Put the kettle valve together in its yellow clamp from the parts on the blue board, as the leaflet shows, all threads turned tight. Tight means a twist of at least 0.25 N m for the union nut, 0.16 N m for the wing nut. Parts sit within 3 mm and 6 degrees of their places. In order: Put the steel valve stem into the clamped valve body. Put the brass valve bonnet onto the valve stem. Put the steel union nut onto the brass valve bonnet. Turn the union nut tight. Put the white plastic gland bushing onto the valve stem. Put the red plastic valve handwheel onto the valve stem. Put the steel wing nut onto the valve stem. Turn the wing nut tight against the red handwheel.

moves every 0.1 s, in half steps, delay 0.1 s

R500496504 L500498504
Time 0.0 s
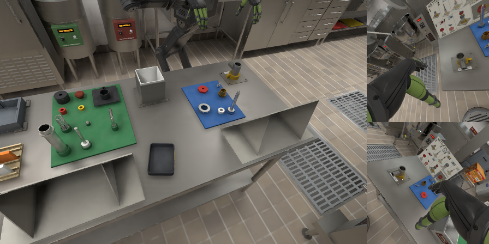C551 R524597486500600500572500431096t515488623i521606624m504606625r487607622l472604602e440586507 L596600523499600500428500570096t515512623i521394624m504394625r487393622l472396602e633566594

B500498498
B501492494
R500498502 B502483489
B503475483
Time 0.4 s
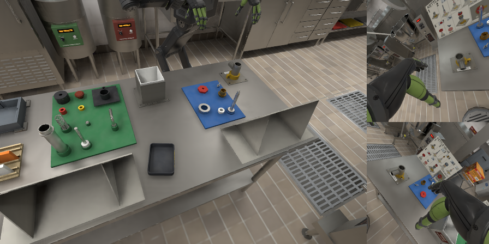C551 R521597484500600500571500429096t515488623i521606624m504606625r487607622l472604602e436586506 L594600520499600499429500571096t515512623i521394624m504394625r487393622l472396602e631566590

B504467477
B504461473
B504455469
B505450465
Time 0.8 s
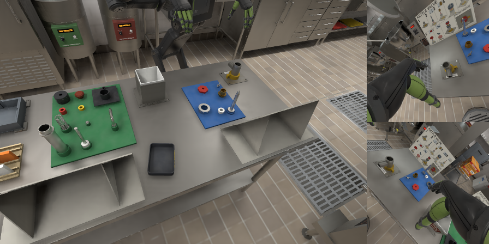C551 R500597472500600501565500424096t515488623i521606624m504606625r487607622l472604602e418586501 L576600502499600500435500576096t515512623i521394624m504394625r487393622l472396602e619566569

B505446462
B505444461
B505442460
B506442460
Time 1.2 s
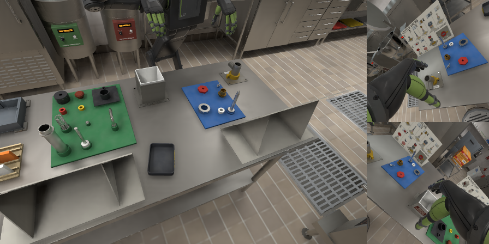C551 R469597458500600501556500417096t515488623i521606624m504606625r487607622l472604602e391586496 L547600479499600500445500583096t515512623i521394624m504394625r487393622l472396602e598566541

B506443461
B505446462
B505449465
B505454468
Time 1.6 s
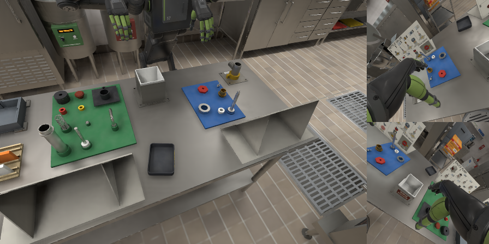C551 R437597447501600501546500411096t515488623i521606624m504606625r487607622l472604602e364586494 L517600459499600500454500589096t515512623i521394624m504394625r487393622l472396602e575566515

B504460472
B503467477
B503474482
B502482488
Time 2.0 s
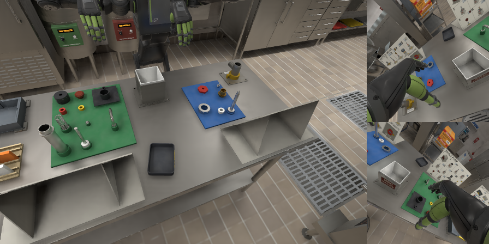C551 R416598443501600501540500408096t515488623i521606624m504606625r487607622l472604602e347586494 L497600449499600500461500592096t515512623i521394624m504394625r487393622l472396602e560566501

B501491493
hold
hold
hold
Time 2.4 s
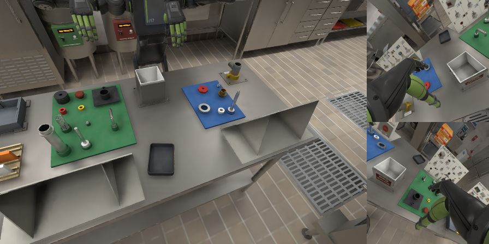C551 R414597443500600500539500408096t515488623i521606624m504606625r487607622l472604602e344587494 L495600448499600500462500592096t515512623i521394624m504394625r487393622l472396602e557566499

hold
hold
hold
hold
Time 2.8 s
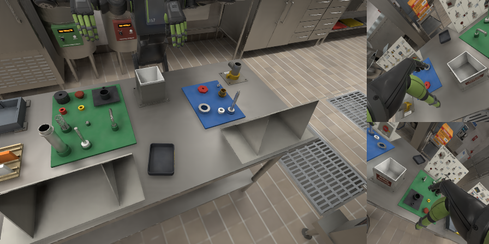C551 R413597442501600501538500408096t515488623i521606624m504606625r487607622l472604602e344586495 L494600447499600500462500593096t515512623i521394624m504394625r487393622l472396602e556566498

hold
hold
hold
Rm500499500
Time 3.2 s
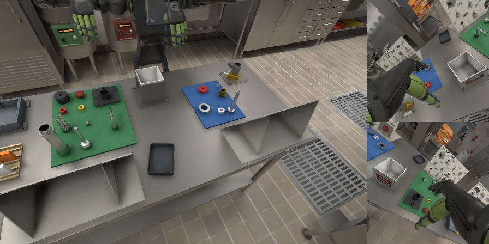C551 R414597443500600500539500408096t515488623i521606624m504606625r487607622l472604602e344586495 L495600447499600500462500592096t515512623i521394624m504394625r487393622l472396602e557566498

Ri498500500m500485500r500492501l500499501
Ri496500500m500453485r500462496l502480507
Ri495500500m501446465r502438471l505448498
Rm502460454r502448450l507439471
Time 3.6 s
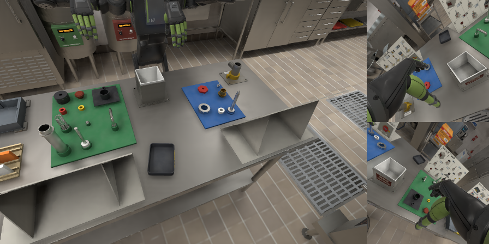C551 R413597442500600500538500408080t515488623i517606624m504560609r487564614l474578609e344586495 L494600447499600500462500592096t515512623i521394624m504394625r487393622l472396602e557566498

Ri498500500m502484466r503476452l505461452
Rl502488465
Rl500501484
Rm500500498
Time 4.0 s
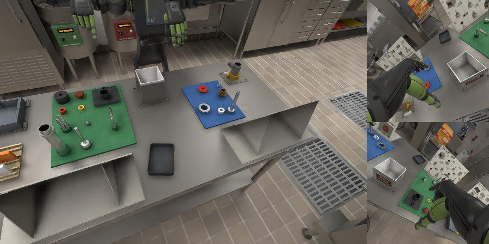C551 R413597442500600500539500408072t515488623i515605624m506544575r490540567l479538563e344586495 L494600447499600500462500592096t515512623i521394624m504394625r487393622l472396602e557566498

Rm500500499l500501497
Li501500500r500508501l500501501
Li502500500m501500500r500538496l502520507
Lm502500500r502562471l505552498
Li502500500r502552451l507561471
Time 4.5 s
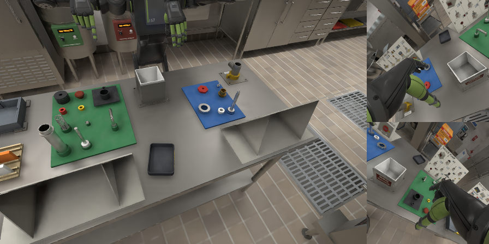C551 R413597442500600500539500408072t515488623i515606624m506544574r490540566l478539560e344586495 L494600447499600500462500592096t515512623i523395624m505394625r487421620l473410608e557566498

Lr503524452l505539452
Lr501504474l502512465
Ll500499484
Lr500500498
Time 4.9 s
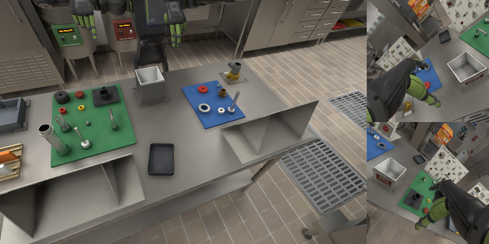C551 R413597442500600500539500408072t515488623i515606624m506544574r490540566l478539560e344586495 L494600447499600500462500592096t515512623i524395624m506394625r490460567l479462564e557566498

R496496492500502500500 L512500497t500489501i500515501m500512500l500499497e506492506
R490494469500506500500e510524468 L535504484500498500500t500488501e517486517
R481494447500510500500 L560508471t500487501i500512500m500512500e531498522
R476494433500512500500e532560430 L576512460500498500500t500488500i500511500m500512500e539516520
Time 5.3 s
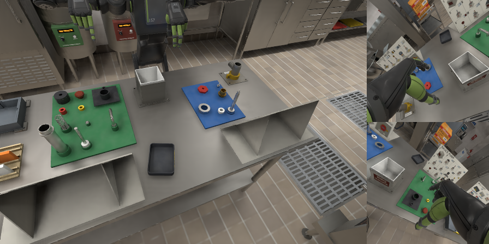C551 R411597438501600501536500407072t515488623i515606624m506544574r490540566l478539560e347592487 L499601445500600500461500592079t515501624i524409626m506405625r490460566l478461560e561565501

R476494433500512502500e531542444 L587514453500498500500t500488500i500512500m500512500e541524518
R481492447500510502500 L589514453t500489500i500511500m500512500e537524516
R488494469500508502500 L589512455498498500500t500489500i500512500m500512500e531526514
R495494490 L586512457498496500500t500490500i500511500m500512500e528534509
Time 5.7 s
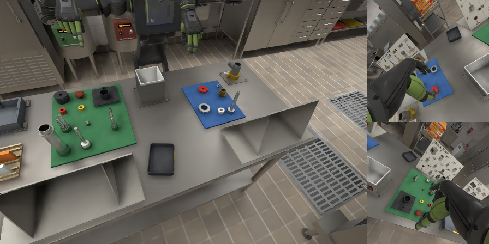C551 R407596425501600501528501404072t515488623i515606624m506544574r490540566l478539560e352598478 L517604434500600500460500592051t515487625i524423626m506420625r490460566l478461560e569570505

L586512457t500490500i500506500m500505500
R500498504498500500500 L587512455500498500500t500496500i500503500m500505500
L589514453t500497500m500504500
L589514453498498500500t500498499i500502499m500502499
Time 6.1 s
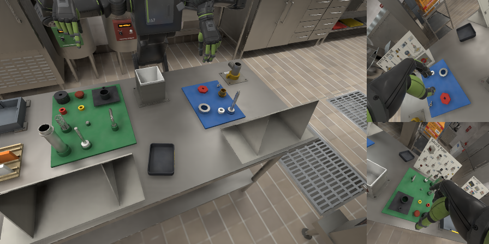C551 R406596424500600501527500404072t515488623i515606624m506544574r490540566l478539560e352598478 L536607423500600500458499591032t515478625i524431626m506429626r490460566l478461560e573576506

R502496502 L589514453498496500500t501489497i499506498m500505498r500500498l501500498
L589512453t500497500i500501500m500502500r500500499l501500500
L587516453498498500500t500493499i499503500m500504500r500499498l500500498e491512487
L585522454498498500500t501489497i499505499m500506498r500500497l500500497e487512485
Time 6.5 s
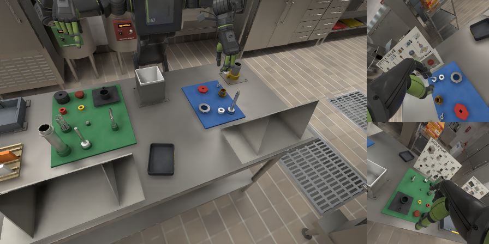C551 R406596424500600500527500404072t515488623i515606624m506544574r490540566l478539560e352598478 L555611412499600500457499590022t516471623i524434625m506434625r490460565l479461559e573580505

L574532460t500504501i500497501m501498501r500500501l500500501
L560544467498498500500i501495501l500500502
L543546476
L531538484498498498500m500498500l500500501
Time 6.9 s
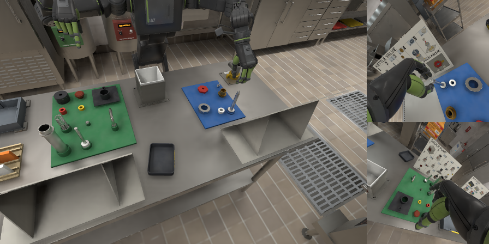C551 R406596424500600500527500404072t515488623i515606624m506544574r490540566l478539560e352598478 L570619404499600500455499589025t515473624i524433625m507433625r490460566l478461559e570584501

L519524491
L508510498
hold
hold
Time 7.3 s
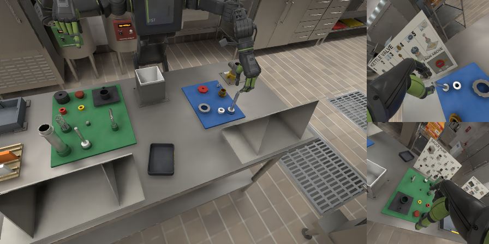C551 R406596424500600500527500404072t515488623i515606624m506544574r490540566l478539560e352598478 L574624402500600500455501589028t515475624i524432625m507432625r490460566l478461560e569586500

hold
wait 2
R502496506 L500496506
hold
hold
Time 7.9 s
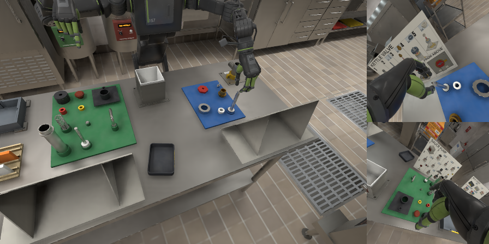C551 R406596424500600501527500404072t515488623i515606624m506544574r490540566l478539560e352598478 L574624402501600500455501589028t515475624i524432625m507432625r490460566l478461560e569586501

hold
hold
L504516504
L506534506
L506546506
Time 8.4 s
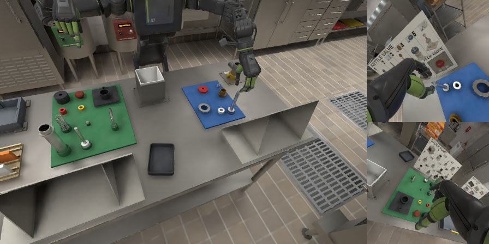C551 R406596424501600500527500404072t515488623i515606624m506544574r490540566l478539560e352598478 L574626402501600500455501589028t515475624i524432625m507432625r490460566l478461560e570588501

L504544504
L502536504
L500524504
L500512504
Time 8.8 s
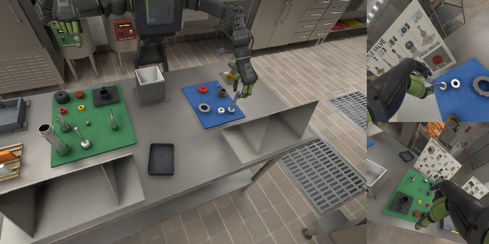C551 R406596424500600500527500404072t515488623i515606624m506544574r490540566l478539560e352598478 L574635402500600500455501589028t515475624i524432625m507432625r490460566l478461560e571592502

hold
hold
L502498502t500494500i500505500m500505500
hold
Lt500494500i500506500m500505500
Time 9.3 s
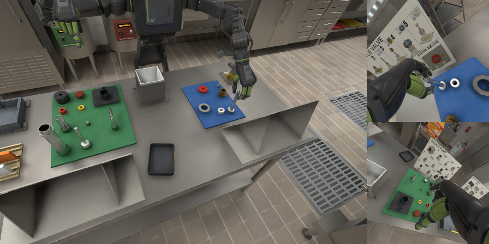C551 R406596424500600500527500404072t515488623i515606624m506544574r490540566l478539560e352598478 L574636402501600500455501589023t515472624i524435626m507434625r490460566l478461560e571593501

Lt500496500i500506500m500505500
L502498504t500496500i500506500m500505500
Lt500496500i500506500m500505500
Lt499500500i500506500m500505500
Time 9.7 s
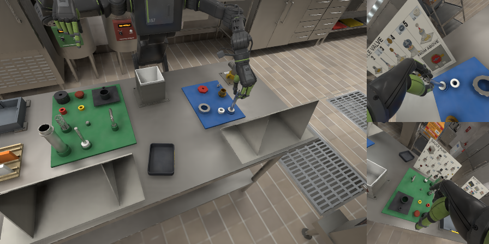C551 R406596424500600500527500404072t515488623i515606624m506544574r490540566l478539560e352598478 L574636402501600500455501589011t515467625i524441626m507440625r490460566l478461560e571593502

Lt500498499i499502499m500501499
Lt500492497i499503498m500502498r500500499l501500499
Lt501485496i499504498m499504498r500500497l501500497
Lt502484495i498507497m499506497
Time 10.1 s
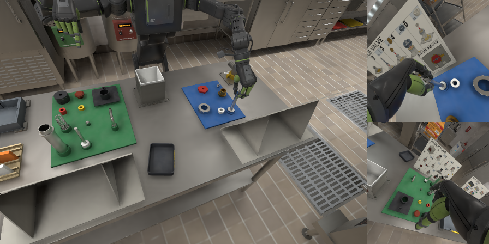C551 R406596424500600500527500404072t515488623i515606624m506544574r490540566l478539560e352598478 L574636402501600500455501589009t515466624i524443625m507441625r490460565l479461559e571593502

Li498508497m499507497r500500497l501500497
L502496502t501487496r500500497
L502486502r500500497l500500498
L500472504r500500497l500500498
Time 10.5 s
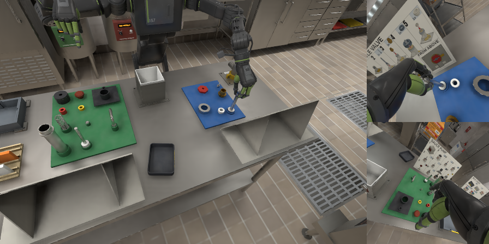C551 R406596424501600500527500404072t515488623i515606624m506544574r490540566l478539560e352598478 L575636402501600500455500589007t515465624i524443625m506442625r490460561l479461556e571593501

L500454504e494474496
R500496504 L500446504r500499497l500499498e492470498
L500460504
hold
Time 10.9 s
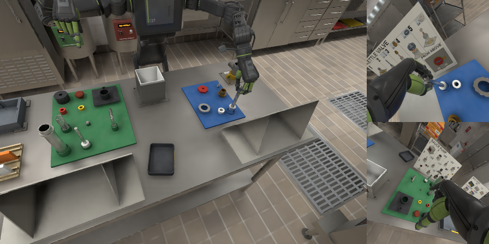C551 R406596424500600500527500404072t515488623i515606624m506544574r490540566l478539560e352598478 L575628402501600499454501589007t515465624i524443625m506442625r490460558l479460553e570588501

Lr499499499l500499498
hold
L502492506
L505472524r500499499
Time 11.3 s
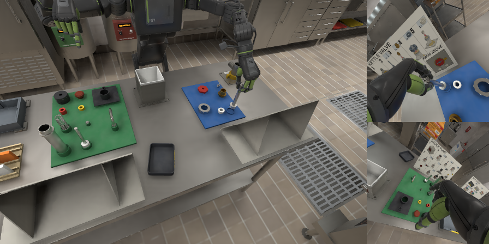C551 R406596424500600501527500404072t515488623i515606624m506544574r490540566l478539560e352598478 L575627402500600500455500589007t515465624i524443625m506442625r490459557l478459551e570588501

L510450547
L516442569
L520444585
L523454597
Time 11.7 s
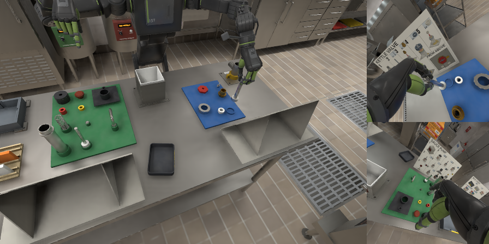C551 R406596424501600501527500404072t515488623i515606624m506544574r490540566l478539560e352598478 L577618413501600499455501589007t515465624i524443625m506442625r490458556l478459551e581584512

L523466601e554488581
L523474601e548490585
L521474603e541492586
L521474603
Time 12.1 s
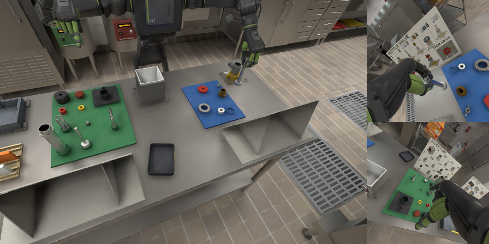C551 R406596424501600500528500404072t515488623i515606624m506544574r490540566l478539560e352599478 L582611433501600499455501589007t515465624i524443625m506442625r490458556l478459551e592582531

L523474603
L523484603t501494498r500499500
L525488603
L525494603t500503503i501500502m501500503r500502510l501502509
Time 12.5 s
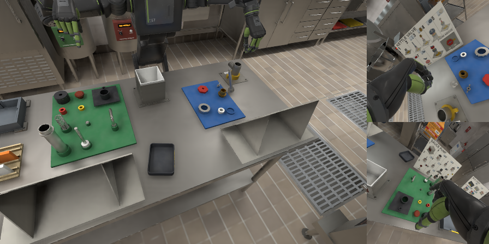C551 R406596424501600500527500404072t515488623i515606624m506544574r490540566l478539560e352599478 L586607455501600498455502589000t515456622i523448624m505447623r490457556l478459551e598584550

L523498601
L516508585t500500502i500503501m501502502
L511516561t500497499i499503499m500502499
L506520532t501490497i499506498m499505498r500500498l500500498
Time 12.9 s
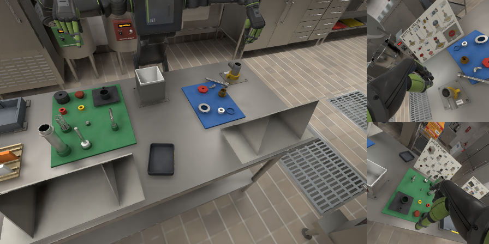C551 R406595424500600500527500404072t515488623i515606624m506544574r490540566l478539560e352599477 L591607474500600498455502589000t515459625i524448626m507448626r490460566l479461560e599588567

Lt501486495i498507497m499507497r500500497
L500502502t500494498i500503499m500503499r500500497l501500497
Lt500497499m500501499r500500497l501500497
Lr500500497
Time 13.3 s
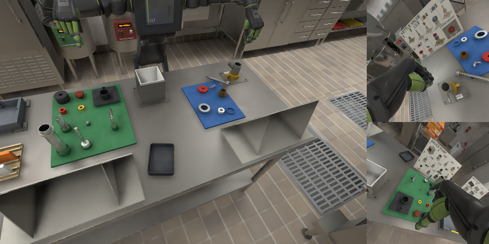C551 R406596424500600500527500404072t515488623i515606624m506544574r490540566l478539560e352599477 L591610476500600499455501589000t515457624i524449625m506449625r490460563l479461557e599588568

Lr500499498l500499498
L496502502498502500500i499502500
L480512499494514496500t500502500i500497500m500497500r500500501l500500501
L460524496492526492500t500511500i501487501m500488500r500501503l500501503
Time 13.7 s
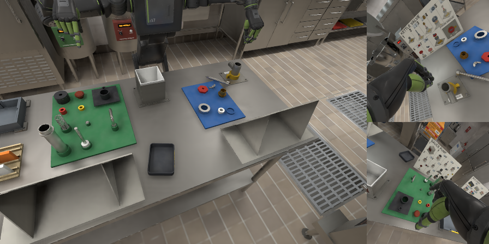C551 R406596424500600500527500404072t515488623i515606624m506544574r490540566l478539560e352599477 L591610476500600498456502590000t515457624i524449626m506449625r490459560l479460554e599589569

L442536493490532491500t500517500i500484500m500488500r500502503l501502503
L432544490490532491500m500487500r500501503l500501503
L428548490490530493500i499493499
L428548490490530493500
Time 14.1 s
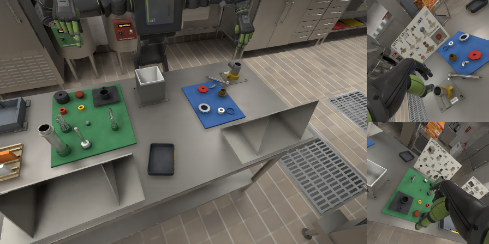C551 R406596424500600500527500404072t515488623i515606624m506544574r490540566l478539560e352599477 L578619474507599491478510597024t515473624i524434626m506434625r490461564l479462558e599592571

L428548490488532491500r500499501l500499501
L431548488488532491500
L435552489490532493500r500499501
L440558491490530493500
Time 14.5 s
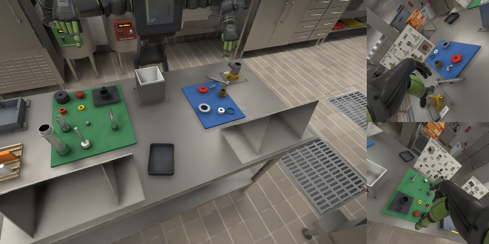C551 R406596424500600500527500404072t515488623i515606624m506544574r490540566l478539560e352599477 L564630470510598482502518598028t515475624i524432625m506432625r490460565l479461559e599595568

L452566491488530491500
L466572492488532491500e500518496
L482572495490532493500
L494564498490528493500
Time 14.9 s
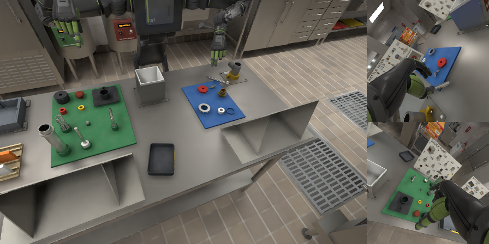C551 R406596424500600500527500404072t515488623i515606624m506544574r490540566l478539560e353599477 L554645468511595472526524594028t515475624i524432625m506432625r490460566l479461560e599599567

L500550500494516496500
L502534500
L500518502
L500504502
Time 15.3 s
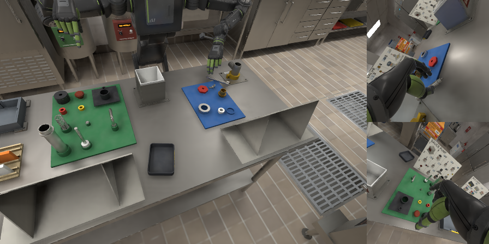C551 R406596424500600500527500404072t515488623i515606624m506544574r490540566l478539560e353599477 L554655467511594468536526590028t515475624i524432625m506432625r490460566l479461560e599602567

hold
hold
L504512496
L507524490
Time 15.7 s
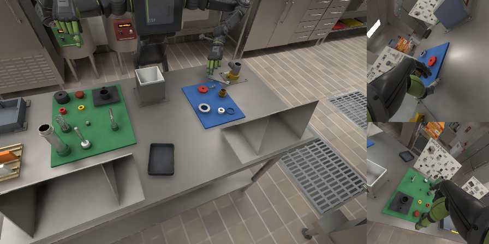C551 R406596424500600500527500404072t515488623i515606624m506544574r490540566l478539560e353599477 L554655467511594468536526590028t515475624i524432625m506432625r490460566l479461560e599602566

L507530488
L507526490498500500500
L504520494
L504514496
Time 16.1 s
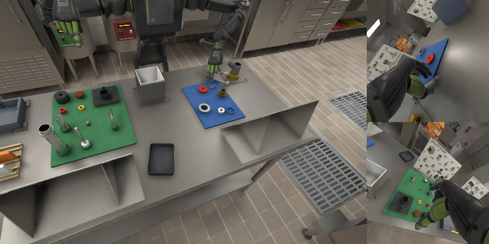C551 R406596424500600500527500404072t515488623i515606624m506544574r490540566l478539560e353599477 L555662464511594468536527589028t515475624i524432625m506432625r490460566l479461560e599605564

L502506498
hold
hold
Lt500495500i500504500m500504500
hold
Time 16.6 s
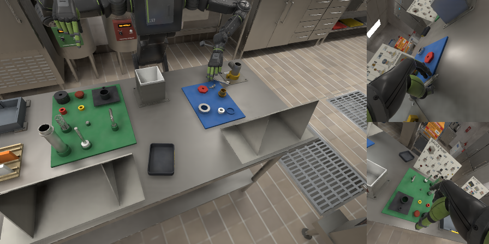C551 R406596424500600500527500404072t515488623i515606624m506544574r490540566l478539560e353599477 L556663463511594468536527589026t515474624i524433625m506432625r490460566l479461560e599605564

Lt500495500i500504500m500504500
Lt500496500i500505500m500504500
Lt500496500m500504500
Lt500496500i500505500m500504500
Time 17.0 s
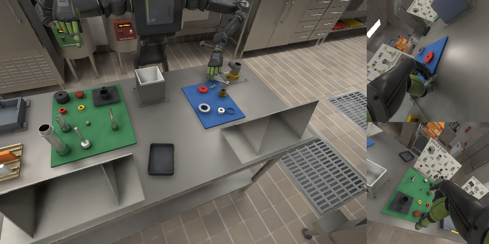C551 R406596424500600500527500404072t515488623i515606624m506544574r490540566l478539560e353599477 L556663463511594468536527589016t515469624i524438625m506437625r490460566l479461560e599605564

Lt500501500i500505500m500504500
Li500503500m500499500
Lt501486496i499505498m500504498r500500499l500500499
Lt503472490i498509496m500510495r500500497l500500497
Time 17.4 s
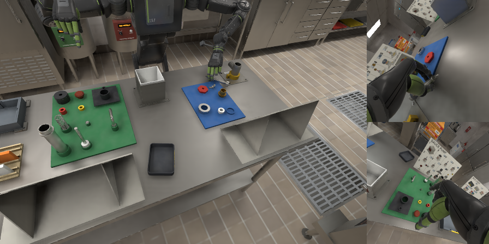C551 R406596424500600500527500404072t515488623i515606624m506544574r490540566l478539560e353599477 L556663464511594468536527589014t515470625i524442626m506440625r490460566l479461560e599605564

Lt504465484i497514494m499514493l501500497
L500498502t504468485i497515493r500500497
Li497516493m499516492r500500497l501499498
Ll500500498
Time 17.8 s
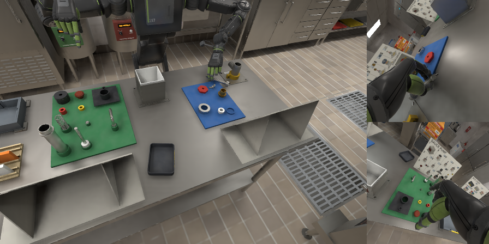C551 R406596424500600500527500404072t515488623i515606624m506544574r490540566l478539560e353599477 L556663463511594468536527589009t515465624i524441625m506440624r490460562l479460556e599605564

L500496502500500502500m499516493r500500497l500500498
L502492502502498506500l500500498
L504486498501496514500r500499497l500499498
L506476494503494524500
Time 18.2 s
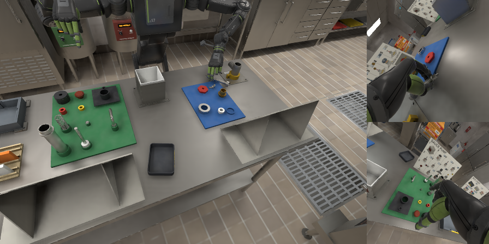C551 R406596424500600500527500404072t515488623i515606624m506544574r490540566l478539560e353599477 L556662463506595468533528590009t515465624i524441625m507440625r491460559l479460553e599604564

L510468493504492532500r499499498l500499498
L514464493504490536500
L517466491504490538500
L519468491504490538500m499516492r500499499l500499499
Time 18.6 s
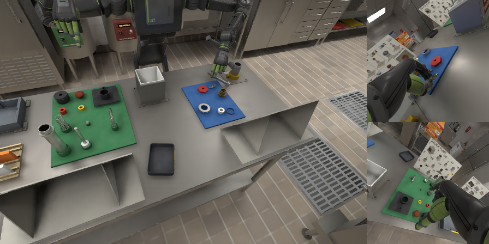C551 R406596424500600500527500404072t515488623i515606624m506544574r490540566l478539560e353599477 L558655461484594471520532593009t515465624i524441625m506440625r490459557l478459552e599601566

L521468491504490538500
L524470493504490536500
L524474493504490536500
L526476493504490538500
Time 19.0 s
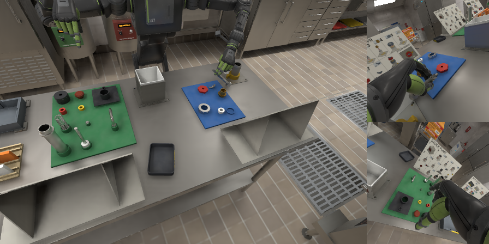C551 R406596424500600500527500404072t515488623i515606624m506544574r490540566l478539560e353599477 L562649459461588472504532595009t516465624i524441625m508440625r490458556l478458551e599600568

L528476492504490538500
L530478494504490538500
L528482493502490536500
L518488497501494522500
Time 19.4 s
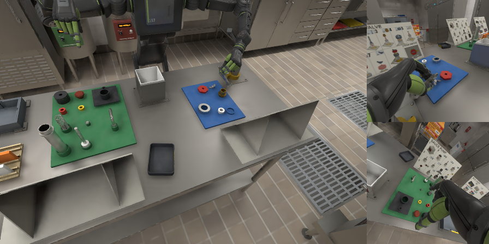C551 R406596424500600500527500404072t515488623i515606624m506544574r490540566l478539560e353599477 L568645457441575470488529595009t516465624i524441625m508440625r490458556l478458551e599603568

hold
hold
hold
hold
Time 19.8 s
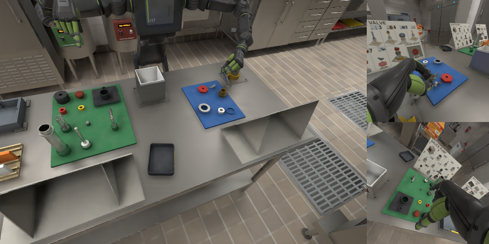C551 R406596424500600500527500404072t515488623i515606624m506544574r490540566l478539560e352599477 L569644456439573470487528595009t516465624i524441625m508440625r490458556l478458551e599603568

hold
hold
Le498514502
Le496526504
Le496526504
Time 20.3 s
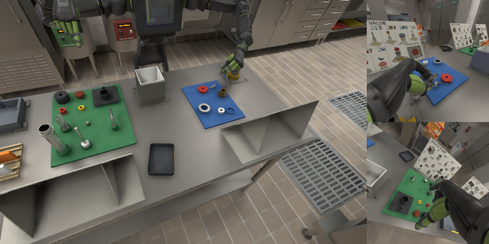C551 R406596424500600501527500404072t515488623i515606624m506544574r490540566l478539560e352598478 L569644456438573470486528595009t516465624i524441625m508440625r490458556l478458551e599606569

Le496524502
Le496526502
Le494530502
Le494528502
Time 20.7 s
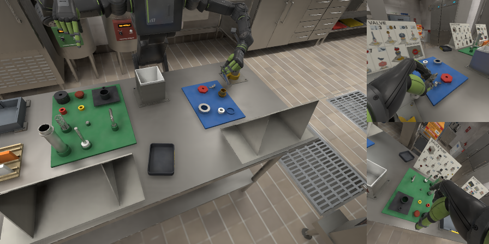C551 R406596424500600500527500404072t515488623i515606624m506544574r490540566l478539560e353599477 L568644457438573470486528595009t516465624i524441625m508440625r490458556l478458551e598612569

L502496502e492530502
L500496502t503470486m498517491r500499500e490536499
Le488540499
L500496502500500498500e488540497
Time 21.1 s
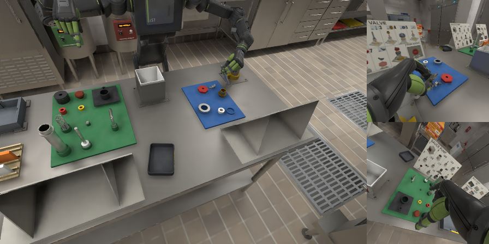C551 R406596424500600500527500404072t515488623i515606624m506544574r490540566l478539560e352598478 L569644457438573470486528595009t516465624i524441625m509441625r490457556l478458551e596619570

Le484546495
Le482548493
L500496500e478550491
Le475554487
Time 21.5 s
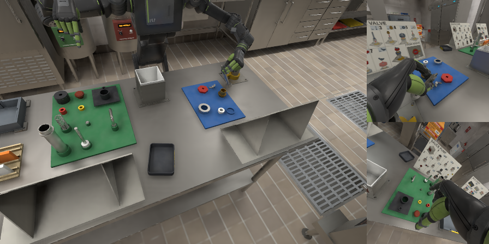C551 R406596424500600500527500404072t515488623i515606624m506544574r490540566l478539560e352599477 L569644457438573470486527595009t516465624i524441625m510441625r490457556l478458551e592629568

L506482498500498506500e479544485
L514466499501494516500t504469486i497515494m496518490e491520485
L518446497503494522500
L518434497503494522500i498513495
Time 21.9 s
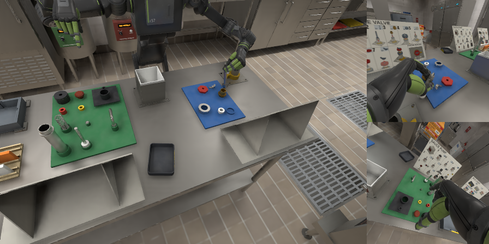C551 R406596424500600500527500404072t515488623i515606624m506544574r490540566l478539560e353599477 L571638456432567469481524595008t517465624i523443625m510441624r490457556l478458551e589634566

L518426497503492522500
L520426497503492522500
L522428501505492522500
L522430505505494522500
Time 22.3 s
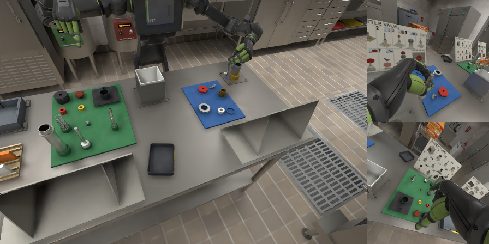C551 R406596424500600500527500404072t515488623i515606624m506544574r490540566l478539560e352599477 L575623455424555467472518594008t517465624i524443625m510441624r490457556l478458551e592630563

L527438517503494522500
L534448532503492522500i497511495m495518490
L540466546505492522500
L543482554503494522500
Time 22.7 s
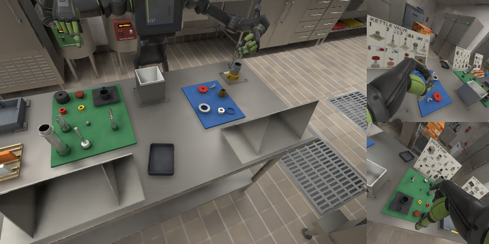C551 R406596424500600500527500404072t515488623i515606624m506544574r490540566l478539560e352599477 L583611462417541464464508593007t517464624i523443624m506442623r490457556l478458551e593626567

L545496558503494522500m499515493
L545500558505494522500i498511496
L533508552503496514500t502481489i498514495m500501501
L522512545t501481490i497515495m500501501
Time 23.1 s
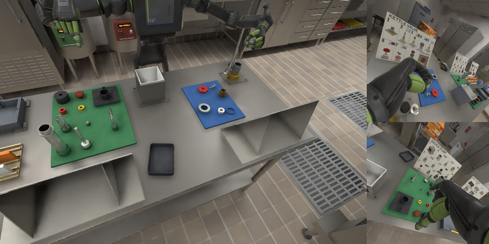C551 R406595424500600500527500404072t515488623i515606624m506544574r490540566l478539560e353599477 L591611472414531461459502591000t518452620i524445624m506454618r490457556l478458551e592626577

L512514535t498506504i500502501m501494507r500503510l501503509
L507516520502500500500i500502501
L501510510t498504503i500504500m500496505
Lt498498499i499504498m500498501r500500501l500500501
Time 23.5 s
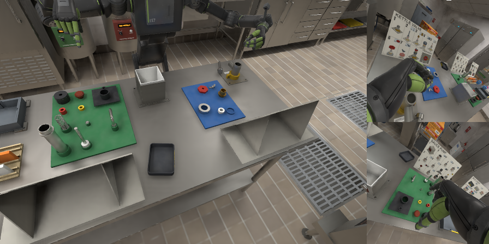C551 R406595424500600500527500404072t515488623i515606624m506544574r490540566l478539560e353599477 L593614477414531461459501591000t517457624i524446626m506451624r490460566l479461560e591627581

Lt498498500i499503499m500499501r500499498l500500498
Lt499498499i499503499r500500497
L500498502r500500497l500500497
Lr500500497
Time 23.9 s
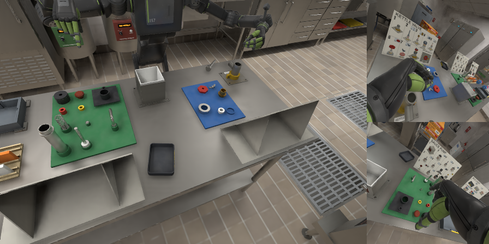C551 R406596424500600500527500404072t515488623i515606624m506544574r490540566l478539560e353599477 L593615477413531461459501591000t517456624i524446626m506451624r490460563l479461557e591627581

Lr500499498l500499498
hold
hold
hold
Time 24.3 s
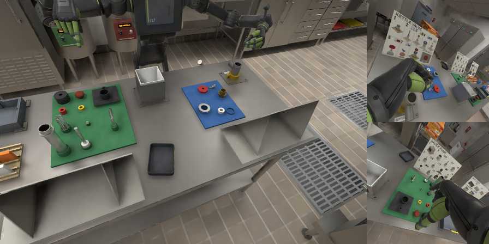C551 R406596424500600500527500404072t515488623i515606624m506544574r490540566l478539560e353599477 L593615477413531461459501591000t517456624i524447626m506451624r490459561l478460555e591627581

hold
hold
hold
hold
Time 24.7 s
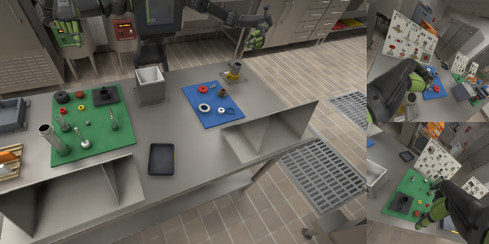C551 R406596424500600500527500404072t515488623i515606624m506544574r490540566l478539560e353599477 L593614477413531461459501591000t517456624i524447626m506451624r490459561l478460555e591627581

hold
hold
hold
hold
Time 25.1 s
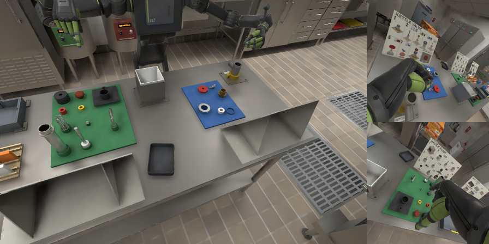C551 R406596424500600500527500404072t515488623i515606624m506544574r490540566l478539560e353599477 L593614477413531461459501591000t517456624i524447626m506451624r490459561l478460555e591627581

hold
hold
hold
R479498513500508500500 L511502521494496494500t498500500i500501499m500498500
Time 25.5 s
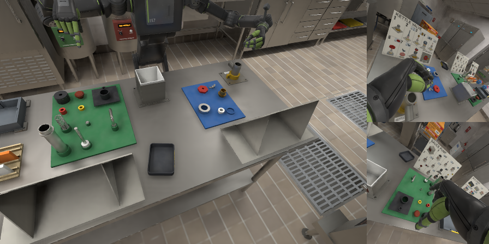C551 R406596424500600500527500404072t515488623i515606624m506544574r490540566l478539560e353599477 L593615477413531461459501591000t517456624i524447626m506451624r490459561l478460555e591627581

R459498522500516500500 L522508539489490489500t498507501i500494500m500490501r500500502l501500502
R448496531498516500500e446412619 L527510552487488487500t498516501i500489500m500488501r500499503l501501504
R448494533498514500500e459412622 L529512556491486487500t499518501i500486500m500485501r499499503
R446496531500512498500e476440603 L533514554493486488500m500488500r500500502l500500502
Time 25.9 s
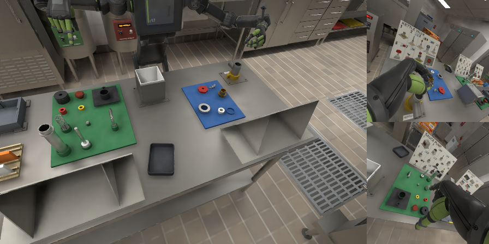C551 R397595429500600500516500401072t515488623i515606624m506544574r490540566l478539560e343584499 L599617487420535451452512587017t515470625i524436625m506439625r490458564l479461559e585633588

R438500533500514498500e485462599 L539520560495484486500l500500501
R422500540500518500500 L544526570497480484500i500498500r500501501
R409498547500520500500 L544530582501476484500r500501501
R405498551500520500500 L543532590505474484500r500501501
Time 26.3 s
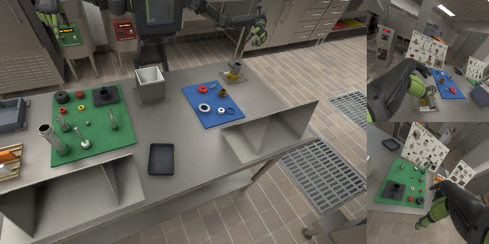C551 R381595438501600500504500400072t515488623i515606624m506544574r490540566l478539560e341578521 L609623501433542439441519578029t515476625i524431625m506431625r490459565l479461559e577640596

R407498551500520500500 L539532592509474486500
R407500547500520500500 L537532590511474489500e454510546
R409500545502520500500 L535534590513474491500e454506546
R409500545502520502500 L529534590516474493500
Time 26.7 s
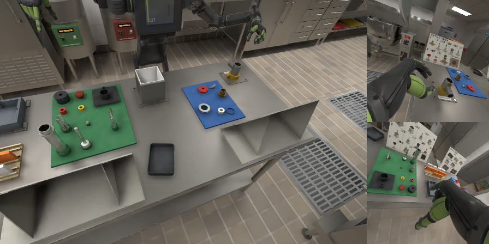C551 R361595449501600500489500401072t515488623i515606624m506544574r490540566l478539560e343579539 L618631522451552430428520566030t515476625i524431625m506431625r490460566l479461559e566643606

R416500544502520502500 L525534589518474495500
R424500540500520500500e510516541 L523534591520474497500
R438500531500520500500e503526522 L519536591522474501500
R453498522502520502500e499522510 L515538587524474505500
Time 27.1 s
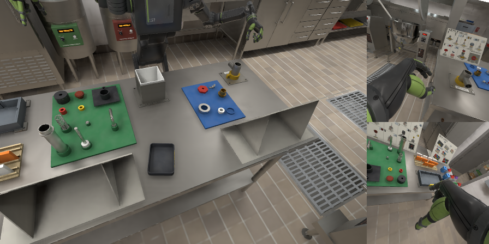C551 R344595458501600499475500403072t515488623i515606624m506544574r490540566l478539560e345583548 L623639542466563430416513553030t515476625i524431625m506431625r490460566l479461559e557643615

R471500510502514502500 L512542577524474509500
R488500503 L508546567521472513500
R498498498500502500500 L505550552521474517500
L502554540519476523500
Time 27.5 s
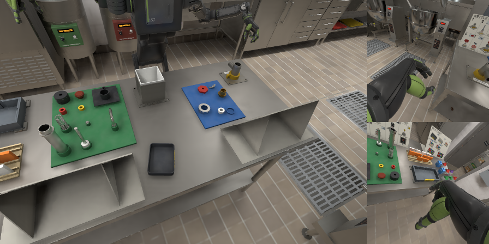C551 R340595460501600500468500405072t515488623i515606624m506544574r490540566l478539560e345584549 L625649558473571435407497536030t515476625i524431625m506431625r490460566l479461559e549640621

L499560526515476527500
L497564516513476527500
R502500498 L494566506513478527500
L492566500510478529500e496494508
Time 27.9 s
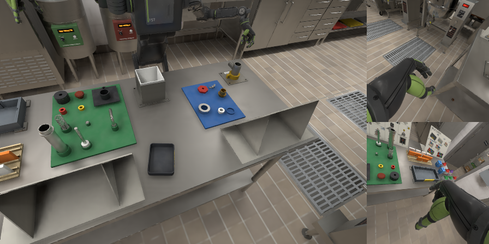C551 R340595460501600500468500405072t515488623i515606624m506544574r490540566l478539560e345584549 L624663562469572437405476519030t515476625i524431625m506431625r490460566l479461559e547639623

L488568495510478529500
L486570491510478529500
L485572487508478528500
L483574485508476528500
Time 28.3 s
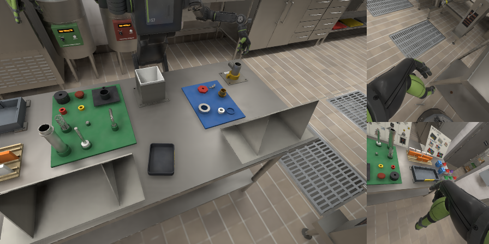C551 R340595460501600500468500405072t515488623i515606624m506544574r490540566l478539560e345585549 L621678561464568436411455501030t515476625i524431625m506431625r490460566l479461559e547640623

L479576485508476528500
L477576483511476527500
L477574485511474525500
L475574487511474525500
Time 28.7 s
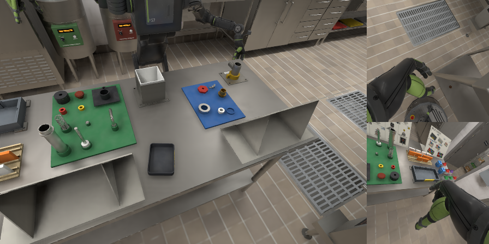C551 R341595460501600500468500405072t515488623i515606624m506544574r490540566l478539560e345585549 L616694558463565434423438482030t515476625i524431625m506431625r490460566l479461559e547643620

L475574487511474525500
L475574487513472523500
L475572489513470521500
L474570491513470519500
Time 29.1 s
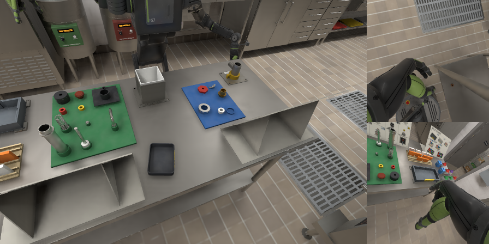C551 R340595460501600500468500405072t515488623i515606624m506544574r490540566l478539560e345585549 L610710555465565432441429462030t515476625i524431625m506431625r490460566l479461559e546648616

L478566495513470517500
L482562497513468515500
L488560499513466513500
L492556504514466509500
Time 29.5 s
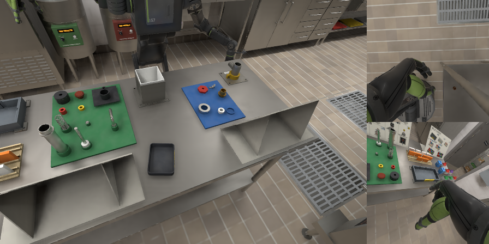C551 R340595460501600500468500405072t515488623i515606624m506544574r490540566l478539560e345585549 L606725555474568431461427444030t515476625i524431625m506431625r490460566l479461559e544654611

L496550508514466507500
L499544510512466507500
L503540510512464507500
L505538512512464505500
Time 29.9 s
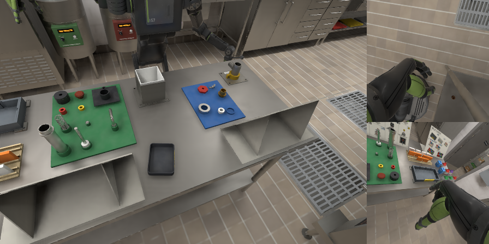C551 R340596460501600500468500405072t515488623i515606624m506544574r490540566l478539560e345585549 L606735557488573432481431430030t515476625i524431625m506431625r490460566l479461559e542659605

L505536516512464503500
L505534518510464503500
L503532518510464505500e497510482
L501530520510464505500
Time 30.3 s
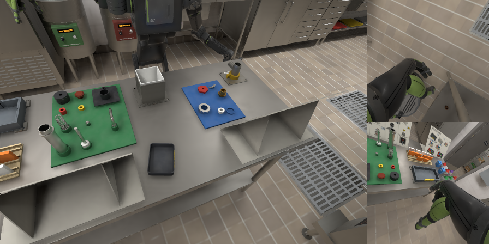C551 R340596460501600500468500405072t515488623i515606624m506544574r490540566l478539560e345585549 L607743561503578437503437422030t515476625i524431625m506431625r490460566l479461559e541662601

L501522516508472502500
hold
hold
hold
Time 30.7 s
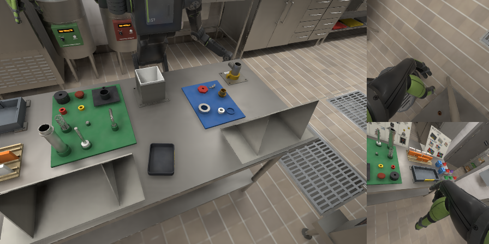C551 R340596460501600500468500405072t515488623i515606624m506544574r490540566l478539560e345584549 L607746563510580441513440421030t515476625i524431625m506431625r490460566l479461559e540663599

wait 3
R502500494 L502502496
hold
L502500496
R502498496
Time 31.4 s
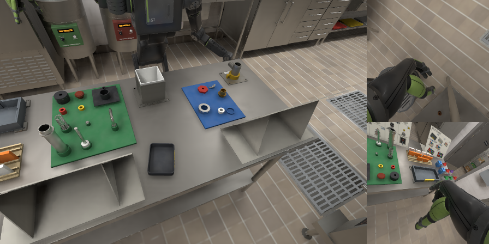C551 R340596459501600500468500405072t515488623i515606624m506544574r490540566l478539560e345584548 L607746562510580441513440421030t515476625i524431625m506431625r490460566l479461559e540663598

hold
R502498498 L500502500500498502500
L498512508504486502500
L493522516508472504500
L487530521508464506500
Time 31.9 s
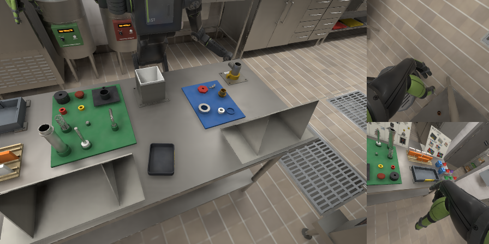C551 R340596459501600500468500405072t515488623i515606624m506544574r490540566l478539560e345584548 L607748564513581443519441421030t515476625i524431625m506431625r490460566l479461559e540664597

L485532521508464508500
L479532521510464509500
L471532518509464511500
L465532516509464513500
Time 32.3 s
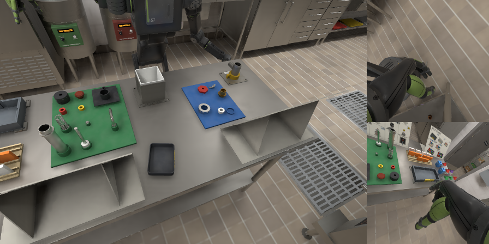C551 R340596459501600500468500405072t515488623i515606624m506544574r490540566l478539560e345584548 L603755569522585453543448426030t515476625i524431625m506431625r490460566l479461559e538667592

L459532516509466513500
L453534512509466515500
L446534507509468517500
L440534503509468519500
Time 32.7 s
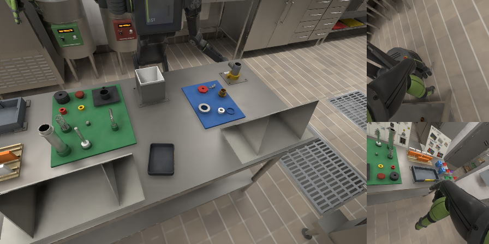C551 R340596459501600500468500405072t515488623i515606624m506544574r490540566l478539560e345584548 L593762572524590465566458437030t515476625i524431625m506431625r490460566l479461559e535669587

L432532500509468519500
L426532494509470521500e485508483
L421530488509472523500
L415528483509472524500
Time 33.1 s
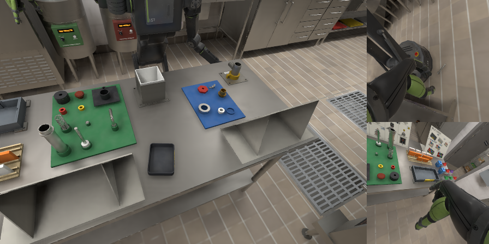C551 R340596459501600500468500405072t515488623i515606624m506544574r490540566l478539560e345584548 L577769572517595476583473452030t515476625i524431625m506431625r490460566l479461559e532671583

L411526479509472524500
L421520478507478522500
L437514481505484518500
L465506488503492510500
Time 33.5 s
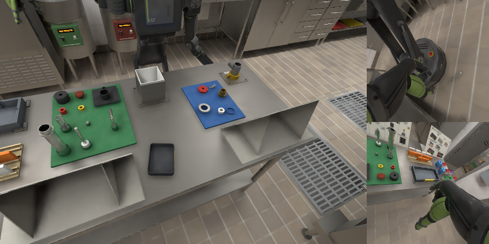C551 R340596459501600500468500405072t515488623i515606624m506544574r490540566l478539560e345584548 L559774569505599483594490467030t515476625i524431625m506431625r490460566l479461559e528673578

L488502495
L500500500500500502500
hold
hold
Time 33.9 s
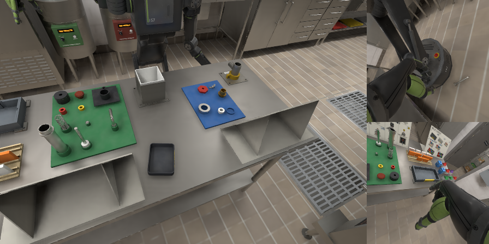C551 R340596459501600500468500405072t515488623i515606624m506544574r490540566l478539560e345584548 L555775567502599484595493469030t515476625i524431625m506431625r490460566l479461559e528673577

hold
L504500500
hold
L504500500
hold
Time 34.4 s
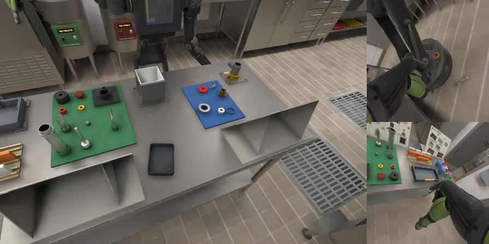C551 R340596459501600500468500405072t515488623i515606624m506544574r490540566l478539560e345584548 L556775568502599484595493469030t515476625i524431625m506431625r490460566l479461559e528673577

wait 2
L500500500
R504504498 L500506500e496506498
R504512498e500514500 L500514500e496516496
R502520500e500522500 L502522498e496524498
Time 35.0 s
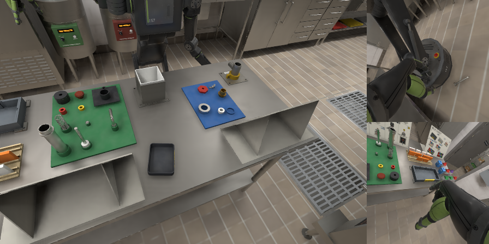C551 R340597459501600500468500405072t515488623i515606624m506544574r490540566l478539560e345586548 L556776568502599484595493469030t515476625i524431625m506431625r490460566l479461559e528675576

R502526500e500530500 L502528500e498530502
R504534500e500538500 L502536500e498536502
R504540498e500542500 L502542500e500542500
R502548498e500546502 L502550498e504544498
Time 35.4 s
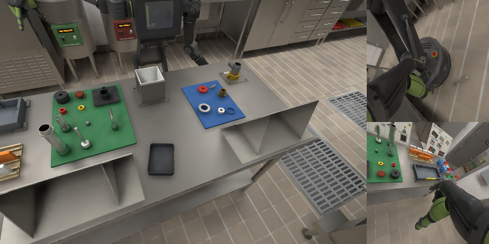C551 R340605459501600500468500405072t515488623i515606624m506544574r490540566l478539560e345594548 L556784568502599484595493469030t515476625i524431625m506431625r490460566l479461559e528682576

R502554498e502548504 L502556498e508544494
R504550498e500548504 L500552498e504544496
R504542498e500544502 L500544500e498544500
R504538498e500542500 L500540500e496542504
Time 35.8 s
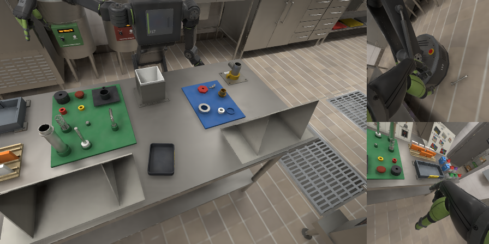C551 R340616459501600500468500405072t515488623i515606624m506544574r490540566l478539560e345604549 L556795568502599484595493469030t515476625i524431625m506431625r490460566l479461559e529692575

R502538498e500542500 L502540500e498542502
R502540498e500544500 L502542500e498542502
R502542500e500544502 L500544498e498544500
R504544500e500546502 L500544500e498544500
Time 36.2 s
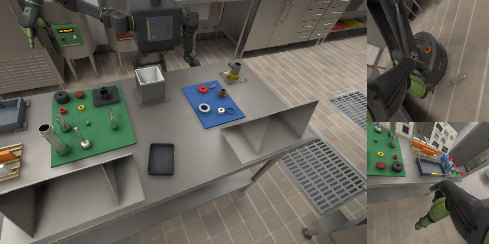C551 R340625459501600500468500405072t515488623i515606624m506544574r490540566l478539560e345613549 L556804568502599484595493469030t515476625i524431625m506431625r490460566l479461559e529701576

R504540498e500544502 L500542500e498542502
R502540498e500542502 L502542500e500542502
R502540498e500542502 L502542500e498542502
R502542500e500544502 L502544498e498542500
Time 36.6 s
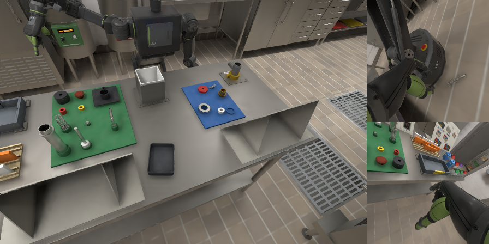C551 R340635459501600500468500405072t515488623i515606624m506544574r490540566l478539560e345622549 L556813568502599484595493469030t515476625i524431625m506431625r490460566l479461559e529710576

R504540498e500544500 L500542498e496542502
R504540498e500544502 L502542500e498542502
R504540498e500542502 L500542500e496542502
R502540500e500544502 L500542500e498542502
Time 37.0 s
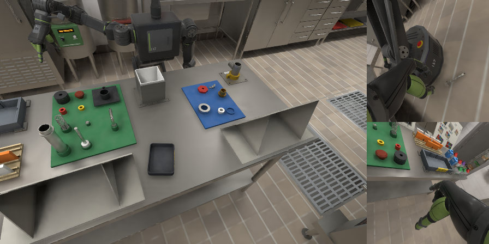C551 R341644459501600500468500405072t515488623i515606624m506544574r490540566l478539560e345631549 L556823568502599484595493469030t515476625i524431625m506431625r490460566l479461559e529720576

R502542500e500544502 L500544500e500542500
R502540498e500542502 L502542500e498542502
R502540498e500542502 L502540498e496544502
R502542498e500546502 L500544500e498542500
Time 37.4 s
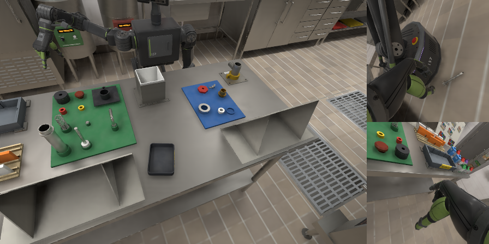C551 R340653459501600500468500405072t515488623i515606624m506544574r490540566l478539560e345641549 L556832568502599484595493469030t515476625i524431625m506431625r490460566l479461559e529729576

R502542498e500546502 L500546500e500542500
R504540498e500544502 L502542500e498542502
R504538500e500542502 L502540500e496542502
R502540500e500542502 L500542500e498542502
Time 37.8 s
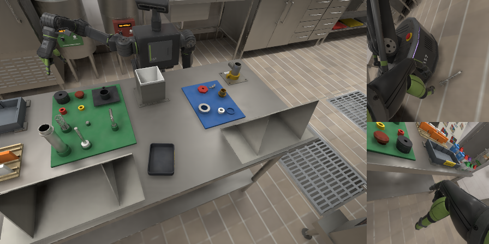C551 R341662459501600500468500405072t515488623i515606624m506544574r490540566l478539560e345650549 L556841568502599484595493469030t515476625i524431625m506431625r490460566l479461559e529738576

R502542500e500544502 L500544498e498542502
R502542498e500544502 L500544500e498544502
R502542498e500544502 L500544500e498544502
R502538498e500544500 L500540500e496544504
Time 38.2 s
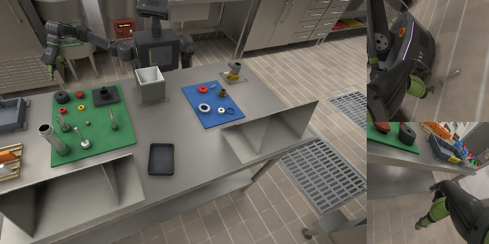C551 R340672459501600500468500405072t515488623i515606624m506544574r490540566l478539560e345659549 L556851568502599484595493469030t515476625i524431625m506431625r490460566l479461559e529748576

R502532500e500542498 L502534500e490544505
R502524500e500534498 L500526500e490538505
R502516498e500522500 L500518500e494524504
R504510498e500512502 L500512500e500510502
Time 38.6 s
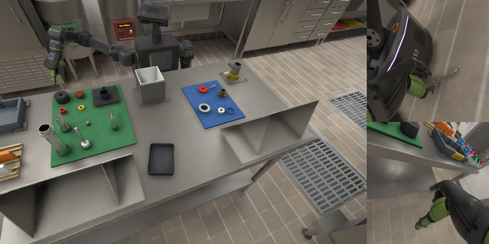C551 R340678459501600500468500405072t515488623i515606624m506544574r490540566l478539560e345666548 L556856568502599484595493469030t515476625i524431625m506431625r490460566l479461559e527755577

R504504498
L502502500
hold
hold
hold
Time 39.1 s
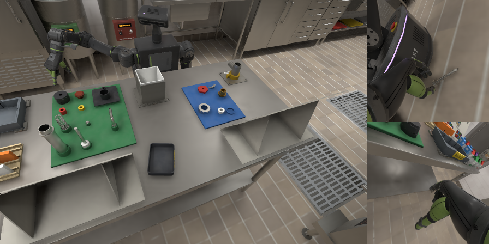C551 R340678459501600500468500405072t515488623i515606624m506544574r490540566l478539560e345667548 L556857568502599484595493469030t515476625i524431625m506431625r490460566l479461559e528756577

R502506500e502508502 L500508500e498508500
R502520500e500522502 L500520500e498522500
R502534498e500536502 L500536498e498536500
R502546498e502546504 L500548498e504542498
R502552498e502550506 L502554500e508544496
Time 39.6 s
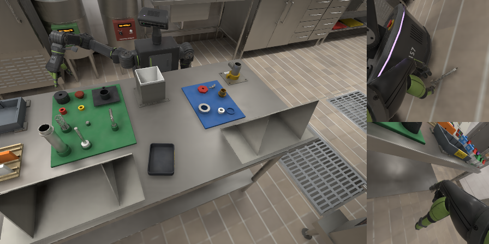C551 R340684459501600500468500405072t515488623i515606624m506544574r490540566l478539560e345674548 L556863567502599484595493469030t515476625i524431625m506431625r490460566l479461559e528762576

R502550500e502548506 L502552500e506544496
R502542500e500546502 L500546500e498544500
R502540500e500544500 L498542500e496542502
R502538498e500542500 L500538500e496542504
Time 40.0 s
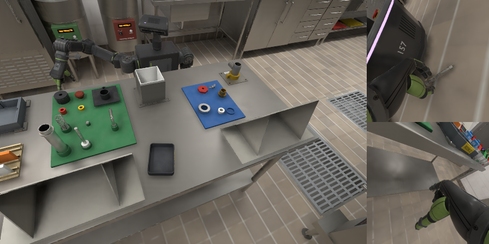C551 R340695459501600500468500405072t515488623i515606624m506544574r490540566l478539560e345684549 L556874568502599484595493469030t515476625i524431625m506431625r490460566l479461559e529772576

R502528498e500538498 L500530500e488542507
R502512498e500522498 Le488526507
hold
L502500500
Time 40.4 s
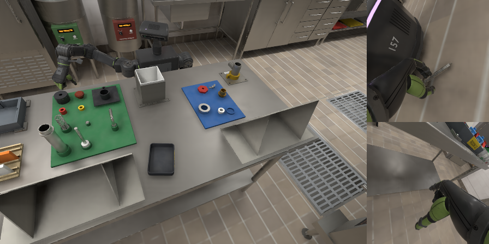C551 R340700459501600500468500405072t515488623i515606624m506544574r490540566l478539560e345688548 L556878568502599484595493469030t515476625i524431625m506431625r490460566l479461559e527777577

hold
hold
L492508500
L480516497
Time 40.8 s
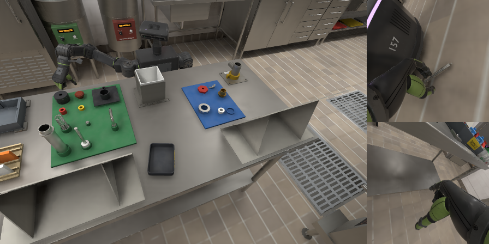C551 R340700459501600500468500405072t515488623i515606624m506544574r490540566l478539560e345688548 L556879568502599484595493469030t515476625i524431625m506431625r490460566l479461559e528777576

L468524494500500502500
L466530494
L474532497502500502500
L486532497502500502500
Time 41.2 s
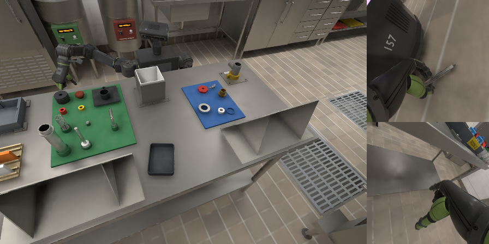C551 R340700459501600500468500405072t515488623i515606624m506544574r490540566l478539560e345688548 L549884567501599484595494469030t515476625i524431625m506431625r490460566l479461559e528778574

L496526500
L500520500500500502500
R502498500 L502514500500500504500
L502510500
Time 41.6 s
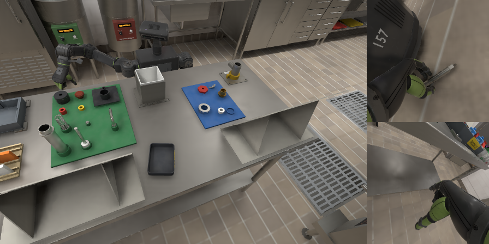C551 R340700459501600500468500405072t515488623i515606624m506544574r490540566l478539560e345688548 L548889567499599485595496469030t515476625i524431625m506431625r490460566l479461559e535777569

L500506500
hold
hold
L500504500
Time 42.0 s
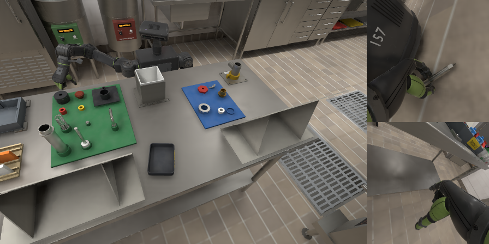C551 R340700459501600500468500405072t515488623i515606624m506544574r490540566l478539560e345688548 L548890567499599485595497469030t515476625i524431625m506431625r490460566l479461559e537777568

L498506500
hold
L498506500500500500500i500498501
hold
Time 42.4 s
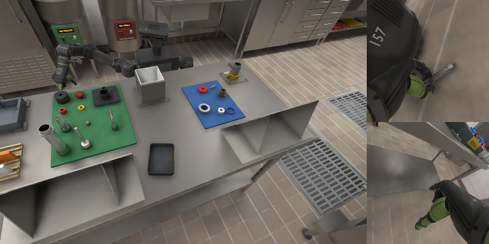C551 R340700459501600500468500405072t515488623i515606624m506544574r490540566l478539560e345688548 L548890567498599486595498469029t515476625i523433625m506431625r490460566l479461559e538777568

hold
L500504498t500493499i501501501m500504500
L500502498t500493500i501502501
Li500503501m500504501
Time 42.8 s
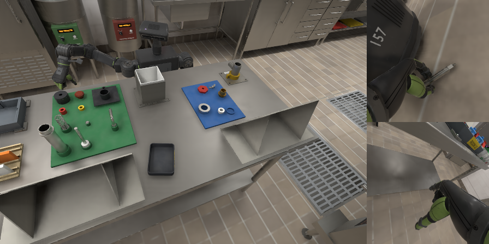C551 R340700459501600500468500405072t515488623i515606624m506544574r490540566l478539560e345688548 L547890567498599486595498469022t515471624i524433625m506434625r490460566l479461559e538777568

Lt500496500i500505500m500504500
Lt500500499i500506500m500505500
Li500507500m500505500
Lt500501500i500507499m500505500
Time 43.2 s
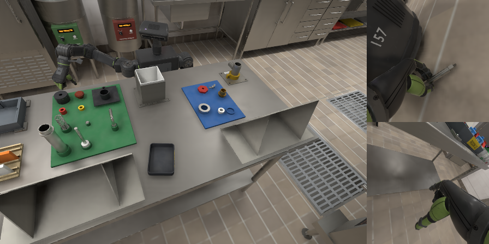C551 R340700459501600500468500405072t515488623i515606624m506544574r490540566l478539560e345688548 L547890567497599486595498469017t515469624i524436626m506439626r490460566l479461559e537777568

Lt500502500i500508499m500500499
L506500498i500509499m500498500
L508492498
L506482500t500499500i499503499m501500500
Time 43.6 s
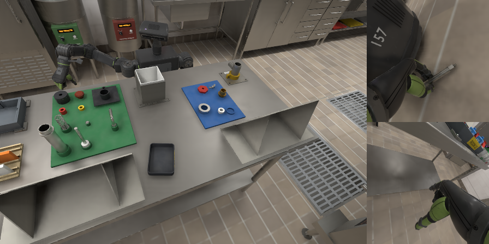C551 R341700459501600500468500405072t515488623i515606624m506544574r490540566l478539560e345688548 L548889567498599485595497469016t515472624i524443626m506439625r490460566l479461559e535777569

L506472502t501488497i499505498m500505498r500500499l500500499
L512462503t502478493i498510495m499510495r500500497l500500497
L518458503t503474490i497512495m499513494l501500497
L512472503t502482493r500500497
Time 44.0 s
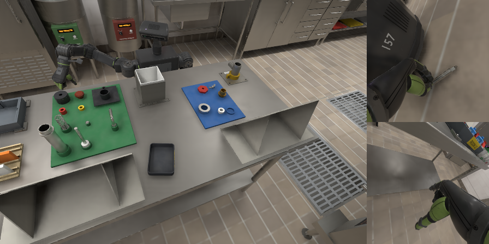C551 R340700459501600500468500405072t515488623i515606624m506544574r490540566l478539560e345688548 L551882567498599485595497469000t516456620i523449623m506448621r490460563l479461557e528778574

Lt499508504i501499502m501497504r500500503l500500503
Lt499507505i502500502m501497505
Lt499504503i501502501m500499503
Lt500498501m500503501
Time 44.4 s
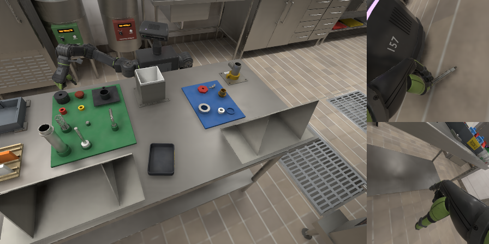C551 R340700459501600500468500405072t515488623i515606624m506544574r490540566l478539560e345688548 L551881567498599485595497469000t515462624i524448626m506446625r490460566l479461560e527778575

Lt500495500
Lt501491497i499505498m500504498r500500499l500500499
Lt501494497i499503498m500501498
Lt501504499i501491501m500493499
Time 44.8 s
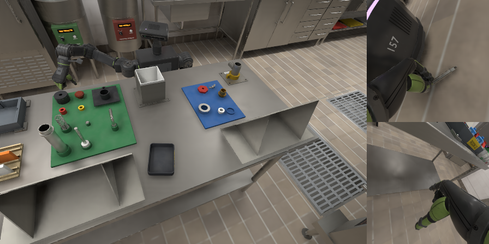C551 R340700459501600500468500405072t515488623i515606624m506544574r490540566l478539560e345688548 L551881567498599485595497469000t515458624i524450625m507449625r490460566l479461559e527778575

Lt500514501i502485501m500488501
Lt500517501i501486501m500484501r500500501l500500501
Li499489500m500488501
Lt500506500
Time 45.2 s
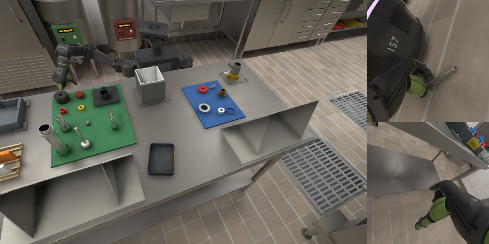C551 R340700459501600500468500405072t515488623i515606624m506544574r490540566l478539560e345688548 L551881567498599485595497469025t515474624i524434626m507433625r490460566l478461560e527778575

hold
hold
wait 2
L498504498
L494510494502500500500
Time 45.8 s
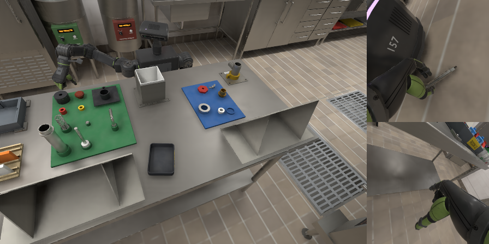C551 R340700459501600500468500405072t515488623i515606624m506544574r490540566l478539560e345688548 L551881567498599485595497469030t515476624i523431626m507431626r490460566l478461560e528778575

L492520492504500500500
L490530491504498500500
L494532494504498500500
L498526498504498500500
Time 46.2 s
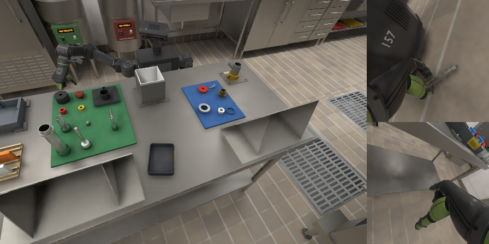C551 R340700459501600500468500405072t515488623i515606624m506544574r490540566l478539560e345688548 L549887566499599488595498470030t515476624i523431626m507431626r490460566l478461560e533778570

L500518500504500500500
L502514500504500500500
L500508498
L500502500502498502500
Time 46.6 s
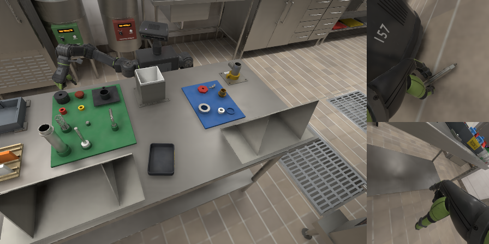C551 R340700459501600500468500405072t515488623i515606624m506544574r490540566l478539560e345688548 L549890566499600490595498470030t515476624i523431626m507431626r490460566l478461560e539777566

hold
L502500500500500500500
L500500500
hold
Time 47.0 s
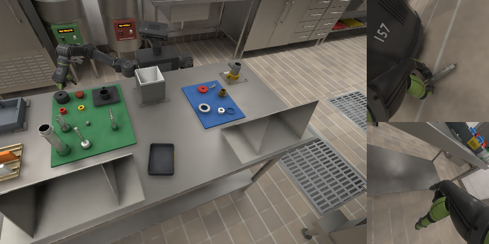C551 R340700459501600500468500405072t515488623i515606624m506544574r490540566l478539560e345688548 L549890566498600490595499470030t515476624i523431626m507431626r490460566l478461560e539777566

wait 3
L498500500
hold
L498500500
hold
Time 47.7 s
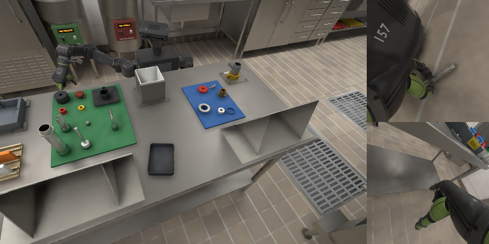C551 R340700459501600500468500405072t515488623i515606624m506544574r490540566l478539560e345688548 L549890566498600490595499470030t515476624i523431626m507431626r490460566l478461560e539777566

hold
Lt500495500i500507499m500506499
hold
Lt500495500i500506500m500505500
Lt500496500i500504500m500504500
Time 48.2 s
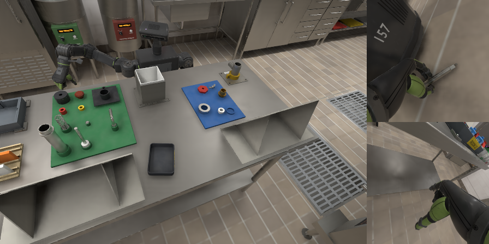C551 R340700459501600500468500405072t515488623i515606624m506544574r490540566l478539560e345688548 L549890566498600490595499470020t515472624i524437625m507436625r490460566l478461560e539777566

Lt500496500i500505500m500504500
Lt500496500i500505500m500505500
Lt500501500i500501500m500505500
Lm500505500
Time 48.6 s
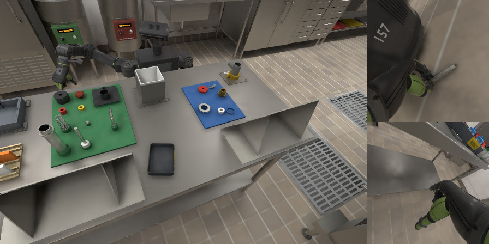C551 R340700459501600500468500405072t515488623i515606624m506544574r490540566l478539560e345688548 L549890566498600490595499470013t515469625i524441626m507441626r490460566l478461560e539777566

Lt500493498i499505498m500502499r500500499l501500499
Lt501484496i499508498m499503498r500500497l501500497
Lt502480494i499509497m499505497
L500500500m499506496r500500497l501500497
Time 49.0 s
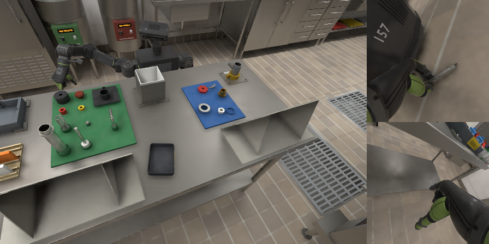C551 R340700459501600500468500405072t515488623i515606624m506544574r490540566l478539560e345688548 L549890566498600490595499470011t515468624i524442626m506442625r490460564l479461558e539777566

Li498510496m500508496r500500497l501500497
Lr500500497
Lm500507497r500500497l500500498
hold
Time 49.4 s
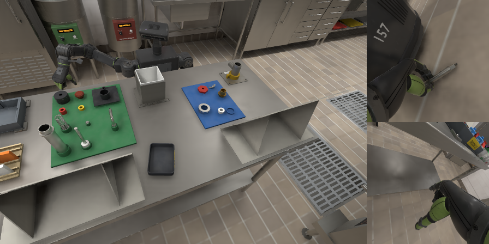C551 R340700459501600500468500405072t515488623i515606624m506544574r490540566l478539560e345688548 L549890566498600490595499470010t515467624i524442625m507442625r491460561l480461555e539777566

L500496500r500499497l500500498
L500494500
L500490500
L502486500r499499499l500499499
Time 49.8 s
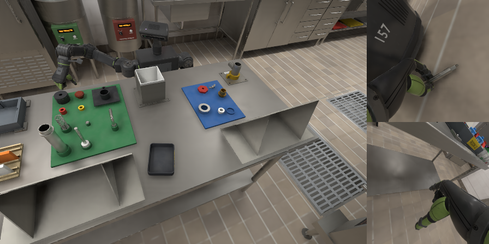C551 R340700459501600500468500405072t515488623i515606624m506544574r490540566l478539560e345688548 L549889566498600490595499470010t515467624i524442625m507442625r491460558l479461553e536777567

L500484502
L500480502
L500480500r500499499l500499499
L500484500
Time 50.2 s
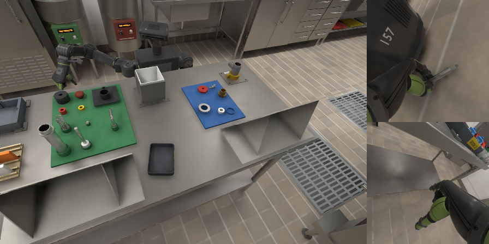C551 R340700459501600500468500405072t515488623i515606624m506544574r490540566l478539560e345688548 L549886566498600490595499470010t515467624i524442625m507442625r490459557l479460552e530778569

hold
L500496500r500498499l500499500
hold
hold
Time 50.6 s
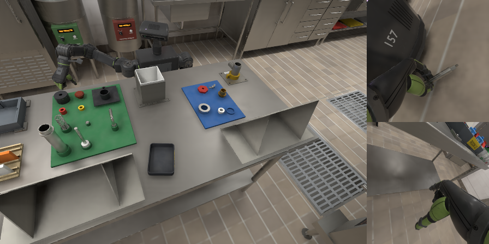C551 R340700459501600500468500405072t515488623i515606624m506544574r490540566l478539560e345688548 L549884566498600490595499470010t515467624i524442625m507442625r490457556l478458551e529778569

hold
R502494498 L502496500e498498492
R502488498 L502490500e498492492
R502482500e500486502 L500482498e496484498
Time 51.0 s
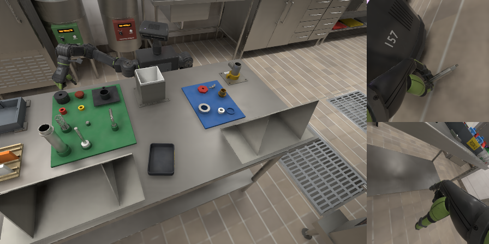C551 R340699459501600500468500405072t515488623i515606624m506544574r490540566l478539560e345687548 L549884566498600490595499470010t515467624i524442625m507442625r490457556l478458551e528777568

R502476500e502480504 L500476500e498478502
R502470500e502472504 L500470500e498470502
R502464498e502466504 L500464500e500464500
R502458498e500460502 L500458500e498460500
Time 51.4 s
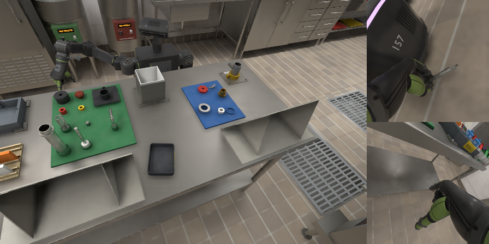C551 R340693459501600500468500405072t515488623i515606624m506544574r490540566l478539560e345681548 L549877566498600490595499470010t515467624i524442625m507442625r490457556l478458551e528771568

R502452498e500458500 L500452500e492458504
R502446500e500454500 L500446500e486458505
R502446500e500454500 L500446500e488458505
R502454498e500458502 L500454500e496458502
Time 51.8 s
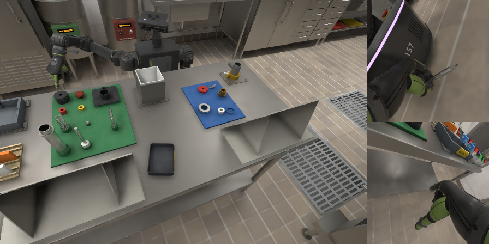C551 R340682459501600500468500405072t515488623i515606624m506544574r490540566l478539560e345671548 L549867566498600490595499470010t515467624i524442625m507442625r490457556l478458551e526762569

R502456498e500460502 L500456500e498458502
R502456498e500460502 L502456500e498458502
R502454500e500458502 L500456500e498458502
R502456500e502458502 L500456500e498458502
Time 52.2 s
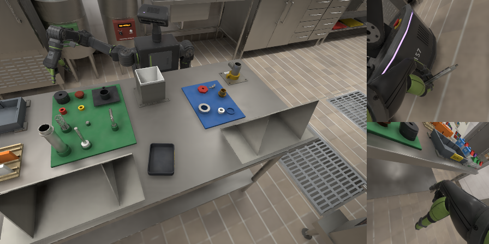C551 R340673459501600500468500405072t515488623i515606624m506544574r490540566l478539560e345662547 L549858566498600490595499470010t515467624i524442625m507442625r490457556l478458551e526753569

R502458500e502460504 L500458500e500458500
R502456498e500460502 L500458500e500458500
R502456498e500460502 L502458500e502458500
R504456498e500458502 L502456500e498458502
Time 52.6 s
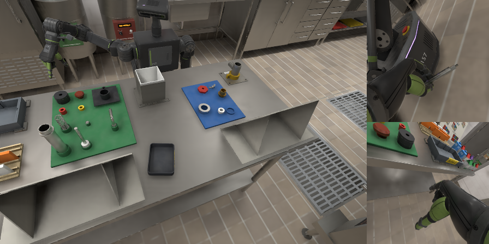C551 R340664459501600500468500405072t515488623i515606624m506544574r490540566l478539560e345653547 L549849566498600490595499470010t515467624i524442625m507442625r490457556l478458551e526744569

R504458500e502460504 L500456500t503482494i498510497m499507497e498458502
R502454500e502458502 L500454500e496458502
R502456498e500458502 L500456500e498458500
R502458498e500458502 L500458500e500458500
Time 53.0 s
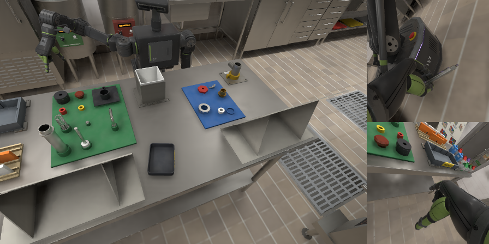C551 R340654459501600500468500405072t515488623i515606624m506544574r490540566l478539560e345644547 L549839566498600490595499470010t515467624i524442626m506442625r490457556l478458551e526735569

R502458498e500460504 L502460500e502458500
R502458500e500460504 L502458500e502458500
R502454500e500458502 L500454500e498458502
R502452498e500456502 L500452498e494458502
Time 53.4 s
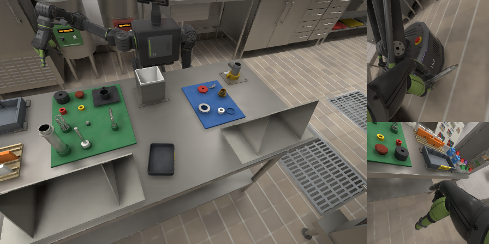C551 R340645459501600500468500405072t515488623i515606624m506544574r490540566l478539560e345635548 L549830566498600490595499470010t515467624i524442626m506442625r490457556l478458551e527726569

R502454498e500458500 L500456500e496458502
R504458498e500460502 L502458500e500458500
R504456498e500460502 L502456500e500458502
R502456500e500460504 L502458500e500458502
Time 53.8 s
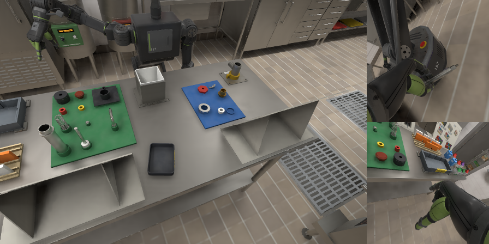C551 R340635459501600500468500405072t515488623i515606624m506544574r490540566l478539560e345626547 L549820566498600490595499470010t515467624i524442626m506442625r490457556l478458551e526717569

R502456500e500460502 L500456500e498458502
R502456498e500458502 L500454498e496458502
R502458498e500458502 L500458500e500458500
R502458498e502460504 L502460500e502458500
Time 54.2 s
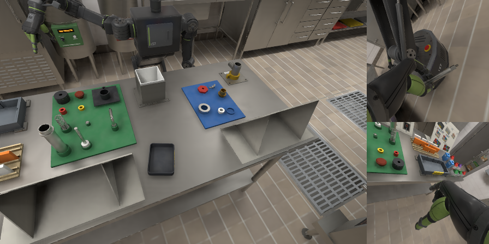C551 R340627459501600500468500405072t515488623i515606624m506544574r490540566l478539560e345617548 L548812566498600490595499470010t515467624i524442626m506442625r490457556l478458551e526708569

R504454500e500458502 L502456500i497511496e498458502
R504454500e500458502 L500454500e496458502
R502456498e500458502 L500456500e498458500
R502456498e500458502 L502456500e498458500
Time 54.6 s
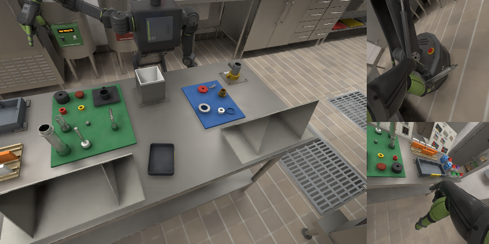C551 R340617459501600500468500405072t515488623i515606624m506544574r490540566l478539560e345608548 L548802566498600490595499470010t515467624i523442626m506442625r490457556l478458551e526698569

R502458498e500460502 L502458500e500458500
R504458498e500460502 L500458500e500458502
R504456498e500458502 L502456498e498458502
R502454500e500458502 L502456498e496458502
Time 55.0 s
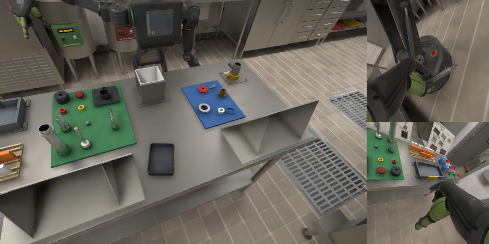C551 R340609459501600500468500405072t515488623i515606624m506544574r490540566l478539560e345599548 L549794566498600490595499470010t515467624i523442626m506442625r490457556l478458551e527689569

R502458500e500460502 L500458500e500458500
R502464498e500462504 L500464500e508456498
R502470498e502466506 L502470500e512460497
R504478500e502476504 L502478498e506472496
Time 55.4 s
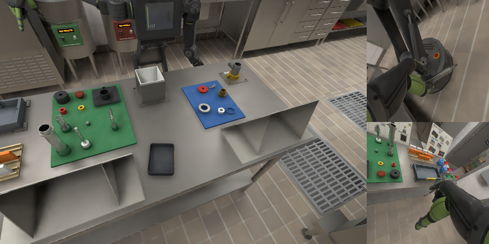C551 R340602459501600500468500405072t515488623i515606624m506544574r490540566l478539560e345590548 L548787566498600490595499470010t515467624i523442626m506442625r490457556l478458551e528680568

R504484500e500486502 L502484500e502484498
R502490498 L502490500e498494502
hold
hold
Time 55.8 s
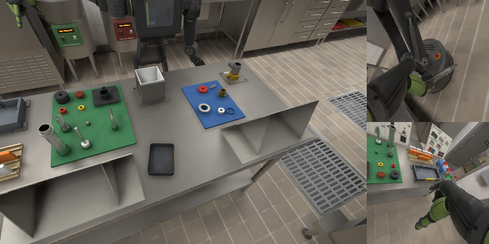C551 R340600459501600500468500405072t515488623i515606624m506544574r490540566l478539560e345588548 L548785566498600490595499470010t515467624i523442626m506442625r490457556l478458551e529678568

hold
L518496505498504496500
L538492510497508490500
L563486515493516484500
L581482516489522481500
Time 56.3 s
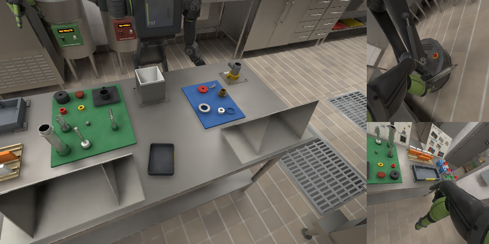C551 R340600459501600500468500405072t515488623i515606624m506544574r490540566l478539560e345588548 L554784567503599488594493466010t515467624i523442626m506442625r490457556l478458551e529678570

L587478517487526479500
L583474512487526479500
L578472508487528481500
L570470504489530481500
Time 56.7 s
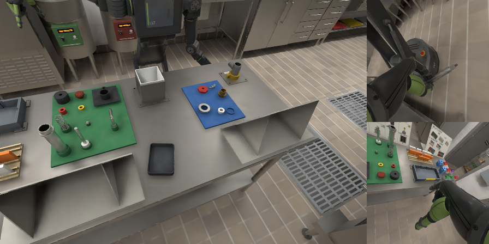C551 R340600459501600500468500405072t515488623i515606624m506544574r490540566l478539560e345588548 L572779570514596477584476451010t515467624i523442626m506442625r490457556l478458551e532677575

L566468500489530481500
L560468495487530483500
L556466493487530485500
L551466491489530487500
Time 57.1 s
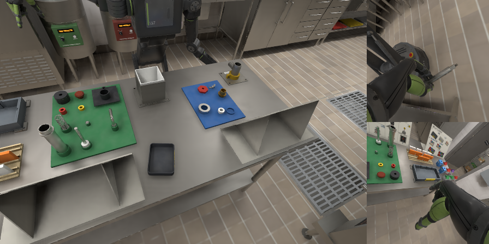C551 R340600459501600500468500405072t515488623i515606624m506544574r490540566l478539560e345588548 L586773569520591464567461437010t515467624i523442626m506442625r490457556l478458551e533676579

L545464488489532487500
L539464484489532487500
L535464484489532489500t502483494
L531464484489532489500
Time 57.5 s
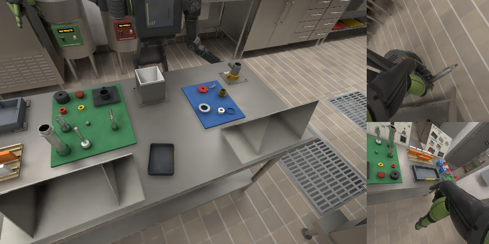C551 R340600459501600500468500405072t515488623i515606624m506544574r490540566l478539560e345588548 L595766566518586452547450427010t515467624i523442626m506442625r490457556l478458551e534675584

L527462481489532489500
L521462479488534491500e505490528
L519462479488534493500e507490528
L517460481488534493500e505490526
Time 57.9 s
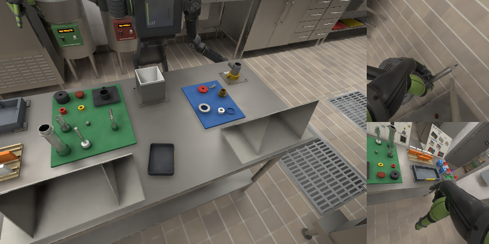C551 R340600459501600500468500405072t515488623i515606624m506544574r490540566l478539560e345588548 L601757561509580440522440423010t515467624i523442626m506442625r490457556l478458551e535673589

L513460481488532493500e503490524
L511458481488532491500
L509456480488534491500
L509454482488534493500
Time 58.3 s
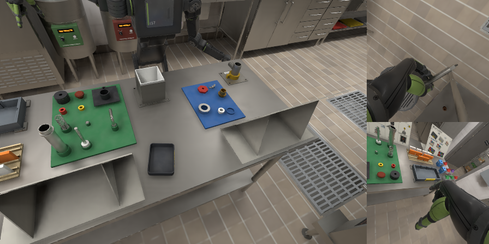C551 R341600459501600500468500405072t515488623i515606624m506544574r490540566l478539560e345588548 L603749557499575433502433425010t515467624i523442626m506442625r490457556l478458551e535671594

L511450485486534493500
L513448489486532491500
L513446491486532491500
L515442491487532489500
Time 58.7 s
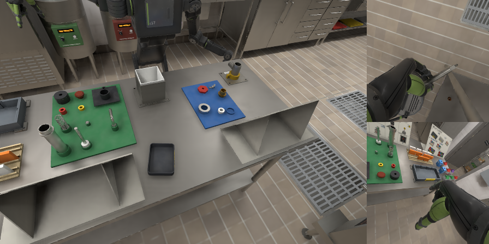C551 R341600459501600500468500405072t515488623i515606624m506544574r490540566l478539560e345588548 L605738554487568428481427434010t515467624i523442626m506442625r490457556l478458551e537668599

L518438495487532487500
L518436497489530487500
L522432501489530485500
L524428505487530483500
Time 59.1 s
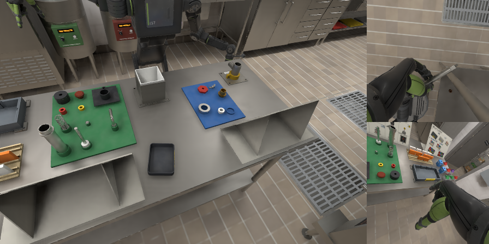C551 R341600459501600500468500405072t515488623i515606624m506544574r490540566l478539560e345588548 L609723553475563427457425450010t515467624i523442626m506442625r490457556l478458551e540664605

L526426509487530481500
L526424509489528481500
L525422511489526479500
L523422513489526477500t503484495i499512495
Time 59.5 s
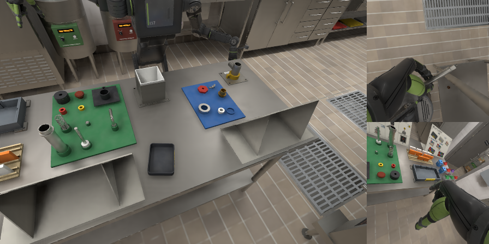C551 R341600459501600500468500405072t515488623i515606624m506544574r490540566l478539560e345588548 L613709555469561427440428465010t515467624i523442626m506441625r490457556l478458551e542659611

L523422515491526476500
L523422515491524476500
L521424515491524476500
L521422515493524474500
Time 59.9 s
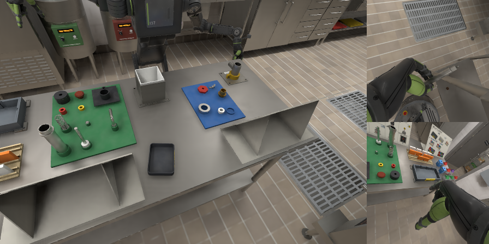C551 R341600459501600500468500405072t515488623i515606624m506544574r490540566l478539560e345588548 L618693559467562429423439483010t514467624i524443625m506441625r490457556l478458551e544654615

L519422515493522474500
L515424513493522474500
L514426509493522474500
L514428507493522474500
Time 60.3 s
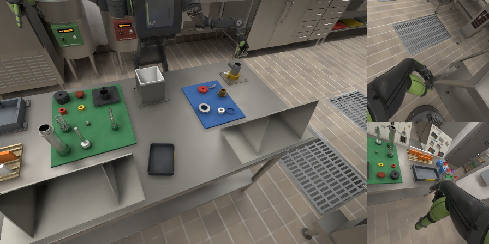C551 R341600459501600500468500405072t515488623i515606624m506544574r490540566l478539560e345588548 L622677562468565431411455500010t514467624i524443625m506441625r490457556l478458551e545651618

L512428503491522474500
L510430499492522472500
L511432491492522472500
L509438486491520476500
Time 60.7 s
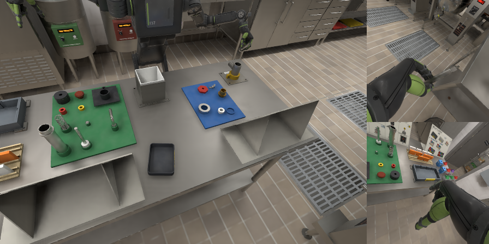C551 R341600459501600500468500405072t515488623i515606624m506544574r490540566l478539560e345588548 L625662563470568433405475517010t514468624i524443625m506442625r490457556l478458551e548649618

L505460488493512486500
Lt505483495
hold
L502498500500500500500
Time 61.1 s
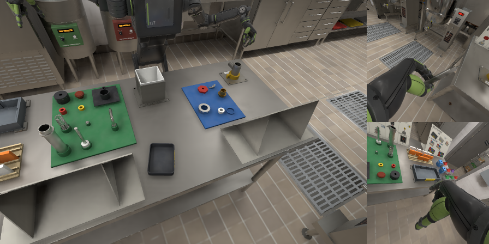C551 R341600459501600500468500405072t515488623i515606624m506544574r490540566l478539560e345588548 L626655561472568432404485525010t514468624i524444625m506442625r490457556l478458551e549649617

hold
L500498498
L500496494
L505482484496504504500
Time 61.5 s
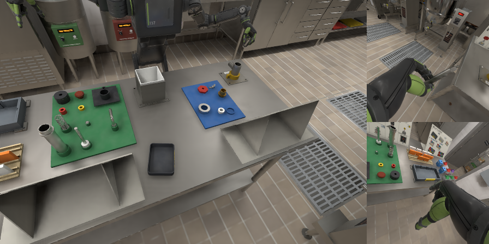C551 R341600459501600500468500405072t515488623i515606624m506544574r490540566l478539560e345588548 L626655561472568432404485525010t515468625i524444625m506442625r490457556l478458551e549649617

L510464468490510505500
L511452450488512505500
L511446435490512505500
L510446424490510505500e551478483
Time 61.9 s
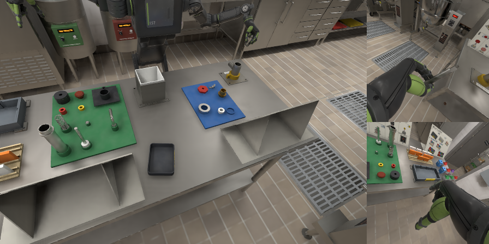C551 R341599459501600500468500405072t515488623i515606624m506544574r490540566l478539560e345588548 L627647553465562430407484532010t515468625i524444625m506442625r490457556l478458551e558646614

L508452418488510507500e549480481
L506462416488510507500
L503470414488512505500
L501476410488512505500t505482494i497511496
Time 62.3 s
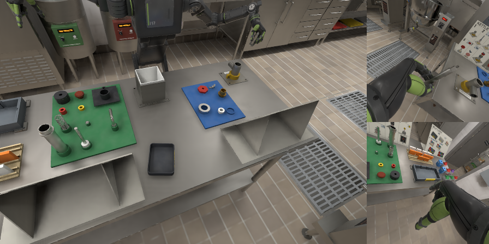C551 R341600459501600500468500405072t515488623i515606624m506544574r490540566l478539560e345589548 L629638536456554428411482541010t515468625i524444625m506442625r490457556l478458551e569643608

L499484408488510505500
L497490408488510505500
L497496408488510505500
L495498408488510505500
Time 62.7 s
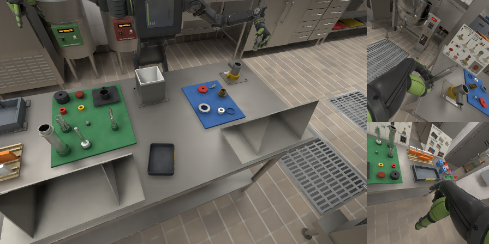C551 R341600459501600500468500405072t515488623i515606624m506544574r490540566l478539560e345589548 L628635514447544428416483552010t515468624i524443625m506442625r490457556l478458551e576641600

L495500408488510505500
L493502407488512505500
L493502405488510505500
L491504407490510505500
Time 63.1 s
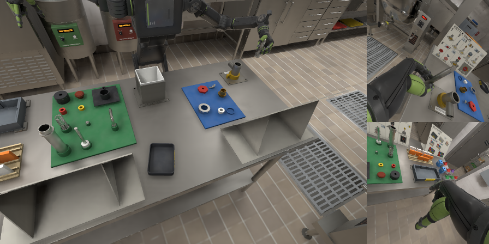C551 R341599459501600500468500405072t515488623i515606624m506544574r490540566l478539560e345589548 L626635496439537429421484559010t515468624i524443625m506442625r490457556l478458551e583640590

L489506407488510505500
L483510409488510507500
L479514411488510507500
L473518412488510505500
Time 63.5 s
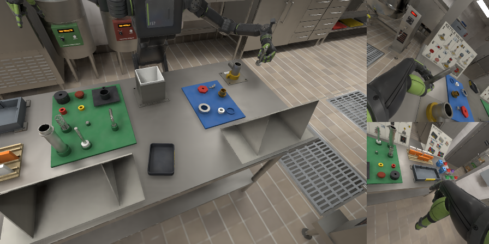C551 R341600459501600500468500405072t515488623i515606624m506544574r490540566l478539560e345589548 L623637477432528432427486567010t515468624i524443625m506442625r490457556l478458551e586642576

L469522414488510505500
L464526416488510505500
L460530420488510505500
L458534424488510505500
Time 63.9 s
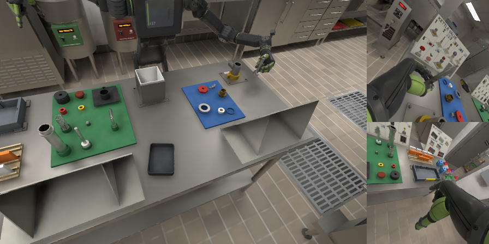C551 R341600459501600500468500405072t515488623i515606624m506544574r490540566l478539560e345589548 L616642459426519436433489574010t515468624i524443625m506442625r490457556l478458551e583648560

L456534430488510505500
L459530442492506504500
L464524454
R500498502 L474516467
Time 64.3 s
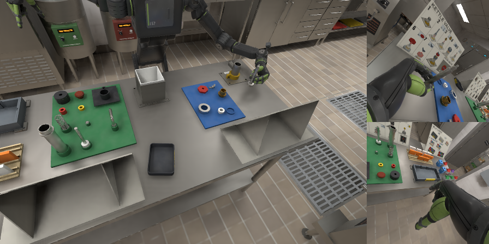C551 R341600459501600500468500405072t515488623i515606624m506544574r490540566l478539560e345589548 L606649445421512439438492578010t515468624i524443625m506442625r490457556l478458551e578652549

L481512477
L493506490
hold
L500498502
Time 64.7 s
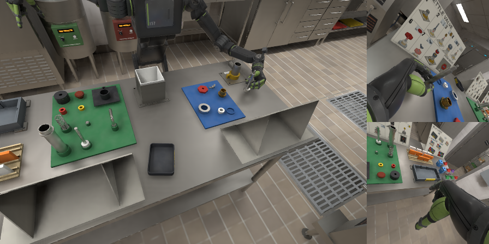C551 R341600459501600500468500405072t515488623i515606624m506544574r490540566l478539560e345589548 L603652441422512439438492578010t515468624i524443625m506442625r490457556l478458551e577653546

hold
hold
L500504500
L500512500
L500516500498500500500
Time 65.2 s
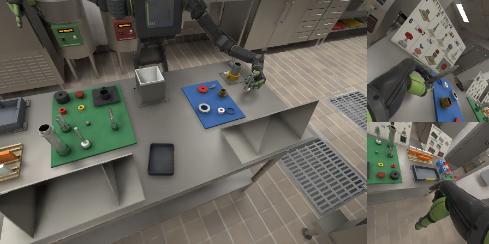C551 R341600459501600500468500405072t515488623i515606624m506544574r490540566l478539560e345589548 L603653441422512439438492578010t515468624i524443625m506442625r490457556l478458551e576653546

L502516502
L502512502498500500500
L500508500t506482494m499506497
L500506500498500500500
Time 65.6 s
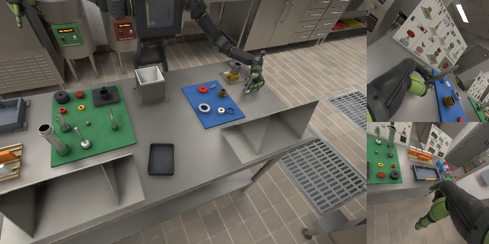C551 R341600459501600500468500405072t515488623i515606624m506544574r490540566l478539560e345589548 L603656441422512439438493578010t515468624i524443625m506442625r490457556l478458551e575654546

L500504500
hold
hold
L502500502t504486496i498509497m500504499
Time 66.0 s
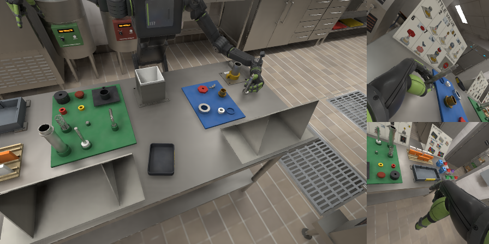C551 R341600459501600500468500405072t515488623i515606624m506544574r490540566l478539560e345589548 L603657441422511439438494578010t516468625i524443625m506442625r490457556l478458551e575655545

L502502502t501495499i499503499m500501500
Lt500501500i500499500m500499500
Lt500503500i500497500m500497500
Lt500505500i500495500m500495500
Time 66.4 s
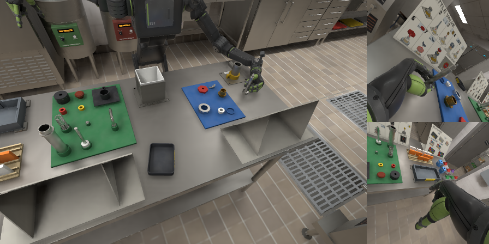C551 R341600459501600500468500405072t515488623i515606624m506544574r490540566l478539560e345589548 L603657441422511439438494578013t515470625i524442626m506441625r490457556l478458551e575655545

Lt500505500i500492500m500493500r500502504l501502503
Lt500502500l500501503
Lr500502506l500502505
Lt500499500l500501503
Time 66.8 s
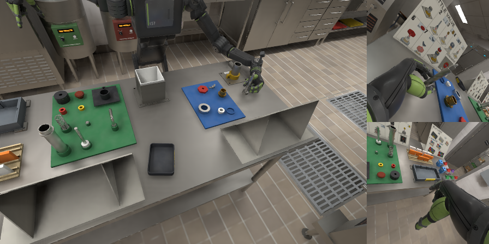C551 R341600459501600500468500405072t515488623i515606624m506544574r490540566l478539560e345589548 L603658441422511439438494578025t515474625i524434626m506434625r490459559l478459554e575655545

Lr500500504
Lr500500502l501500502
Lr500500502
Lr500500502
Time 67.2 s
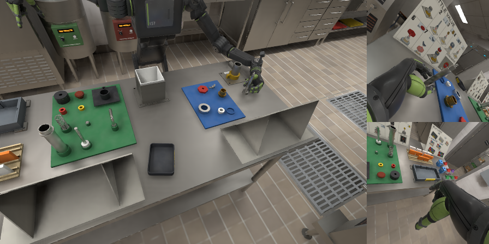C551 R341600459501600500468500405072t515488623i515606624m506544574r490540566l478539560e345589548 L603658441422511439438493578024t515473625i524434626m506434625r490459564l479461557e575655545

L502498500l500500502
Lr500501501
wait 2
Lt500508500i500492500m501492500
hold
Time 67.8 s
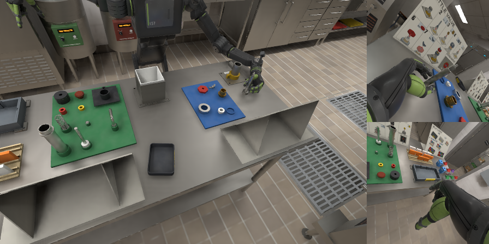C551 R341600459501600500468500405072t515488623i515606624m506544574r490540566l478539560e345589548 L603657441422511439438493578028t515475625i524432626m506432625r490460566l479461560e575655545

Lm500494500
hold
hold
hold
L504498502
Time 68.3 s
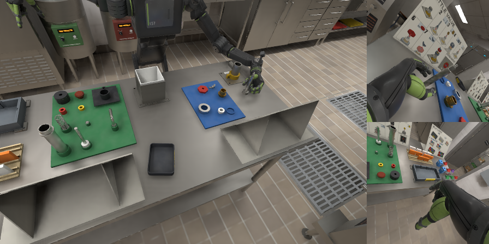C551 R341600459501600500468500405072t515488623i515606624m506544574r490540566l478539560e345589548 L603657441422511439438494578040t515481625i524426626m506426625r490460566l479461560e575655545

L508498504
L512496509
L515496513
L521492517502504494500
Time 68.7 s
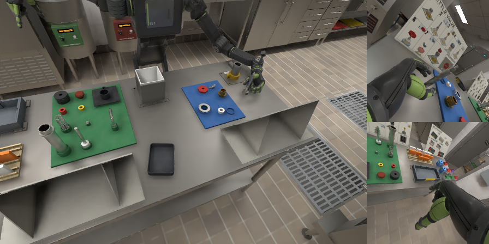C551 R341600459501600500468500405072t515488623i515606624m506544574r490540566l478539560e345589548 L605657443422511439438494578040t515481625i524426626m506426625r490460566l479461560e576654546

L529486522507508480500
L533476522512510469500
L529470522514510467500
L523464517514512467500
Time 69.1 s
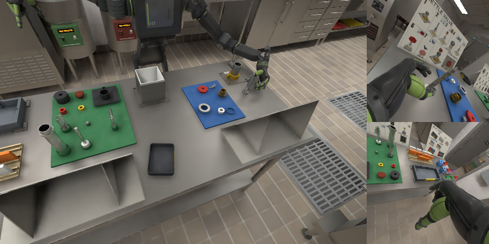C551 R341600459501600500468500405072t515488623i515606624m506544574r490540566l478539560e345589548 L611653447422530446443499582040t515481625i524426626m506426625r490460566l479461560e582647547

L519460513514512467500e534450504
L515456511514512467500
L512452509514512465500
L508452504512512467500
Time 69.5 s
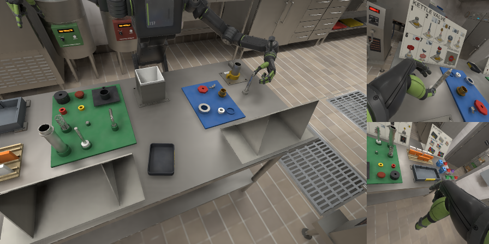C551 R341600459501600500468500405072t515488623i515606624m506544574r490540566l478539560e345588548 L615645450428554457451504587040t515481625i524426626m506426625r490460566l479461560e589636547

L506452504512510467500
L504452504514510467500
L502450502514510467500
L498450498514512467500
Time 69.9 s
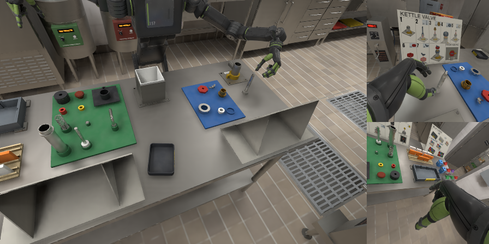C551 R341600459501600500468500405072t515488623i515606624m506544574r490540566l478539560e345588548 L616635451441574468459507591040t515481625i524426626m506426625r490460566l479461560e592627545

L494452496514512467500
L486454491512512467500
L481458489512512467500
L473464483512512467500
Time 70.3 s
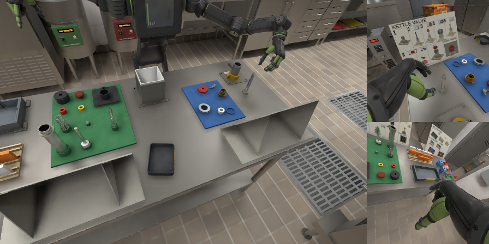C551 R341600459501600500468500405072t515488623i515606624m506544574r490540566l478539560e345588548 L614626450459589480470507595040t515481625i524426626m506426625r490460566l479461560e594620540

L467472478514510467500
L463484476514510467500
L461498474512512467500
L465510474512512467500
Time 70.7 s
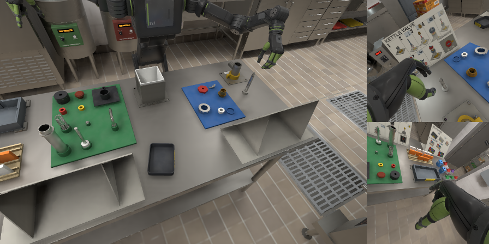C551 R341600459501600500468500405072t515488623i515606624m506544574r490540566l478539560e345588548 L607623445482598492479504598040t515481625i524426626m506426625r490460566l479461560e593616534

L471516478514512467500
L477516485511508475500
L484512491505504488500
L492508496
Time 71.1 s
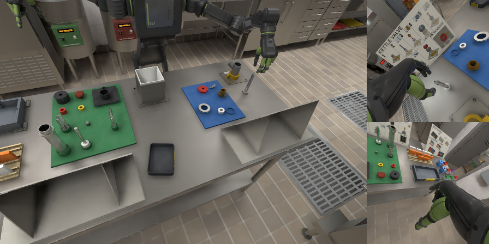C551 R340600459501600500468500405072t515488623i515606624m506544574r490540566l478539560e345588548 L603626442500600500486500599040t515481625i524426626m506426625r490460566l479461560e591615531

hold
hold
hold
Le504494506
Le509482515
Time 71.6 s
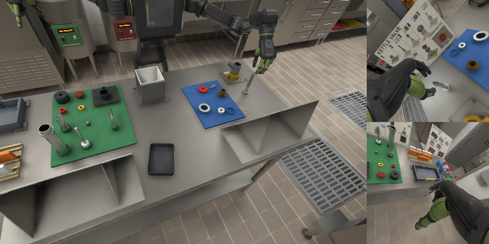C551 R341600459501600500468500405072t515488623i515606624m506544574r490540566l478539560e345589548 L602627441500600500486500599040t515481625i524426626m506426625r490460566l479461560e591615531

L500500500e513472521
Le515462521
L500500502e515458523
Le511464519
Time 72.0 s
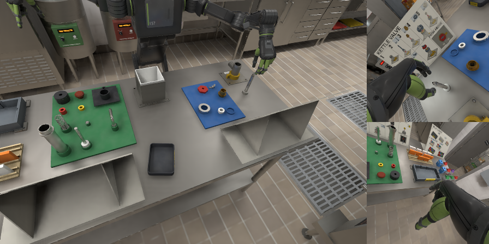C551 R341600459501600500468500405072t515488623i515606624m506544574r490540566l478539560e345589548 L602627441500600500486500599040t515481625i524426626m506426625r490460566l479461560e594608535

L500500502e509464517
Le507464514
L502500502e507462514
Re500498500 Le503460512
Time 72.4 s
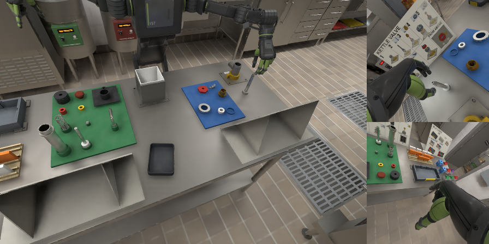C551 R341600459501600500468500405072t515488623i515606624m506544574r490540566l478539560e345588548 L602627441500600499486501599040t515481625i524426626m506426625r490460566l479461560e596600538

L502502502e503462512
Re500502498 Le502462508
L500500502e500462508
L502502504502500502500e498468506
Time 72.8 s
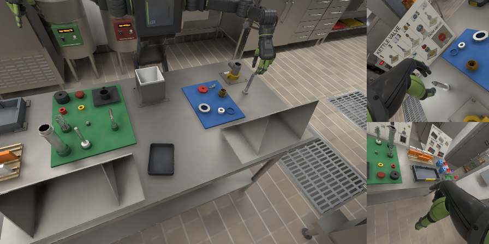C551 R341600459501600500468500405072t515488623i515606624m506544574r490540566l478539560e345589548 L603627441500600499486501599040t515481625i524426626m506426625r490460566l479461560e596592541

L500496502e496460504
L500500500e494458504
Le494462502
L500500500e494466502
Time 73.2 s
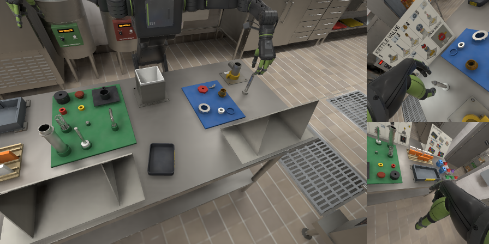C551 R341600459501600500468500405072t515488623i515606624m506544574r490540566l478539560e345589548 L603627442500600500486500599040t515481625i524426626m506426625r490460566l479461560e595584541

Le494474500
hold
L502498502
hold
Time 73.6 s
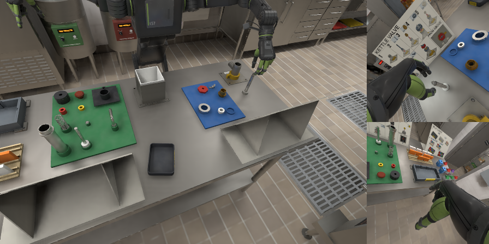C551 R341600459501600500468500405072t515488623i515606624m506544574r490540566l478539560e345589548 L602627441500600499486501599040t515481625i524426626m506426625r490460566l479461560e594580541

hold
L502516500t500495500i500504500m500503500
L502534502t500494500i500506500m500505500
L502542502
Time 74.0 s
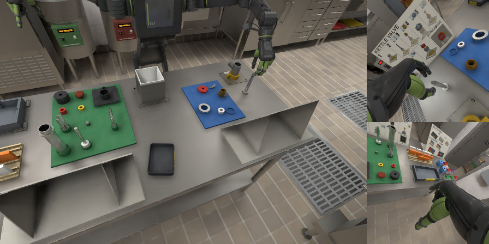C551 R341600459501600500468500405072t515488623i515606624m506544574r490540566l478539560e345589548 L603631442500600500486500599033t515477625i524429626m506428625r490460566l479461560e595582541

L502538500t500496499m500501500
L500532502498500498500t500491498i500504499m500503499r500499498l500500498
L500524502t499500500i500501500m500501500r499500500l500501500
L500514502i500499500r500500501
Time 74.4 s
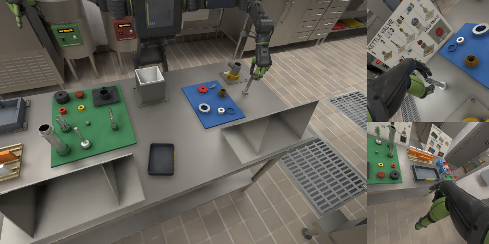C551 R341600459501600500468500405072t515488623i515606624m506544574r490540566l478539560e345589548 L603638442501600499486501599023t515471624i524433625m506432625r490460565l478461559e595585542

Lt500504501
L502498500i500499500
hold
Lt500494500i500505500m500505500
hold
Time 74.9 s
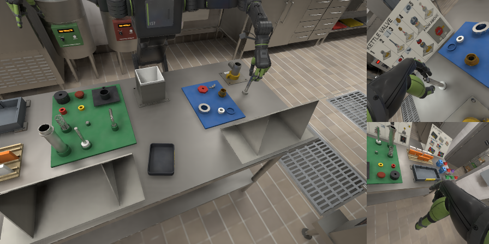C551 R341600459501600500468500405072t515488623i515606624m506544574r490540566l478539560e345589548 L603638442501600499486502599026t515473625i524433625m506432625r490460566l478462560e596585542

Lt500494500i500505500m500505500
Lt500495500i500505500m500505500
Lt500495500i500505500m500505500
Lt500495500i500506500m500505500
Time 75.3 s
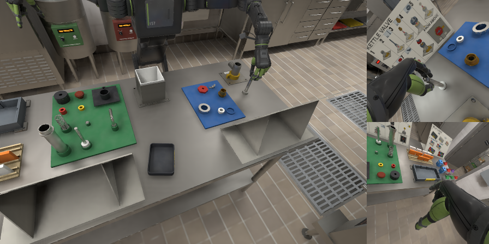C551 R341600459501600500468500405072t515488623i515606624m506544574r490540566l478539560e345589548 L603638442501600499486502599012t515466625i524440626m506439625r490460566l478462560e596585542

Lt500500499i500506500m500505500
Lt500497499i500502499m500501499
Lt501490497i499503498m500502498r500500499l501499499
Lt502483495i498505498m500504498r500500497l501499497
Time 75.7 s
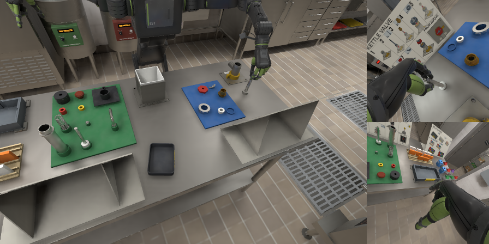C551 R341600459501600500468500405072t515488623i515606624m506544574r490540566l478539560e345589548 L603638442501600499486502599009t515466625i524442625m506441625r490460566l479461559e596585542

Lt502481493i498508497m500507497
Li498509497m500508497r500500497l501500497
L500496500t502484494i498510496m500508496r500500497
L500488500l500500498
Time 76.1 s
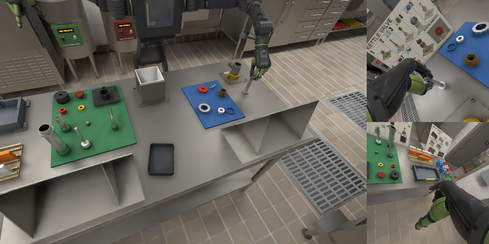C551 R341600459501600500468500405072t515488623i515606624m506544574r490540566l478539560e345589548 L603638442501600499486501599007t515463624i524441626m506441625r491460562l479461556e596585542

L500478500r500500497l500500498
L500462500e496480500
L500456500i498509497r500500497l500499498
L500466502
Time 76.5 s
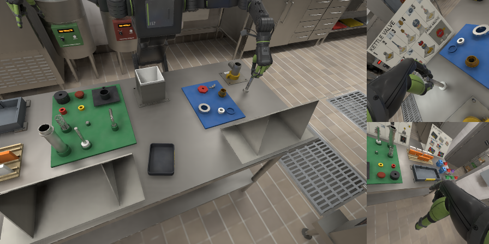C551 R341600459501600500468500405072t515488623i515606624m506544574r490540566l478539560e345588548 L603632441501600499486502599007t516464624i524441625m507441625r491460559l479460553e595582542

hold
Lr499499499l500499499
hold
L500494504500498500500
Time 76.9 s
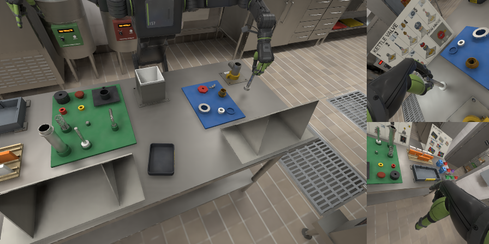C551 R341600459501600500468500405072t515488623i515606624m506544574r490540566l478539560e345589548 L603631442501600499486502599007t516464624i524441626m507441625r490459557l478459552e595582542

L495472518500486500500r500499499l500499499
L488446533500474500500
L483424547500468500500
L483414555500466500500t501484495r500498499
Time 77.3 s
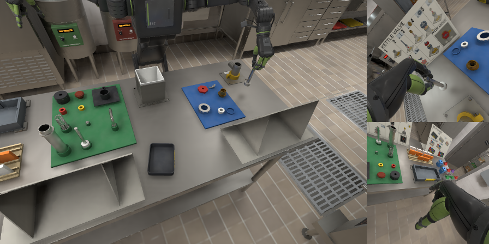C551 R341600459501600500468500405072t515488623i515606624m506544574r490540566l478539560e345589548 L601621448501600499470502595007t516464624i524441626m507441625r490459556l478458551e595577548

L481416561500466500500e496466546
L478428569502466500500e495470548
L474454583502466500500e499488556
L471480589502466500500e503504560
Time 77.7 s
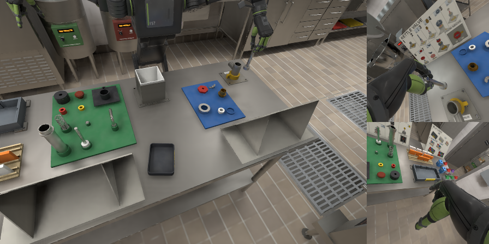C551 R341600459501600500468500405072t515488623i515606624m506544574r490540566l478539560e345588548 L596607463501600498447502585007t516464624i524441626m507441625r490457556l478458551e595572559

L476502579502466500500
L483514557502468500500
L490524534502480502500
L495524516
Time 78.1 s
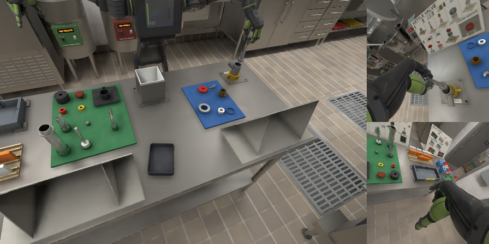C551 R341600459501600500468500405072t515488623i515606624m506544574r490540566l478539560e345589548 L592609476501600498431502572007t516464624i524441626m507441625r490457556l478458551e596575567

L498516504
L500506500
hold
hold
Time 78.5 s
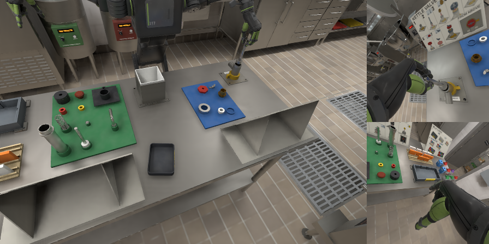C551 R341600459501600500468500405072t515488623i515606624m506544574r490540566l478539560e345589548 L591612476500600499430501572007t516464624i524441626m507441625r490457556l478458551e596577568

L500504502
L500510502
L500514502
L500512500
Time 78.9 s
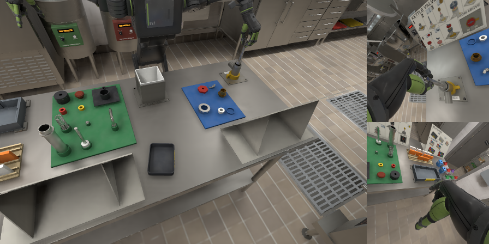C551 R341600459501600500468500405072t515488623i515606624m506544574r490540566l478539560e345589548 L591614477500600499430501572007t516464624i524441626m507441625r490457556l478458551e596578568

L500512500
L500510500
L500506500
hold
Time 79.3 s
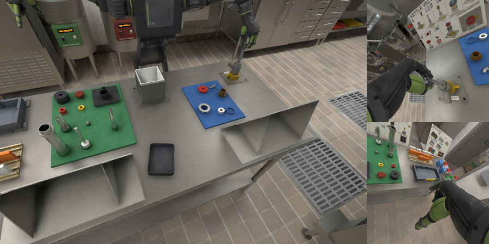C551 R341600459501600500468500405072t515488623i515606624m506544574r490540566l478539560e345589548 L591617477500600499430501572007t516464625i524441626m507441625r490457556l478458551e597579568

Lt500484494
hold
L502500500
L500518500
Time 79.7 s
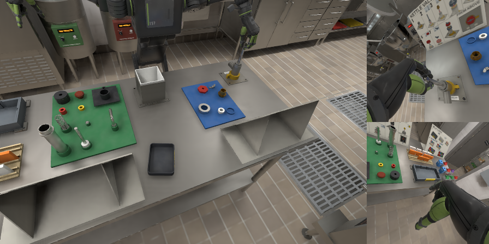C551 R341600459501600500468500405072t515488623i515606624m506544574r490540566l478539560e345589548 L591617477500600499430501572007t515464624i524441626m507441625r490457556l478458551e597579568

L500538500
L500550498e502508500
L500552498
L500544498
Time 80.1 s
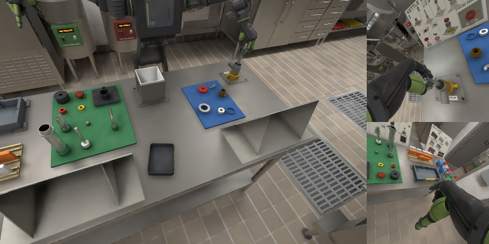C551 R341600459501600500468500405072t515488623i515606624m506544574r490540566l478539560e345588548 L591627476500600499430501572007t515464624i524441626m507441625r490457556l478458551e597581568

L500534500e506524500
L500522500
L500516500
L500506500
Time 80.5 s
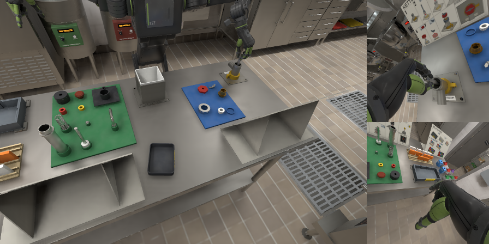C551 R341600459501600500468500405072t515488623i515606624m506544574r490540566l478539560e345588548 L591633476500600499430501572007t515464624i524441626m507441625r490457556l478458551e598584568

hold
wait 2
L502500498t500492497i499505498m499504498
L502502498t501500500i500501500m500501500
L500500500t500502500i500498500m500498500
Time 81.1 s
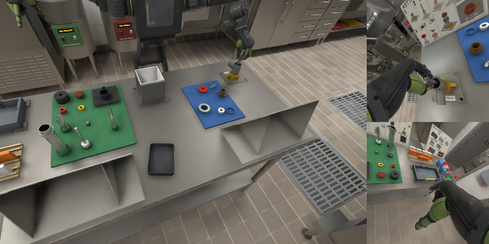C551 R341600459501600500468500405072t515488623i515606624m506544574r490540566l478539560e345588548 L591634476500600499430501572009t515465624i524441626m506441625r490457556l478458551e598584568

L500496500500502500500t500504500i500495500m501495500
L502474500500508500500t500510500i500489500m500489500r500501502l500501501
L500450494500514500500t500517500i500484500m500481500r500503503l501502505
L489438477500516500500t500514500m500487500r500501505l500501503
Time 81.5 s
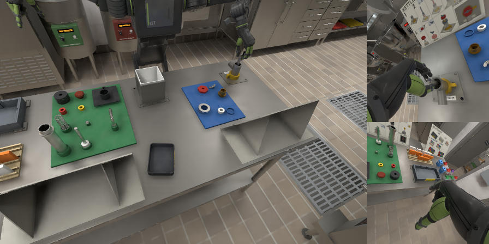C551 R341600459501600500468500405072t515488623i515606624m506544574r490540566l478539560e345588548 L591628476500600499434501575031t515475625i524430626m506429625r490458558l478459553e598584569

L476440455500518500500t500508500i500494500m500495500r500501503l501501505
L466468432500518500500t500502500r500500502l500501504
L460502418500518500500r500500502e488462425
L458530416500518500500r500500502l500501502
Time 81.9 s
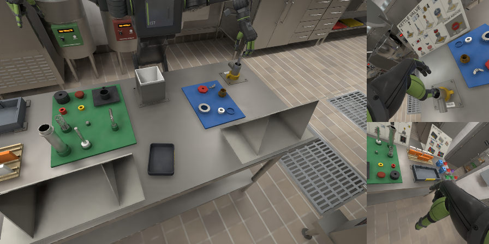C551 R340600459501600500468500405072t515488623i515606624m506544574r490540566l478539560e345588548 L584621463500600499445501584044t515483625i524424626m507424625r490459561l478461558e596576557

L462542420500518500500r500500502
L464552424500518500500r500500502l501500501
L464554426498518500500r500500502
L466556428498518500500r500500502
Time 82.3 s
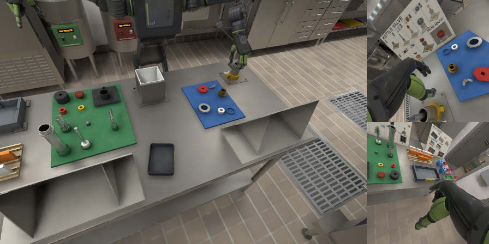C551 R341600459501600500468500405072t515488623i515606624m506544574r490540566l478539560e345588548 L575631446501600500457501590044t515483625i524424626m507424625r490459564l479461559e593576540

L468560430498518500500e480516431
L471560440498518502500r500500501e481518441
L476558453498516502500
L484548467498510500500
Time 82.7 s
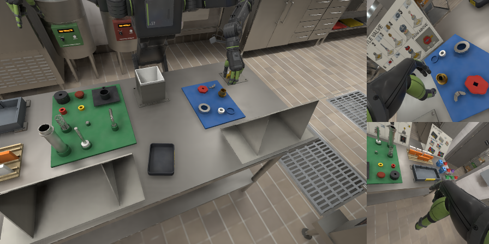C551 R340600459501600500468500405072t515488623i515606624m506544574r490540566l478539560e345588548 L568644433500600499469501595044t515483625i524424626m507424625r490459565l479461559e589580527

L489536477
L495518490
hold
L502498502
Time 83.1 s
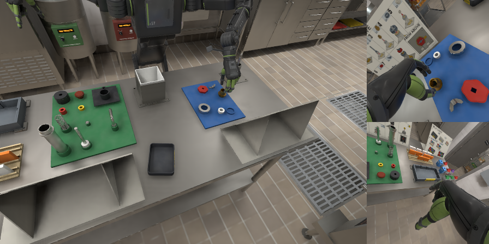C551 R340600459501600500468500405072t515488623i515606624m506544574r490540566l478539560e345588548 L566649430501600499471501596044t515483625i524424626m507424625r490459566l479461559e587582523

hold
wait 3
L504498502
hold
hold
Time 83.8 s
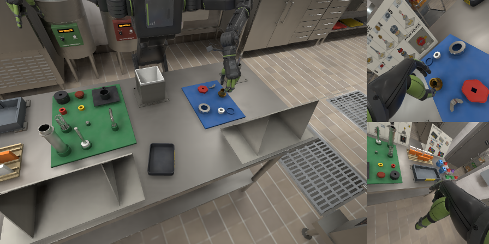C551 R340600459501600500468500405072t515488623i515606624m506544574r490540566l478539560e345588548 L567649430501600499471502596044t515483625i524424626m507424625r490459566l479461559e587582524

hold
L502520502
L502540502
L502542502
L500530500
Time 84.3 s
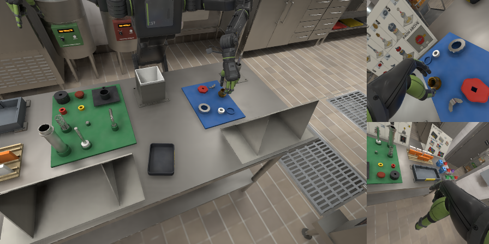C551 R340600459501600500468500405072t515488623i515606624m506544574r490540566l478539560e345588548 L567654430501600499471501596044t515483625i524424626m507424625r490459566l479461559e588585523

L500516502
L502504502
hold
hold
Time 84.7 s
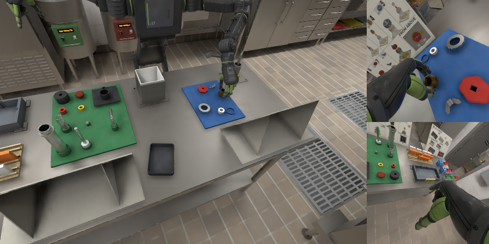C551 R340600459501600500468500405072t515488623i515606624m506544574r490540566l478539560e345588548 L567657430501600499471502596044t515483625i524424626m507424625r490459566l479461559e588587522

Lt500494500i500506500m500505500
hold
L500498502t500495500i500506500m500505500
Lt500495500i500506500m500505500
Lt500495500i500506500m500505500
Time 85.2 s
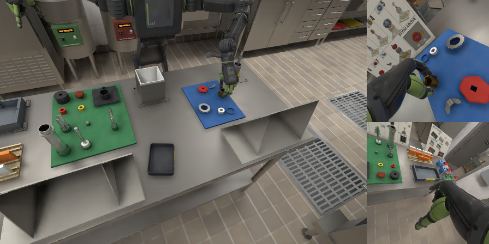C551 R340600459501600500468500405072t515488623i515606624m506544574r490540566l478539560e345588548 L567657430501600499471501596032t515477625i524430626m506429625r490459566l479461559e588587522

Lt500495499i500507499m500505500
Lt500500499i500502499m500505500
Lt500494498i499504499m500502499
Lt501487497i499506498m500503498r500500498l500500498
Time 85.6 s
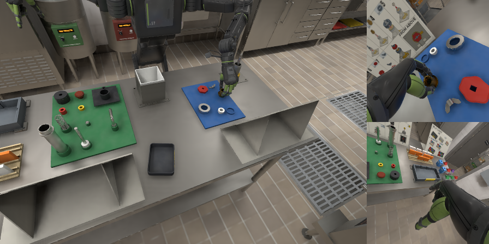C551 R340600459501600500468500405072t515488623i515606624m506544574r490540566l478539560e345588548 L567657430501600499471502596027t515476624i524434625m507434626r490459566l479461559e588587522

L502498502t501482496i499508498m499505498r500500497
Ll501500497
Lm500506498r500500497
L504496500t501485496r500500497l501499498
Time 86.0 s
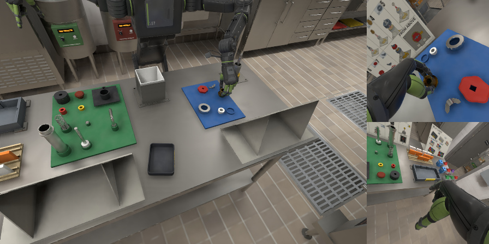C551 R340600459501600500468500405072t515488623i515606624m506544574r490540566l478539560e345588548 L567657430501600499471501596025t515474624i524434625m506433625r490459563l479461557e588587522

L502486500i498508498l500500498
L502474502r499500497l500500498e498480504
L500458502
L500450502r500499497l500499498
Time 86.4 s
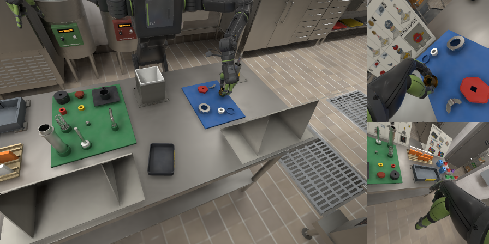C551 R341600459501600500468500405072t515488623i515606624m506544574r490540566l478539560e345589548 L567653430501600499471502596025t515474624i524434626m506433625r490460559l479460554e587583523

L502462502
hold
Lt502485497r499499499l500499498
hold
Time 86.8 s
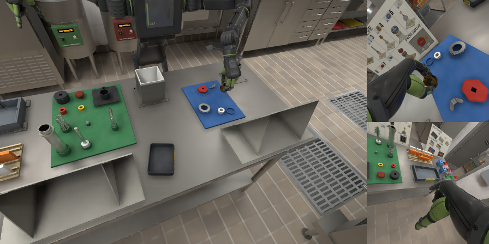C551 R340600459501600500468500405072t515488623i515606624m506544574r490540566l478539560e345589548 L567648430501600499471502596025t515474624i524434626m506433625r490459557l479459552e587582524

hold
L500498502r500499499
L504482508500498500500
L511456519500492500500
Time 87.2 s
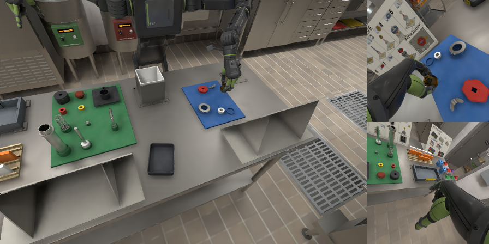C551 R340600459501600500468500405072t515488623i515606624m506544574r490540566l478539560e345589548 L567647430501600499470501595025t515474625i524434626m506433625r490457556l478459551e587581524

L518430531500488500500
L522416541500486500500
L525414549500486500500e509462551
L531418556500488500500e511466557
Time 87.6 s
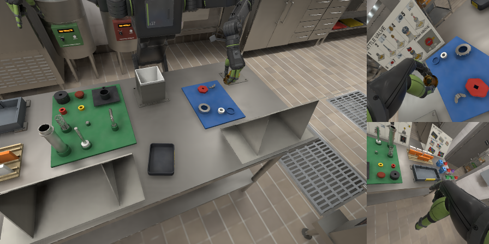C551 R341600459501600500468500405072t515488623i515606624m506544574r490540566l478539560e345589548 L570633437501600498462502593025t515474625i524434626m506433625r490457556l478459551e590575533

L535424564502488500500e513476563
L536430568502486500500e514484567
L540438572500486500500e514494569
L542446576500486500500e514502575
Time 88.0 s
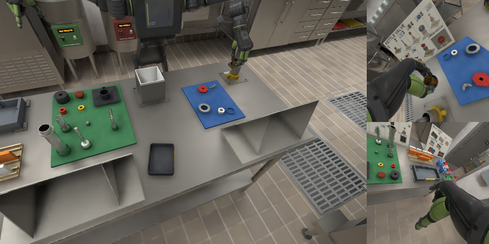C551 R340600459501600500468500405072t515488623i515606624m506544574r490540566l478539560e345588548 L578618451501600499453502588025t515474625i524434626m506433625r490457556l478459551e593571548

L546464585502486500500e514514577
L547480589502488500500e514526581
L544498578502488500500
L535512560502486500500
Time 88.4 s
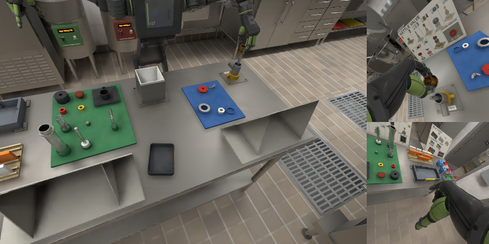C551 R341600459501600500468500405072t515488623i515606624m506544574r490540566l478539560e345589548 L587612468501600498445502583025t516474625i524434626m506433625r490457556l478459551e596576564

L522520539500490500500
L511524521500496500500
L506520508
hold
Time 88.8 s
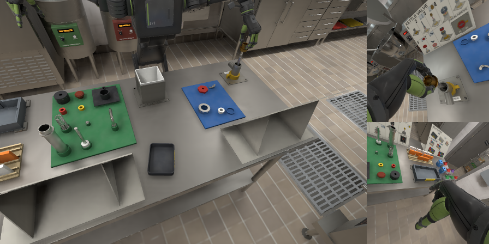C551 R341600459501600500468500405072t515488623i515606624m506544574r490540566l478539560e345589548 L592616476501600499440502580025t516474625i524434626m506433625r490457556l478459551e597581570

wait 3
L500498498
hold
L500500498
L500500498
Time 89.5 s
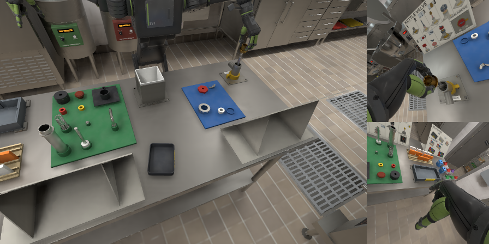C551 R341600459501600500468500405072t515488623i515606624m506544574r490540566l478539560e345589548 L592617476501600499440501580025t516474625i524434626m506433625r490457556l478459551e597581570

hold
hold
L502506498
L502516498
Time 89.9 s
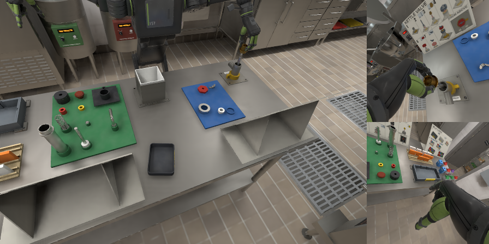C551 R341600459501600500468500405072t515488623i515606624m506544574r490540566l478539560e345589548 L592618476501600499440501580025t516474625i524434626m506433625r490457556l478459551e597581570

L500528500
L500538500
L500550500
L500558500500498502500
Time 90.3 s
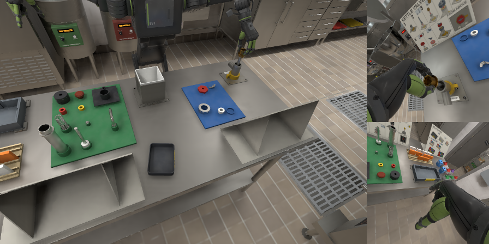C551 R341600459501600500468500405072t515488623i515606624m506544574r490540566l478539560e345589548 L591628476501600499440501580025t516474625i524434626m506433625r490457556l478459551e598584570

L500554500e502510502
L502544500e502506504
L502530500
L500520500
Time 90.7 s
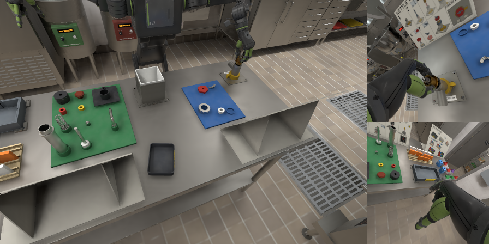C551 R341600459501600500468500405072t515488623i515606624m506544574r490540566l478539560e345588548 L592636476500600499439501580025t516474625i524434626m506433625r490457556l478459551e598586570

L500514498
L500514498
L502508498
hold
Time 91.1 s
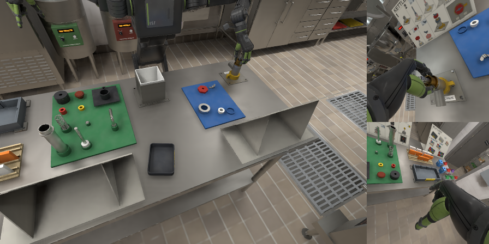C551 R341600459501600500468500405072t515488623i515606624m506544574r490540566l478539560e345588548 L591639476500600499439501580025t515474625i524435626m506434625r490457556l478459551e598587570

hold
L502500498t500489497i499505499m500505498
L502502498t500496499i500502499m500502499
Lt500501500i500499500m500499500
L500494500t500503500i500497500m500496500
L500472500500498500500t500504500i500495500m500495500
L500444498500496500500t500515499i500483500m500484500r500500503l500500503
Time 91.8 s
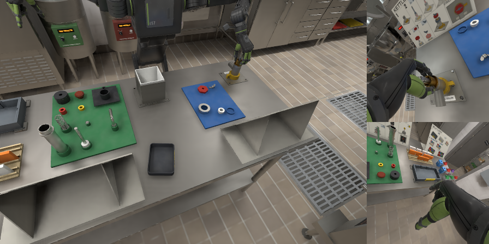C551 R341600459501600500468500405072t515488623i515606624m506544574r490540566l478539560e345588548 L591638476500600499439501579030t515477625i524432626m506431625r490457556l478459551e598587570

L497420488500494500500t500518499i500480500m500482500r500501504l500501503
L487412475502492500500t500513500r500502507l501502506e492450466
L467438450502492500500i499494500r500501504l500501504
L450476425500492500500t500501500r500499503l500500503
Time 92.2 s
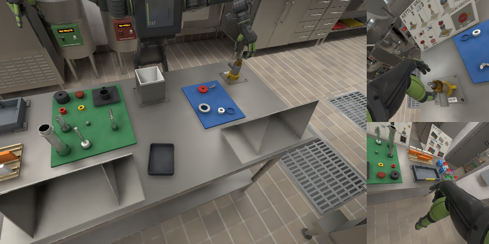C551 R341600459501600500468500405072t515488623i515606624m506544574r490540566l478539560e345589548 L589622472500600499435501576066t515494624i524412626m506413625r490459562l478460556e597578563

L443508411500494500500r500500502l500500502
L443524409500494500500r500500502
L445532413500492500500e466474392
L444534415498492500500r500501501l501500501e459482396
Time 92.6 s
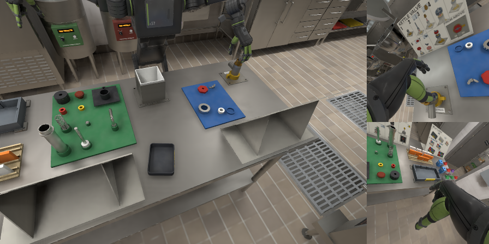C551 R340600459501600500468500405072t515488623i515606624m506544574r490540566l478539560e345588548 L576624454500600500432500573067t515494624i523412626m506412625r490459564l478460558e591571540

L444534417498494500500r500501501e455496397
L444536417500494500500e449506399
L444534415498494500500r500500501e443510403
L444536415498492500500e439518407
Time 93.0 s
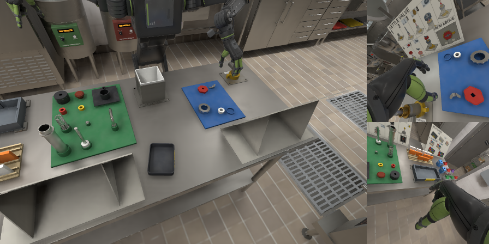C551 R340600459501600500468500405072t515488623i515606624m506544574r490540566l478539560e345589548 L562632433500600500428500569067t515494624i523412626m506412625r490460566l479460559e579571518

L444534415498492500500e433524410
L444534417498494500500e428530416
L446538419498494500500e422534422
L450544421498494500500
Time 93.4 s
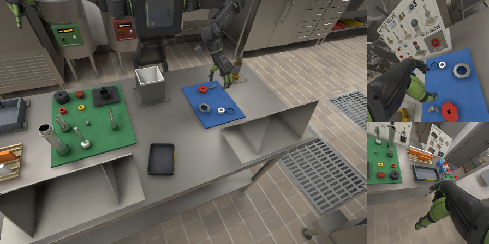C551 R340600459501600500468500405072t515488623i515606624m506544574r490540566l478539560e345588548 L551639417500600499425500566067t515494624i523412626m506412625r490460566l479460559e564577500

L458550432498492500500
L465554448
L476546465498496498500
L487534475
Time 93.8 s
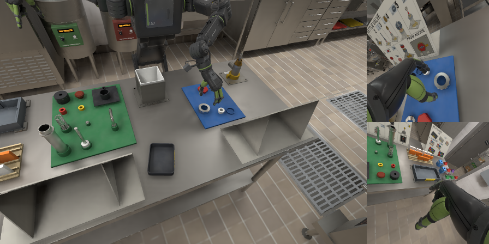C551 R340600459501600500468500405072t515488623i515606624m506544574r490540566l478539560e345588548 L541651403499600499422500562067t515494624i523412626m506412625r490460566l479460559e549588489

L495518488
hold
hold
hold
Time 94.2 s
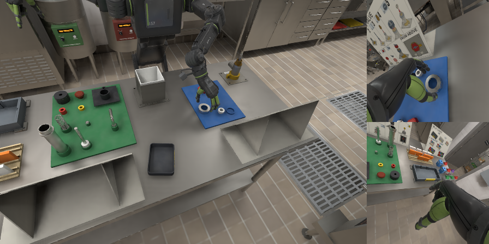C551 R341600459501600500468500405072t515488623i515606624m506544574r490540566l478539560e345588548 L540654401500600499421501561067t515494624i523412626m506412625r490460566l479460559e547590488

hold
hold
L502496504
hold
hold
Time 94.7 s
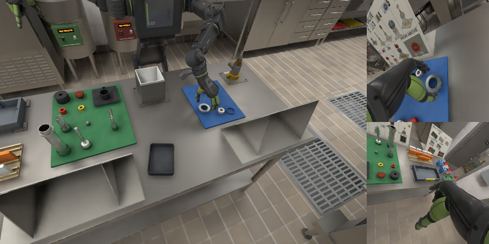C551 R340600459501600500468500405072t515488623i515606624m506544574r490540566l478539560e345588548 L540654401500600499421501561067t515494624i523412626m506412625r490460566l479460559e547590488

L502498504
hold
L502500502
L502516502
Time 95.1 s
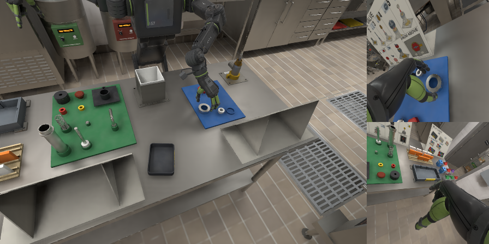C551 R340600459501600500468500405072t515488623i515606624m506544574r490540566l478539560e345588548 L540654401500600499421501561067t515494624i523412626m506412625r490460566l479460559e547590488

L502532502
L502536502500500502500
L502526502
L500512502
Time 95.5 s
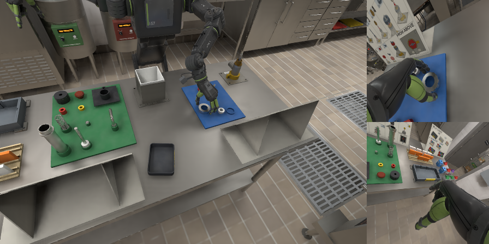C551 R341600459501600500468500405072t515488623i515606624m506544574r490540566l478539560e345588548 L540661401500600499421500562067t515494624i523412626m506412625r490460566l479460559e547594488

L500502502500500500500
hold
hold
Lt500495500i500503499m500505500
L502496504
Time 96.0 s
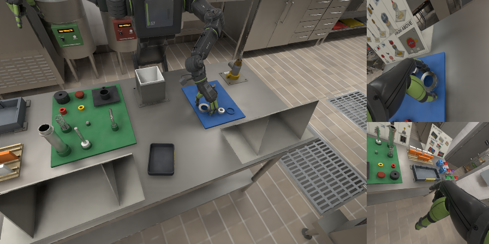C551 R340600459501600500468500405072t515488623i515606624m506544574r490540566l478539560e345588548 L540661401500600499421500561065t515493624i523413626m506413625r490460566l479460559e547595488

Lt500495500i500504500m500505500
Lt500496500i500506500m500505500
Lt500496500m500505500
Lt500496500i500505500m500505500
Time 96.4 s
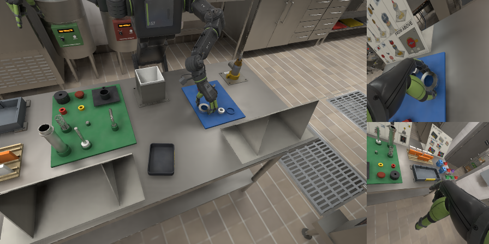C551 R341600459501600500468500405072t515488623i515606624m506544574r490540566l478539560e345588548 L540661401500600499421500561053t515488624i523420625m506420625r490460566l479460559e547594488

L502498502t500497500i500501500m500501500
Lt501489499i500504500m500504499r500500498l500500499
Lt501481497i500508499m500508498r500500497l500500497
Lt501479497i499509499m500509498r500500497
Lt501479497i499511499m500511498r500500497l501500498
Lr500500497l501499498
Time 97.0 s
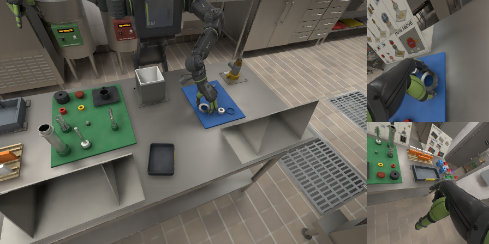C551 R340600459501600500468500405072t515488623i515606624m506544574r490540566l478539560e345588548 L540661401500600499421500562050t515486624i524420625m506420625r490460563l479460556e547594488

L502492502i499511499r500500497l501499498
L502482502r500500497l500500498
L502464502r500499497l500500498e498474502
L502450502
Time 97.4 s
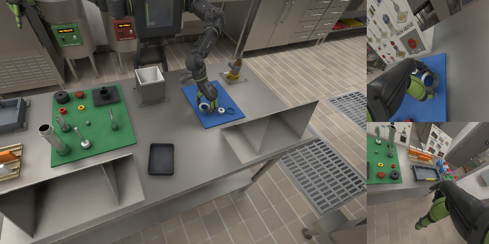C551 R341600459501600500468500405072t515488623i515606624m506544574r490540566l478539560e345588548 L540658401500600499421500561050t515486624i524421625m506421625r490459559l479460554e547592488

L500454502r500499498l500499498
L500474504
hold
L502498502r499499499l500499499
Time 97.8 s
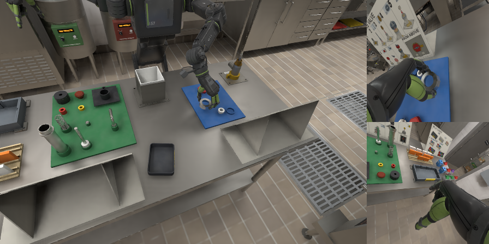C551 R340600459501600500468500405072t515488623i515606624m506544574r490540566l478539560e345588548 L540652401500600499421500562050t515486624i524421625m506421625r490459557l479459552e548589489

hold
hold
L507472512500484500500
L515444523500468500500
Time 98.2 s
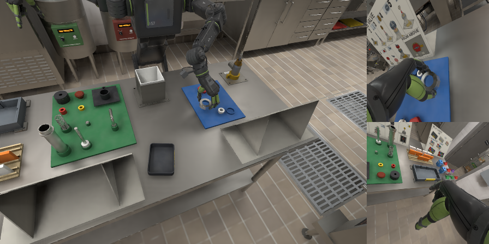C551 R341600459501600500468500405072t515488623i515606624m506544574r490540566l478539560e345588548 L541651402500600499419500558050t515486624i524421625m506421625r490458556l478458551e547588489

L522424533500462500500
L528422542500460500500
L535428552500460498500e513452519
L541442562500460500500e525454525
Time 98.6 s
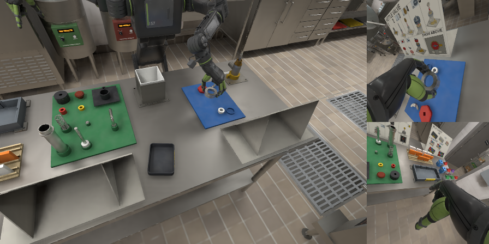C551 R340600459501600500468500405072t515488623i515606624m506544574r490540566l478539560e345588548 L546636410500600499405500532050t515486624i524421625m506421625r490458556l478458551e549579491

L548454571500460500500e538464530
L552464577500462500500e546470535
L552468579502462500500e544470536
L552470579502460500500e540474536
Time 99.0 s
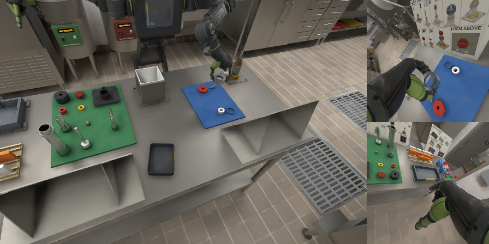C551 R341600459501600500468500405072t515488623i515606624m506544574r490540566l478539560e345588548 L556628425500600498400500504050t515486624i524421625m506421625r490458556l478458551e559572499

L552470577502460500500e540478538
L552472577502460500500e540482540
L552470577500460500500e534472544
L552470579500460500500e528466546
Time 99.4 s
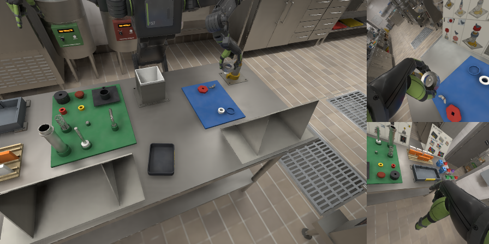C551 R341600459501600500468500405072t515488623i515606624m506544574r490540566l478539560e345588548 L567622441500600498403500475050t515486624i524421625m506421625r490458556l478458551e568567508

L552472579502460500500t502479497r500499499e530474548
L552474579502460502500e534484548
L552478579502460502500e529480550
L552484579502462500500e525478551
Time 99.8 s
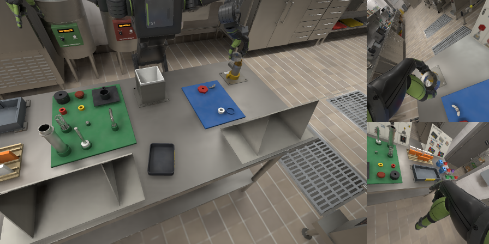C551 R341600459501600500468500405072t515488623i515606624m506544574r490540566l478539560e345588548 L578617457500600498415499448050t515486624i524421625m506421625r490457556l478458551e574562518

L552490579502462500500e527486552
L550498575500460500500e531500550
L543508560500460500500e526508535
L532518546502464500500
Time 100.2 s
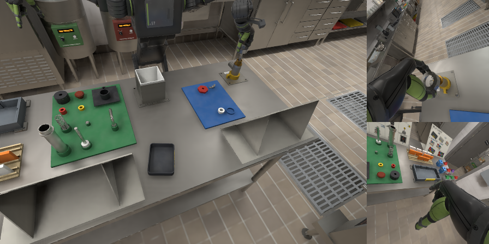C551 R340600459501600500468500405072t515488623i515606624m506544574r490540566l478539560e345589548 L589617472500600498433498425050t515486624i524421625m506421625r490457556l478458551e581561529

L519522525502478502500
L507522512
L502512504
hold
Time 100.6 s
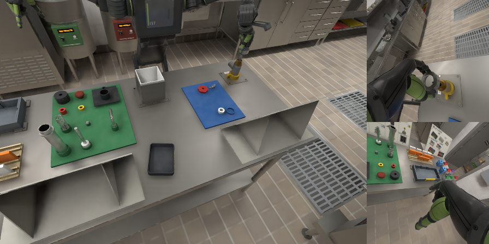C551 R341600459501600500468500405072t515488623i515606624m506544574r490540566l478539560e345589548 L591621476500600499441499419050t515486625i524421625m506421625r490457556l478458551e583563530

hold
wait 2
L502500500
hold
hold
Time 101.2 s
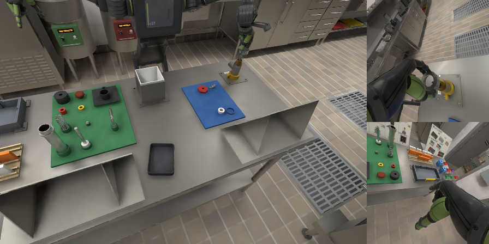C551 R341600459501600500468500405072t515488623i515606624m506544574r490540566l478539560e345589548 L591621476500600499441499419050t515486625i524421625m506421625r490457556l478458551e583563530

hold
L500514500
L500530500
L502548502
L502556502
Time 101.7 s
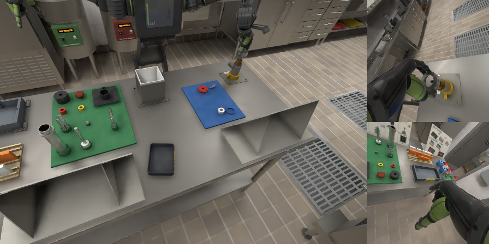C551 R340600459501600500468500405072t515488623i515606624m506544574r490540566l478539560e345589548 L591626475500600499441499419050t515486625i524421625m506421625r490457556l478458551e584566529

L502552502
L502540502
L500528502
L500520502e498502496
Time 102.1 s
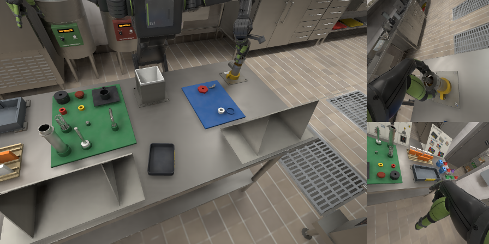C551 R341600459501600500468500405072t515488623i515606624m506544574r490540566l478539560e345589548 L591637476500600499441499419050t515486625i524421625m506421625r490457556l478458551e585570528

L502512500
L502508500
L502508500
L500508500
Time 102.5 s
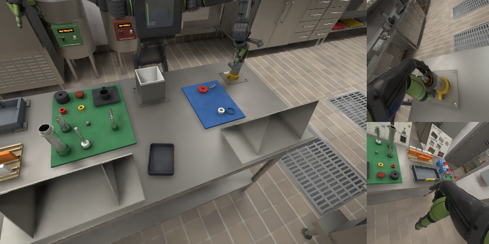C551 R340600459501600500468500405072t515488623i515606624m506544574r490540566l478539560e345589548 L591640476500600499441499419050t515486625i524421625m506421625r490457556l478458551e585570527

L500504500
hold
hold
L502502500500542500500
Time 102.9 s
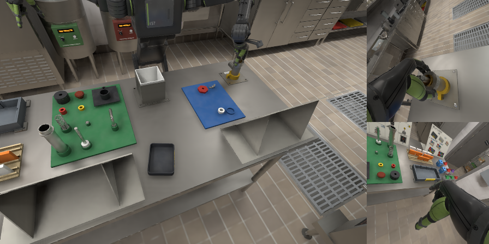C551 R341600459501600500468500405072t515488623i515606624m506544574r490540566l478539560e345589548 L591640476500600498441499419050t515485625i524420626m506420625r490457556l478458551e585571527

L502500500500586500500
L502502500500606500500
L502502500500608500500e536518576
L502502500500606500500e541540588
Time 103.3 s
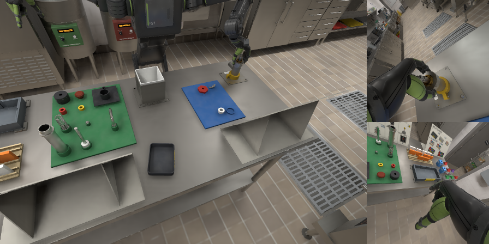C551 R340600459501600500468500405072t515488623i515606624m506544574r490540566l478539560e345588548 L591640476500600499403500477050t515485625i524420626m506420625r490457556l478458551e591571540

L502502498500606502500e541558598
L502502500500606500500
L502502500498606500500
L502502500500606500500
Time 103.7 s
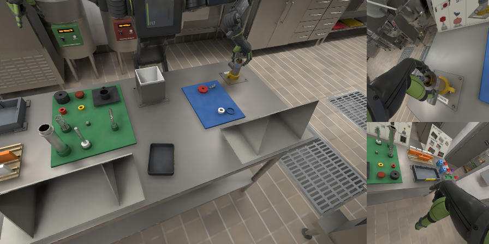C551 R341600459501600500468500405072t515488623i515606624m506544574r490540566l478539560e345589548 L592640476500600500415500552050t515486625i524421625m506420625r490457556l478458551e598582561

L502502498500602500500
L502502498500594500500
L502502498498588500500
L502502498498584502500
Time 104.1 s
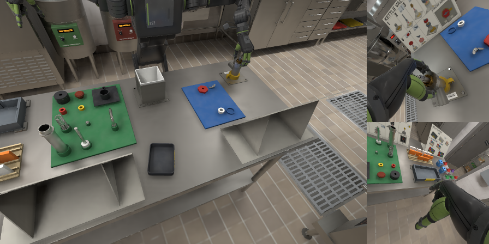C551 R341600459501600500468500405072t515488623i515606624m506544574r490540566l478539560e345589548 L592640476501600499469501595050t516486625i524421625m506421625r490457556l478458551e598591575

L502500498500580500500
L502500498500580500500
L502502498500582500500
L502500498500586500500e506504462
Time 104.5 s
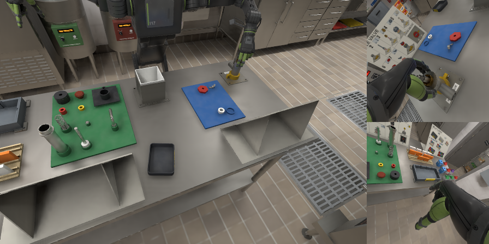C551 R341600459501600500468500405072t515488623i515606624m506544574r490540566l478539560e345589548 L592641476501600499527501596050t517486625i524421625m506421625r490457556l478458551e598592574

L502500498500592500500
L502502498500600500500
L502502498500606500500t499479496i498512498
L502502498500608500500
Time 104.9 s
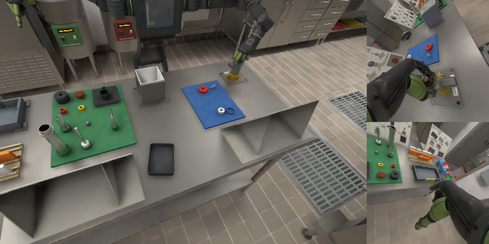C551 R340600459501600500468500405072t515488623i515606624m506544574r490540566l478539560e345589548 L592641476501600498583500555050t517486625i524420625m506421625r490457556l478458551e599592559

L502500498500608500500
L502500498500608498500e482494395
L502500498502608498500t497480496m501511497e473486396
L502500498502608498500
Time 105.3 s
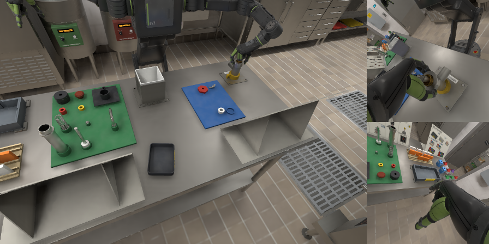C551 R341600459501600500468500405072t515488623i515606624m506544574r490540566l478539560e345588548 L592641476500600497598499480050t517485624i524420625m506420625r490457556l478458551e595591539

L502500498502608498500e468492418
L500500498502608498500e466470432
L500500498502594498500e469458448
L502500498502556498500
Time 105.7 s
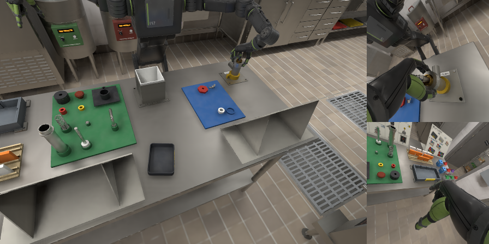C551 R341600459501600500468500405072t515488623i515606624m506544574r490540566l478539560e345589548 L591641476499600497558498418050t516485624i524420625m507420625r490457556l478458551e589586525

hold
hold
Lt498483498i498511499m500511498
Lt499492499i499505499m500505499
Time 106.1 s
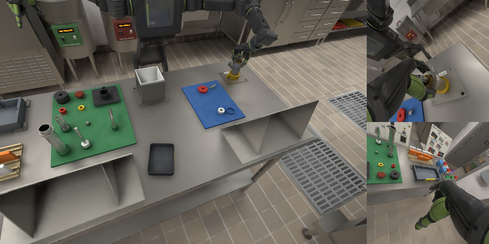C551 R341600459501600500468500405072t515488623i515606624m506544574r490540566l478539560e345589548 L591641476499600498550498414051t515485624i524420625m507420625r490457556l478458551e588585524

L502500498500498498500t500501500i500499500m500499500
L502500498500490498500t500502500i500497500m500498500
L502500498502456498500t500505500i500496500m500496500e505502510
L502500500502418498500t500507500i499495500m500495500r500501502l500501501
L504500502500398498500i499495500r500502506l501502505e527506554
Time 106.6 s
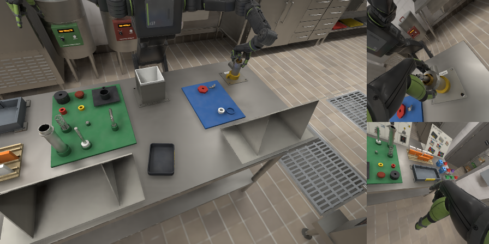C551 R340600459501600500468500405072t515488623i515606624m506544574r490540566l478539560e345588548 L591641475500600498568498427058t516489624i524415625m507416625r490457556l478458551e590586527

L504500504500392500500t500503500i500499500m500499500r500501505l500501503
L502498506500390500500r500501503l501502505e531500590
L502496506500390500500r500500502l500501504
L500496504498390500500i500501500m499500500r500500502e522498609
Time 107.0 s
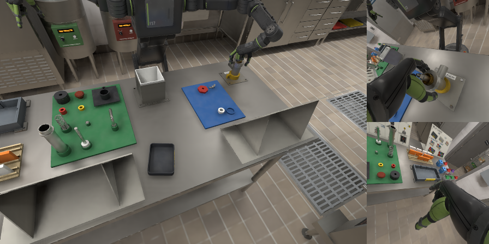C551 R341600459501600500468500405072t515488623i515606624m506544574r490540566l478539560e345589548 L592642475501600499600499498065t515493624i524413625m507414625r490459561l478461556e597586545

L500498502498390500500r500500502
L500500502500392502500r500500502l501500501
L500500502500396500500r500500502l501500501
L498498502498406500500r500500502e498512578
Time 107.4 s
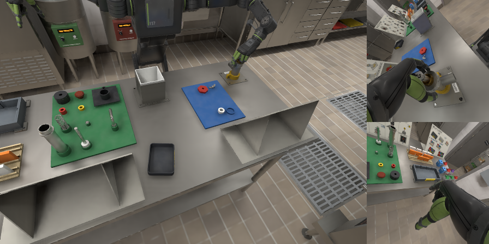C551 R341600459501600500468500405072t515488623i515606624m506544574r490540566l478539560e345589548 L593641476501600500571500571065t515493624i524414625m506414625r490459564l479461559e599588566

L498498502498416500500
L498498500498420500500r500501501
L500500498500422500500e497516528
L500498498500422500500
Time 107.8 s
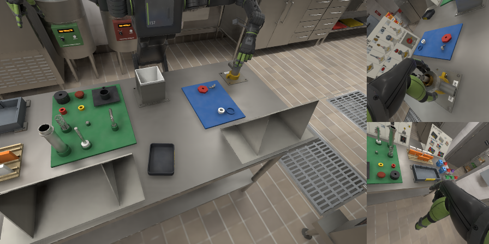C551 R341600459501600500468500405072t515488623i515606624m506544574r490540566l478539560e345589548 L592641476501600499516501599065t515493624i524414625m506414625r490460566l479461559e598591576

L500500500500418500500e502514500
L500498498500416498500
L502500498500412500500
L502498496500404500500
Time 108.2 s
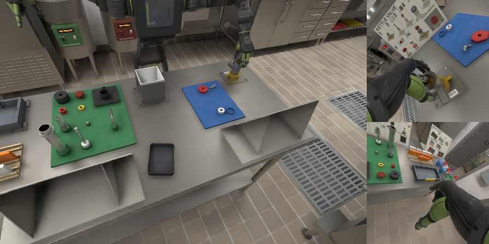C551 R341600459501600500468500405072t515488623i515606624m506544574r490540566l478539560e345588548 L592641476501600499458501591065t515493624i524414625m506414625r490460566l479461559e599591573

L500500498500396500500
L500500498500390498500e495460398
L502500498502390498500
L502500498502390500500
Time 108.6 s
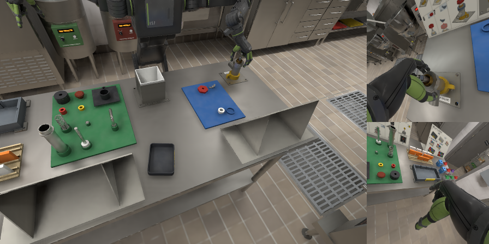C551 R341600459501600500468500405072t515488623i515606624m506544574r490540566l478539560e345589548 L591641476500600498407501536065t515493624i524414625m506414625r490460566l479461559e598584554

L500500498502390500500e475478397
L500500498502390500500e469472404
L500500500502390500500e463464414
L502498500502388502500e464474426
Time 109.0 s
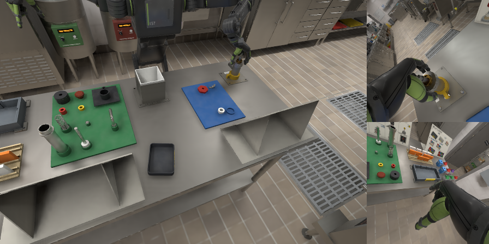C551 R341600459501600500468500405072t515488623i515606624m506544574r490540566l478539560e345588548 L591642476500600498410499457065t515493624i524414625m506414625r490460566l479461559e592579534

L502496500502392502500e467482440
L502498500502428500500
L502498500500470500500
hold
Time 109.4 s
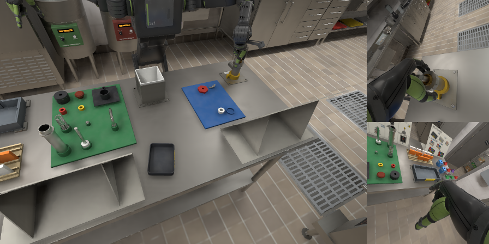C551 R340600459501600500468500405072t515488623i515606624m506544574r490540566l478539560e345589548 L591641475500600499453499412065t515493624i524414625m506414625r490460566l479461559e587577526

hold
hold
Lt500496500i500504500m500504500
Lt500495500i500505500m500505500
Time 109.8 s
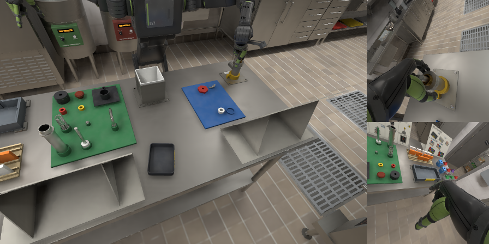C551 R340600459501600500468500405072t515488623i515606624m506544574r490540566l478539560e345589548 L591641475500600498453498412064t515493624i524414625m506414625r490460566l479461559e587577526

Lt499495500i500505500m500505500
Lt499495500i499500500m501500500
Lt500496500i500499500m500499500
Lt500496500
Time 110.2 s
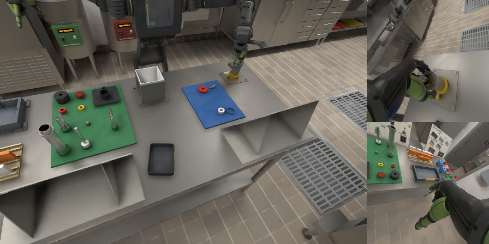C551 R341600459501600500468500405072t515488623i515606624m506544574r490540566l478539560e345589548 L591641475500600498453498412055t515486624i524416625m506416626r490460566l479461559e587577526

Lt500496500
Lt500496500i500503500m500503500
L502500502t501489499i499507500m500508499r500499498l500500498
Lt501482497i499511499m500511498r500500497
L502500502500504500500t501481496r500500497l501500497
L502500502500536500500t502480496i499511499m500511498r500500497e503488514
L502500502500578500500r500500497l501499498
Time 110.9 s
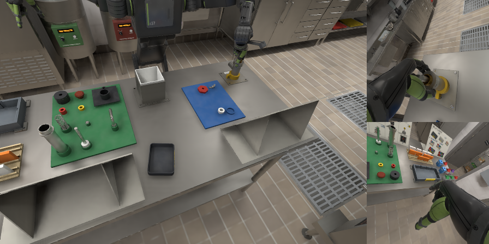C551 R340600459501600500468500405072t515488623i515606624m506544574r490540566l478539560e345589548 L591641475500600498450498414051t515484624i524418625m506418625r490460563l479461557e587576527

L502500502500602500500r500500497l500500498
L504500502500608500500r500500497l500500498e523490565
L504502502500610500500
L502502502500610500500t501479496r500499497l500499498
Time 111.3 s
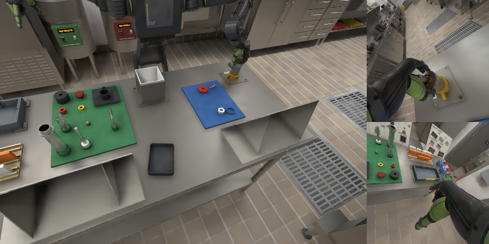C551 R340600459501600500468500405072t515488623i515606624m506544574r490540566l478539560e345589548 L591641476500600499404499471050t515485624i523419625m506419625r490460559l479460554e592574541

L504502500500608500500e533540602
L504502500500608500500
L504500500500608500500m500509498r500499499l500499499e518562605
L504500498500606500500
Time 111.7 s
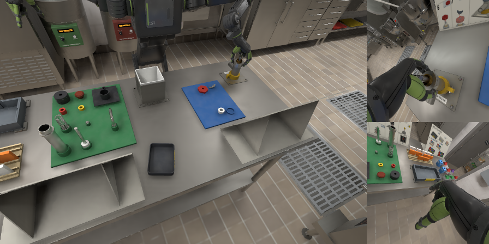C551 R340600459501600500468500405072t515488623i515606624m506544574r490540566l478539560e345589548 L591641476500600500413500549050t515485624i523419625m506419625r490459557l478459552e598584562

L504500498500600502500
L504500498498592502500r499499499
L504500498498588502500
L504500496500584500500
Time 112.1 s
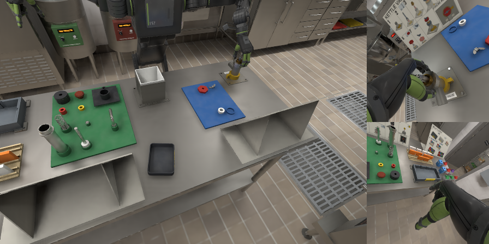C551 R341600459501600500468500405072t515488623i515606624m506544574r490540566l478539560e345589548 L592641477501600499467501594050t515485624i523419625m506419625r490458556l478458551e598592576

L504500496500582500500
L504500496500582502500
L504500496500584502500
L502500494500586502500e506502456
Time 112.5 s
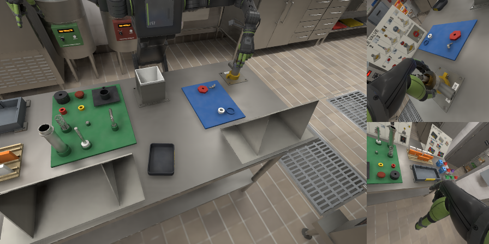C551 R340600459501600500468500405072t515488623i515606624m506544574r490540566l478539560e345589548 L592641477502600499527501596050t516485624i524419625m506419625r490458556l478458551e599593574

L502500494502594502500t498479496r500499500l500500499
L502500494502604502500
L500500494502610502500
L500500494502610502500
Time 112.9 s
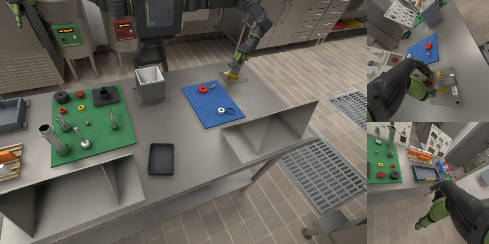C551 R340600459501600500468500405072t515488623i515606624m506544574r490540566l478539560e345589548 L592642476502600498583499555050t516484624i524419625m506419625r490457556l478458551e599593557

L500500494502610502500
L500500496502610502500e476492391
L498500496502610500500
L498498496502610498500
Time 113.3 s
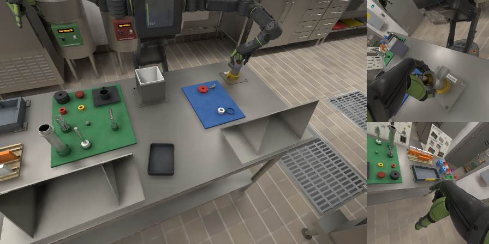C551 R341600459501600500468500405072t515488623i515606624m506544574r490540566l478539560e345589548 L592642476501600497597499478050t515484624i524418625m506419625r490457556l478458551e595592536

L498500496502610500500e466476424
L498500496504606500500e463454438
L498498498504570500500
L498498498502528500500
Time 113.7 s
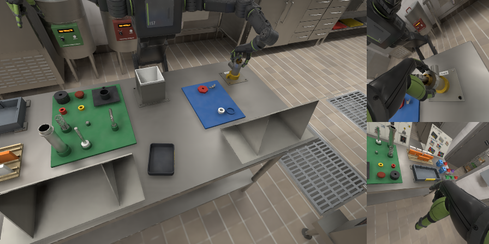C551 R340600459501600500468500405072t515488623i515606624m506544574r490540566l478539560e345589548 L592642476500600498555498416050t515484624i524418625m506418625r490457556l478458551e589586525

hold
hold
Lt499484497i500509499m501508498
L498500500500498500500t500494500i500503500m500503500
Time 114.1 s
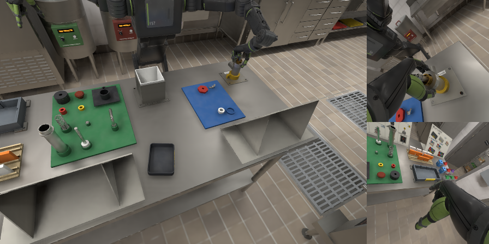C551 R341600459501600500468500405072t515488623i515606624m506544574r490540566l478539560e345589548 L592642476500600498550498413050t515484624i524418625m506418625r490457556l478458551e588586524

Lt500501500i500499500m500499500
L500498500500490500500t500503500i499497500m499497500
L500500500500454500500t500504500i499495500m500495500e507502510
L502502500500416500500t500508500i500494500m500495500r500500503l500501501
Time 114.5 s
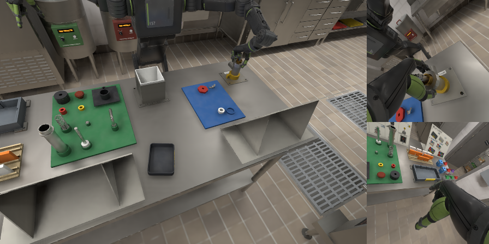C551 R340600459501600500468500405072t515488623i515606624m506544574r490540566l478539560e345589548 L591642475500600498562498422057t515487624i524415625m506415625r490457556l478458551e589586525

L504500502500398500500t500506500i500498500m500499500r500500504l501502505e525504553
L504500504500392500500i500501500r501504505l501501504
L502498504500390502500r500502505l501501506e531502588
L502498504498390502500r500500503
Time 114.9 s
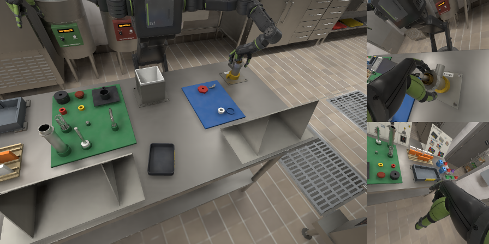C551 R341600459501600500468500405072t515488623i515606624m506544574r490540566l478539560e345589548 L592643475502600499598498478064t515493624i524413625m506413625r490459561l478460555e595587539

L500496502498390500500r500499503l500501504e522502609
L500498502498390500500r500500502l500500502
L500498502498392500500
L500498502498396502500r500501501e501508594
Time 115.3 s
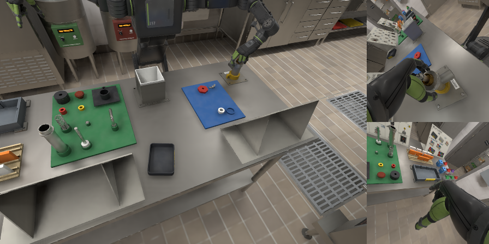C551 R341600459501600500468500405072t515488623i515606624m506544574r490540566l478539560e345589548 L592642476502600499583499556064t515493624i524413625m506414625r490459565l478461559e599588561

L498498502498404502500
L498498500498414500500
L500500500500418500500
L500500498500420500500
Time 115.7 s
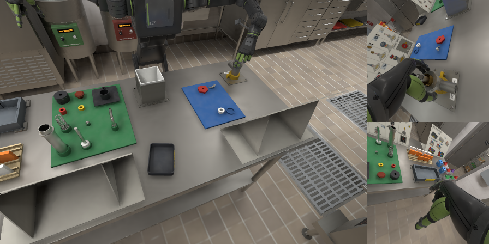C551 R341600459501600500468500405072t515488623i515606624m506544574r490540566l478539560e345589548 L592642476501600499522500598064t515493624i524413625m506414625r490460566l478461560e598590574

L500498498500420500500e499512512
L500498498500418500500
L502500500500414500500e505506484
L502498498498412500500
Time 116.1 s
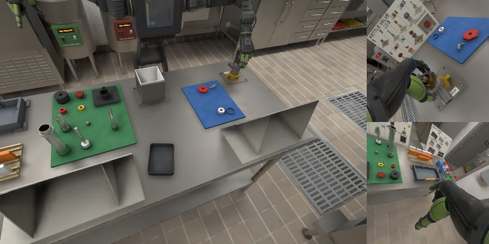C551 R341600459501600500468500405072t515488623i515606624m506544574r490540566l478539560e345588548 L592642476501600500471500596064t515493624i524413625m506414625r490460566l478461560e598592575

L502500498500404500500
L500500496500396500500
L500500496502390498500
L500500496502388500500e488462389
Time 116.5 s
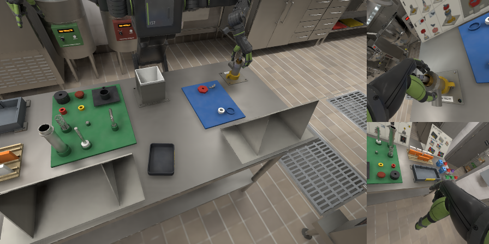C551 R341600459501600500468500405072t515488623i515606624m506544574r490540566l478539560e345588548 L592642476500600499410500543064t515493624i524413625m506414625r490460566l478461560e599588559

L500500498502390500500
L502498500502390500500e475476401
L500500500502390500500e467468404
L500500500502390500500e463464414
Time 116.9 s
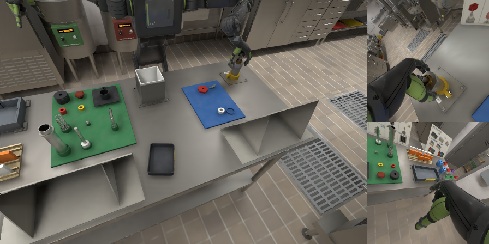C551 R340600459501600500468500405072t515488623i515606624m506544574r490540566l478539560e345589548 L591642476499600498403499474064t515493624i524413625m506414625r490460566l478461560e594581538

L502498500502390500500e462466428
L502498500502394502500
L502496500502430500500e482498465
hold
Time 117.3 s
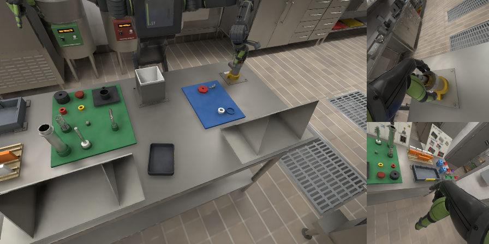C551 R340600459501600500468500405072t515488623i515606624m506544574r490540566l478539560e345589548 L591642475500600498449498414064t515493624i524413625m506414625r490460566l478461560e587578526

L502498502500496500500
hold
Lt500495500i500505500m501505500
L502500500
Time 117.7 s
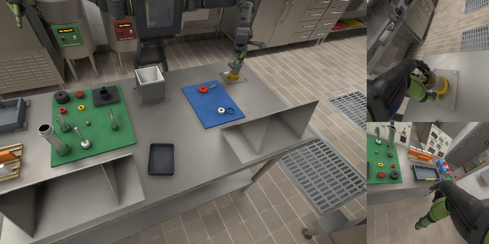C551 R340600459501600500468500405072t515488623i515606624m506544574r490540566l478539560e345589548 L591642475500600499454499411064t515493624i524414625m506414625r490460566l478461560e587578526

Lt500495500i500505500m500505500
Lt500496500i500501500m499500500
Lt500496500m500499500
Lt500496500i500499500
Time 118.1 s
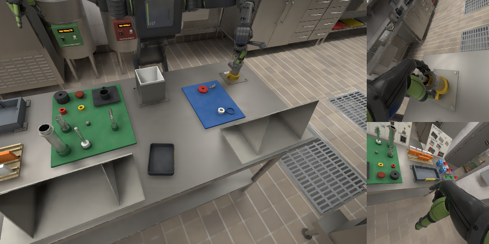C551 R341600459501600500468500405072t515488623i515606624m506544574r490540566l478539560e345589548 L591642475500600499453499412054t515486624i524417625m506416625r490460566l478461560e587578526

Lt501500500i500501500m500501500
Lt501494499i500505500m500505499r500500499l501500499
Lt501486498i499509499m500509498r500500497l501500497
Lt501481497i499511499m500511498
L502500500500506500500r500500497l501500497
L502500500500540500500t501480496i499511499m500511498r500500497
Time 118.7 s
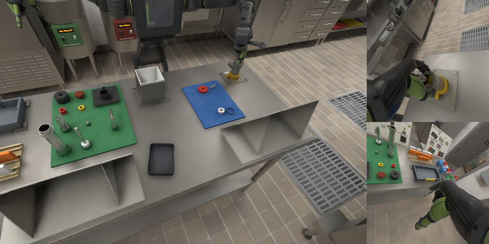C551 R341600459501600500468500405072t515488623i515606624m506544574r490540566l478539560e345589548 L591642475500600499452499412050t515484624i524419625m506418625r490460562l479461556e587578526

L502500502498582502500l500500498
L502500502500604502500r500500497l500500498e521484557
L502500502500608500500l500500498
L502502502500608500500
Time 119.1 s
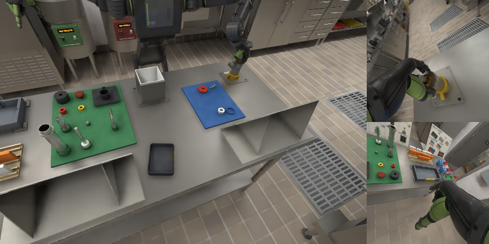C551 R340600459501600500468500405072t515488623i515606624m506544574r490540566l478539560e345589548 L591642476500600499407499463050t515484624i523420625m506418625r490460559l479461554e591575536

L502502502500610500500r500499498l500499498
L504502502500610500500
L504500500500608500500
L504500500500606500500r499499499l500499499
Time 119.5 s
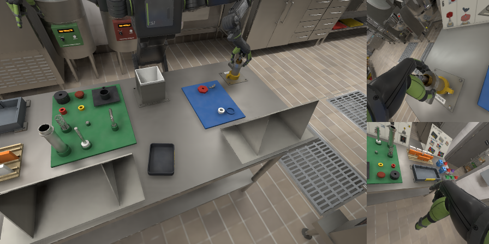C551 R340600459501600500468500405072t515488623i515606624m506544574r490540566l478539560e345589548 L591642476500600500409500542050t515485624i523420625m506419625r491459557l479460552e597581557

L504500500500606502500
L504500498500598502500
L506500498498588502500r500498499l500499499
L504500498498584502500
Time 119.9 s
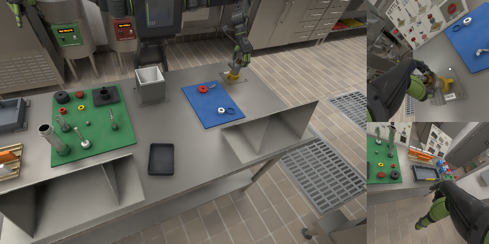C551 R341600459501600500468500405072t515488623i515606624m506544574r490540566l478539560e345589548 L592642476501600500460501592050t516485624i524420625m506419625r490458556l478459551e598590574

L504500498500582500500
L504500496500580500500
L504500496500578502500
L504500496500580502500
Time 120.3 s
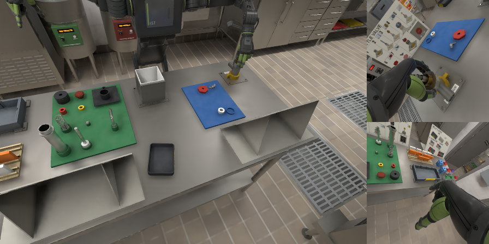C551 R340600459501600500468500405072t515488623i515606624m506544574r490540566l478539560e345589548 L592642477502600499518501598050t516485624i524420625m506419625r490457556l478458550e598592575

L504500496502582502500e506504458
L504500496502590502500
L502500494502600502500
L502500494502608502500t498479496m500509499
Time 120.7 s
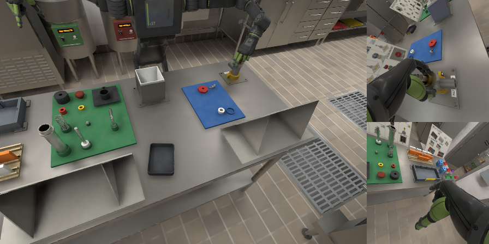C551 R340600459501600500468500405072t515488623i515606624m506544574r490540566l478539560e345589548 L592642476502600498581499559050t517485624i524420625m506419625r490457556l478458550e599593564

L502500494502610502500
L500500494502610502500
L500500494502610502500e476490389
L500500494502610500500
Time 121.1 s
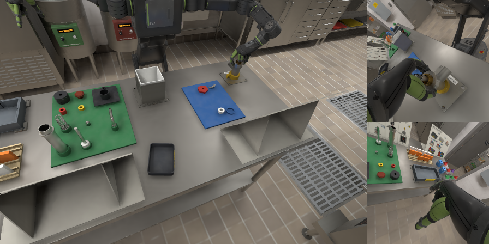C551 R341600459501600500468500405072t515488623i515606624m506544574r490540566l478539560e345589548 L592643476501600497600499491050t517484624i524419625m506418625r490457556l478458550e596592542

L500498494502610498500t497480496e467488408
L498500496502610498500
L498500496502608500500e467470436
L498498496504578500500e472464458
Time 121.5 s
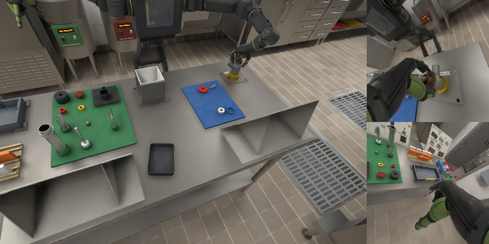C551 R341600459501600500468500405072t515488623i515606624m506544574r490540566l478539560e345589548 L592643476500600497563498422050t515484624i524419625m506418626r490457556l478458550e590588526

L498498498502534498500
hold
hold
Lt499487498i500507499m500507498
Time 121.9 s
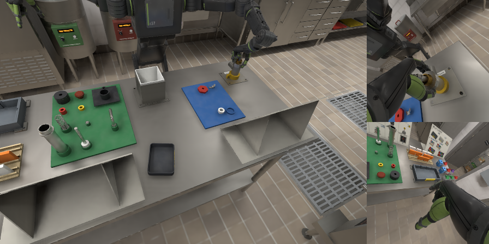C551 R341600459501600500468500405072t515488623i515606624m506544574r490540566l478539560e345589548 L592643476501600498550498414050t515483624i524419625m506418626r490457556l478458550e589586524

Lt500497500i500502500m500502500
L498498498500498500500t500502500i500498500m500499500
L498498498500490500500t500503500i499497500m500497500
L500500498500456500500t500508500i499494500m500494500r500500501l500500501
L502502500500418500500t500508500i499494500r500502504l500502504e516504533
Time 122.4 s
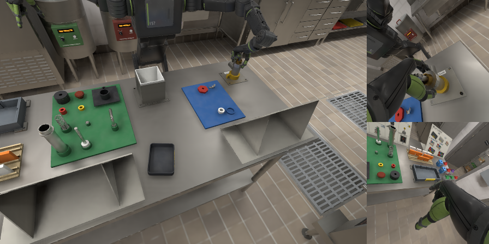C551 R340600459501600500468500405072t515488623i515606624m506544574r490540566l478539560e345589548 L591643475501600498562498421059t515488624i524414625m507414626r490457556l478458551e589587525

L504500502500396502500t500505500i500497500m500499500r500501503l501502506
L504498504498390502500i500501500m500502500r500502506l500501503
L502498504498390500500i500503500r500500504l501502503e533504590
L500498504500390500500r500500504l501501503
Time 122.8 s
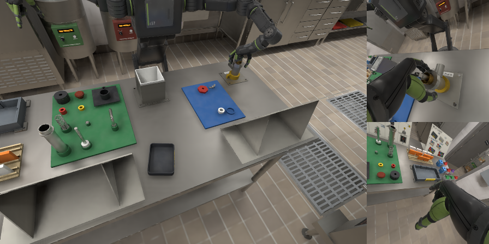C551 R341600459501600500468500405072t515488623i515606624m506544574r490540566l478539560e345589548 L592643475501600498598498478065t515493624i523412625m507413626r490459561l478460555e595588539

L500498504500390502500r500500502l501501503e522502605
L500498504498392502500r500500502
L500498502498392500500l500500501
L500500502498394500500r500501501e501510594
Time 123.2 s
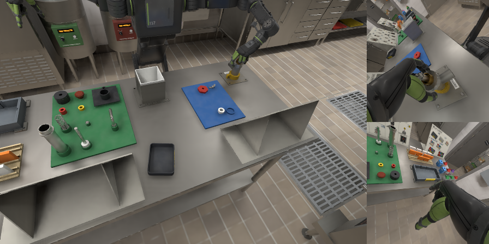C551 R341600459501600500468500405072t515488623i515606624m506544574r490540566l478539560e345588548 L592643476502600499583499555064t515493624i523414625m507413626r490459565l479461559e599589561

L498498500498404500500r500501501
L498498500498414500500
L498498500498418500500
L500500500498420502500
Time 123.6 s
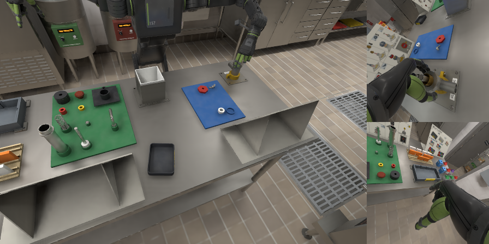C551 R341600459501600500468500405072t515488623i515606624m506544574r490540566l478539560e345589548 L593642476502600499529500596064t515493624i523414625m507413626r490460566l479461559e598591574

L500500500500420502500
L500498498500420500500e502510498
L500498498500416498500
L502500498500410500500e506498462
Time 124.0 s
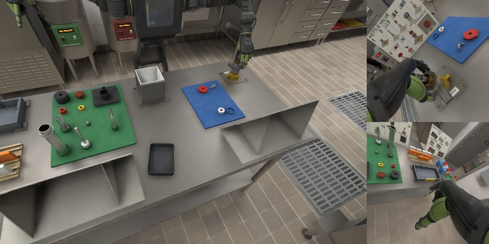C551 R341600459501600500468500405072t515488623i515606624m506544574r490540566l478539560e345589548 L592642476501600499471501596064t515493624i523414625m507413626r490460566l479461559e598592575

L502498496500402500500
L500500496500394500500
L500500496500392500500
L500500498502390500500e488462391
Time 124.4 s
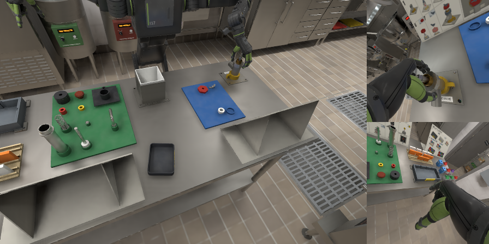C551 R341600459501600500468500405072t515488623i515606624m506544574r490540566l478539560e345589548 L591642476500600498415501552064t515493624i523414625m507413626r490460566l479461559e599589559

L502500498502390500500
L502498498502390498500e475472399
L500500500504390500500e467464404
L500500500504390502500e462460416
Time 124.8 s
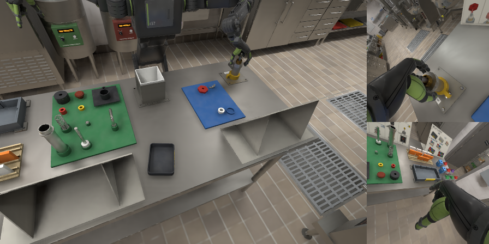C551 R340600459501600500468500405072t515488623i515606624m506544574r490540566l478539560e345589548 L591643475500600498403500474064t515493624i523414625m507413626r490460566l479461559e594582538

L502498500502388502500e462468428
L502498500502394500500e467480442
L500498500500432500500
L500498502500474500500
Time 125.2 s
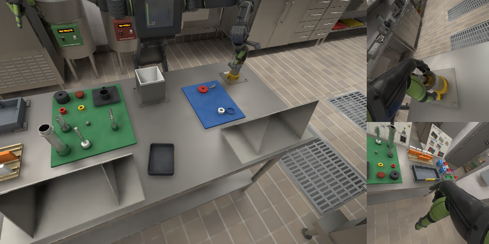C551 R340600459501600500468500405072t515488623i515606624m506544574r490540566l478539560e345589548 L591642475500600498449499414064t515493624i523414625m507413626r490460566l479461559e587577526

hold
hold
L502500500t500495500i500505500m500505500
hold
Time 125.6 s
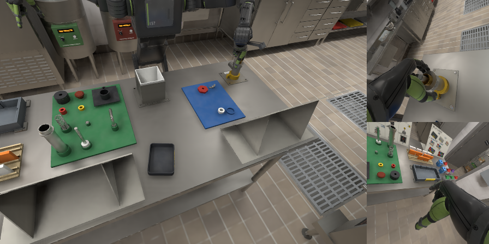C551 R341600459501600500468500405072t515488623i515606624m506544574r490540566l478539560e345589548 L591642475500600498453499412064t515493624i523414625m507414626r490460566l479461559e587578526

L502500500t500495500i500505500m500505500
Lt500495500i500499500m500500499
Li500499500
Lt500496500
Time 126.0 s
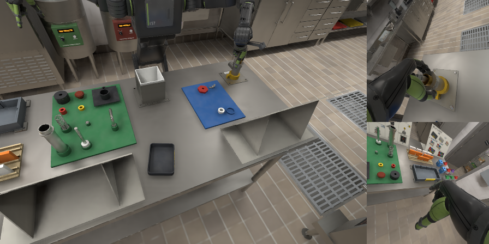C551 R341600459501600500468500405072t515488623i515606624m506544574r490540566l478539560e345589548 L591643475500600498453499412055t515486624i523416625m507416625r490460566l479461559e587578526

Li500503500m500503500
Lt501487498i500509499m500509499r500499498l500499499
Lt502476496i499514499m499514498r500500497l501500497
Lt502473494i499515499m499515497r500500497l501499497
L502498500500504500500t502472493i499516498m500516496r500500497
L502500500500538500500t502472493r500500497l500500498
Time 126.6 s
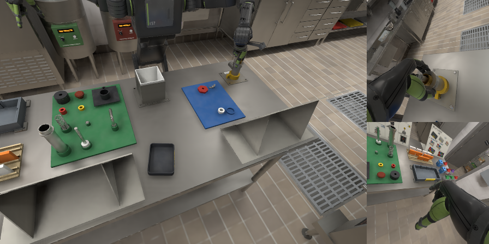C551 R341600459501600500468500405072t515488623i515606624m506544574r490540566l478539560e345589548 L591643475500600499453499412050t515483624i524418625m506418625r490460563l479460556e587578526

L502500502500578500500r500500497l500500498
L502500502500598500500i498515498r500500497l500500498e517482551
L502500502500602500500
L504500502500602500500t503471493r500499497l500499498
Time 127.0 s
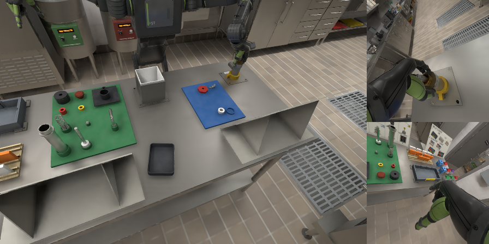C551 R340600459501600500468500405072t515488623i515606624m506544574r490540566l478539560e345589548 L591643475500600499413499451050t515484624i524419625m506419625r490460559l479460554e591575536

L504500502500602502500
L504500500500602500500
L504500500500602500500m500514497r499499499l500499499
L504500500500602500500
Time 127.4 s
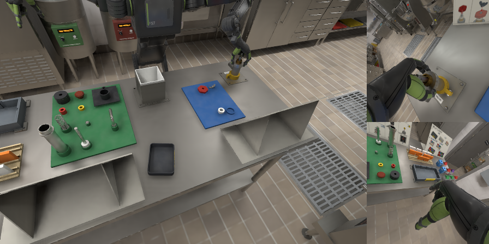C551 R340600459501600500468500405072t515488623i515606624m506544574r490540566l478539560e345589548 L591643476500600500403500525050t515484624i524420625m506419625r490459557l478459552e597580555

L504500498500602500500e515560603
L506500498498598500500r500498499
L506500498498594502500
L506500498500588500500
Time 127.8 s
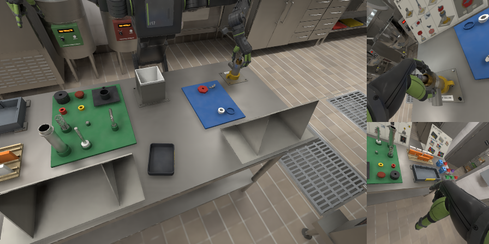C551 R341600459501600500468500405072t515488623i515606624m506544574r490540566l478539560e345589548 L592643477501600500445501584050t516484624i524420625m506420625r490457556l478458551e599591573

L504500496500582500500
L504500496500580502500
L504500496500580502500t500470492
L504500496498580502500
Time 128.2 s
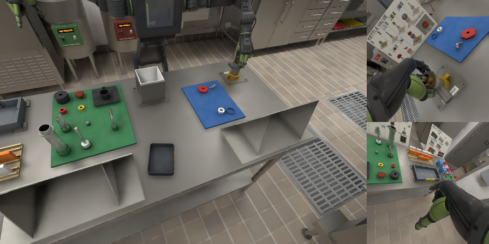C551 R340600459501600500468500405072t515488623i515606624m506544574r490540566l478539560e345589548 L592643477502600500503500600049t517484625i524420625m506420625r490457556l478458551e598593576

L504500494500582502500
L504500494502590502500t499471493
L504500494502598502500
L502500494500602502500
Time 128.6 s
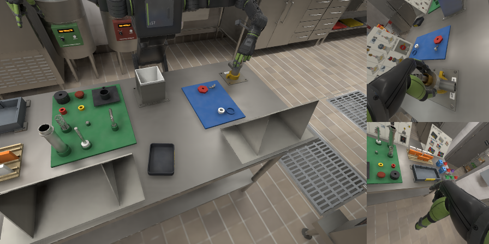C551 R340600459501600500468500405072t515488623i515606624m506544574r490540566l478539560e345589548 L592643476502600499562499578049t517484624i524420625m506420625r490457556l478458551e599592565

L502500494500604502500t497470492
L500500494502604502500
L498500498502588502500
L498498500502550502500t493471493i499516498m502513497
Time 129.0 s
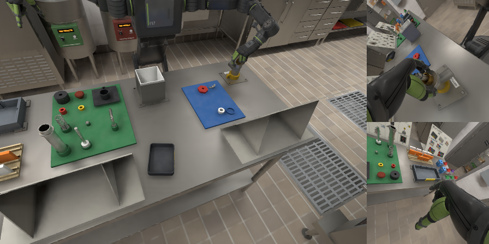C551 R341600459501600500468500405072t515488623i515606624m506544574r490540566l478539560e345589548 L592643475501600498599499516049t522484624i523418625m504421625r490457556l478458551e598592546

L498498500502518500500t490471492
hold
hold
L500498504500526500500t495469491i499518497
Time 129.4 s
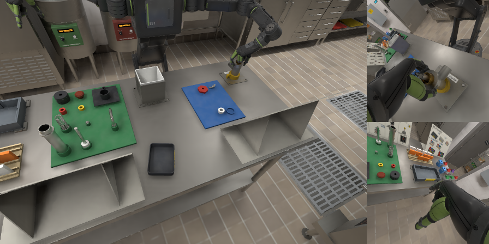C551 R341600459501600500468500405072t515488623i515606624m506544574r490540566l478539560e345589548 L592643475501600498600499503049t517483624i523418625m505421625r490457556l478458551e597592544

L498498504500546502500t495467490i499519497m502514497
L498498506502536502500t495466490i500520497
Lt501468491i500520497m501512497
L503498514t508472492i500520497
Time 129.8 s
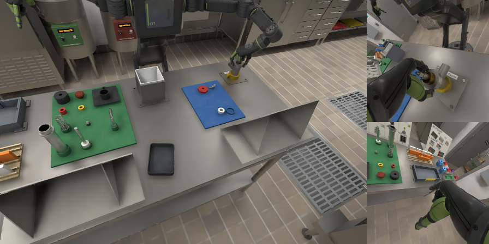C551 R340600458501600500468500405072t515488623i515606624m506544574r490540566l478539560e345589548 L591643473500600497598500482041t506478623i522419625m507425625r490457556l478458551e595592538

hold
Lt508479495i500515498m500507498
Lt503493499i500505499m500503499
Lt500501500i500499500m500499500
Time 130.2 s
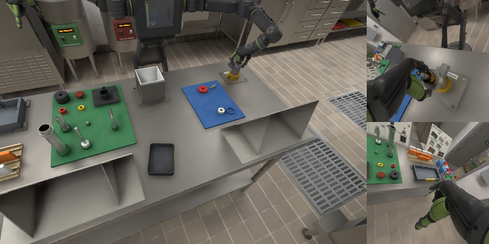C551 R340600458501600500468500405072t515488623i515606624m506544574r490540566l478539560e345589549 L591643474500600497598500482043t505479623i522418625m506424625r490457556l478458551e595593538

Lt500503500i500497500m501497500
Lt501504500i500495500m501496500
Lt507513501i501489500m501491500r500502504l501502502
Lt510513501i501494500m500491500r500501503l501503503
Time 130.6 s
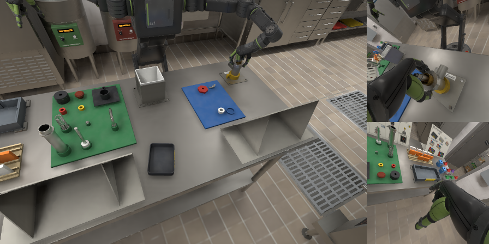C551 R341600459501600500468500405072t515488623i515606624m506544574r490540566l478539560e345589548 L592643476500600498598500481057t506487623i523412625m507417625r490457557l478459552e596593539

Lt510510501i501501500r500502506l500502505
Lt505502501m500499500r500501504
Lt502498500m500502500r500500504l501500503
Lr500500502l501500502
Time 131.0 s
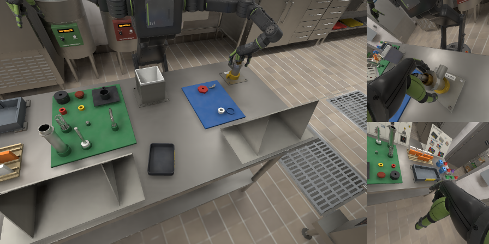C551 R341600459501600500468500405072t515488623i515606624m506544574r490540566l478539560e345589548 L592643476500600498598500481067t515495624i524412625m507412625r490459563l478461557e596593538

Li500501500r500500502
Lr500500502l500500502
L500496500500498500500r500500502
L500478500500484498500t500500501r500501501
L500458500500470498500r500501501e505478528
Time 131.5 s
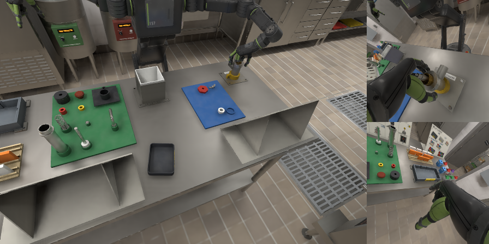C551 R341600459501600500468500405072t515488623i515606624m506544574r490540566l478539560e345589548 L592641475501600498599499486065t515493624i524413625m507413625r490459566l479461559e596592539

L500438502500462500500
L500426500500460500500
L496422492498462500500
L493428480498462500500
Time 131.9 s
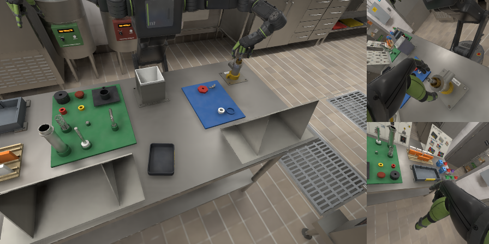C551 R341600459501600500468500405072t515488623i515606624m506544574r490540566l478539560e345589548 L591627475501600498599499514065t515493625i524413625m507413625r490460566l479461559e597587546

L484452455500462500500
L475478435500462500500e491482476
L470500426500462500500e492488472
L470512426500460500500e491494474
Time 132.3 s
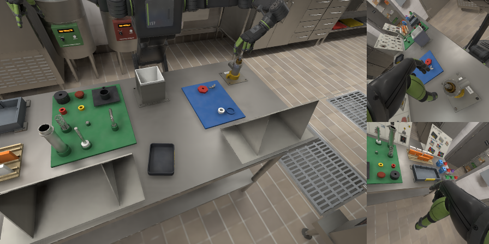C551 R341600459501600500468500405072t515488623i515606624m506544574r490540566l478539560e345589548 L586620463501600498591500542065t515493625i524413625m507413625r490460566l479461559e595583542

L474522429498460500500e491496474
L474526431498462500500
L474528431498462500500
L474532429498462500500
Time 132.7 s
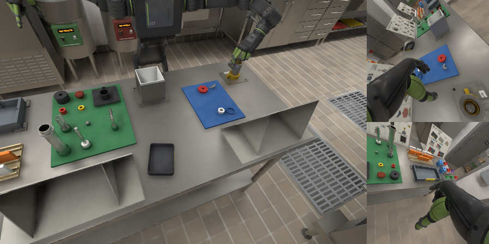C551 R341600459501600500468500405072t515488623i515606624m506544574r490540566l478539560e345589548 L580625447501600499575500566065t515493625i524413625m507413625r490460566l479461559e593583535

L474530429498460500500
L474530431498460500500
L476532431498462500500
L476532431498462500500e474492453
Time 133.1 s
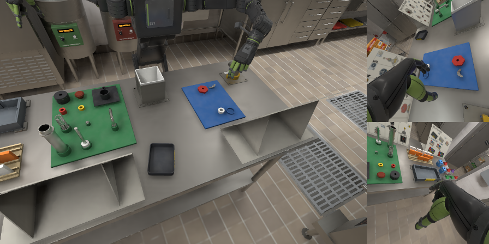C551 R341600459501600500468500405072t515488623i515606624m506544574r490540566l478539560e345589548 L574631432501600498553501585065t515493625i524413625m507413625r490460566l479461559e589583527

L476530431500460500500e467486448
L474528431500460498500
L476532431498460498500
L476532431498462500500
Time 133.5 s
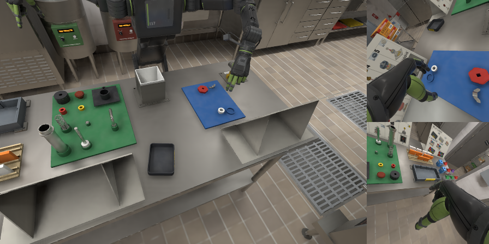C551 R340600459501600500468500405072t515488623i515606624m506544574r490540566l478539560e345589548 L568638417501600499526501596065t515493625i524413625m507413625r490460566l479461559e581581515

L479540435500462500500
L481546441500460498500
L483550451498460498500
L486546459498464498500e458524460
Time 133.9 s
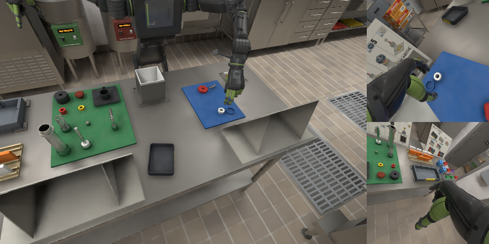C551 R340600459501600500468500405072t515488623i515606624m506544574r490540566l478539560e345589548 L563647404500600499498501600065t515493625i524413625m507413625r490460566l479461559e570582503

L492538472498476500500e474536469
L495530482
L498514492
L498504498
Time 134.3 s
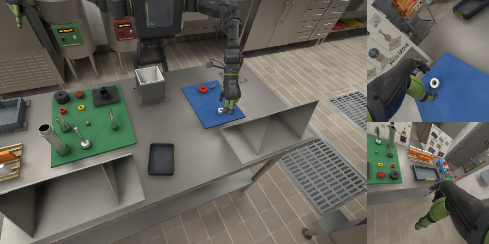C551 R341600459501600500468500405072t515488623i515606624m506544574r490540566l478539560e345589548 L562653399500600498487502599065t515493625i524413625m507413625r490460566l479461559e565588498

hold
hold
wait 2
L504496504
hold
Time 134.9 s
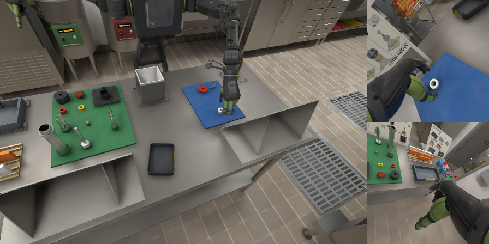C551 R340600459501600500468500405072t515488623i515606624m506544574r490540566l478539560e345589548 L561653399500600498488502599065t515493625i524413625m507413625r490460566l479461559e565588498

hold
hold
L502518502t500490500i500511500m500512500
L502534504
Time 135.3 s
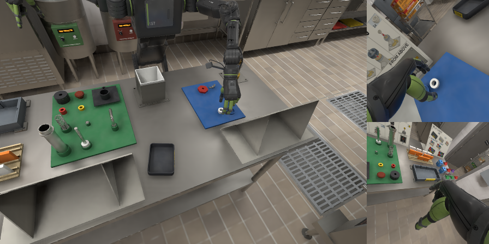C551 R340600459501600500468500405072t515488623i515606624m506544574r490540566l478539560e345589548 L562653399500600498488502599064t515493625i524414625m507413625r490460566l479461559e565589498

L502536504502500500500t500491500i500505500m500505500
L502526502t500497500i500503500m500502500
L500514502t500501500i500501500
Lt500494499i500505500m500506499r500500499l500500499
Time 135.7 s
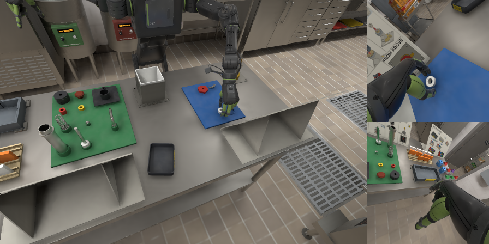C551 R341600459501600500468500405072t515488623i515606624m506544574r490540566l478539560e345589548 L562661399500600499488501599045t515483625i524423625m507423625r490460566l479461559e565593497

Lt500499500i500501500m500501500r499500500l501500500
Lt500499500r500500501
Lt500496500i500505500m500504500r500500501l500500501
Li500505500
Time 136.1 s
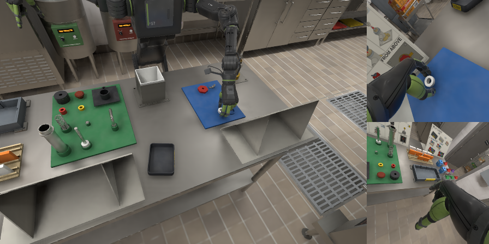C551 R340600459501600500468500405072t515488623i515606624m506544574r490540566l478539560e345589548 L562661399501600499488501599039t515480625i524426625m507426625r490460566l479461560e565593497

L502496502t500495500i500505500m500505500
Lt500495500i500505500m500504500
Lt500496500i500505500m500504500
Lt500495500i500505500m500505500
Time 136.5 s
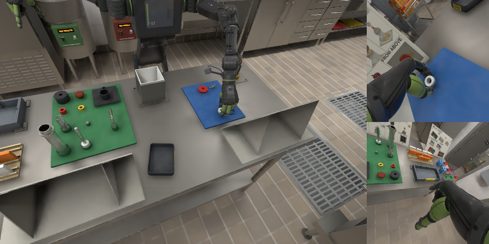C551 R341600459501600500468500405072t515488623i515606624m506544574r490540566l478539560e345589548 L562660399501600499488501599027t515475625i524433626m507433625r490460566l478461560e565593497

Lt500500499i500500499m500505500
Lt500495499i500502500m500501500r500500499
Lt501490498i499504499m500501499r500500497l501499498
Lt501491499l501500497
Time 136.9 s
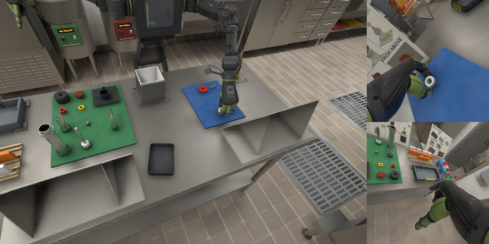C551 R341600459501600500468500405072t515488623i515606624m506544574r490540566l478539560e345589548 L562660399501600499488501599026t515475625i524433626m507434626r490460565l479461559e565593497

Lr500500497l501500497
Lt500494499m499503499r500500497l500500497
L502496502t500493498r500500497
L502486502
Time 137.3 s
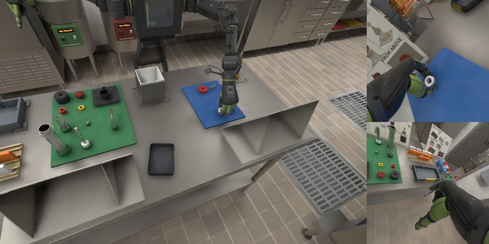C551 R340600459501600500468500405072t515488623i515606624m506544574r490540566l478539560e345589548 L562660399501600499488501599026t515474625i524433626m506433625r490460561l479461555e565593497

L500474502m500503499r500499498l500499498
L500458502r500499498
L502452502
L502464502r500499498l500499499
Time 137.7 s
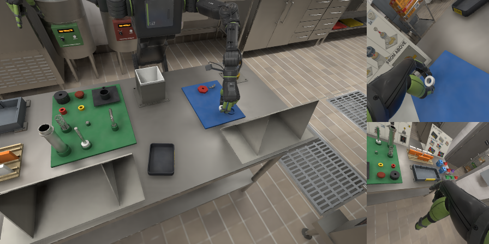C551 R341600459501600500468500405072t515488623i515606624m506544574r490540566l478539560e345589548 L562653399501600499487501599025t515474624i523433626m506434625r490459559l478460554e566589498

Li500505499l500499499
Lt501492499l500499499
Lr499499499
hold
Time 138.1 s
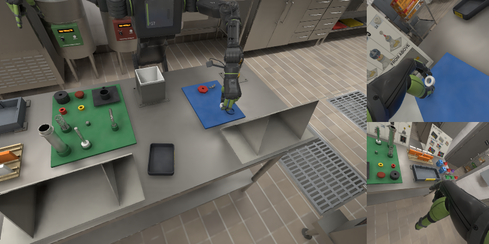C551 R341600459501600500468500405072t515488623i515606624m506544574r490540566l478539560e345589548 L562651399500600499487501599025t515474625i524434626m506434625r490458558l478459552e566588498

hold
L505470516500498500500t501491498m500504499r500499499l501500499e507468512
L512440531500494500500
L520416545498492498500l500500499
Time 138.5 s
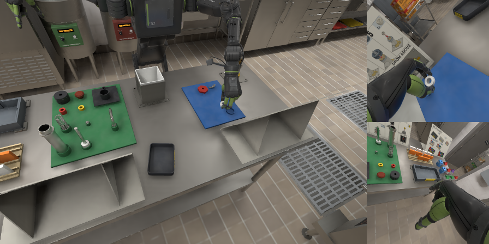C551 R341600458501600500468500405072t515488623i515606624m506544574r490540566l478539560e345589548 L563645402500600499486501599025t515474625i524434626m506434625r490457557l478458552e568582501

L523418557500492500500
L528426572500492500500e546450569
L533442586502492500500e552460579
L535452594502492500500
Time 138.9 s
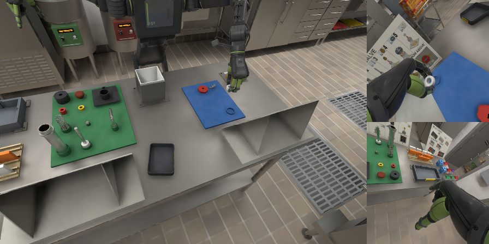C551 R341600459501600500468500405072t515488623i515606624m506544574r490540566l478539560e345589548 L569629419501600498479502598025t515474625i524434626m506434625r490457556l478458551e578571516

L537460596502492502500
L537464596500492502500e549494593
L537464596500492500500e545504595
L537464596502492500500e535502594
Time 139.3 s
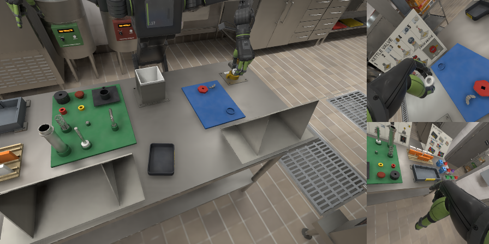C551 R340600459501600500468500405072t515488623i515606624m506544574r490540566l478539560e345589548 L576622436501600498474503596025t515474625i524434626m506434625r490457556l478458551e588568536

L539466596502492500500e529504594
L539470598502492500500e525510595
L539474598502494500500e523524593
L539484598502494502500e523546591
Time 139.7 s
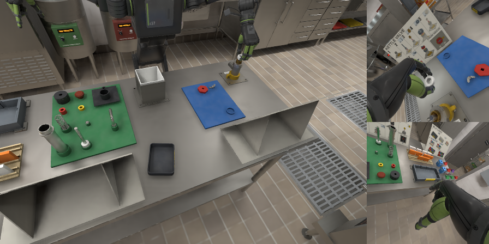C551 R340600459501600500468500405072t515488623i515606624m506544574r490540566l478539560e345589548 L584616457501600498468502595025t515474625i524434626m506434625r490457556l478458551e594571556

L539494596502492502500e519558589
L534508580502492500500e510550571
L525518557502492500500
L514524533
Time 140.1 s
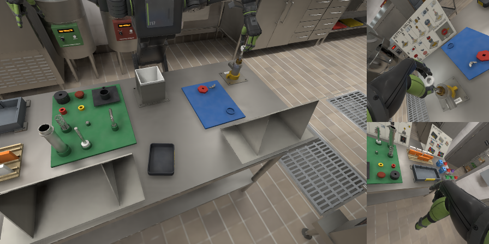C551 R341599459501600500468500405072t515488623i515606624m506544574r490540566l478539560e345589548 L591617474500600498463502593025t515474625i524434626m506434625r490457556l478458551e597582572

L507524514
L504516502
hold
hold
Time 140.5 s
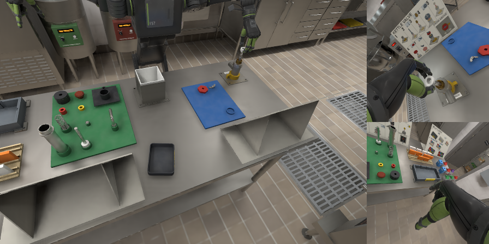C551 R341600459501600500468500405072t515488623i515606624m506544574r490540566l478539560e345589548 L592620476500600499462501593025t515474625i524434626m506434625r490457556l478458551e597584574

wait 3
L500500498i498506498m500504498r500500499
L500502496
hold
hold
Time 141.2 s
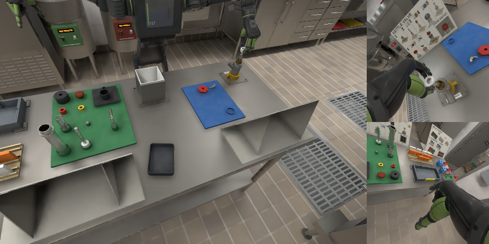C551 R341600459501600500468500405072t515488623i515606624m506544574r490540566l478539560e345589548 L592621476500600499462501593025t515474625i523434625m506434625r490457556l478458551e597584574

hold
L500508500
L500518500
L500526498
L502532498
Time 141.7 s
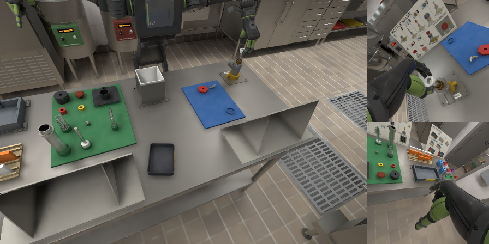C551 R341600459501600500468500405072t515488623i515606624m506544574r490540566l478539560e345589548 L592623476500600499462501593025t515474625i523434625m506434625r490457556l478458551e597585574

L502538498
L502540500
L500534500
L500524500t500491498i500505499
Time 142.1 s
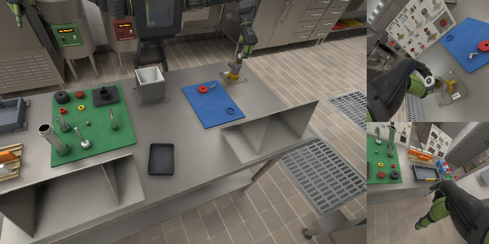C551 R341600459501600500468500405072t515488623i515606624m506544574r490540566l478539560e345589548 L592631476500600499462501593025t515474625i523434625m506434625r490457556l478458551e598587574

L500516498
L500512500
L502506500
L502502498
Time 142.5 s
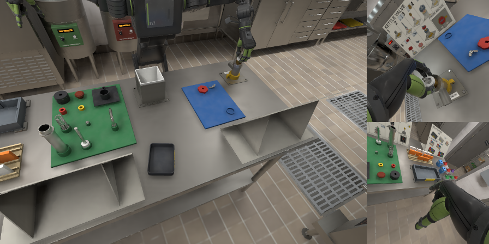C551 R341600459501600500468500405072t515488623i515606624m506544574r490540566l478539560e345589548 L592635476500600499462501593025t514474625i524434625m506434625r490457556l478458551e598588575

hold
hold
Lt501493498i499503499m500502499
Lt500498500i500501500m500501500
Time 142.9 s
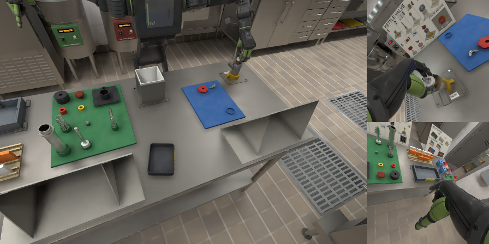C551 R341600459501600500468500405072t515488623i515606624m506544574r490540566l478539560e345589548 L592635476500600499462501593025t514474625i524434625m506434625r490457556l478458551e598588574

Lt500501500i500499500m500499500
L502496500500502500500t500503500i500497500m500497500
L502474500500508500500t500505500i500495500m500495500
L498448496500514500500t500515499i500484500m500484500r500502504l501502502
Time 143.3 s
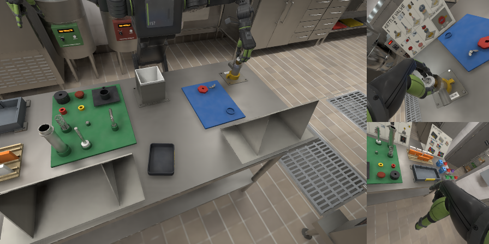C551 R341600459501600500468500405072t515488623i515606624m506544574r490540566l478539560e345589548 L592634476500600499463501593030t514477625i524432625m506432625r490457556l478458551e598588575

L483430485500518500500t501517499i500482500m500482500r500501504l501503503
L463432472500518500500t501512500r500502507l501501505
L442462457500518500500l500500503
L429500444502518500500r500500503l500500502
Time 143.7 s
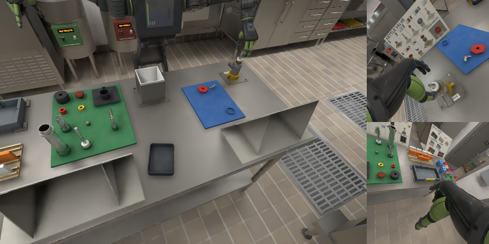C551 R341599459501600500468500405072t515488623i515606624m506544574r490540566l478539560e345589548 L586621472501600498475502597065t515493624i524414625m506414625r490459562l479461555e597582569

L425528440502518500500r500500502l500500502
L429542442500518500500r500500502
L431550444498518500500r500500502l501500502e492484431
L433552446498518502500e488488427
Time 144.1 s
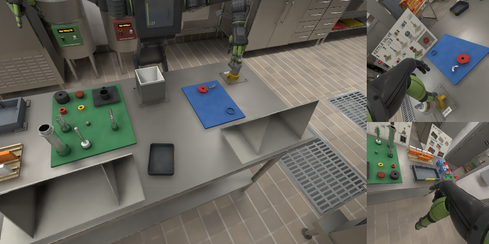C551 R341600459501600500468500405072t515488623i515606624m506544574r490540566l478539560e345589548 L568628458501600499490501600066t515494625i524413625m506413625r490460565l478461558e596577553

L433552446500518502500r500500501l500500501e486496425
L433552446500518502500l500500501e480502419
L435554446498518500500e478504423
L439558451498516500500
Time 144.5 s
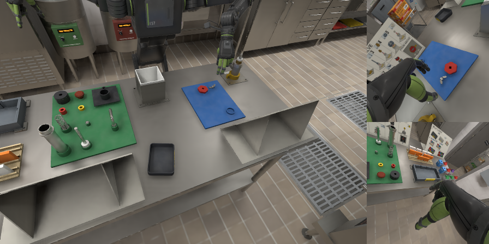C551 R340600459501600500468500405072t515488623i515606624m506544574r490540566l478539560e345589548 L555638448500600500503500600066t515494625i524413625m506413625r490460566l478461559e592577536

L448560457498516500500
L458556466498516502500
L469546476498510502500
L479534485498504500500
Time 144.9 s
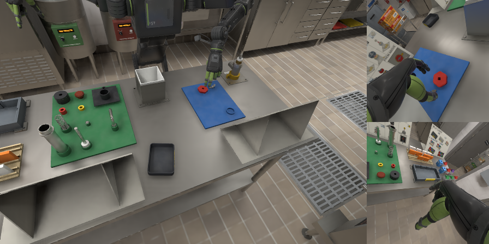C551 R340600459501600500468500405072t515488623i515606624m506544574r490540566l478539560e345589548 L543652438500600499515501599066t515494625i524413625m506413625r490460566l479461559e588582524

L490518493
hold
hold
hold
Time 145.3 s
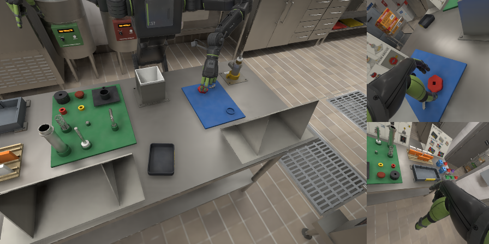C551 R340600459501600500468500405072t515488623i515606624m506544574r490540566l478539560e345589548 L541655437501600498515502599066t515494625i524413625m506413625r490460566l479461559e587583522

hold
hold
L502498502
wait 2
L502518502
L502534502
L502536502
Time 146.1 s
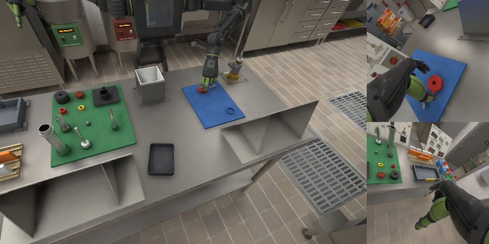C551 R340600459501600500468500405072t515488623i515606624m506544574r490540566l478539560e345589548 L541657438501600499515501599066t515494625i524413625m506413625r490460566l479461559e587585522

L502526500
L500514500e496502494
hold
hold
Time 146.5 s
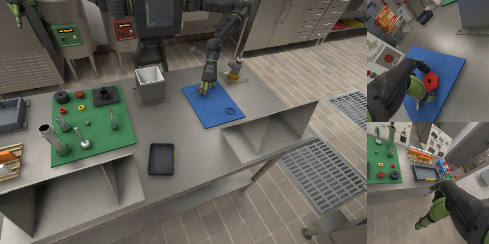C551 R341600459501600500468500405072t515488623i515606624m506544574r490540566l478539560e345589548 L541662438501600498515501599066t515494625i524413625m506413625r490460566l479461559e587587521

L502498502
Lt500496500i500505500m500505501
hold
Lt500496500i500505500m500505500
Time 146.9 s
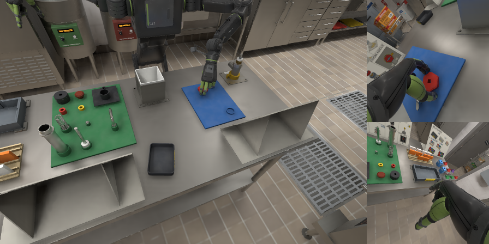C551 R340600459501600500468500405072t515488623i515606624m506544574r490540566l478539560e345589548 L541662438501600498515502599060t515491625i524417625m506416626r490460566l479461559e587586521

Lt500496500i500505500m500505500
Li500505500m500505500
Lt500496500i500505500m500505500
Lt500496500i500505500m500505500
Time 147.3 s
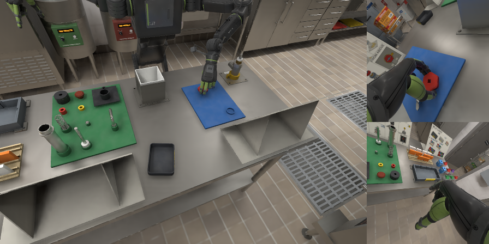C551 R340600459501600500468500405072t515488623i515606624m506544574r490540566l478539560e345589548 L541662438501600498515502599051t515488625i524423626m506422626r490460566l479461559e587586521

Lt500501500i500501500m500501500
Lt500495499i500502499m500502499r500500499
Lt500488498i499504499m500505498r500500497l500500497
Lt501484498i499506499m500506498l501500497
L500498502i499507500m500506499r500500497
L500496502t501485498i499509499m500508498r500500497l501499498
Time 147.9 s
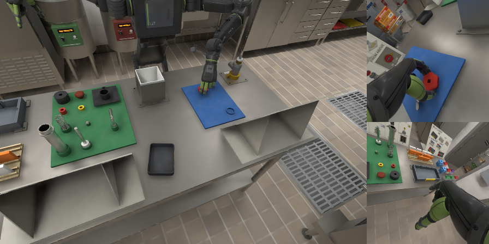C551 R340600459501600500468500405072t515488623i515606624m506544574r490540566l478539560e345589548 L541662438501600498515501599048t515486624i524423625m506423625r490460563l479461557e587587521

L502486502l501499498
L502474502r500500497l500500498
L502460502i499508499m500508499l500500498
L502454502502500500500r500499497l500500498
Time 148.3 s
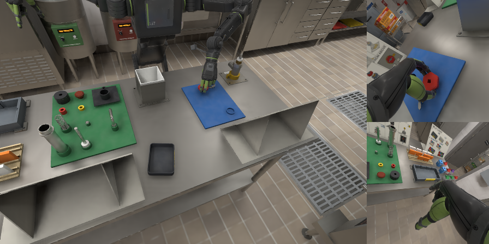C551 R340600459501600500468500405072t515488623i515606624m506544574r490540566l478539560e345589548 L541657438501600498515502599048t515486624i524423625m506423625r490460560l479460554e587584522

L502466500
L502486500r500499498l500499498
hold
Lr500499498
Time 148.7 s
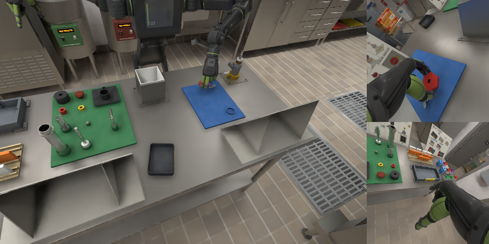C551 R340600459501600500468500405072t515488623i515606624m506544574r490540566l478539560e345589548 L541653438501600499515501599048t515486624i524423625m506423626r490459557l479459552e587582523

L504494502
L512472509500506500500
L521446517500514500500e512474535
L533428526500518500500
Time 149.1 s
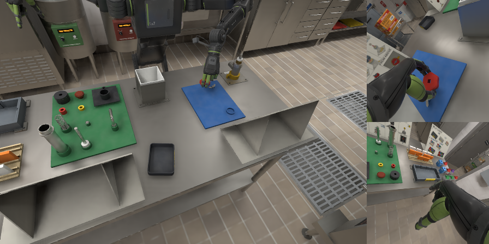C551 R340600459501600500468500405072t515488623i515606624m506544574r490540566l478539560e345589548 L543647439501600499520501598048t515486624i524423625m506423626r490458556l478459551e588580526

L540420530500518500500
L550424539500516502500
L558430543500516502500
L566442548500518500500
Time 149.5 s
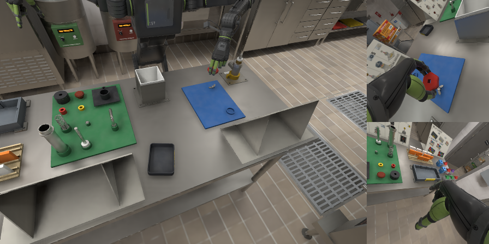C551 R340600459501600500468500405072t515488623i515606624m506544574r490540566l478539560e345589548 L554631447500600498531502595048t515486624i524423625m506423626r490458556l478459551e593578540

L569448552500518500500
L571452554502516500500e515510563
L571452552502516500500e509504555
L575460554502518500500
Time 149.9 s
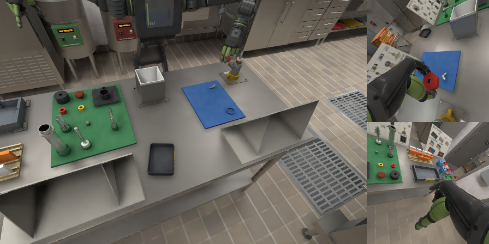C551 R341600459501600500468500405072t515488623i515606624m506544574r490540566l478539560e345589548 L569621458500600498543501590048t515486624i524423625m506423626r490458556l478459551e597580553

L577468556500518500500
L579484558500516500500
L577496556502516500500
L564508545502518498500
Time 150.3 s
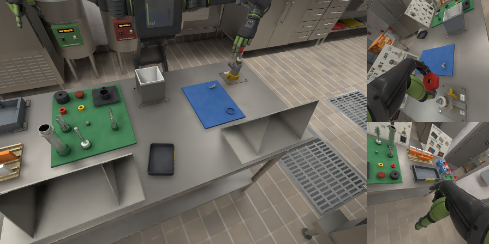C551 R341600459501600500468500405072t515488623i515606624m506544574r490540566l478539560e345589548 L587617472500600498555502583048t515486624i524423625m506423626r490458556l478459551e598585563

L544516532500516498500
L525522517500510500500
L514522507
L504514502502500500500
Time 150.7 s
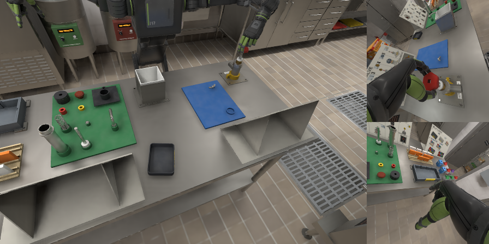C551 R341600459501600500468500405072t515488623i515606624m506544574r490540566l478539560e345589548 L592621476500600498560501580048t515486624i524423625m506423626r490458556l478459551e599588566

L502506500
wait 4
L500498498
L498498496
hold
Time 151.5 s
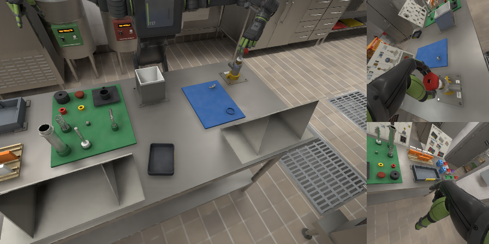C551 R341600459501600500468500405072t515488623i515606624m506544574r490540566l478539560e345589548 L592622476500600499560501580048t515486624i524423625m506423626r490458556l478459551e599588566

hold
hold
L500508502
L500516502e500500506
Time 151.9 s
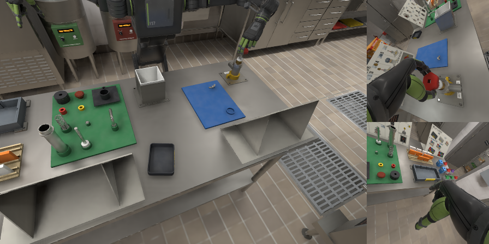C551 R341600459501600500468500405072t515488623i515606624m506544574r490540566l478539560e345589548 L592622475500600499560501580048t515486624i524423625m506423626r490458556l478459551e599588566

L500518502e500500506
L500514500e500500504
L500516500
L502514498
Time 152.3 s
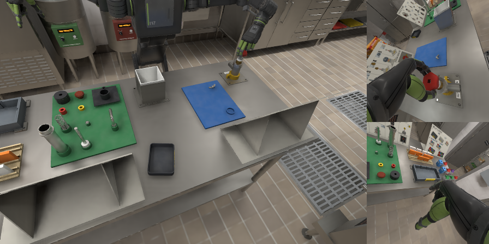C551 R341600459501600500468500405072t515488623i515606624m506544574r490540566l478539560e345589548 L592626476500600499560501580048t515486624i524423625m506423626r490458556l478459551e599589567

L502510500
hold
hold
hold
L500504498500496500500
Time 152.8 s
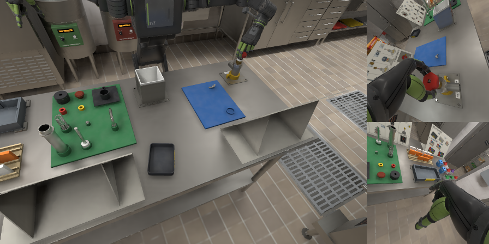C551 R341600459501600500468500405072t515488623i515606624m506544574r490540566l478539560e345589548 L592627476500600499560501580048t515486624i524423625m506423626r490458556l478459551e599589567

L500508498500492500500
L502510498500490500500
L502506498500490500500
hold
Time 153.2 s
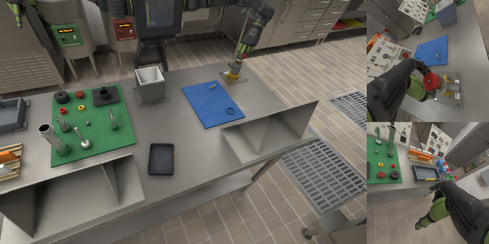C551 R341600459501600500468500405072t515488623i515606624m506544574r490540566l478539560e345589548 L592629475500600499555501584048t515487624i524423625m506423626r490458556l478459551e599590568

L500500500
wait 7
L502502500t501492500i500504500m500504499
Lt500499500i500501500m500501500
Lt500502500i500498500m500498500
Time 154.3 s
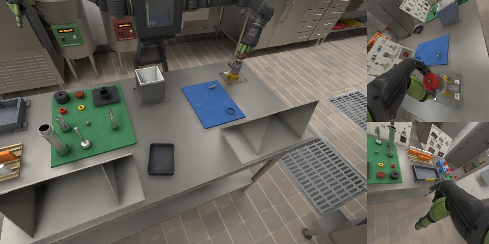C551 R341600459501600500468500405072t515488623i515606624m506544574r490540566l478539560e345589548 L592629476500600499554501584049t515487624i524423626m506423626r490458556l478459551e599590568

Lt500504500i500496500m500496500
Lt500507500i500491500m500490500r500501502l500501502
L500498498500498500500t500505500r500503503l501502503
L500490498498484500500t500502500m500495500r500501506l500501505
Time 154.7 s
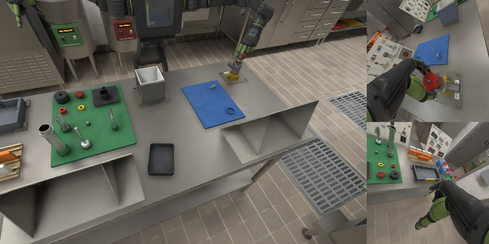C551 R341600459501600500468500405072t515488623i515606624m506544574r490540566l478539560e345589548 L592630476500600499554501584062t515493624i524416626m506416626r490459557l478460552e599590568

L500480498498470498500t500499500r500500504
L498472498498462498500r500500503l500500502
L494468496498462498500r500500502l500500502
L488470491498462498500r500500502
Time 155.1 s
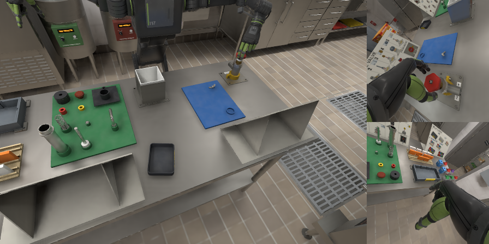C551 R341600459501600500468500405072t515488623i515606624m506544574r490540566l478539560e345589548 L592625475502600498534502594064t515493624i524413625m506413626r491460563l478461557e598590572

L485476487498462500500r500500502l500500502
L479482483498462500500r500500502
L475488479496462498500l501500501
L475496479496462498500l501500501e499482484
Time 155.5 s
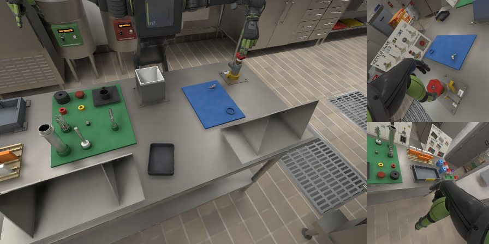C551 R341600459501600500468500405072t515488623i515606624m506544574r490540566l478539560e345589548 L588620472503600497507503600064t515493624i524413625m506413626r491460565l478461559e598588571

R504498498 L473502479498462500500e499478480
R523500491500494500500 L473504479498460500500e499478476
R547502482500488500500 L475508481496460500500
R572502472500486500500 L477512481496462500500
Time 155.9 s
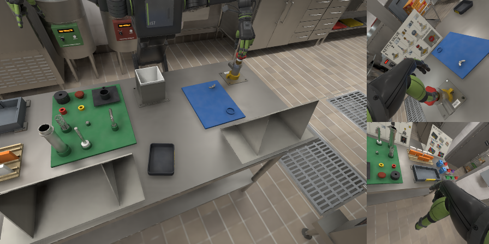C551 R344600458501600500471500404072t515488623i515606624m506544574r490540566l478539560e344589547 L582621468505600495479505598064t515493624i524413625m506413626r491460566l479461559e598583566

R592502465500488500500 L477514481498462502500
R602502461500488500500 L477516483498462502500
R604504459500486500500 L477518483496462500500
R602504461500486500500 L479520485496462500500
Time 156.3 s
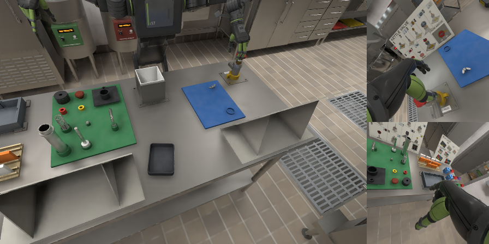C551 R363601451500600500480500402072t515488623i515606624m506544574r490540566l478539560e342585537 L576624464505600494452507588064t515493624i524413625m506413626r491460566l479461559e597580556

R602504461500486498500 L479520485496462502500e487478445
R602504461500486498500 L479520487496462502500
R602504461500486500500 L479520487498462500500
R602504463500486500500 L481522487498462500500
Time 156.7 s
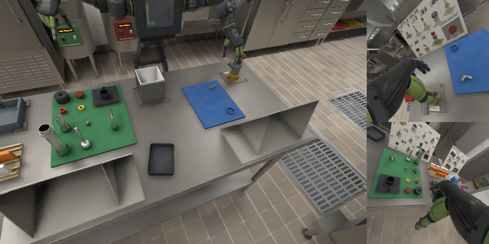C551 R385602442500600500491501400072t515488623i515606624m506544574r490540566l478539560e341583517 L571628461506600493430509571064t515493624i524413625m506413626r491460566l479461559e594576544

R600502463498488500500e518540359 L481520485496462502500
R584502470498490500500e530568353 L485516489496470502500
R563502477500492498500e546592356 L488512493498478502500
R553502483500494498500e559584373 L490510495498480500500
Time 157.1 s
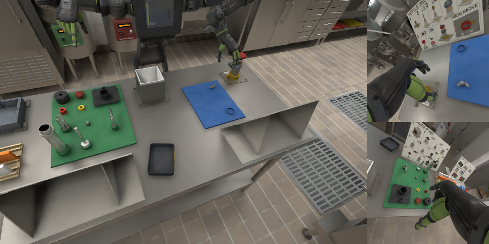C551 R405603434501600500500500400072t515488623i515606624m506544574r490540566l478539560e347596487 L567633458507600493414509550064t515493624i524413625m506413626r491460566l479461559e590575534

R557500483500492498500e564556397 L488510495498478500500
R575500478500490500500e569528408 L484514493498472502500
R596502471500488502500e573506414 L480518491496466502500
R604502465500486502500e572490426 L481520489496464502500
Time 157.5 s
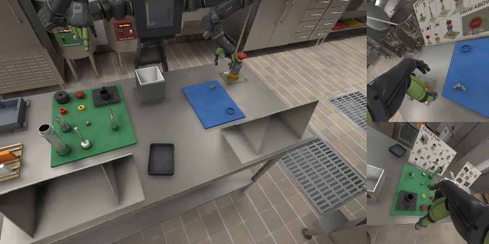C551 R418604429501600500505500400072t515488623i515606624m506544574r490540566l478539560e361604466 L564636456507599492406509534064t515493624i524413625m506413626r491460566l479461559e585575524

R602502465500486500500e561480443 L481520487496464502500
R592504469498486500500e548474459 L481520487496462502500
R579502474498486498500e540476468 L481522489496462502500
R561500481498486498500e529480480 L482524491496464502500e466508456
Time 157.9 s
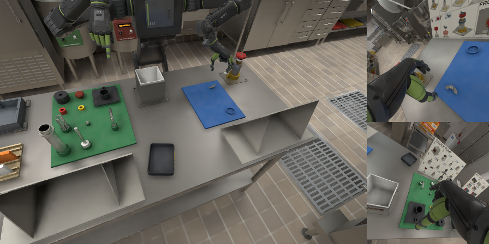C551 R438605421500600501516501401072t515488623i515606624m506544574r490540566l478539560e373599456 L560641453508599492401508506064t515493624i524413625m506413626r491460566l479461559e579578513

R543500488500488498500e517482489 L485524489494464502500e462498460
R520500495 L485526489494462502500e464506462
R506498500 L487524489494462504500
L489528489496462504500e472522466
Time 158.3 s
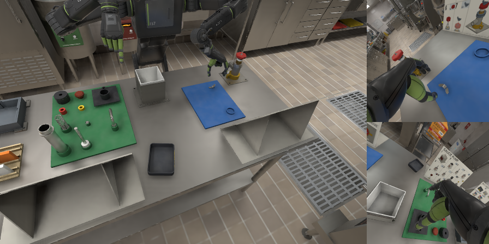C551 R446605419501600501522501402072t515488623i515606624m506544574r490540566l478539560e376596454 L556647450509599490403506478064t515493624i524413625m506413626r491460566l479461559e572580505

L491526489496464504500e466508468
L490524491496464504500e468510470
L492520492494466502500e477520477
L494516494496480502500e485518483
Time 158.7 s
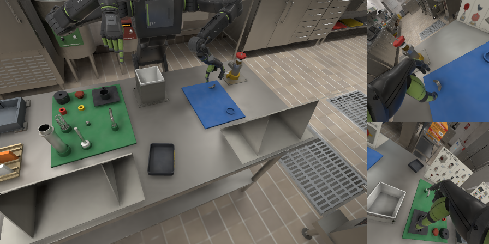C551 R446605419501600501522501402072t515488623i515606624m506544574r490540566l478539560e376597454 L554653447509599489412503452064t515493624i524413625m506413626r491460566l479461559e565582499

L496510498
L498504500
hold
hold
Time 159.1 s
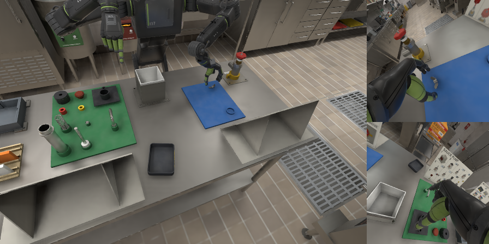C551 R446605419501600501522501402072t515488623i515606624m506544574r490540566l478539560e376597454 L553655446509599488415501447064t515493624i524413625m506413626r491460566l479461559e564584498

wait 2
L502496504
R500496506 L502496506
L502496506
R502496506
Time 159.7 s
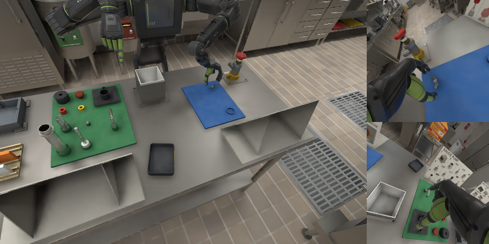C551 R446605419501600501522501402072t515488623i515606624m506544574r490540566l478539560e376597454 L553655446509599488415501448064t515493624i524413625m506413626r491460566l479461559e565583499

hold
hold
L502512502t500497500i500503500m500503500
L502526502t500495500i499502500m500502499
L504530502t500498500i500503500m500503500
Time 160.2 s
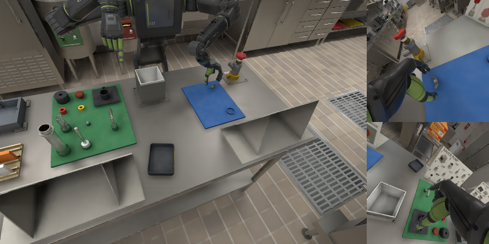C551 R446605419501600501522501402072t515488623i515606624m506544574r490540566l478539560e376596454 L553658446509599488415501448060t515490624i524415625m506415625r491460566l479461559e565585498

L504524502t500495500i500502500m500503500
L502518502t500501500i500501500m500501500
L502514502t500501500
L502506502
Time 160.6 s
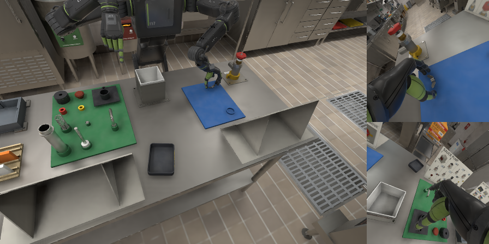C551 R446605419501600501522501402072t515488623i515606624m506544574r490540566l478539560e376596454 L553662446509599488415501448056t515488624i524417625m506417625r491460566l479461559e565588498

hold
Lt500501500
hold
Lt500495500i500505500m500505500
hold
L502502504i500505500
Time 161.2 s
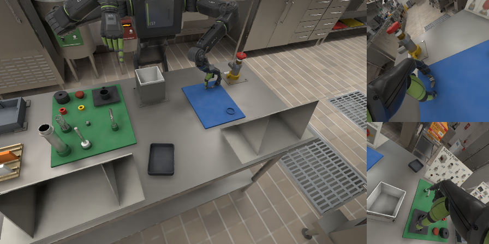C551 R446605419501600501522501402072t515488623i515606624m506544574r490540566l478539560e376597454 L553662446509599488415501448054t515488624i524420626m506418625r491460566l479461559e565588498

Lt500495500i500505500m500505500
Li500505500
Li500505500m500505500
Lt500495500i500505500m500505500
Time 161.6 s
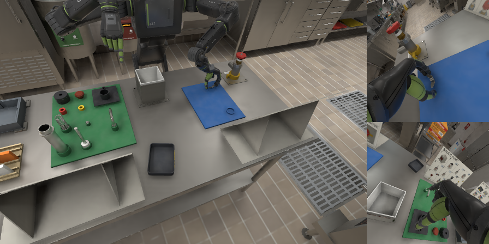C551 R446605419501600501522501402072t515488623i515606624m506544574r490540566l478539560e376597454 L553662446509599488415501448047t515486625i524426626m506422625r491460566l479461559e565588498

Li500506500m500505500
Lt500495500i500506500m500505500
Lt500495500i500506500m500505500
Lt500494500i500506500m500505500
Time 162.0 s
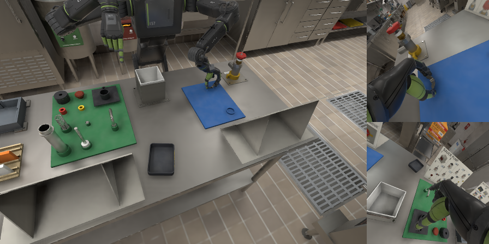C551 R446605419501600501522501402072t515488623i515606624m506544574r490540566l478539560e376597454 L554662446509599488415502447040t515484625i524433626m506424626r491460566l479461559e565588498

Lt500494500i500506500m500501500
Lt500497499i500502499m500502499
Lt500492499i499503499m500504499r499500499l500500499
Lt501488498i499506498m500506499r500500497l500500497
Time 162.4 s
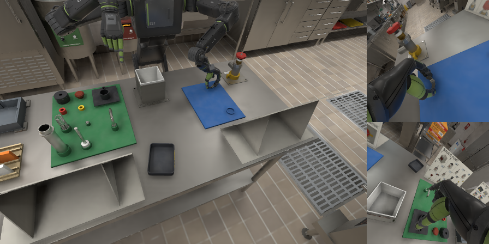C551 R446605419501600501522501402072t515488623i515606624m506544574r490540566l478539560e376597454 L553662446509599488415501448037t515482625i524435626m506425625r490460565l479461559e565588498

Lt501488498i499507498m500505499r500500497
Lt501487498i499509498m500504499r500500497l501500497
Lm500504499r500500497
Lt500493499i499507499m500502500l500499498
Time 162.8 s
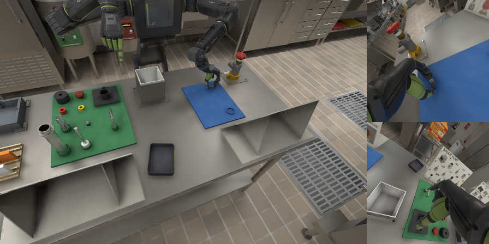C551 R446605419501600501522501402072t515488623i515606624m506544574r490540566l478539560e376596454 L553662446509599488415501448032t515479624i524436626m506429625r490460562l479461556e565588498

L502498504i499506498r500499498l500499498
L502494504
L502488504
L500484502t500492499i499506499m500502499r499499499
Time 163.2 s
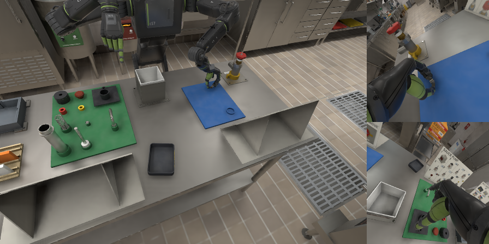C551 R446605419501600501522501402072t515488623i515606624m506544574r490540566l478539560e376597454 L553661446509599488415501448027t515476624i524438625m506431625r490459560l479460554e565587498

L500482502t501491498m500503499l500499499
L500482502i499506499r500499498l500499498
L502488504t502490498i499507498m500503500r500499498
Li499508498r500499498
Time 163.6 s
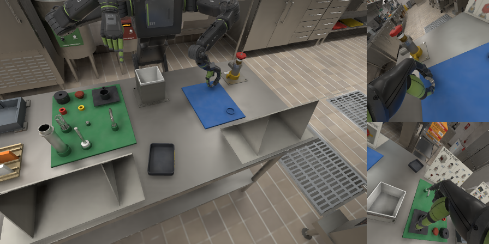C551 R446605419501600501522501402072t515488623i515606624m506544574r490540566l478539560e376596454 L553658446509599488415501448024t514475624i524438626m506433624r490458558l478459552e565586498

Li498509498m500502500l500500499
Lt503489498i498510497r500499499
L500498502502502500500t503488498i498510497m500502499
L500498500510512497500
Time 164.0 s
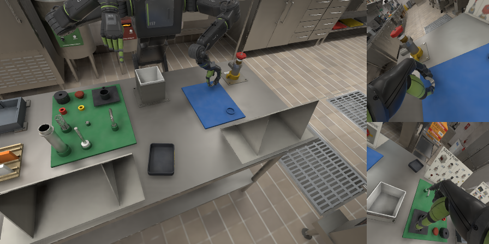C551 R446605419501600501522501402072t515488623i515606624m506544574r490540566l478539560e376596454 L554658446509599489415502448023t514475624i524439626m506435624r490457556l478459551e565586498

L500496500516524493500
L500496500521530491500
L500496500521532491500e479488489
L500496500521532491500
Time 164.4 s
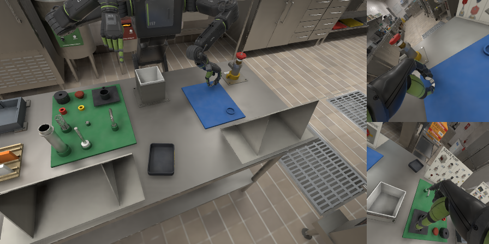C551 R446605419501600501522501402072t515488623i515606624m506544574r490540566l478539560e376597454 L553658446513599499407512464023t514475624i524439626m506435624r490457556l478459551e561585496

L500494498521532491500t504487497m500501500
L502496500521532491500
L502494500521532491500
L502494498521530491500
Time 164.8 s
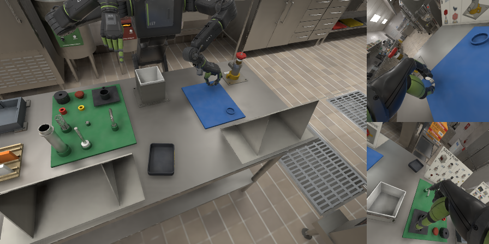C551 R446605419501600501522501402072t515488623i515606624m506544574r490540566l478539560e376596454 L554657446521597510403522490023t515475624i524439626m506436624r490457556l478459551e558583495

L502492498521530491500
L502494498521532491500
L502494498519532491500
L502496498519530491500
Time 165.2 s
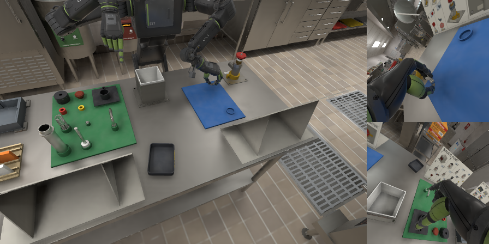C551 R446605419501600501522501402072t515488623i515606624m506544574r490540566l478539560e376596454 L554656445531593519406529517023t515475624i524439626m506436624r490457556l478459551e556582494

L502496498521530491500e486486497
L504498500521532491500
L504498498521532491500
L504502498521532491500t505487497i498510497m500500501e506510500
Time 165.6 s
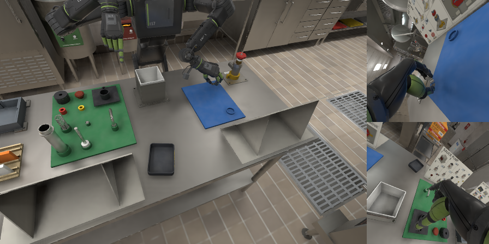C551 R446605419501600501522501402072t515488623i515606624m506544574r490540566l478539560e376597454 L555655444543587524415531542023t515475624i524439626m506436624r490457556l478459551e554579494

L502504498521532491500e510516501
L502504500521530491500e516522503
L502504500521530491500
L502506500520532493500e514510505
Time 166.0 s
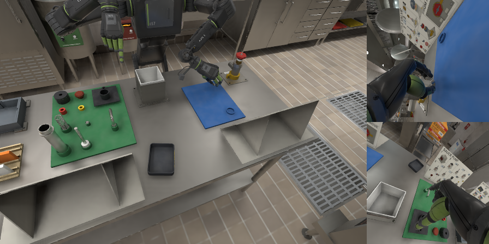C551 R446605419501600501522501402072t515488623i515606624m506544574r490540566l478539560e376597454 L556656444555579526429528565023t516475625i524439626m506435625r490457556l478459551e557582494

L502504502520532493500e516514505
L502506502521530491500e518514507
L502506502521530491500e518518507
L500504502521532491500
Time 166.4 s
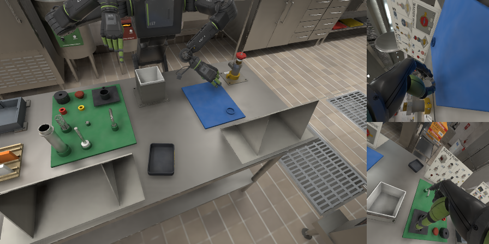C551 R446605419501600501522501402072t515488623i515606624m506544574r490540566l478539560e376597454 L557657443566571524448520583023t516475625i524439626m506435625r490457556l478459551e561585496

L500502504521532491500
L500500504521532491500t502487497m500500499
L500502504520532493500
L502500504520530493500e510492509
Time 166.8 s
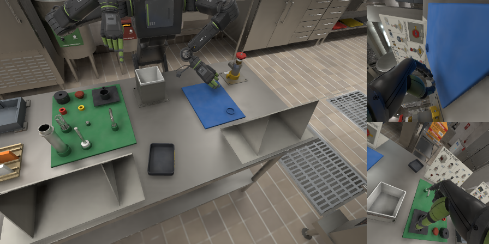C551 R446605419501600501522501402072t515488623i515606624m506544574r490540566l478539560e376597454 L557658443576563518471508595023t516475625i524439626m506435624r490457556l478459551e562583497

L502500504518528493500e517504511
L502500504510518495500e518512509
hold
L500498502
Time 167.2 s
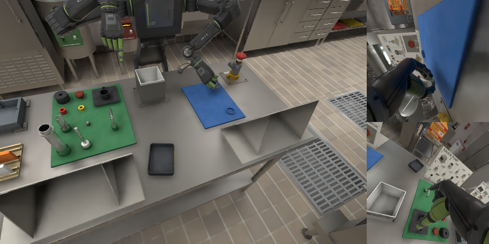C551 R446605419501600501522501402072t515488623i515606624m506544574r490540566l478539560e376596454 L557658443581557511487499599023t516475625i524439626m506435624r490457556l478459551e565584499

L500498502500500500500
hold
hold
L500504502
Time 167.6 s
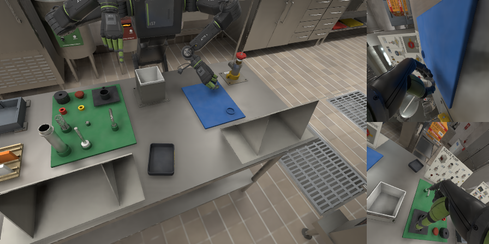C551 R446605419501600501522501402072t515488623i515606624m506544574r490540566l478539560e376596454 L557658443581557511487499599023t516475625i524439626m506435624r490457556l478459551e565584499

L500510502
L502510502
L502508502
hold
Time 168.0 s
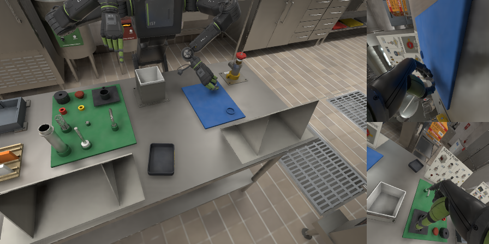C551 R446605419501600501522501402072t515488623i515606624m506544574r490540566l478539560e376596454 L557660443581557511487499599023t516475625i524439626m506435624r490457556l478459551e565586498

L500502504
hold
hold
Lt502490498i499508498
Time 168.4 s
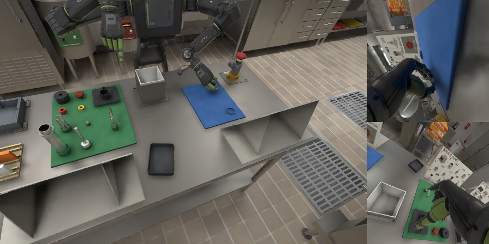C551 R446605419501600501522501402072t515488623i515606624m506544574r490540566l478539560e376596454 L557661443581557511487499599023t516475625i524439626m506435624r490457556l478459551e565586498

Lt501497499i500503499
Lt500501500i500499500m500499500
Lt500503500i500497500m500496500
Lt500505500i500494500m500494500
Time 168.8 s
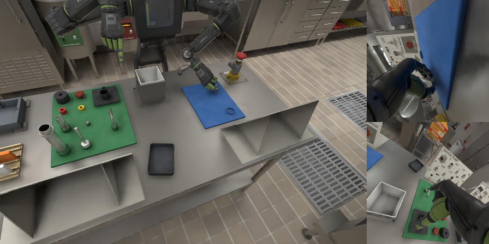C551 R446605419501600501522501402072t515488623i515606624m506544574r490540566l478539560e376596454 L557661443581557511487499599026t516477625i524438626m506434624r490457556l478459551e565586498

Lt500515500i500483500m500486501r500501502l500501501
Lt500510500i500481499m500489501r500502506l501502505
Lt500505500i500478498r500501504l500501504
Lt500499500i500484498l500501503
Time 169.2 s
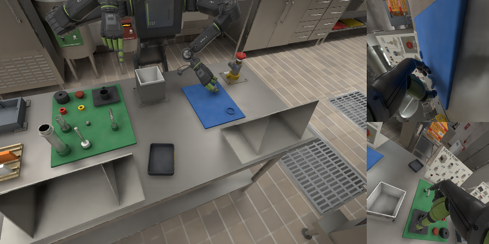C551 R446605419501600501522501402072t515488623i515606624m506544574r490540566l478539560e376596454 L557661443581557511487499599053t515488625i524418625m506421625r490459561l478460555e565586498

Li500497500m500499500r500500502l500500502
L502498502i500506501
Li500508501r500500502l501500502
Lr500500502
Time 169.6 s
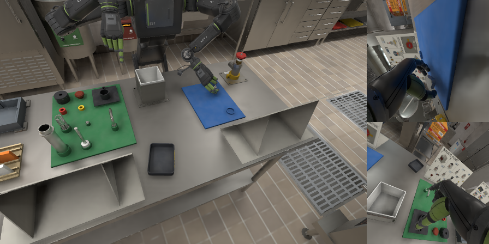C551 R446605419501600501522501402072t515488623i515606624m506544574r490540566l478539560e376596454 L557661443581557511487499599053t515487625i524418625m506420625r490459563l478461557e565586498

Lr500500502l500500502
Ll500500502
L502496504r500501501
L502484504r500501501
L500472502r500501501
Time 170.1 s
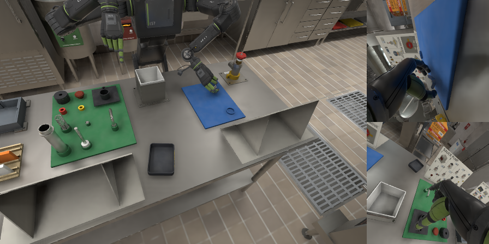C551 R446605419501600501522501402072t515488623i515606624m506544574r490540566l478539560e376596454 L557660443581557511487499599052t515487625i524419625m506420625r490460565l478461560e565585499

L500462502496494504500
L502460502494488508500
L504470500489480513500
L504484500485476515500
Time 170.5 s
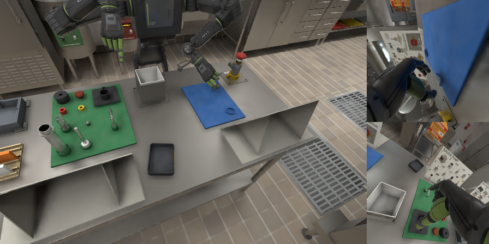C551 R446605419501600501522501402072t515488623i515606624m506544574r490540566l478539560e376596454 L557653443575564516476504597052t515487625i524419625m506420625r490460566l479461560e567582501

L504492502483474517500
L506494502481472517500e504506502
L506494500481472517500
L504492500483472519500
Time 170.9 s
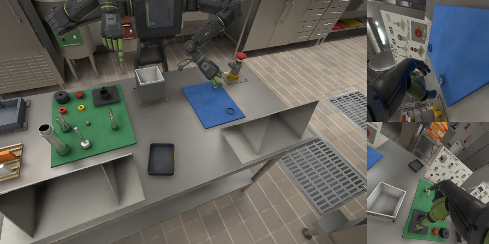C551 R446605419501600501522501402072t515488623i515606624m506544574r490540566l478539560e376597454 L557652443564574520459511591052t515487625i524419625m506420625r490460566l479461560e568584501

L504492502483472519500
L504494504483472517500
L506496504483472517500
L506498502483474517500
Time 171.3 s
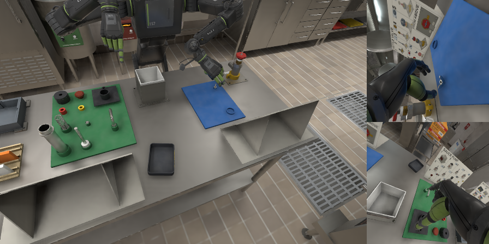C551 R446605419501600501522501402072t515488623i515606624m506544574r490540566l478539560e376597454 L558652443549584522439514578052t515487625i524419625m506420625r490460566l479461560e571586503

L506498502483474517500
L504498504483472517500
L504498504483472517500e510508507
L506500504481472519500
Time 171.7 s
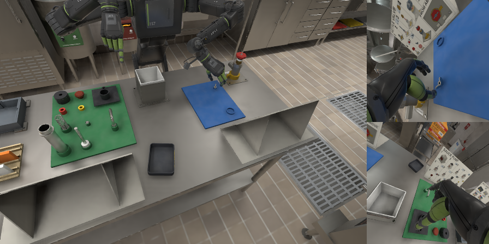C551 R446605419501600501522501402072t515488623i515606624m506544574r490540566l478539560e376597454 L558652443533593520423514562052t515487625i524419625m506420625r490460566l479461560e573588504

L506500504481472519500
L506504504483474517500
L506502504483474517500
L504502504483472517500e511510511
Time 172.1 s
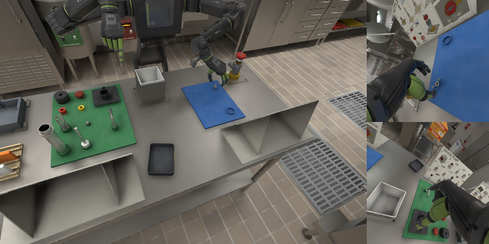C551 R446605419501600501522501402072t515488623i515606624m506544574r490540566l478539560e376596454 L558653443516598512411510544052t515487625i524419625m506420625r490460566l479461560e576591507

L504504506483472519500
L504504506483474517500
L504504504487478513500
L504504504489484509500
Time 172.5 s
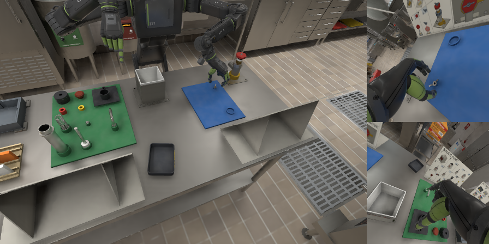C551 R446605419501600501522501402072t515488623i515606624m506544574r490540566l478539560e376597454 L558654443503600502403502525052t515487625i524419625m506420625r490460566l479461560e579593509

L502504504494492506500
hold
hold
hold
L500514504t500488499i500512500m500512500
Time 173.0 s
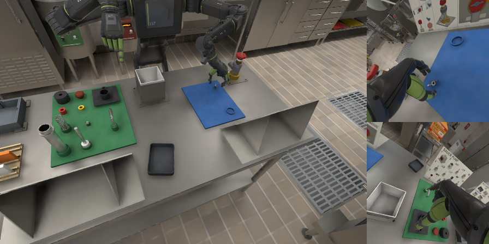C551 R446605419501600501522501402072t515488623i515606624m506544574r490540566l478539560e376597454 L558655444500600499402500522052t515487625i524419625m506420625r490460566l479461560e580594510

L498532504
L498534504t500499500i500501500m499500500e496510496
Re500498500 L500524504t500496500i500501500m500501500r500500499l500500499e498504498
L500510504t500498500i500503500m500502500r500500501l501500500e498504498
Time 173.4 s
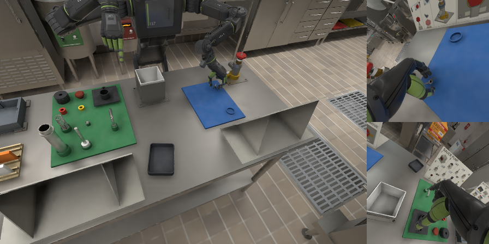C551 R446605419501600501522501402072t515488623i515606624m506544574r490540566l478539560e376597454 L558661444500600499402500522037t515479624i524427625m506427625r490460566l479461560e579597509

L500502502t500496500m500505500e498502498
Lt500498500i500501500m500501500r500500501e500504500
Lt500493499i500502500m500503499r500499498l500500499
Lt500492499i500503500m500503499r500500497l500500497
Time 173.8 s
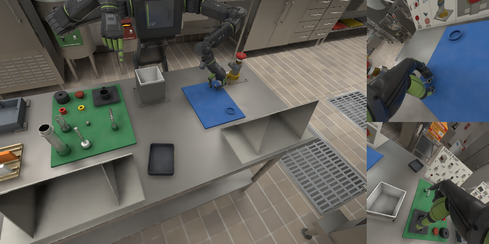C551 R446605419501600501522501402072t515488623i515606624m506544574r490540566l478539560e376597454 L558662444500600499402500522029t515475624i524431625m506431625r490460566l479461560e579597509

Lt500491498i499505499m500505499r500500497
L502498504t500499501i500504500m500503501r500500501l500500501
Lt500500501i500504500m500503501
Lm500504501
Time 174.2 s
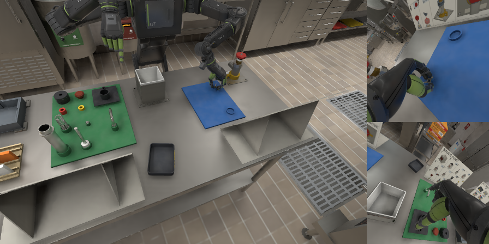C551 R446605419501600501522501402072t515488623i515606624m506544574r490540566l478539560e376597454 L558662444500600499402500522017t515468624i523436625m506436625r490460565l479461558e579597510

Lt500498500i500504500m500505500
Lt500497500i500504500m500505500
Lt500497500i500504500m500505500
Lt500496500i500504500m500503500
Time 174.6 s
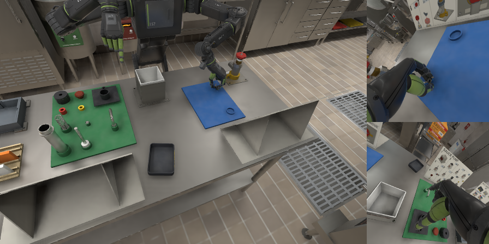C551 R446605419501600501522501402072t515488623i515606624m506544574r490540566l478539560e376597454 L558662444500600499402500522011t515467624i524440625m506441626r490460566l479461559e579597510

Lt499500500i501500500m500501499
Lt500495498i500501499m500503498
Lt501491497i499503499m500505498r500500497l500500498
Lt501488496i499505498m500506497
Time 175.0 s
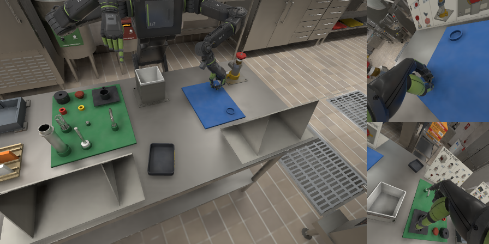C551 R446605419501600501522501402072t515488623i515606624m506544574r490540566l478539560e376597454 L558662444500600499402500522009t516466624i524441625m506442625r490460565l479461559e579597510

Lr500500497l501500497
L500496502i499505498r500500497
L500486502m499505498l501499498
L500474502r500500497l500500498
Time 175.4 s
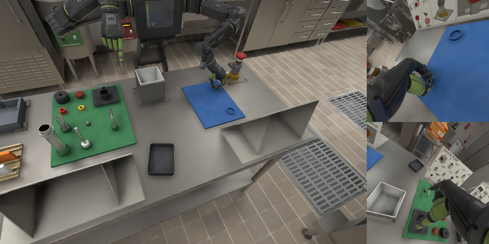C551 R446605419501600501522501402072t515488623i515606624m506544574r490540566l478539560e376597454 L558661444500600499402500522008t516465624i524442625m506442625r491460561l479460555e579597510

L502458502
L502452504r499500497l500500498
L502466502
L500486502
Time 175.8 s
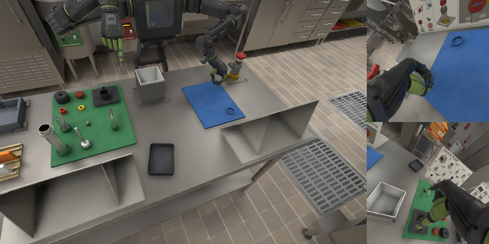C551 R446605419501600501522501402072t515488623i515606624m506544574r490540566l478539560e376597454 L558654444500600499402500522008t516465624i524442625m506442625r490460558l479460553e580593511

L500496502r500499499l500499498
hold
L504494504
L511468513500490500500r500499499l500499499
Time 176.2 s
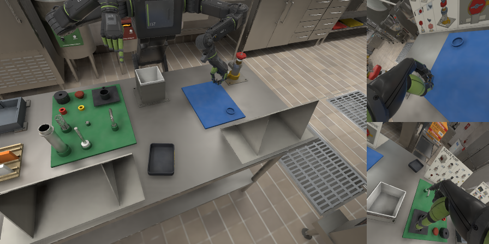C551 R446605419501600501522501402072t515488623i515606624m506544574r490540566l478539560e376597454 L559652444500600500402500521008t516465624i524442625m506442625r490459557l478459551e580593511

L521438523500478500500e503460510
R500496504 L530416532500472500500e501426518
L538406538500472500500r500498499e498404530
L544406544500474500500e498404542
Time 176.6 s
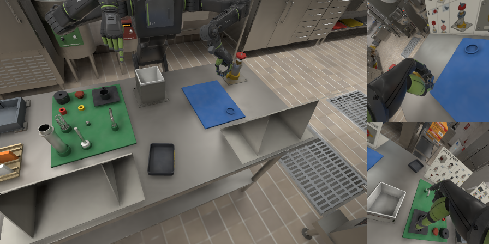C551 R446605419501600501522501402072t515488623i515606624m506544574r490540566l478539560e375596455 L564637450500600499400500504008t516465624i524442625m506442625r490458556l478458551e581579515

L547408549502474500500e495410548
L553416555502472500500e501430554
L561428561500472500500e509448561
L570454570500472500500e517466565
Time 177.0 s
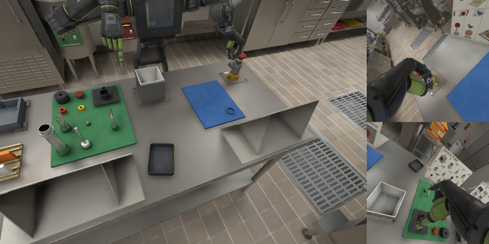C551 R446605419501600501522501402072t515488623i515606624m506544574r490540566l478539560e375596455 L576619461500600499401499484008t516465624i524442625m506443625r490457555l478458551e582563527

L574478574500472500500e525488565
L563500563502474500500t499491497i499506498
L546512546502476500500
L527522527500484500500
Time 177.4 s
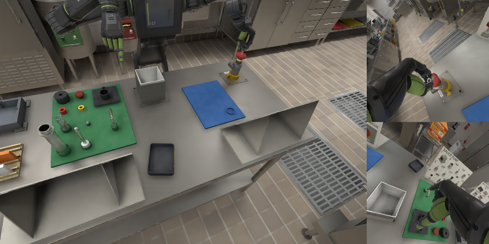C551 R446605420501600501522500402072t515488623i515606624m506544574r490540566l478539560e375596455 L589618474499600499406499465008t515465624i524442625m506442625r490457555l478458551e587563539

L511524515
L502516506
L500504504
hold
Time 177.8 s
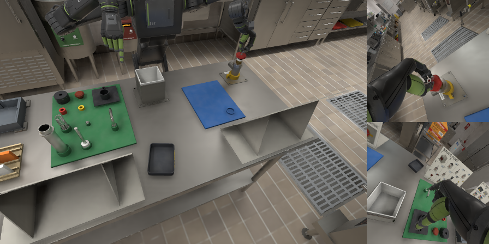C551 R446605419501600501522501402072t515488623i515606624m506544574r490540566l478539560e375596455 L591622475499600499407499462008t515465624i524442625m506442625r490457555l478458551e588565540

hold
hold
hold
L498498502
hold
L498498502
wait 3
R500498502498498502500
R504500500498494504500
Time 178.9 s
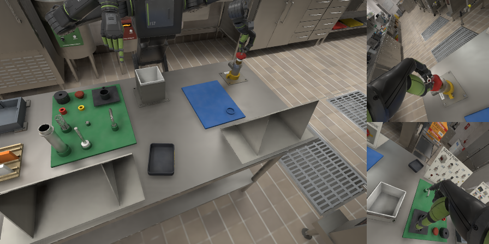C551 R446605419500600500523500403072t515488623i515606624m506544574r490540566l478539560e375596455 L591622475499600499407499463008t515465624i524442625m506442625r490457555l478458551e588565540

R508500498496490506500
R510500497493486510500
R514502497489480515500
R518502495487476519500
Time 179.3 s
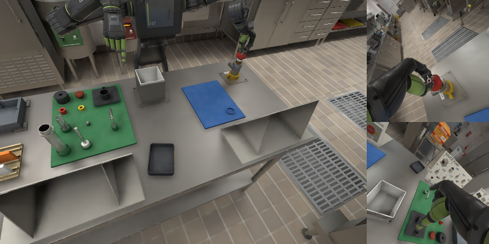C551 R448606418493600495533498406072t515488623i515606624m506544574r490540566l478539560e377596453 L591622475499600499407499463008t515465624i524442625m506442625r490457555l478458551e588565540

R523502491487472521500 Lt501490497i498506498
R527502489485466525500
R529502490480462531500e523488489
R533502488478458535500e523486489
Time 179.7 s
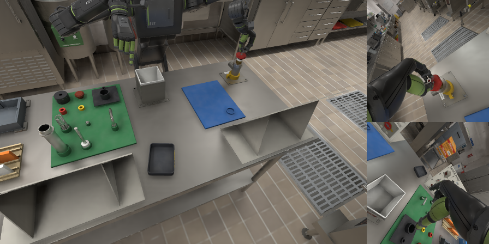C551 R453606415477595480555496417072t515488623i515606624m506544574r490540566l478539560e382595451 L591622475499600499407499463008t516465624i523442625m506443625r490457555l478458551e588565540

R537500486476456539500
R541498484474452543500
R543496484469450546500
R547494484467448552500
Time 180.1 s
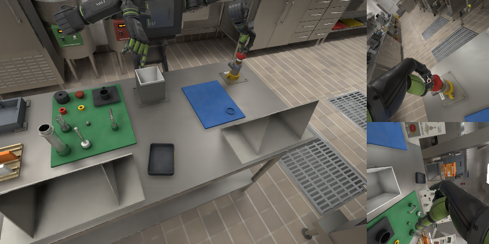C551 R461606410461578452581504441072t515488623i515606624m506544574r490540566l478539560e389592448 L591622475499600499407499462008t516465624i523442625m506443625r490457555l478458551e588565540

R551490487465446556500
R555486487463446560500
R559482489459444564500 L498496502
R564480493456444568500
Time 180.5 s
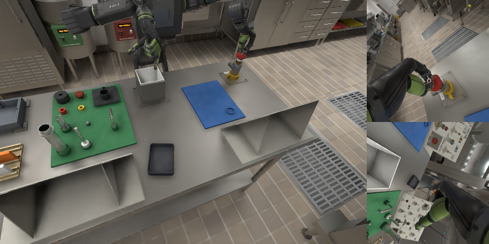C551 R473602405460541418590532472072t515488623i515606624m506544574r490540566l478539560e398589445 L591622475499600499407499462008t516465624i523442625m506443625r490457555l478458551e588565540

R570478498454446570500
R576474502452446572500
R584474508448446573500
R591472515444446573500
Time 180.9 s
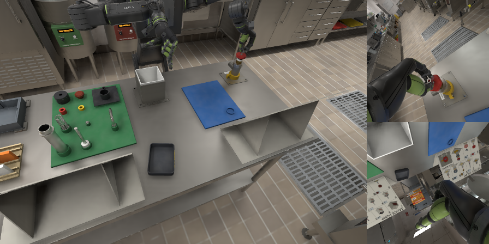C551 R491595404488493401570570487072t515488623i515606624m506544574r490540566l478539560e408583444 L591622475499600499407499462008t516465624i523442625m506443625r490457555l478458551e588565540

R599474521440446571500e548480501 L498498502
R605476530438446571500e546486500
R610480542434446569500e548486503 Lt499490497
R613484554430446566500e548484505
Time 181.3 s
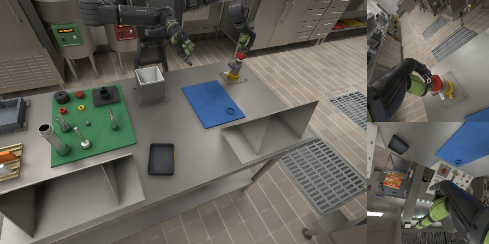C551 R516589411540457419535589470072t515488623i515606624m506544574r490540566l478539560e419579444 L591622475499600499407499463008t516465624i523442625m506443625r490457555l478458551e588565540

R613492564429446562500e546484506
R608502574427446560500e544486508
R598514581425448558500e542490508
R586524585425452554500e542488510
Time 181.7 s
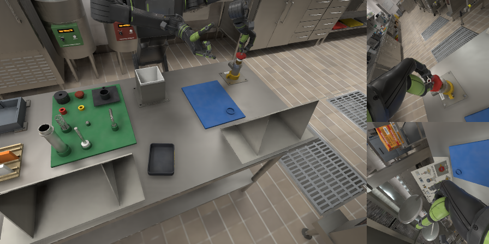C551 R542590428584455470516573434072t515488623i515606624m506544574r490540566l478539560e429576446 L591622475499600499407499462008t515465624i523442625m506443625r490457555l478458551e588565540

R574532582427454548500e540490510
R562540581432456544500e535488512
R548544575436460541500e533490512
R536546568440464535500e529490512
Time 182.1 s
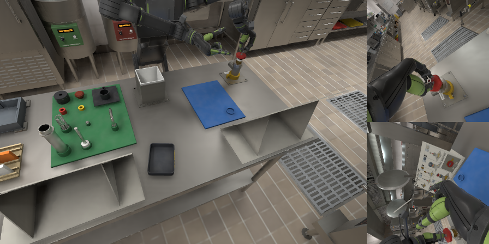C551 R557600447597483517522538410072t515488623i515606624m506544574r490540566l478539560e437573448 L591622475499600499407499463008t515465624i523442625m506443625r490457555l478458551e588565540

R527546560446468529500e528494509
R517544551453470526500e524496509
R512540541459474522500e520496509
R506534532465480518500e516496507
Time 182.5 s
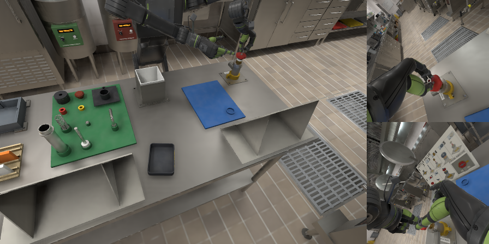C551 R562612459590516541540508409072t515488623i515606624m506544574r490540566l478539560e442572450 L591622475499600499407499462008t515465624i523442625m506443625r490457555l478458551e588565540

R503524526473484513500e514498505
R501516518481490509500e510498505
R499510510490494505500e506500502 Lt500490497m501504499
hold
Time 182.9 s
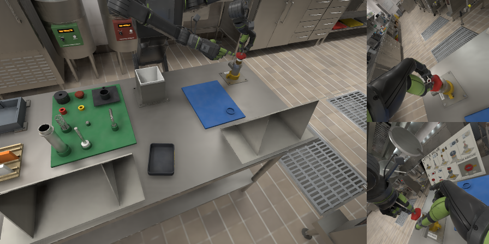C551 R563616463586526544546500411072t515488623i515606624m506544574r490540566l478539560e444571451 L591622475499600499407499463008t515465624i523442625m506442625r490457555l478458551e588565540

hold
hold
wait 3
R494496502
R492496500
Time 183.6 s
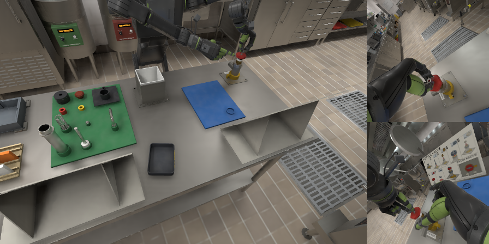C551 R563616463586526545546500411072t515488623i515606624m506544574r490540566l478539560e444571451 L591622475499600499407499463008t515465624i523442625m507442626r490457555l478458551e588565540

hold
hold
R498498502
R500500504t500505501i500495501
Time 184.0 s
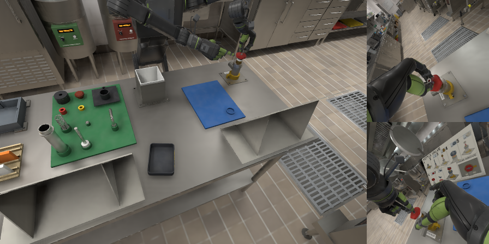C551 R562616462586526545546500411071t515488623i515605624m506544574r490540566l478539560e444571451 L591622475499600499407499463008t515465624i523442625m507442626r490457555l478458551e588565540

R508510508t500512502i500489502
R519522515t500514501i500487501 Lt501490497
R533538522t500508501i500493501
R541548526t500508501i500491501m500500499r500501499l501500499
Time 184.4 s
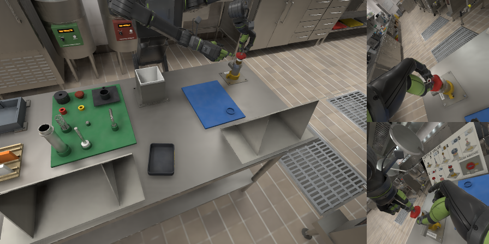C551 R567621465586526545546500411051t515502625i515592626m506544574r490540566l478539560e449575452 L591622475499600499407499463008t515465624i523442625m507442626r490457555l478458551e588565540

R541550526t500502500i500496500m500499500l501500500e548558507
R537544524500500502500i500499499m500500501e532568500
R527534519t500499499i500501499m500500501e524564499
R517522513e516548501 Lm499505497
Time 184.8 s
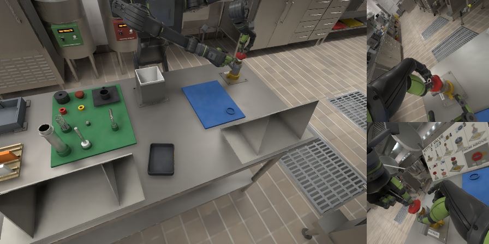C551 R575631470585527545547501412047t515504625i515589625m506543575r490541566l479539560e457587452 L591622475499600499407499462008t515465624i523442625m507442626r490457555l478458551e588565540

R508510508t500512500i500486500m500500498r500500499l500500499e506526500
Rt500501500i499500500m500500499r500500501l500499500
R498496502i500503500
Rm500500501
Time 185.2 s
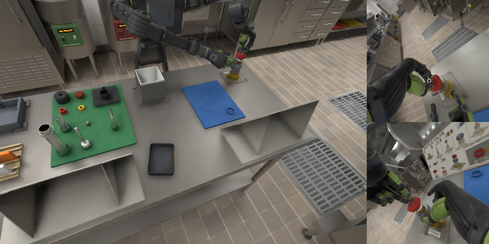C551 R577632471585527545547501411043t515507625i515586626m506544573r490540566l479539560e458591452 L591622475499600499407499463008t516465624i523442625m506443625r490457555l478458551e588565540

R500498504
R515498513i500501500e518512509 L496502502
R533498522e529524516 L496504504
R541498526e535530520 L498506504500500498500
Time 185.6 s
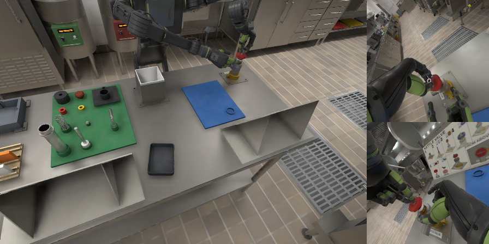C551 R582633474585527545547500412046t515505625i515588626m506544574r490540566l479539560e461593454 L591623476499600499407499463008t516465624i523442625m506443625r490457555l478458551e588565540

R541496526e529528520 L498508502
R531496522500498498500e525524517 L496508500
R519498515e517518513 L496506500
R508496506e508512506 L496502502
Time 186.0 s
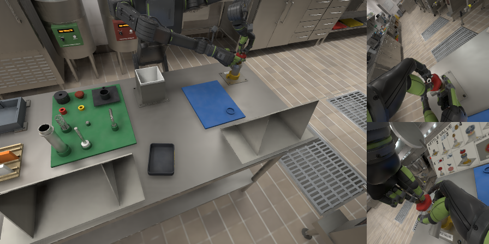C551 R588632477585526546548500412046t515505625i515588626m506544574r490540566l479539560e466598457 L591625476500600499407499462008t516465624i523442625m506443625r490457555l478458551e588566539

hold
R498498500
hold
Rt500504500i500496500 Lt501488497
Lt501483494i499509497m500507497
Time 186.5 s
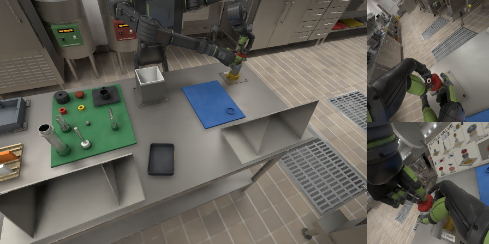C551 R589632478585526546548500412046t515505625i515588626m506544574r490540566l479539560e467599458 L591625476500600499407500463008t516465624i523442625m506443625r490457555l478458551e588566539

Ri500496500 Lt501482493
Rt500503500i500495500 Lm500508497
Rt500503500 Li498510496
Rt500503500i500495500
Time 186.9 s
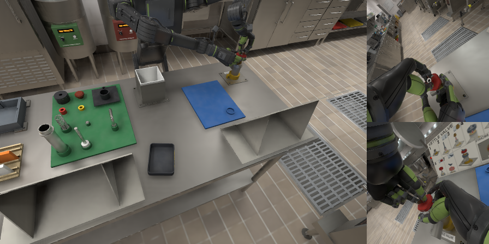C551 R589632478585526546547500412038t516509625i515582626m506544574r490540566l479539560e467599458 L591625476500600499407500462007t516464623i524442625m507443625r490457555l478458551e588566539

Rt500503500i500501500
Rt500503500i500501500
Rt500504500
Rt500504500
Rt500504500
Ri500496500r500500499
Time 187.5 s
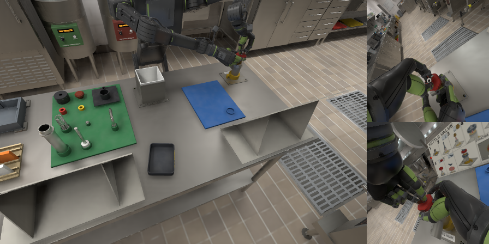C551 R589632478585526546548500412033t515515625i515583626m506544574r490540566l479539560e467599458 L591625476500600499407500462007t516465624i524443625m507443625r490457555l478458551e588566539

Rt500510499i501488499m500500498r500500497l500501498
Rt501517497i502480497m500500497l501500497
Rt501519496i502480497m500500497r500500497l501500497 L496500500500506500500
Rt502521496i502479497m500500497r500500497l501500497 L496500500500544502500e510502531
Rm500500497 L496500500500584502500
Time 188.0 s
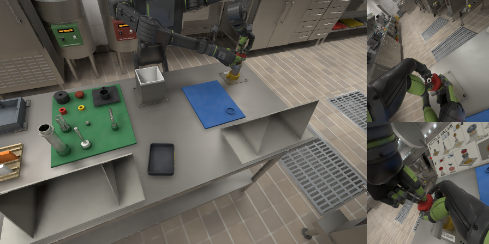C551 R589632477585526546547500412031t515516624i516580625m506544571r491540563l479539557e467599458 L591625476500600499405500467007t516464623i524442625m507443625r490457555l478458551e589566542

Rm500500497r499500497l500500498 L496500502500606502500
Rm500500497l500500498 L496500500500604502500
Rm500500497r500500497l500500498 L496500500498566500500
L494500500498526500500
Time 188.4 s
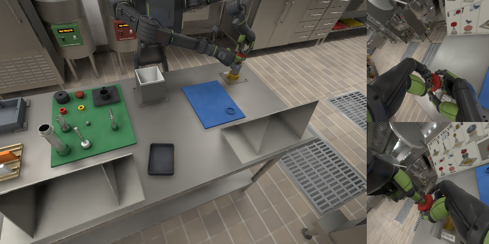C551 R589632478585526546547500412031t515516624i516580625m506544567r490540560l479539554e467599458 L591625476499600500407499536007t516465623i524443625m507443625r490457555l478458551e595573558

Rm500500497r500501498l500501498
hold
hold
Rm500501499r500501499l500501499 Lt501487496i498507498m499505498
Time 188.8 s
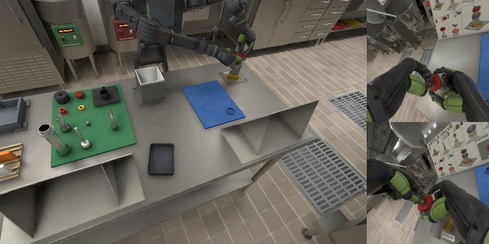C551 R589632477585526546547500412031t515516624i516580625m506544564r490541557l479540552e467599458 L591625476499600499408500540007t516465623i524443625m507443625r490457555l478458551e595574559

L496500500500500500500t500495499i499502499m500502499
Lt500501500i500499500m500499500
Rr499501499l500501500 Lt500503500i501497500m501497500
Lt500505500i501495500m500495500
Lt500518500i501482500m500485499r500502504l500502504
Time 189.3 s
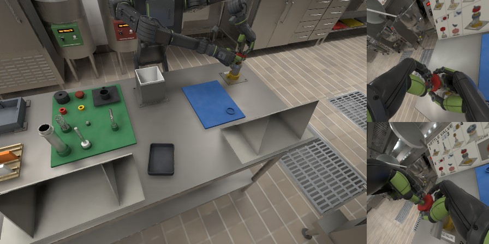C551 R589632478585526546548500412031t515516624i516580625m506545563r490542556l478542551e467599458 L591625476499600500408499540014t515468624i524439625m507439625r490457555l478458551e595574558

Lt500523500i500476500m500469498l500501503
Li499481500m500477500r500502507l501502505
Li499491500m500489500r500501504l501501503
Lt500504500m500500501r500500504
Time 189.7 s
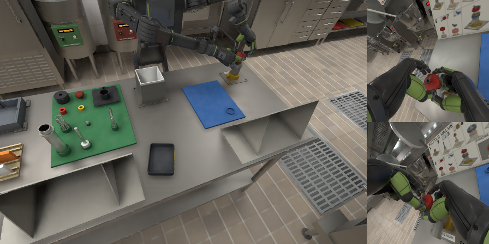C551 R589632478585526546548500412031t515516624i516580625m506545563r490542556l478542551e467599458 L591625476499600499408499540059t515489624i524416625m507413624r490459562l478460555e595574558

Lr500500502l500500502
Lt499503501r500500502
L500496502500498500500r500500502l500500502
L514494501500486498500t499503500l500500502
L530494504500472498500t500503500
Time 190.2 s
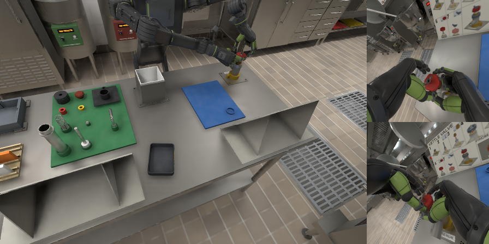C551 R589632478585526546548500412031t515516624i516580625m506545563r490542556l478542551e467599458 L592625476499600499408499539061t515491625i524415625m507414625r490459565l478461558e595573558

L533494512500464498500t500501500
L531496518500464500500t500499500r500501500
L533498518500466500500
L535498512500472498500
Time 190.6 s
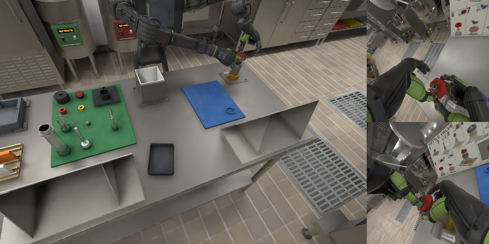C551 R589632478585526546547500412031t515516624i516580626m506545563r490542556l478542551e467599458 L600624478499600499401499511064t515493625i524415625m507414625r490460566l478461559e595573556

L532498496500484498500
L527498479t500494500
L514496465t503493500e492488468
L496496460t505493500e490486461
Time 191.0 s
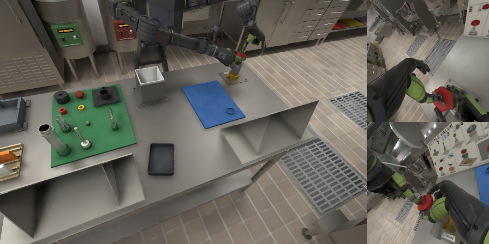C551 R589632477585526546547500412031t516517624i515580626m506545563r490542556l478542551e467599458 L606625476500600500400500504065t510495624i524415625m507414625r490460566l478461559e594573552

L478496465t507494500e490486463
R498498504500500500500 L465498476t507497501
R498498504 L458498496t506501501
L459498514t504504501
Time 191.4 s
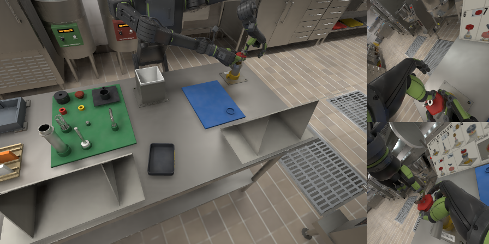C551 R588632477585526546547501412031t516516624i515580626m506545563r490542556l478542551e467598458 L601625470500600499400500504056t516486624i524415625m507414625r490460566l478461559e593570547

L470496528t502505500
L484498537t499506500
L500498538t497506500
L516498533t496506500
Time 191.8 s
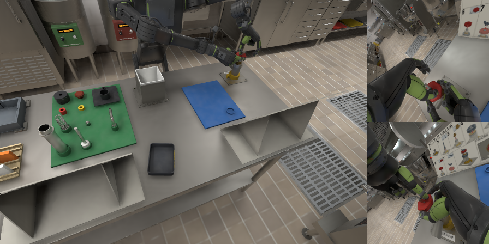C551 R589632478585526546547500412031t516516625i516580626m506545563r490542556l478542551e467598458 L597625476500600499400500504059t521489625i524415625m507414625r490460566l478461559e594572552

L529498522t494504499
L536498508t493500499
L535498488t492495500e498498494
L529498474t495492500e495492480
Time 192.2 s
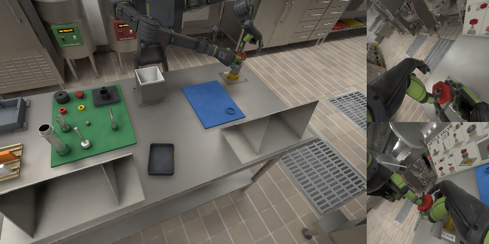C551 R589632478585526545547500412031t516516625i516580626m506545563r490542556l478542551e467599458 L603625479500600499400500504070t515499624i524415625m507414625r490460566l478461559e595573555

L514496463t500491500
L496496460t504491501
L476496467t508493501
L465496478t509496501
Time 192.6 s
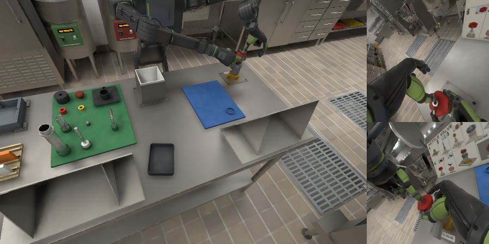C551 R589632477585526545547501412031t516516625i516580626m506545563r490542556l478542551e467598458 L605625472500600500400500505060t507490624i524415625m507414625r490460566l478461559e593571549

L460498496t510499501
L461498512t507503501
L472498529t504505500
L486498539500498500500t501507500
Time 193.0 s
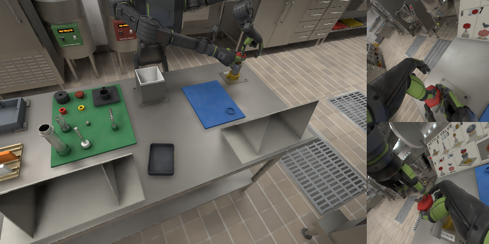C551 R588632478585526546547501412031t516516625i516580626m506545563r490542556l478542551e467598458 L597625472500600499400500504056t519485625i524415625m507414625r490460566l478461559e593571549

L504498538t498507500e506504534
L518498531t496506500
L531498520t493504500
L538498504t492499500
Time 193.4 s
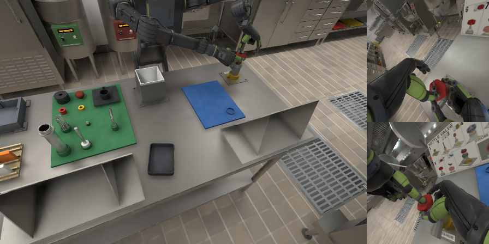C551 R589632478585526546547500412031t516516625i516580626m506545563r490542556l478542551e467599458 L599625479500600499400500504067t522497624i524415625m507414625r490460566l478461559e595572555

L535498486t492493500
L528498471t495489500
L510496462t501487500
L492496460t505489500
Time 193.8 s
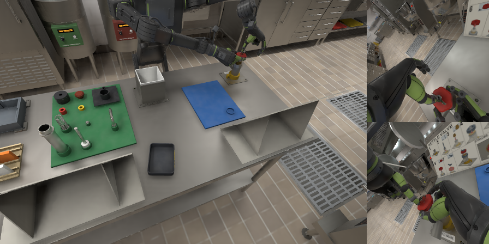C551 R589632477585526545547500412031t516516625i516580626m506545563r490542556l478542551e467599458 L606625475500600500400500504065t507494623i524415625m507414625r490460566l478461559e594572552

L474496467t508492501
L463496480t509496501
L460496500t509500501
L463498516t507504501e498492504
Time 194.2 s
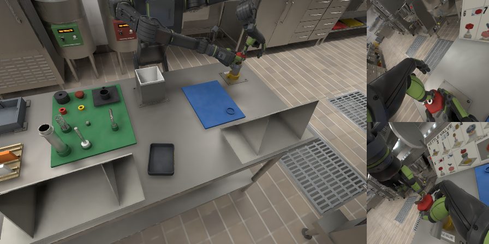C551 R588632477585526546547501412031t516516625i516580626m506545563r490542556l478542551e467598458 L601625470500600499400500504054t514484624i524415625m507414625r490460566l478461559e593571547

L474498531t504506501
L488498537t501507500
L506498536t498508500
L518498531t495507500
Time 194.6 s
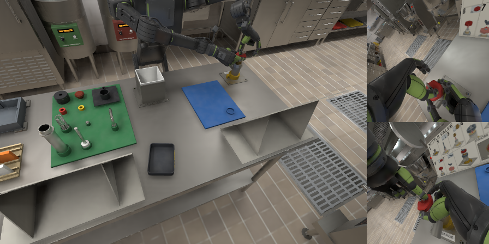C551 R589632478585526546547500412031t516516625i516580626m506545563r490542556l478542551e467598458 L597625476500600499400500504059t522488625i524415625m507414625r490460566l478461559e594571553

L515498521t492504500
Lt491499500
L502498502t492496500
Lt493495500
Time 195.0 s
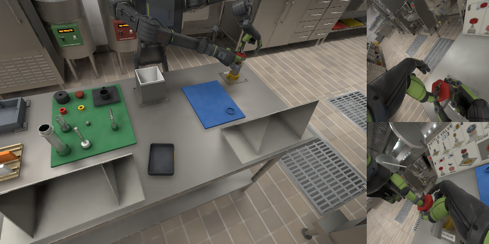C551 R589632478585526546547500412031t516516625i516580626m506545563r490542556l478542551e467599458 L599625480500600499400500503067t517497624i524415625m507414625r490460566l478461559e595573555

Lt495494500
Lt496494500
Lt498494499
Lt499494499
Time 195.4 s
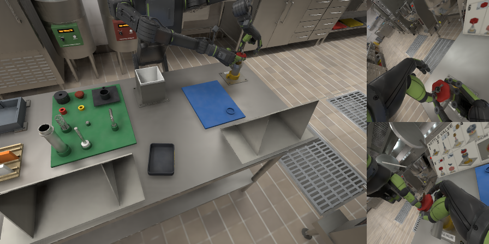C551 R589632478585526546547500412031t516516625i516580626m506545563r490542556l478542551e467599458 L600625480500600499400500503065t513494624i524415625m507414625r490460566l478461559e595573555

Lt499494500
Lt500495500
R498496502500504500500 L504496500t500495500
R498496504500512500500e510506505 L520496499t501495500
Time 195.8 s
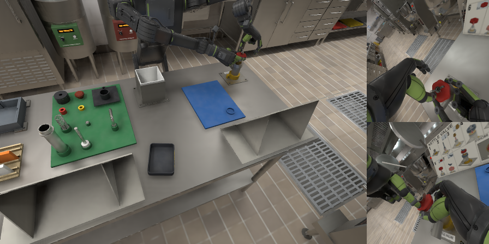C551 R589632478585526545547500412031t516516625i516580626m506545563r490542556l478542551e467598458 L600625479500600499400500504062t513492624i524415625m507414625r490460566l478461559e595573555

R496498504500518500500 L530498492
R496498504 L529498480t502495500
L518498467
L498498462t504496501
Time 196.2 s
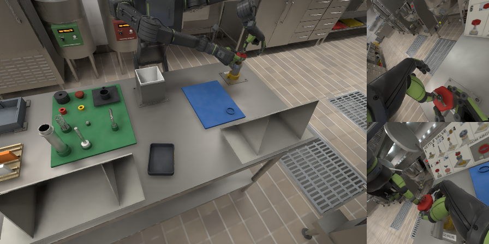C551 R589632478589526537539500408031t516516625i516580626m506545563r490542556l478542551e468599459 L606625477500600500400500504061t512491624i524415625m507414625r490460566l478461559e594573553

L480496465
L467496476t505500501e490486471
L460496492t505503500e491486483
L461498512t504505500
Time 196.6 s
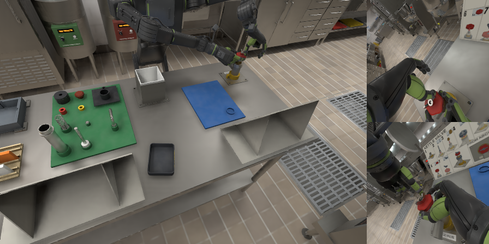C551 R588632477589526538539501408031t516516625i516580626m506545563r490542556l478542551e468599459 L602625470500600499400500504056t515485625i524415625m507414625r490460566l478461559e592570547

L469498526t502506500
L480498535t500507500
L490498534t498507500
L497498522t496506500
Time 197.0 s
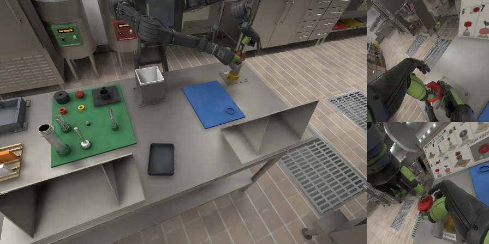C551 R589632478589526538539501408031t515516625i516580626m506545563r490542556l478542551e468599459 L597625475500600499400500504060t520489625i524415625m507414625r490460566l478461559e593571551

hold
Lt495502499
Lt494501499
Rt503528493i502472494r500501500 L494498502500494500500t496492500i500510500m500509500
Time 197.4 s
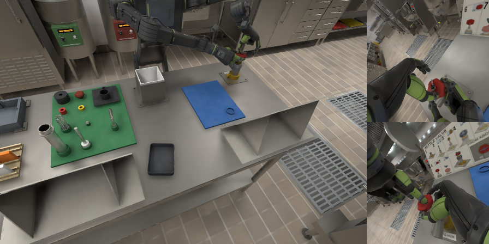C551 R589632478589526538539501408031t515516625i516580626m506545563r490542556l478542551e468599459 L597625477500600499400500503064t518494624i524415625m507414625r490460566l478461559e594571552

Rt504535490i503467491 L490496499500480500500t497487500i500513500m500512500
Rt504536489i503465490 L484494497500468500500t498500500i500512500m500512500
Ri504465490 L478494495500462498500t499503500i500510500m500512500
R498498502 L476496495500462498500t500494499i500502499m500502499e482482455
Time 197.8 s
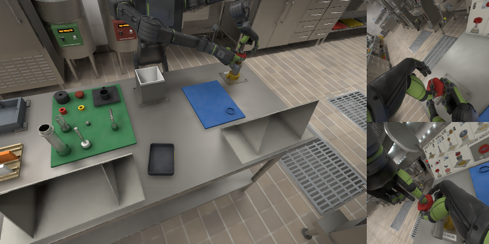C551 R589632478589526538539500408030t516517624i513579625m506545563r490543556l478542551e468599459 L595625476500600499401500486046t515489624i524428625m507427625r490460566l478461559e592569545

L480498497500462500500t501478497i499505498m499505497r500499498l501500498
L486496497500466500500t500493500i500502500m500503500r500500501l501500500
L492498500t500495500i500501501m500502501r500500501
Lt500499501i500500501m500501501l500500501
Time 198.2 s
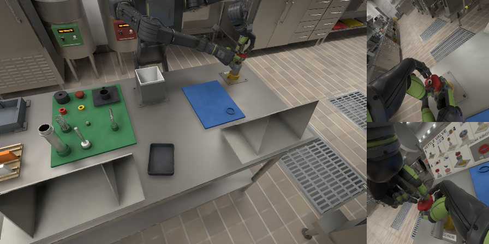C551 R589632478589526538539500408030t516517625i514580625m506545563r490543556l478542551e468599459 L591625475500600499408500462029t515477624i524433624m506433624r490460566l479461559e589567539

L498498502500500500500m500501501
Lt500497500
Lt500492499i500504500m500504499r500500499
Rt502535489 L496498502t500499500i500501500m500503499r499500500
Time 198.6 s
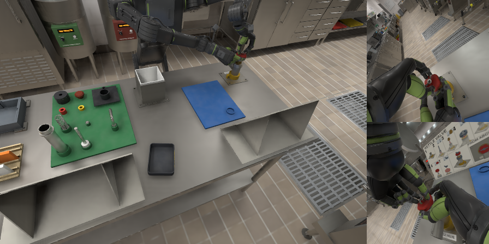C551 R589632478589526538539500408030t516517625i514580625m506545563r490543556l478542551e468599459 L591625475500600499408500461026t515474624i523433625m506434626r490460566l479461559e589567539

Lt500497500i500499500m500505500
Lt500498501
Lm500504500
Lt500496500m500505500
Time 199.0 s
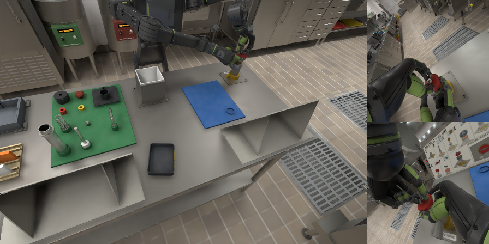C551 R589632478589526538539500408030t516517624i514580625m506545563r490543556l478542551e468599459 L591625475500600499408500461019t516470624i523433625m506439625r490460566l479461560e589567539

Lt499495500m500505500
Lt499495500m500499500
Lt500499500m500502499
Lt501491497i500505499m499507497r500500499l500500499
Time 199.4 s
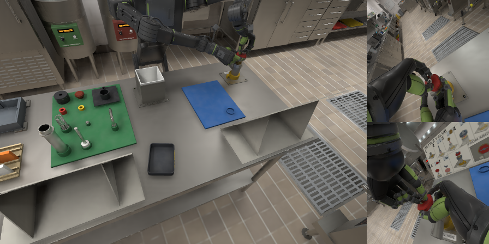C551 R589632478589526538539501408030t516517624i514580625m506545563r490543556l478542551e468599459 L591625475500600499408500461015t515466625i523433625m506440626r490460566l479461560e589567539

Lt502482493i499509498m499512495r501500497l501500497
Rt501535490i505464490 L498498500500516500500t502482493m499512495
L496498500500558500500t501482493i499508498m500512495r500500497l501499497
L498498502498594502500t501480492i499508497m500513494r500500497e526518579
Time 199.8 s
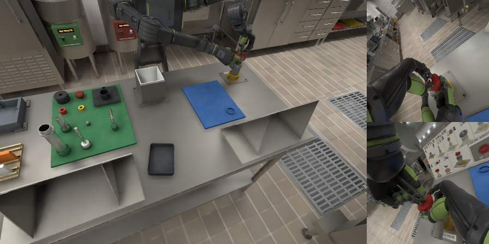C551 R589632478589526538539501408030t515517625i516580626m506545563r490543556l478542551e468599459 L591625475500600500402500479010t516464624i523436625m506442625r490460563l479460556e591568543

L498498502498608502500t501477491i499510497m499514494r500500497l500500498
L498498502498612500500t500475489i499511497m499514493r500500497l500500498
L496498500500612500500t498474489m499512494r500500497l500500498e523556599
L496498498498594498500t495475488i499514495m500505497l500499498
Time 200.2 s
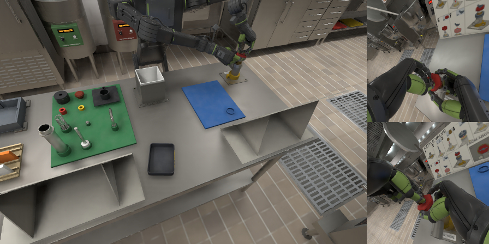C551 R589632478589526537538501408030t516517625i516580626m506545563r490543556l478542551e468599459 L592625477500600500417500555005t522463624i522433625m506453621r491460559l479460554e596577563

L496498498498554498500i499517495m500497502r500499498l500499498
Lt497476489i501515495m500501499
Lt497478491m500502499l500499499
Lt495484494i501513497m500501500r499499499
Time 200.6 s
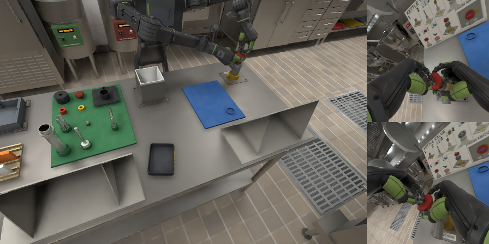C551 R588632477589526537538501407030t516517625i515580626m506545563r490543556l478542551e468599459 L592624477501600500431501573004t523462623i521432625m505455620r491459557l478459552e597581569

Lt495486495i500511497m500497502r499499500
Lt494497498i501506498m501488503r500500503l501501502
Lt493511501i502498500m501481504r500501504l500501503
Lt492517501i503494500m501478503r500501507l500501504
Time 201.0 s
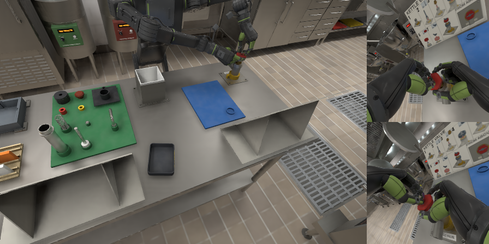C551 R588632477589526537538501407030t516517625i516579626m506545563r490543556l478542551e468599459 L592625477501600499432501573013t522465623i520432625m506444623r490459559l479459553e597581568

Lt492518501i503493500m500484502l500501503
Lt492514500i504494500m500490501r500500504
Lt497505500i502499500r500500502l500500502
Lt500499500i500501500l500500502
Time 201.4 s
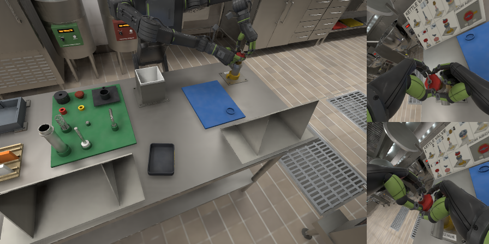C551 R589632478589526538539501408030t515517625i516579626m506545563r490543556l478542551e468599459 L591625476501600499432501573043t513484624i524425625m506426625r490460565l478460557e597581568

L498492502r500500501
L498476502l500500501
L498458500t501499500
L498444500l501500501
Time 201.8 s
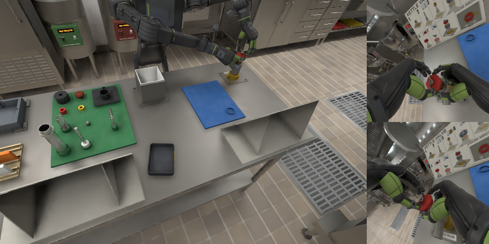C551 R589632478589526538539501408030t515517625i516579626m506545563r490543556l478542551e468599459 L592619476500600499432501573040t515481624i523426625m506426625r490460566l478460558e597580568

Rt503536489 L498446502
L498468502
Ll500501501
hold
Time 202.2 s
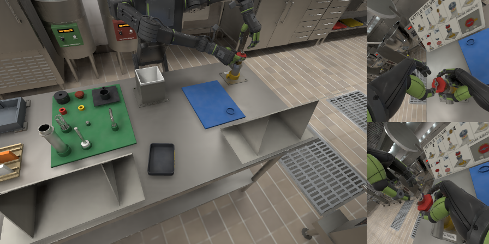C551 R589632478589526538539501408030t515517625i516579626m506545563r490543556l478542551e468599459 L592613476500600499432501573040t515481624i523426625m506426625r490460566l479461560e596578568

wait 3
L494498500
Rt505536489i503465490
hold
hold
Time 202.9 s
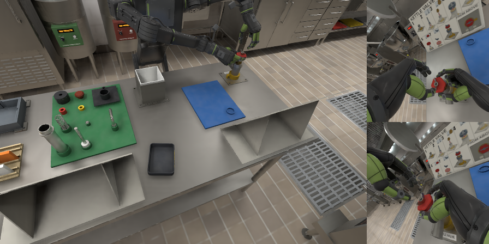C551 R589632478589526538539501408030t515517625i517579626m506545563r490543556l478542551e468599459 L591614476500600499432501573040t515481624i523426625m506426625r490460566l479461560e596578568

Rt502522496i501478496 L502476506t500509500i500490500m500490500e496488504
Rt500504500i500496500 L507454512t500521500i500479500m500478500
Rt499498500i500502500 L525438525t500523500i500480500m500477500
Rt500497500i501504500 L540436540i500487500
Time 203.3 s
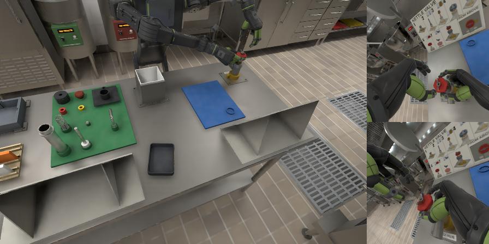C551 R589632478589526538539501408032t515515625i516580626m506545563r490543556l478542551e468599459 L593608477500600499432501573070t515495625i524410626m506410626r490460566l479461560e596576570

Rt500490499i500508500m500500502r500499501l500499501 L549446551i500494500
R496498500t500480498i499518499m500499506r500500503l500500503 L549460551
R486498495t500486499i499512499m500498507r500498505l500499504 L542472542
R474496491t500494500i499504499m500499507r500499503 L528482530
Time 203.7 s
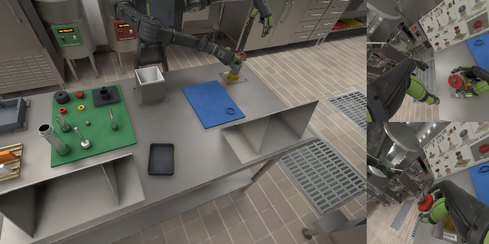C551 R589632478589526538539501408054t515500624i516595626m506544567r490542558l478541553e468599458 L604597488500600499432501573090t515506624i524401626m506401626r490460566l479461560e596580577

R461492484t500501501i499498500m500500505r500497504l501497504 L511490515
R451490477r500498504l501498503 L500494504
R436484467l501499503
R426474458m500500501r500500502e436466465
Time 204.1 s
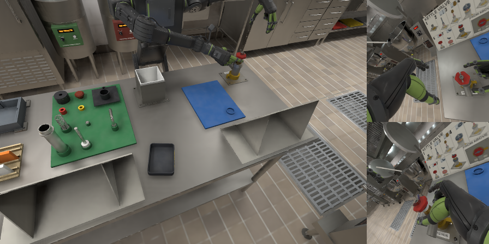C551 R580631474589526538539501408055t515499625i515595625m506543573r490539564l478539558e458596452 L607596490500600499432501573090t515506624i524401626m506401626r490460566l479461560e596581578

R424464452l501500502e437432475
R428456452r500501501e443414487
R438454455r500501501l500500501e444422493
R448456459e448448493
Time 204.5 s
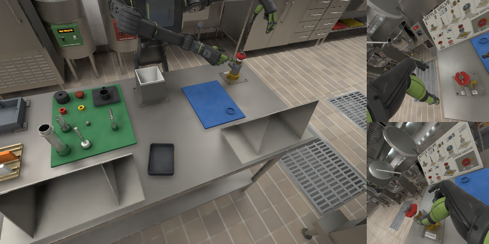C551 R565624463589526537539501408055t515499625i515595625m506543574r490540566l479539560e445581448 L607596490500600499432501573090t515506624i524401626m506401626r490460566l479461560e596582578

R460464466e456470494
R469474474e468482496
R483486487e480492497 L498498502
R492494498e496498500
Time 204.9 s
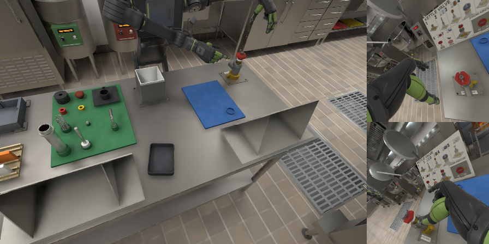C551 R557617456589526538539501408055t515499625i515595625m506543574r490540566l478539560e437576447 L607596490500600499432501573090t515506624i524401626m506401626r490460566l479461560e596582578

Re502500500
hold
hold
hold
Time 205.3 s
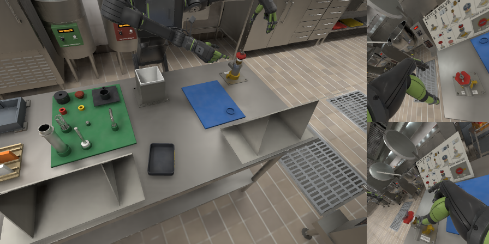C551 R557617457589526538539501408055t515499625i515595625m506543574r490540566l478539560e437576447 L607596490500600499432501573090t515506624i524401626m506401626r490460566l479461560e596582578

hold
hold
hold
hold
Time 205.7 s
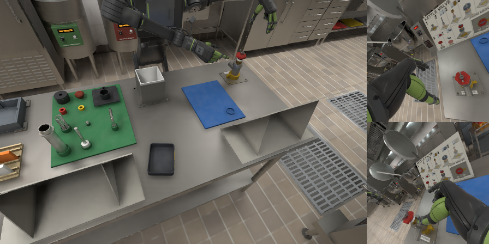C551 R557617456589526538539501408055t515499625i515595625m506543574r490540566l478539560e437576447 L607596490500600499432501573090t515506624i524401626m506401626r490460566l479461560e596582578

hold
hold
hold
hold
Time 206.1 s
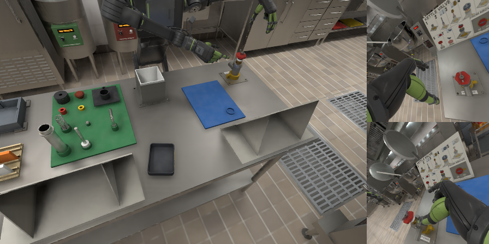C551 R557617456589526538539501408055t515499625i515595625m506543574r490540566l478539560e437576447 L607596490500600499432501573090t515506624i524401626m506401626r490460566l479461560e596582578

done
